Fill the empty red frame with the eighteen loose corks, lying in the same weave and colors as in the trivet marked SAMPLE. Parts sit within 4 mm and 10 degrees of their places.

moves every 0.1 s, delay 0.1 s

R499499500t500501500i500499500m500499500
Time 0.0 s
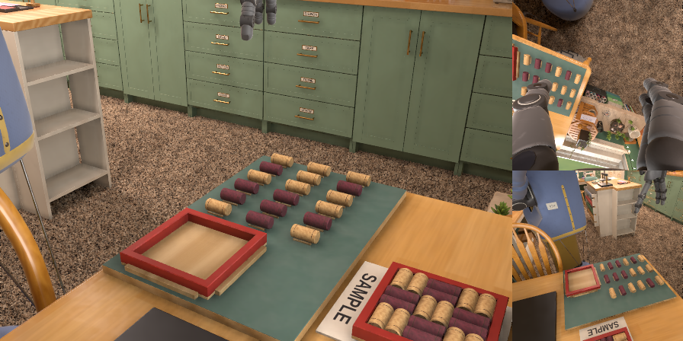C525 R501546530500600500519500598152t500408677i515590678m485590678e450441431

R498499497t500509500i500491500m500491500
R497500492500501500500t500512500i500488500m500488500
R494501483500502500500t500511499i500489499m500489499
R492504472501503500500t500508499i500490499m500490499
R491506466501504500500t500507500i500489500m500489500
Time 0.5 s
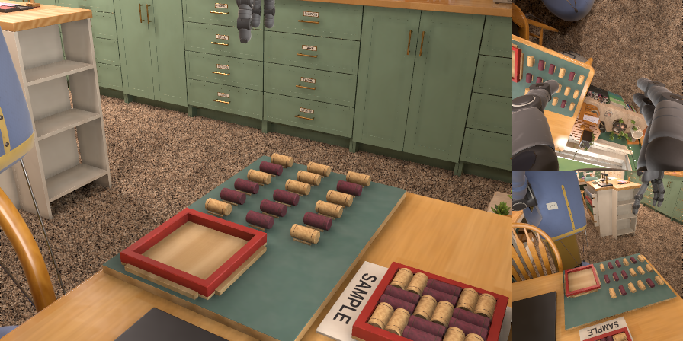C525 R499547525500600500521500598133t500421677i515577678m485577678e451441427

R490509464501505500500t500506500i500488500m500488500e503504460
R489512464501505500500t500506500i500488500m500488500e502505460
R489513465500504500500t500507500i500488500m500488500
R490515465500504500500t500508500i500488500m500488500
R490516465500504500500t500508500i500488500m500488500
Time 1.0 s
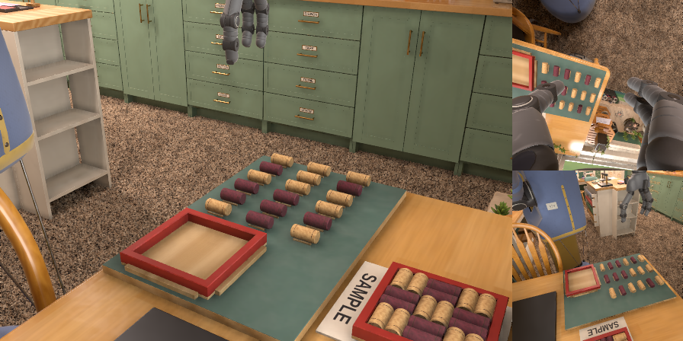C525 R494553505501600502529498596106t500431677i515559678m485559678e453444405

R490518464500505500500t500509500i500488500m500488500e501511462
R491519465501505500500t500509500i500488500m500488500e499511463
R490521465501504500500t500510500i500488500m500488500
R490522465500504500500t500510500i500488500m500488500
R490523465500504500500t500510500i500488500m500488500
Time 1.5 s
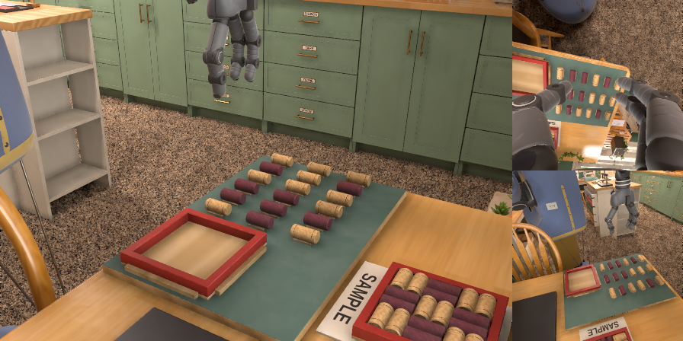C525 R490564485502600504537496593074t500445677i515542678m485542678e453450383

R490524466500504500500t500512500i500488500m500488500e498516465
R490526465500505500500t500512500i500490500m500490500e496516465
R490526465500505500500t500512500i500495500m500495500e495517464
R490528465501504500500t500512500i500496500m500496500e495520465
R490529465500504500500t500512500i500498500m500498500
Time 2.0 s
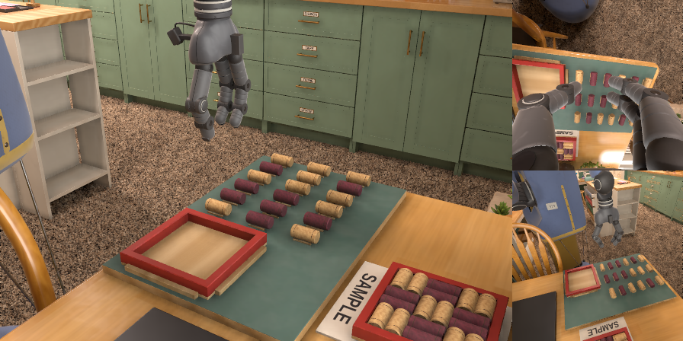C525 R485579465502600505545495589043t500462677i515528678m485528678e451458364

R490528467500504500500t500505499i500494499m500494499
R491526471500504500500t500503500i500499500m500499500
R494519478500503500500t500506498i500496499m500496499
R496511487t500503500i500502500m500502500
R497505494
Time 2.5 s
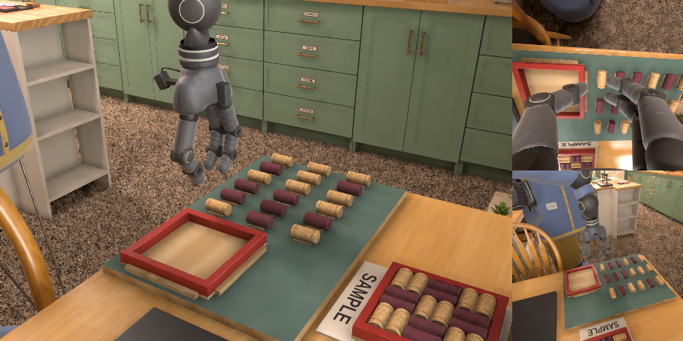C525 R481592449503600506550494586028t500473676i515523677m485523677e448469348

Rt500499501
R499499501500501499500
R500499501e498499498
R499499500500500500500
hold
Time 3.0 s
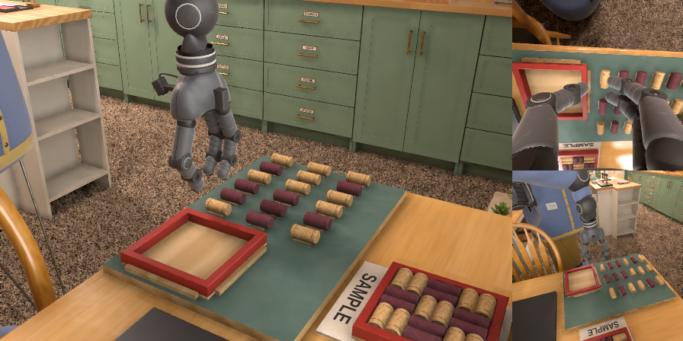C525 R481593448504600505551493586030t500473677i515526678m485526678e447469346

hold
R500499502
hold
R499498503
hold
hold
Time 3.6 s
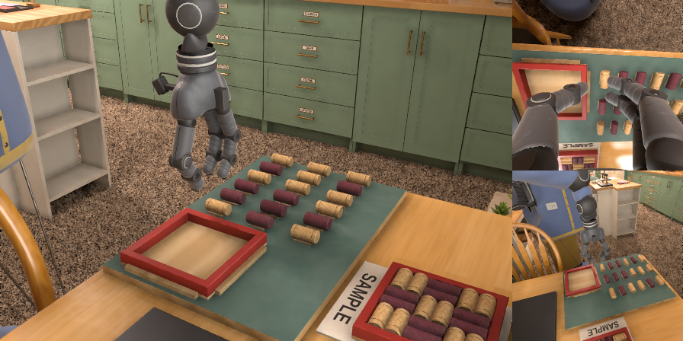C525 R481593448503600506551494586030t500473677i515526678m485526678e447469346

hold
R504508507
R508517512
R509518512
R507514509500499500500
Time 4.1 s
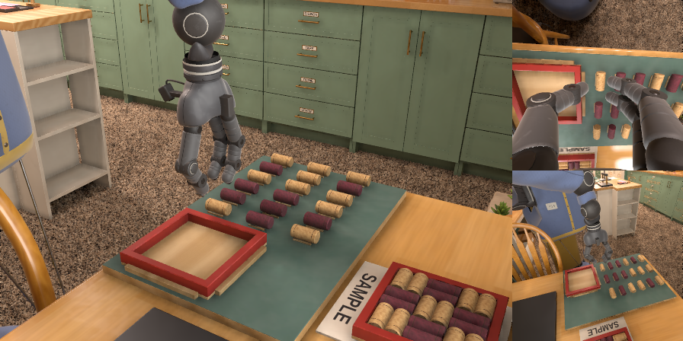C525 R483598452503600505551494586030t500473677i515526678m485526678e451472349

R503508506
R500504502
hold
hold
hold
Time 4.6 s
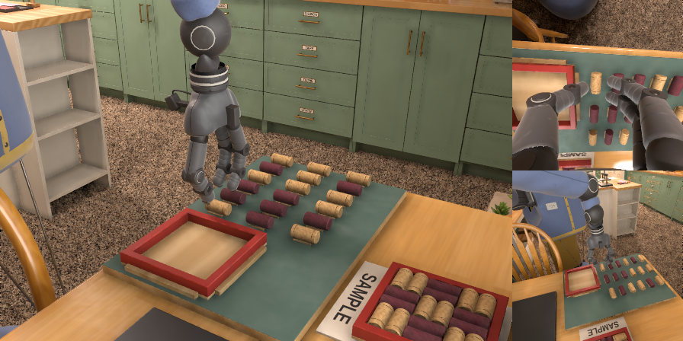C525 R485601453503600506550494586030t500473677i515526678m485526678e454475351

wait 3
R499499500
hold
R499499501
hold
hold
R499501500501500499500t500503499i500498500m500498500
R499503500502500498500t500501500i500499500m500499500
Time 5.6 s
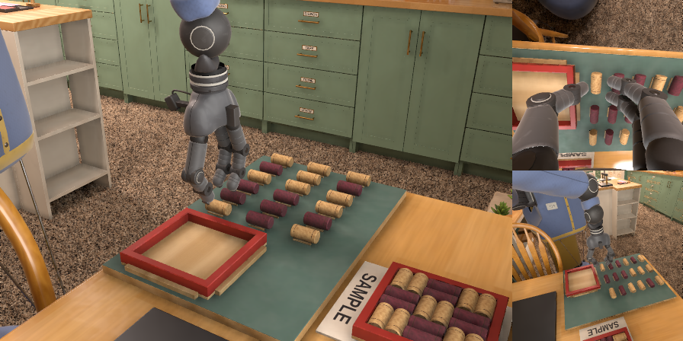C525 R485602453503600506550494586030t500473677i515526678m485526678e454475351

R499505500503500498500t500504499i500498500m500498500e496506489
R499505500503500498500t500499500i500501500m500501500
R499504500503500498500t500499500i500500501m500500501
R499504500503500498500
R499504500
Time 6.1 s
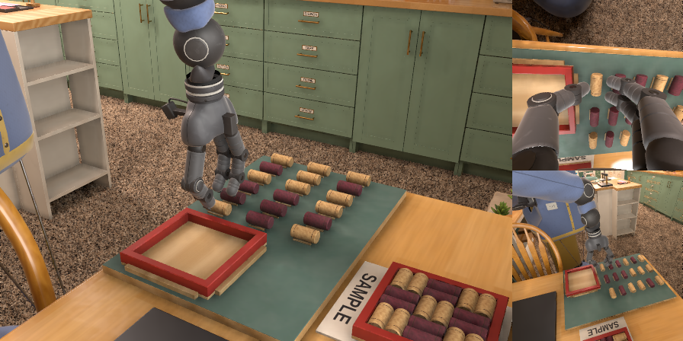C525 R485604453506599511550488586028t500474676i515525678m485525678e452478347

R500505501
R500504501
R499504501
R499503501
R499503501
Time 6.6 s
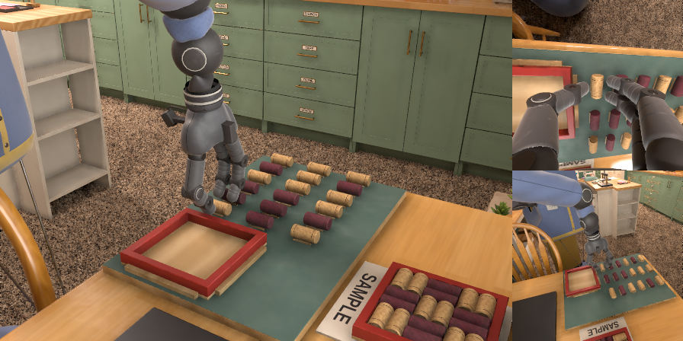C525 R485607452507599512550486586028t500474676i515525679m485525679e452481345

R499503501
R499504501
R500504501
R500498501t500499501
Rt500498502
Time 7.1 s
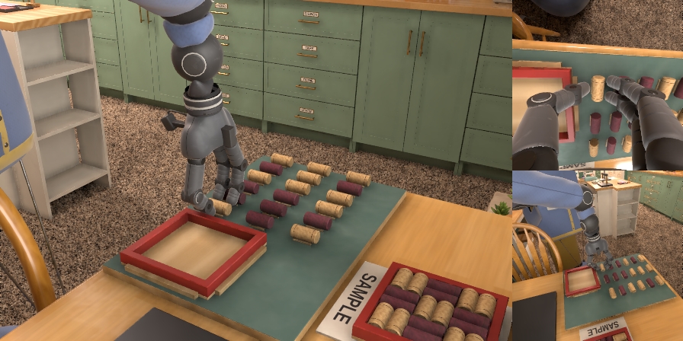C525 R484609452507599512550486586027t500475675i515525679m485525679e453482345

R499499501
hold
Rt500499500
hold
R500500501499500501500t500505500i500494500m500494500
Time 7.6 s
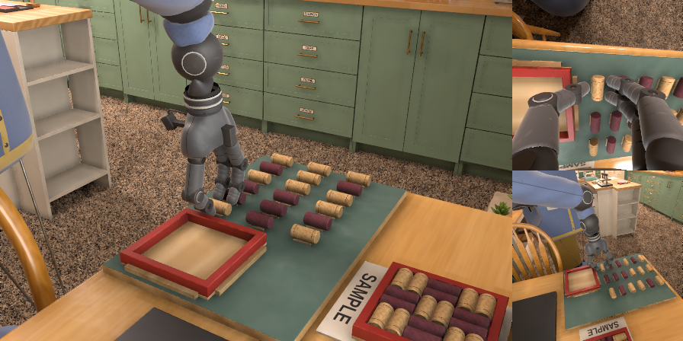C525 R485609452507599512550486586027t500475677i515525679m485525679e453482345

R500502502495500503500
R501502503493500503500i500494499m500494499
R501502503496499502500t500505500i500494499m500494499
Rt500501499i500498499m500498499
Rt500505498i500497499m500497499
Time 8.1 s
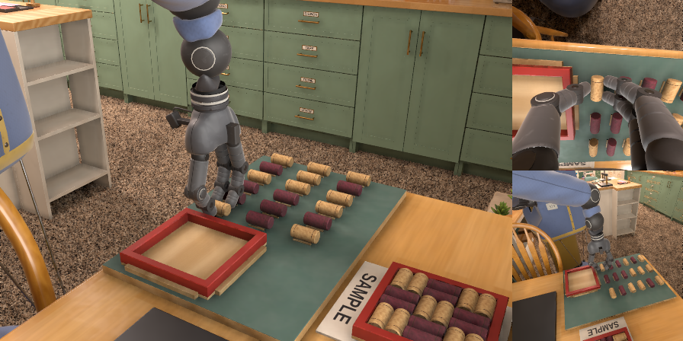C525 R485609452503600505549494587019t500477677i515519678m485518678e456480352

Rt500508497i500495498m500495498
Rt500509497i500494498m500494498
hold
R499497501i500494498
R499489501
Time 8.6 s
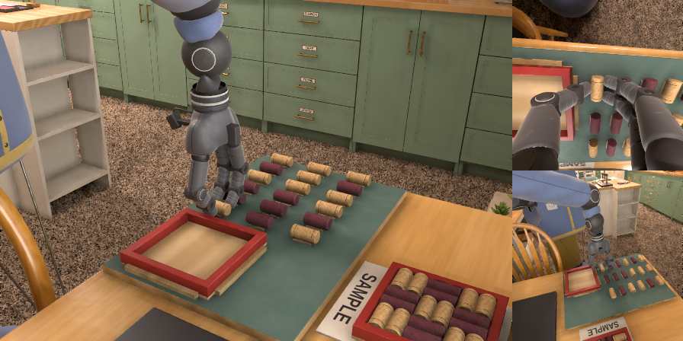C525 R485609452503600505549494587017t500479676i515519678m485518678e456480352

R499481501500499500500m500494498
R498477500501495499500e490487494
R496480497502489499500e486487486
R494483491504481498500
R491488487505475498500
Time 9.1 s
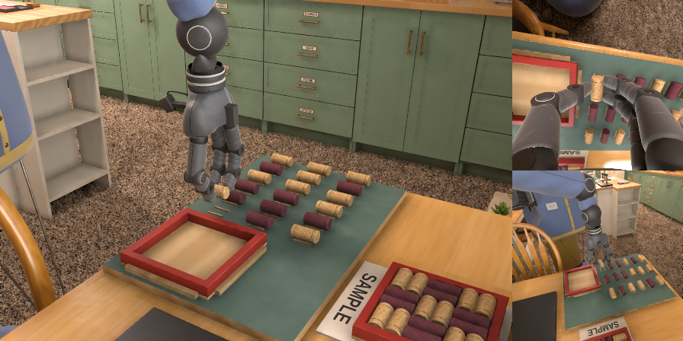C525 R484600451504600508538491592017t500479676i515519678m485518678e452474349

R490493485505473499500
R491497487506472500500e482507472
R491499488506472500500e483508475
R491499488506472500500e484508477
R491500487506471501500e486507481
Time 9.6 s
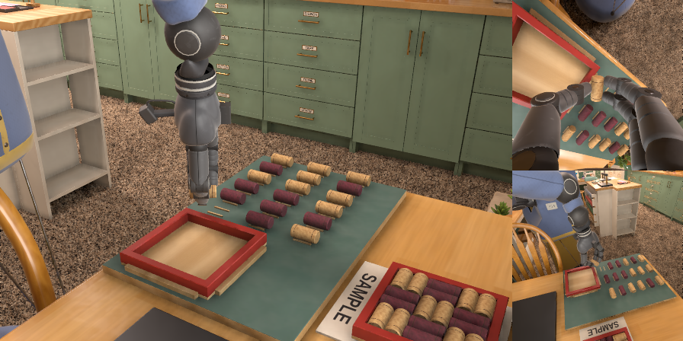C525 R479598444498598519488481597017t500479676i515519678m485518678e442476334

R492499487505472502500
R492499487505472503500
R492499488505472503500
R492500488505471503500e498498499
R491500488504473504500e502494506
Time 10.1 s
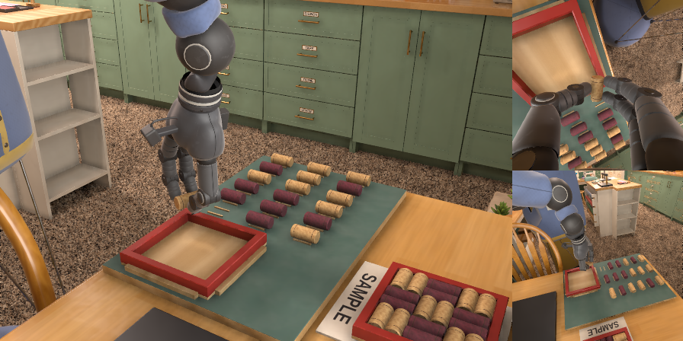C525 R474598436482595524441470575017t500479676i515519678m485518678e436478327

R493500490503476504500e505493509
R494502492502480503500
R496504496501486502500
R497504498500492502500
R498503499
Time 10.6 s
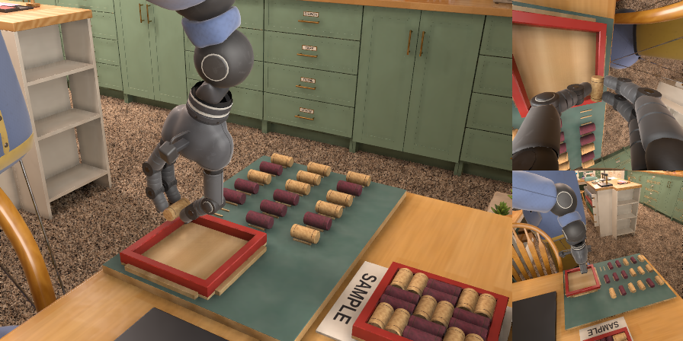C525 R471599431468593520420463548017t500479676i515519678m485518678e438475331

hold
hold
hold
R505502508
R509505513
R507506511
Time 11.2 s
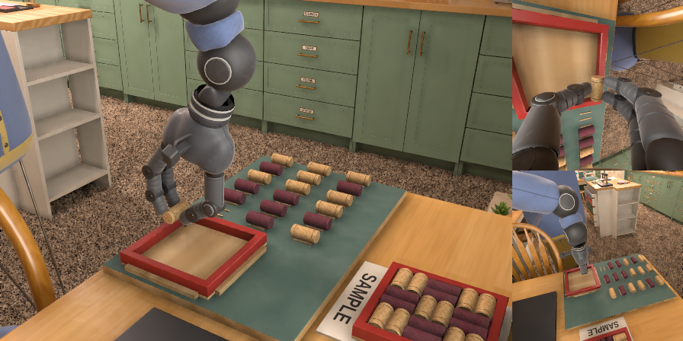C525 R472601432467593519420462547017t500479676i515519678m485518678e440475333

R503506505
R500506502
R499507502
R499505503500500499500
R499502504
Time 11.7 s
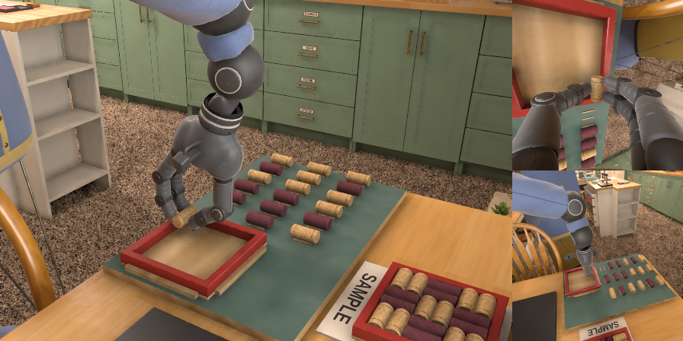C525 R474605435467593519420462547017t500479676i515519678m485518678e444478335

hold
hold
hold
Rt500504499i500497499m500497499
Rt500499500i500499500m500499500
Rt500498500i500502500m500502500
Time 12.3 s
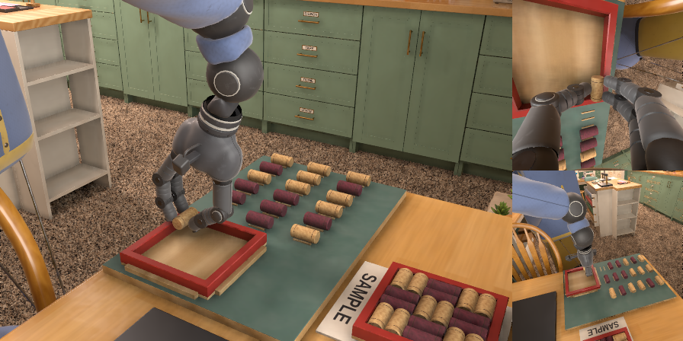C525 R474606436468593519420463547017t500479676i515519678m485518678e444478335

Rt500497500i500503500m500503500
Rt500497500i500505500m500505500
Rt500496500i500506500m500506500
Rt500498500
Rt500499500
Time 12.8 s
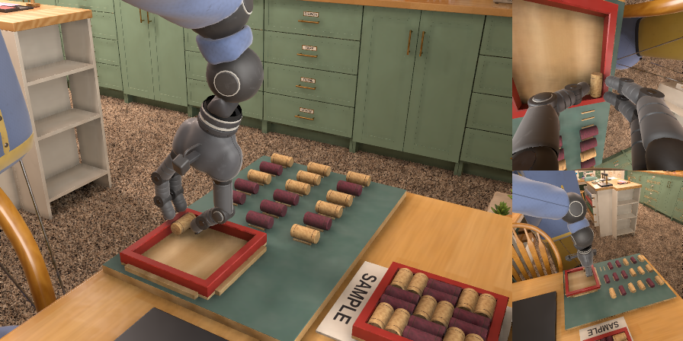C525 R474606436468593519420463547026t500474677i515523678m485523678e444478335

R499499502
R498499502
R497499502
R497499502
R498494502
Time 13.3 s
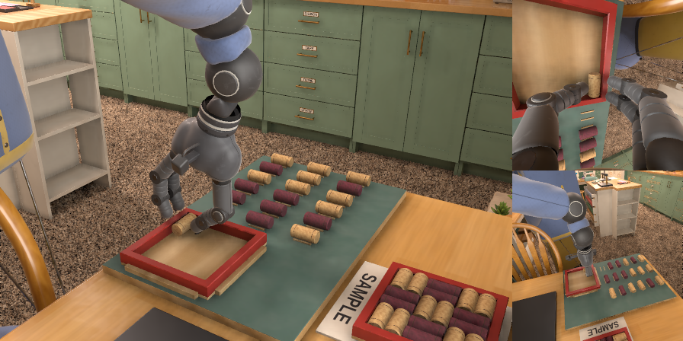C525 R473606436468593519420463547030t500473677i515526678m485526678e444479335

R499485501e495491500
R501480501500502500500
R503481501500506499500
R511487499499513498500
R522494497497521497500
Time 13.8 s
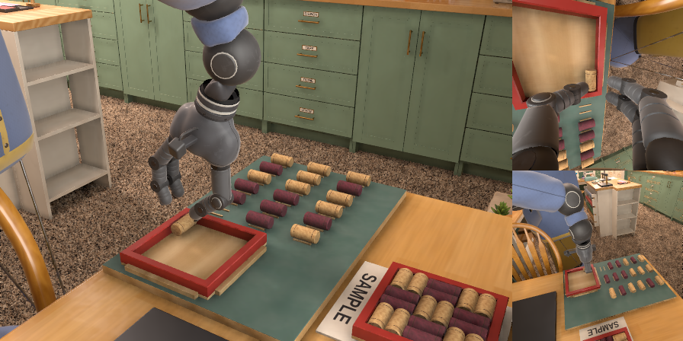C525 R474599436470593520421463550030t500473677i515526678m485526678e441475334

R529498497496526497500e496508490
R530499498496527497500e498508493
R529499498496528497500e498507494
R529499497495529497500
R529498497495529497500
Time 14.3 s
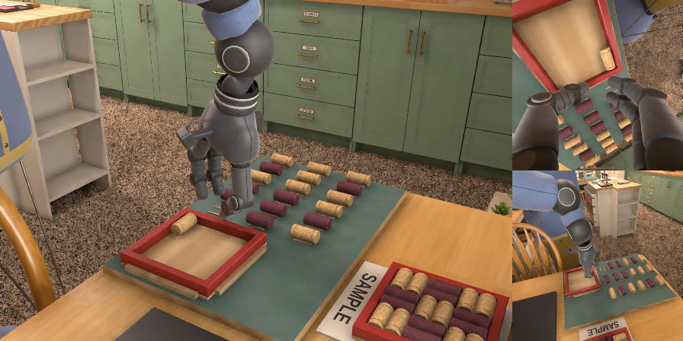C525 R489598435485596525451471582030t500473677i515526678m485526678e439478330

R529498498494528497500
R529499498494528498500e509502509
R529499499494528499500e511501512
R529499499494528500500e513501515
R530499499494529500500e515502517
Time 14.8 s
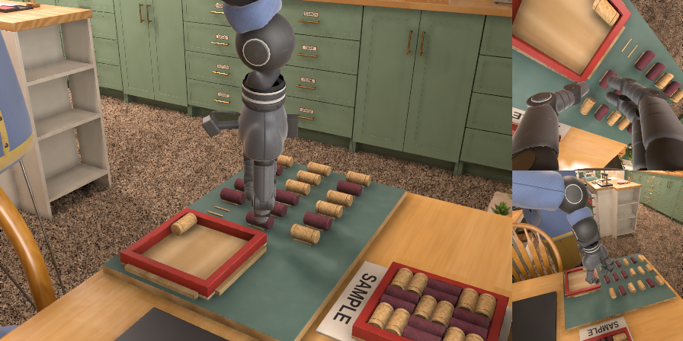C525 R506598433499598519500481598030t500473677i515526678m485526678e443479333

R528500499495527500500e516503519
R525502499495524501500
R519505500496518501500
R512508500497512500500
R506508500498506500500
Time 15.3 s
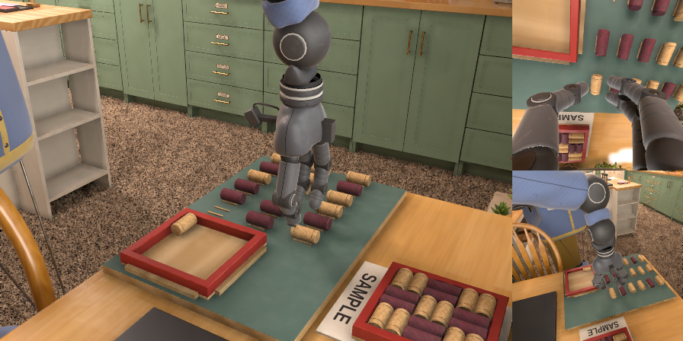C525 R520599432504600509545490589030t500473677i515526678m485526678e451481343

R502505500
hold
R499499501500500499500
hold
hold
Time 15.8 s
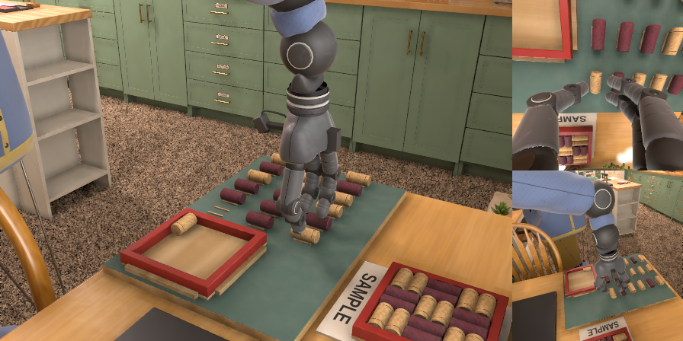C525 R522602431504600507550491586030t500473677i515526678m485526678e453483344

R498510501t500502500i500498500m500498500
R498519501t500505499i500496499m500496499
R498518500t500502500i500498500m500499500e504511500
R499509501t500499500
R499502501
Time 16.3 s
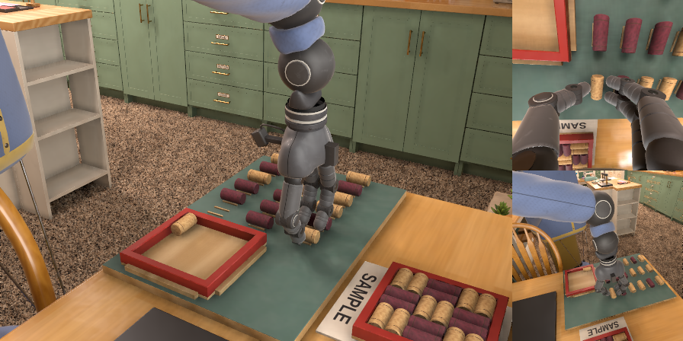C525 R522608431504600507550491586025t500476676i515523678m485523678e454486344

hold
hold
Rt500503501i500495500m500495500
hold
Rt500503501i500495500m500495500
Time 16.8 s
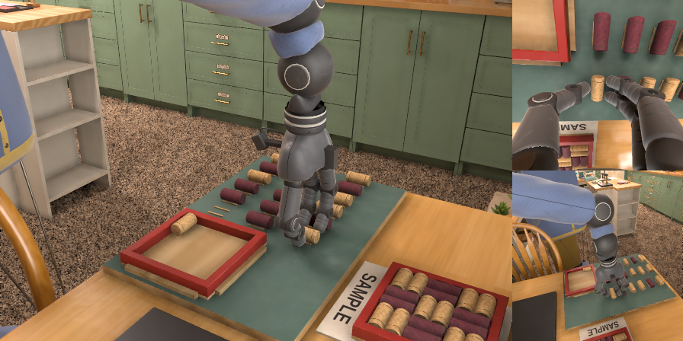C525 R522609431504600507550491586025t500476676i515523678m485524678e454486344

R499501502t500505500i500495500m500495500
Rt500501500i500499500m500495500
Rt500503499i500498499m500499499
Rt500507497i500496498m500497498
Rt500510497i500494498m500496498
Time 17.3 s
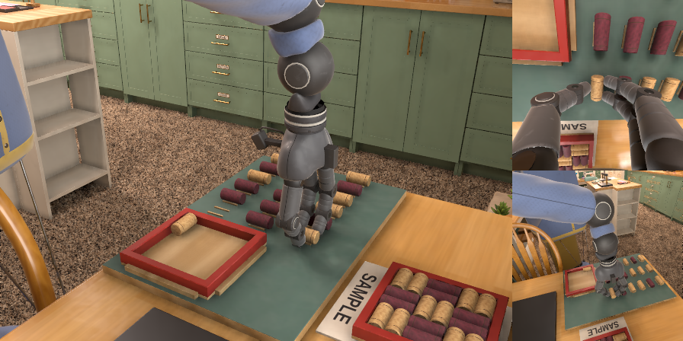C525 R522609431504600507550492586019t500477677i515519678m485519679e454486345

Rt500509497i500495498
hold
R499497502m500495498
R499488502
R498480501501498500500
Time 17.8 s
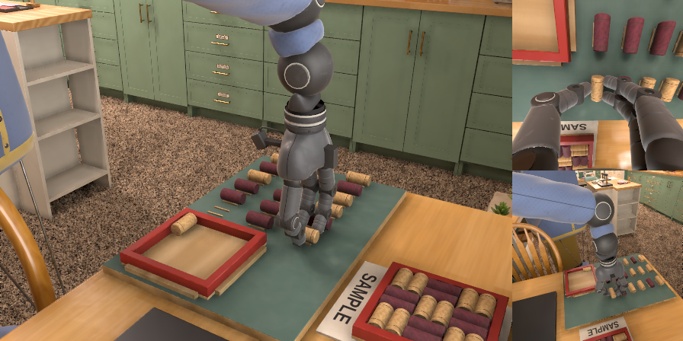C525 R522608431504600507550492586017t500479676i515518678m485519678e454486345

R496477500501494499500
R489480499503488498500
R479483499505480498500e481492478
R472488498506475498500e479495475
R471494498506473499500e480501474
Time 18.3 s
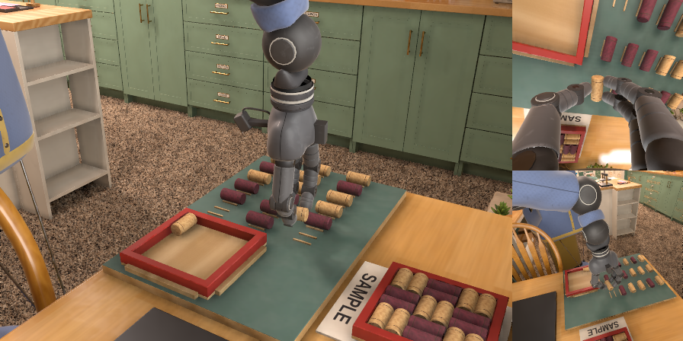C525 R515598431505599514528486595017t500479676i515518678m485518677e447481338

R472499497507472500500e482505476
R473500498507471500500e484505479
R472499498507471501500e486504483
R472499498507472502500e489504487
R473499498507472503500e492502490
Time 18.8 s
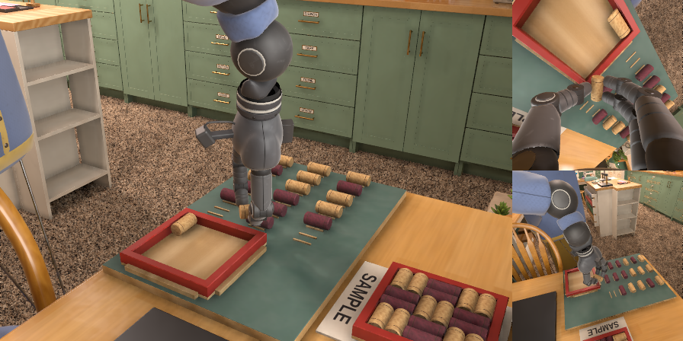C525 R500598429494596526476474594017t500479676i515518678m485518677e438481327

R473499498507472504500e496499496
R472500498506471504500
R473500499505471505500
R474499499505473505500
R476501500504476505500
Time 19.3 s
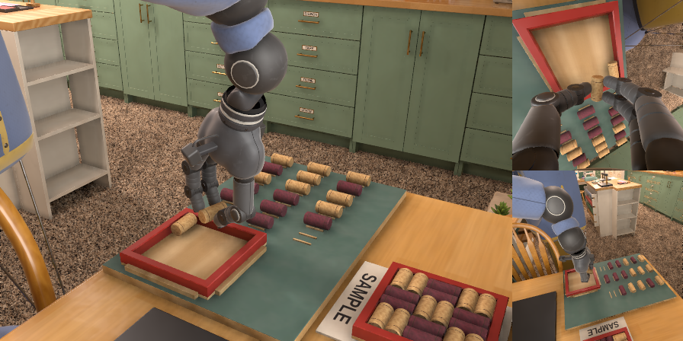C525 R485598427473592528435461565017t500479676i515518678m485518677e436479325

R481503500503481504500e511492517
R488504500501487503500e510494515
R493504501500492502500
hold
R499501501
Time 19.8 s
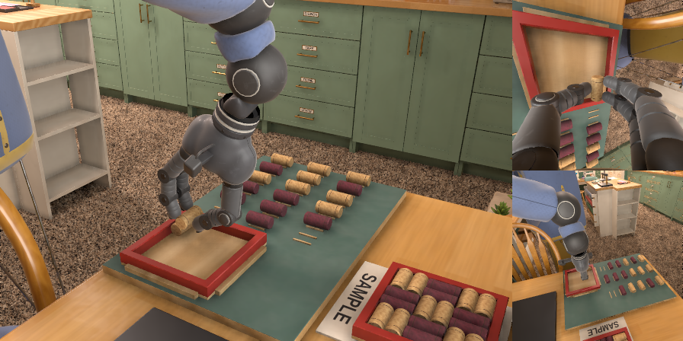C525 R477600427461589523423455544017t500479676i515518678m485518677e440476331

hold
hold
hold
R504501509
R508503516
R507505514
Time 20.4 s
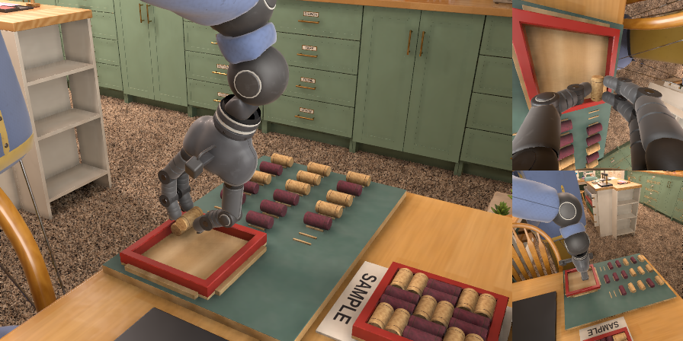C525 R478601428461589523423455545017t500479676i515518678m485518677e441477333

R503505507
R499505503
R496506503
R497504504
R498502504
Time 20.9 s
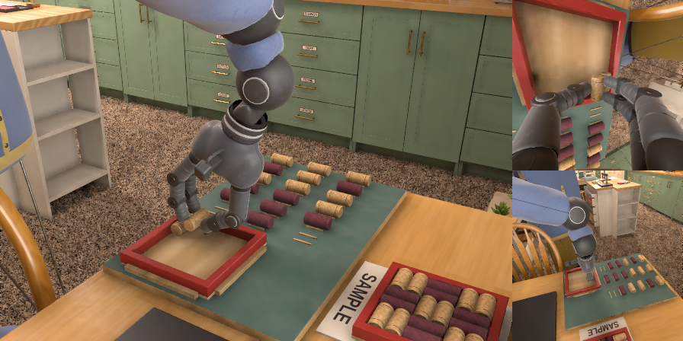C525 R479604432461589523423455545017t500479676i515518678m485518677e445479336

R499500503
hold
hold
Rt500506498i500496499m500497499
Rt500502500i500499500m500499500
Rt500499500i500501500m500501500
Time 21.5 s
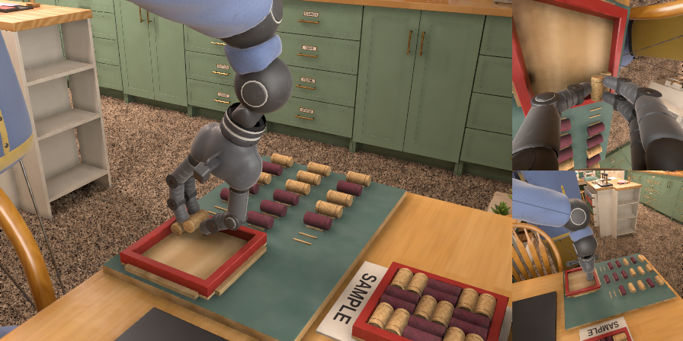C525 R479605433461589523423455545017t500479676i515518678m485519677e445480336

Rt500498500i500502500m500502500
Rt500497500i500503500m500503500
Rt500496500i500504500m500504500
Ri500505500m500504500
Rm500504500
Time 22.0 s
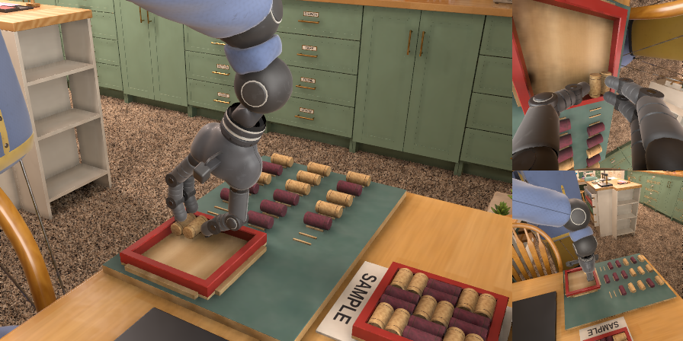C525 R479605433461589523423455545025t500474677i515522678m485522678e445480336

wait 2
Ri500501500
R498499502
R497499503
hold
R498497502t500499500
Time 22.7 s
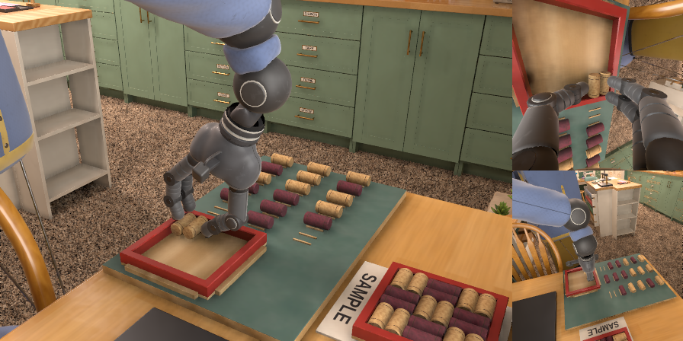C525 R478605433461589523423455545030t500473677i515526678m485526678e445480336

R498489501
R499482501500501500500e494490498
R500481502500504499500
R501485505499509498500
R504492511497517497500
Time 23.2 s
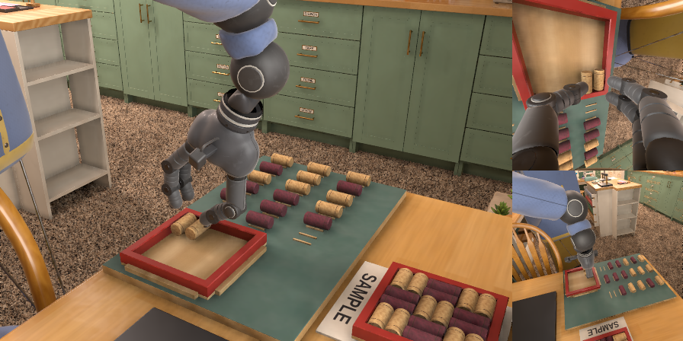C525 R478599433462589524424455547031t500472677i515526678m485526678e443477334

R506497517496523496500
R506499520495527496500e496511489
R506498521495528496500e498507494
R506498520494529496500e501505498
R506498520494529496500e505504503
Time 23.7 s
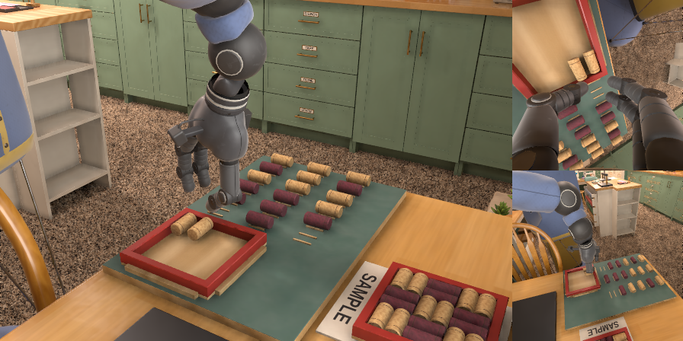C525 R482598442480594529448465578031t500472677i515526678m485526678e441480330

R507498520494528497500e509501510
R507499521494528498500e512498516
R507499521493529499500e516496523
R507498520493529499500e518496527
R507498521493528500500e519494530
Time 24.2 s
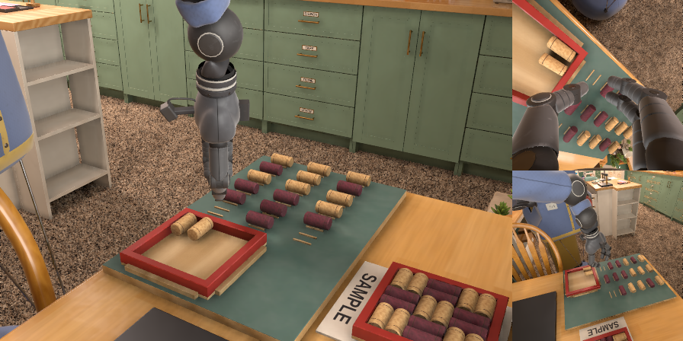C525 R486598452498597522495478597031t500472677i515526678m485526678e446479338

R507499520493528501500e520494534
R507502519494526502500e519496533
R506504516495522501500
R503507511496515501500
R501509508498509501500
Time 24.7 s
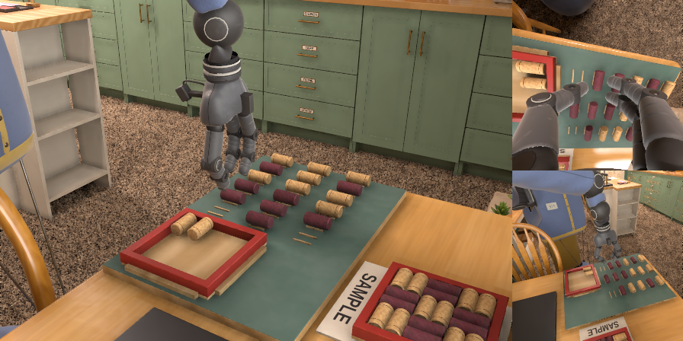C525 R490599462504599510543489590031t500472677i515526678m485526678e456476355

R501507504499504500500
R500504501
hold
hold
hold
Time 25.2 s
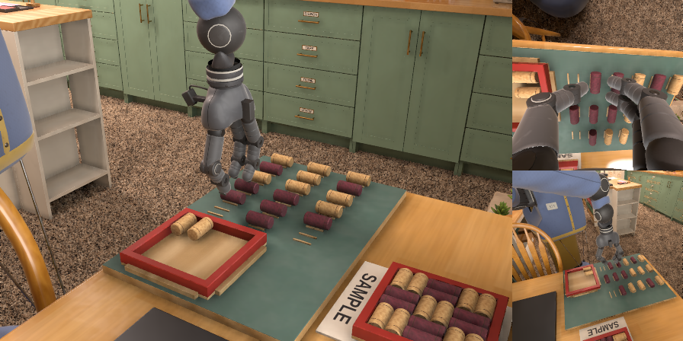C525 R491602463505600508550491586031t500472677i515526678m485526678e459478359

R498510500t500502499i500499500
R497519499t500505498i500497499m500497499
R498517499t500502500i500499500m500499500
R499509500t500503499i500498499m500498499
R499503501t500505499i500496499m500496499
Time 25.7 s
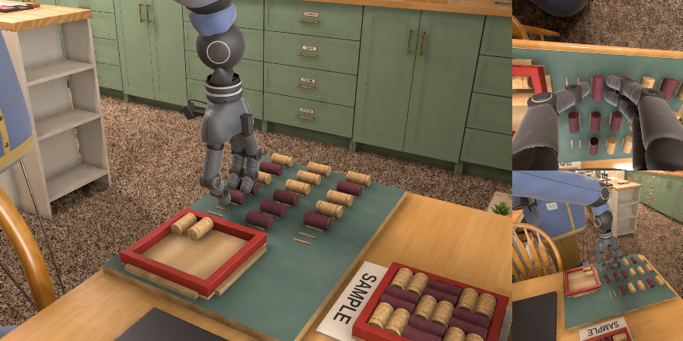C525 R491609463504600508550491586026t500475676i515524678m485524677e461482359

Rt500500501i500500501m500501500
Rt500501500i500499500m500499500
Rt500496501i500502501m500502501
Rt500500501i500498500m500500501
Rt500503501i500496500m500497501
hold
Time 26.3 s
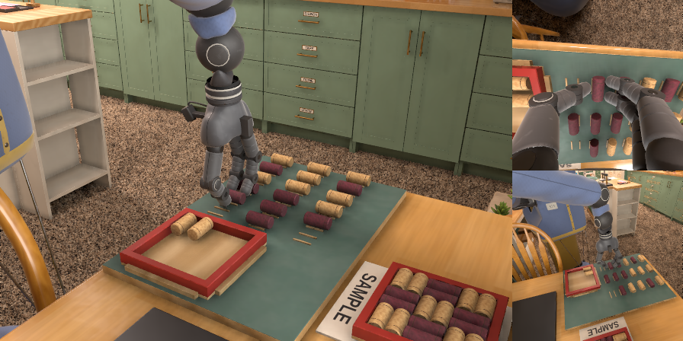C525 R490609463505600508550491586024t500477676i515523678m485524678e461483359

Rt500504500i500496500m500496500
Rt500505500i500501500m500495500
Rt500502499i500499500m500499500
Rt500504498i500497499m500497499
Rt500507497i500494498m500496498
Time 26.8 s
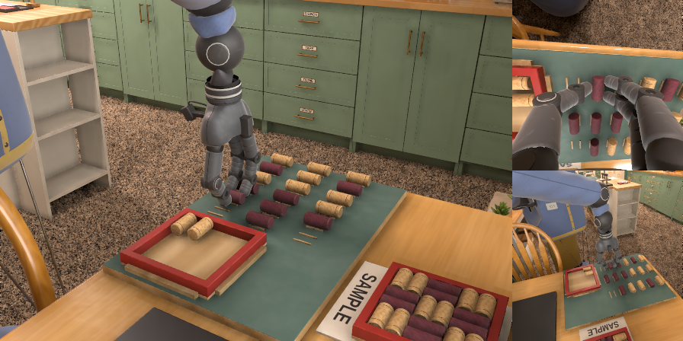C525 R490609462505600507550491586019t500479677i515521678m485520679e461483359

Rt500508497i500494498m500494498
R499500501i500494498
hold
R499492501
R499483501e495489499
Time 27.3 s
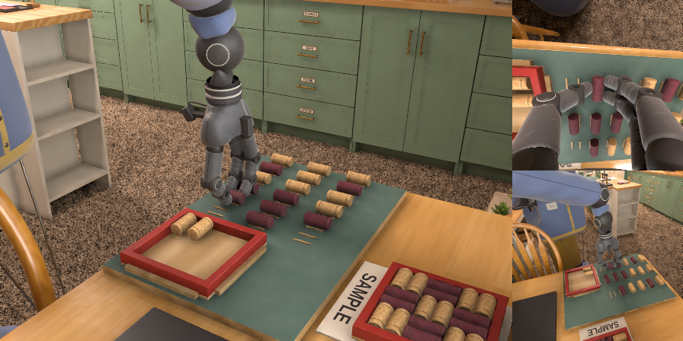C525 R490609462505600508550491586017t500480676i515520678m485520678e461483359

R499478498501500499500e490487492
R499479492503500499500e486491482
R498483477505500497500e475491464
R497487462507500496500e464497445
R496491454509500495500e457510434
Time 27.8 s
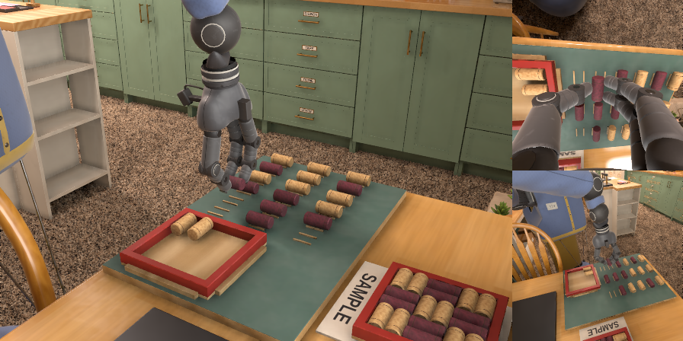C525 R490600458507599512549486586017t500480676i515520678m485520678e454476350

R496496454510500495500e454519432
R496500458509500495500
R497502462508500495500
R498504468507500496500
R498506478505500497500
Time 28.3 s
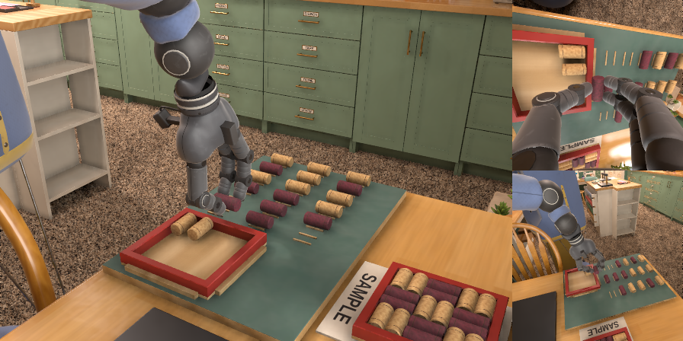C525 R489598434516595528547468582017t500480676i515520678m485520678e430485317

R498506489
R499504497e495504495
R500501501e498500498
Re499501499
hold
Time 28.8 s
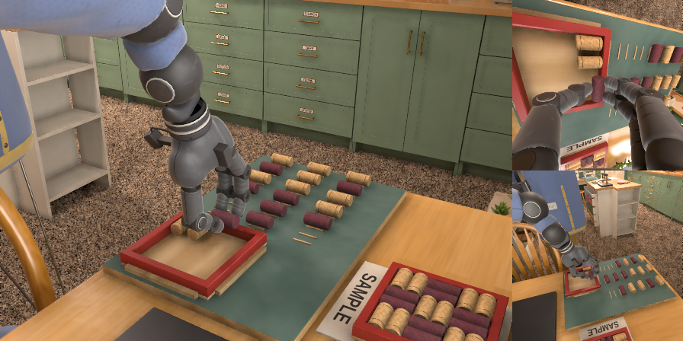C525 R489601428518593532546463580017t500480676i515519678m485520678e423490309

hold
hold
R498503503
R496507504
R494509505
R492507505
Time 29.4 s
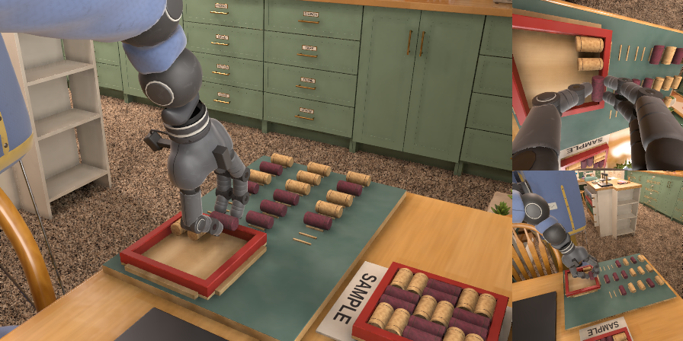C525 R488603428518593532546463581017t500480676i515519678m485520678e424491309

R491504506
R493502506
R496500504
R499499502
hold
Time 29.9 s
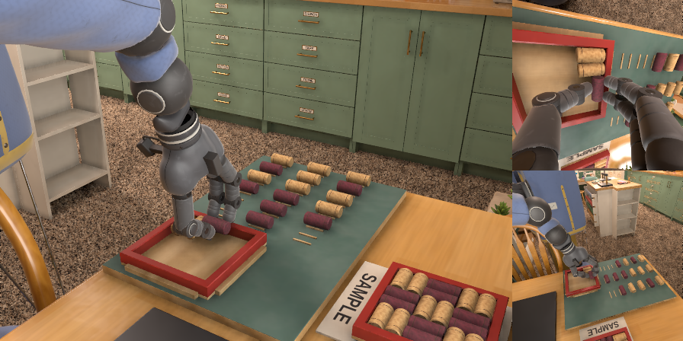C525 R485605431518593532546463581017t500480676i515519678m485520678e425493310

hold
Rt500505499i500496499m500496499
Rt500502500i500498500m500499500
Rt500499500i500501500m500501500
Rt500498500i500502500m500502500
Rt500497500i500504500m500504500
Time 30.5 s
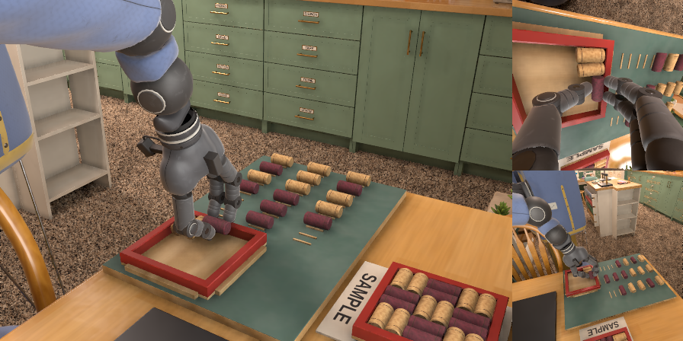C525 R485605431518593532546463581018t500479677i515520678m485521678e425493310

Rt500496500i500505500m500505500
Rt500495500
Rm500502500
hold
hold
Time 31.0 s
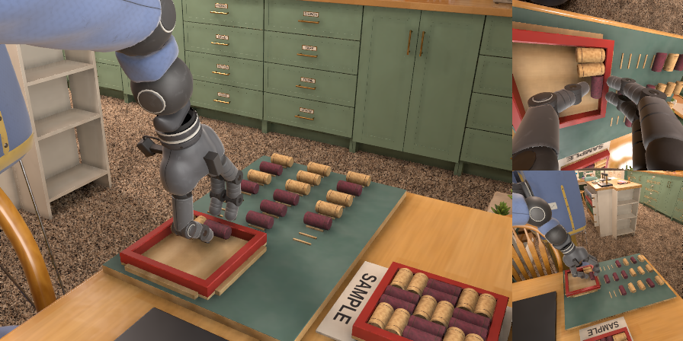C525 R485605431518593532546463581030t500473677i515525678m485526678e425493310

R500499502
R500499503
R501499503
R501499503
R500497503
R499489502e496495498
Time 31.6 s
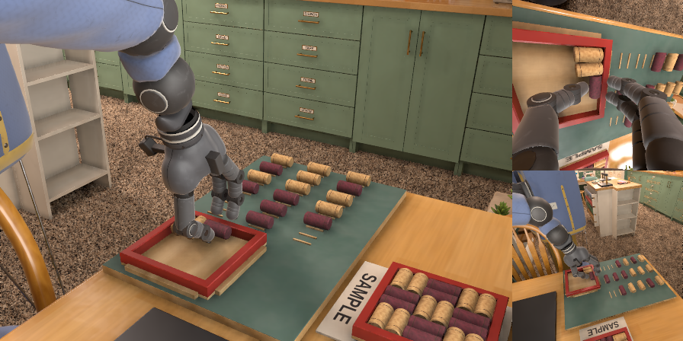C525 R486606431518593532546463581030t500473677i515526678m485526678e426493310

R500482501e494489499
R505481502499500500500e498487503
R514484504497500502500
R534491509494500504500
R553496514491500505500e545484548
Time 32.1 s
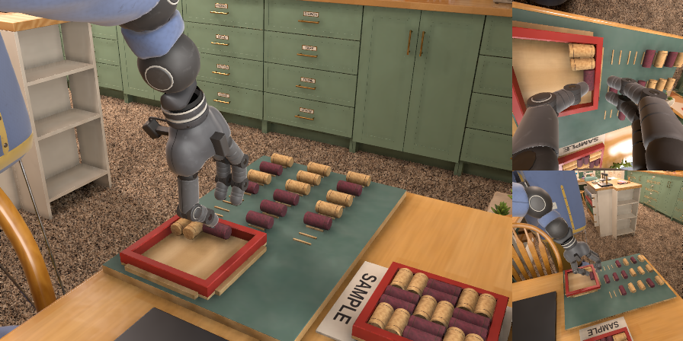C525 R488598432517594531547465581030t500473677i515526678m485526678e427487313

R561498516489500506500e550483559
R559498515489500506500e547485562
R552501513490501505500e540491557
R545503511491501503500e534496552
R532507508494500502500e525501539
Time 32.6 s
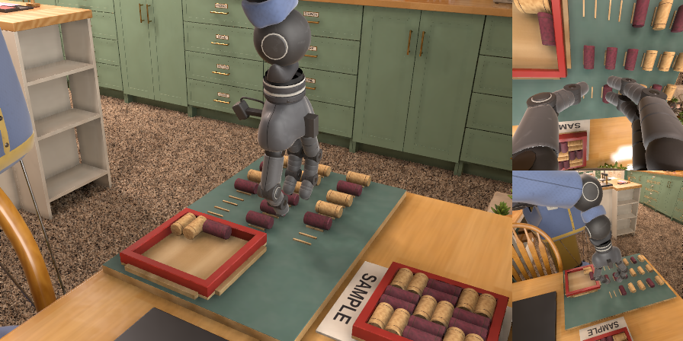C525 R518598439507599514550485585030t500473677i515526678m485526678e450479343

R519509505496500501500
R508507502
R501503502
hold
hold
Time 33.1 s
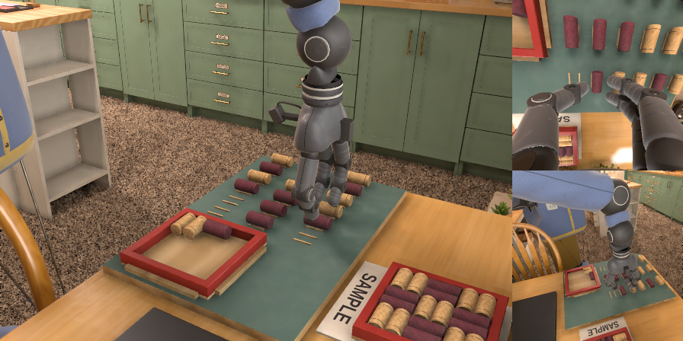C525 R528602441504600508550491586030t500473677i515526678m485526678e458479355

R500499501
hold
R499501501t500501500m500499500
R499510502500499500500t500504498i500498499m500497499
R499518502t500501500i500500501m500499500
R499516502t500503499i500498499m500498499
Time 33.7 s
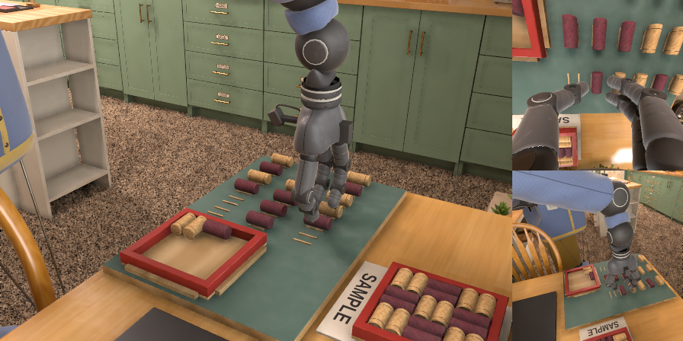C525 R528604441504600508550491586029t500474677i515525678m485525678e458481355

R499509501t500505499i500496499m500496499
R499503500t500499500i500499500m500500501
Rt500498501m500501501
hold
Rt500496502
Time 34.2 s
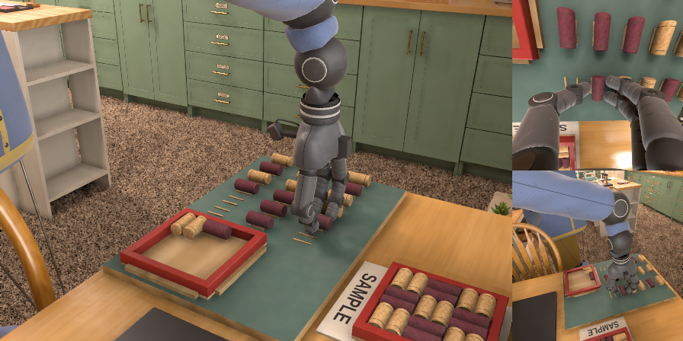C525 R528609442504600508549491587024t500477675i515523678m485523678e460484355

Rt500499501i500498500m500497500
Rt500503501i500495500m500495500
Rm500495500
Rt500504501i500495500m500494500
Rt500501500i500499500m500499500
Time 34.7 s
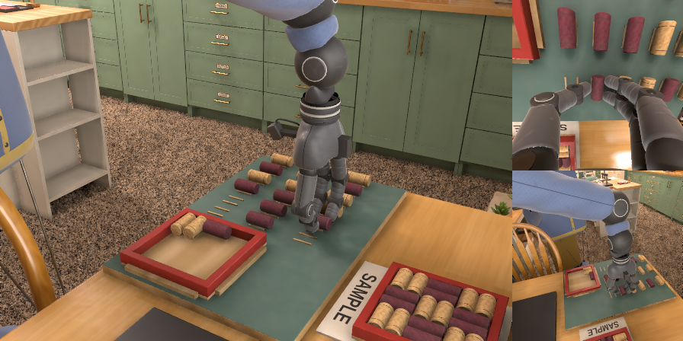C525 R528609441504600508549491587020t500478677i515521678m485520678e460484355

Rt500503499i500498499m500497499
Rt500506497i500496498m500496498
Rt500508497i500494498m500494498
hold
R500501502
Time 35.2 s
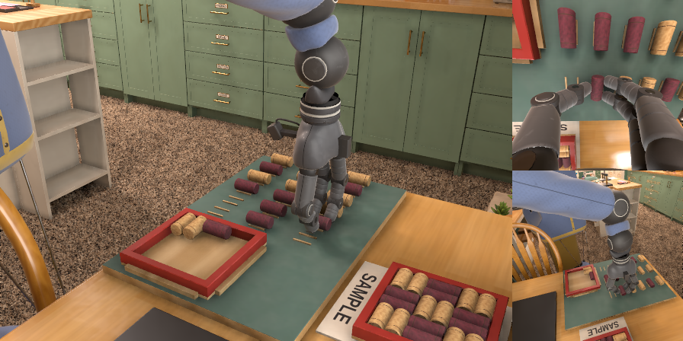C525 R528609441504600507549492587018t500479676i515519678m485519678e460484355

R500500502
R500493502
R499484501
R495478499501500499500e492489493
R490478498503500498500e487490485
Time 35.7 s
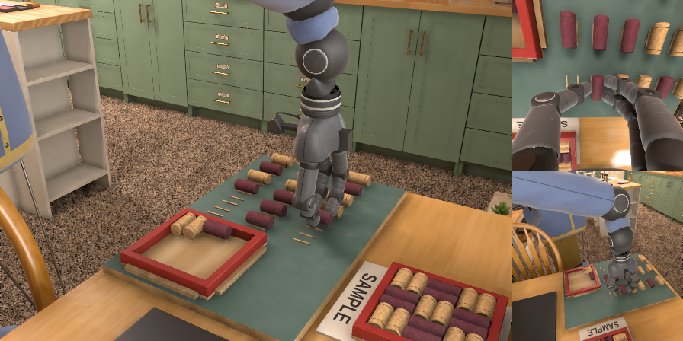C525 R528605441504600508549491586017t500479676i515519678m485518678e459483355

R475481492505499497500e477496465
R459485485508500495500e465503446
R451491482510500495500e457509436
R449496481510500495500e454516437
R450499482510500495500e451521438
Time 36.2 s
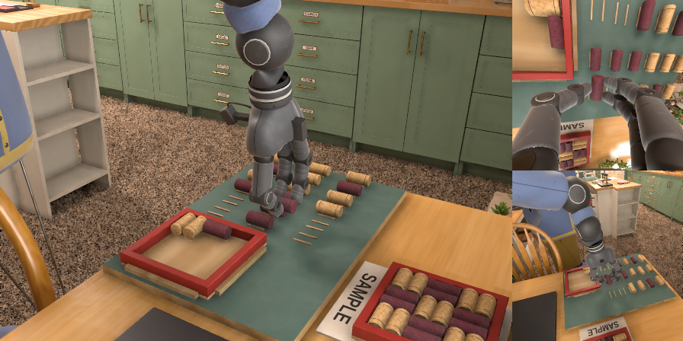C525 R510598434512597520548476585017t500479676i515519678m485518678e444480334

R450500483511500494500e447524441
R453501484510500495500
R458503486509500496500
R469505490507500497500
R480507494504500499500
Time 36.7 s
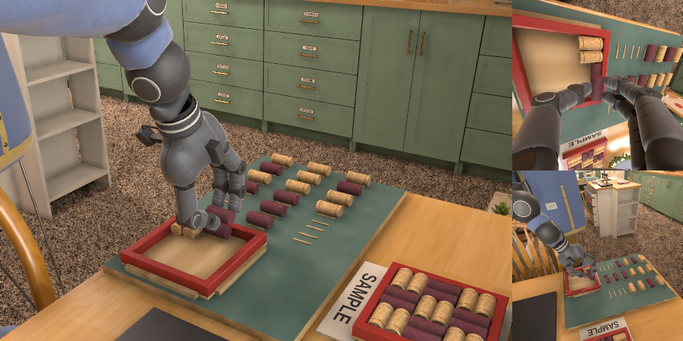C525 R486599426522590537545457578017t500479676i515519678m485518678e418491305

R491506498502499500500
R497503500
R499501500
hold
R499499501
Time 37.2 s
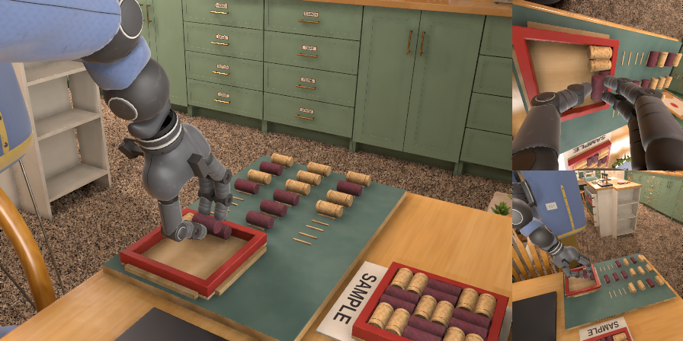C525 R482601424522589539544455577017t500479676i515519678m485518678e411496299

hold
hold
R499502502
R499505502e500503499
R499507503e502503501
R500506504
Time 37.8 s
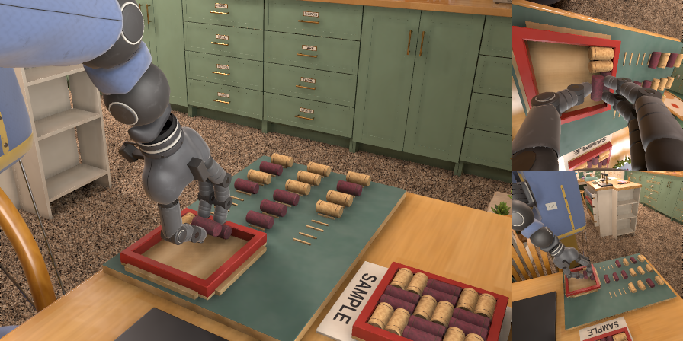C525 R482603424522589539544455577017t500479676i515519678m485518678e412497299

R501504505
R501502505
hold
R499499502
hold
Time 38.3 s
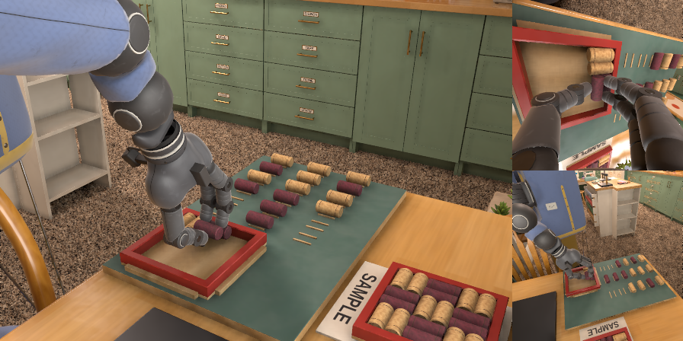C525 R483605426522589539544455577017t500479676i515519678m485518678e414498300

hold
Ri500496499
Rt500503499i500498499m500498499
Rt500499500i500501500m500501500
Rt500498500i500502500m500502500
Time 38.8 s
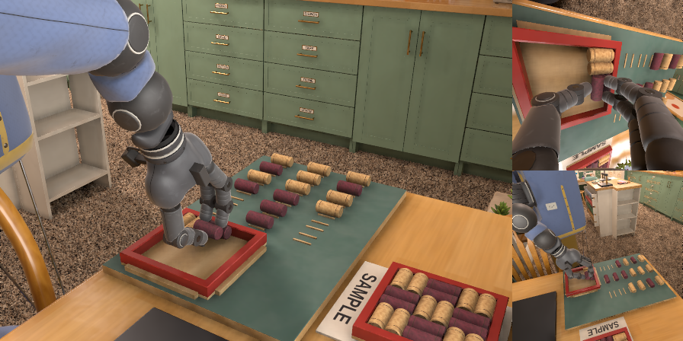C525 R483605426522589539544455577018t500479676i515520678m485519678e414498300

Rt500497500i500503500m500503500
Rt500496500i500504500m500504500
Rt500496500i500504500m500506500
Ri500503500
Ri500502500
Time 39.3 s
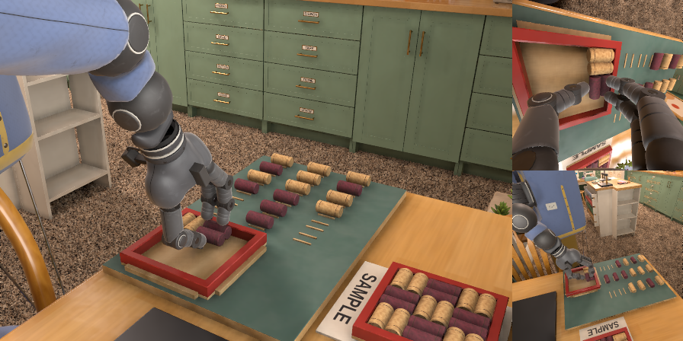C525 R483605426522589539544455577028t500474676i515524678m485524678e414498300

Rm500501500
hold
R500499502
R501499503
hold
R500498502
R500492502
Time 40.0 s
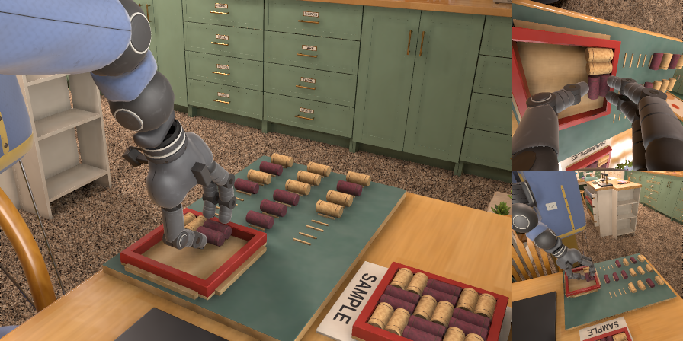C525 R483605427522589539544455577030t500473676i515526678m485526678e415498301

R500483502
R500481505499500500500
R501484509497500501500
R506490521495500503500e529491523
R511495536493500504500e548501534
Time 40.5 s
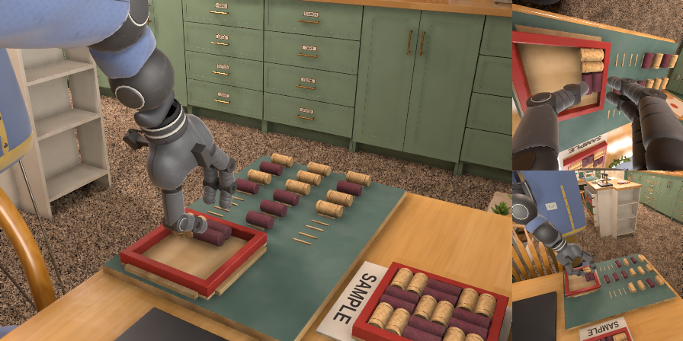C525 R483599428522590538544456578030t500473676i515526678m485526678e416493303

R513499544492500505500e556500544
R512499545492500505500e554489553
R511498544491500504500e549482557
R512498544491501504500e546482562
R513498544491501505500e542485563
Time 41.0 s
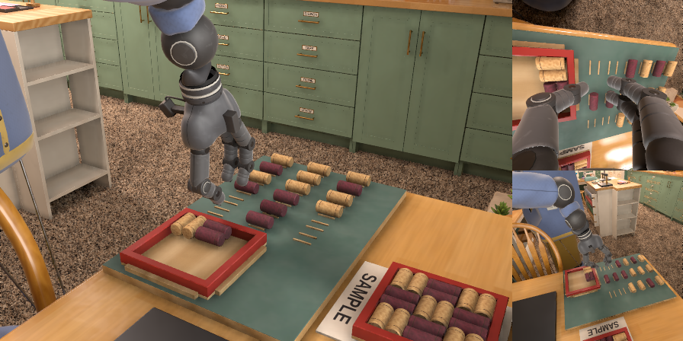C525 R490598449514596525547472583030t500473676i515526678m485526678e444488329

R513499543491500505500e538487564
R511503541492500505500e532491562
R509506534493500503500
R506508523495500502500
R503508511
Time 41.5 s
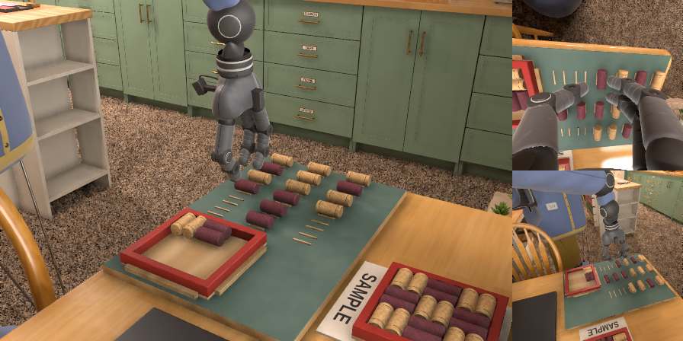C525 R496599471505599509550489586030t500473676i515526678m485526678e462481363

R500505504
R499501501
hold
hold
R499510501t500501500i500499500m500498500
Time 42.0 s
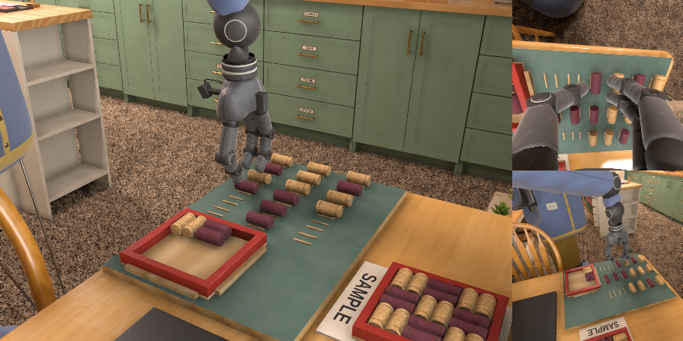C525 R496602473504600508550491586030t500473676i515526678m485526678e465482367

R499520499t500504499i500496499m500496499
R499519499t500501500i500499500m500498500
R499510500t500504499i500497499m500496499
R499503501t500499500i500501500m500501500
Rt500499501m500501500
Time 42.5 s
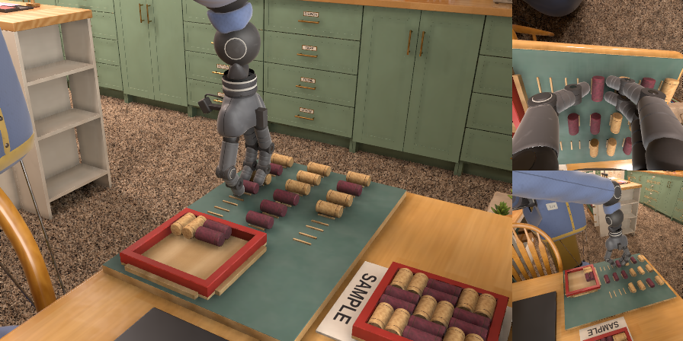C525 R496609473504600508550491586025t500475676i515523678m485523678e466487367

hold
hold
Rt500503501i500496501m500495500
Rt500504500
Rt500504500i500496500
Rt500505500i500494500m500495500
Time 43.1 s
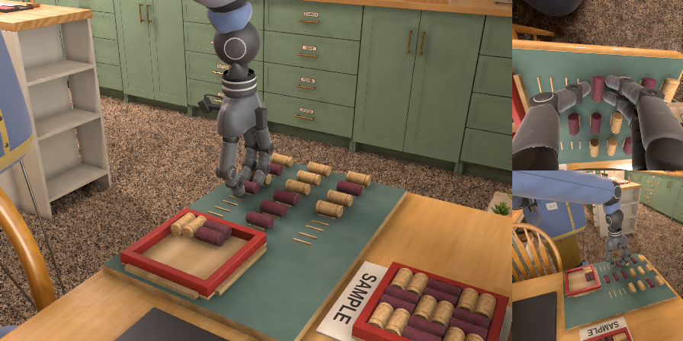C525 R496609473504600507550491586022t500476677i515522678m485521678e466487367

R500501502t500505500i500494500m500500501
Rt500506500i500499500m500501500
Rt500503499i500498499m500498499
Rt500505498i500496498m500495498
Rt500508496i500493497m500493498
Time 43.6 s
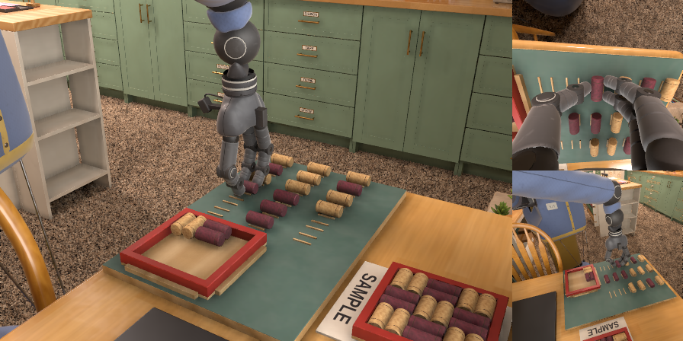C525 R496609473504600507550492586019t500478678i515519679m485520678e466487368

Rt500509496
Rt500509497
hold
R500496501
R500487501e496490499
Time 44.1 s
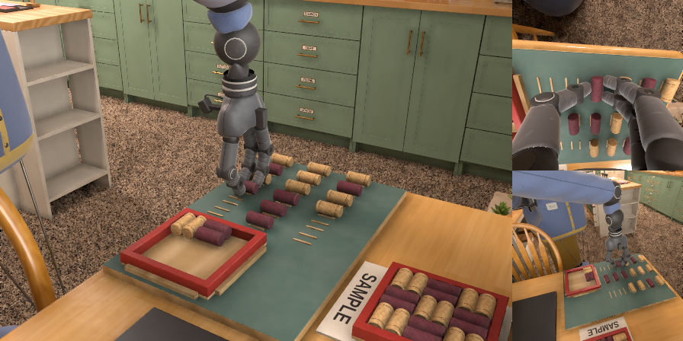C525 R496609473504600507550491586017t500478676i515518678m485518678e466487368

R498480499e493487493
R494477494502499499500e489490482
R488481482504499497500e481490467
R480485467506500496500e470491448
R474489458508500496500e462500435
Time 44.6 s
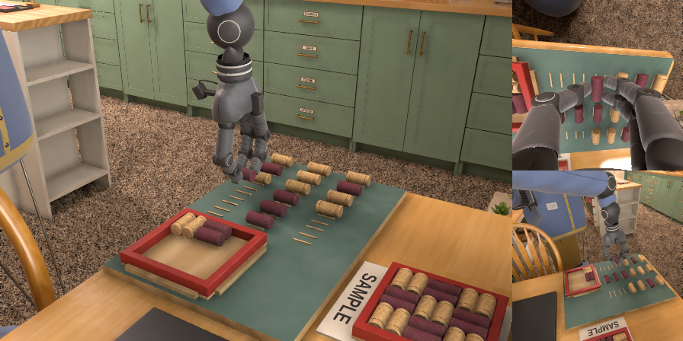C525 R494600469507599511549487586017t500479676i515518678m485518678e461481360

R474494457508500496500e459510432
R475498460508500496500e458517435
R476500462508500496500e454520436
R477500463507500496500e452521441
R477500462507500496500e447524443
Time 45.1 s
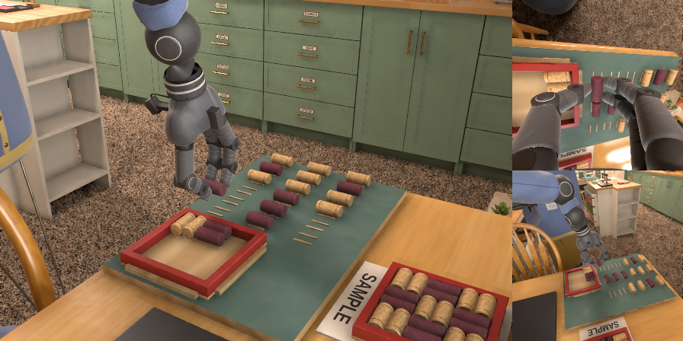C525 R482598447515596525547470583017t500479676i515518678m485518678e439485326

R478500463507500497500e443525444
R478502464507500497500e441527449
R481505470506500497500e446527458
R487506479504500497500e460522472
R492506489502500499500
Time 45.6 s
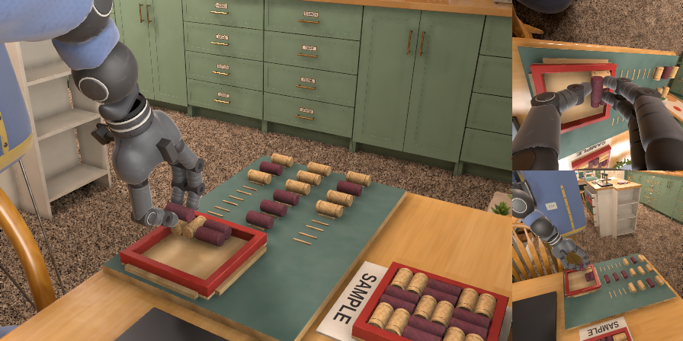C525 R471599427522590537545457578017t500479676i515518678m485518678e410497298

R497504496
hold
hold
R499499501
hold
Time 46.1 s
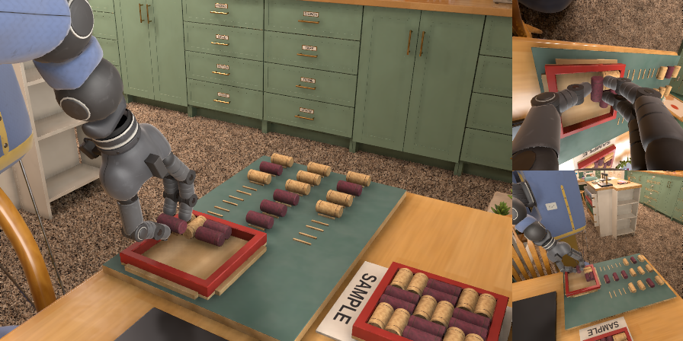C525 R469601424523589539545455577017t500479676i515518678m485518678e405501294

hold
R499502502
R499506502
R500507503
R501506504
R502504508
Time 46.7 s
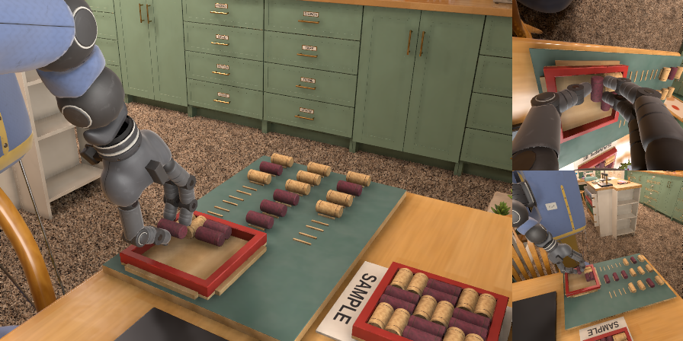C525 R469604424522589539545455577017t500479676i515518678m485518678e406502295

R502501510
R501499508
hold
R499499501
hold
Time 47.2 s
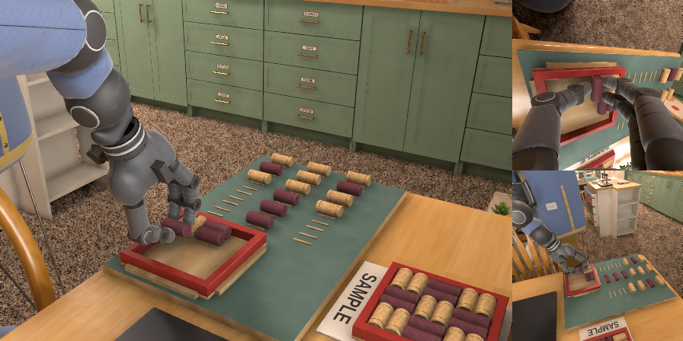C525 R470605427522589539545455577017t500479676i515518678m485518678e410503297

Rt500506498i500495499m500496499
Rt500502500i500498500m500498500
Rt500499500i500501500m500501500
Rt500498500i500502500m500502500
Rt500497500i500503500m500504500
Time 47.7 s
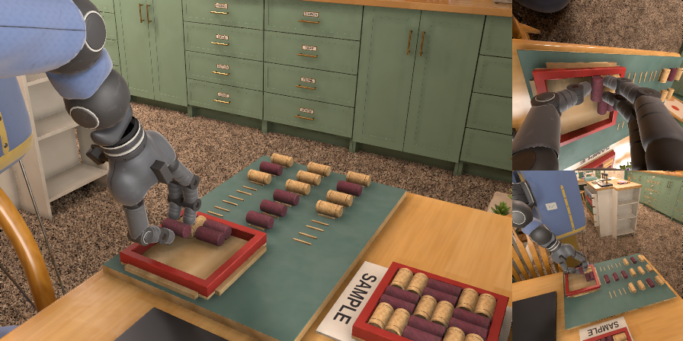C525 R470605427522589539545455577019t500477677i515519678m485519678e410503297

Rt500496500i500504500m500505500
Ri500505500m500505500
hold
Ri500503500
hold
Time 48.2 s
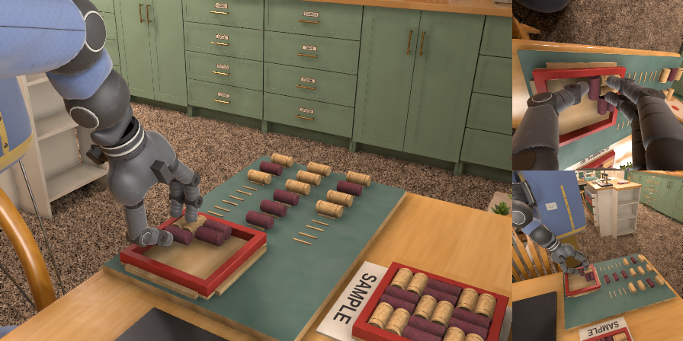C525 R470605427522589539545455577029t500473677i515525678m485525678e410503297

hold
R500499502
R501499503
R501499503
R500497503
R499489502
R500482501e494488500
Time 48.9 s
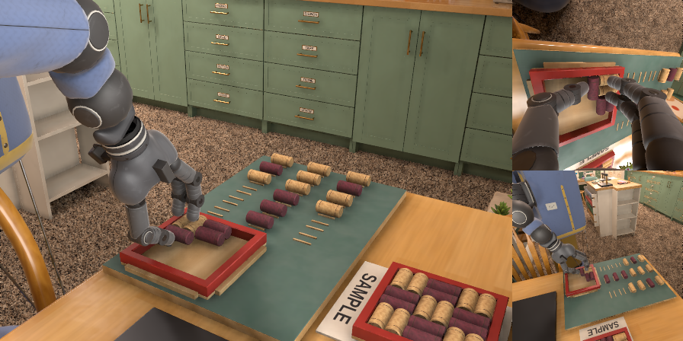C525 R470605428522589539545455577030t500473677i515526678m485525678e411503297

R504482503498500501500e503484506
R510485506495499502500e516485513
R523492511492499504500e535488525
R535496516490500506500
R540499519489500507500
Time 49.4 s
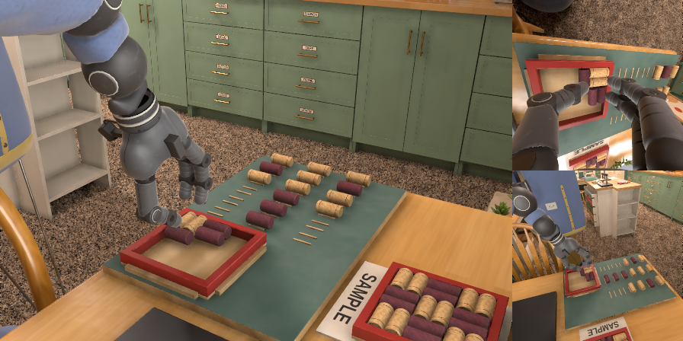C525 R475598430520592534545461580030t500473677i515526678m485525678e418495304

R540498519488500507500
R539498518487500507500e549478556
R537501517488500506500e544480558
R533505515489500505500
R523508511492501503500
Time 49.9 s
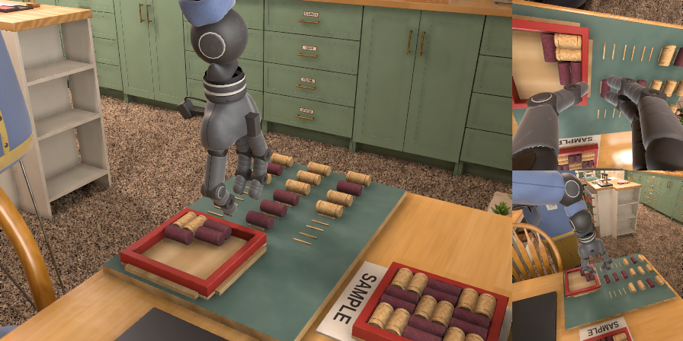C525 R496598439506599513549485586030t500473677i515526678m485525678e445484333

R513508506495501501500
R504506502498500500500
hold
R499500501
hold
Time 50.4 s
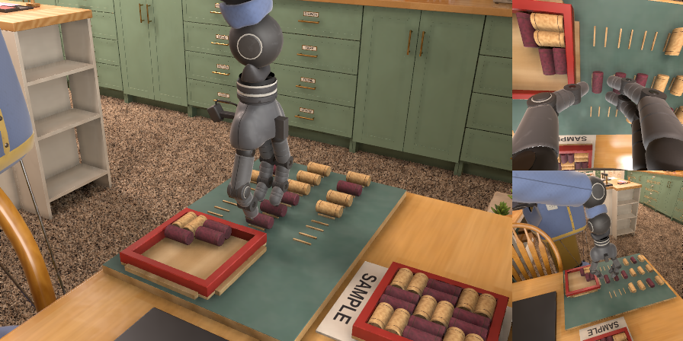C525 R503602442503600506550494587030t500473677i515526678m485525678e453483345

hold
hold
R499510502500499500500t500502500i500498500m500499500
R498520502500498500500
R499518502499498500500t500501500
R499509501
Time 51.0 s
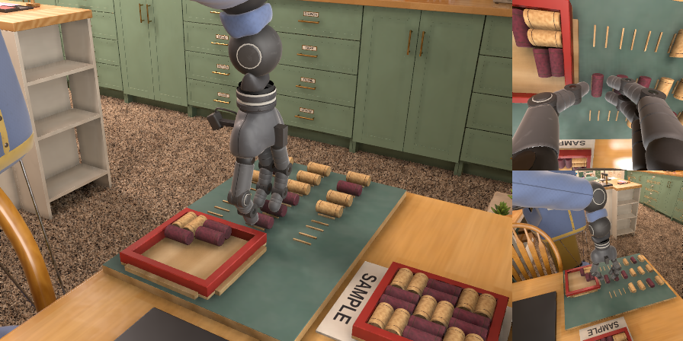C525 R503607442503600506548494587028t500474677i515525678m485525678e455486345

R499503501
hold
hold
Rt500505500i500494500m500495500
hold
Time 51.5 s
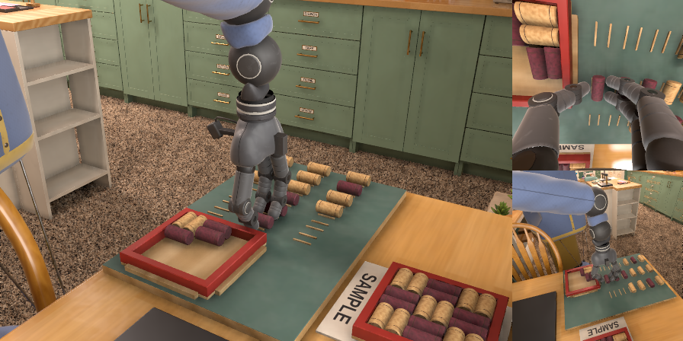C525 R503609442503600505547494588026t500475677i515524678m485523678e456488346

Rt500505500i500494500m500495500
Rt500506500i500494500m500495500
Rt500502500i500499500m500495500
Rt500504498i500497498m500498499
Rt500507497i500495498m500497498
Rt500510496i500493497m500495497
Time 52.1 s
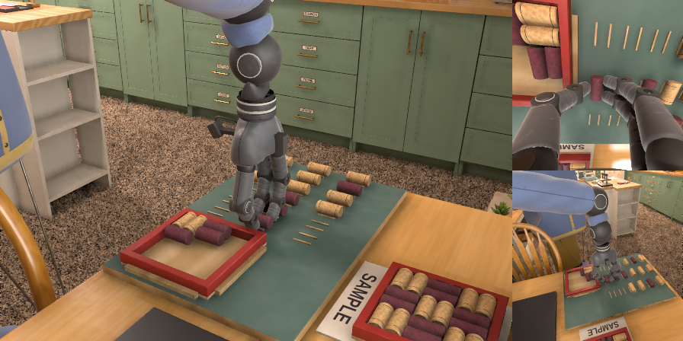C525 R503609442503600504547495588019t500477677i515518678m485518678e456487346

Ri500494498m500495498
hold
R499496501
R499487501
R496479500502500499500e490490491
R492477497504500498500e484491482
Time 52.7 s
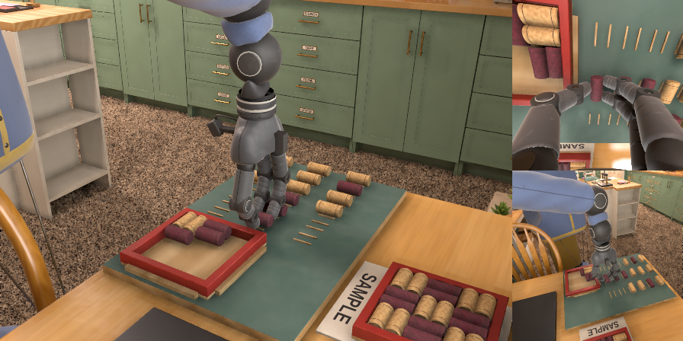C525 R503607442503600505547494588017t500478676i515518678m485518678e455486346

R482480490506500497500e474490470
R469486483508501496500e463496454
R460489478510501494500e453507442
R459493477510501494500e449517439
R461497478510500495500e448524442
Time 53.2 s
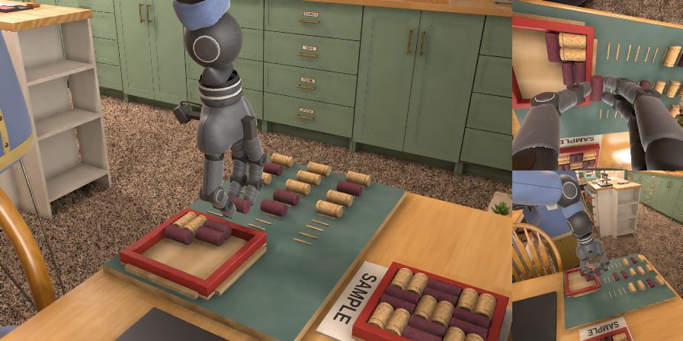C525 R491598435510598517547481586017t500478676i515518678m485518678e439483326

R463500480511500495500e445526447
R463502480510501495500
R464503481510501495500
R471505485508500496500
R481506490505500498500
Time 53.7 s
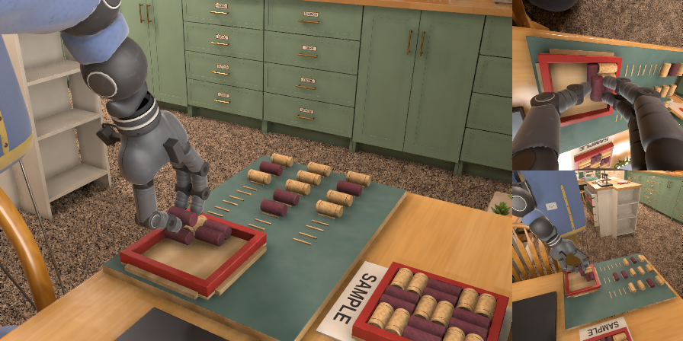C525 R472598424521592534545460580017t500478676i515518678m485518678e410495298

R491506496503500499500
R497504500
hold
R499499501
hold
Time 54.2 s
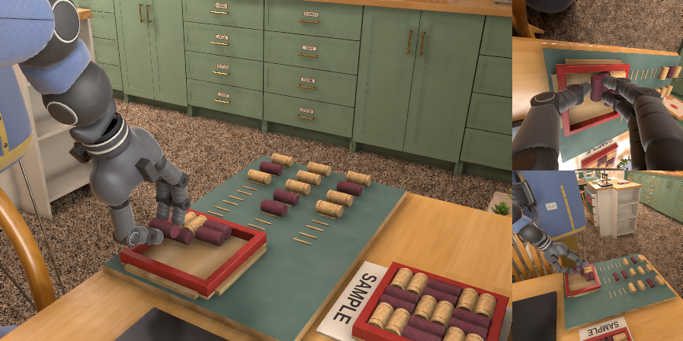C525 R467601421523589540544454577017t500478676i515518678m485518678e400502292

hold
R500502501
R501506502
R501507503
R501506504
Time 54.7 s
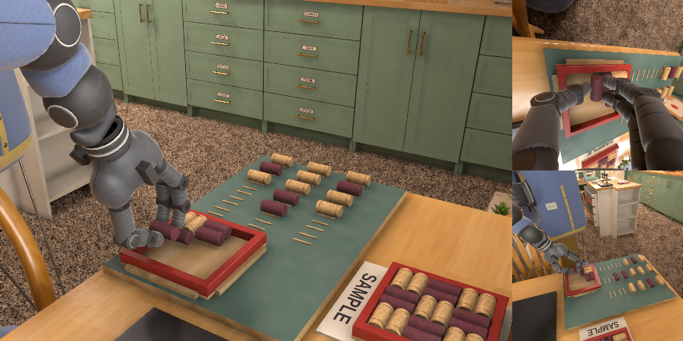C525 R467603421523589540544454577017t500478676i515518678m485518678e401503292

R500503505
R499501505e502499502
hold
hold
hold
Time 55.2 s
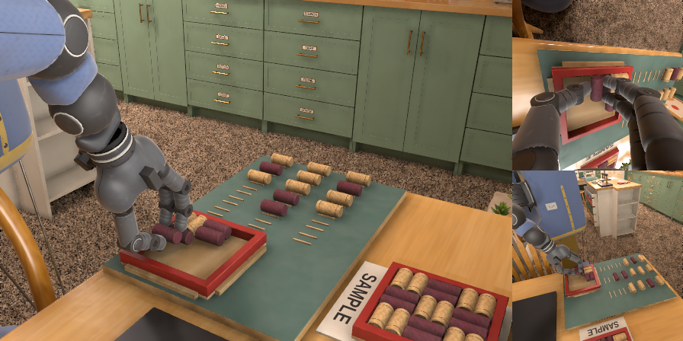C525 R467605422523589539544454577017t500478676i515518678m485518678e403503293

Rt500504499i500497499m500498499
Rt500499500i500499500m500499500
Rt500498500i500501500m500501500
Rt500497500i500503500m500503500
Rt500497500i500504500m500504500
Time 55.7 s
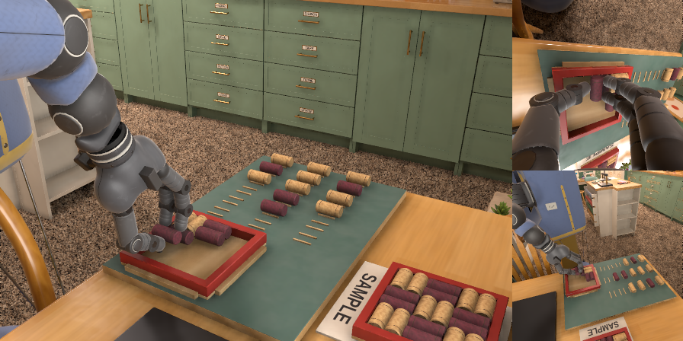C525 R467605422523589539544454577020t500476677i515519678m485519678e403503293

Rt500496500i500507500m500506500
Rt500498500m500505500
hold
Rm500502500
hold
R500499502
R500499503
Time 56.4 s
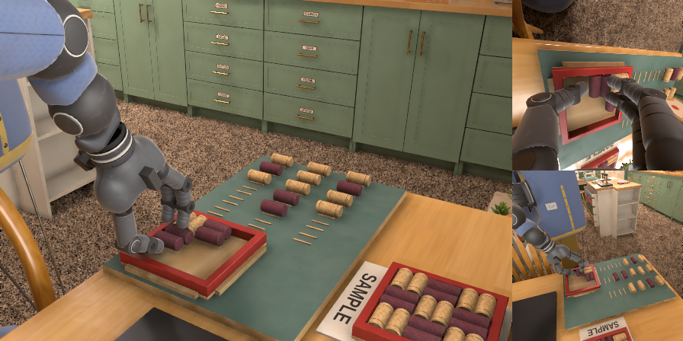C525 R467605422523589539544454577031t500472677i515526678m485525678e403503293

R500499503
R500499503
R500494502
R500485501
R501480504499500500500
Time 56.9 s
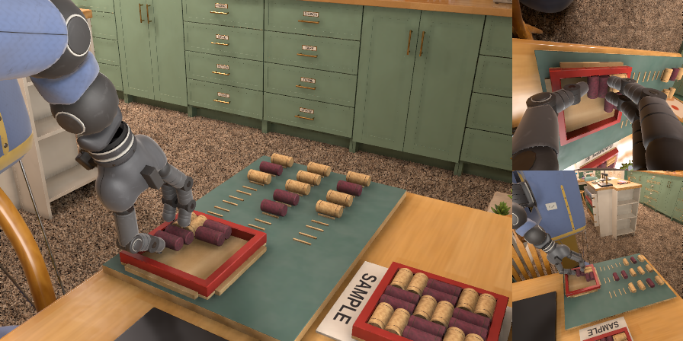C525 R467604423523589540544454577031t500472677i515526678m485526678e404503294

R504483509498500501500
R510489519497500502500
R518495531496500503500
R524498541495500503500
R525499544494500503500
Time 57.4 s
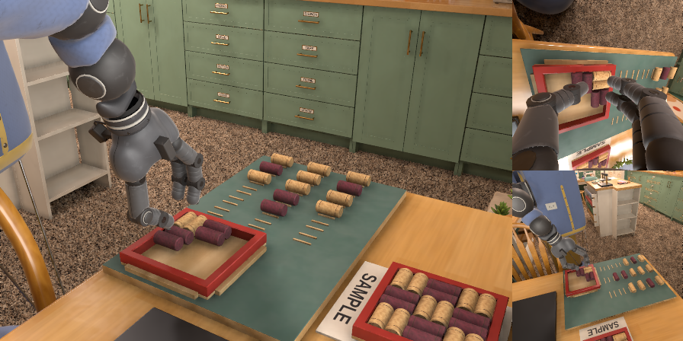C525 R472598431520591536545459579031t500472677i515526678m485526678e416495302

R524498544494500503500
R524497544494500503500
R526498546494500503500e548486557
R527499547494500503500e544486561
R528498548494500503500e540488562
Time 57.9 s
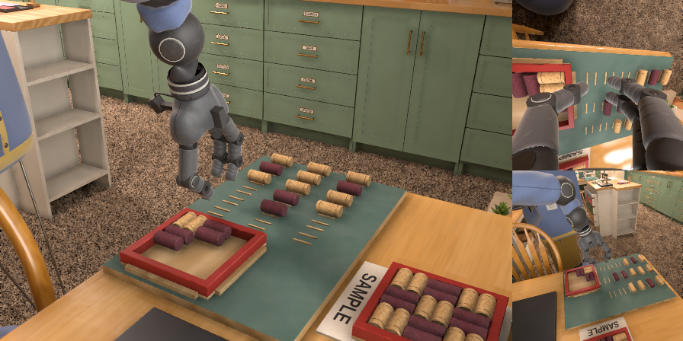C525 R486598454514596526548471583031t500472677i515526678m485526678e445487332

R528498549493500503500e538491566
R529498551493500503500e535492570
R529499552493500503500e531494572
R529499552493500503500e526496573
R528499549493500503500e521497572
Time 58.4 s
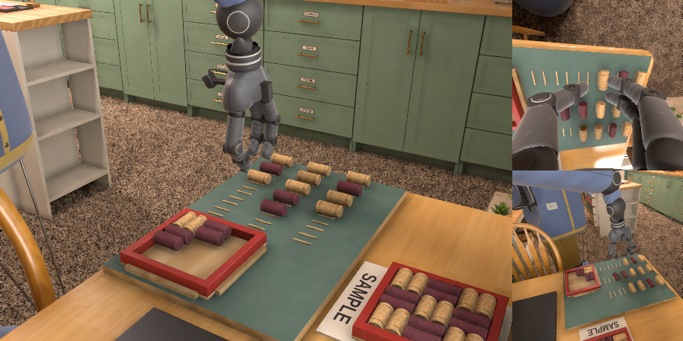C525 R501598481507599513549485586031t500472677i515526678m485526678e465481370

R526502545494500503500e517501567
R521505538495501502500
R514508526
R508508515498500500500
R503506505
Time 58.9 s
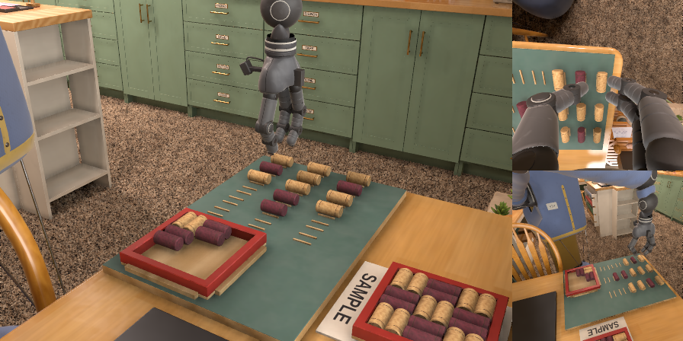C525 R513600502501600503550497586031t500472677i515526678m485526678e473481403

R500503502
hold
hold
R500510500t500502500i500498500m500499500
R500520500500499499500t500503499i500498499
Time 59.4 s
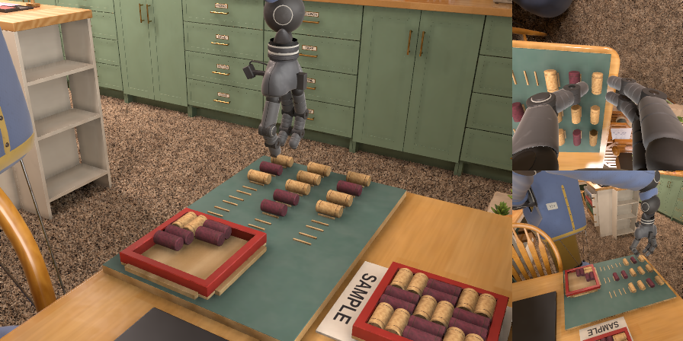C525 R514602504501600502550498587031t500472677i515526678m485526678e474483406

R500519500t500506498i500495499m500496499
R499510500t500501500i500499500m500499500
R499503501
hold
hold
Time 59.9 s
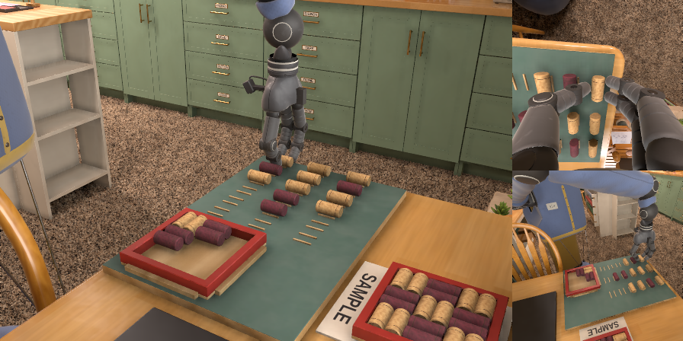C525 R514609504501600502549497587025t500476676i515523678m485524678e475487406

Rt500498500i500501500
Rt500503500i500496500m500497500
Rt500504500i500495500m500496500
R499500500m500496500
Rt500504500i500495500m500496500
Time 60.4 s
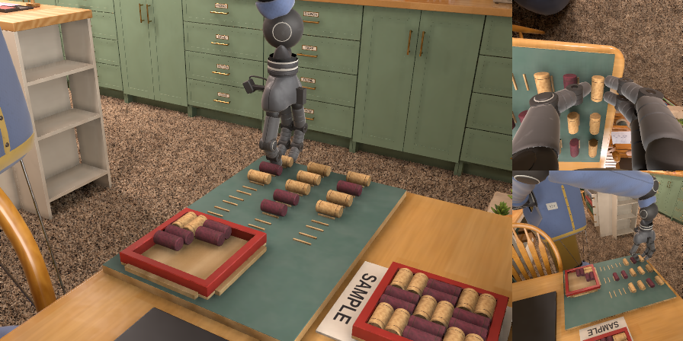C525 R514609503501600502549498587020t500478676i515520678m485521678e475487406

Rt500501500i500499500m500500501
Rt500503499i500497499m500498499
Rt500506498i500495498m500496498
Rt500507497i500494497m500494497
Rm500496499
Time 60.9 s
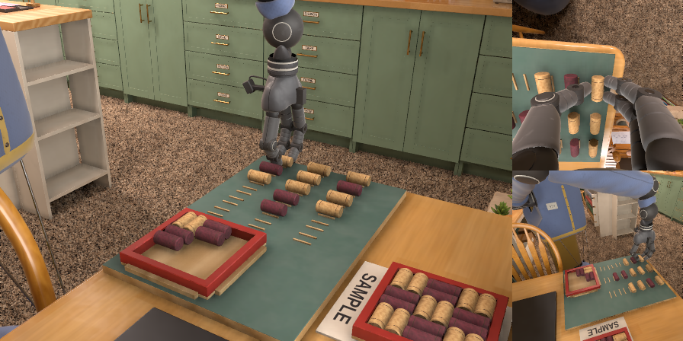C525 R514609503501600502549498587018t500479676i515519678m485520678e475487406

Rt500508497i500494498m500495499
R500498501m500496499e500499501
R500490501t500507498m500495499e498494500
R499482500e496489498
R497478496501496500500
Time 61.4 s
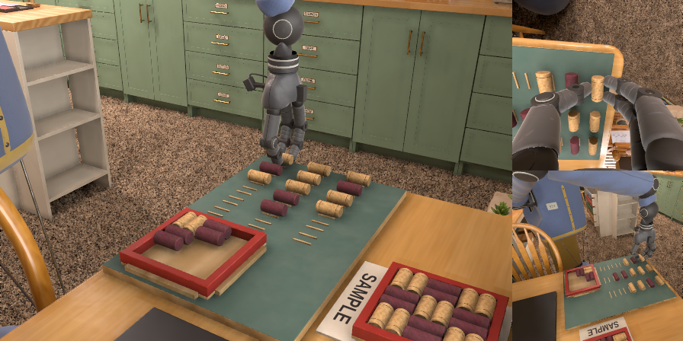C525 R515607503502600502549497587018t500479676i515519678m485520678e475486406

R495479489501491500500
R490482470502483499500
R486485452503477499500e484485443
R483491444504473499500e480488435
R483497445505472500500e479493438
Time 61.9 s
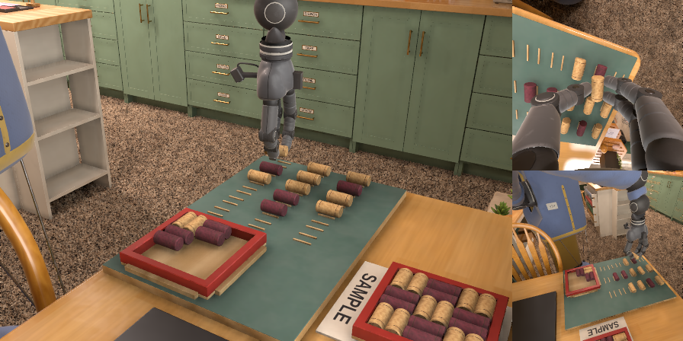C525 R510598488502600506523493597017t500479676i515519678m485520678e469477390

R484500446504471501500e478496441
R484499447504471501500e477497446
R484499448504472501500e475497450
R484499448504472502500e475498454
R485499447504472502500e475498459
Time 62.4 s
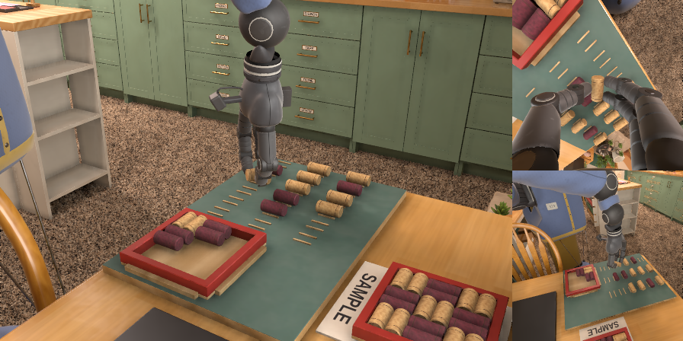C525 R502598459496599515470485594017t500479676i515519678m485520678e457473358

R485499448503472502500e475496464
R485499449503472503500e477495471
R485500450502472503500e479493477
R486500454502474503500e483492484
R488502460501478503500e488494490
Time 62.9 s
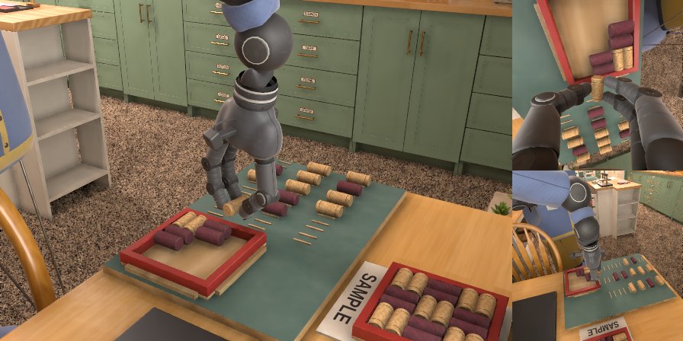C525 R494598430484597516427477565017t500479676i515519678m485520678e443470339

R492503472500485503500e494496496
R495505484500491502500
R497503494499496501500
R499501499
hold
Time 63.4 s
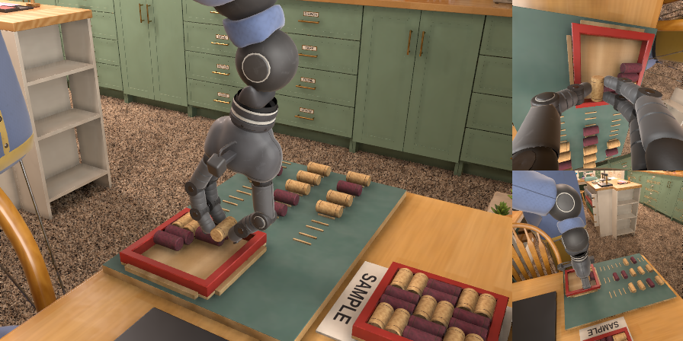C525 R491600419478597514417474548017t500479676i515519678m485520678e439468335

hold
hold
R504501509
R508504516
R507506514
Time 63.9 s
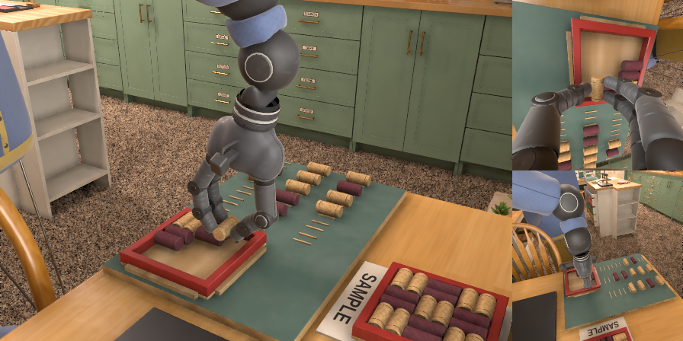C525 R492601421478597513417474549017t500479676i515519678m485520678e440469337

R503505507
R499504503
R497503502
R497501503
R496499503
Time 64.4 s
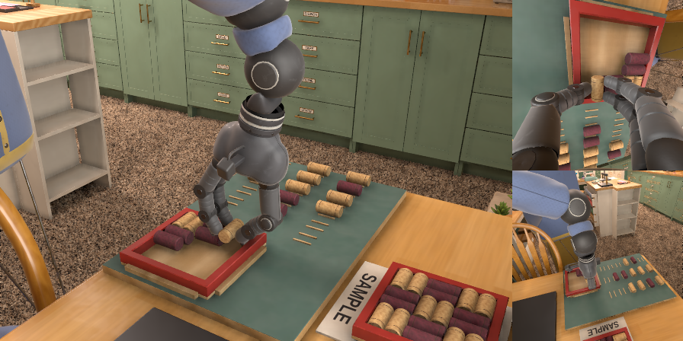C525 R493604424478597513417474549017t500479676i515519678m485520678e444471340

hold
hold
hold
Rt500504499i500497500m500497499
Rt500501500i500499500m500499500
Rt500498500i500501500m500502500
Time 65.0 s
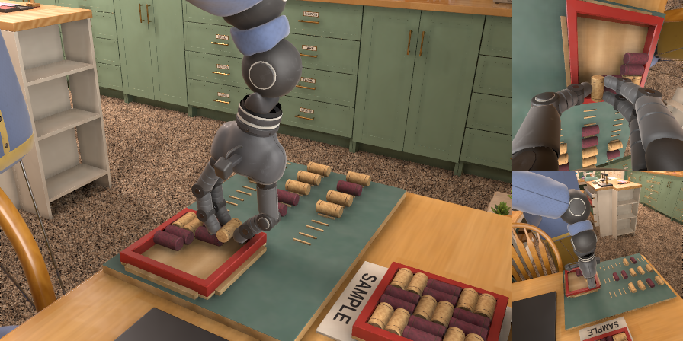C525 R492604424478597513417474549018t500479676i515519678m485520678e443471339

Rt500497500i500503500m500503500
Rt500496500i500504500m500504500
Ri500504500m500504500
Ri500504500
Rt500498500m500502500
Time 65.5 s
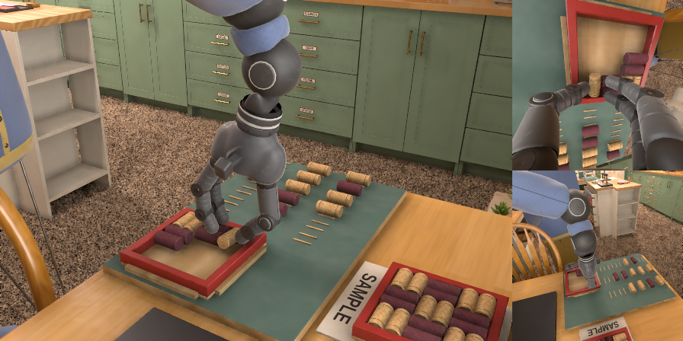C525 R492604424478597513417474549025t500475676i515523678m485524678e443471339

Rt500497500
hold
R498499502
R497499503
R496499503
R496499503
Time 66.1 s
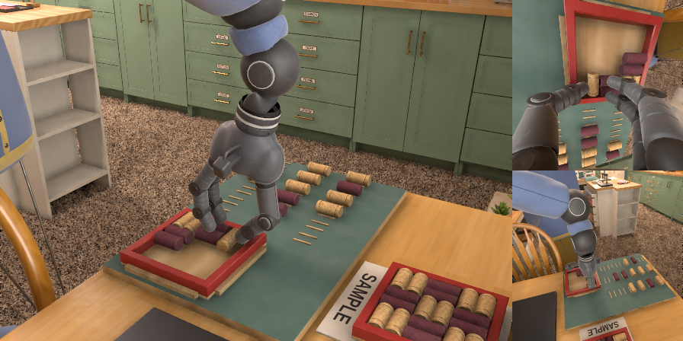C525 R492604425478597513417474549030t500473676i515525678m485525678e443471339

R497494502
R499485502e496491501
R500482503500502500500
R502485507500506499500
R510492517499513498500
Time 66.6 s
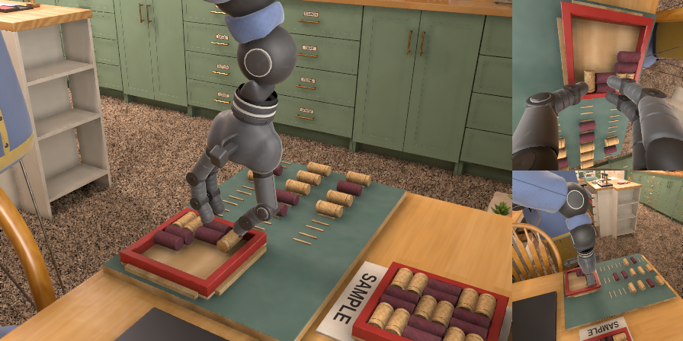C525 R491599425478597513417474550030t500473676i515525678m485525678e442468339

R520497532498520498500
R526499543497525498500e523511522
R527499545496528497500e523509525
R525498545496529497500e522510526
R525498543497528497500e522511528
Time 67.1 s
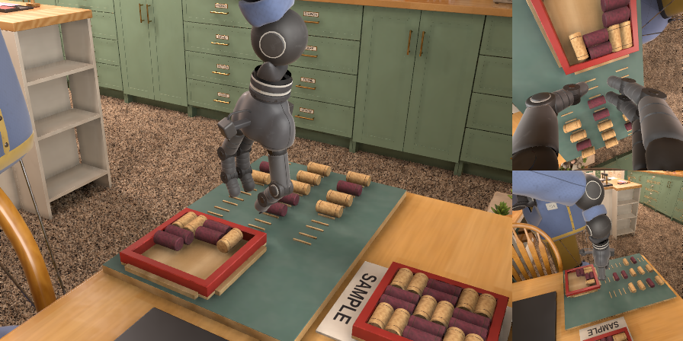C525 R502598442487598515441480578030t500472676i515525678m485525678e450472347

R525499543497528497500e523510532
R526499543496529498500
R526499544496529498500
R526499544496528499500
R526498544495528499500e522508551
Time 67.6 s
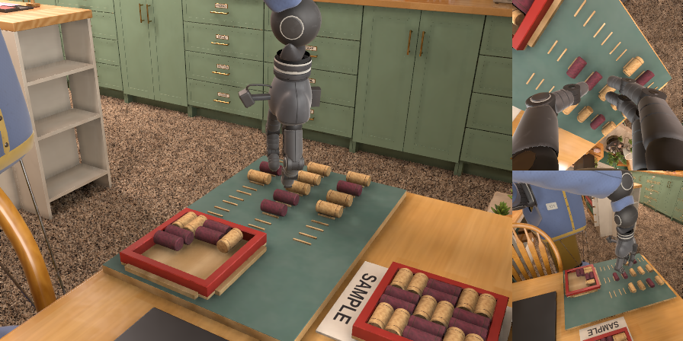C525 R516598465498599512489488599030t500472676i515525678m485525678e462476367

R526498544495529500500e520508555
R525500542496527500500e518511553
R522503537497524500500e516514549
R517506529497518500500
R511509519498512499500
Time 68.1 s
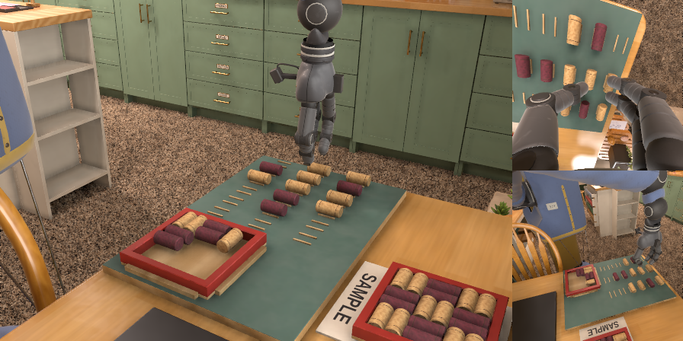C525 R530598488501600504539496592030t500472676i515525678m485525678e472481395

R506508510499507499500
R501505503
hold
hold
hold
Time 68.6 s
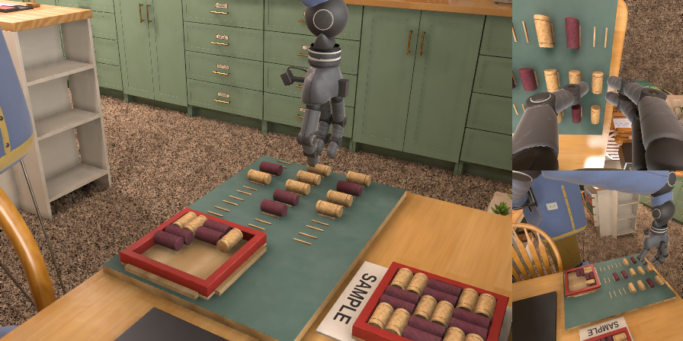C525 R533602493501600502550498586030t500472676i515525678m485525678e474485402

R499510501t500501500i500498500m500499500
R499521502t500504499i500496499m500496499
R499519502500499500500t500501500i500499500m500499500
R499509501t500503499i500497499m500497499
R499503501t500500501i500501500m500501500
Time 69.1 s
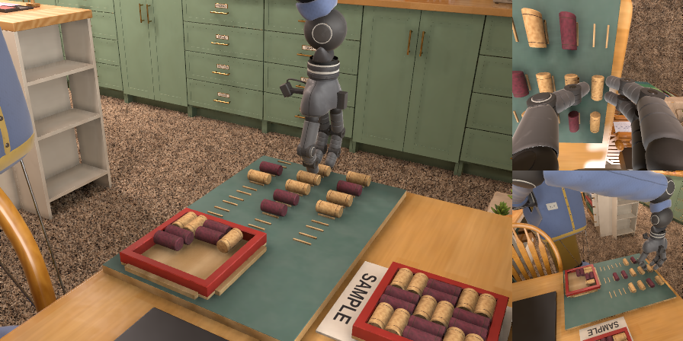C525 R533609493501600502550498587026t500475676i515523678m485523678e476489403

hold
hold
Rt500498501
Rt500503501i500497501m500497501
Rt500504500i500496500m500496500
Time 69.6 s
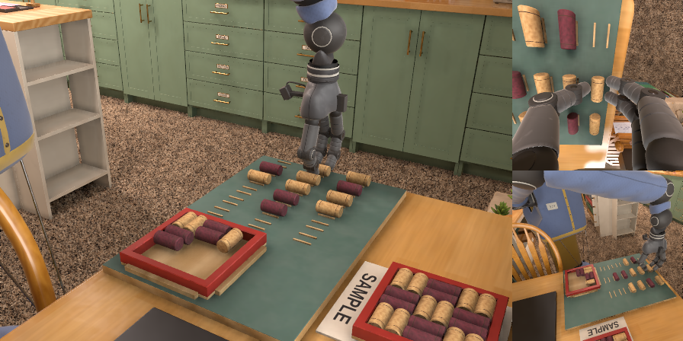C525 R533609493501600502549497587025t500476676i515524678m485524678e476490403

Rt500504500i500495500m500495500
Rt500506500i500494500m500495500
Rt500503500i500495500m500495500
Rt500502499i500499499m500499499
Rt500505497i500497498m500498498
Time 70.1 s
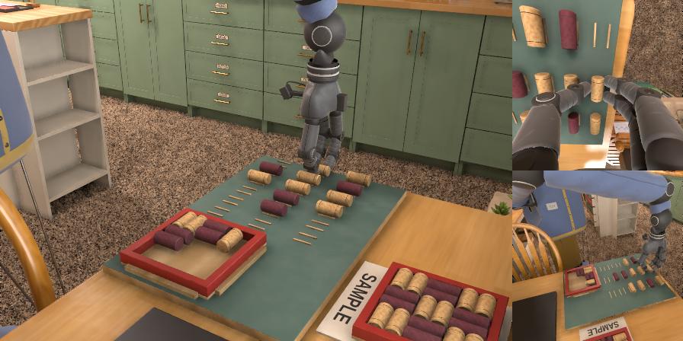C525 R533609493501600502549498587019t500478678i515519679m485519679e476490403

R499501501t500509497i500496498m500496498
Rt500510497
Rt500509497i500495498
R499499502m500495498
R499491502
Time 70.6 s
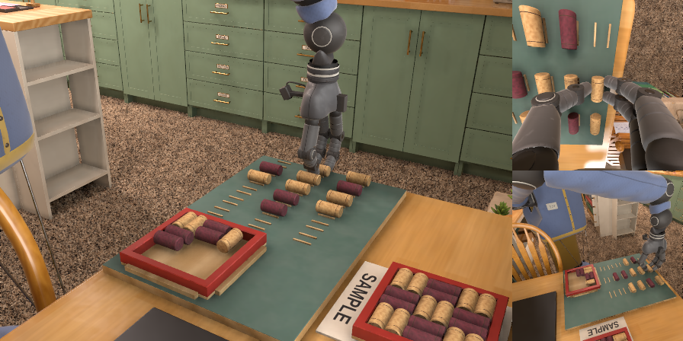C525 R533609493501600502549498587018t500479676i515519678m485519678e476490403

R499482500e497489500
R497477496500496500500
R493479490500491500500
R485482474501483499500
R477485458502477499500e484481453
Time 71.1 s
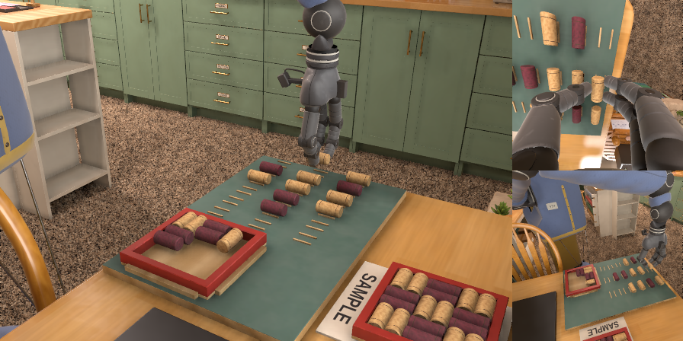C525 R531601491501600502544497590017t500479676i515519678m485519677e473484400

R474490450502473500500e481482449
R473496451501472501500e481487452
R474499453501471501500e481490454
R475500454501471501500e480490457
R475499453501472501500e478490458
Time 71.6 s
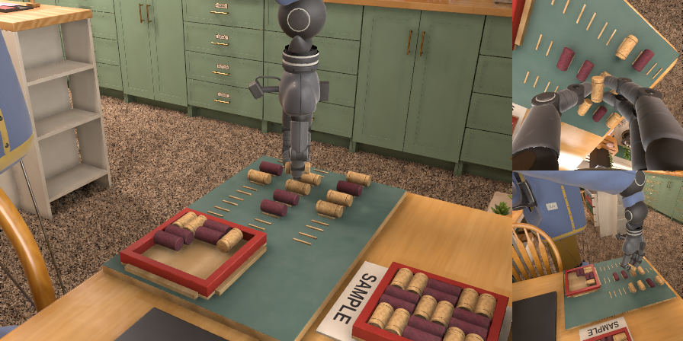C525 R519598466500600506496494600017t500479676i515519678m485519677e463474373

R474499454501472501500e477491460
R475499454501472501500e476491463
R475499454501472501500e475492465
R475499454501472501500e474492467
R475499454500472502500
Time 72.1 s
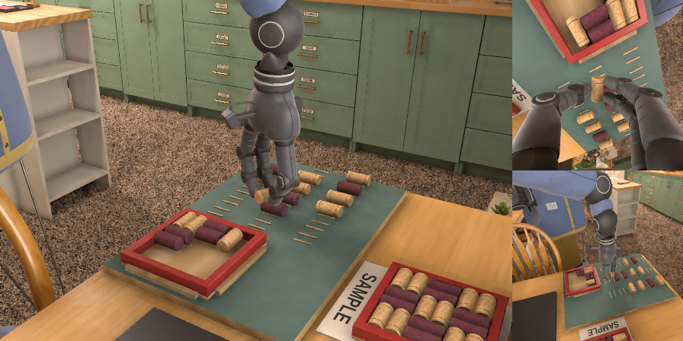C525 R506598440496600507446492584017t500479676i515519678m485519677e450468351

R477500458500474502500
R480502465500478501500
R487503476500485501500
R492504486499491501500e496499495
R497503495499496501500e500499500
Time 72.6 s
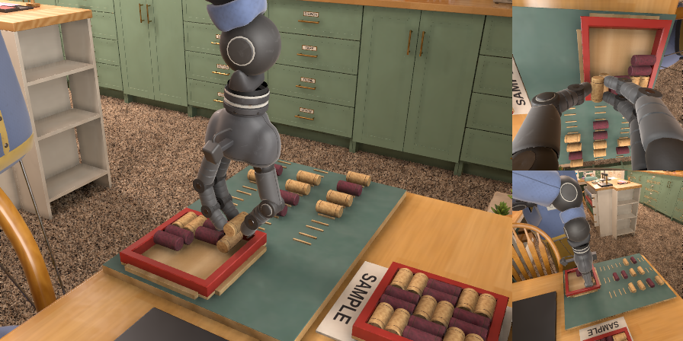C525 R495599419492599506416490553017t500479676i515519678m485519677e438465337

hold
R499500501
hold
hold
hold
R504501508
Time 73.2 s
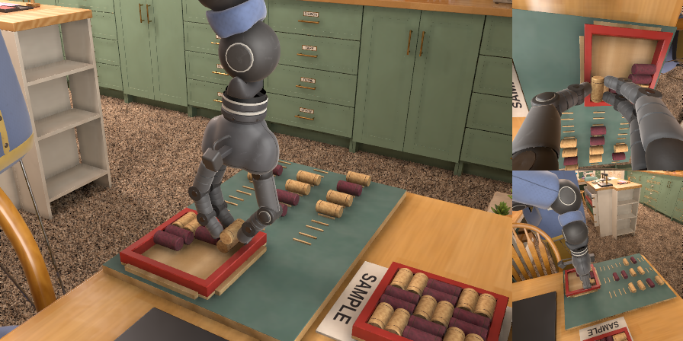C525 R494600417491599505414489550017t500479676i515519678m485519677e438465338

R507503514
R507505511
R505504505
R501502502
R497500502500500499500
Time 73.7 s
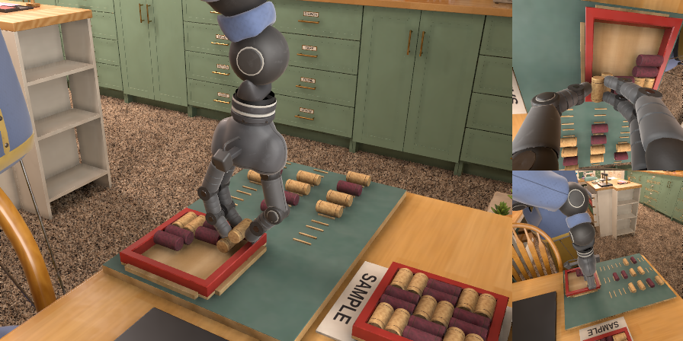C525 R497602421490599505414489550017t500479676i515519678m485519677e442466341

hold
hold
hold
Rt500505498i500495499m500496499
R499499501t500502500i500498500m500499500
Rt500499500i500501500m500501500
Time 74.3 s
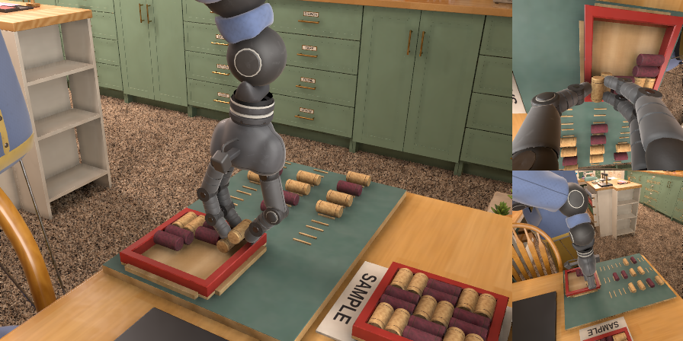C525 R497603422491599505414490550017t500479676i515519678m485519677e442466341

Rt500498500i500502500m500502500
Rt500497500i500504500m500503500
Rt500496500i500504500m500504500
Ri500504500
Rm500503500
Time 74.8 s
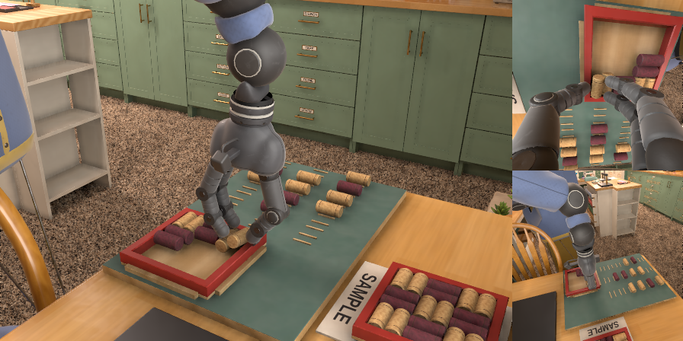C525 R496603422491599505414490550025t500475677i515523678m485523678e442467341

Rt500499500i500502500
Rt500499500
R499497501
R499490501
R500483502
R502485505500504500500e498494502
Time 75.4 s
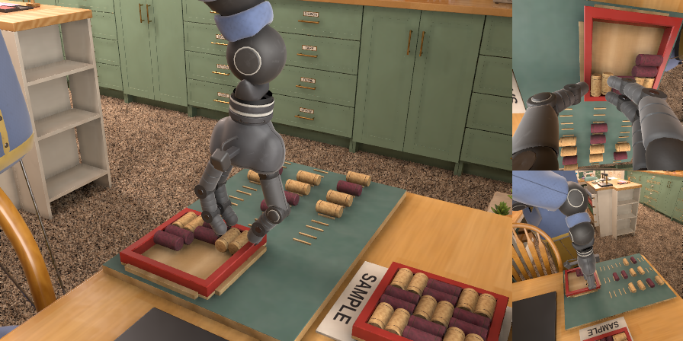C525 R496601421491599505414490550030t500473677i515526678m485525678e441466341

R504492510500509500500e503499504
R510497523499517500500e512506511
R517499536499524499500e520511519
R520499542499527499500e523511524
R520498540499528499500
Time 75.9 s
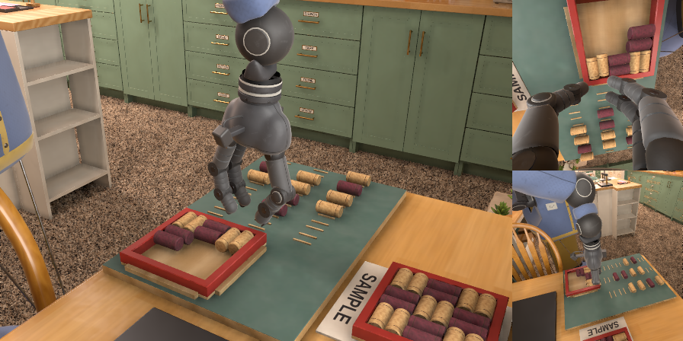C525 R501598431493600506429491569030t500473677i515526678m485525678e445466346

R519499539499528499500
R518499539499528499500
R518499540498528499500e522511529
R519499540498528499500e521510532
R519499540499528499500e520511533
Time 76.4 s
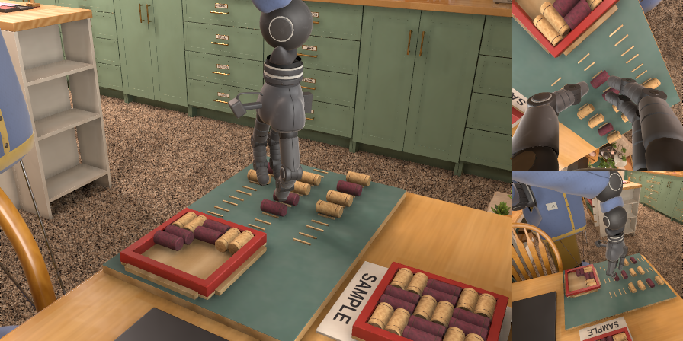C525 R512598452497600506473493596030t500473677i515526678m485525678e457471361

R519499539499528499500
R519498539498529499500
R518500539498528500500
R516502536499525500500e516514535
R514505530499521499500e513513530
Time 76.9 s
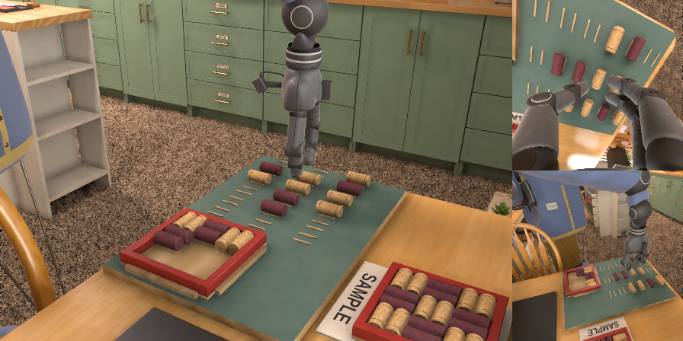C525 R522598473500600503527497596030t500473677i515526678m485525678e467477381

R510506521499515499500e510513521
R505509513500509499500e508514513
R502507506500504499500e504509505
R500503503e502505502
R499500501500500500500e501502501
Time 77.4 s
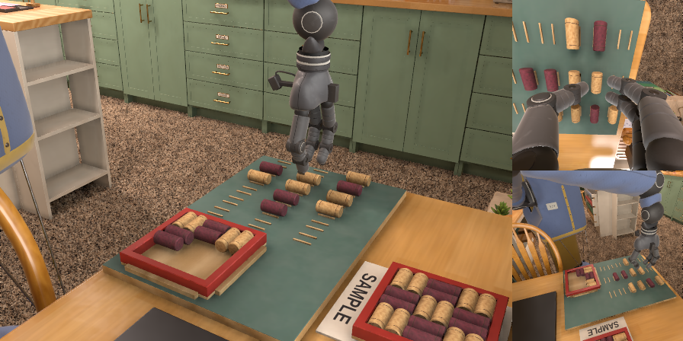C525 R527602483501600502550498587030t500473677i515526678m485525678e472483392

R499499501
hold
hold
R499511499t500501500
R499521498t500504499i500497499m500498500
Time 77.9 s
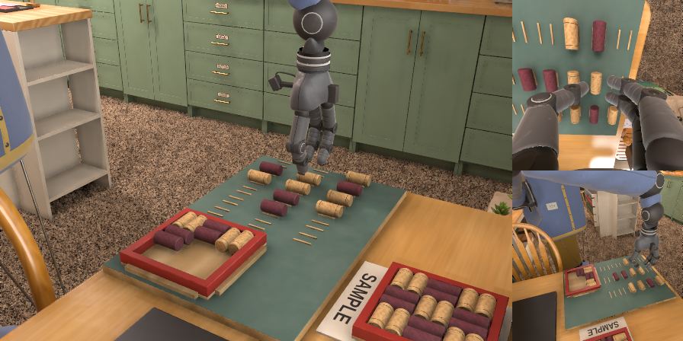C525 R527602483501600502550498587030t500473677i515526678m485525678e472483392

R499519499t500502500i500498500m500499500
R499510500t500503499i500498500m500498500
R499503501t500499500i500500501m500499500
hold
hold
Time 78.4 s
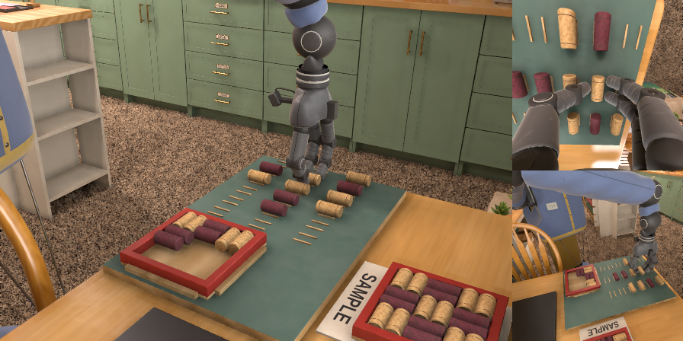C525 R527609483501600502550498587025t500476676i515524678m485524678e473488392

Rt500498501
Rt500502501i500495499m500497500
Rt500503501i500494500m500496501
Rt500504500i500494499m500496500
Rt500505500i500495500m500495500
Rt500501500i500499500m500494500
Rt500503499i500498499m500498499
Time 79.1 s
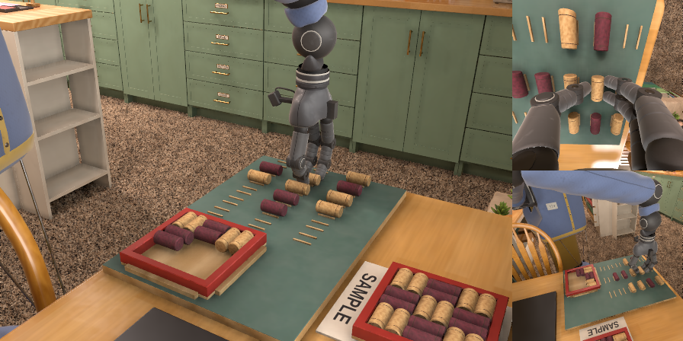C525 R527609483501600502550498587020t500477677i515519678m485520678e473487392

Rt500506497i500496498m500497498
R499501501t500510497i500493498m500496498
Rt500509497i500494498
hold
R499499501m500495498
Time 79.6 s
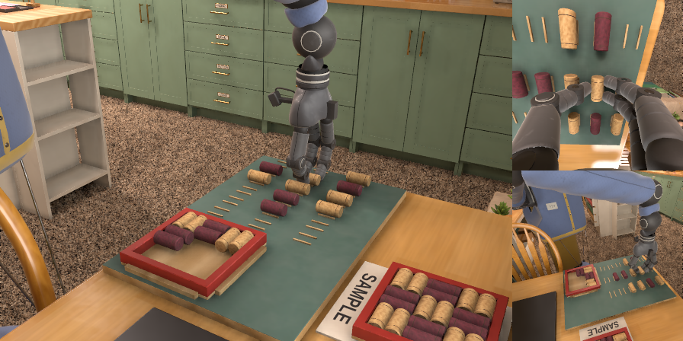C525 R527609483501600502550498587018t500479676i515518678m485519678e474488392

R499491501
R499482501
R497477497501496499500e494487491
R492479491503491498500e490484481
R481482476505483498500e484487458
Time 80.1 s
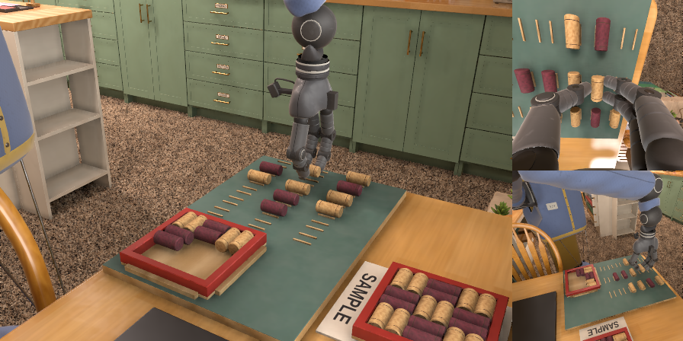C525 R526604482502600503548497588017t500479676i515518678m485519678e472484390

R471485462506476498500e477491438
R467490455508473498500e473496431
R468496457508472499500e471500433
R468499458508471501500e471504439
R468500458508471502500e470506444
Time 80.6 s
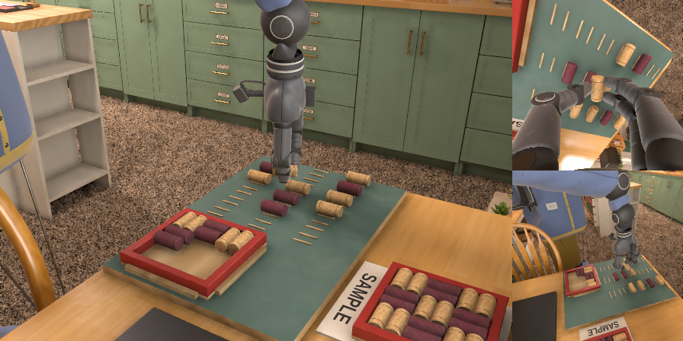C525 R513597463502599515507485599017t500479676i515518678m485519678e459478359

R469500458508472502500e469505449
R470500458508472503500e471504456
R469500458508471504500e473502464
R469499458507471505500
R469500459506471505500
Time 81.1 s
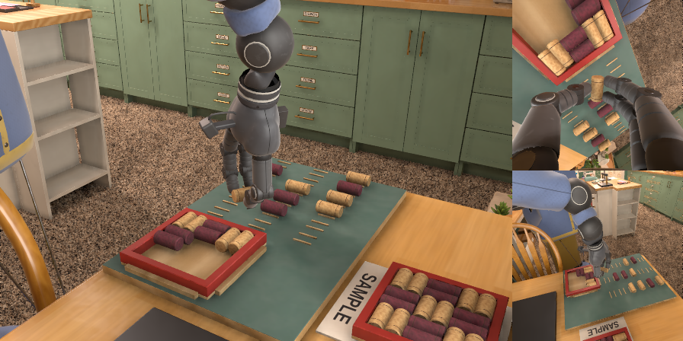C525 R496598440487595527457470585017t500479676i515518678m485519678e443479333

R471500460506472506500
R473501463505474506500e491491496
R477503468504477506500e496489502
R483505478502484505500
R490506487500490503500
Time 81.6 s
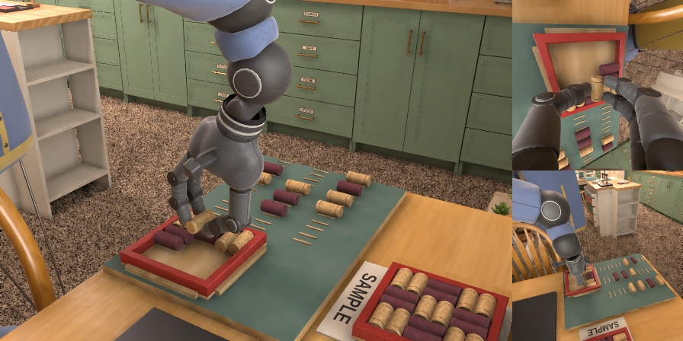C525 R481599419466590526426457552017t500479676i515518678m485519678e435475326

R495505495
R498503499
hold
hold
hold
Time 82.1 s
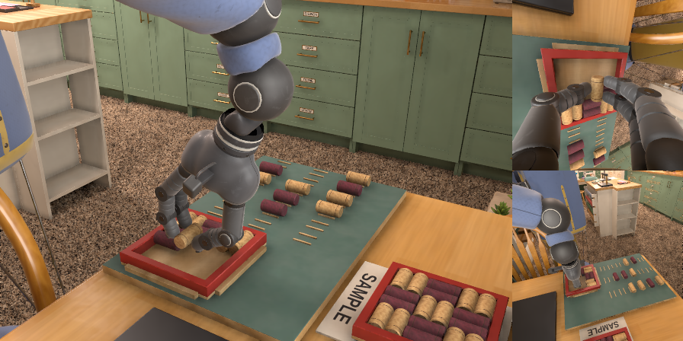C525 R478601415461589523423455545017t500479676i515518678m485519678e435475327

R500503502
R502507503500499500500
R503508505
R504505508
R502502509
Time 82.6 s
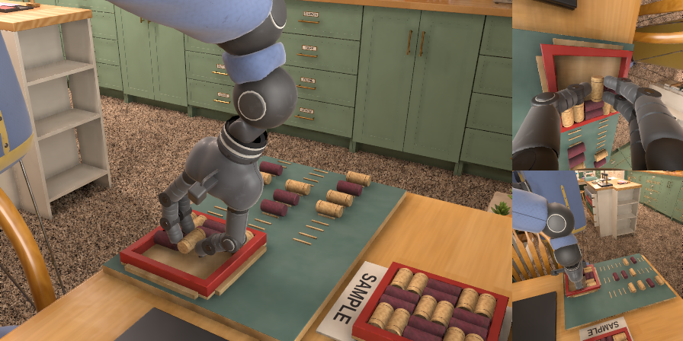C525 R479604416461589523423454544017t500479676i515518678m485519678e438477328

R500501509
R495500508
R492499507
hold
R498499502
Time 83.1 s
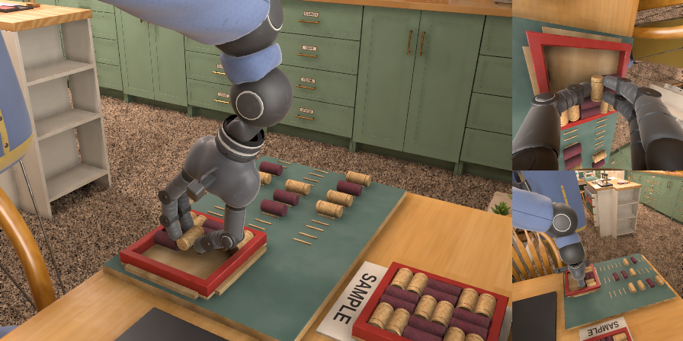C525 R478605420461589523423455544017t500479676i515518678m485519678e439478330

hold
hold
Rm500496499
Rt500503499i500497499m500498499
Rt500499500i500501500m500501500
Rt500498500i500502500m500502500
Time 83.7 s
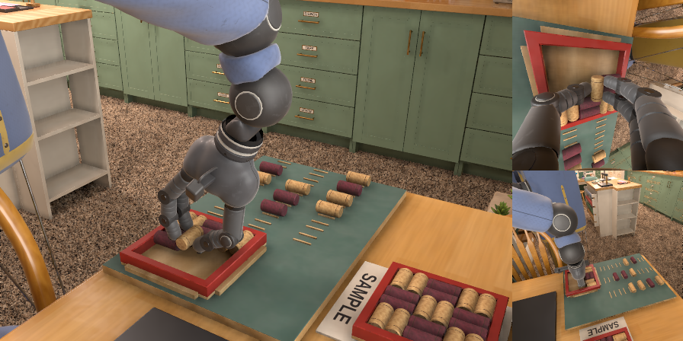C525 R478605420461589523423455544018t500478676i515519678m485519678e439478329

Rt500497500i500503500m500503500
Rt500496500i500504500m500504500
Ri500505500m500504500
Rm500503500
Rt500499500i500503500m500502500
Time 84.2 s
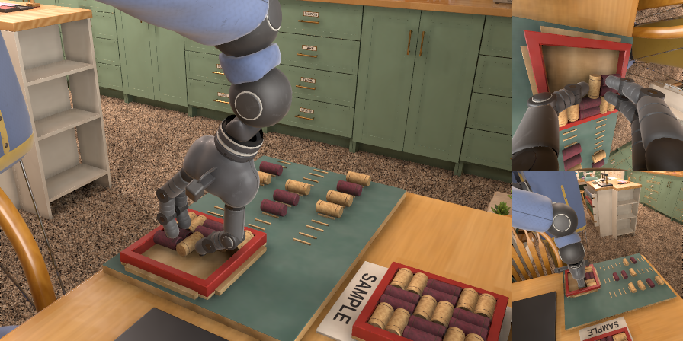C525 R478605420461589523423455544028t500474677i515524678m485524678e439478329

R498498502
R497498502
R497499502
R498499502
R499493502e499496501
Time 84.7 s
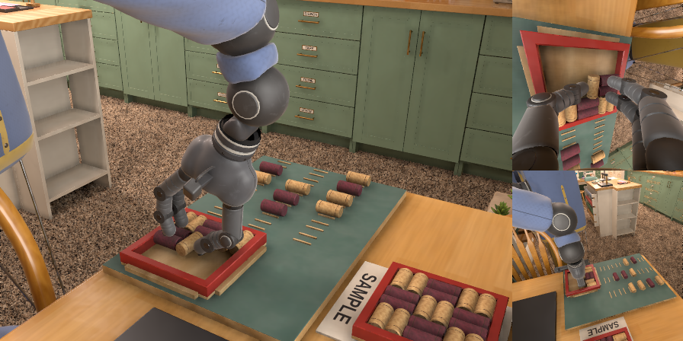C525 R477605421461589523423455544030t500473677i515526678m485525678e439478329

R499484501e496490501
R500481503499503499500e494491499
R503483506499507499500
R511489514498514497500
R521495526496521496500
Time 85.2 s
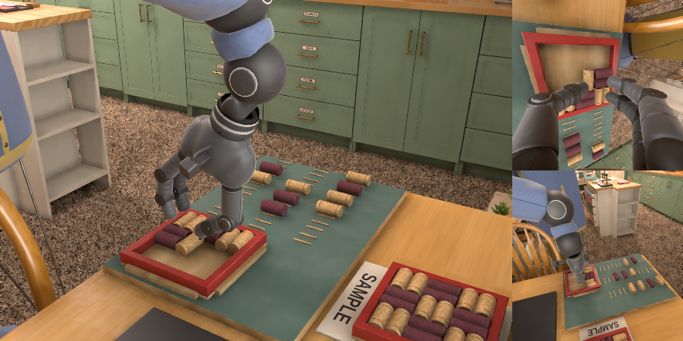C525 R478598422464590525425457551030t500473677i515526678m485525678e436475328

R526498533495526495500
R527498535494528495500e511509507
R526498534493529495500e514505513
R526498534493528495500e518505518
R526499534493528496500e521503524
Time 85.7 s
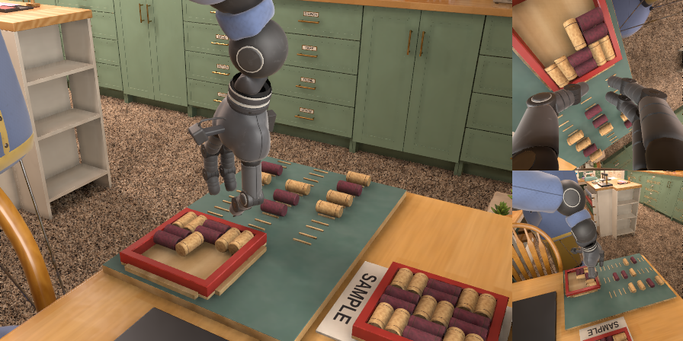C525 R493598440485595526456470585030t500473677i515526678m485525678e442479332

R527499534492529497500e524500531
R527498534492529497500e526499537
R527498535492529498500e527498543
R527499535492529499500e528499549
R527499535492528500500e528500554
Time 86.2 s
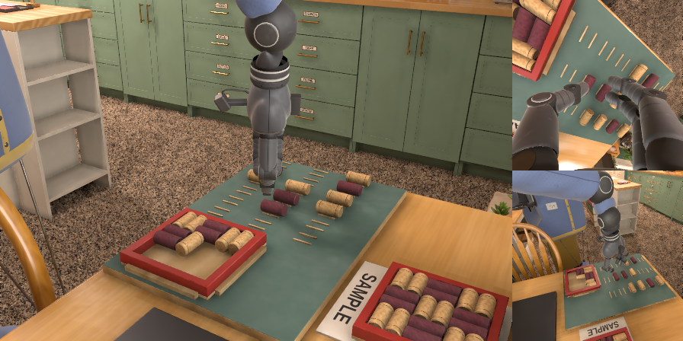C525 R508597458500599516506484599030t500473677i515526678m485525678e455478351

R526501533492526501500e526503554
R523504529493524502500e523507550
R517506522495519501500e518509539
R511508514497512500500e512509525
R505508507498506500500
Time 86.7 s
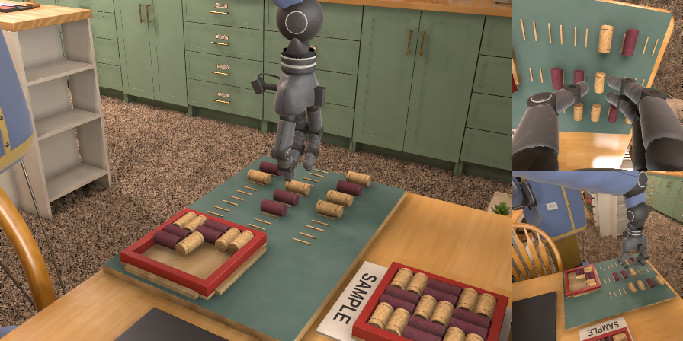C525 R520600472501600503547496588030t500473677i515526678m485525678e467479377

R501505503
R500501501
hold
hold
R499501501t500501500i500499500
R499511500t500503499i500498499m500499499
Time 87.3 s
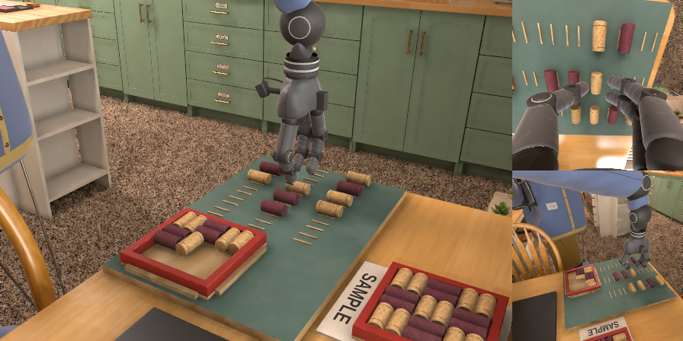C525 R521602473501600502550498587030t500473677i515526678m485525678e469481381

R499520499t500506498i500496499m500496499
R499518499t500501500i500499500m500499500
R499510500t500503500i500497500m500498500
Rt500498501i500501501m500501501
Rt500497501
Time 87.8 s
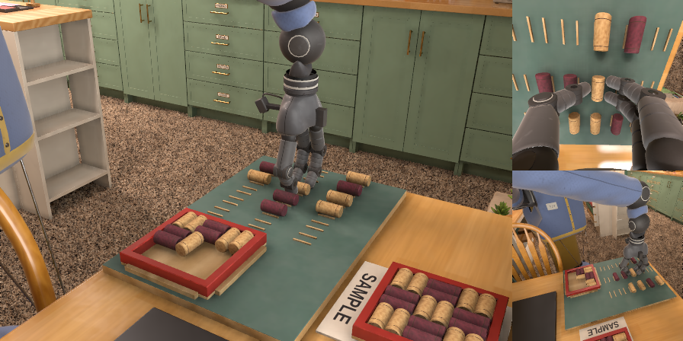C525 R521609472501600502550498587024t500477676i515524678m485523677e470486381

Ri500501500
Rt500496501
R499500501t500502501i500495500m500496500
Rt500503501m500495500
Rt500504501i500495500m500495500
Rt500505500i500495500m500495500
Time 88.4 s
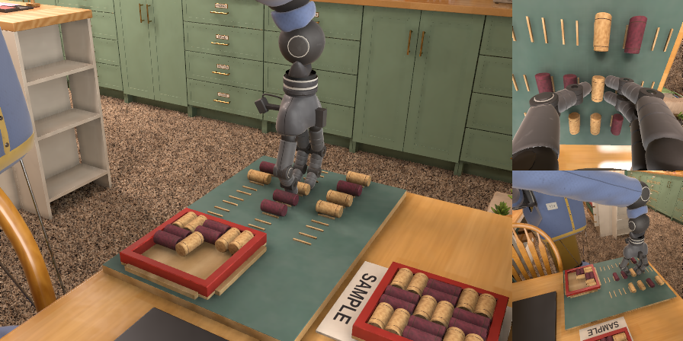C525 R521609472501600502550498587021t500478677i515521678m485522678e470486381

Rt500502499i500498499m500499499
Rt500505498i500496499m500497499
Rt500508497i500495498m500495498
Rt500509497i500494498
Rm500495498
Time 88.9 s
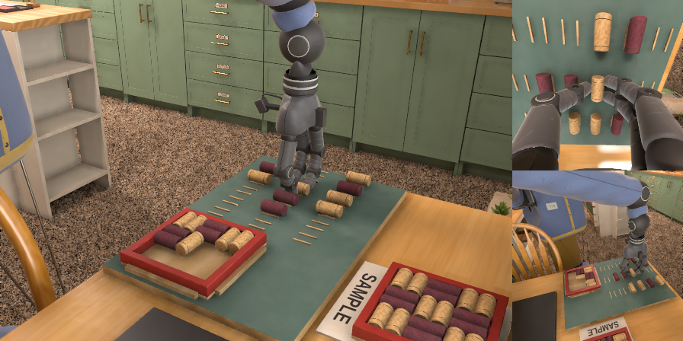C525 R521609472501600502550498587018t500478677i515519678m485520678e470486381

Ri500494498
R499499502m500495498
R499491502
R499482501
R497478497501496499500e493487492
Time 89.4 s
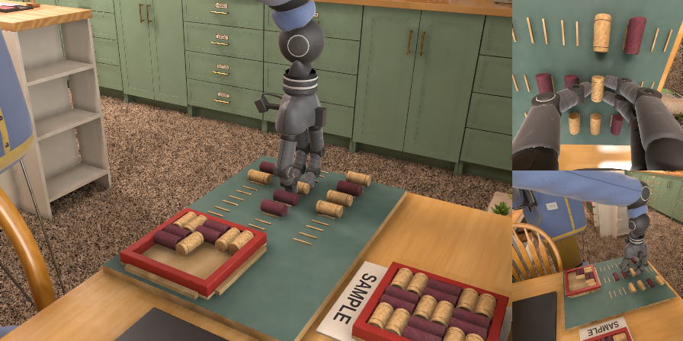C525 R521608473501600502550498587017t500479676i515519678m485519678e470485381

R494479492503490499500e489486483
R485481480505483498500
R477486468506477498500
R474491462507473498500
R475497463508471499500e472501444
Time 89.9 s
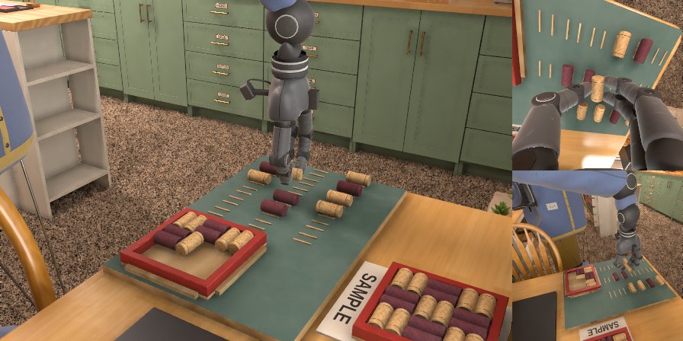C525 R515598464503600509528491596017t500479676i515519678m485519678e462478366

R476500465509471500500e472503449
R476499466508472501500
R476499465508472502500
R476499465508471503500
R477499465508471504500e479502473
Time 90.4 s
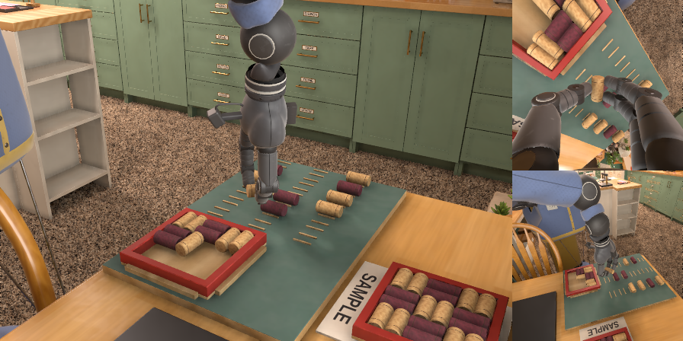C525 R502598444494597523476476594017t500479676i515519678m485519678e447479338

R476500466507472504500e482497481
R477500466506472505500
R477499467506472506500
R480501470505474506500
R482503474503478505500
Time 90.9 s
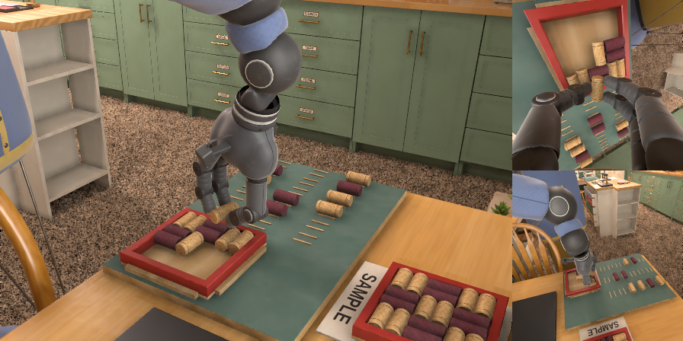C525 R489598425473592528434461564017t500479676i515519678m485519678e437477328

R487505482501484504500e506492511
R492506490500490503500e507495511
R497505497e506499507
R499502500
R499500501
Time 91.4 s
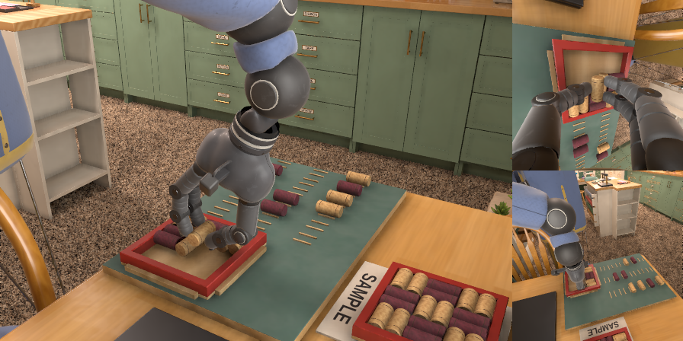C525 R483601416461589523423455544017t500479676i515519678m485519678e438474330

hold
hold
hold
R501502502
R502505503
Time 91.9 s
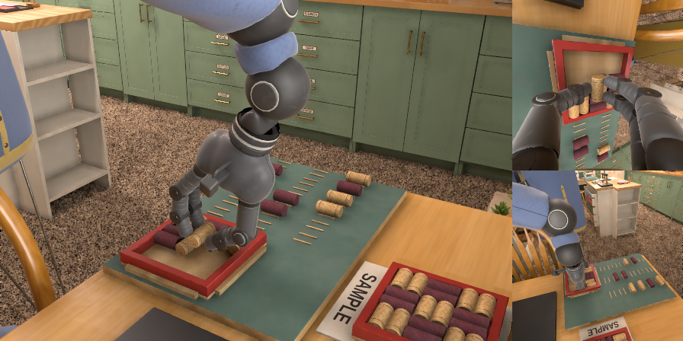C525 R483601416461589523423455545017t500479676i515519678m485519678e438474331

R500507503
R497506503
R496503504
R497501504
R499500503
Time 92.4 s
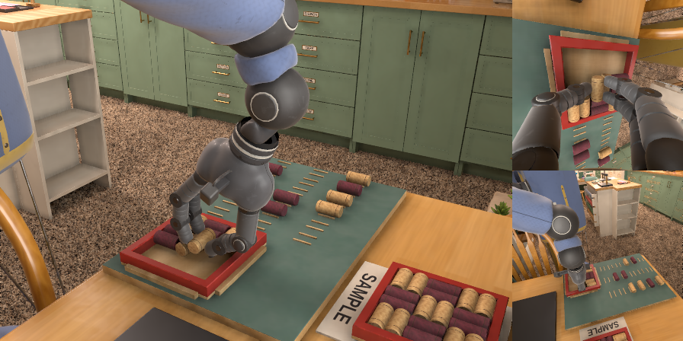C525 R483605417461589523423455545017t500479676i515519678m485519678e440476331

hold
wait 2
Rt500504499i500497499m500497500
Rt500499500i500499500m500499500
Rt500498500i500502500m500501500
Rt500497500i500503500m500503500
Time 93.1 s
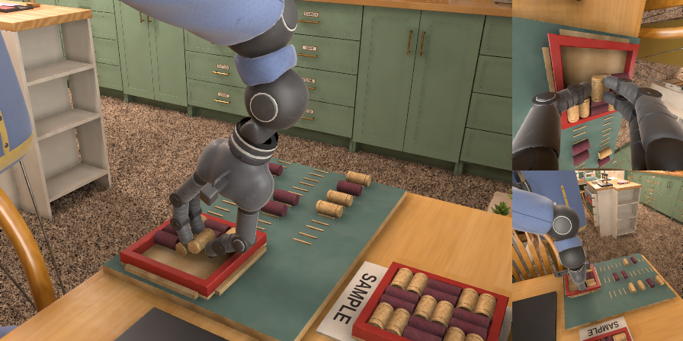C525 R483605417461589523423455545018t500479677i515519678m485520678e440477331

Rt500497500i500504500m500505500
Rt500496500i500505500m500505500
hold
hold
hold
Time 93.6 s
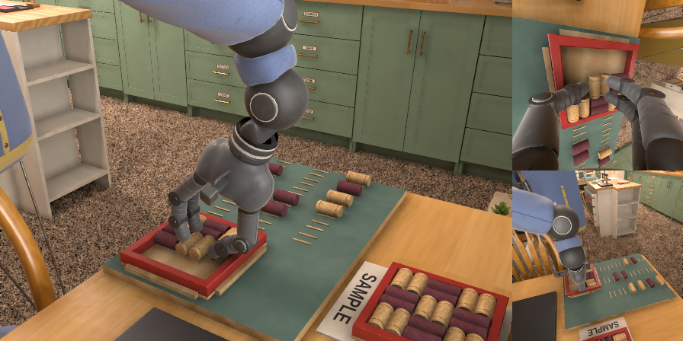C525 R483605417461589523423455545029t500473677i515525678m485525678e440477331

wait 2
R498499502
R497499502
R497498502
R498493502
R499485502
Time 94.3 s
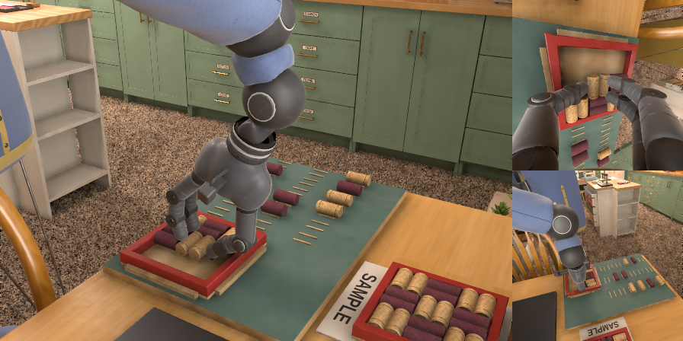C525 R482605418461589523423455545030t500473677i515526678m485526678e440477331

R501481503500502500500
R505483506499506499500
R516488516498513497500e500501499
R532494531496520496500
R542498540495525495500
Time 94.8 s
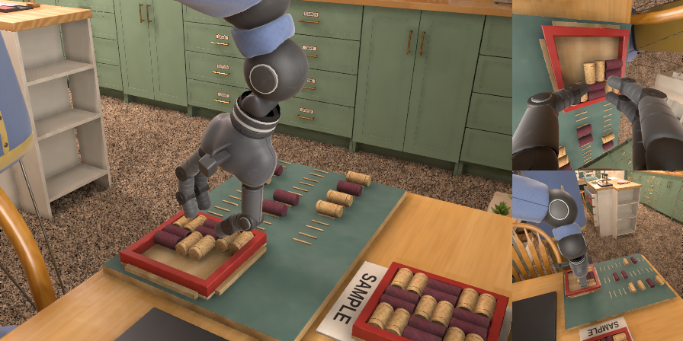C525 R487597423467591526428458556030t500473677i515526678m485526678e438474330

R544500542494528494500
R543499541494529494500e521511520
R542498541493529495500e524506528
R542498542493529496500e527506535
R542498542492529496500
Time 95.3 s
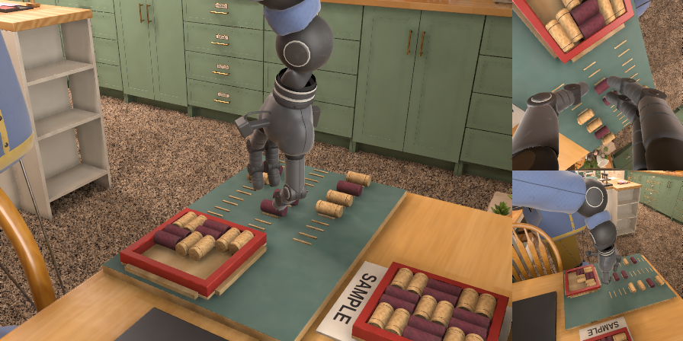C525 R511598445488596525464472589030t500473677i515526678m485526678e450479342

R543499542492529497500
R543499542492529498500
R543499542492529499500e529504563
R543499542491529500500
R541500540492527500500
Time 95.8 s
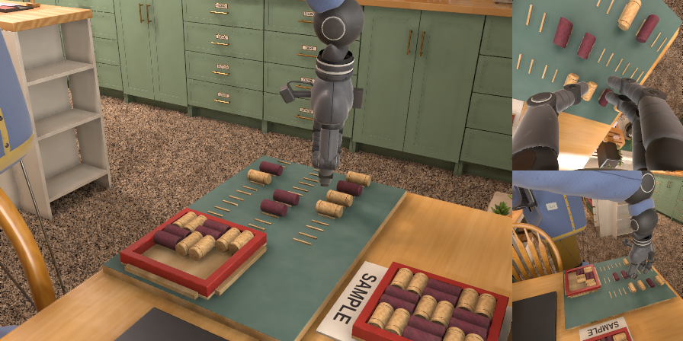C525 R535598467501599513516487598030t500473677i515526678m485526678e465481370

R537503536493524501500
R529506528494519501500
R518509519496513500500
R509508510498507499500
R503504503
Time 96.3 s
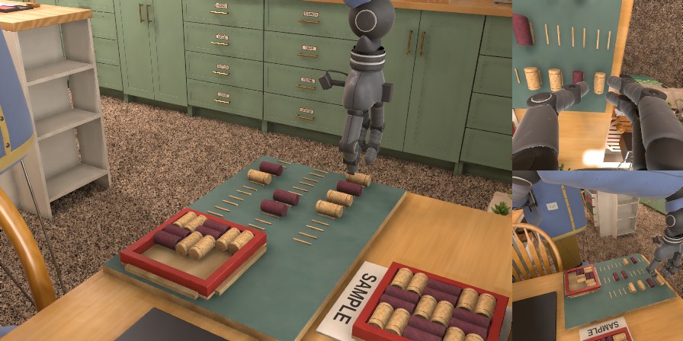C525 R551601482501600503549497587030t500473677i515526678m485526678e475488401

R500501501
hold
hold
hold
R500511501t500503499i500498499m500498499e503507505
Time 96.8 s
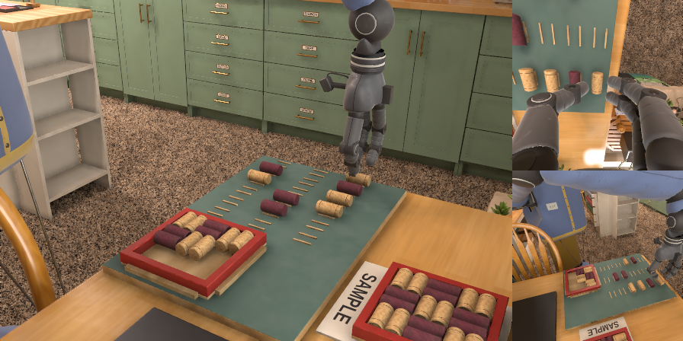C525 R551602482501600503550497587030t500473677i515526678m485526678e475489403

R500522501t500506498i500496499m500496499
R499520501t500502500i500498500m500499500
R499510501t500503499i500497499m500498499
R499502501t500498501i500501501m500501501
Rt500498501
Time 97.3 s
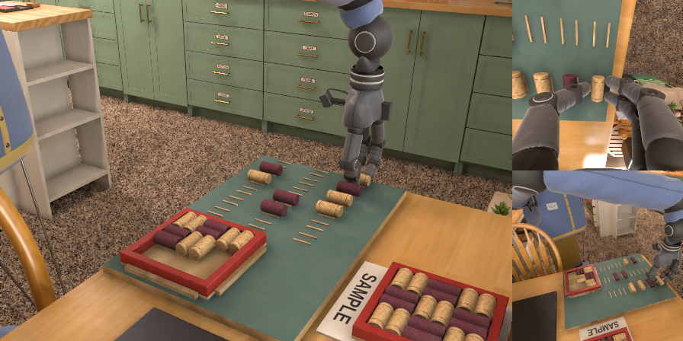C525 R551609482501600503550497587023t500477676i515522677m485523677e477493403

Rt500497501
Rt500497501
Rt500502501i500495500m500496500
Rt500503501i500494500m500495500
Rt500504501i500494500m500494500
R499501501500500500500t500505500i500494500m500495500
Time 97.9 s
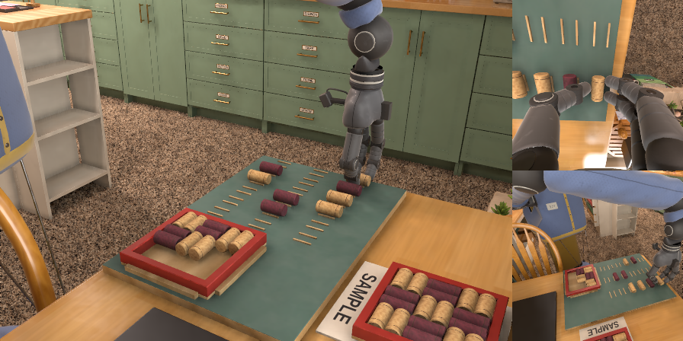C525 R551609482501600502550497587022t500477677i515521679m485522678e477493404

Rt500502499i500498499m500499499
R499502502t500504498i500496498m500497498
Rt500508497i500494497m500495498
Rt500509497
hold
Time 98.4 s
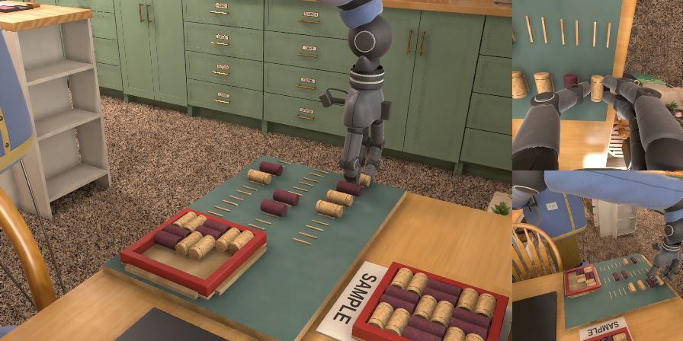C525 R551609482501600502550498587019t500477677i515518678m485519678e477493404

hold
R499500502
R499492502
R498483501
R494477497501496499500
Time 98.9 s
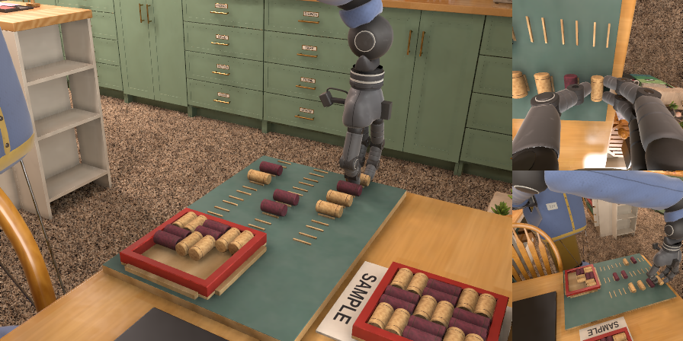C525 R551609482501600502550498587017t500479676i515518678m485519678e477492404

R488478491502492499500e492480483
R472482479503486499500e486475462
R456485467504480499500e479476440
R448490461505477499500e475484428
R447496460506475499500e474491430
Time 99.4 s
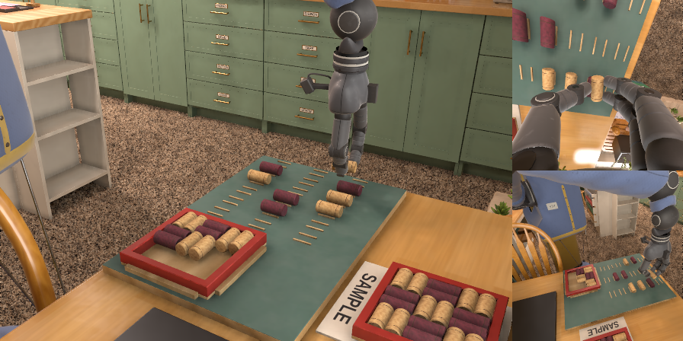C525 R540599474503600506531493595017t500479676i515518678m485519678e470480387

R449499462506474500500e473495436
R449500463506475501500e472498441
R449499463506475502500e470499444
R449499462506475503500e469499448
R449500462505474503500
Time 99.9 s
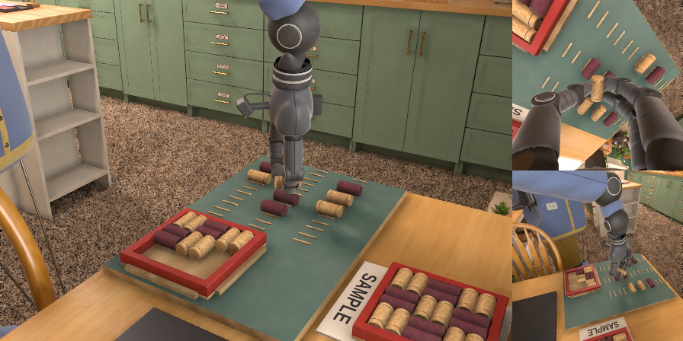C525 R513598453499598518485482597017t500479676i515518678m485519678e454475352

R449500462505474503500
R449499462505475504500e468500461
R450499463505475504500e469498467
R450499463505474505500e470496471
R450500463504475505500
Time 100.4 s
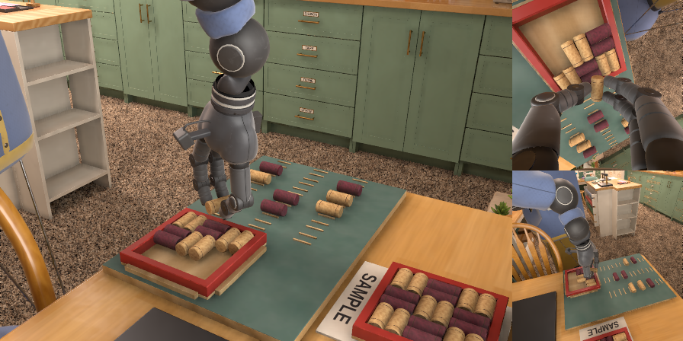C525 R485598431485596523444472578017t500479676i515518678m485519678e436474329

R454501466503477505500
R460503471502479505500
R471506480501485504500e492497495
R483507488500491503500
R492504495500495502500
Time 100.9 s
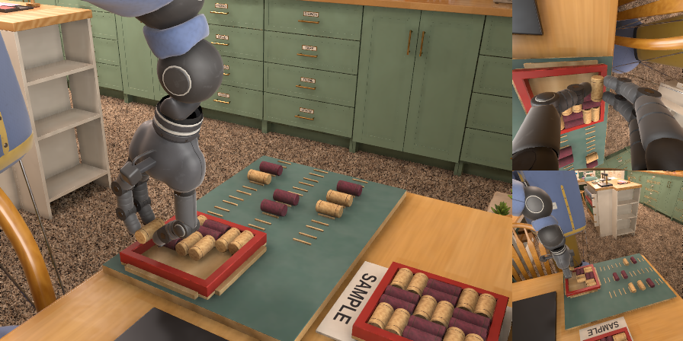C525 R463600414470593521421464549017t500479676i515518678m485519678e424472318

R497502498
R499500500
R499500501499500500500
hold
hold
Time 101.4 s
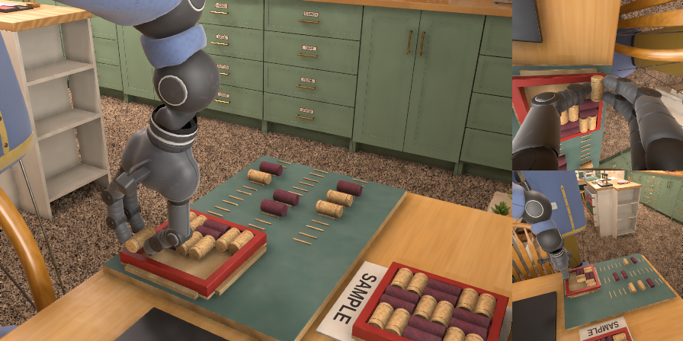C525 R461601412468593519420462546017t500479676i515518678m485519678e425472319

R501502503
R502505505
R503504507
R503501508
R503500508
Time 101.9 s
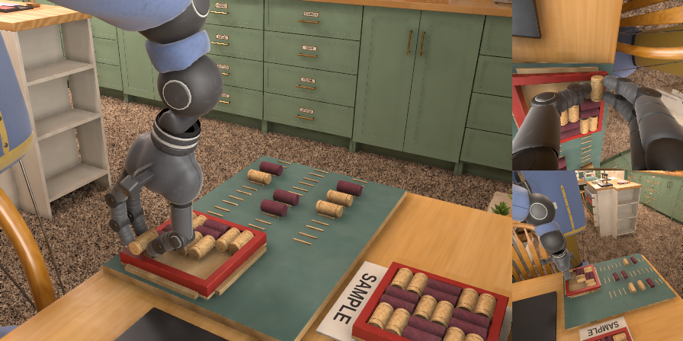C525 R462603414467593519420462546017t500479676i515518678m485519678e427473320

R503500507
R501502505
R499505502m500494498
R498504501
R498501501
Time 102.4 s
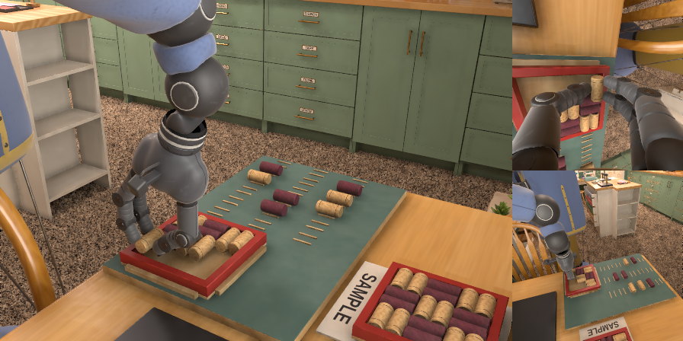C525 R463605417467593519420462546017t500479676i515518678m485519678e430475322

R498499501
hold
hold
Rt500506498i500496499m500496499
Rt500502500i500499500m500499500
Rt500499500i500501500m500501500
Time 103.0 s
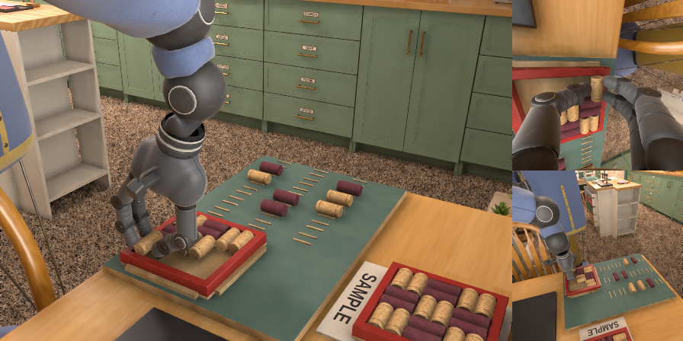C525 R463605417468593519420463546017t500479676i515518678m485519678e430475321

Rt500498500i500502500m500502500
Rt500497500i500503500m500503500
Rt500496500i500504500m500504500
Ri500505500m500505500
hold
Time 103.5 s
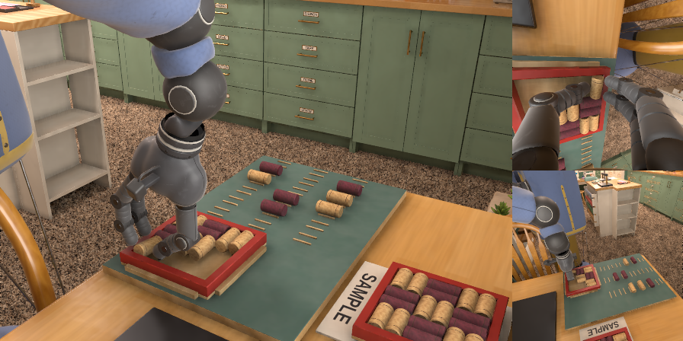C525 R463605417468593519420462546024t500475677i515522678m485522678e430475321

hold
hold
hold
R498499502
R497499503
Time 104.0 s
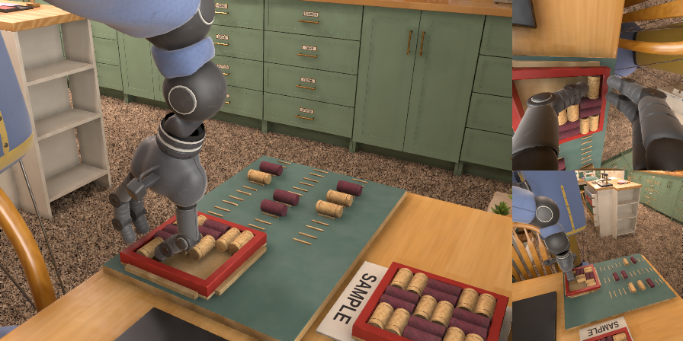C525 R463605417468593519420463546030t500473677i515525678m485526678e430475321

hold
R498497502
R498490501
R500482501
R504480503500504499500e492491499
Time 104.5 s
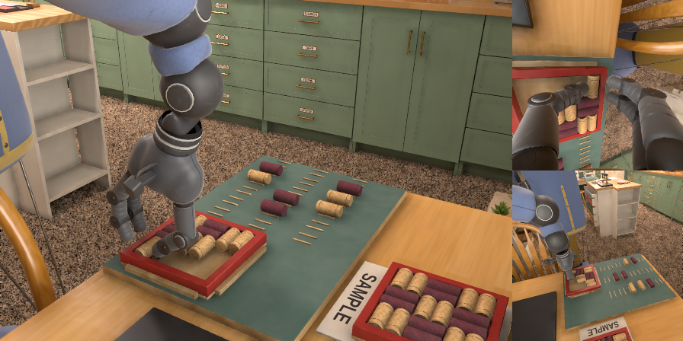C525 R462604417468593519420462546030t500473677i515525678m485526678e429474321

R509484506499509499500
R524490513498517498500
R540496519497524497500
R546499522496527497500e516509509
R545500523496528496500e517507512
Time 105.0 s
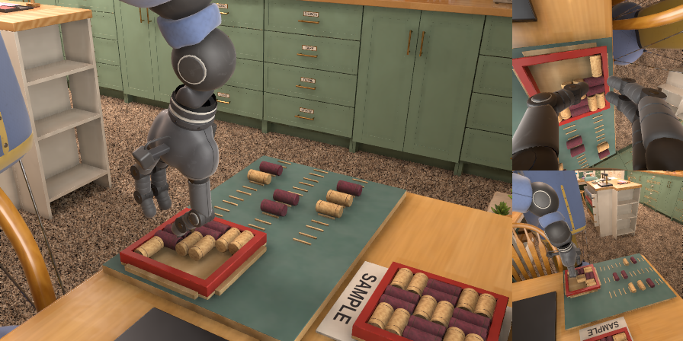C525 R472597422476594523432467565030t500473677i515525678m485526678e429473322

R544498523495529496500
R544498522495529497500
R544499523495529497500
R544500523495529497500e524503526
R544499523494529498500
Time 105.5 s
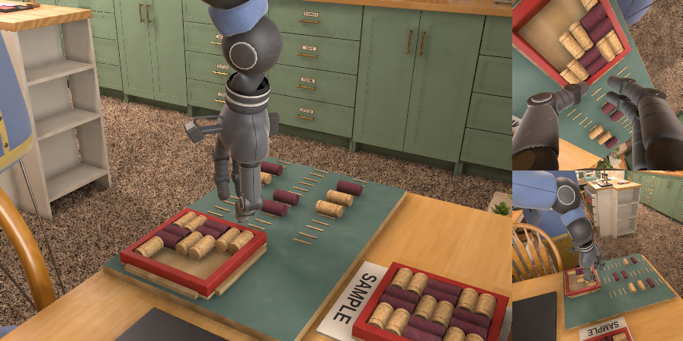C525 R497597434492597523474476594030t500473677i515525678m485526678e440476332

R545499523494529499500
R545499523494529499500
R544499522494528500500e528505541
R540502521495526500500e526506541
R534505519496523500500
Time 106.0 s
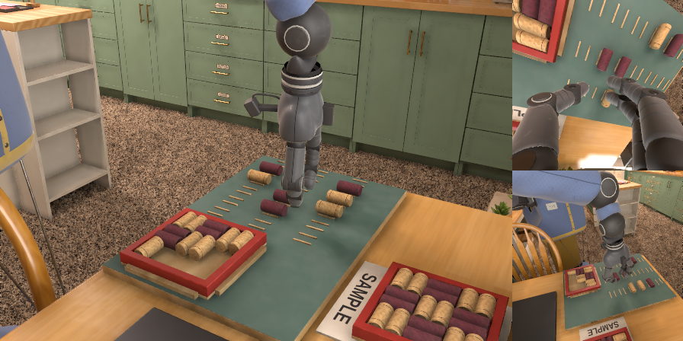C525 R522597446502599513526487596030t500473677i515525678m485526678e455477352

R524508513497516500500
R514509508498509500500
R506506503498504499500
R501503501
R499501502500500499500
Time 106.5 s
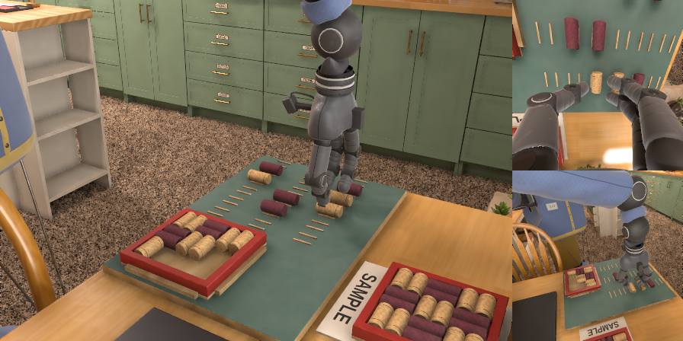C525 R534601452504600508550492586030t500473677i515525678m485526678e463481365

hold
hold
hold
R499510501t500501500i500499500m500498500
R499519501
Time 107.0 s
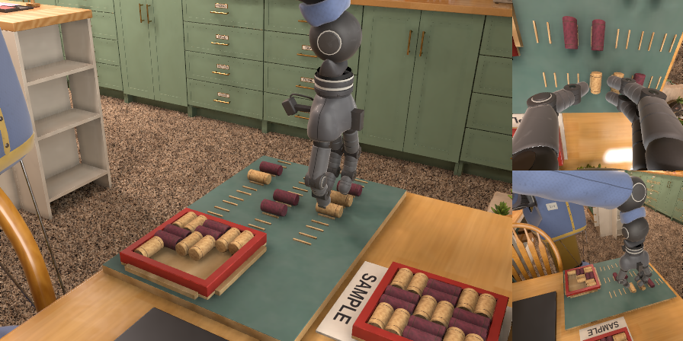C525 R534602452505600508550491586030t500473677i515525678m485526678e463482365

R499518501
R499509502t500501500e503505502
R499503502
hold
hold
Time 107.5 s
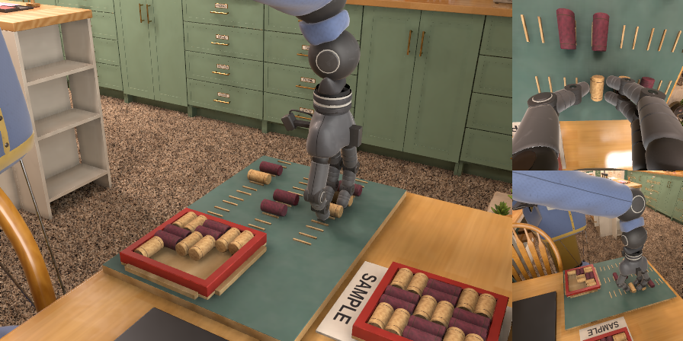C525 R534609452505600507550491586027t500474677i515524678m485524678e465485365

Rt500505500i500495500m500495500
hold
Rt500505500i500495500m500495500
Rt500506500i500495500m500495500
Rt500506500i500495500m500495500
Rt500507499i500494500m500494500
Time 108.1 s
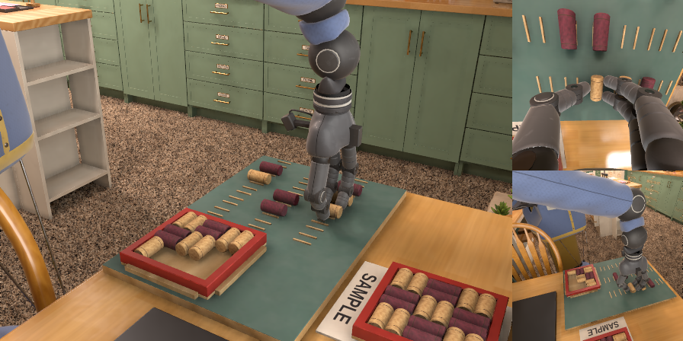C525 R534609452504600507550492586020t500476677i515519678m485519678e465485366

Rt500504498i500498499m500498499
Rt500507497i500497498m500497498
Rt500510496i500495497m500495497
hold
hold
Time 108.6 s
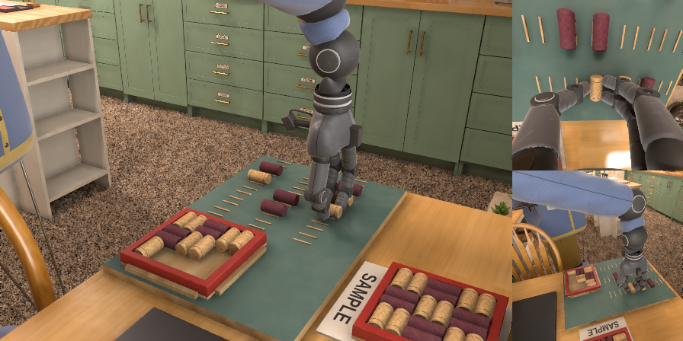C525 R534609452504600507550492586017t500477677i515517678m485517678e465485366

R499500502m500495498
R499495502
R499486502
R497479500501498500500
R494477497501494499500
R483481491503487498500
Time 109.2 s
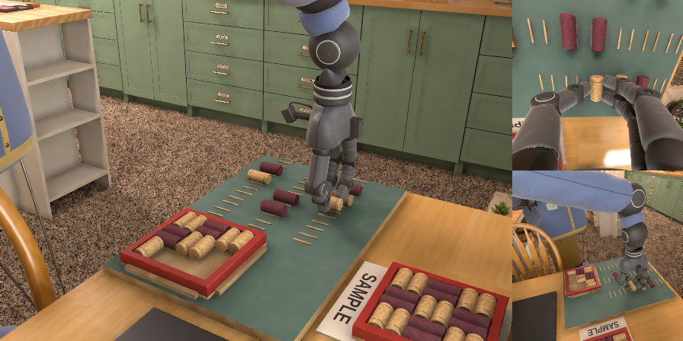C525 R533604452504600508549491587017t500478677i515517678m485517678e464483365

R468485482505480498500e475489460
R459489475506474498500
R457494474507472499500
R458499476507472500500
R459500476507471501500e472503461
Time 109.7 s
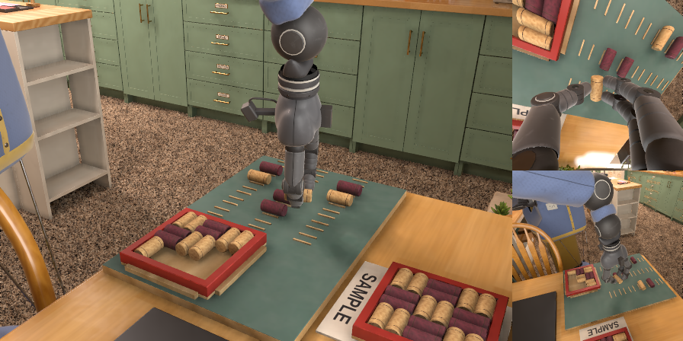C525 R517598442503598518512482598017t500478677i515517678m485517678e450477344

R459500476507470502500e472501465
R459499476507471502500e474502470
R459499476507471503500e477501475
R459499476507471504500e480498481
R459500477506471505500
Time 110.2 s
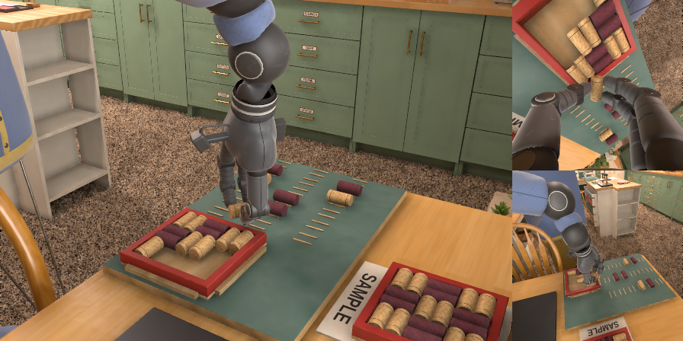C525 R495598429489595528461469587017t500478677i515517678m485517678e435477326

R460500477505471505500
R462500478504472506500
R465502481504475506500
R473504486503481505500e502503500
R482506491501487503500e505511498
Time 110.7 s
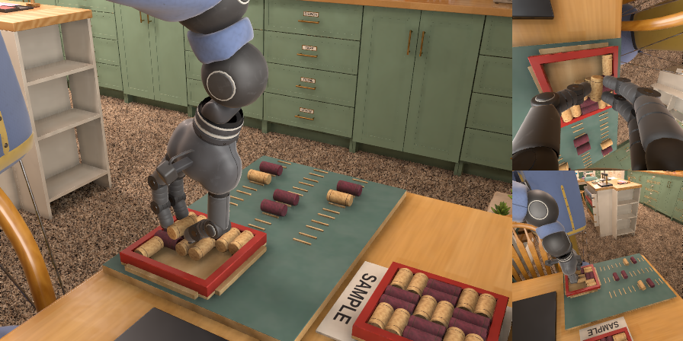C525 R474598416467590526427457554017t500478677i515517678m485517678e429474321

R490506495500493502500e506510500
R496503499499497501500e505505502
R499501501
R499500501
hold
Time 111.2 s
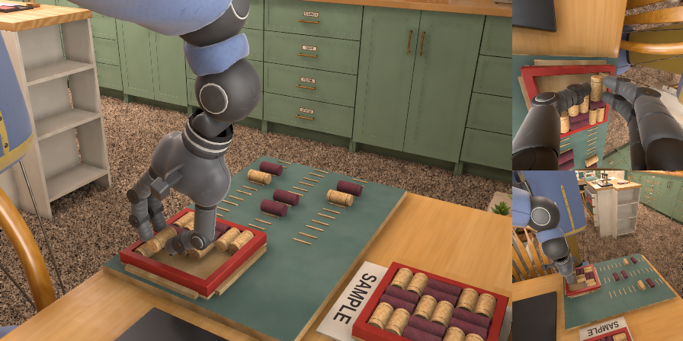C525 R469601413461589523422455544017t500478677i515517678m485517678e430477321

hold
hold
R500503502
R499506504
R497507504
R496506503
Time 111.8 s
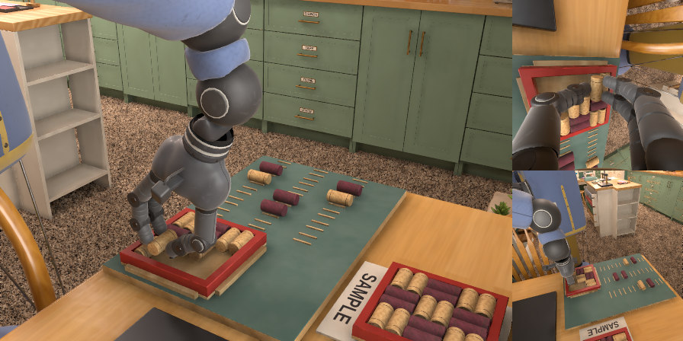C525 R469603413461589523423455544017t500478677i515517678m485517678e431478321

R496504502
R497501502
hold
hold
R499499501
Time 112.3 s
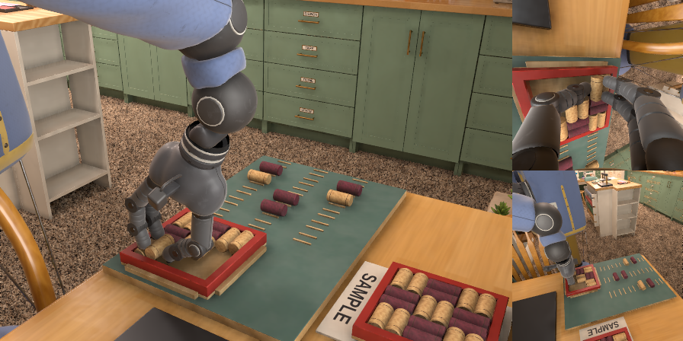C525 R467605414461589523422455544017t500478677i515517678m485517678e431480321

hold
Rt500506498m500495498
Rt500502499i500498499m500498499
Rt500499500i500501500m500501500
Rt500498500i500502500m500502500
Rt500497500i500504500m500504500
Rt500496500i500505500m500505500
Rt500496500i500506500m500506500
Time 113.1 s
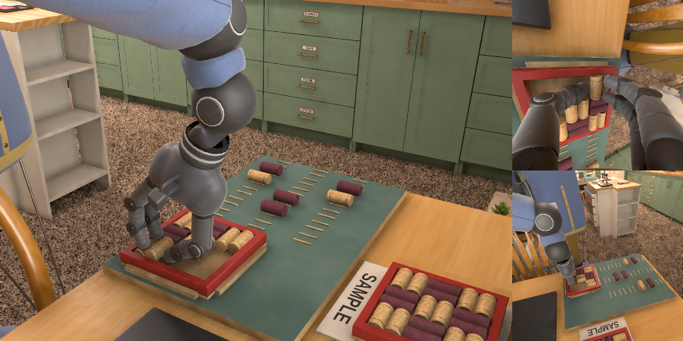C525 R467605414461589523422455544023t500475677i515520678m485520678e431480320

Rt500498500
Ri500503500m500503500
hold
hold
R498499502
R497499502
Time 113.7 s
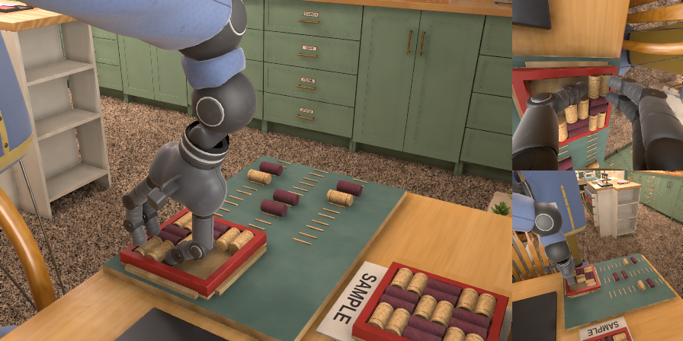C525 R467605414461589523422455544031t500472677i515526678m485526678e431480320

R497499502
R498497502
R499490502
R500482502
R502481503500504499500
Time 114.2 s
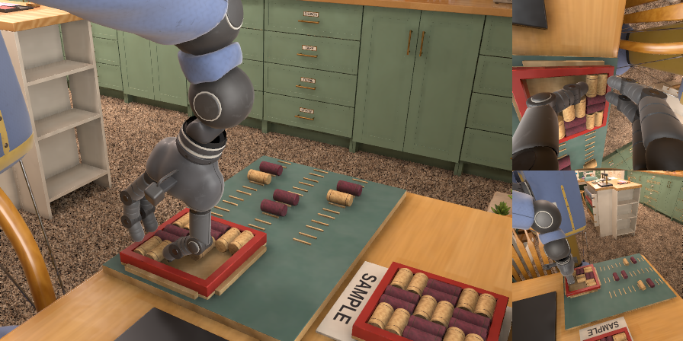C525 R467603414461589523422455544031t500472677i515526678m485526678e431479320

R506485507499510498500e492497495
R516492517497517497500
R527496528495523495500
R531499532494527495500
R530498532494529495500e512507507
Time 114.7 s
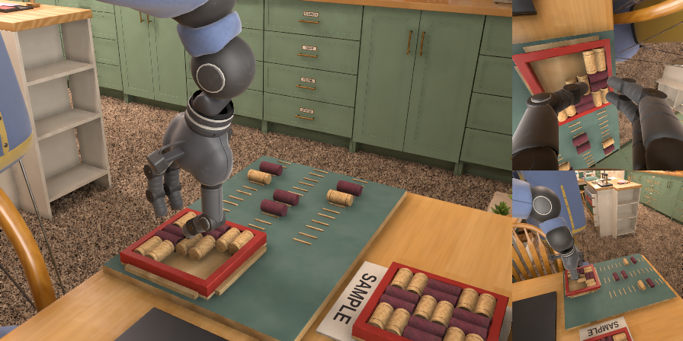C525 R476598423473593527436462567031t500472677i515526678m485526678e430479320

R529499531494529495500e515504513
R529498532493529495500e520502519
R529498532492529496500e524500525
R529498532492529497500e527498532
R530499532492529498500e530497539
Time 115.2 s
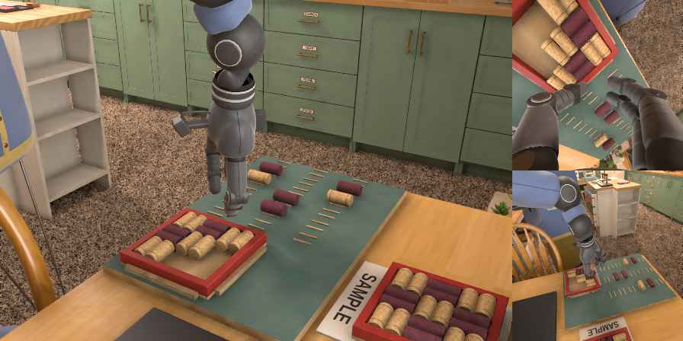C525 R492598440494597523479477595031t500472677i515526678m485526678e440479330

R530499532492529499500e531497543
R530499533492528500500e531497548
R530499532492528500500e530499551
R527501529492526501500e528502549
R523504525494522501500e524505544
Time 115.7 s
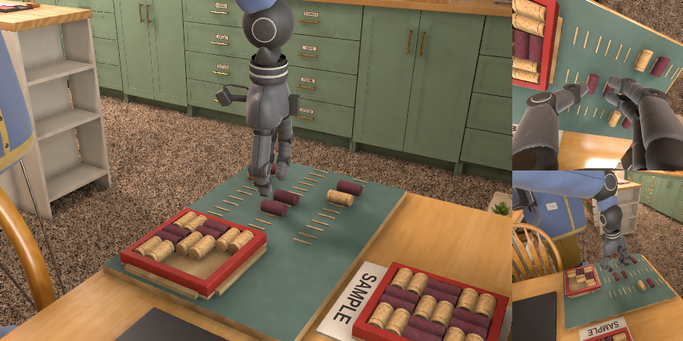C525 R509598456502600509531491595031t500472677i515526678m485526678e456477355

R516508518496515501500
R509510510497509501500
R504507505
R501502502499501499500
R499500501
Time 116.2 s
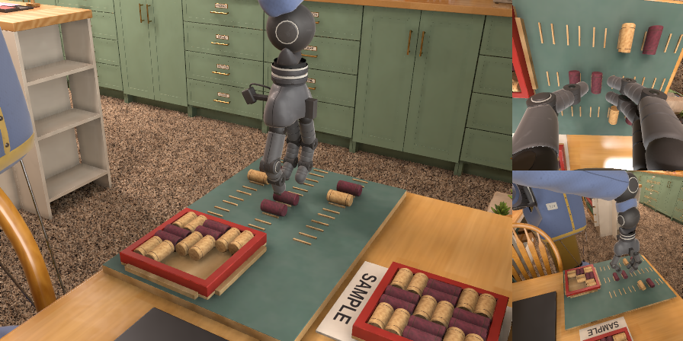C525 R515602463501600502550498587031t500472677i515526678m485526678e465480370

hold
hold
hold
R499510500t500503499i500499500m500499500
R498520500t500506498i500496499m500497499
R498518500t500502500i500499500m500499500
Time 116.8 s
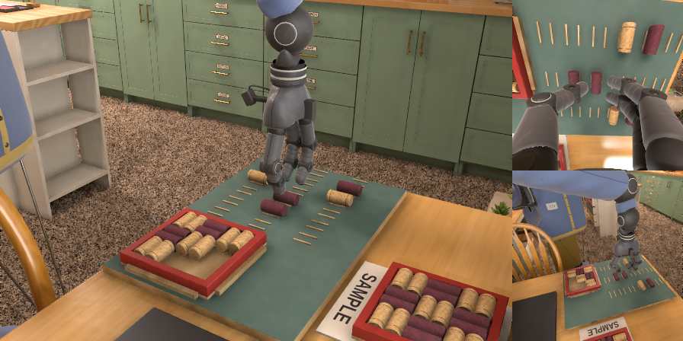C525 R515604463501600502550498587030t500473677i515526678m485526678e465481371

R499509501t500503499i500497499m500497499
Rt500498501i500500501m500500501
R499500501
hold
hold
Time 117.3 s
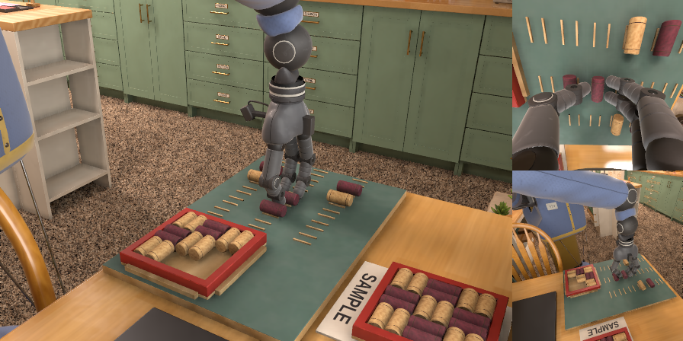C525 R515609463501600502550498587025t500476676i515524678m485524678e467485370

Rt500502501i500495500m500495500
Rt500503501i500494500m500494500
Rt500504501i500494500m500494500
Rt500505500i500494500m500494500
Rt500503499i500497499m500498499
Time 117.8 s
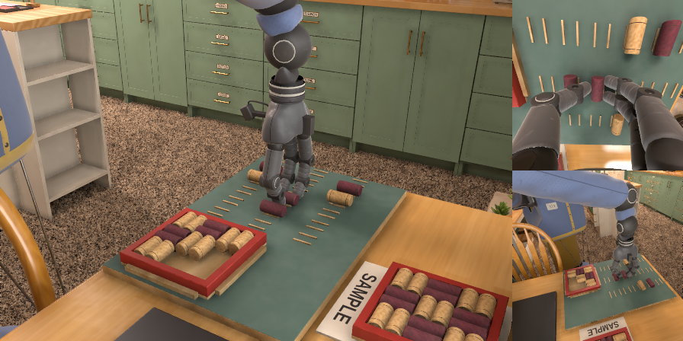C525 R515609462501600502550498587020t500478677i515520679m485520679e467484370

Rt500505498i500495498m500496498
Rt500508496i500494497m500494497
Rt500509496i500494497
Rt500509497i500493498m500494498
hold
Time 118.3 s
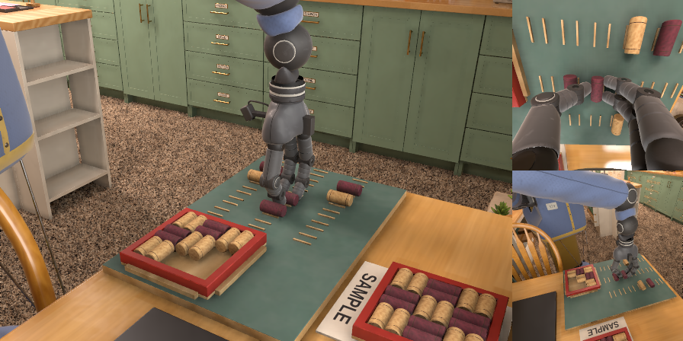C525 R515609462501600502550498587017t500478676i515518678m485518678e467485370

R499498502
R499491502
R499482500501500500500e495490496
R496477496502500499500
R492479490504500498500e485489476
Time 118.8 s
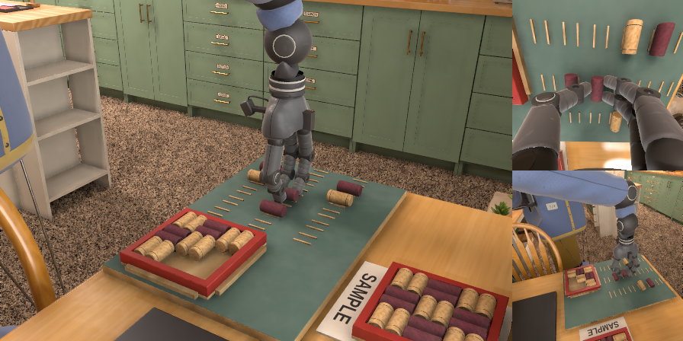C525 R515606462501600502550497587017t500479677i515518679m485519678e465482370

R482484477506500496500e475489457
R474486464508500495500e465494439
R470489459509500495500e460504430
R470495460509500496500e459514432
R471499463509500496500e456518434
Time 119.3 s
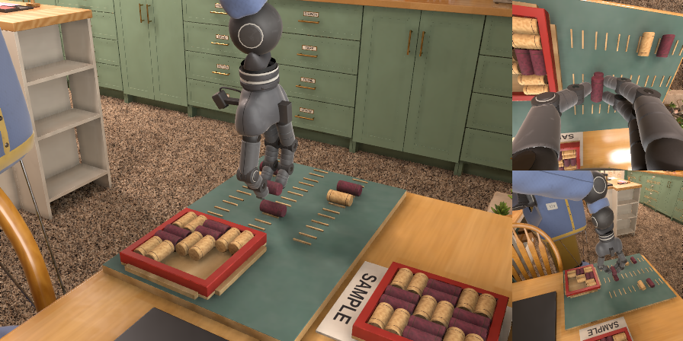C525 R505598448509599514549484586017t500479677i515518679m485519678e450477344

R473500464509500495500e452521436
R473499464509499495500e449522441
R473499464508499496500e446524443
R474501466508500496500e444526447
R476503467508500496500e442528452
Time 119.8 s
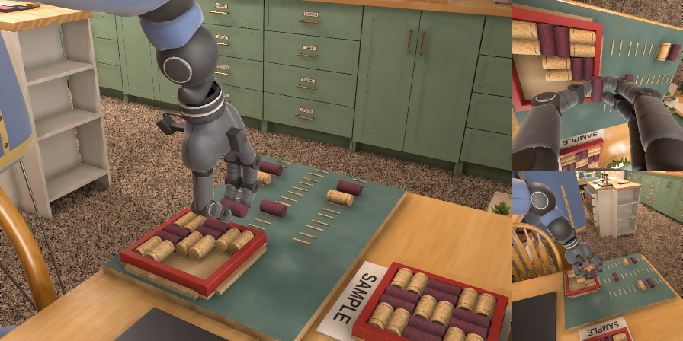C525 R491597428517594530546465582017t500479677i515518679m485519678e424487311

R481504474507500497500e452523465
R487505484504500498500e468518477
R493504493502500499500
hold
hold
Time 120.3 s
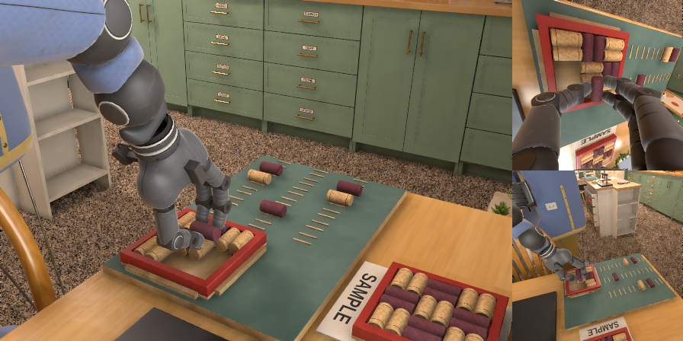C525 R482600416522589540544454577017t500479677i515518679m485519678e404497295

R500499501
hold
hold
hold
R512501495
R523504489
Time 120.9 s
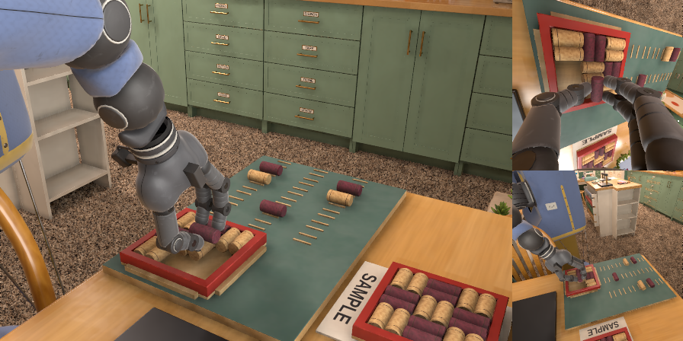C525 R483600415522589540544454577017t500479677i515518679m485519678e404498294

R519506490
R508505495
R499503500
R494501504
R492500506e499499500
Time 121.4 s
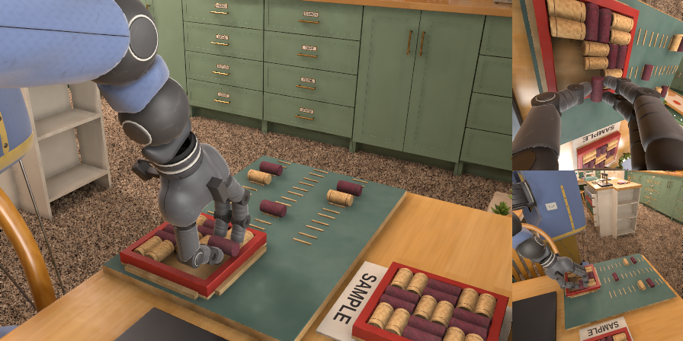C525 R489603412522589540544454577017t500479677i515518679m485519678e405500295

R493500505
R496501505
R500503505
R504502506
R505500508
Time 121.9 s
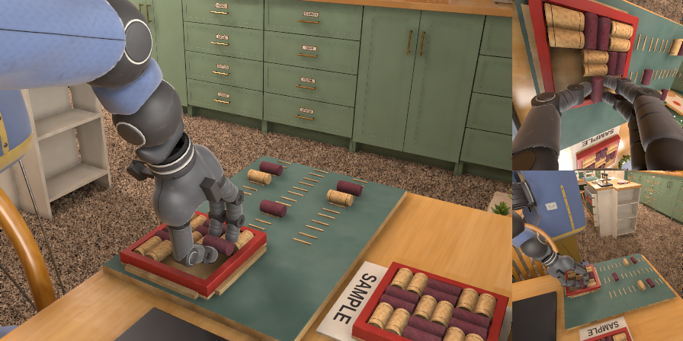C525 R488605414522589540544454577017t500479677i515518679m485519678e406500295

R503499507
hold
hold
hold
Rt500504499i500496499m500497500
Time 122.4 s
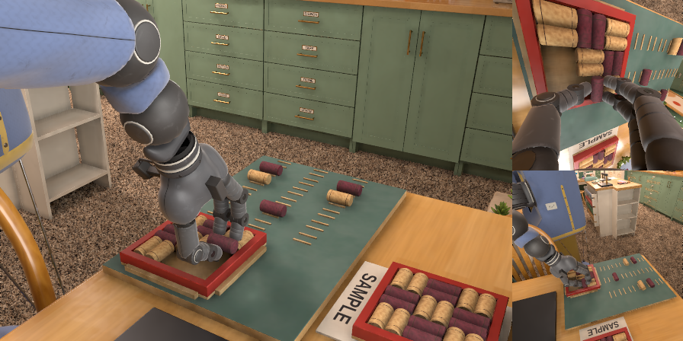C525 R489605416522589540544454577017t500479677i515518679m485519678e409500297

Rt500501500i500499500m500499500
Rt500498500i500502500m500501500
Rt500497500i500503500m500503500
Rt500496499i500504499m500504499
Rt500495500i500507500m500506500
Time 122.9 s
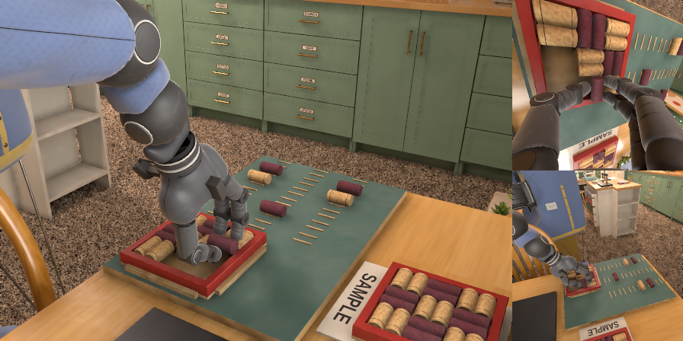C525 R489605416522589540544454577022t500476677i515521679m485521679e409500297

Rt500497500i500505500
Rt500499500m500503500
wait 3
R500499502
R501499503
R501499503
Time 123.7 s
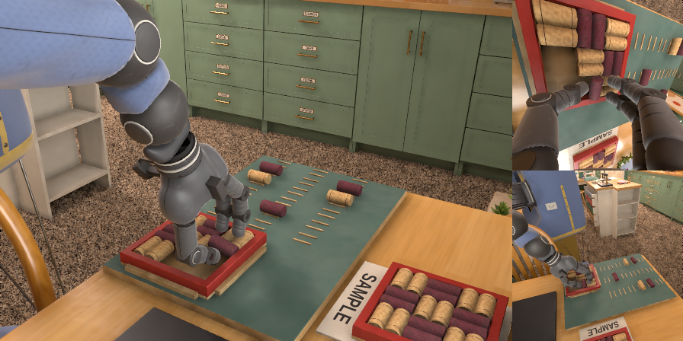C525 R489605416522589540544454577031t500473677i515526679m485526678e409500297

R500494502
R499485502
R501480504498500500500
R504483508496500502500e512483511
R509489517494500504500e529485522
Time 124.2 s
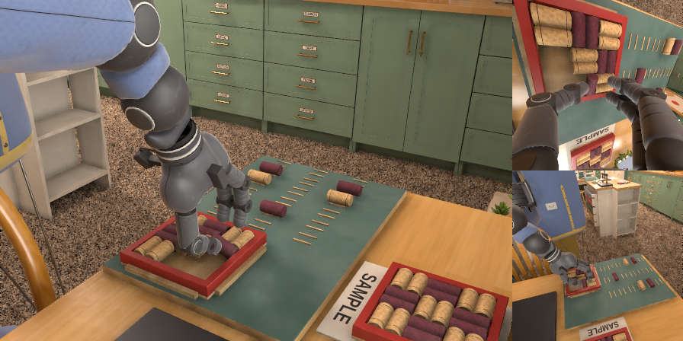C525 R490600417523589539544455578031t500473677i515526679m485526678e409497298

R515494529492500505500e546485535
R519498536491500505500
R520498538490500505500
R520498537489500506500
R519497536489500506500e548479560
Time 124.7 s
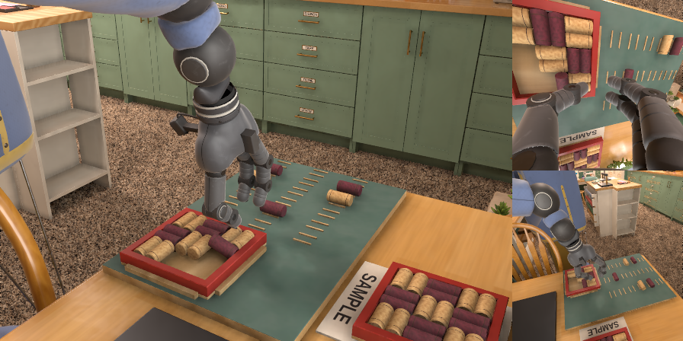C525 R498598432514596526547470583031t500473677i515526679m485526678e433487318

R519499537490500505500e544481563
R520502537489500505500e542487566
R517506532490500505500e536494559
R512509523493500504500e525500542
R505508511
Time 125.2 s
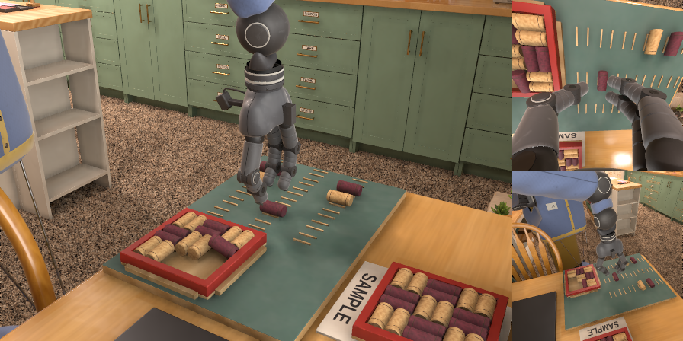C525 R508599450504600507549492587031t500473677i515526679m485526678e456479353

R501505504499500500500
R500501501
hold
hold
hold
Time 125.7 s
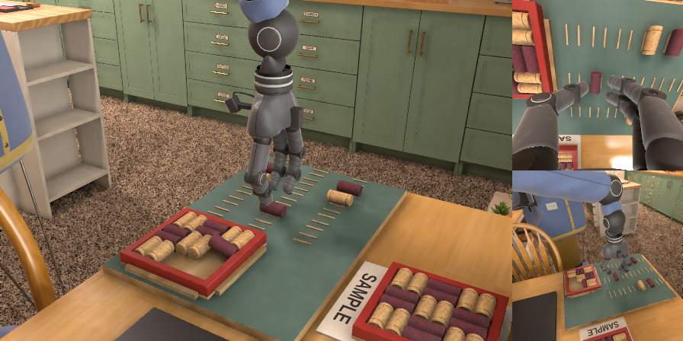C525 R509602453502600504549496587031t500473677i515526679m485526678e459480358

hold
R498510500500502500500t500502499i500497499m500498499
R498520499t500505499i500495499m500496499
R499518499500501500500t500502500i500498499m500499500
R499509500t500503499i500497499m500498500
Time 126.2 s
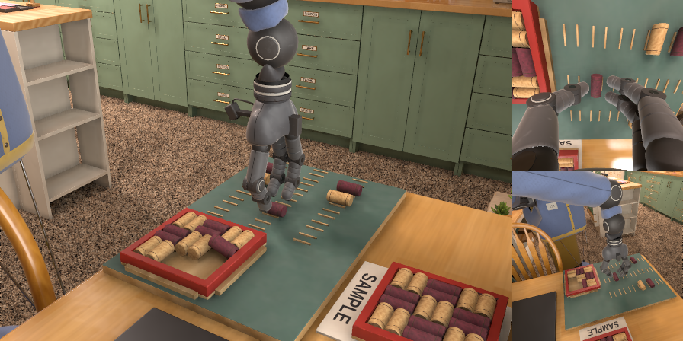C525 R509607452502600504551496586027t500474676i515524678m485524677e461483358

R499503501t500499501i500501501m500501501
Ri500501501
Rt500498501
Rt500498501i500501500
Rt500503501i500495500m500495500
Rt500504501i500494500
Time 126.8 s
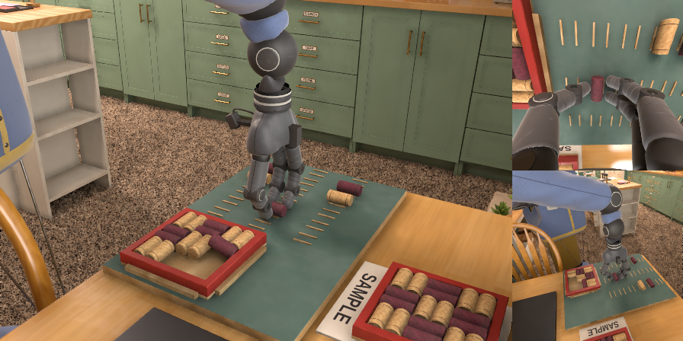C525 R509609452502600504551496586025t500476676i515524678m485524678e461485358

Rt500505500m500494500
Rt500506500i500494500m500494500
Rt500507499i500499499m500499499
Rt500504499i500497499m500497499
Rt500507497i500494498m500495498
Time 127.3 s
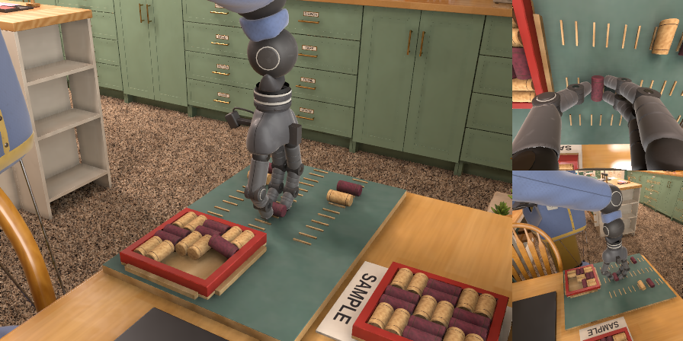C525 R509609452502600504551496586019t500478678i515519679m485520679e461484358

Rt500509496i500492497m500492497
hold
hold
R499499501m500494498
R499491501e498494501
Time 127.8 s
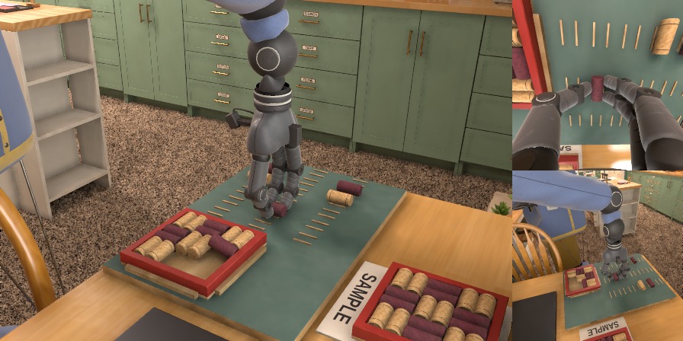C525 R509609452502600504551496586017t500479677i515519678m485519678e461484358

R499482501
R496477498501500498500
R492479491503500498500e484491477
R484483478506500497500e472490460
R475487467508500495500e461497442
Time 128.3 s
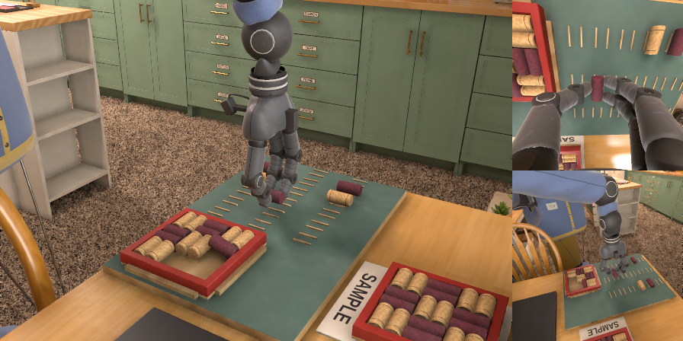C525 R508601450504600506551493586017t500479677i515518678m485519678e457479354

R471491463509500494500e455508433
R472495464510499495500e453517434
R473499466510499495500e451522439
R474500467509499495500e448525441
R474500467509499495500e444526444
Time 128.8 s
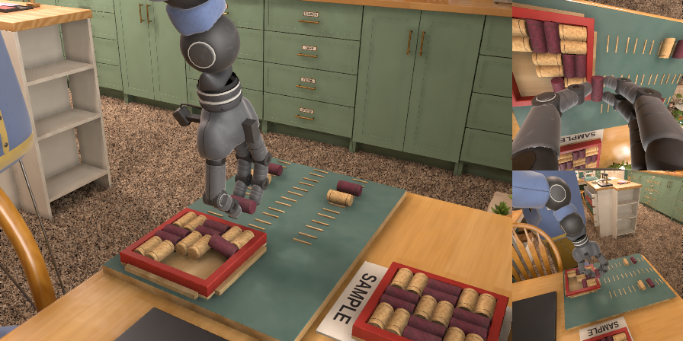C525 R494598432514596523549474583017t500479677i515518678m485519678e433482321

R475501467509500495500e441527448
R475502468509500495500e439528454
R480504475507499497500e449526463
R487504484505499498500
R495504493
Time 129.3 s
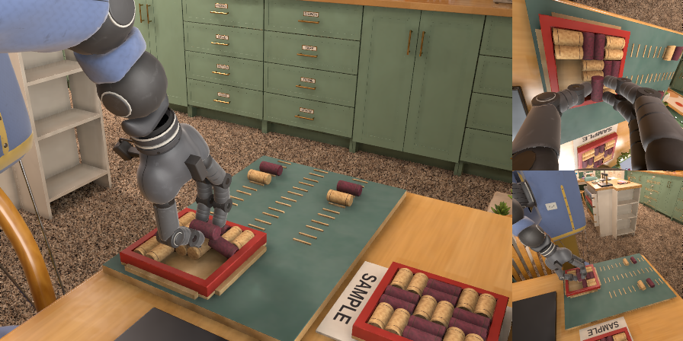C525 R482599414522590538545456578017t500479677i515518678m485519678e404496295

R498502499
hold
R499499501
hold
hold
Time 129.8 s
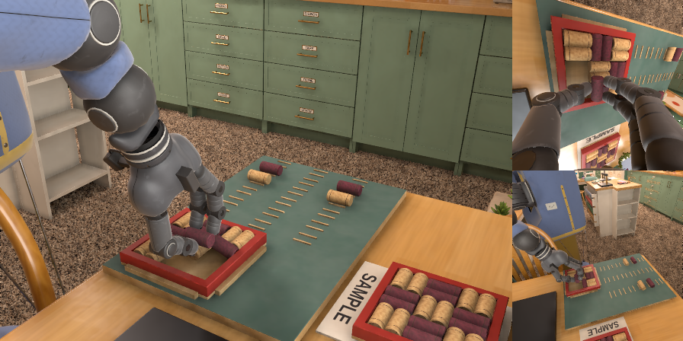C525 R481600412522589539544455577017t500479677i515518678m485519678e400498293

hold
R508501497
R514504493
R511506494
R505505498
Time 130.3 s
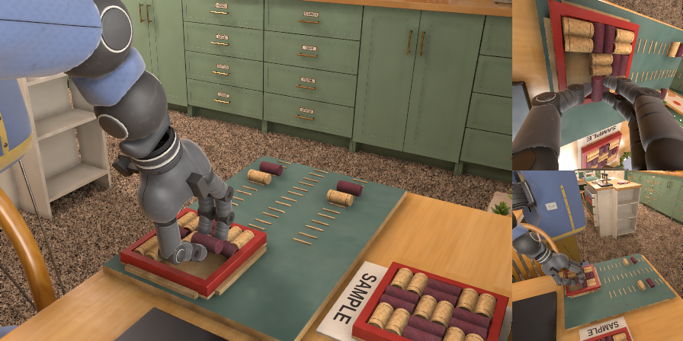C525 R484602410522589540544455577017t500479677i515518678m485519678e401499293

R502505502
R501506504
R502504504
R502503503
Ri500496500
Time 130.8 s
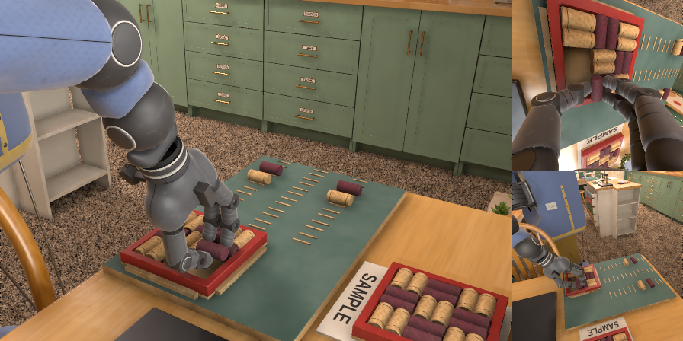C525 R486604411522589540544454577017t500478677i515517677m485519678e402501293

R501502503
hold
hold
R499499501500500500500
hold
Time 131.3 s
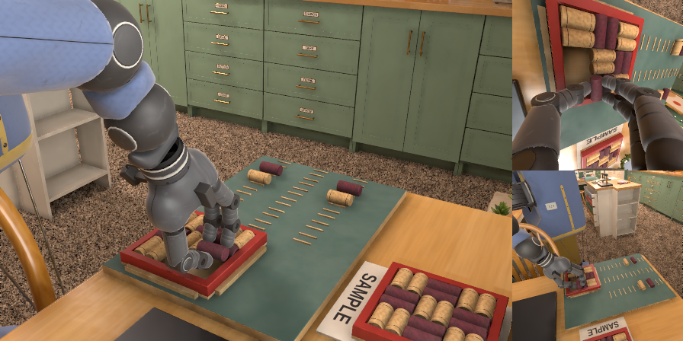C525 R486604411522589540544454577017t500478677i515516677m485518678e402501293

hold
hold
hold
R499499501
R499499501500500500500
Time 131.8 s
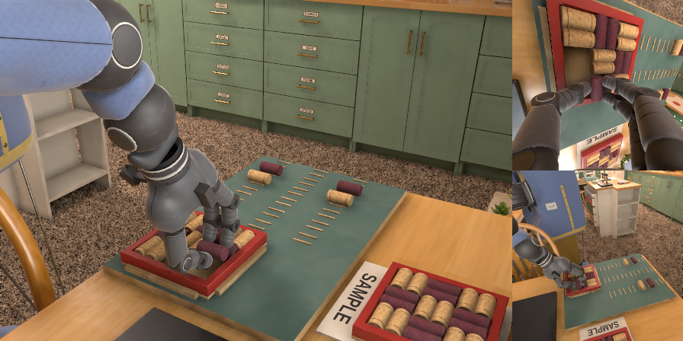C525 R486604411522589541544454577017t500478677i515516677m485518678e402501293

hold
hold
R499499501
hold
hold
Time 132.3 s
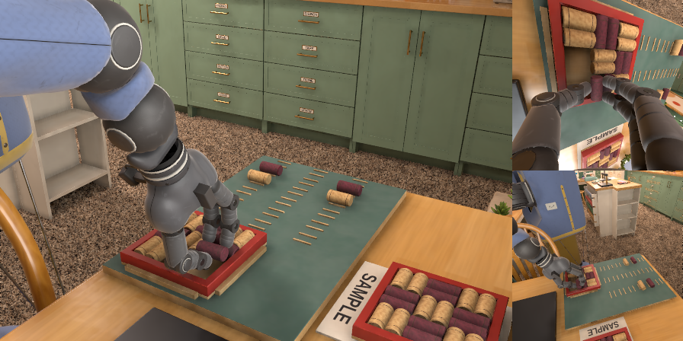C525 R486604410522589541544454577017t500478677i515517678m485519678e401502292

hold
Rt500508497i500497499
Rt500503499i500499500m500498500
Rt500499500i500501500m500501500
Rt500498500i500502500m500502500
Rt500497500i500504500m500503500
Rt500496500i500505500m500504500
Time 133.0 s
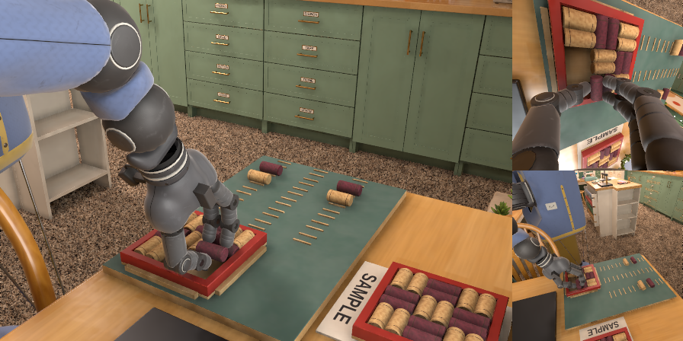C525 R486604410522589541544454577020t500476677i515517678m485520678e401502292

Rt500496500i500509501m500505500
Ri500510501
Rt500499500i500511502
Ri500510502
Ri500510502
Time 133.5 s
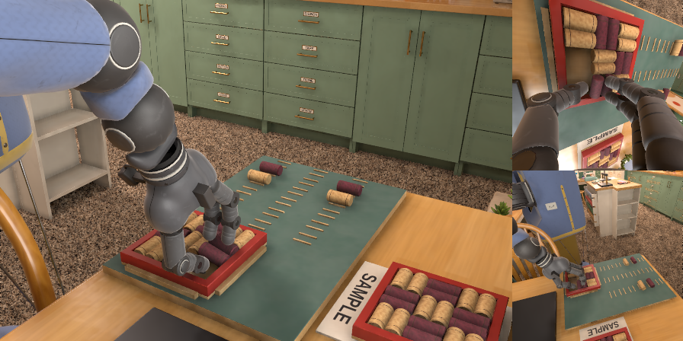C525 R486604410522589541544454577029t500472677i515522677m485525678e401502292

R502500504i500511502
R503502507499501499500
R503502507i500512503
Ri500515505m500501500
R502494504499501500500i500517506
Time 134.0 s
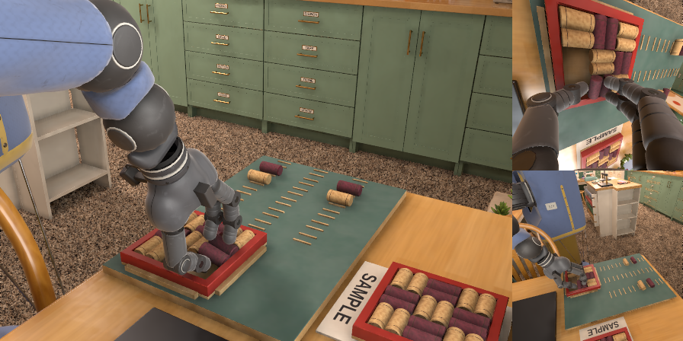C525 R486604411522589540544454577028t500472677i515519674m485525678e403501293

R502485504i500519506
R503482508498500500500i500520506
R503486513497500501500i500502501
R507491527496500502500i500492498
R511495543495500503500i500489498
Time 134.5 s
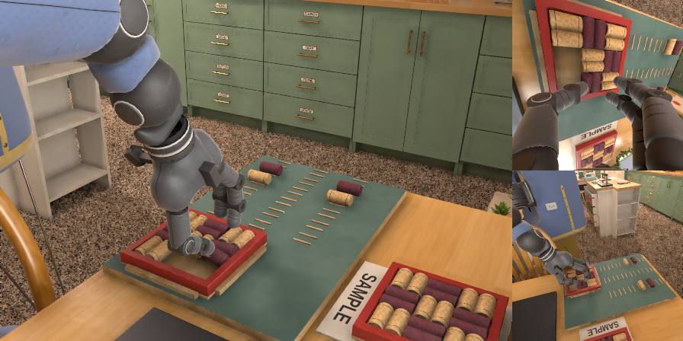C525 R487599414522590538544456578037t500472677i515537680m485526678e406497296

R514498553494500504500t500502499
R514498553493500504500
R513498551493500504500e554482553
R513498550493500503500e550483556
R513498551493500503500e547486559
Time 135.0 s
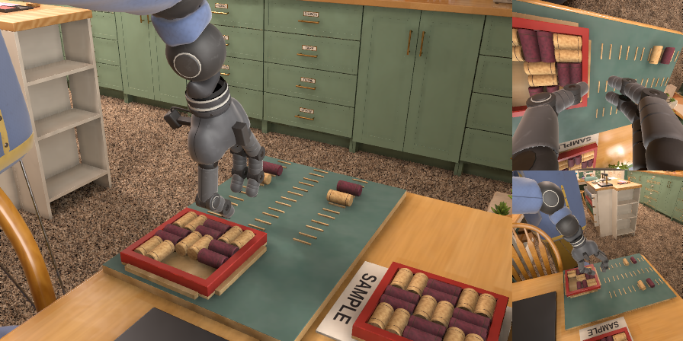C525 R494598439515595528547469582031t500473677i515527678m485526678e436488321

R513498552493500504500e544488562
R514498553493500504500e540488565
R514498553493500503500e536490567
R515498554493500503500e533493570
R515499554493501504500e529495572
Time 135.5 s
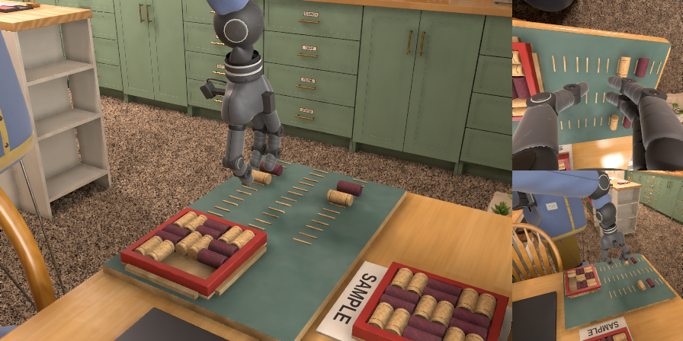C525 R501598467508599515549483586031t500473676i515527678m485526678e459480357

R513502552493500504500e524497569
R512504546494500503500e519501563
R508507533496500501500
R504509520498500500500
R502507508499500500500
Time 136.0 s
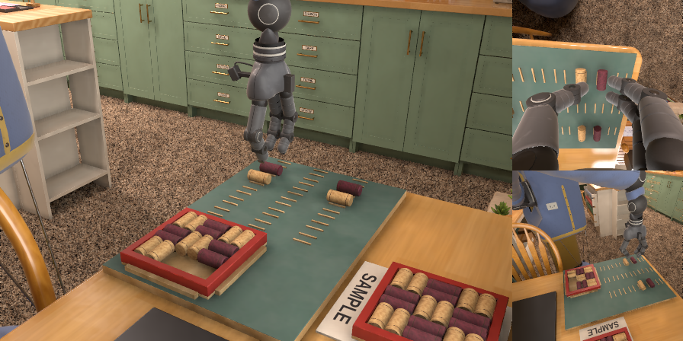C525 R508600492501600503550497587031t500473676i515527678m485526678e470479391

hold
R499501501
hold
hold
hold
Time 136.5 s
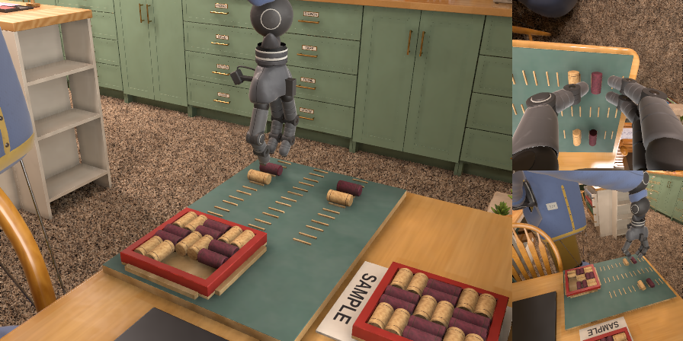C525 R509602494501600502550497587031t500473676i515527678m485526678e472480395

R498510500t500501500i500498500m500499500
R498520500t500504499i500495499m500496499
R499518500500501500500t500501500i500498500m500499500
R499509501t500504499i500496499m500497499
R498503501t500499500i500501500m500500501
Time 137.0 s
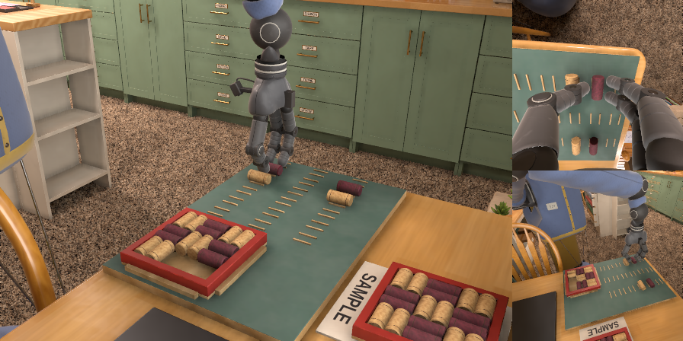C525 R508608493501600502550497586026t500475676i515523678m485524678e473485395

Rt500499501
R500499501t500497501
hold
Rt500502501i500496500m500495500
Rt500504500i500495500m500494499
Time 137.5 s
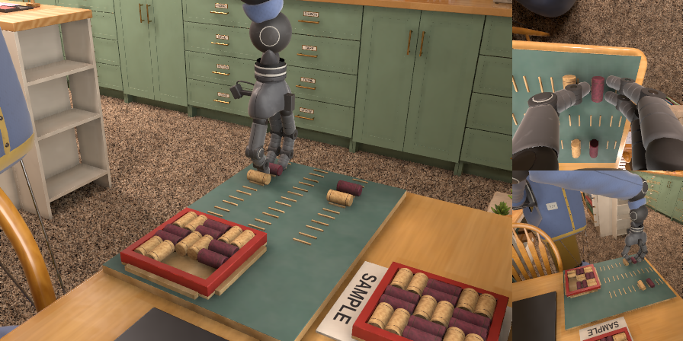C525 R508609494501600502551497586026t500476676i515524678m485524679e473485395

Rm500494499
Rt500505500i500495500m500494500
Rt500501500i500499500m500499500
Rt500504499i500498499m500498499
Rt500507497i500496498m500496498
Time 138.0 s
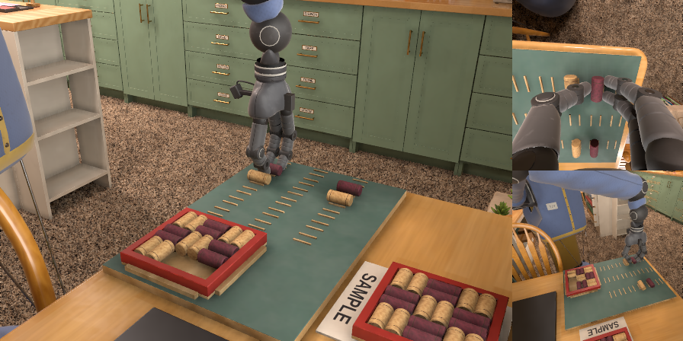C525 R508609493501600502551497586019t500478677i515520678m485519679e473485395

Rt500508497i500495498m500494498
hold
Rt500508497i500494498m500494498
R499498501
R499490501e498493501
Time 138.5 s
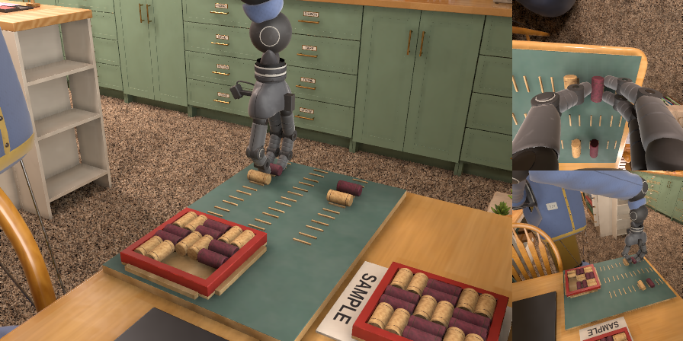C525 R508609493501600502551497586017t500479676i515519678m485519678e473485395

R499482500
R497478497
R495479489501500499500
R489482470502500498500
R481486451503500498500e481493442
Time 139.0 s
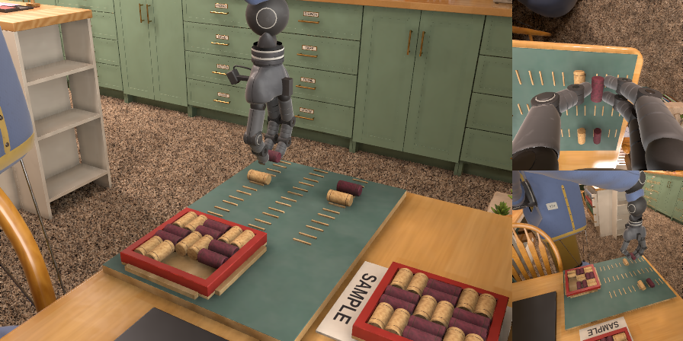C525 R507600490503600504550496586017t500479676i515519678m485519678e471480391

R477491444504500499500e476496434
R478496447504499499500e475501436
R479499448503499499500e473505437
R479500448503500498500e470506439
R478500448503500498500e466508439
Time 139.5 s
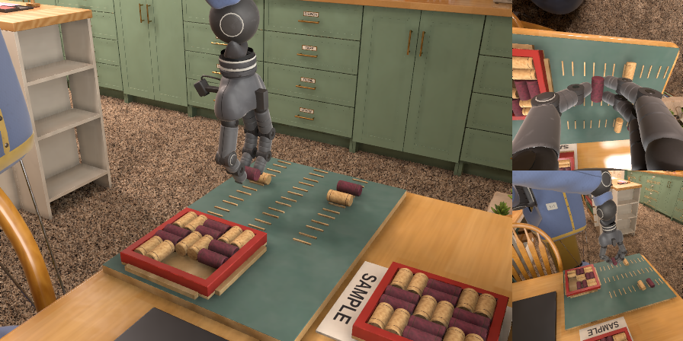C525 R496597460506599511549488586017t500479676i515519678m485519678e458478357

R478499448503500499500e462508439
R478499448503500499500e458510441
R479499448503500498500e454512442
R479499448503500498500e451514445
R480499449503500499500e448515447
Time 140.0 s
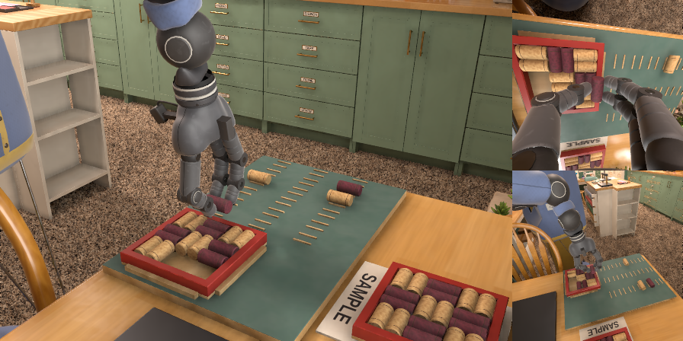C525 R485598431511598517549480585017t500479676i515519678m485519678e436482324

R481501454503500499500e450516454
R483504460502500499500e455516462
R489505472501500499500
R493506485
R497505495500500500500
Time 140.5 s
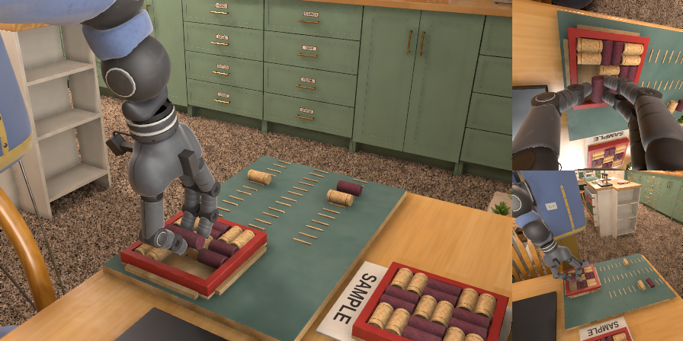C525 R477599410513597523548474584017t500479676i515519678m485519678e412490302

R499502499
hold
R499499501
hold
hold
R499503503
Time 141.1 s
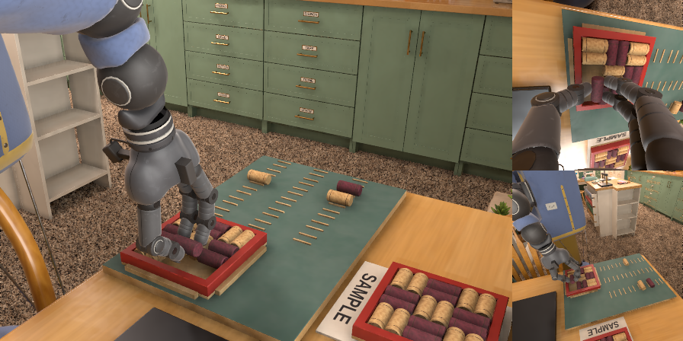C525 R477601409513597523548474584017t500479676i515519678m485519678e410491300

R498507504
R495506505
R493503505
R493500506
R494499506
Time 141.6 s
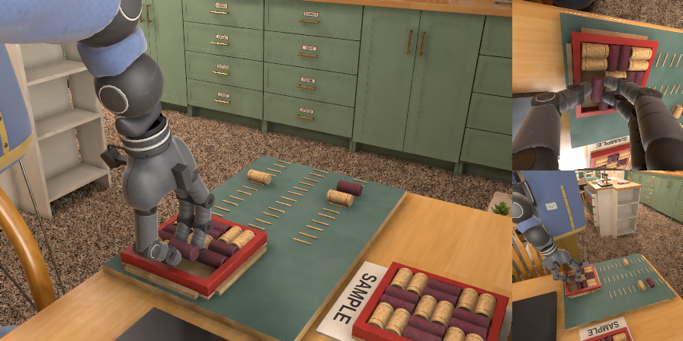C525 R475604411513597522548474584017t500479676i515519678m485519678e412493301

R497499506
R500499505
R501499503
hold
hold
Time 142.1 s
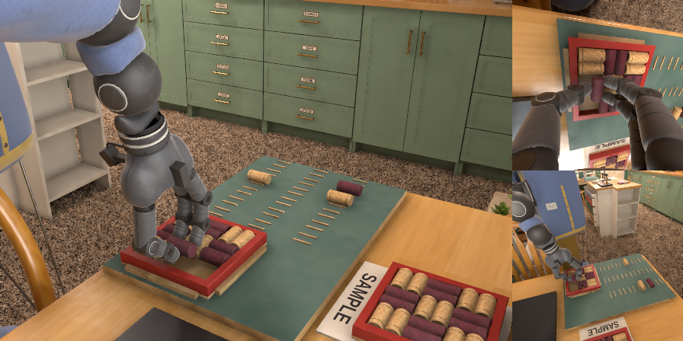C525 R474604413513597522548474584017t500479676i515519678m485519678e413493301

Rt500506498i500496499m500495498
Rt500502500i500499500m500498500
Rt500499500i500501500m500501500
Rt500498500i500502500m500502500
Rt500497500i500503500m500504500
Rt500496500i500504500m500505500
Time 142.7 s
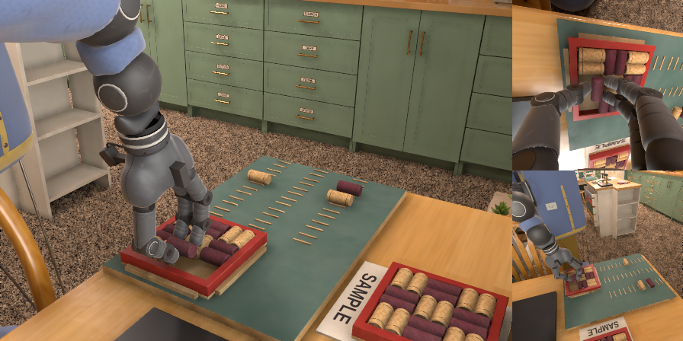C525 R474604412513597523548474584020t500477677i515521678m485520678e413493301

Ri500504500m500505500
Ri500503500
Rt500498500i500502500
Rt500497500
R500499502
R501499503
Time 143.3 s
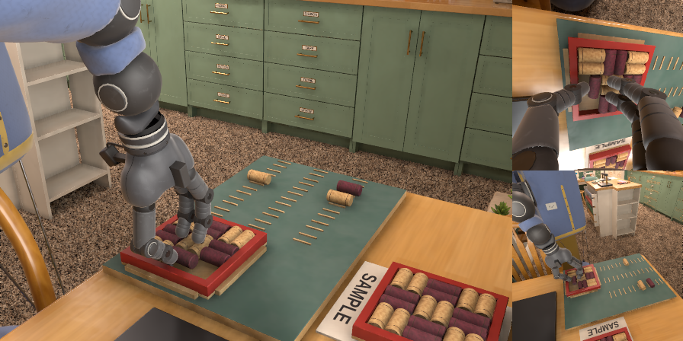C525 R474604413513597523548474584029t500474676i515525678m485526678e413493301

R501499504t500497501e502498502
R501499505
R501497504t500500501
R500489502t500501500
R500482501
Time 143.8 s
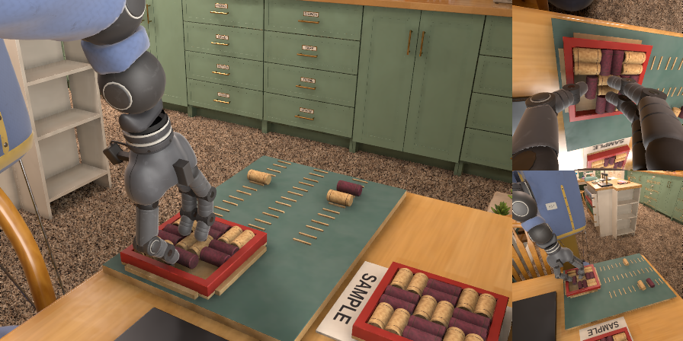C525 R475604414513597522548474584032t500471677i515526678m485526678e415491303

R503483504499500500500
R510489510499500501500
R526495523498500502500e532490526
R541498534497500502500e548488541
R546499539496500502500e552490547
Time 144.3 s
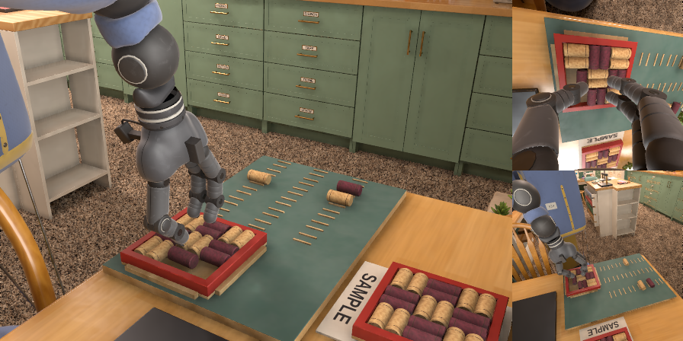C525 R481598419512597521548476584031t500472677i515526678m485526678e421486309

R545499538496500502500e548493548
R544498536496500501500e543494548
R543498536496500501500e540496549
R544498537496500501500e539498551
R544498538496500501500e536499553
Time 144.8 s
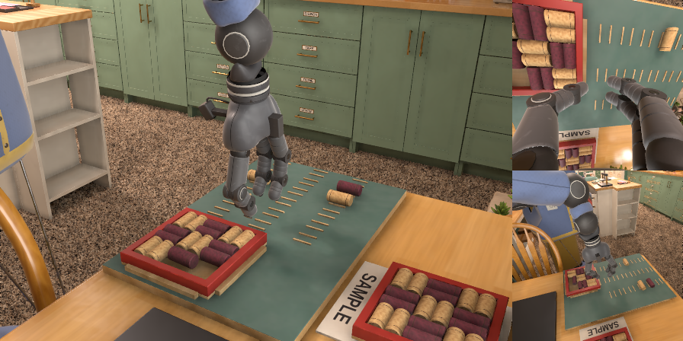C525 R505598439507599514549484586031t500472677i515526678m485526678e447481337

R544498537496500501500e533499555
R545499537496500501500e530501555
R545498537496500501500e528502558
R543499536496501501500e525503560
R539501533497500500500e522506557
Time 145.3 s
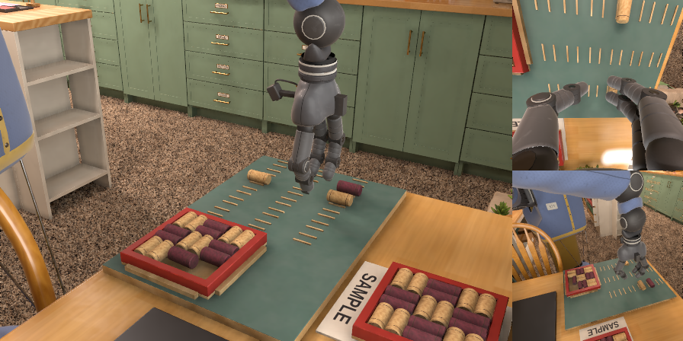C525 R529598459503600507549493587031t500472677i515526678m485526678e464480368

R534504529497500500500e518509551
R524508520
R514509512499500499500
R506506504499500499500
R501503502
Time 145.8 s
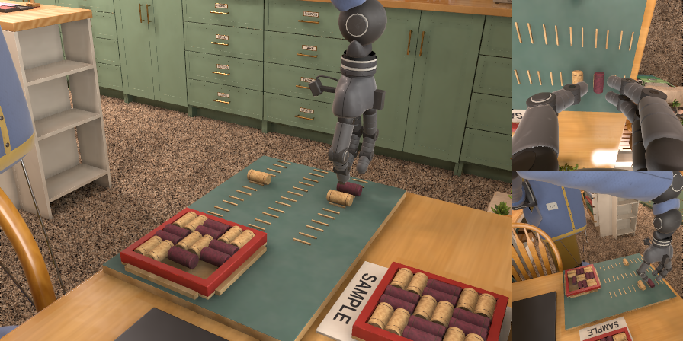C525 R545601472501600503550497587031t500472677i515526678m485526678e472484392

hold
hold
hold
R498510501t500503499i500498499m500498499
R497520501t500506498i500496499m500496499
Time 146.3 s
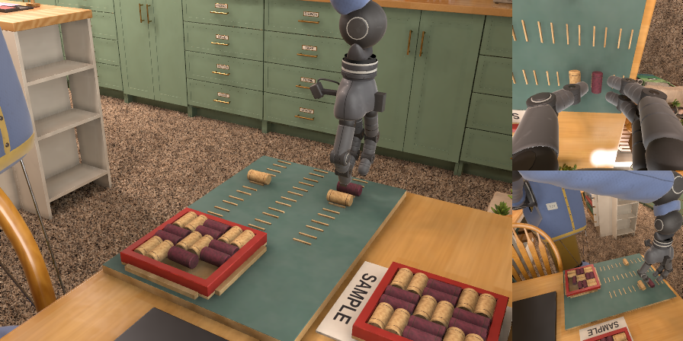C525 R546602472501600502550498587031t500472677i515526678m485526678e473485393

R498519500t500502500i500499500m500498500
R500509500t500503499i500498499m500497499
R499503501t500498501i500501501m500501501
hold
Ri500501501
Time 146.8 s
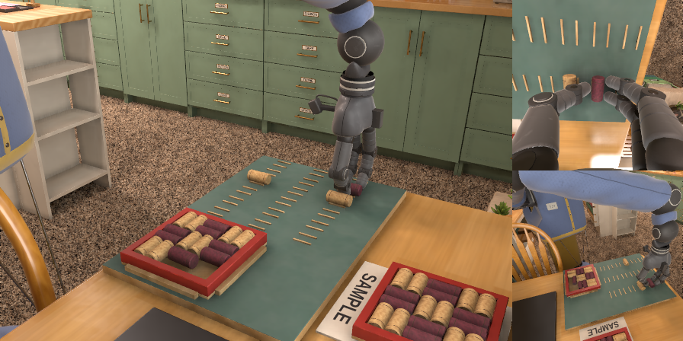C525 R545609472501600502550497587023t500477676i515523677m485523677e474489392

Rt500497501
Rt500502501i500495500m500495500
Rt500503501m500494500
Rt500504501i500495500m500494500
Rt500505500i500494500m500494500
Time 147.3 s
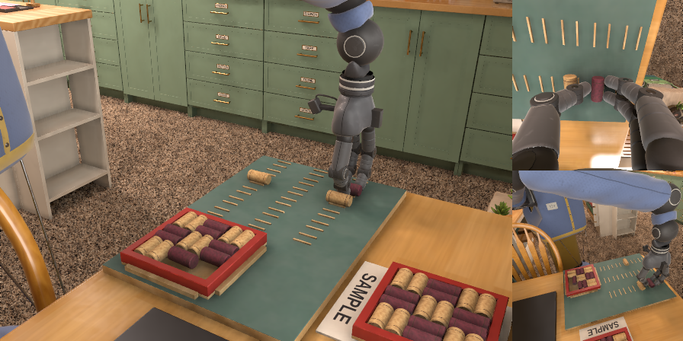C525 R545609472501600502550498587020t500477677i515521678m485520679e474489392

Rt500502499i500499499m500498499
Rt500505498i500497499m500496498
Rt500508497i500495498m500494498
Rt500509497i500494498m500494498
Rm500494498
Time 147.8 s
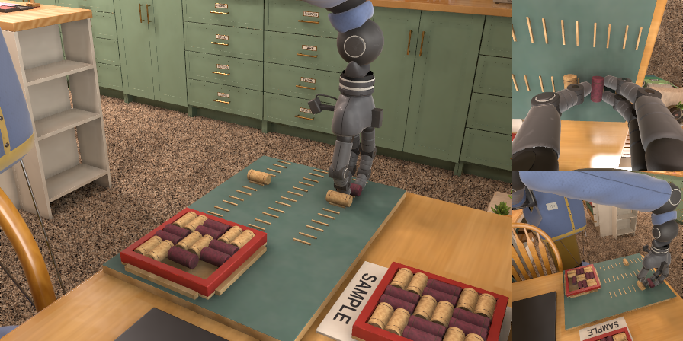C525 R545609472501600502550498587018t500478677i515519678m485519678e474489392

Rt500509497m500493498
R499499501
R499491501
R499482500e497490500
R495477497e495486496
R489478492e493489486
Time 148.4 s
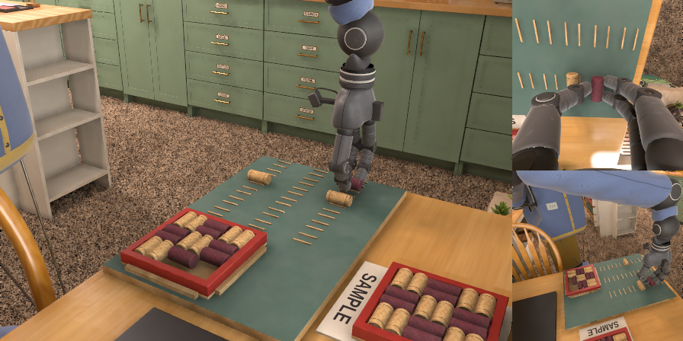C525 R545605472501600502550497587017t500479677i515519678m485518678e473487392

R472482478501500500500e487489464
R457486464e479487445
R451490458501500499500e476490440
R451496460501500500500e475496441
R452499461501500501500e474499445
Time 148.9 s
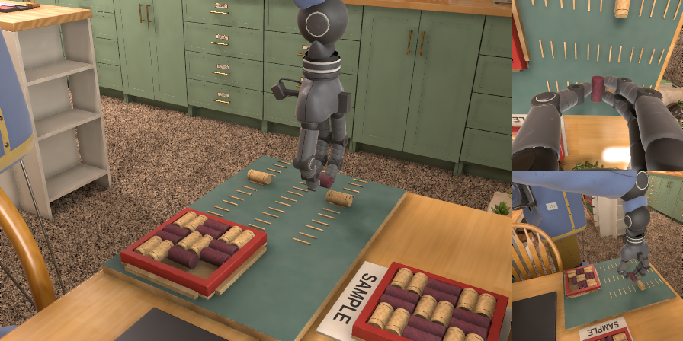C525 R526598455504600504550495587017t500479677i515519678m485518678e464479370

R452499461501500501500e472500447
R452499460501500500500e469501447
R451499460501500500500e466501448
R452499461501500501500e465503451
R452499461501500501500e462504452
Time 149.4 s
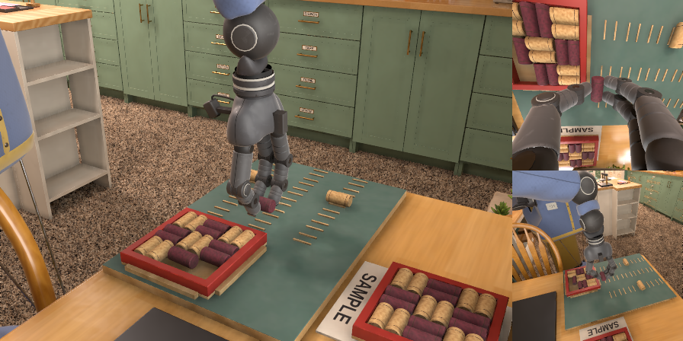C525 R501597433505600506550492586017t500479677i515519678m485518678e448478340

R453500461e460505453
R452500461501500500500e456507454
R457501464e457508458
R462503469e463510465
R474505480500500501500e475510477
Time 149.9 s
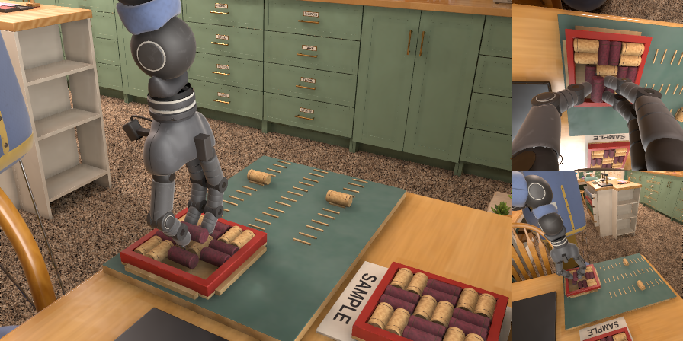C525 R477598412506599509550489586017t500479677i515519678m485518678e425480315

R485506489e486508486
R493505495
R498502499
hold
R499499501
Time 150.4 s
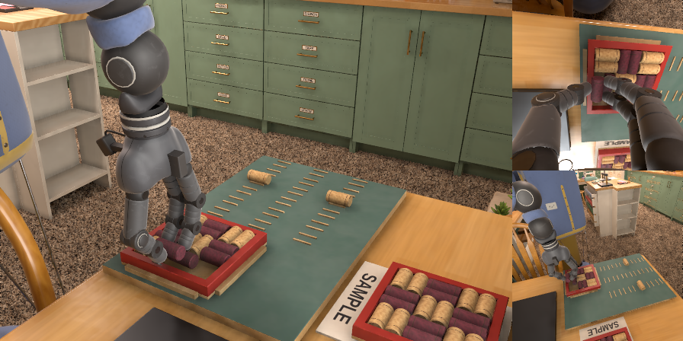C525 R471601407506599509550490586017t500479677i515519678m485518678e418483308

hold
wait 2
R500502502
R500505503
R501504504
R501501505
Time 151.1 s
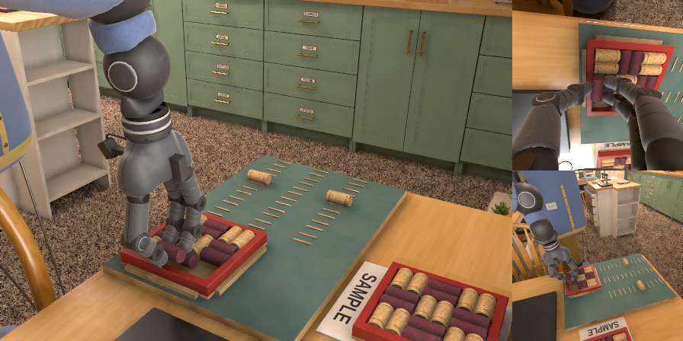C525 R471603407505599509550490586017t500479677i515519678m485518678e419484308

R501500504
R500499502
hold
hold
Rt500506498i500496499m500495498
Rt500502499i500499499m500498499
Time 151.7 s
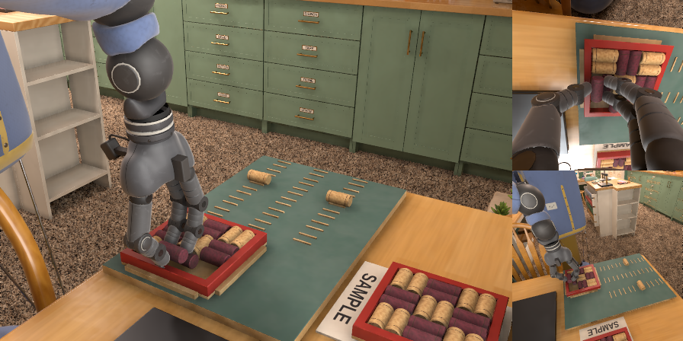C525 R472603408505599509550490586017t500479677i515519678m485518678e420484309

Rt500499500i500501500m500501500
Rt500498500i500502500m500502500
Rt500497500i500503500m500503500
Rt500496500i500504500m500504500
Rt500496500i500505500m500506500
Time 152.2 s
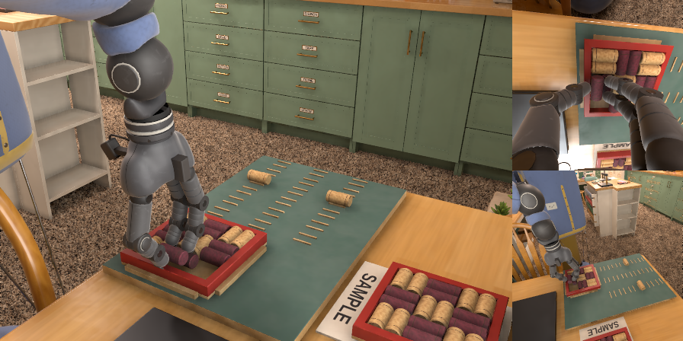C525 R472603408505599509550490586023t500476677i515522678m485521678e420484309

hold
hold
hold
R499497501
R499490501
R500483502
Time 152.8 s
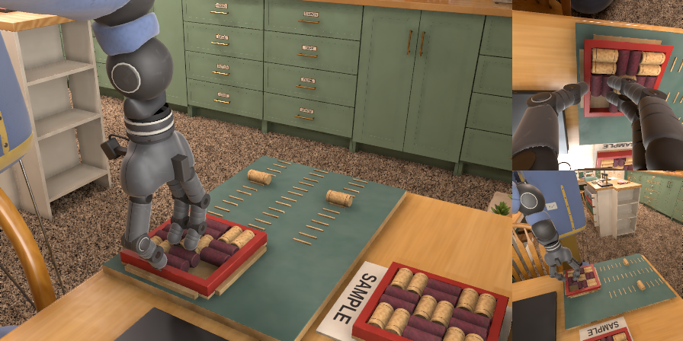C525 R472603408505599509550490586031t500472677i515526678m485526679e420484309

R502485506
R505492514e509493510
R513497533e528492526
R521498550499500501500e545492542
R524499558e549494549
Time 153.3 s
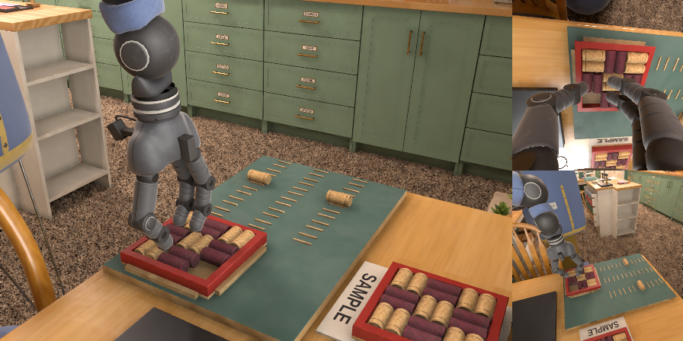C525 R475597415505599509550490586031t500472677i515526678m485526679e425479315

R523499557499500500500e544496548
R521499555499500500500e540499547
R521498554e536499548
R522498555500500500500e534501550
R523499556499500500500e533503551
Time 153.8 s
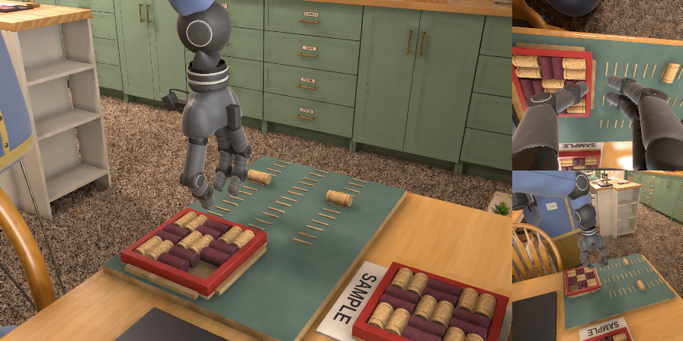C525 R487598445503600506550493586031t500472677i515526678m485526679e449476344

R522500555e529503552
R522499554499500500500e525502551
R520500549m500499500e522505547
R517504543e518507540
R511508530
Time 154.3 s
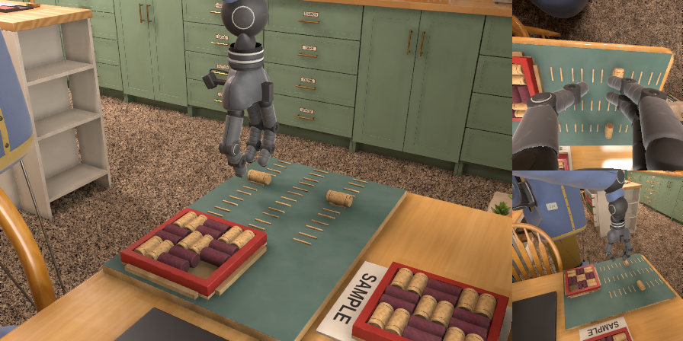C525 R499598474502600504550496586031t500472677i515526678m485526679e464476373

R506510517
R503506507500500499500
R500503503
hold
hold
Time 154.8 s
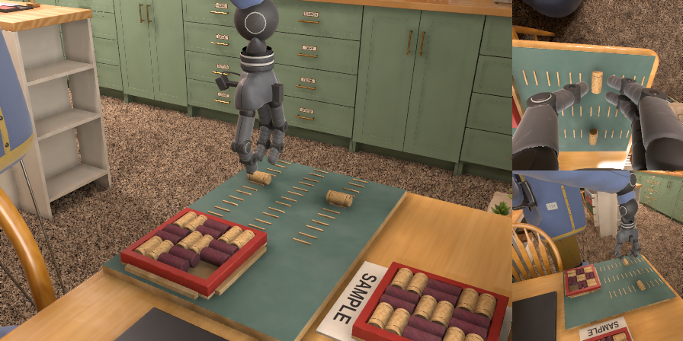C525 R503602483502600503550496586031t500472677i515526678m485526678e468479383

hold
R499510501t500503499i500498499m500497499
R499520501500501500500t500506498i500496499m500495498
R499519501t500502500i500499500m500498500
R499509501t500503499i500497499m500497499
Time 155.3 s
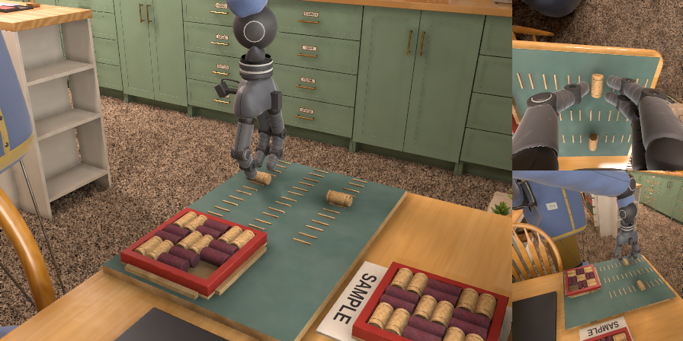C525 R502607483502600504550496586026t500475676i515524678m485523678e470483383

R499503501t500498501i500501501m500502501
hold
Ri500501501
Rt500498501
Rt500503501i500495500m500496500
Rt500504501m500495500
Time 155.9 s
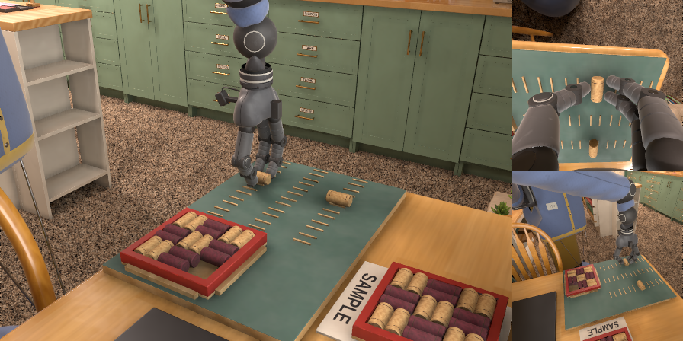C525 R502609483502600504551496586025t500476676i515524678m485524678e470484383

Rt500504500i500494500m500495500
Rt500506500i500494500m500495500
Rt500502500i500499500m500499500
Rt500505498i500498499m500497499
Rt500508497i500496498m500495498
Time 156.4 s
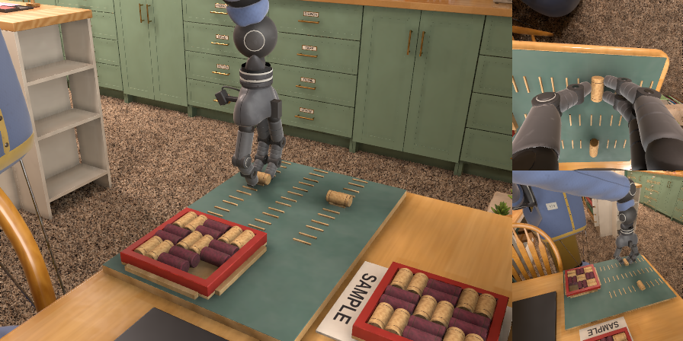C525 R502609483502600503551496586019t500478678i515519679m485520679e470484383

Rt500510496i500494497m500494497
Rt500509497
Rt500509497i500494498m500494498
R499499501
R499491501e498495499
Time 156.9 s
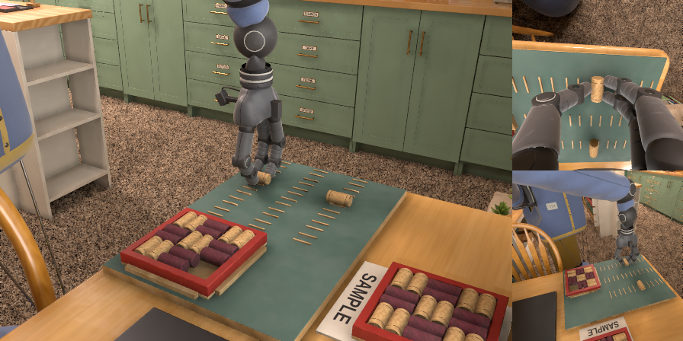C525 R502609483502600503551496586017t500479677i515519678m485519678e470484383

R499482500500499500500e495488498
R498477497501496500500e493487493
R496479489501491499500e490487483
R491482471502483499500e483487464
R487486453503476499500e475489445
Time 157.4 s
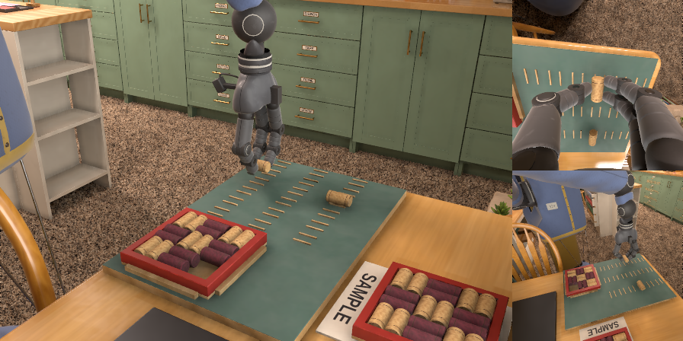C525 R502601481503600505545495589017t500479677i515519678m485519678e467478379

R485492447504473499500e472495440
R484497448504472500500e471498443
R485499449504471501500
R486499450503471501500
R486499450503471501500e469501454
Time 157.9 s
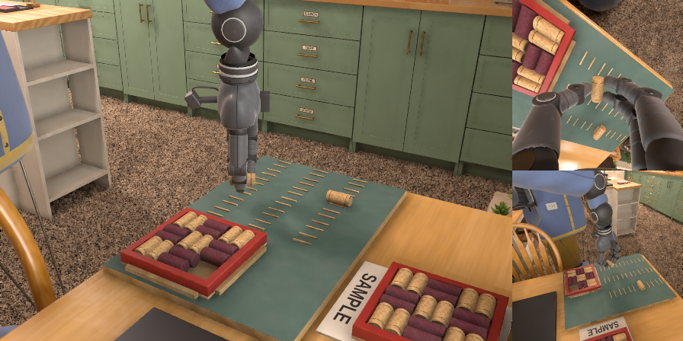C525 R494598454500599513496487599017t500479677i515519678m485519678e452474349

R485499450503472501500e468499459
R485499450503472502500e470499464
R486499450503471502500e472499470
R487499450503471502500e474497475
R486500451502472503500e478495481
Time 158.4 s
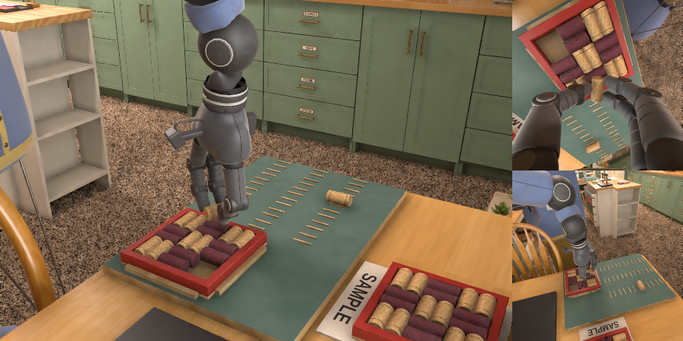C525 R487598426490598517446480582017t500479677i515519678m485519678e435474328

R488500456501474503500e484495488
R490502462501478503500e489496493
R492505474500484502500e495499496
R495506484499491501500e500508495
R498505493499496501500e503514495
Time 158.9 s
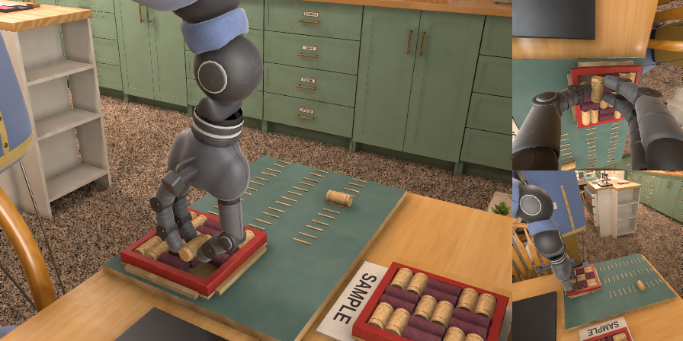C525 R481599403479597515418474551017t500479677i515519678m485519678e426472320

Re504514496
R499500502
hold
hold
hold
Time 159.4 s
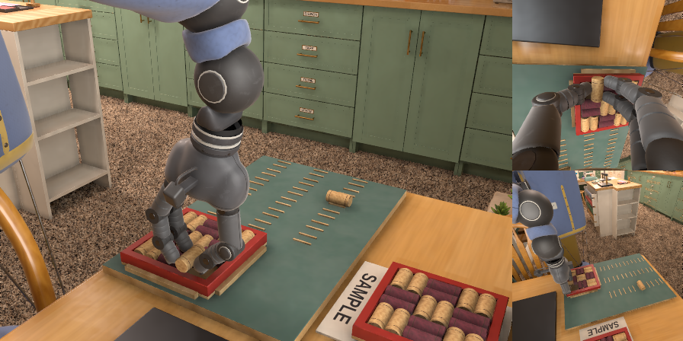C525 R480601401478597513416474548017t500479677i515519678m485519678e426476318

R501502503
R502505505
R503505506
R503502507
R503500508
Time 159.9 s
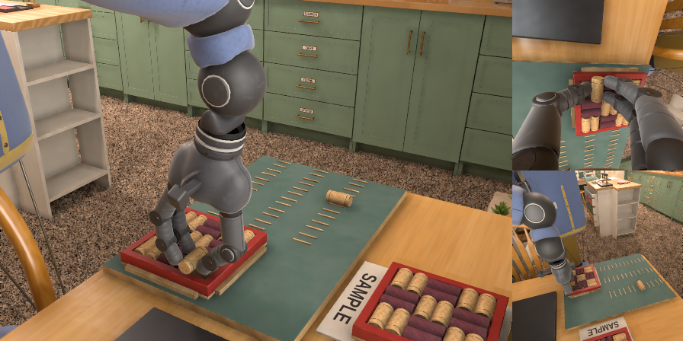C525 R481603403478597513416474548017t500479677i515519678m485519678e428477319

R503500508
R501500505
R499500503
R496499502
R496499503
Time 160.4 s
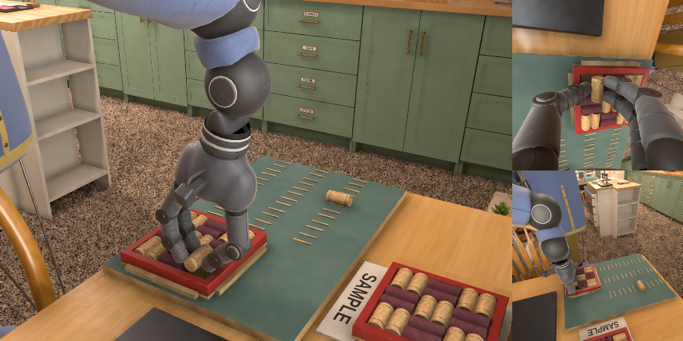C525 R482604405478597513416474548017t500479677i515519678m485519678e431478321

R497498502
hold
R499499501
hold
Rt500506498i500495498m500495498
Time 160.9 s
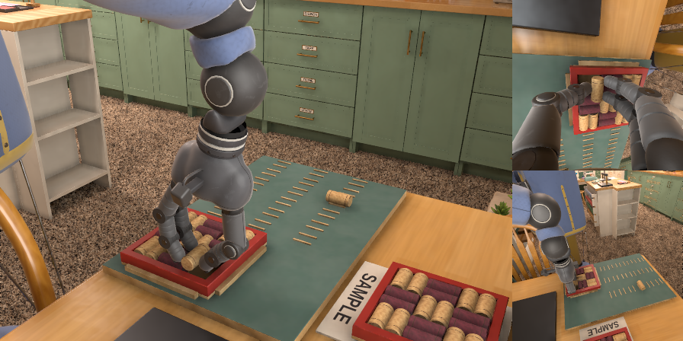C525 R481604406478597513416474548017t500479677i515519678m485519678e430478320

Rt500502499i500498499m500498499
Rt500499500i500501500m500501500
Rt500498500i500502500m500502500
Rt500497500i500504500m500504500
Rt500496500i500505500m500505500
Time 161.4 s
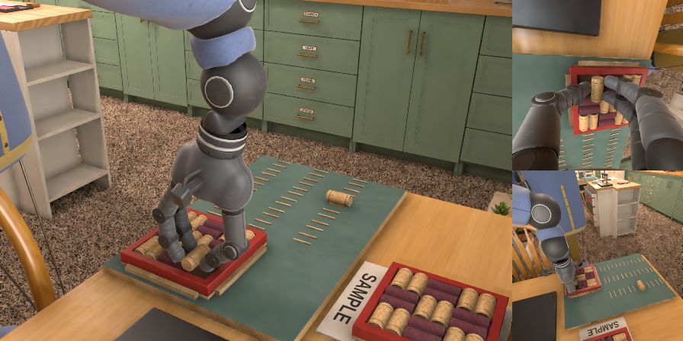C525 R481604406478597513416474548020t500478677i515520678m485521678e430478320

Rt500496500
Ri500503500m500503500
Rt500498500
Rt500498500
Rt500497500
R497499502
R496499503
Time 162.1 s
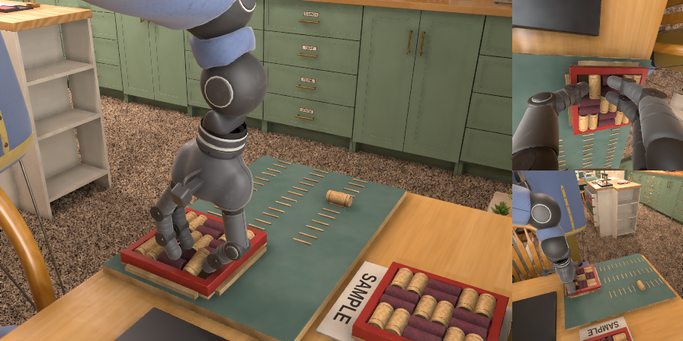C525 R481604406478597513416474548029t500474676i515526678m485526678e430478320

R496499503
R497497503t500500501
R498489502t500501500
R499482502500501500500
R502483504500504500500
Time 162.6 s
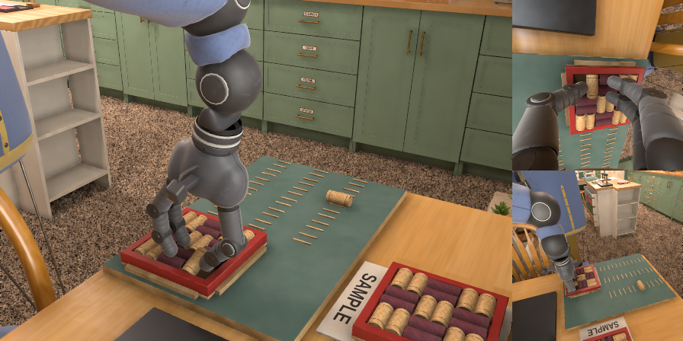C525 R480602407478597513416474548031t500472677i515526678m485526678e430478320

R508489509499509499500e501497502
R522495520498517498500e511502509
R534498531497523498500e521507515
R537499536497527498500e525510519
R537498537497528497500e524509519
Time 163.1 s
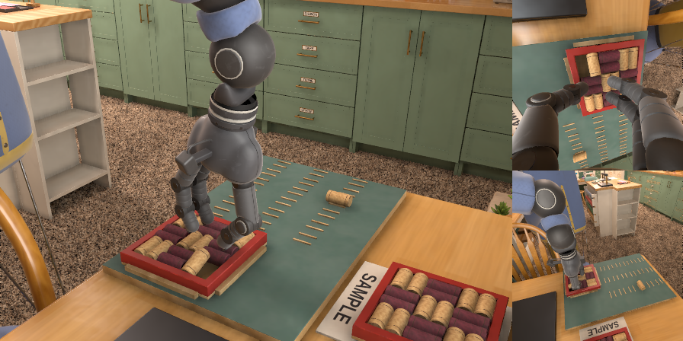C525 R489598415483597515429477567031t500473677i515526678m485526678e434477324

R537499536497529497500e525509522
R536499535497529497500e526508526
R536499536496529498500
R537499536496528498500
R537498536496528498500
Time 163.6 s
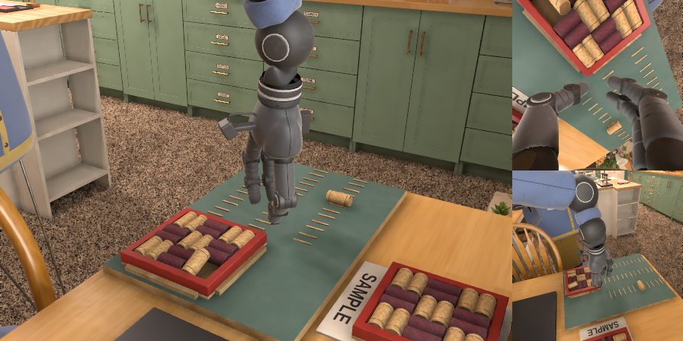C525 R509598434495599515474485595031t500473677i515526678m485526678e448480339

R537499536496529499500e528507541
R537499536496529499500e528506546
R537499535496528499500e527508547
R533501532496526500500e525510546
R528504528497522500500
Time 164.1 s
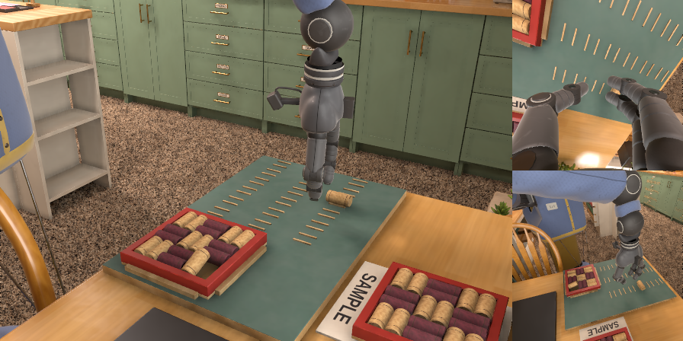C525 R530598453501600508526492596031t500473677i515526678m485526678e463483363

R520508520497516500500
R511510512498509500500
R505507506499504499500
R501503502
hold
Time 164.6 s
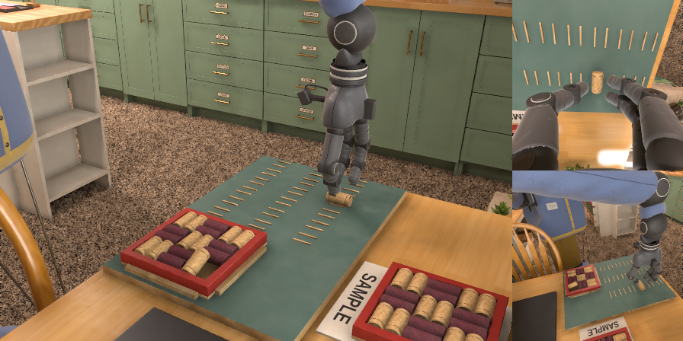C525 R540602462502600503550496587031t500473677i515526678m485526678e470488377

hold
hold
R498510501t500502500i500499500m500499500
R497519501t500505499i500496499m500497499
R498518500t500501500i500499500m500499500
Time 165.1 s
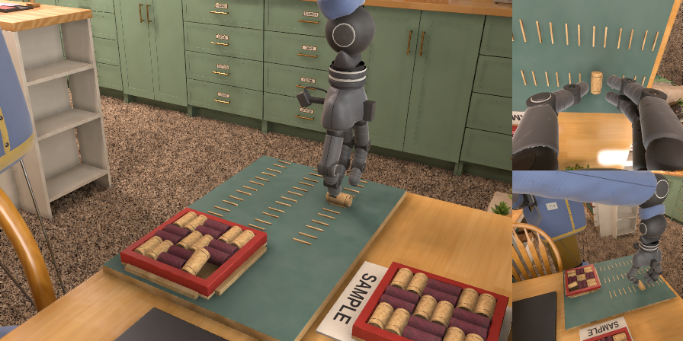C525 R539604462502600503550496587030t500473677i515526678m485526678e470489377

R499509501t500504499i500497499m500497499
R499503501t500499500i500500501m500500501
hold
Rt500498501
hold
Rt500502501i500495500m500495500
Rt500504501i500494500m500494500
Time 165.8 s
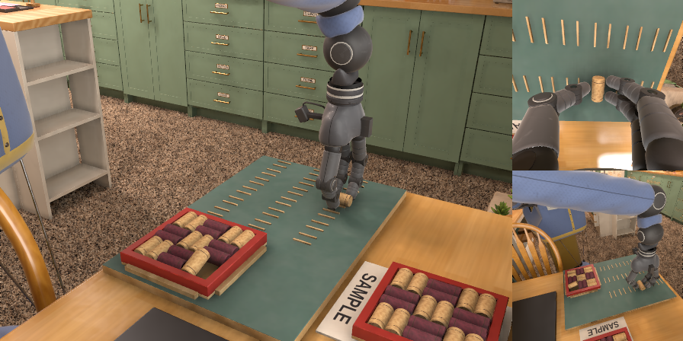C525 R539609462502600503550496587026t500476676i515524679m485524678e471493377

Rt500504500i500494499m500494499
Rt500506500i500499500m500494500
Rt500503499i500498499m500498499
Rt500505498i500496499m500497499
Rt500508497i500493498m500494498
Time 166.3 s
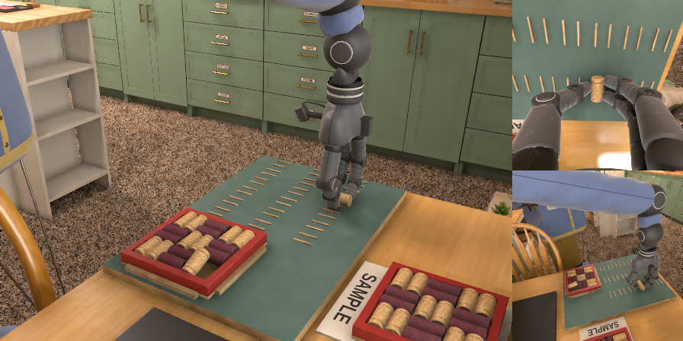C525 R539609462502600503550496587019t500478677i515520679m485519679e471493377

Rt500509497i500493498m500493498
hold
hold
R499499502
R499491502e499495501
R499482501501499500500e497490500
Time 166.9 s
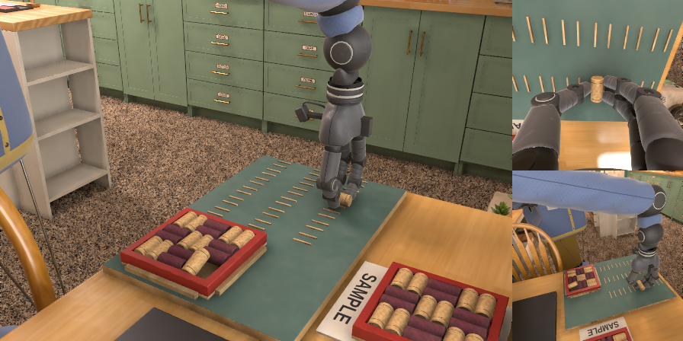C525 R539609462502600503550496587017t500478677i515518678m485519678e471493377

R496477498501495500500
R491478492500491500500
R481482479500483499500
R470486467501477500500
R465491462501473500500e476486456
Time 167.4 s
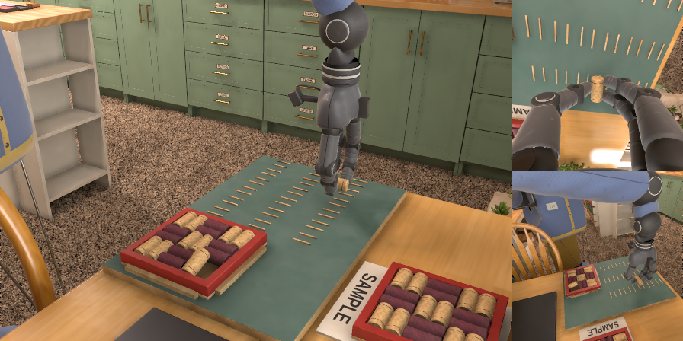C525 R535600457502600504537495593017t500478677i515518678m485519678e467485371

R466496463501472500500e476488461
R466499465501471501500e476491463
R466499465501471501500e476493464
R466499464501472501500e475493465
R466499464501472501500e474493467
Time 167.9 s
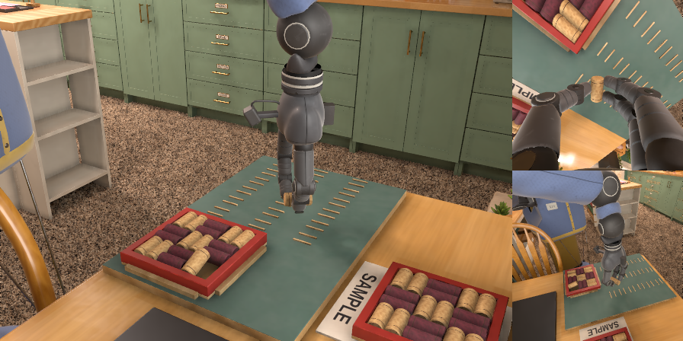C525 R517598437500600507485493599017t500478677i515518678m485519678e453478348

R466499464501472501500
R467498465500472501500
R467499464500471502500
R467499465500472502500e473493475
R470501468500475501500e475494479
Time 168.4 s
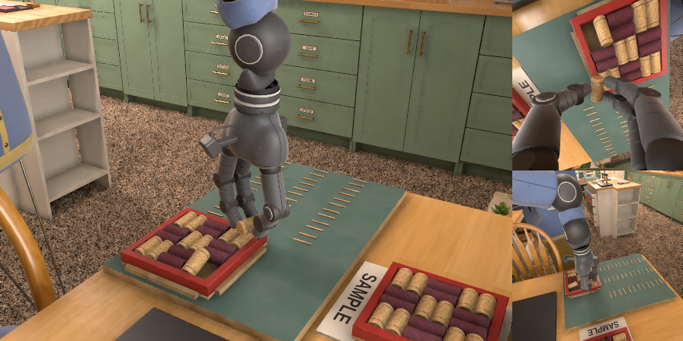C525 R499598416495600507436491577017t500478677i515518678m485519678e438474330

R474502474500478501500e480497482
R481505482500484502500e488501488
R489506489500491501500
R495505496499496501500
hold
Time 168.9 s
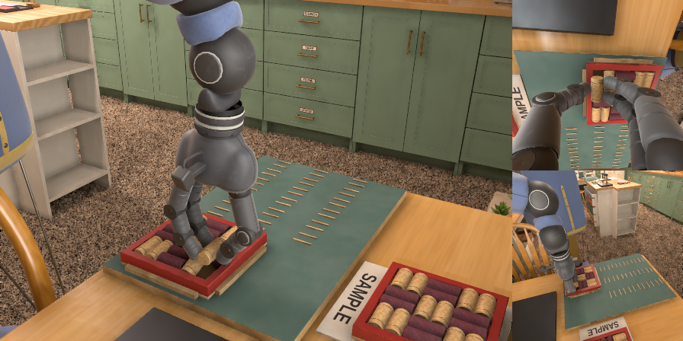C525 R487600403492599506414490550017t500478677i515518678m485519678e428472321

hold
R499499501
hold
hold
hold
R499502501
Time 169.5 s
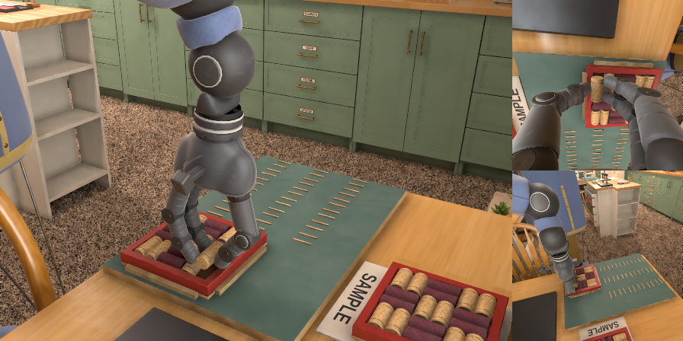C525 R487601403491599505414489549017t500478677i515518678m485519678e428472322

R498505501
R497504502
R496501503
hold
R499499502
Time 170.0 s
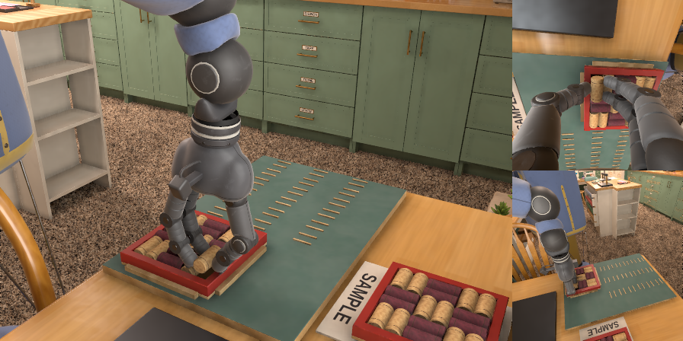C525 R486603403491599505414489549017t500478677i515518678m485519678e429474322

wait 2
Rt500506498i500495498m500495498
Rt500502499i500498499m500498499
Rt500499500i500501500m500501500
Rt500498500i500502500m500502500
Rt500497500i500504500m500504500
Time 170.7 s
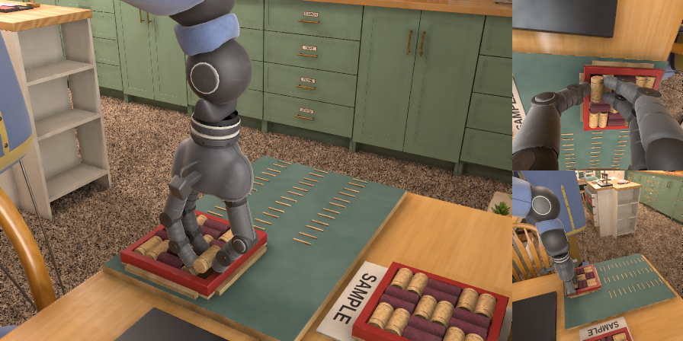C525 R486603403491599505414489549019t500477677i515519678m485519678e429474322

Rt500496500i500504500m500504500
Rt500496500i500506500m500505500
Rt500498500i500504500
hold
hold
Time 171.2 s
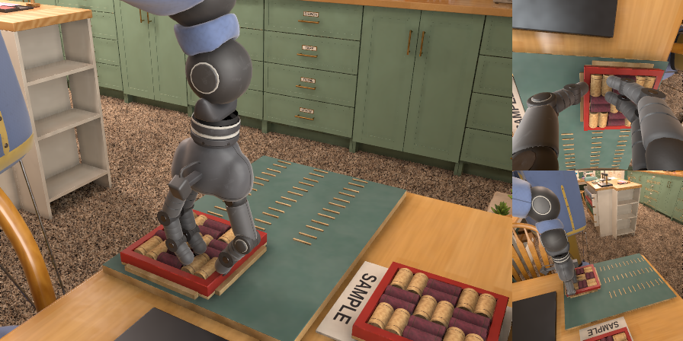C525 R486603403491599505414489549030t500473677i515525678m485525678e429474322

R499498501
R501492500
R504486498
R511488493
R516496490
R511504493500500500500e503503500
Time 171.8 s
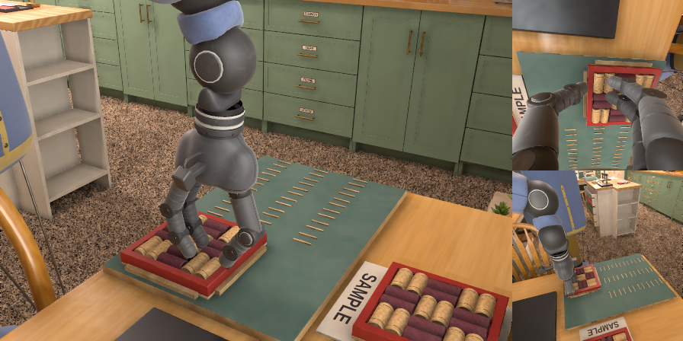C525 R488599402491599505414490549031t500473677i515526678m485526678e428472322

R503509498
R499508501
R499506501
R499503501
R499501501
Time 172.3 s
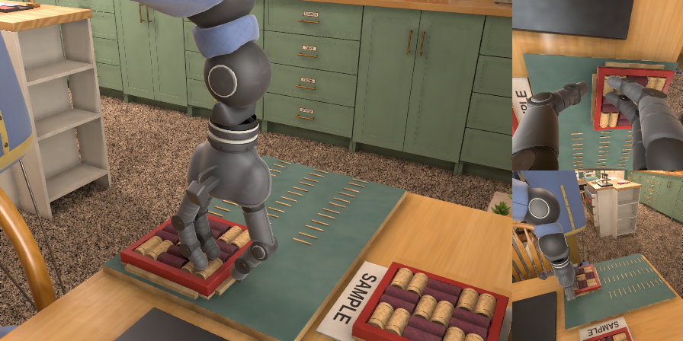C525 R491603400491599505414489549031t500473677i515526678m485526678e430474322

hold
hold
R499492502t500492500i500509500m500509500
R499484504t500484500i500520500m500520500
R497475510499500499500t500477500i500525500m500525500
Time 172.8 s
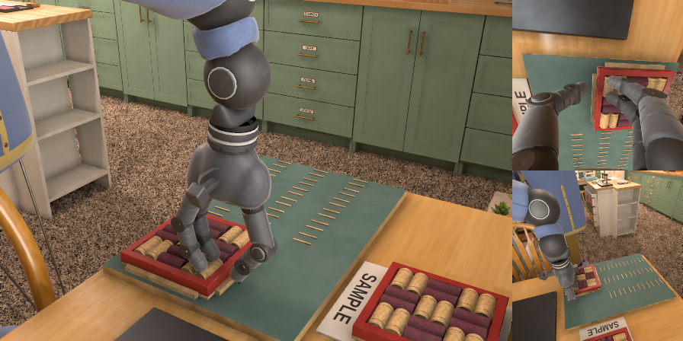C525 R491602400491599505414489549033t500471677i515527678m485527678e429474322

R495469518499500498500t500480500i500520500m500520500e496482508
R492467529498500497500
R489469539498500497500
R487474546498500496500
R487478546498500496500e511482525
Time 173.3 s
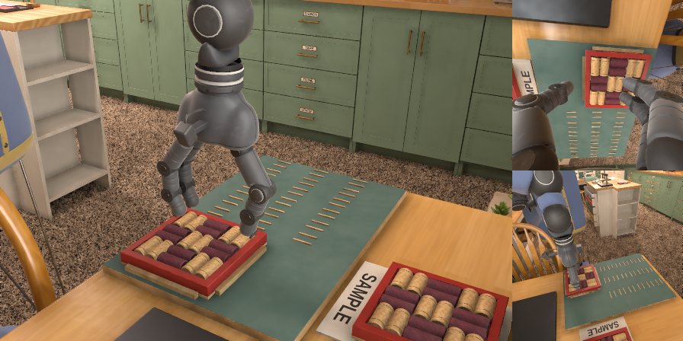C525 R488587412495600503413494550083t500446677i515553678m485552678e429464328

R490484535498500497500e509485522
R494490523e506492514
R496496511500500500500e503500504
Re501502499
hold
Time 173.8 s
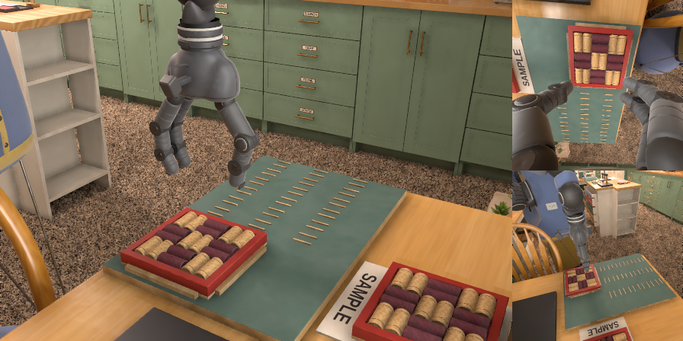C525 R483581427500600500413500550084t500446677i515553678m485553678e432457338

hold
hold
hold
hold
hold
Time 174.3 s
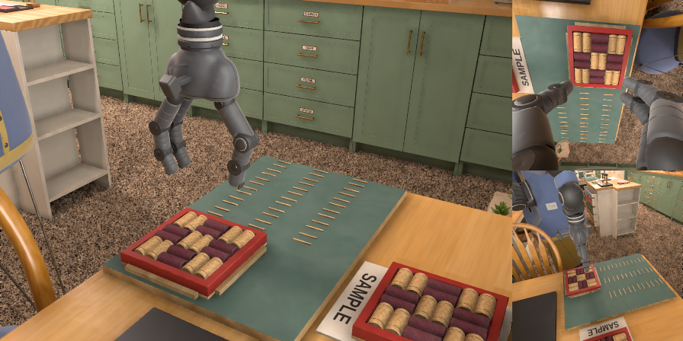C525 R483581427500600500413500550084t500446677i515553678m485553678e433457338

hold
hold
hold
hold
hold
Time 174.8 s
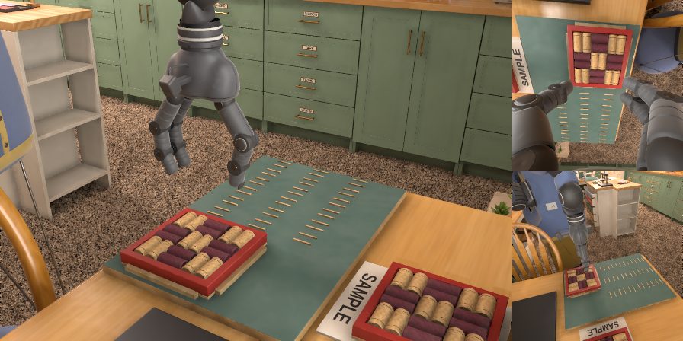C525 R483581427500600500413500550084t500446677i515553678m485553678e433457338

done
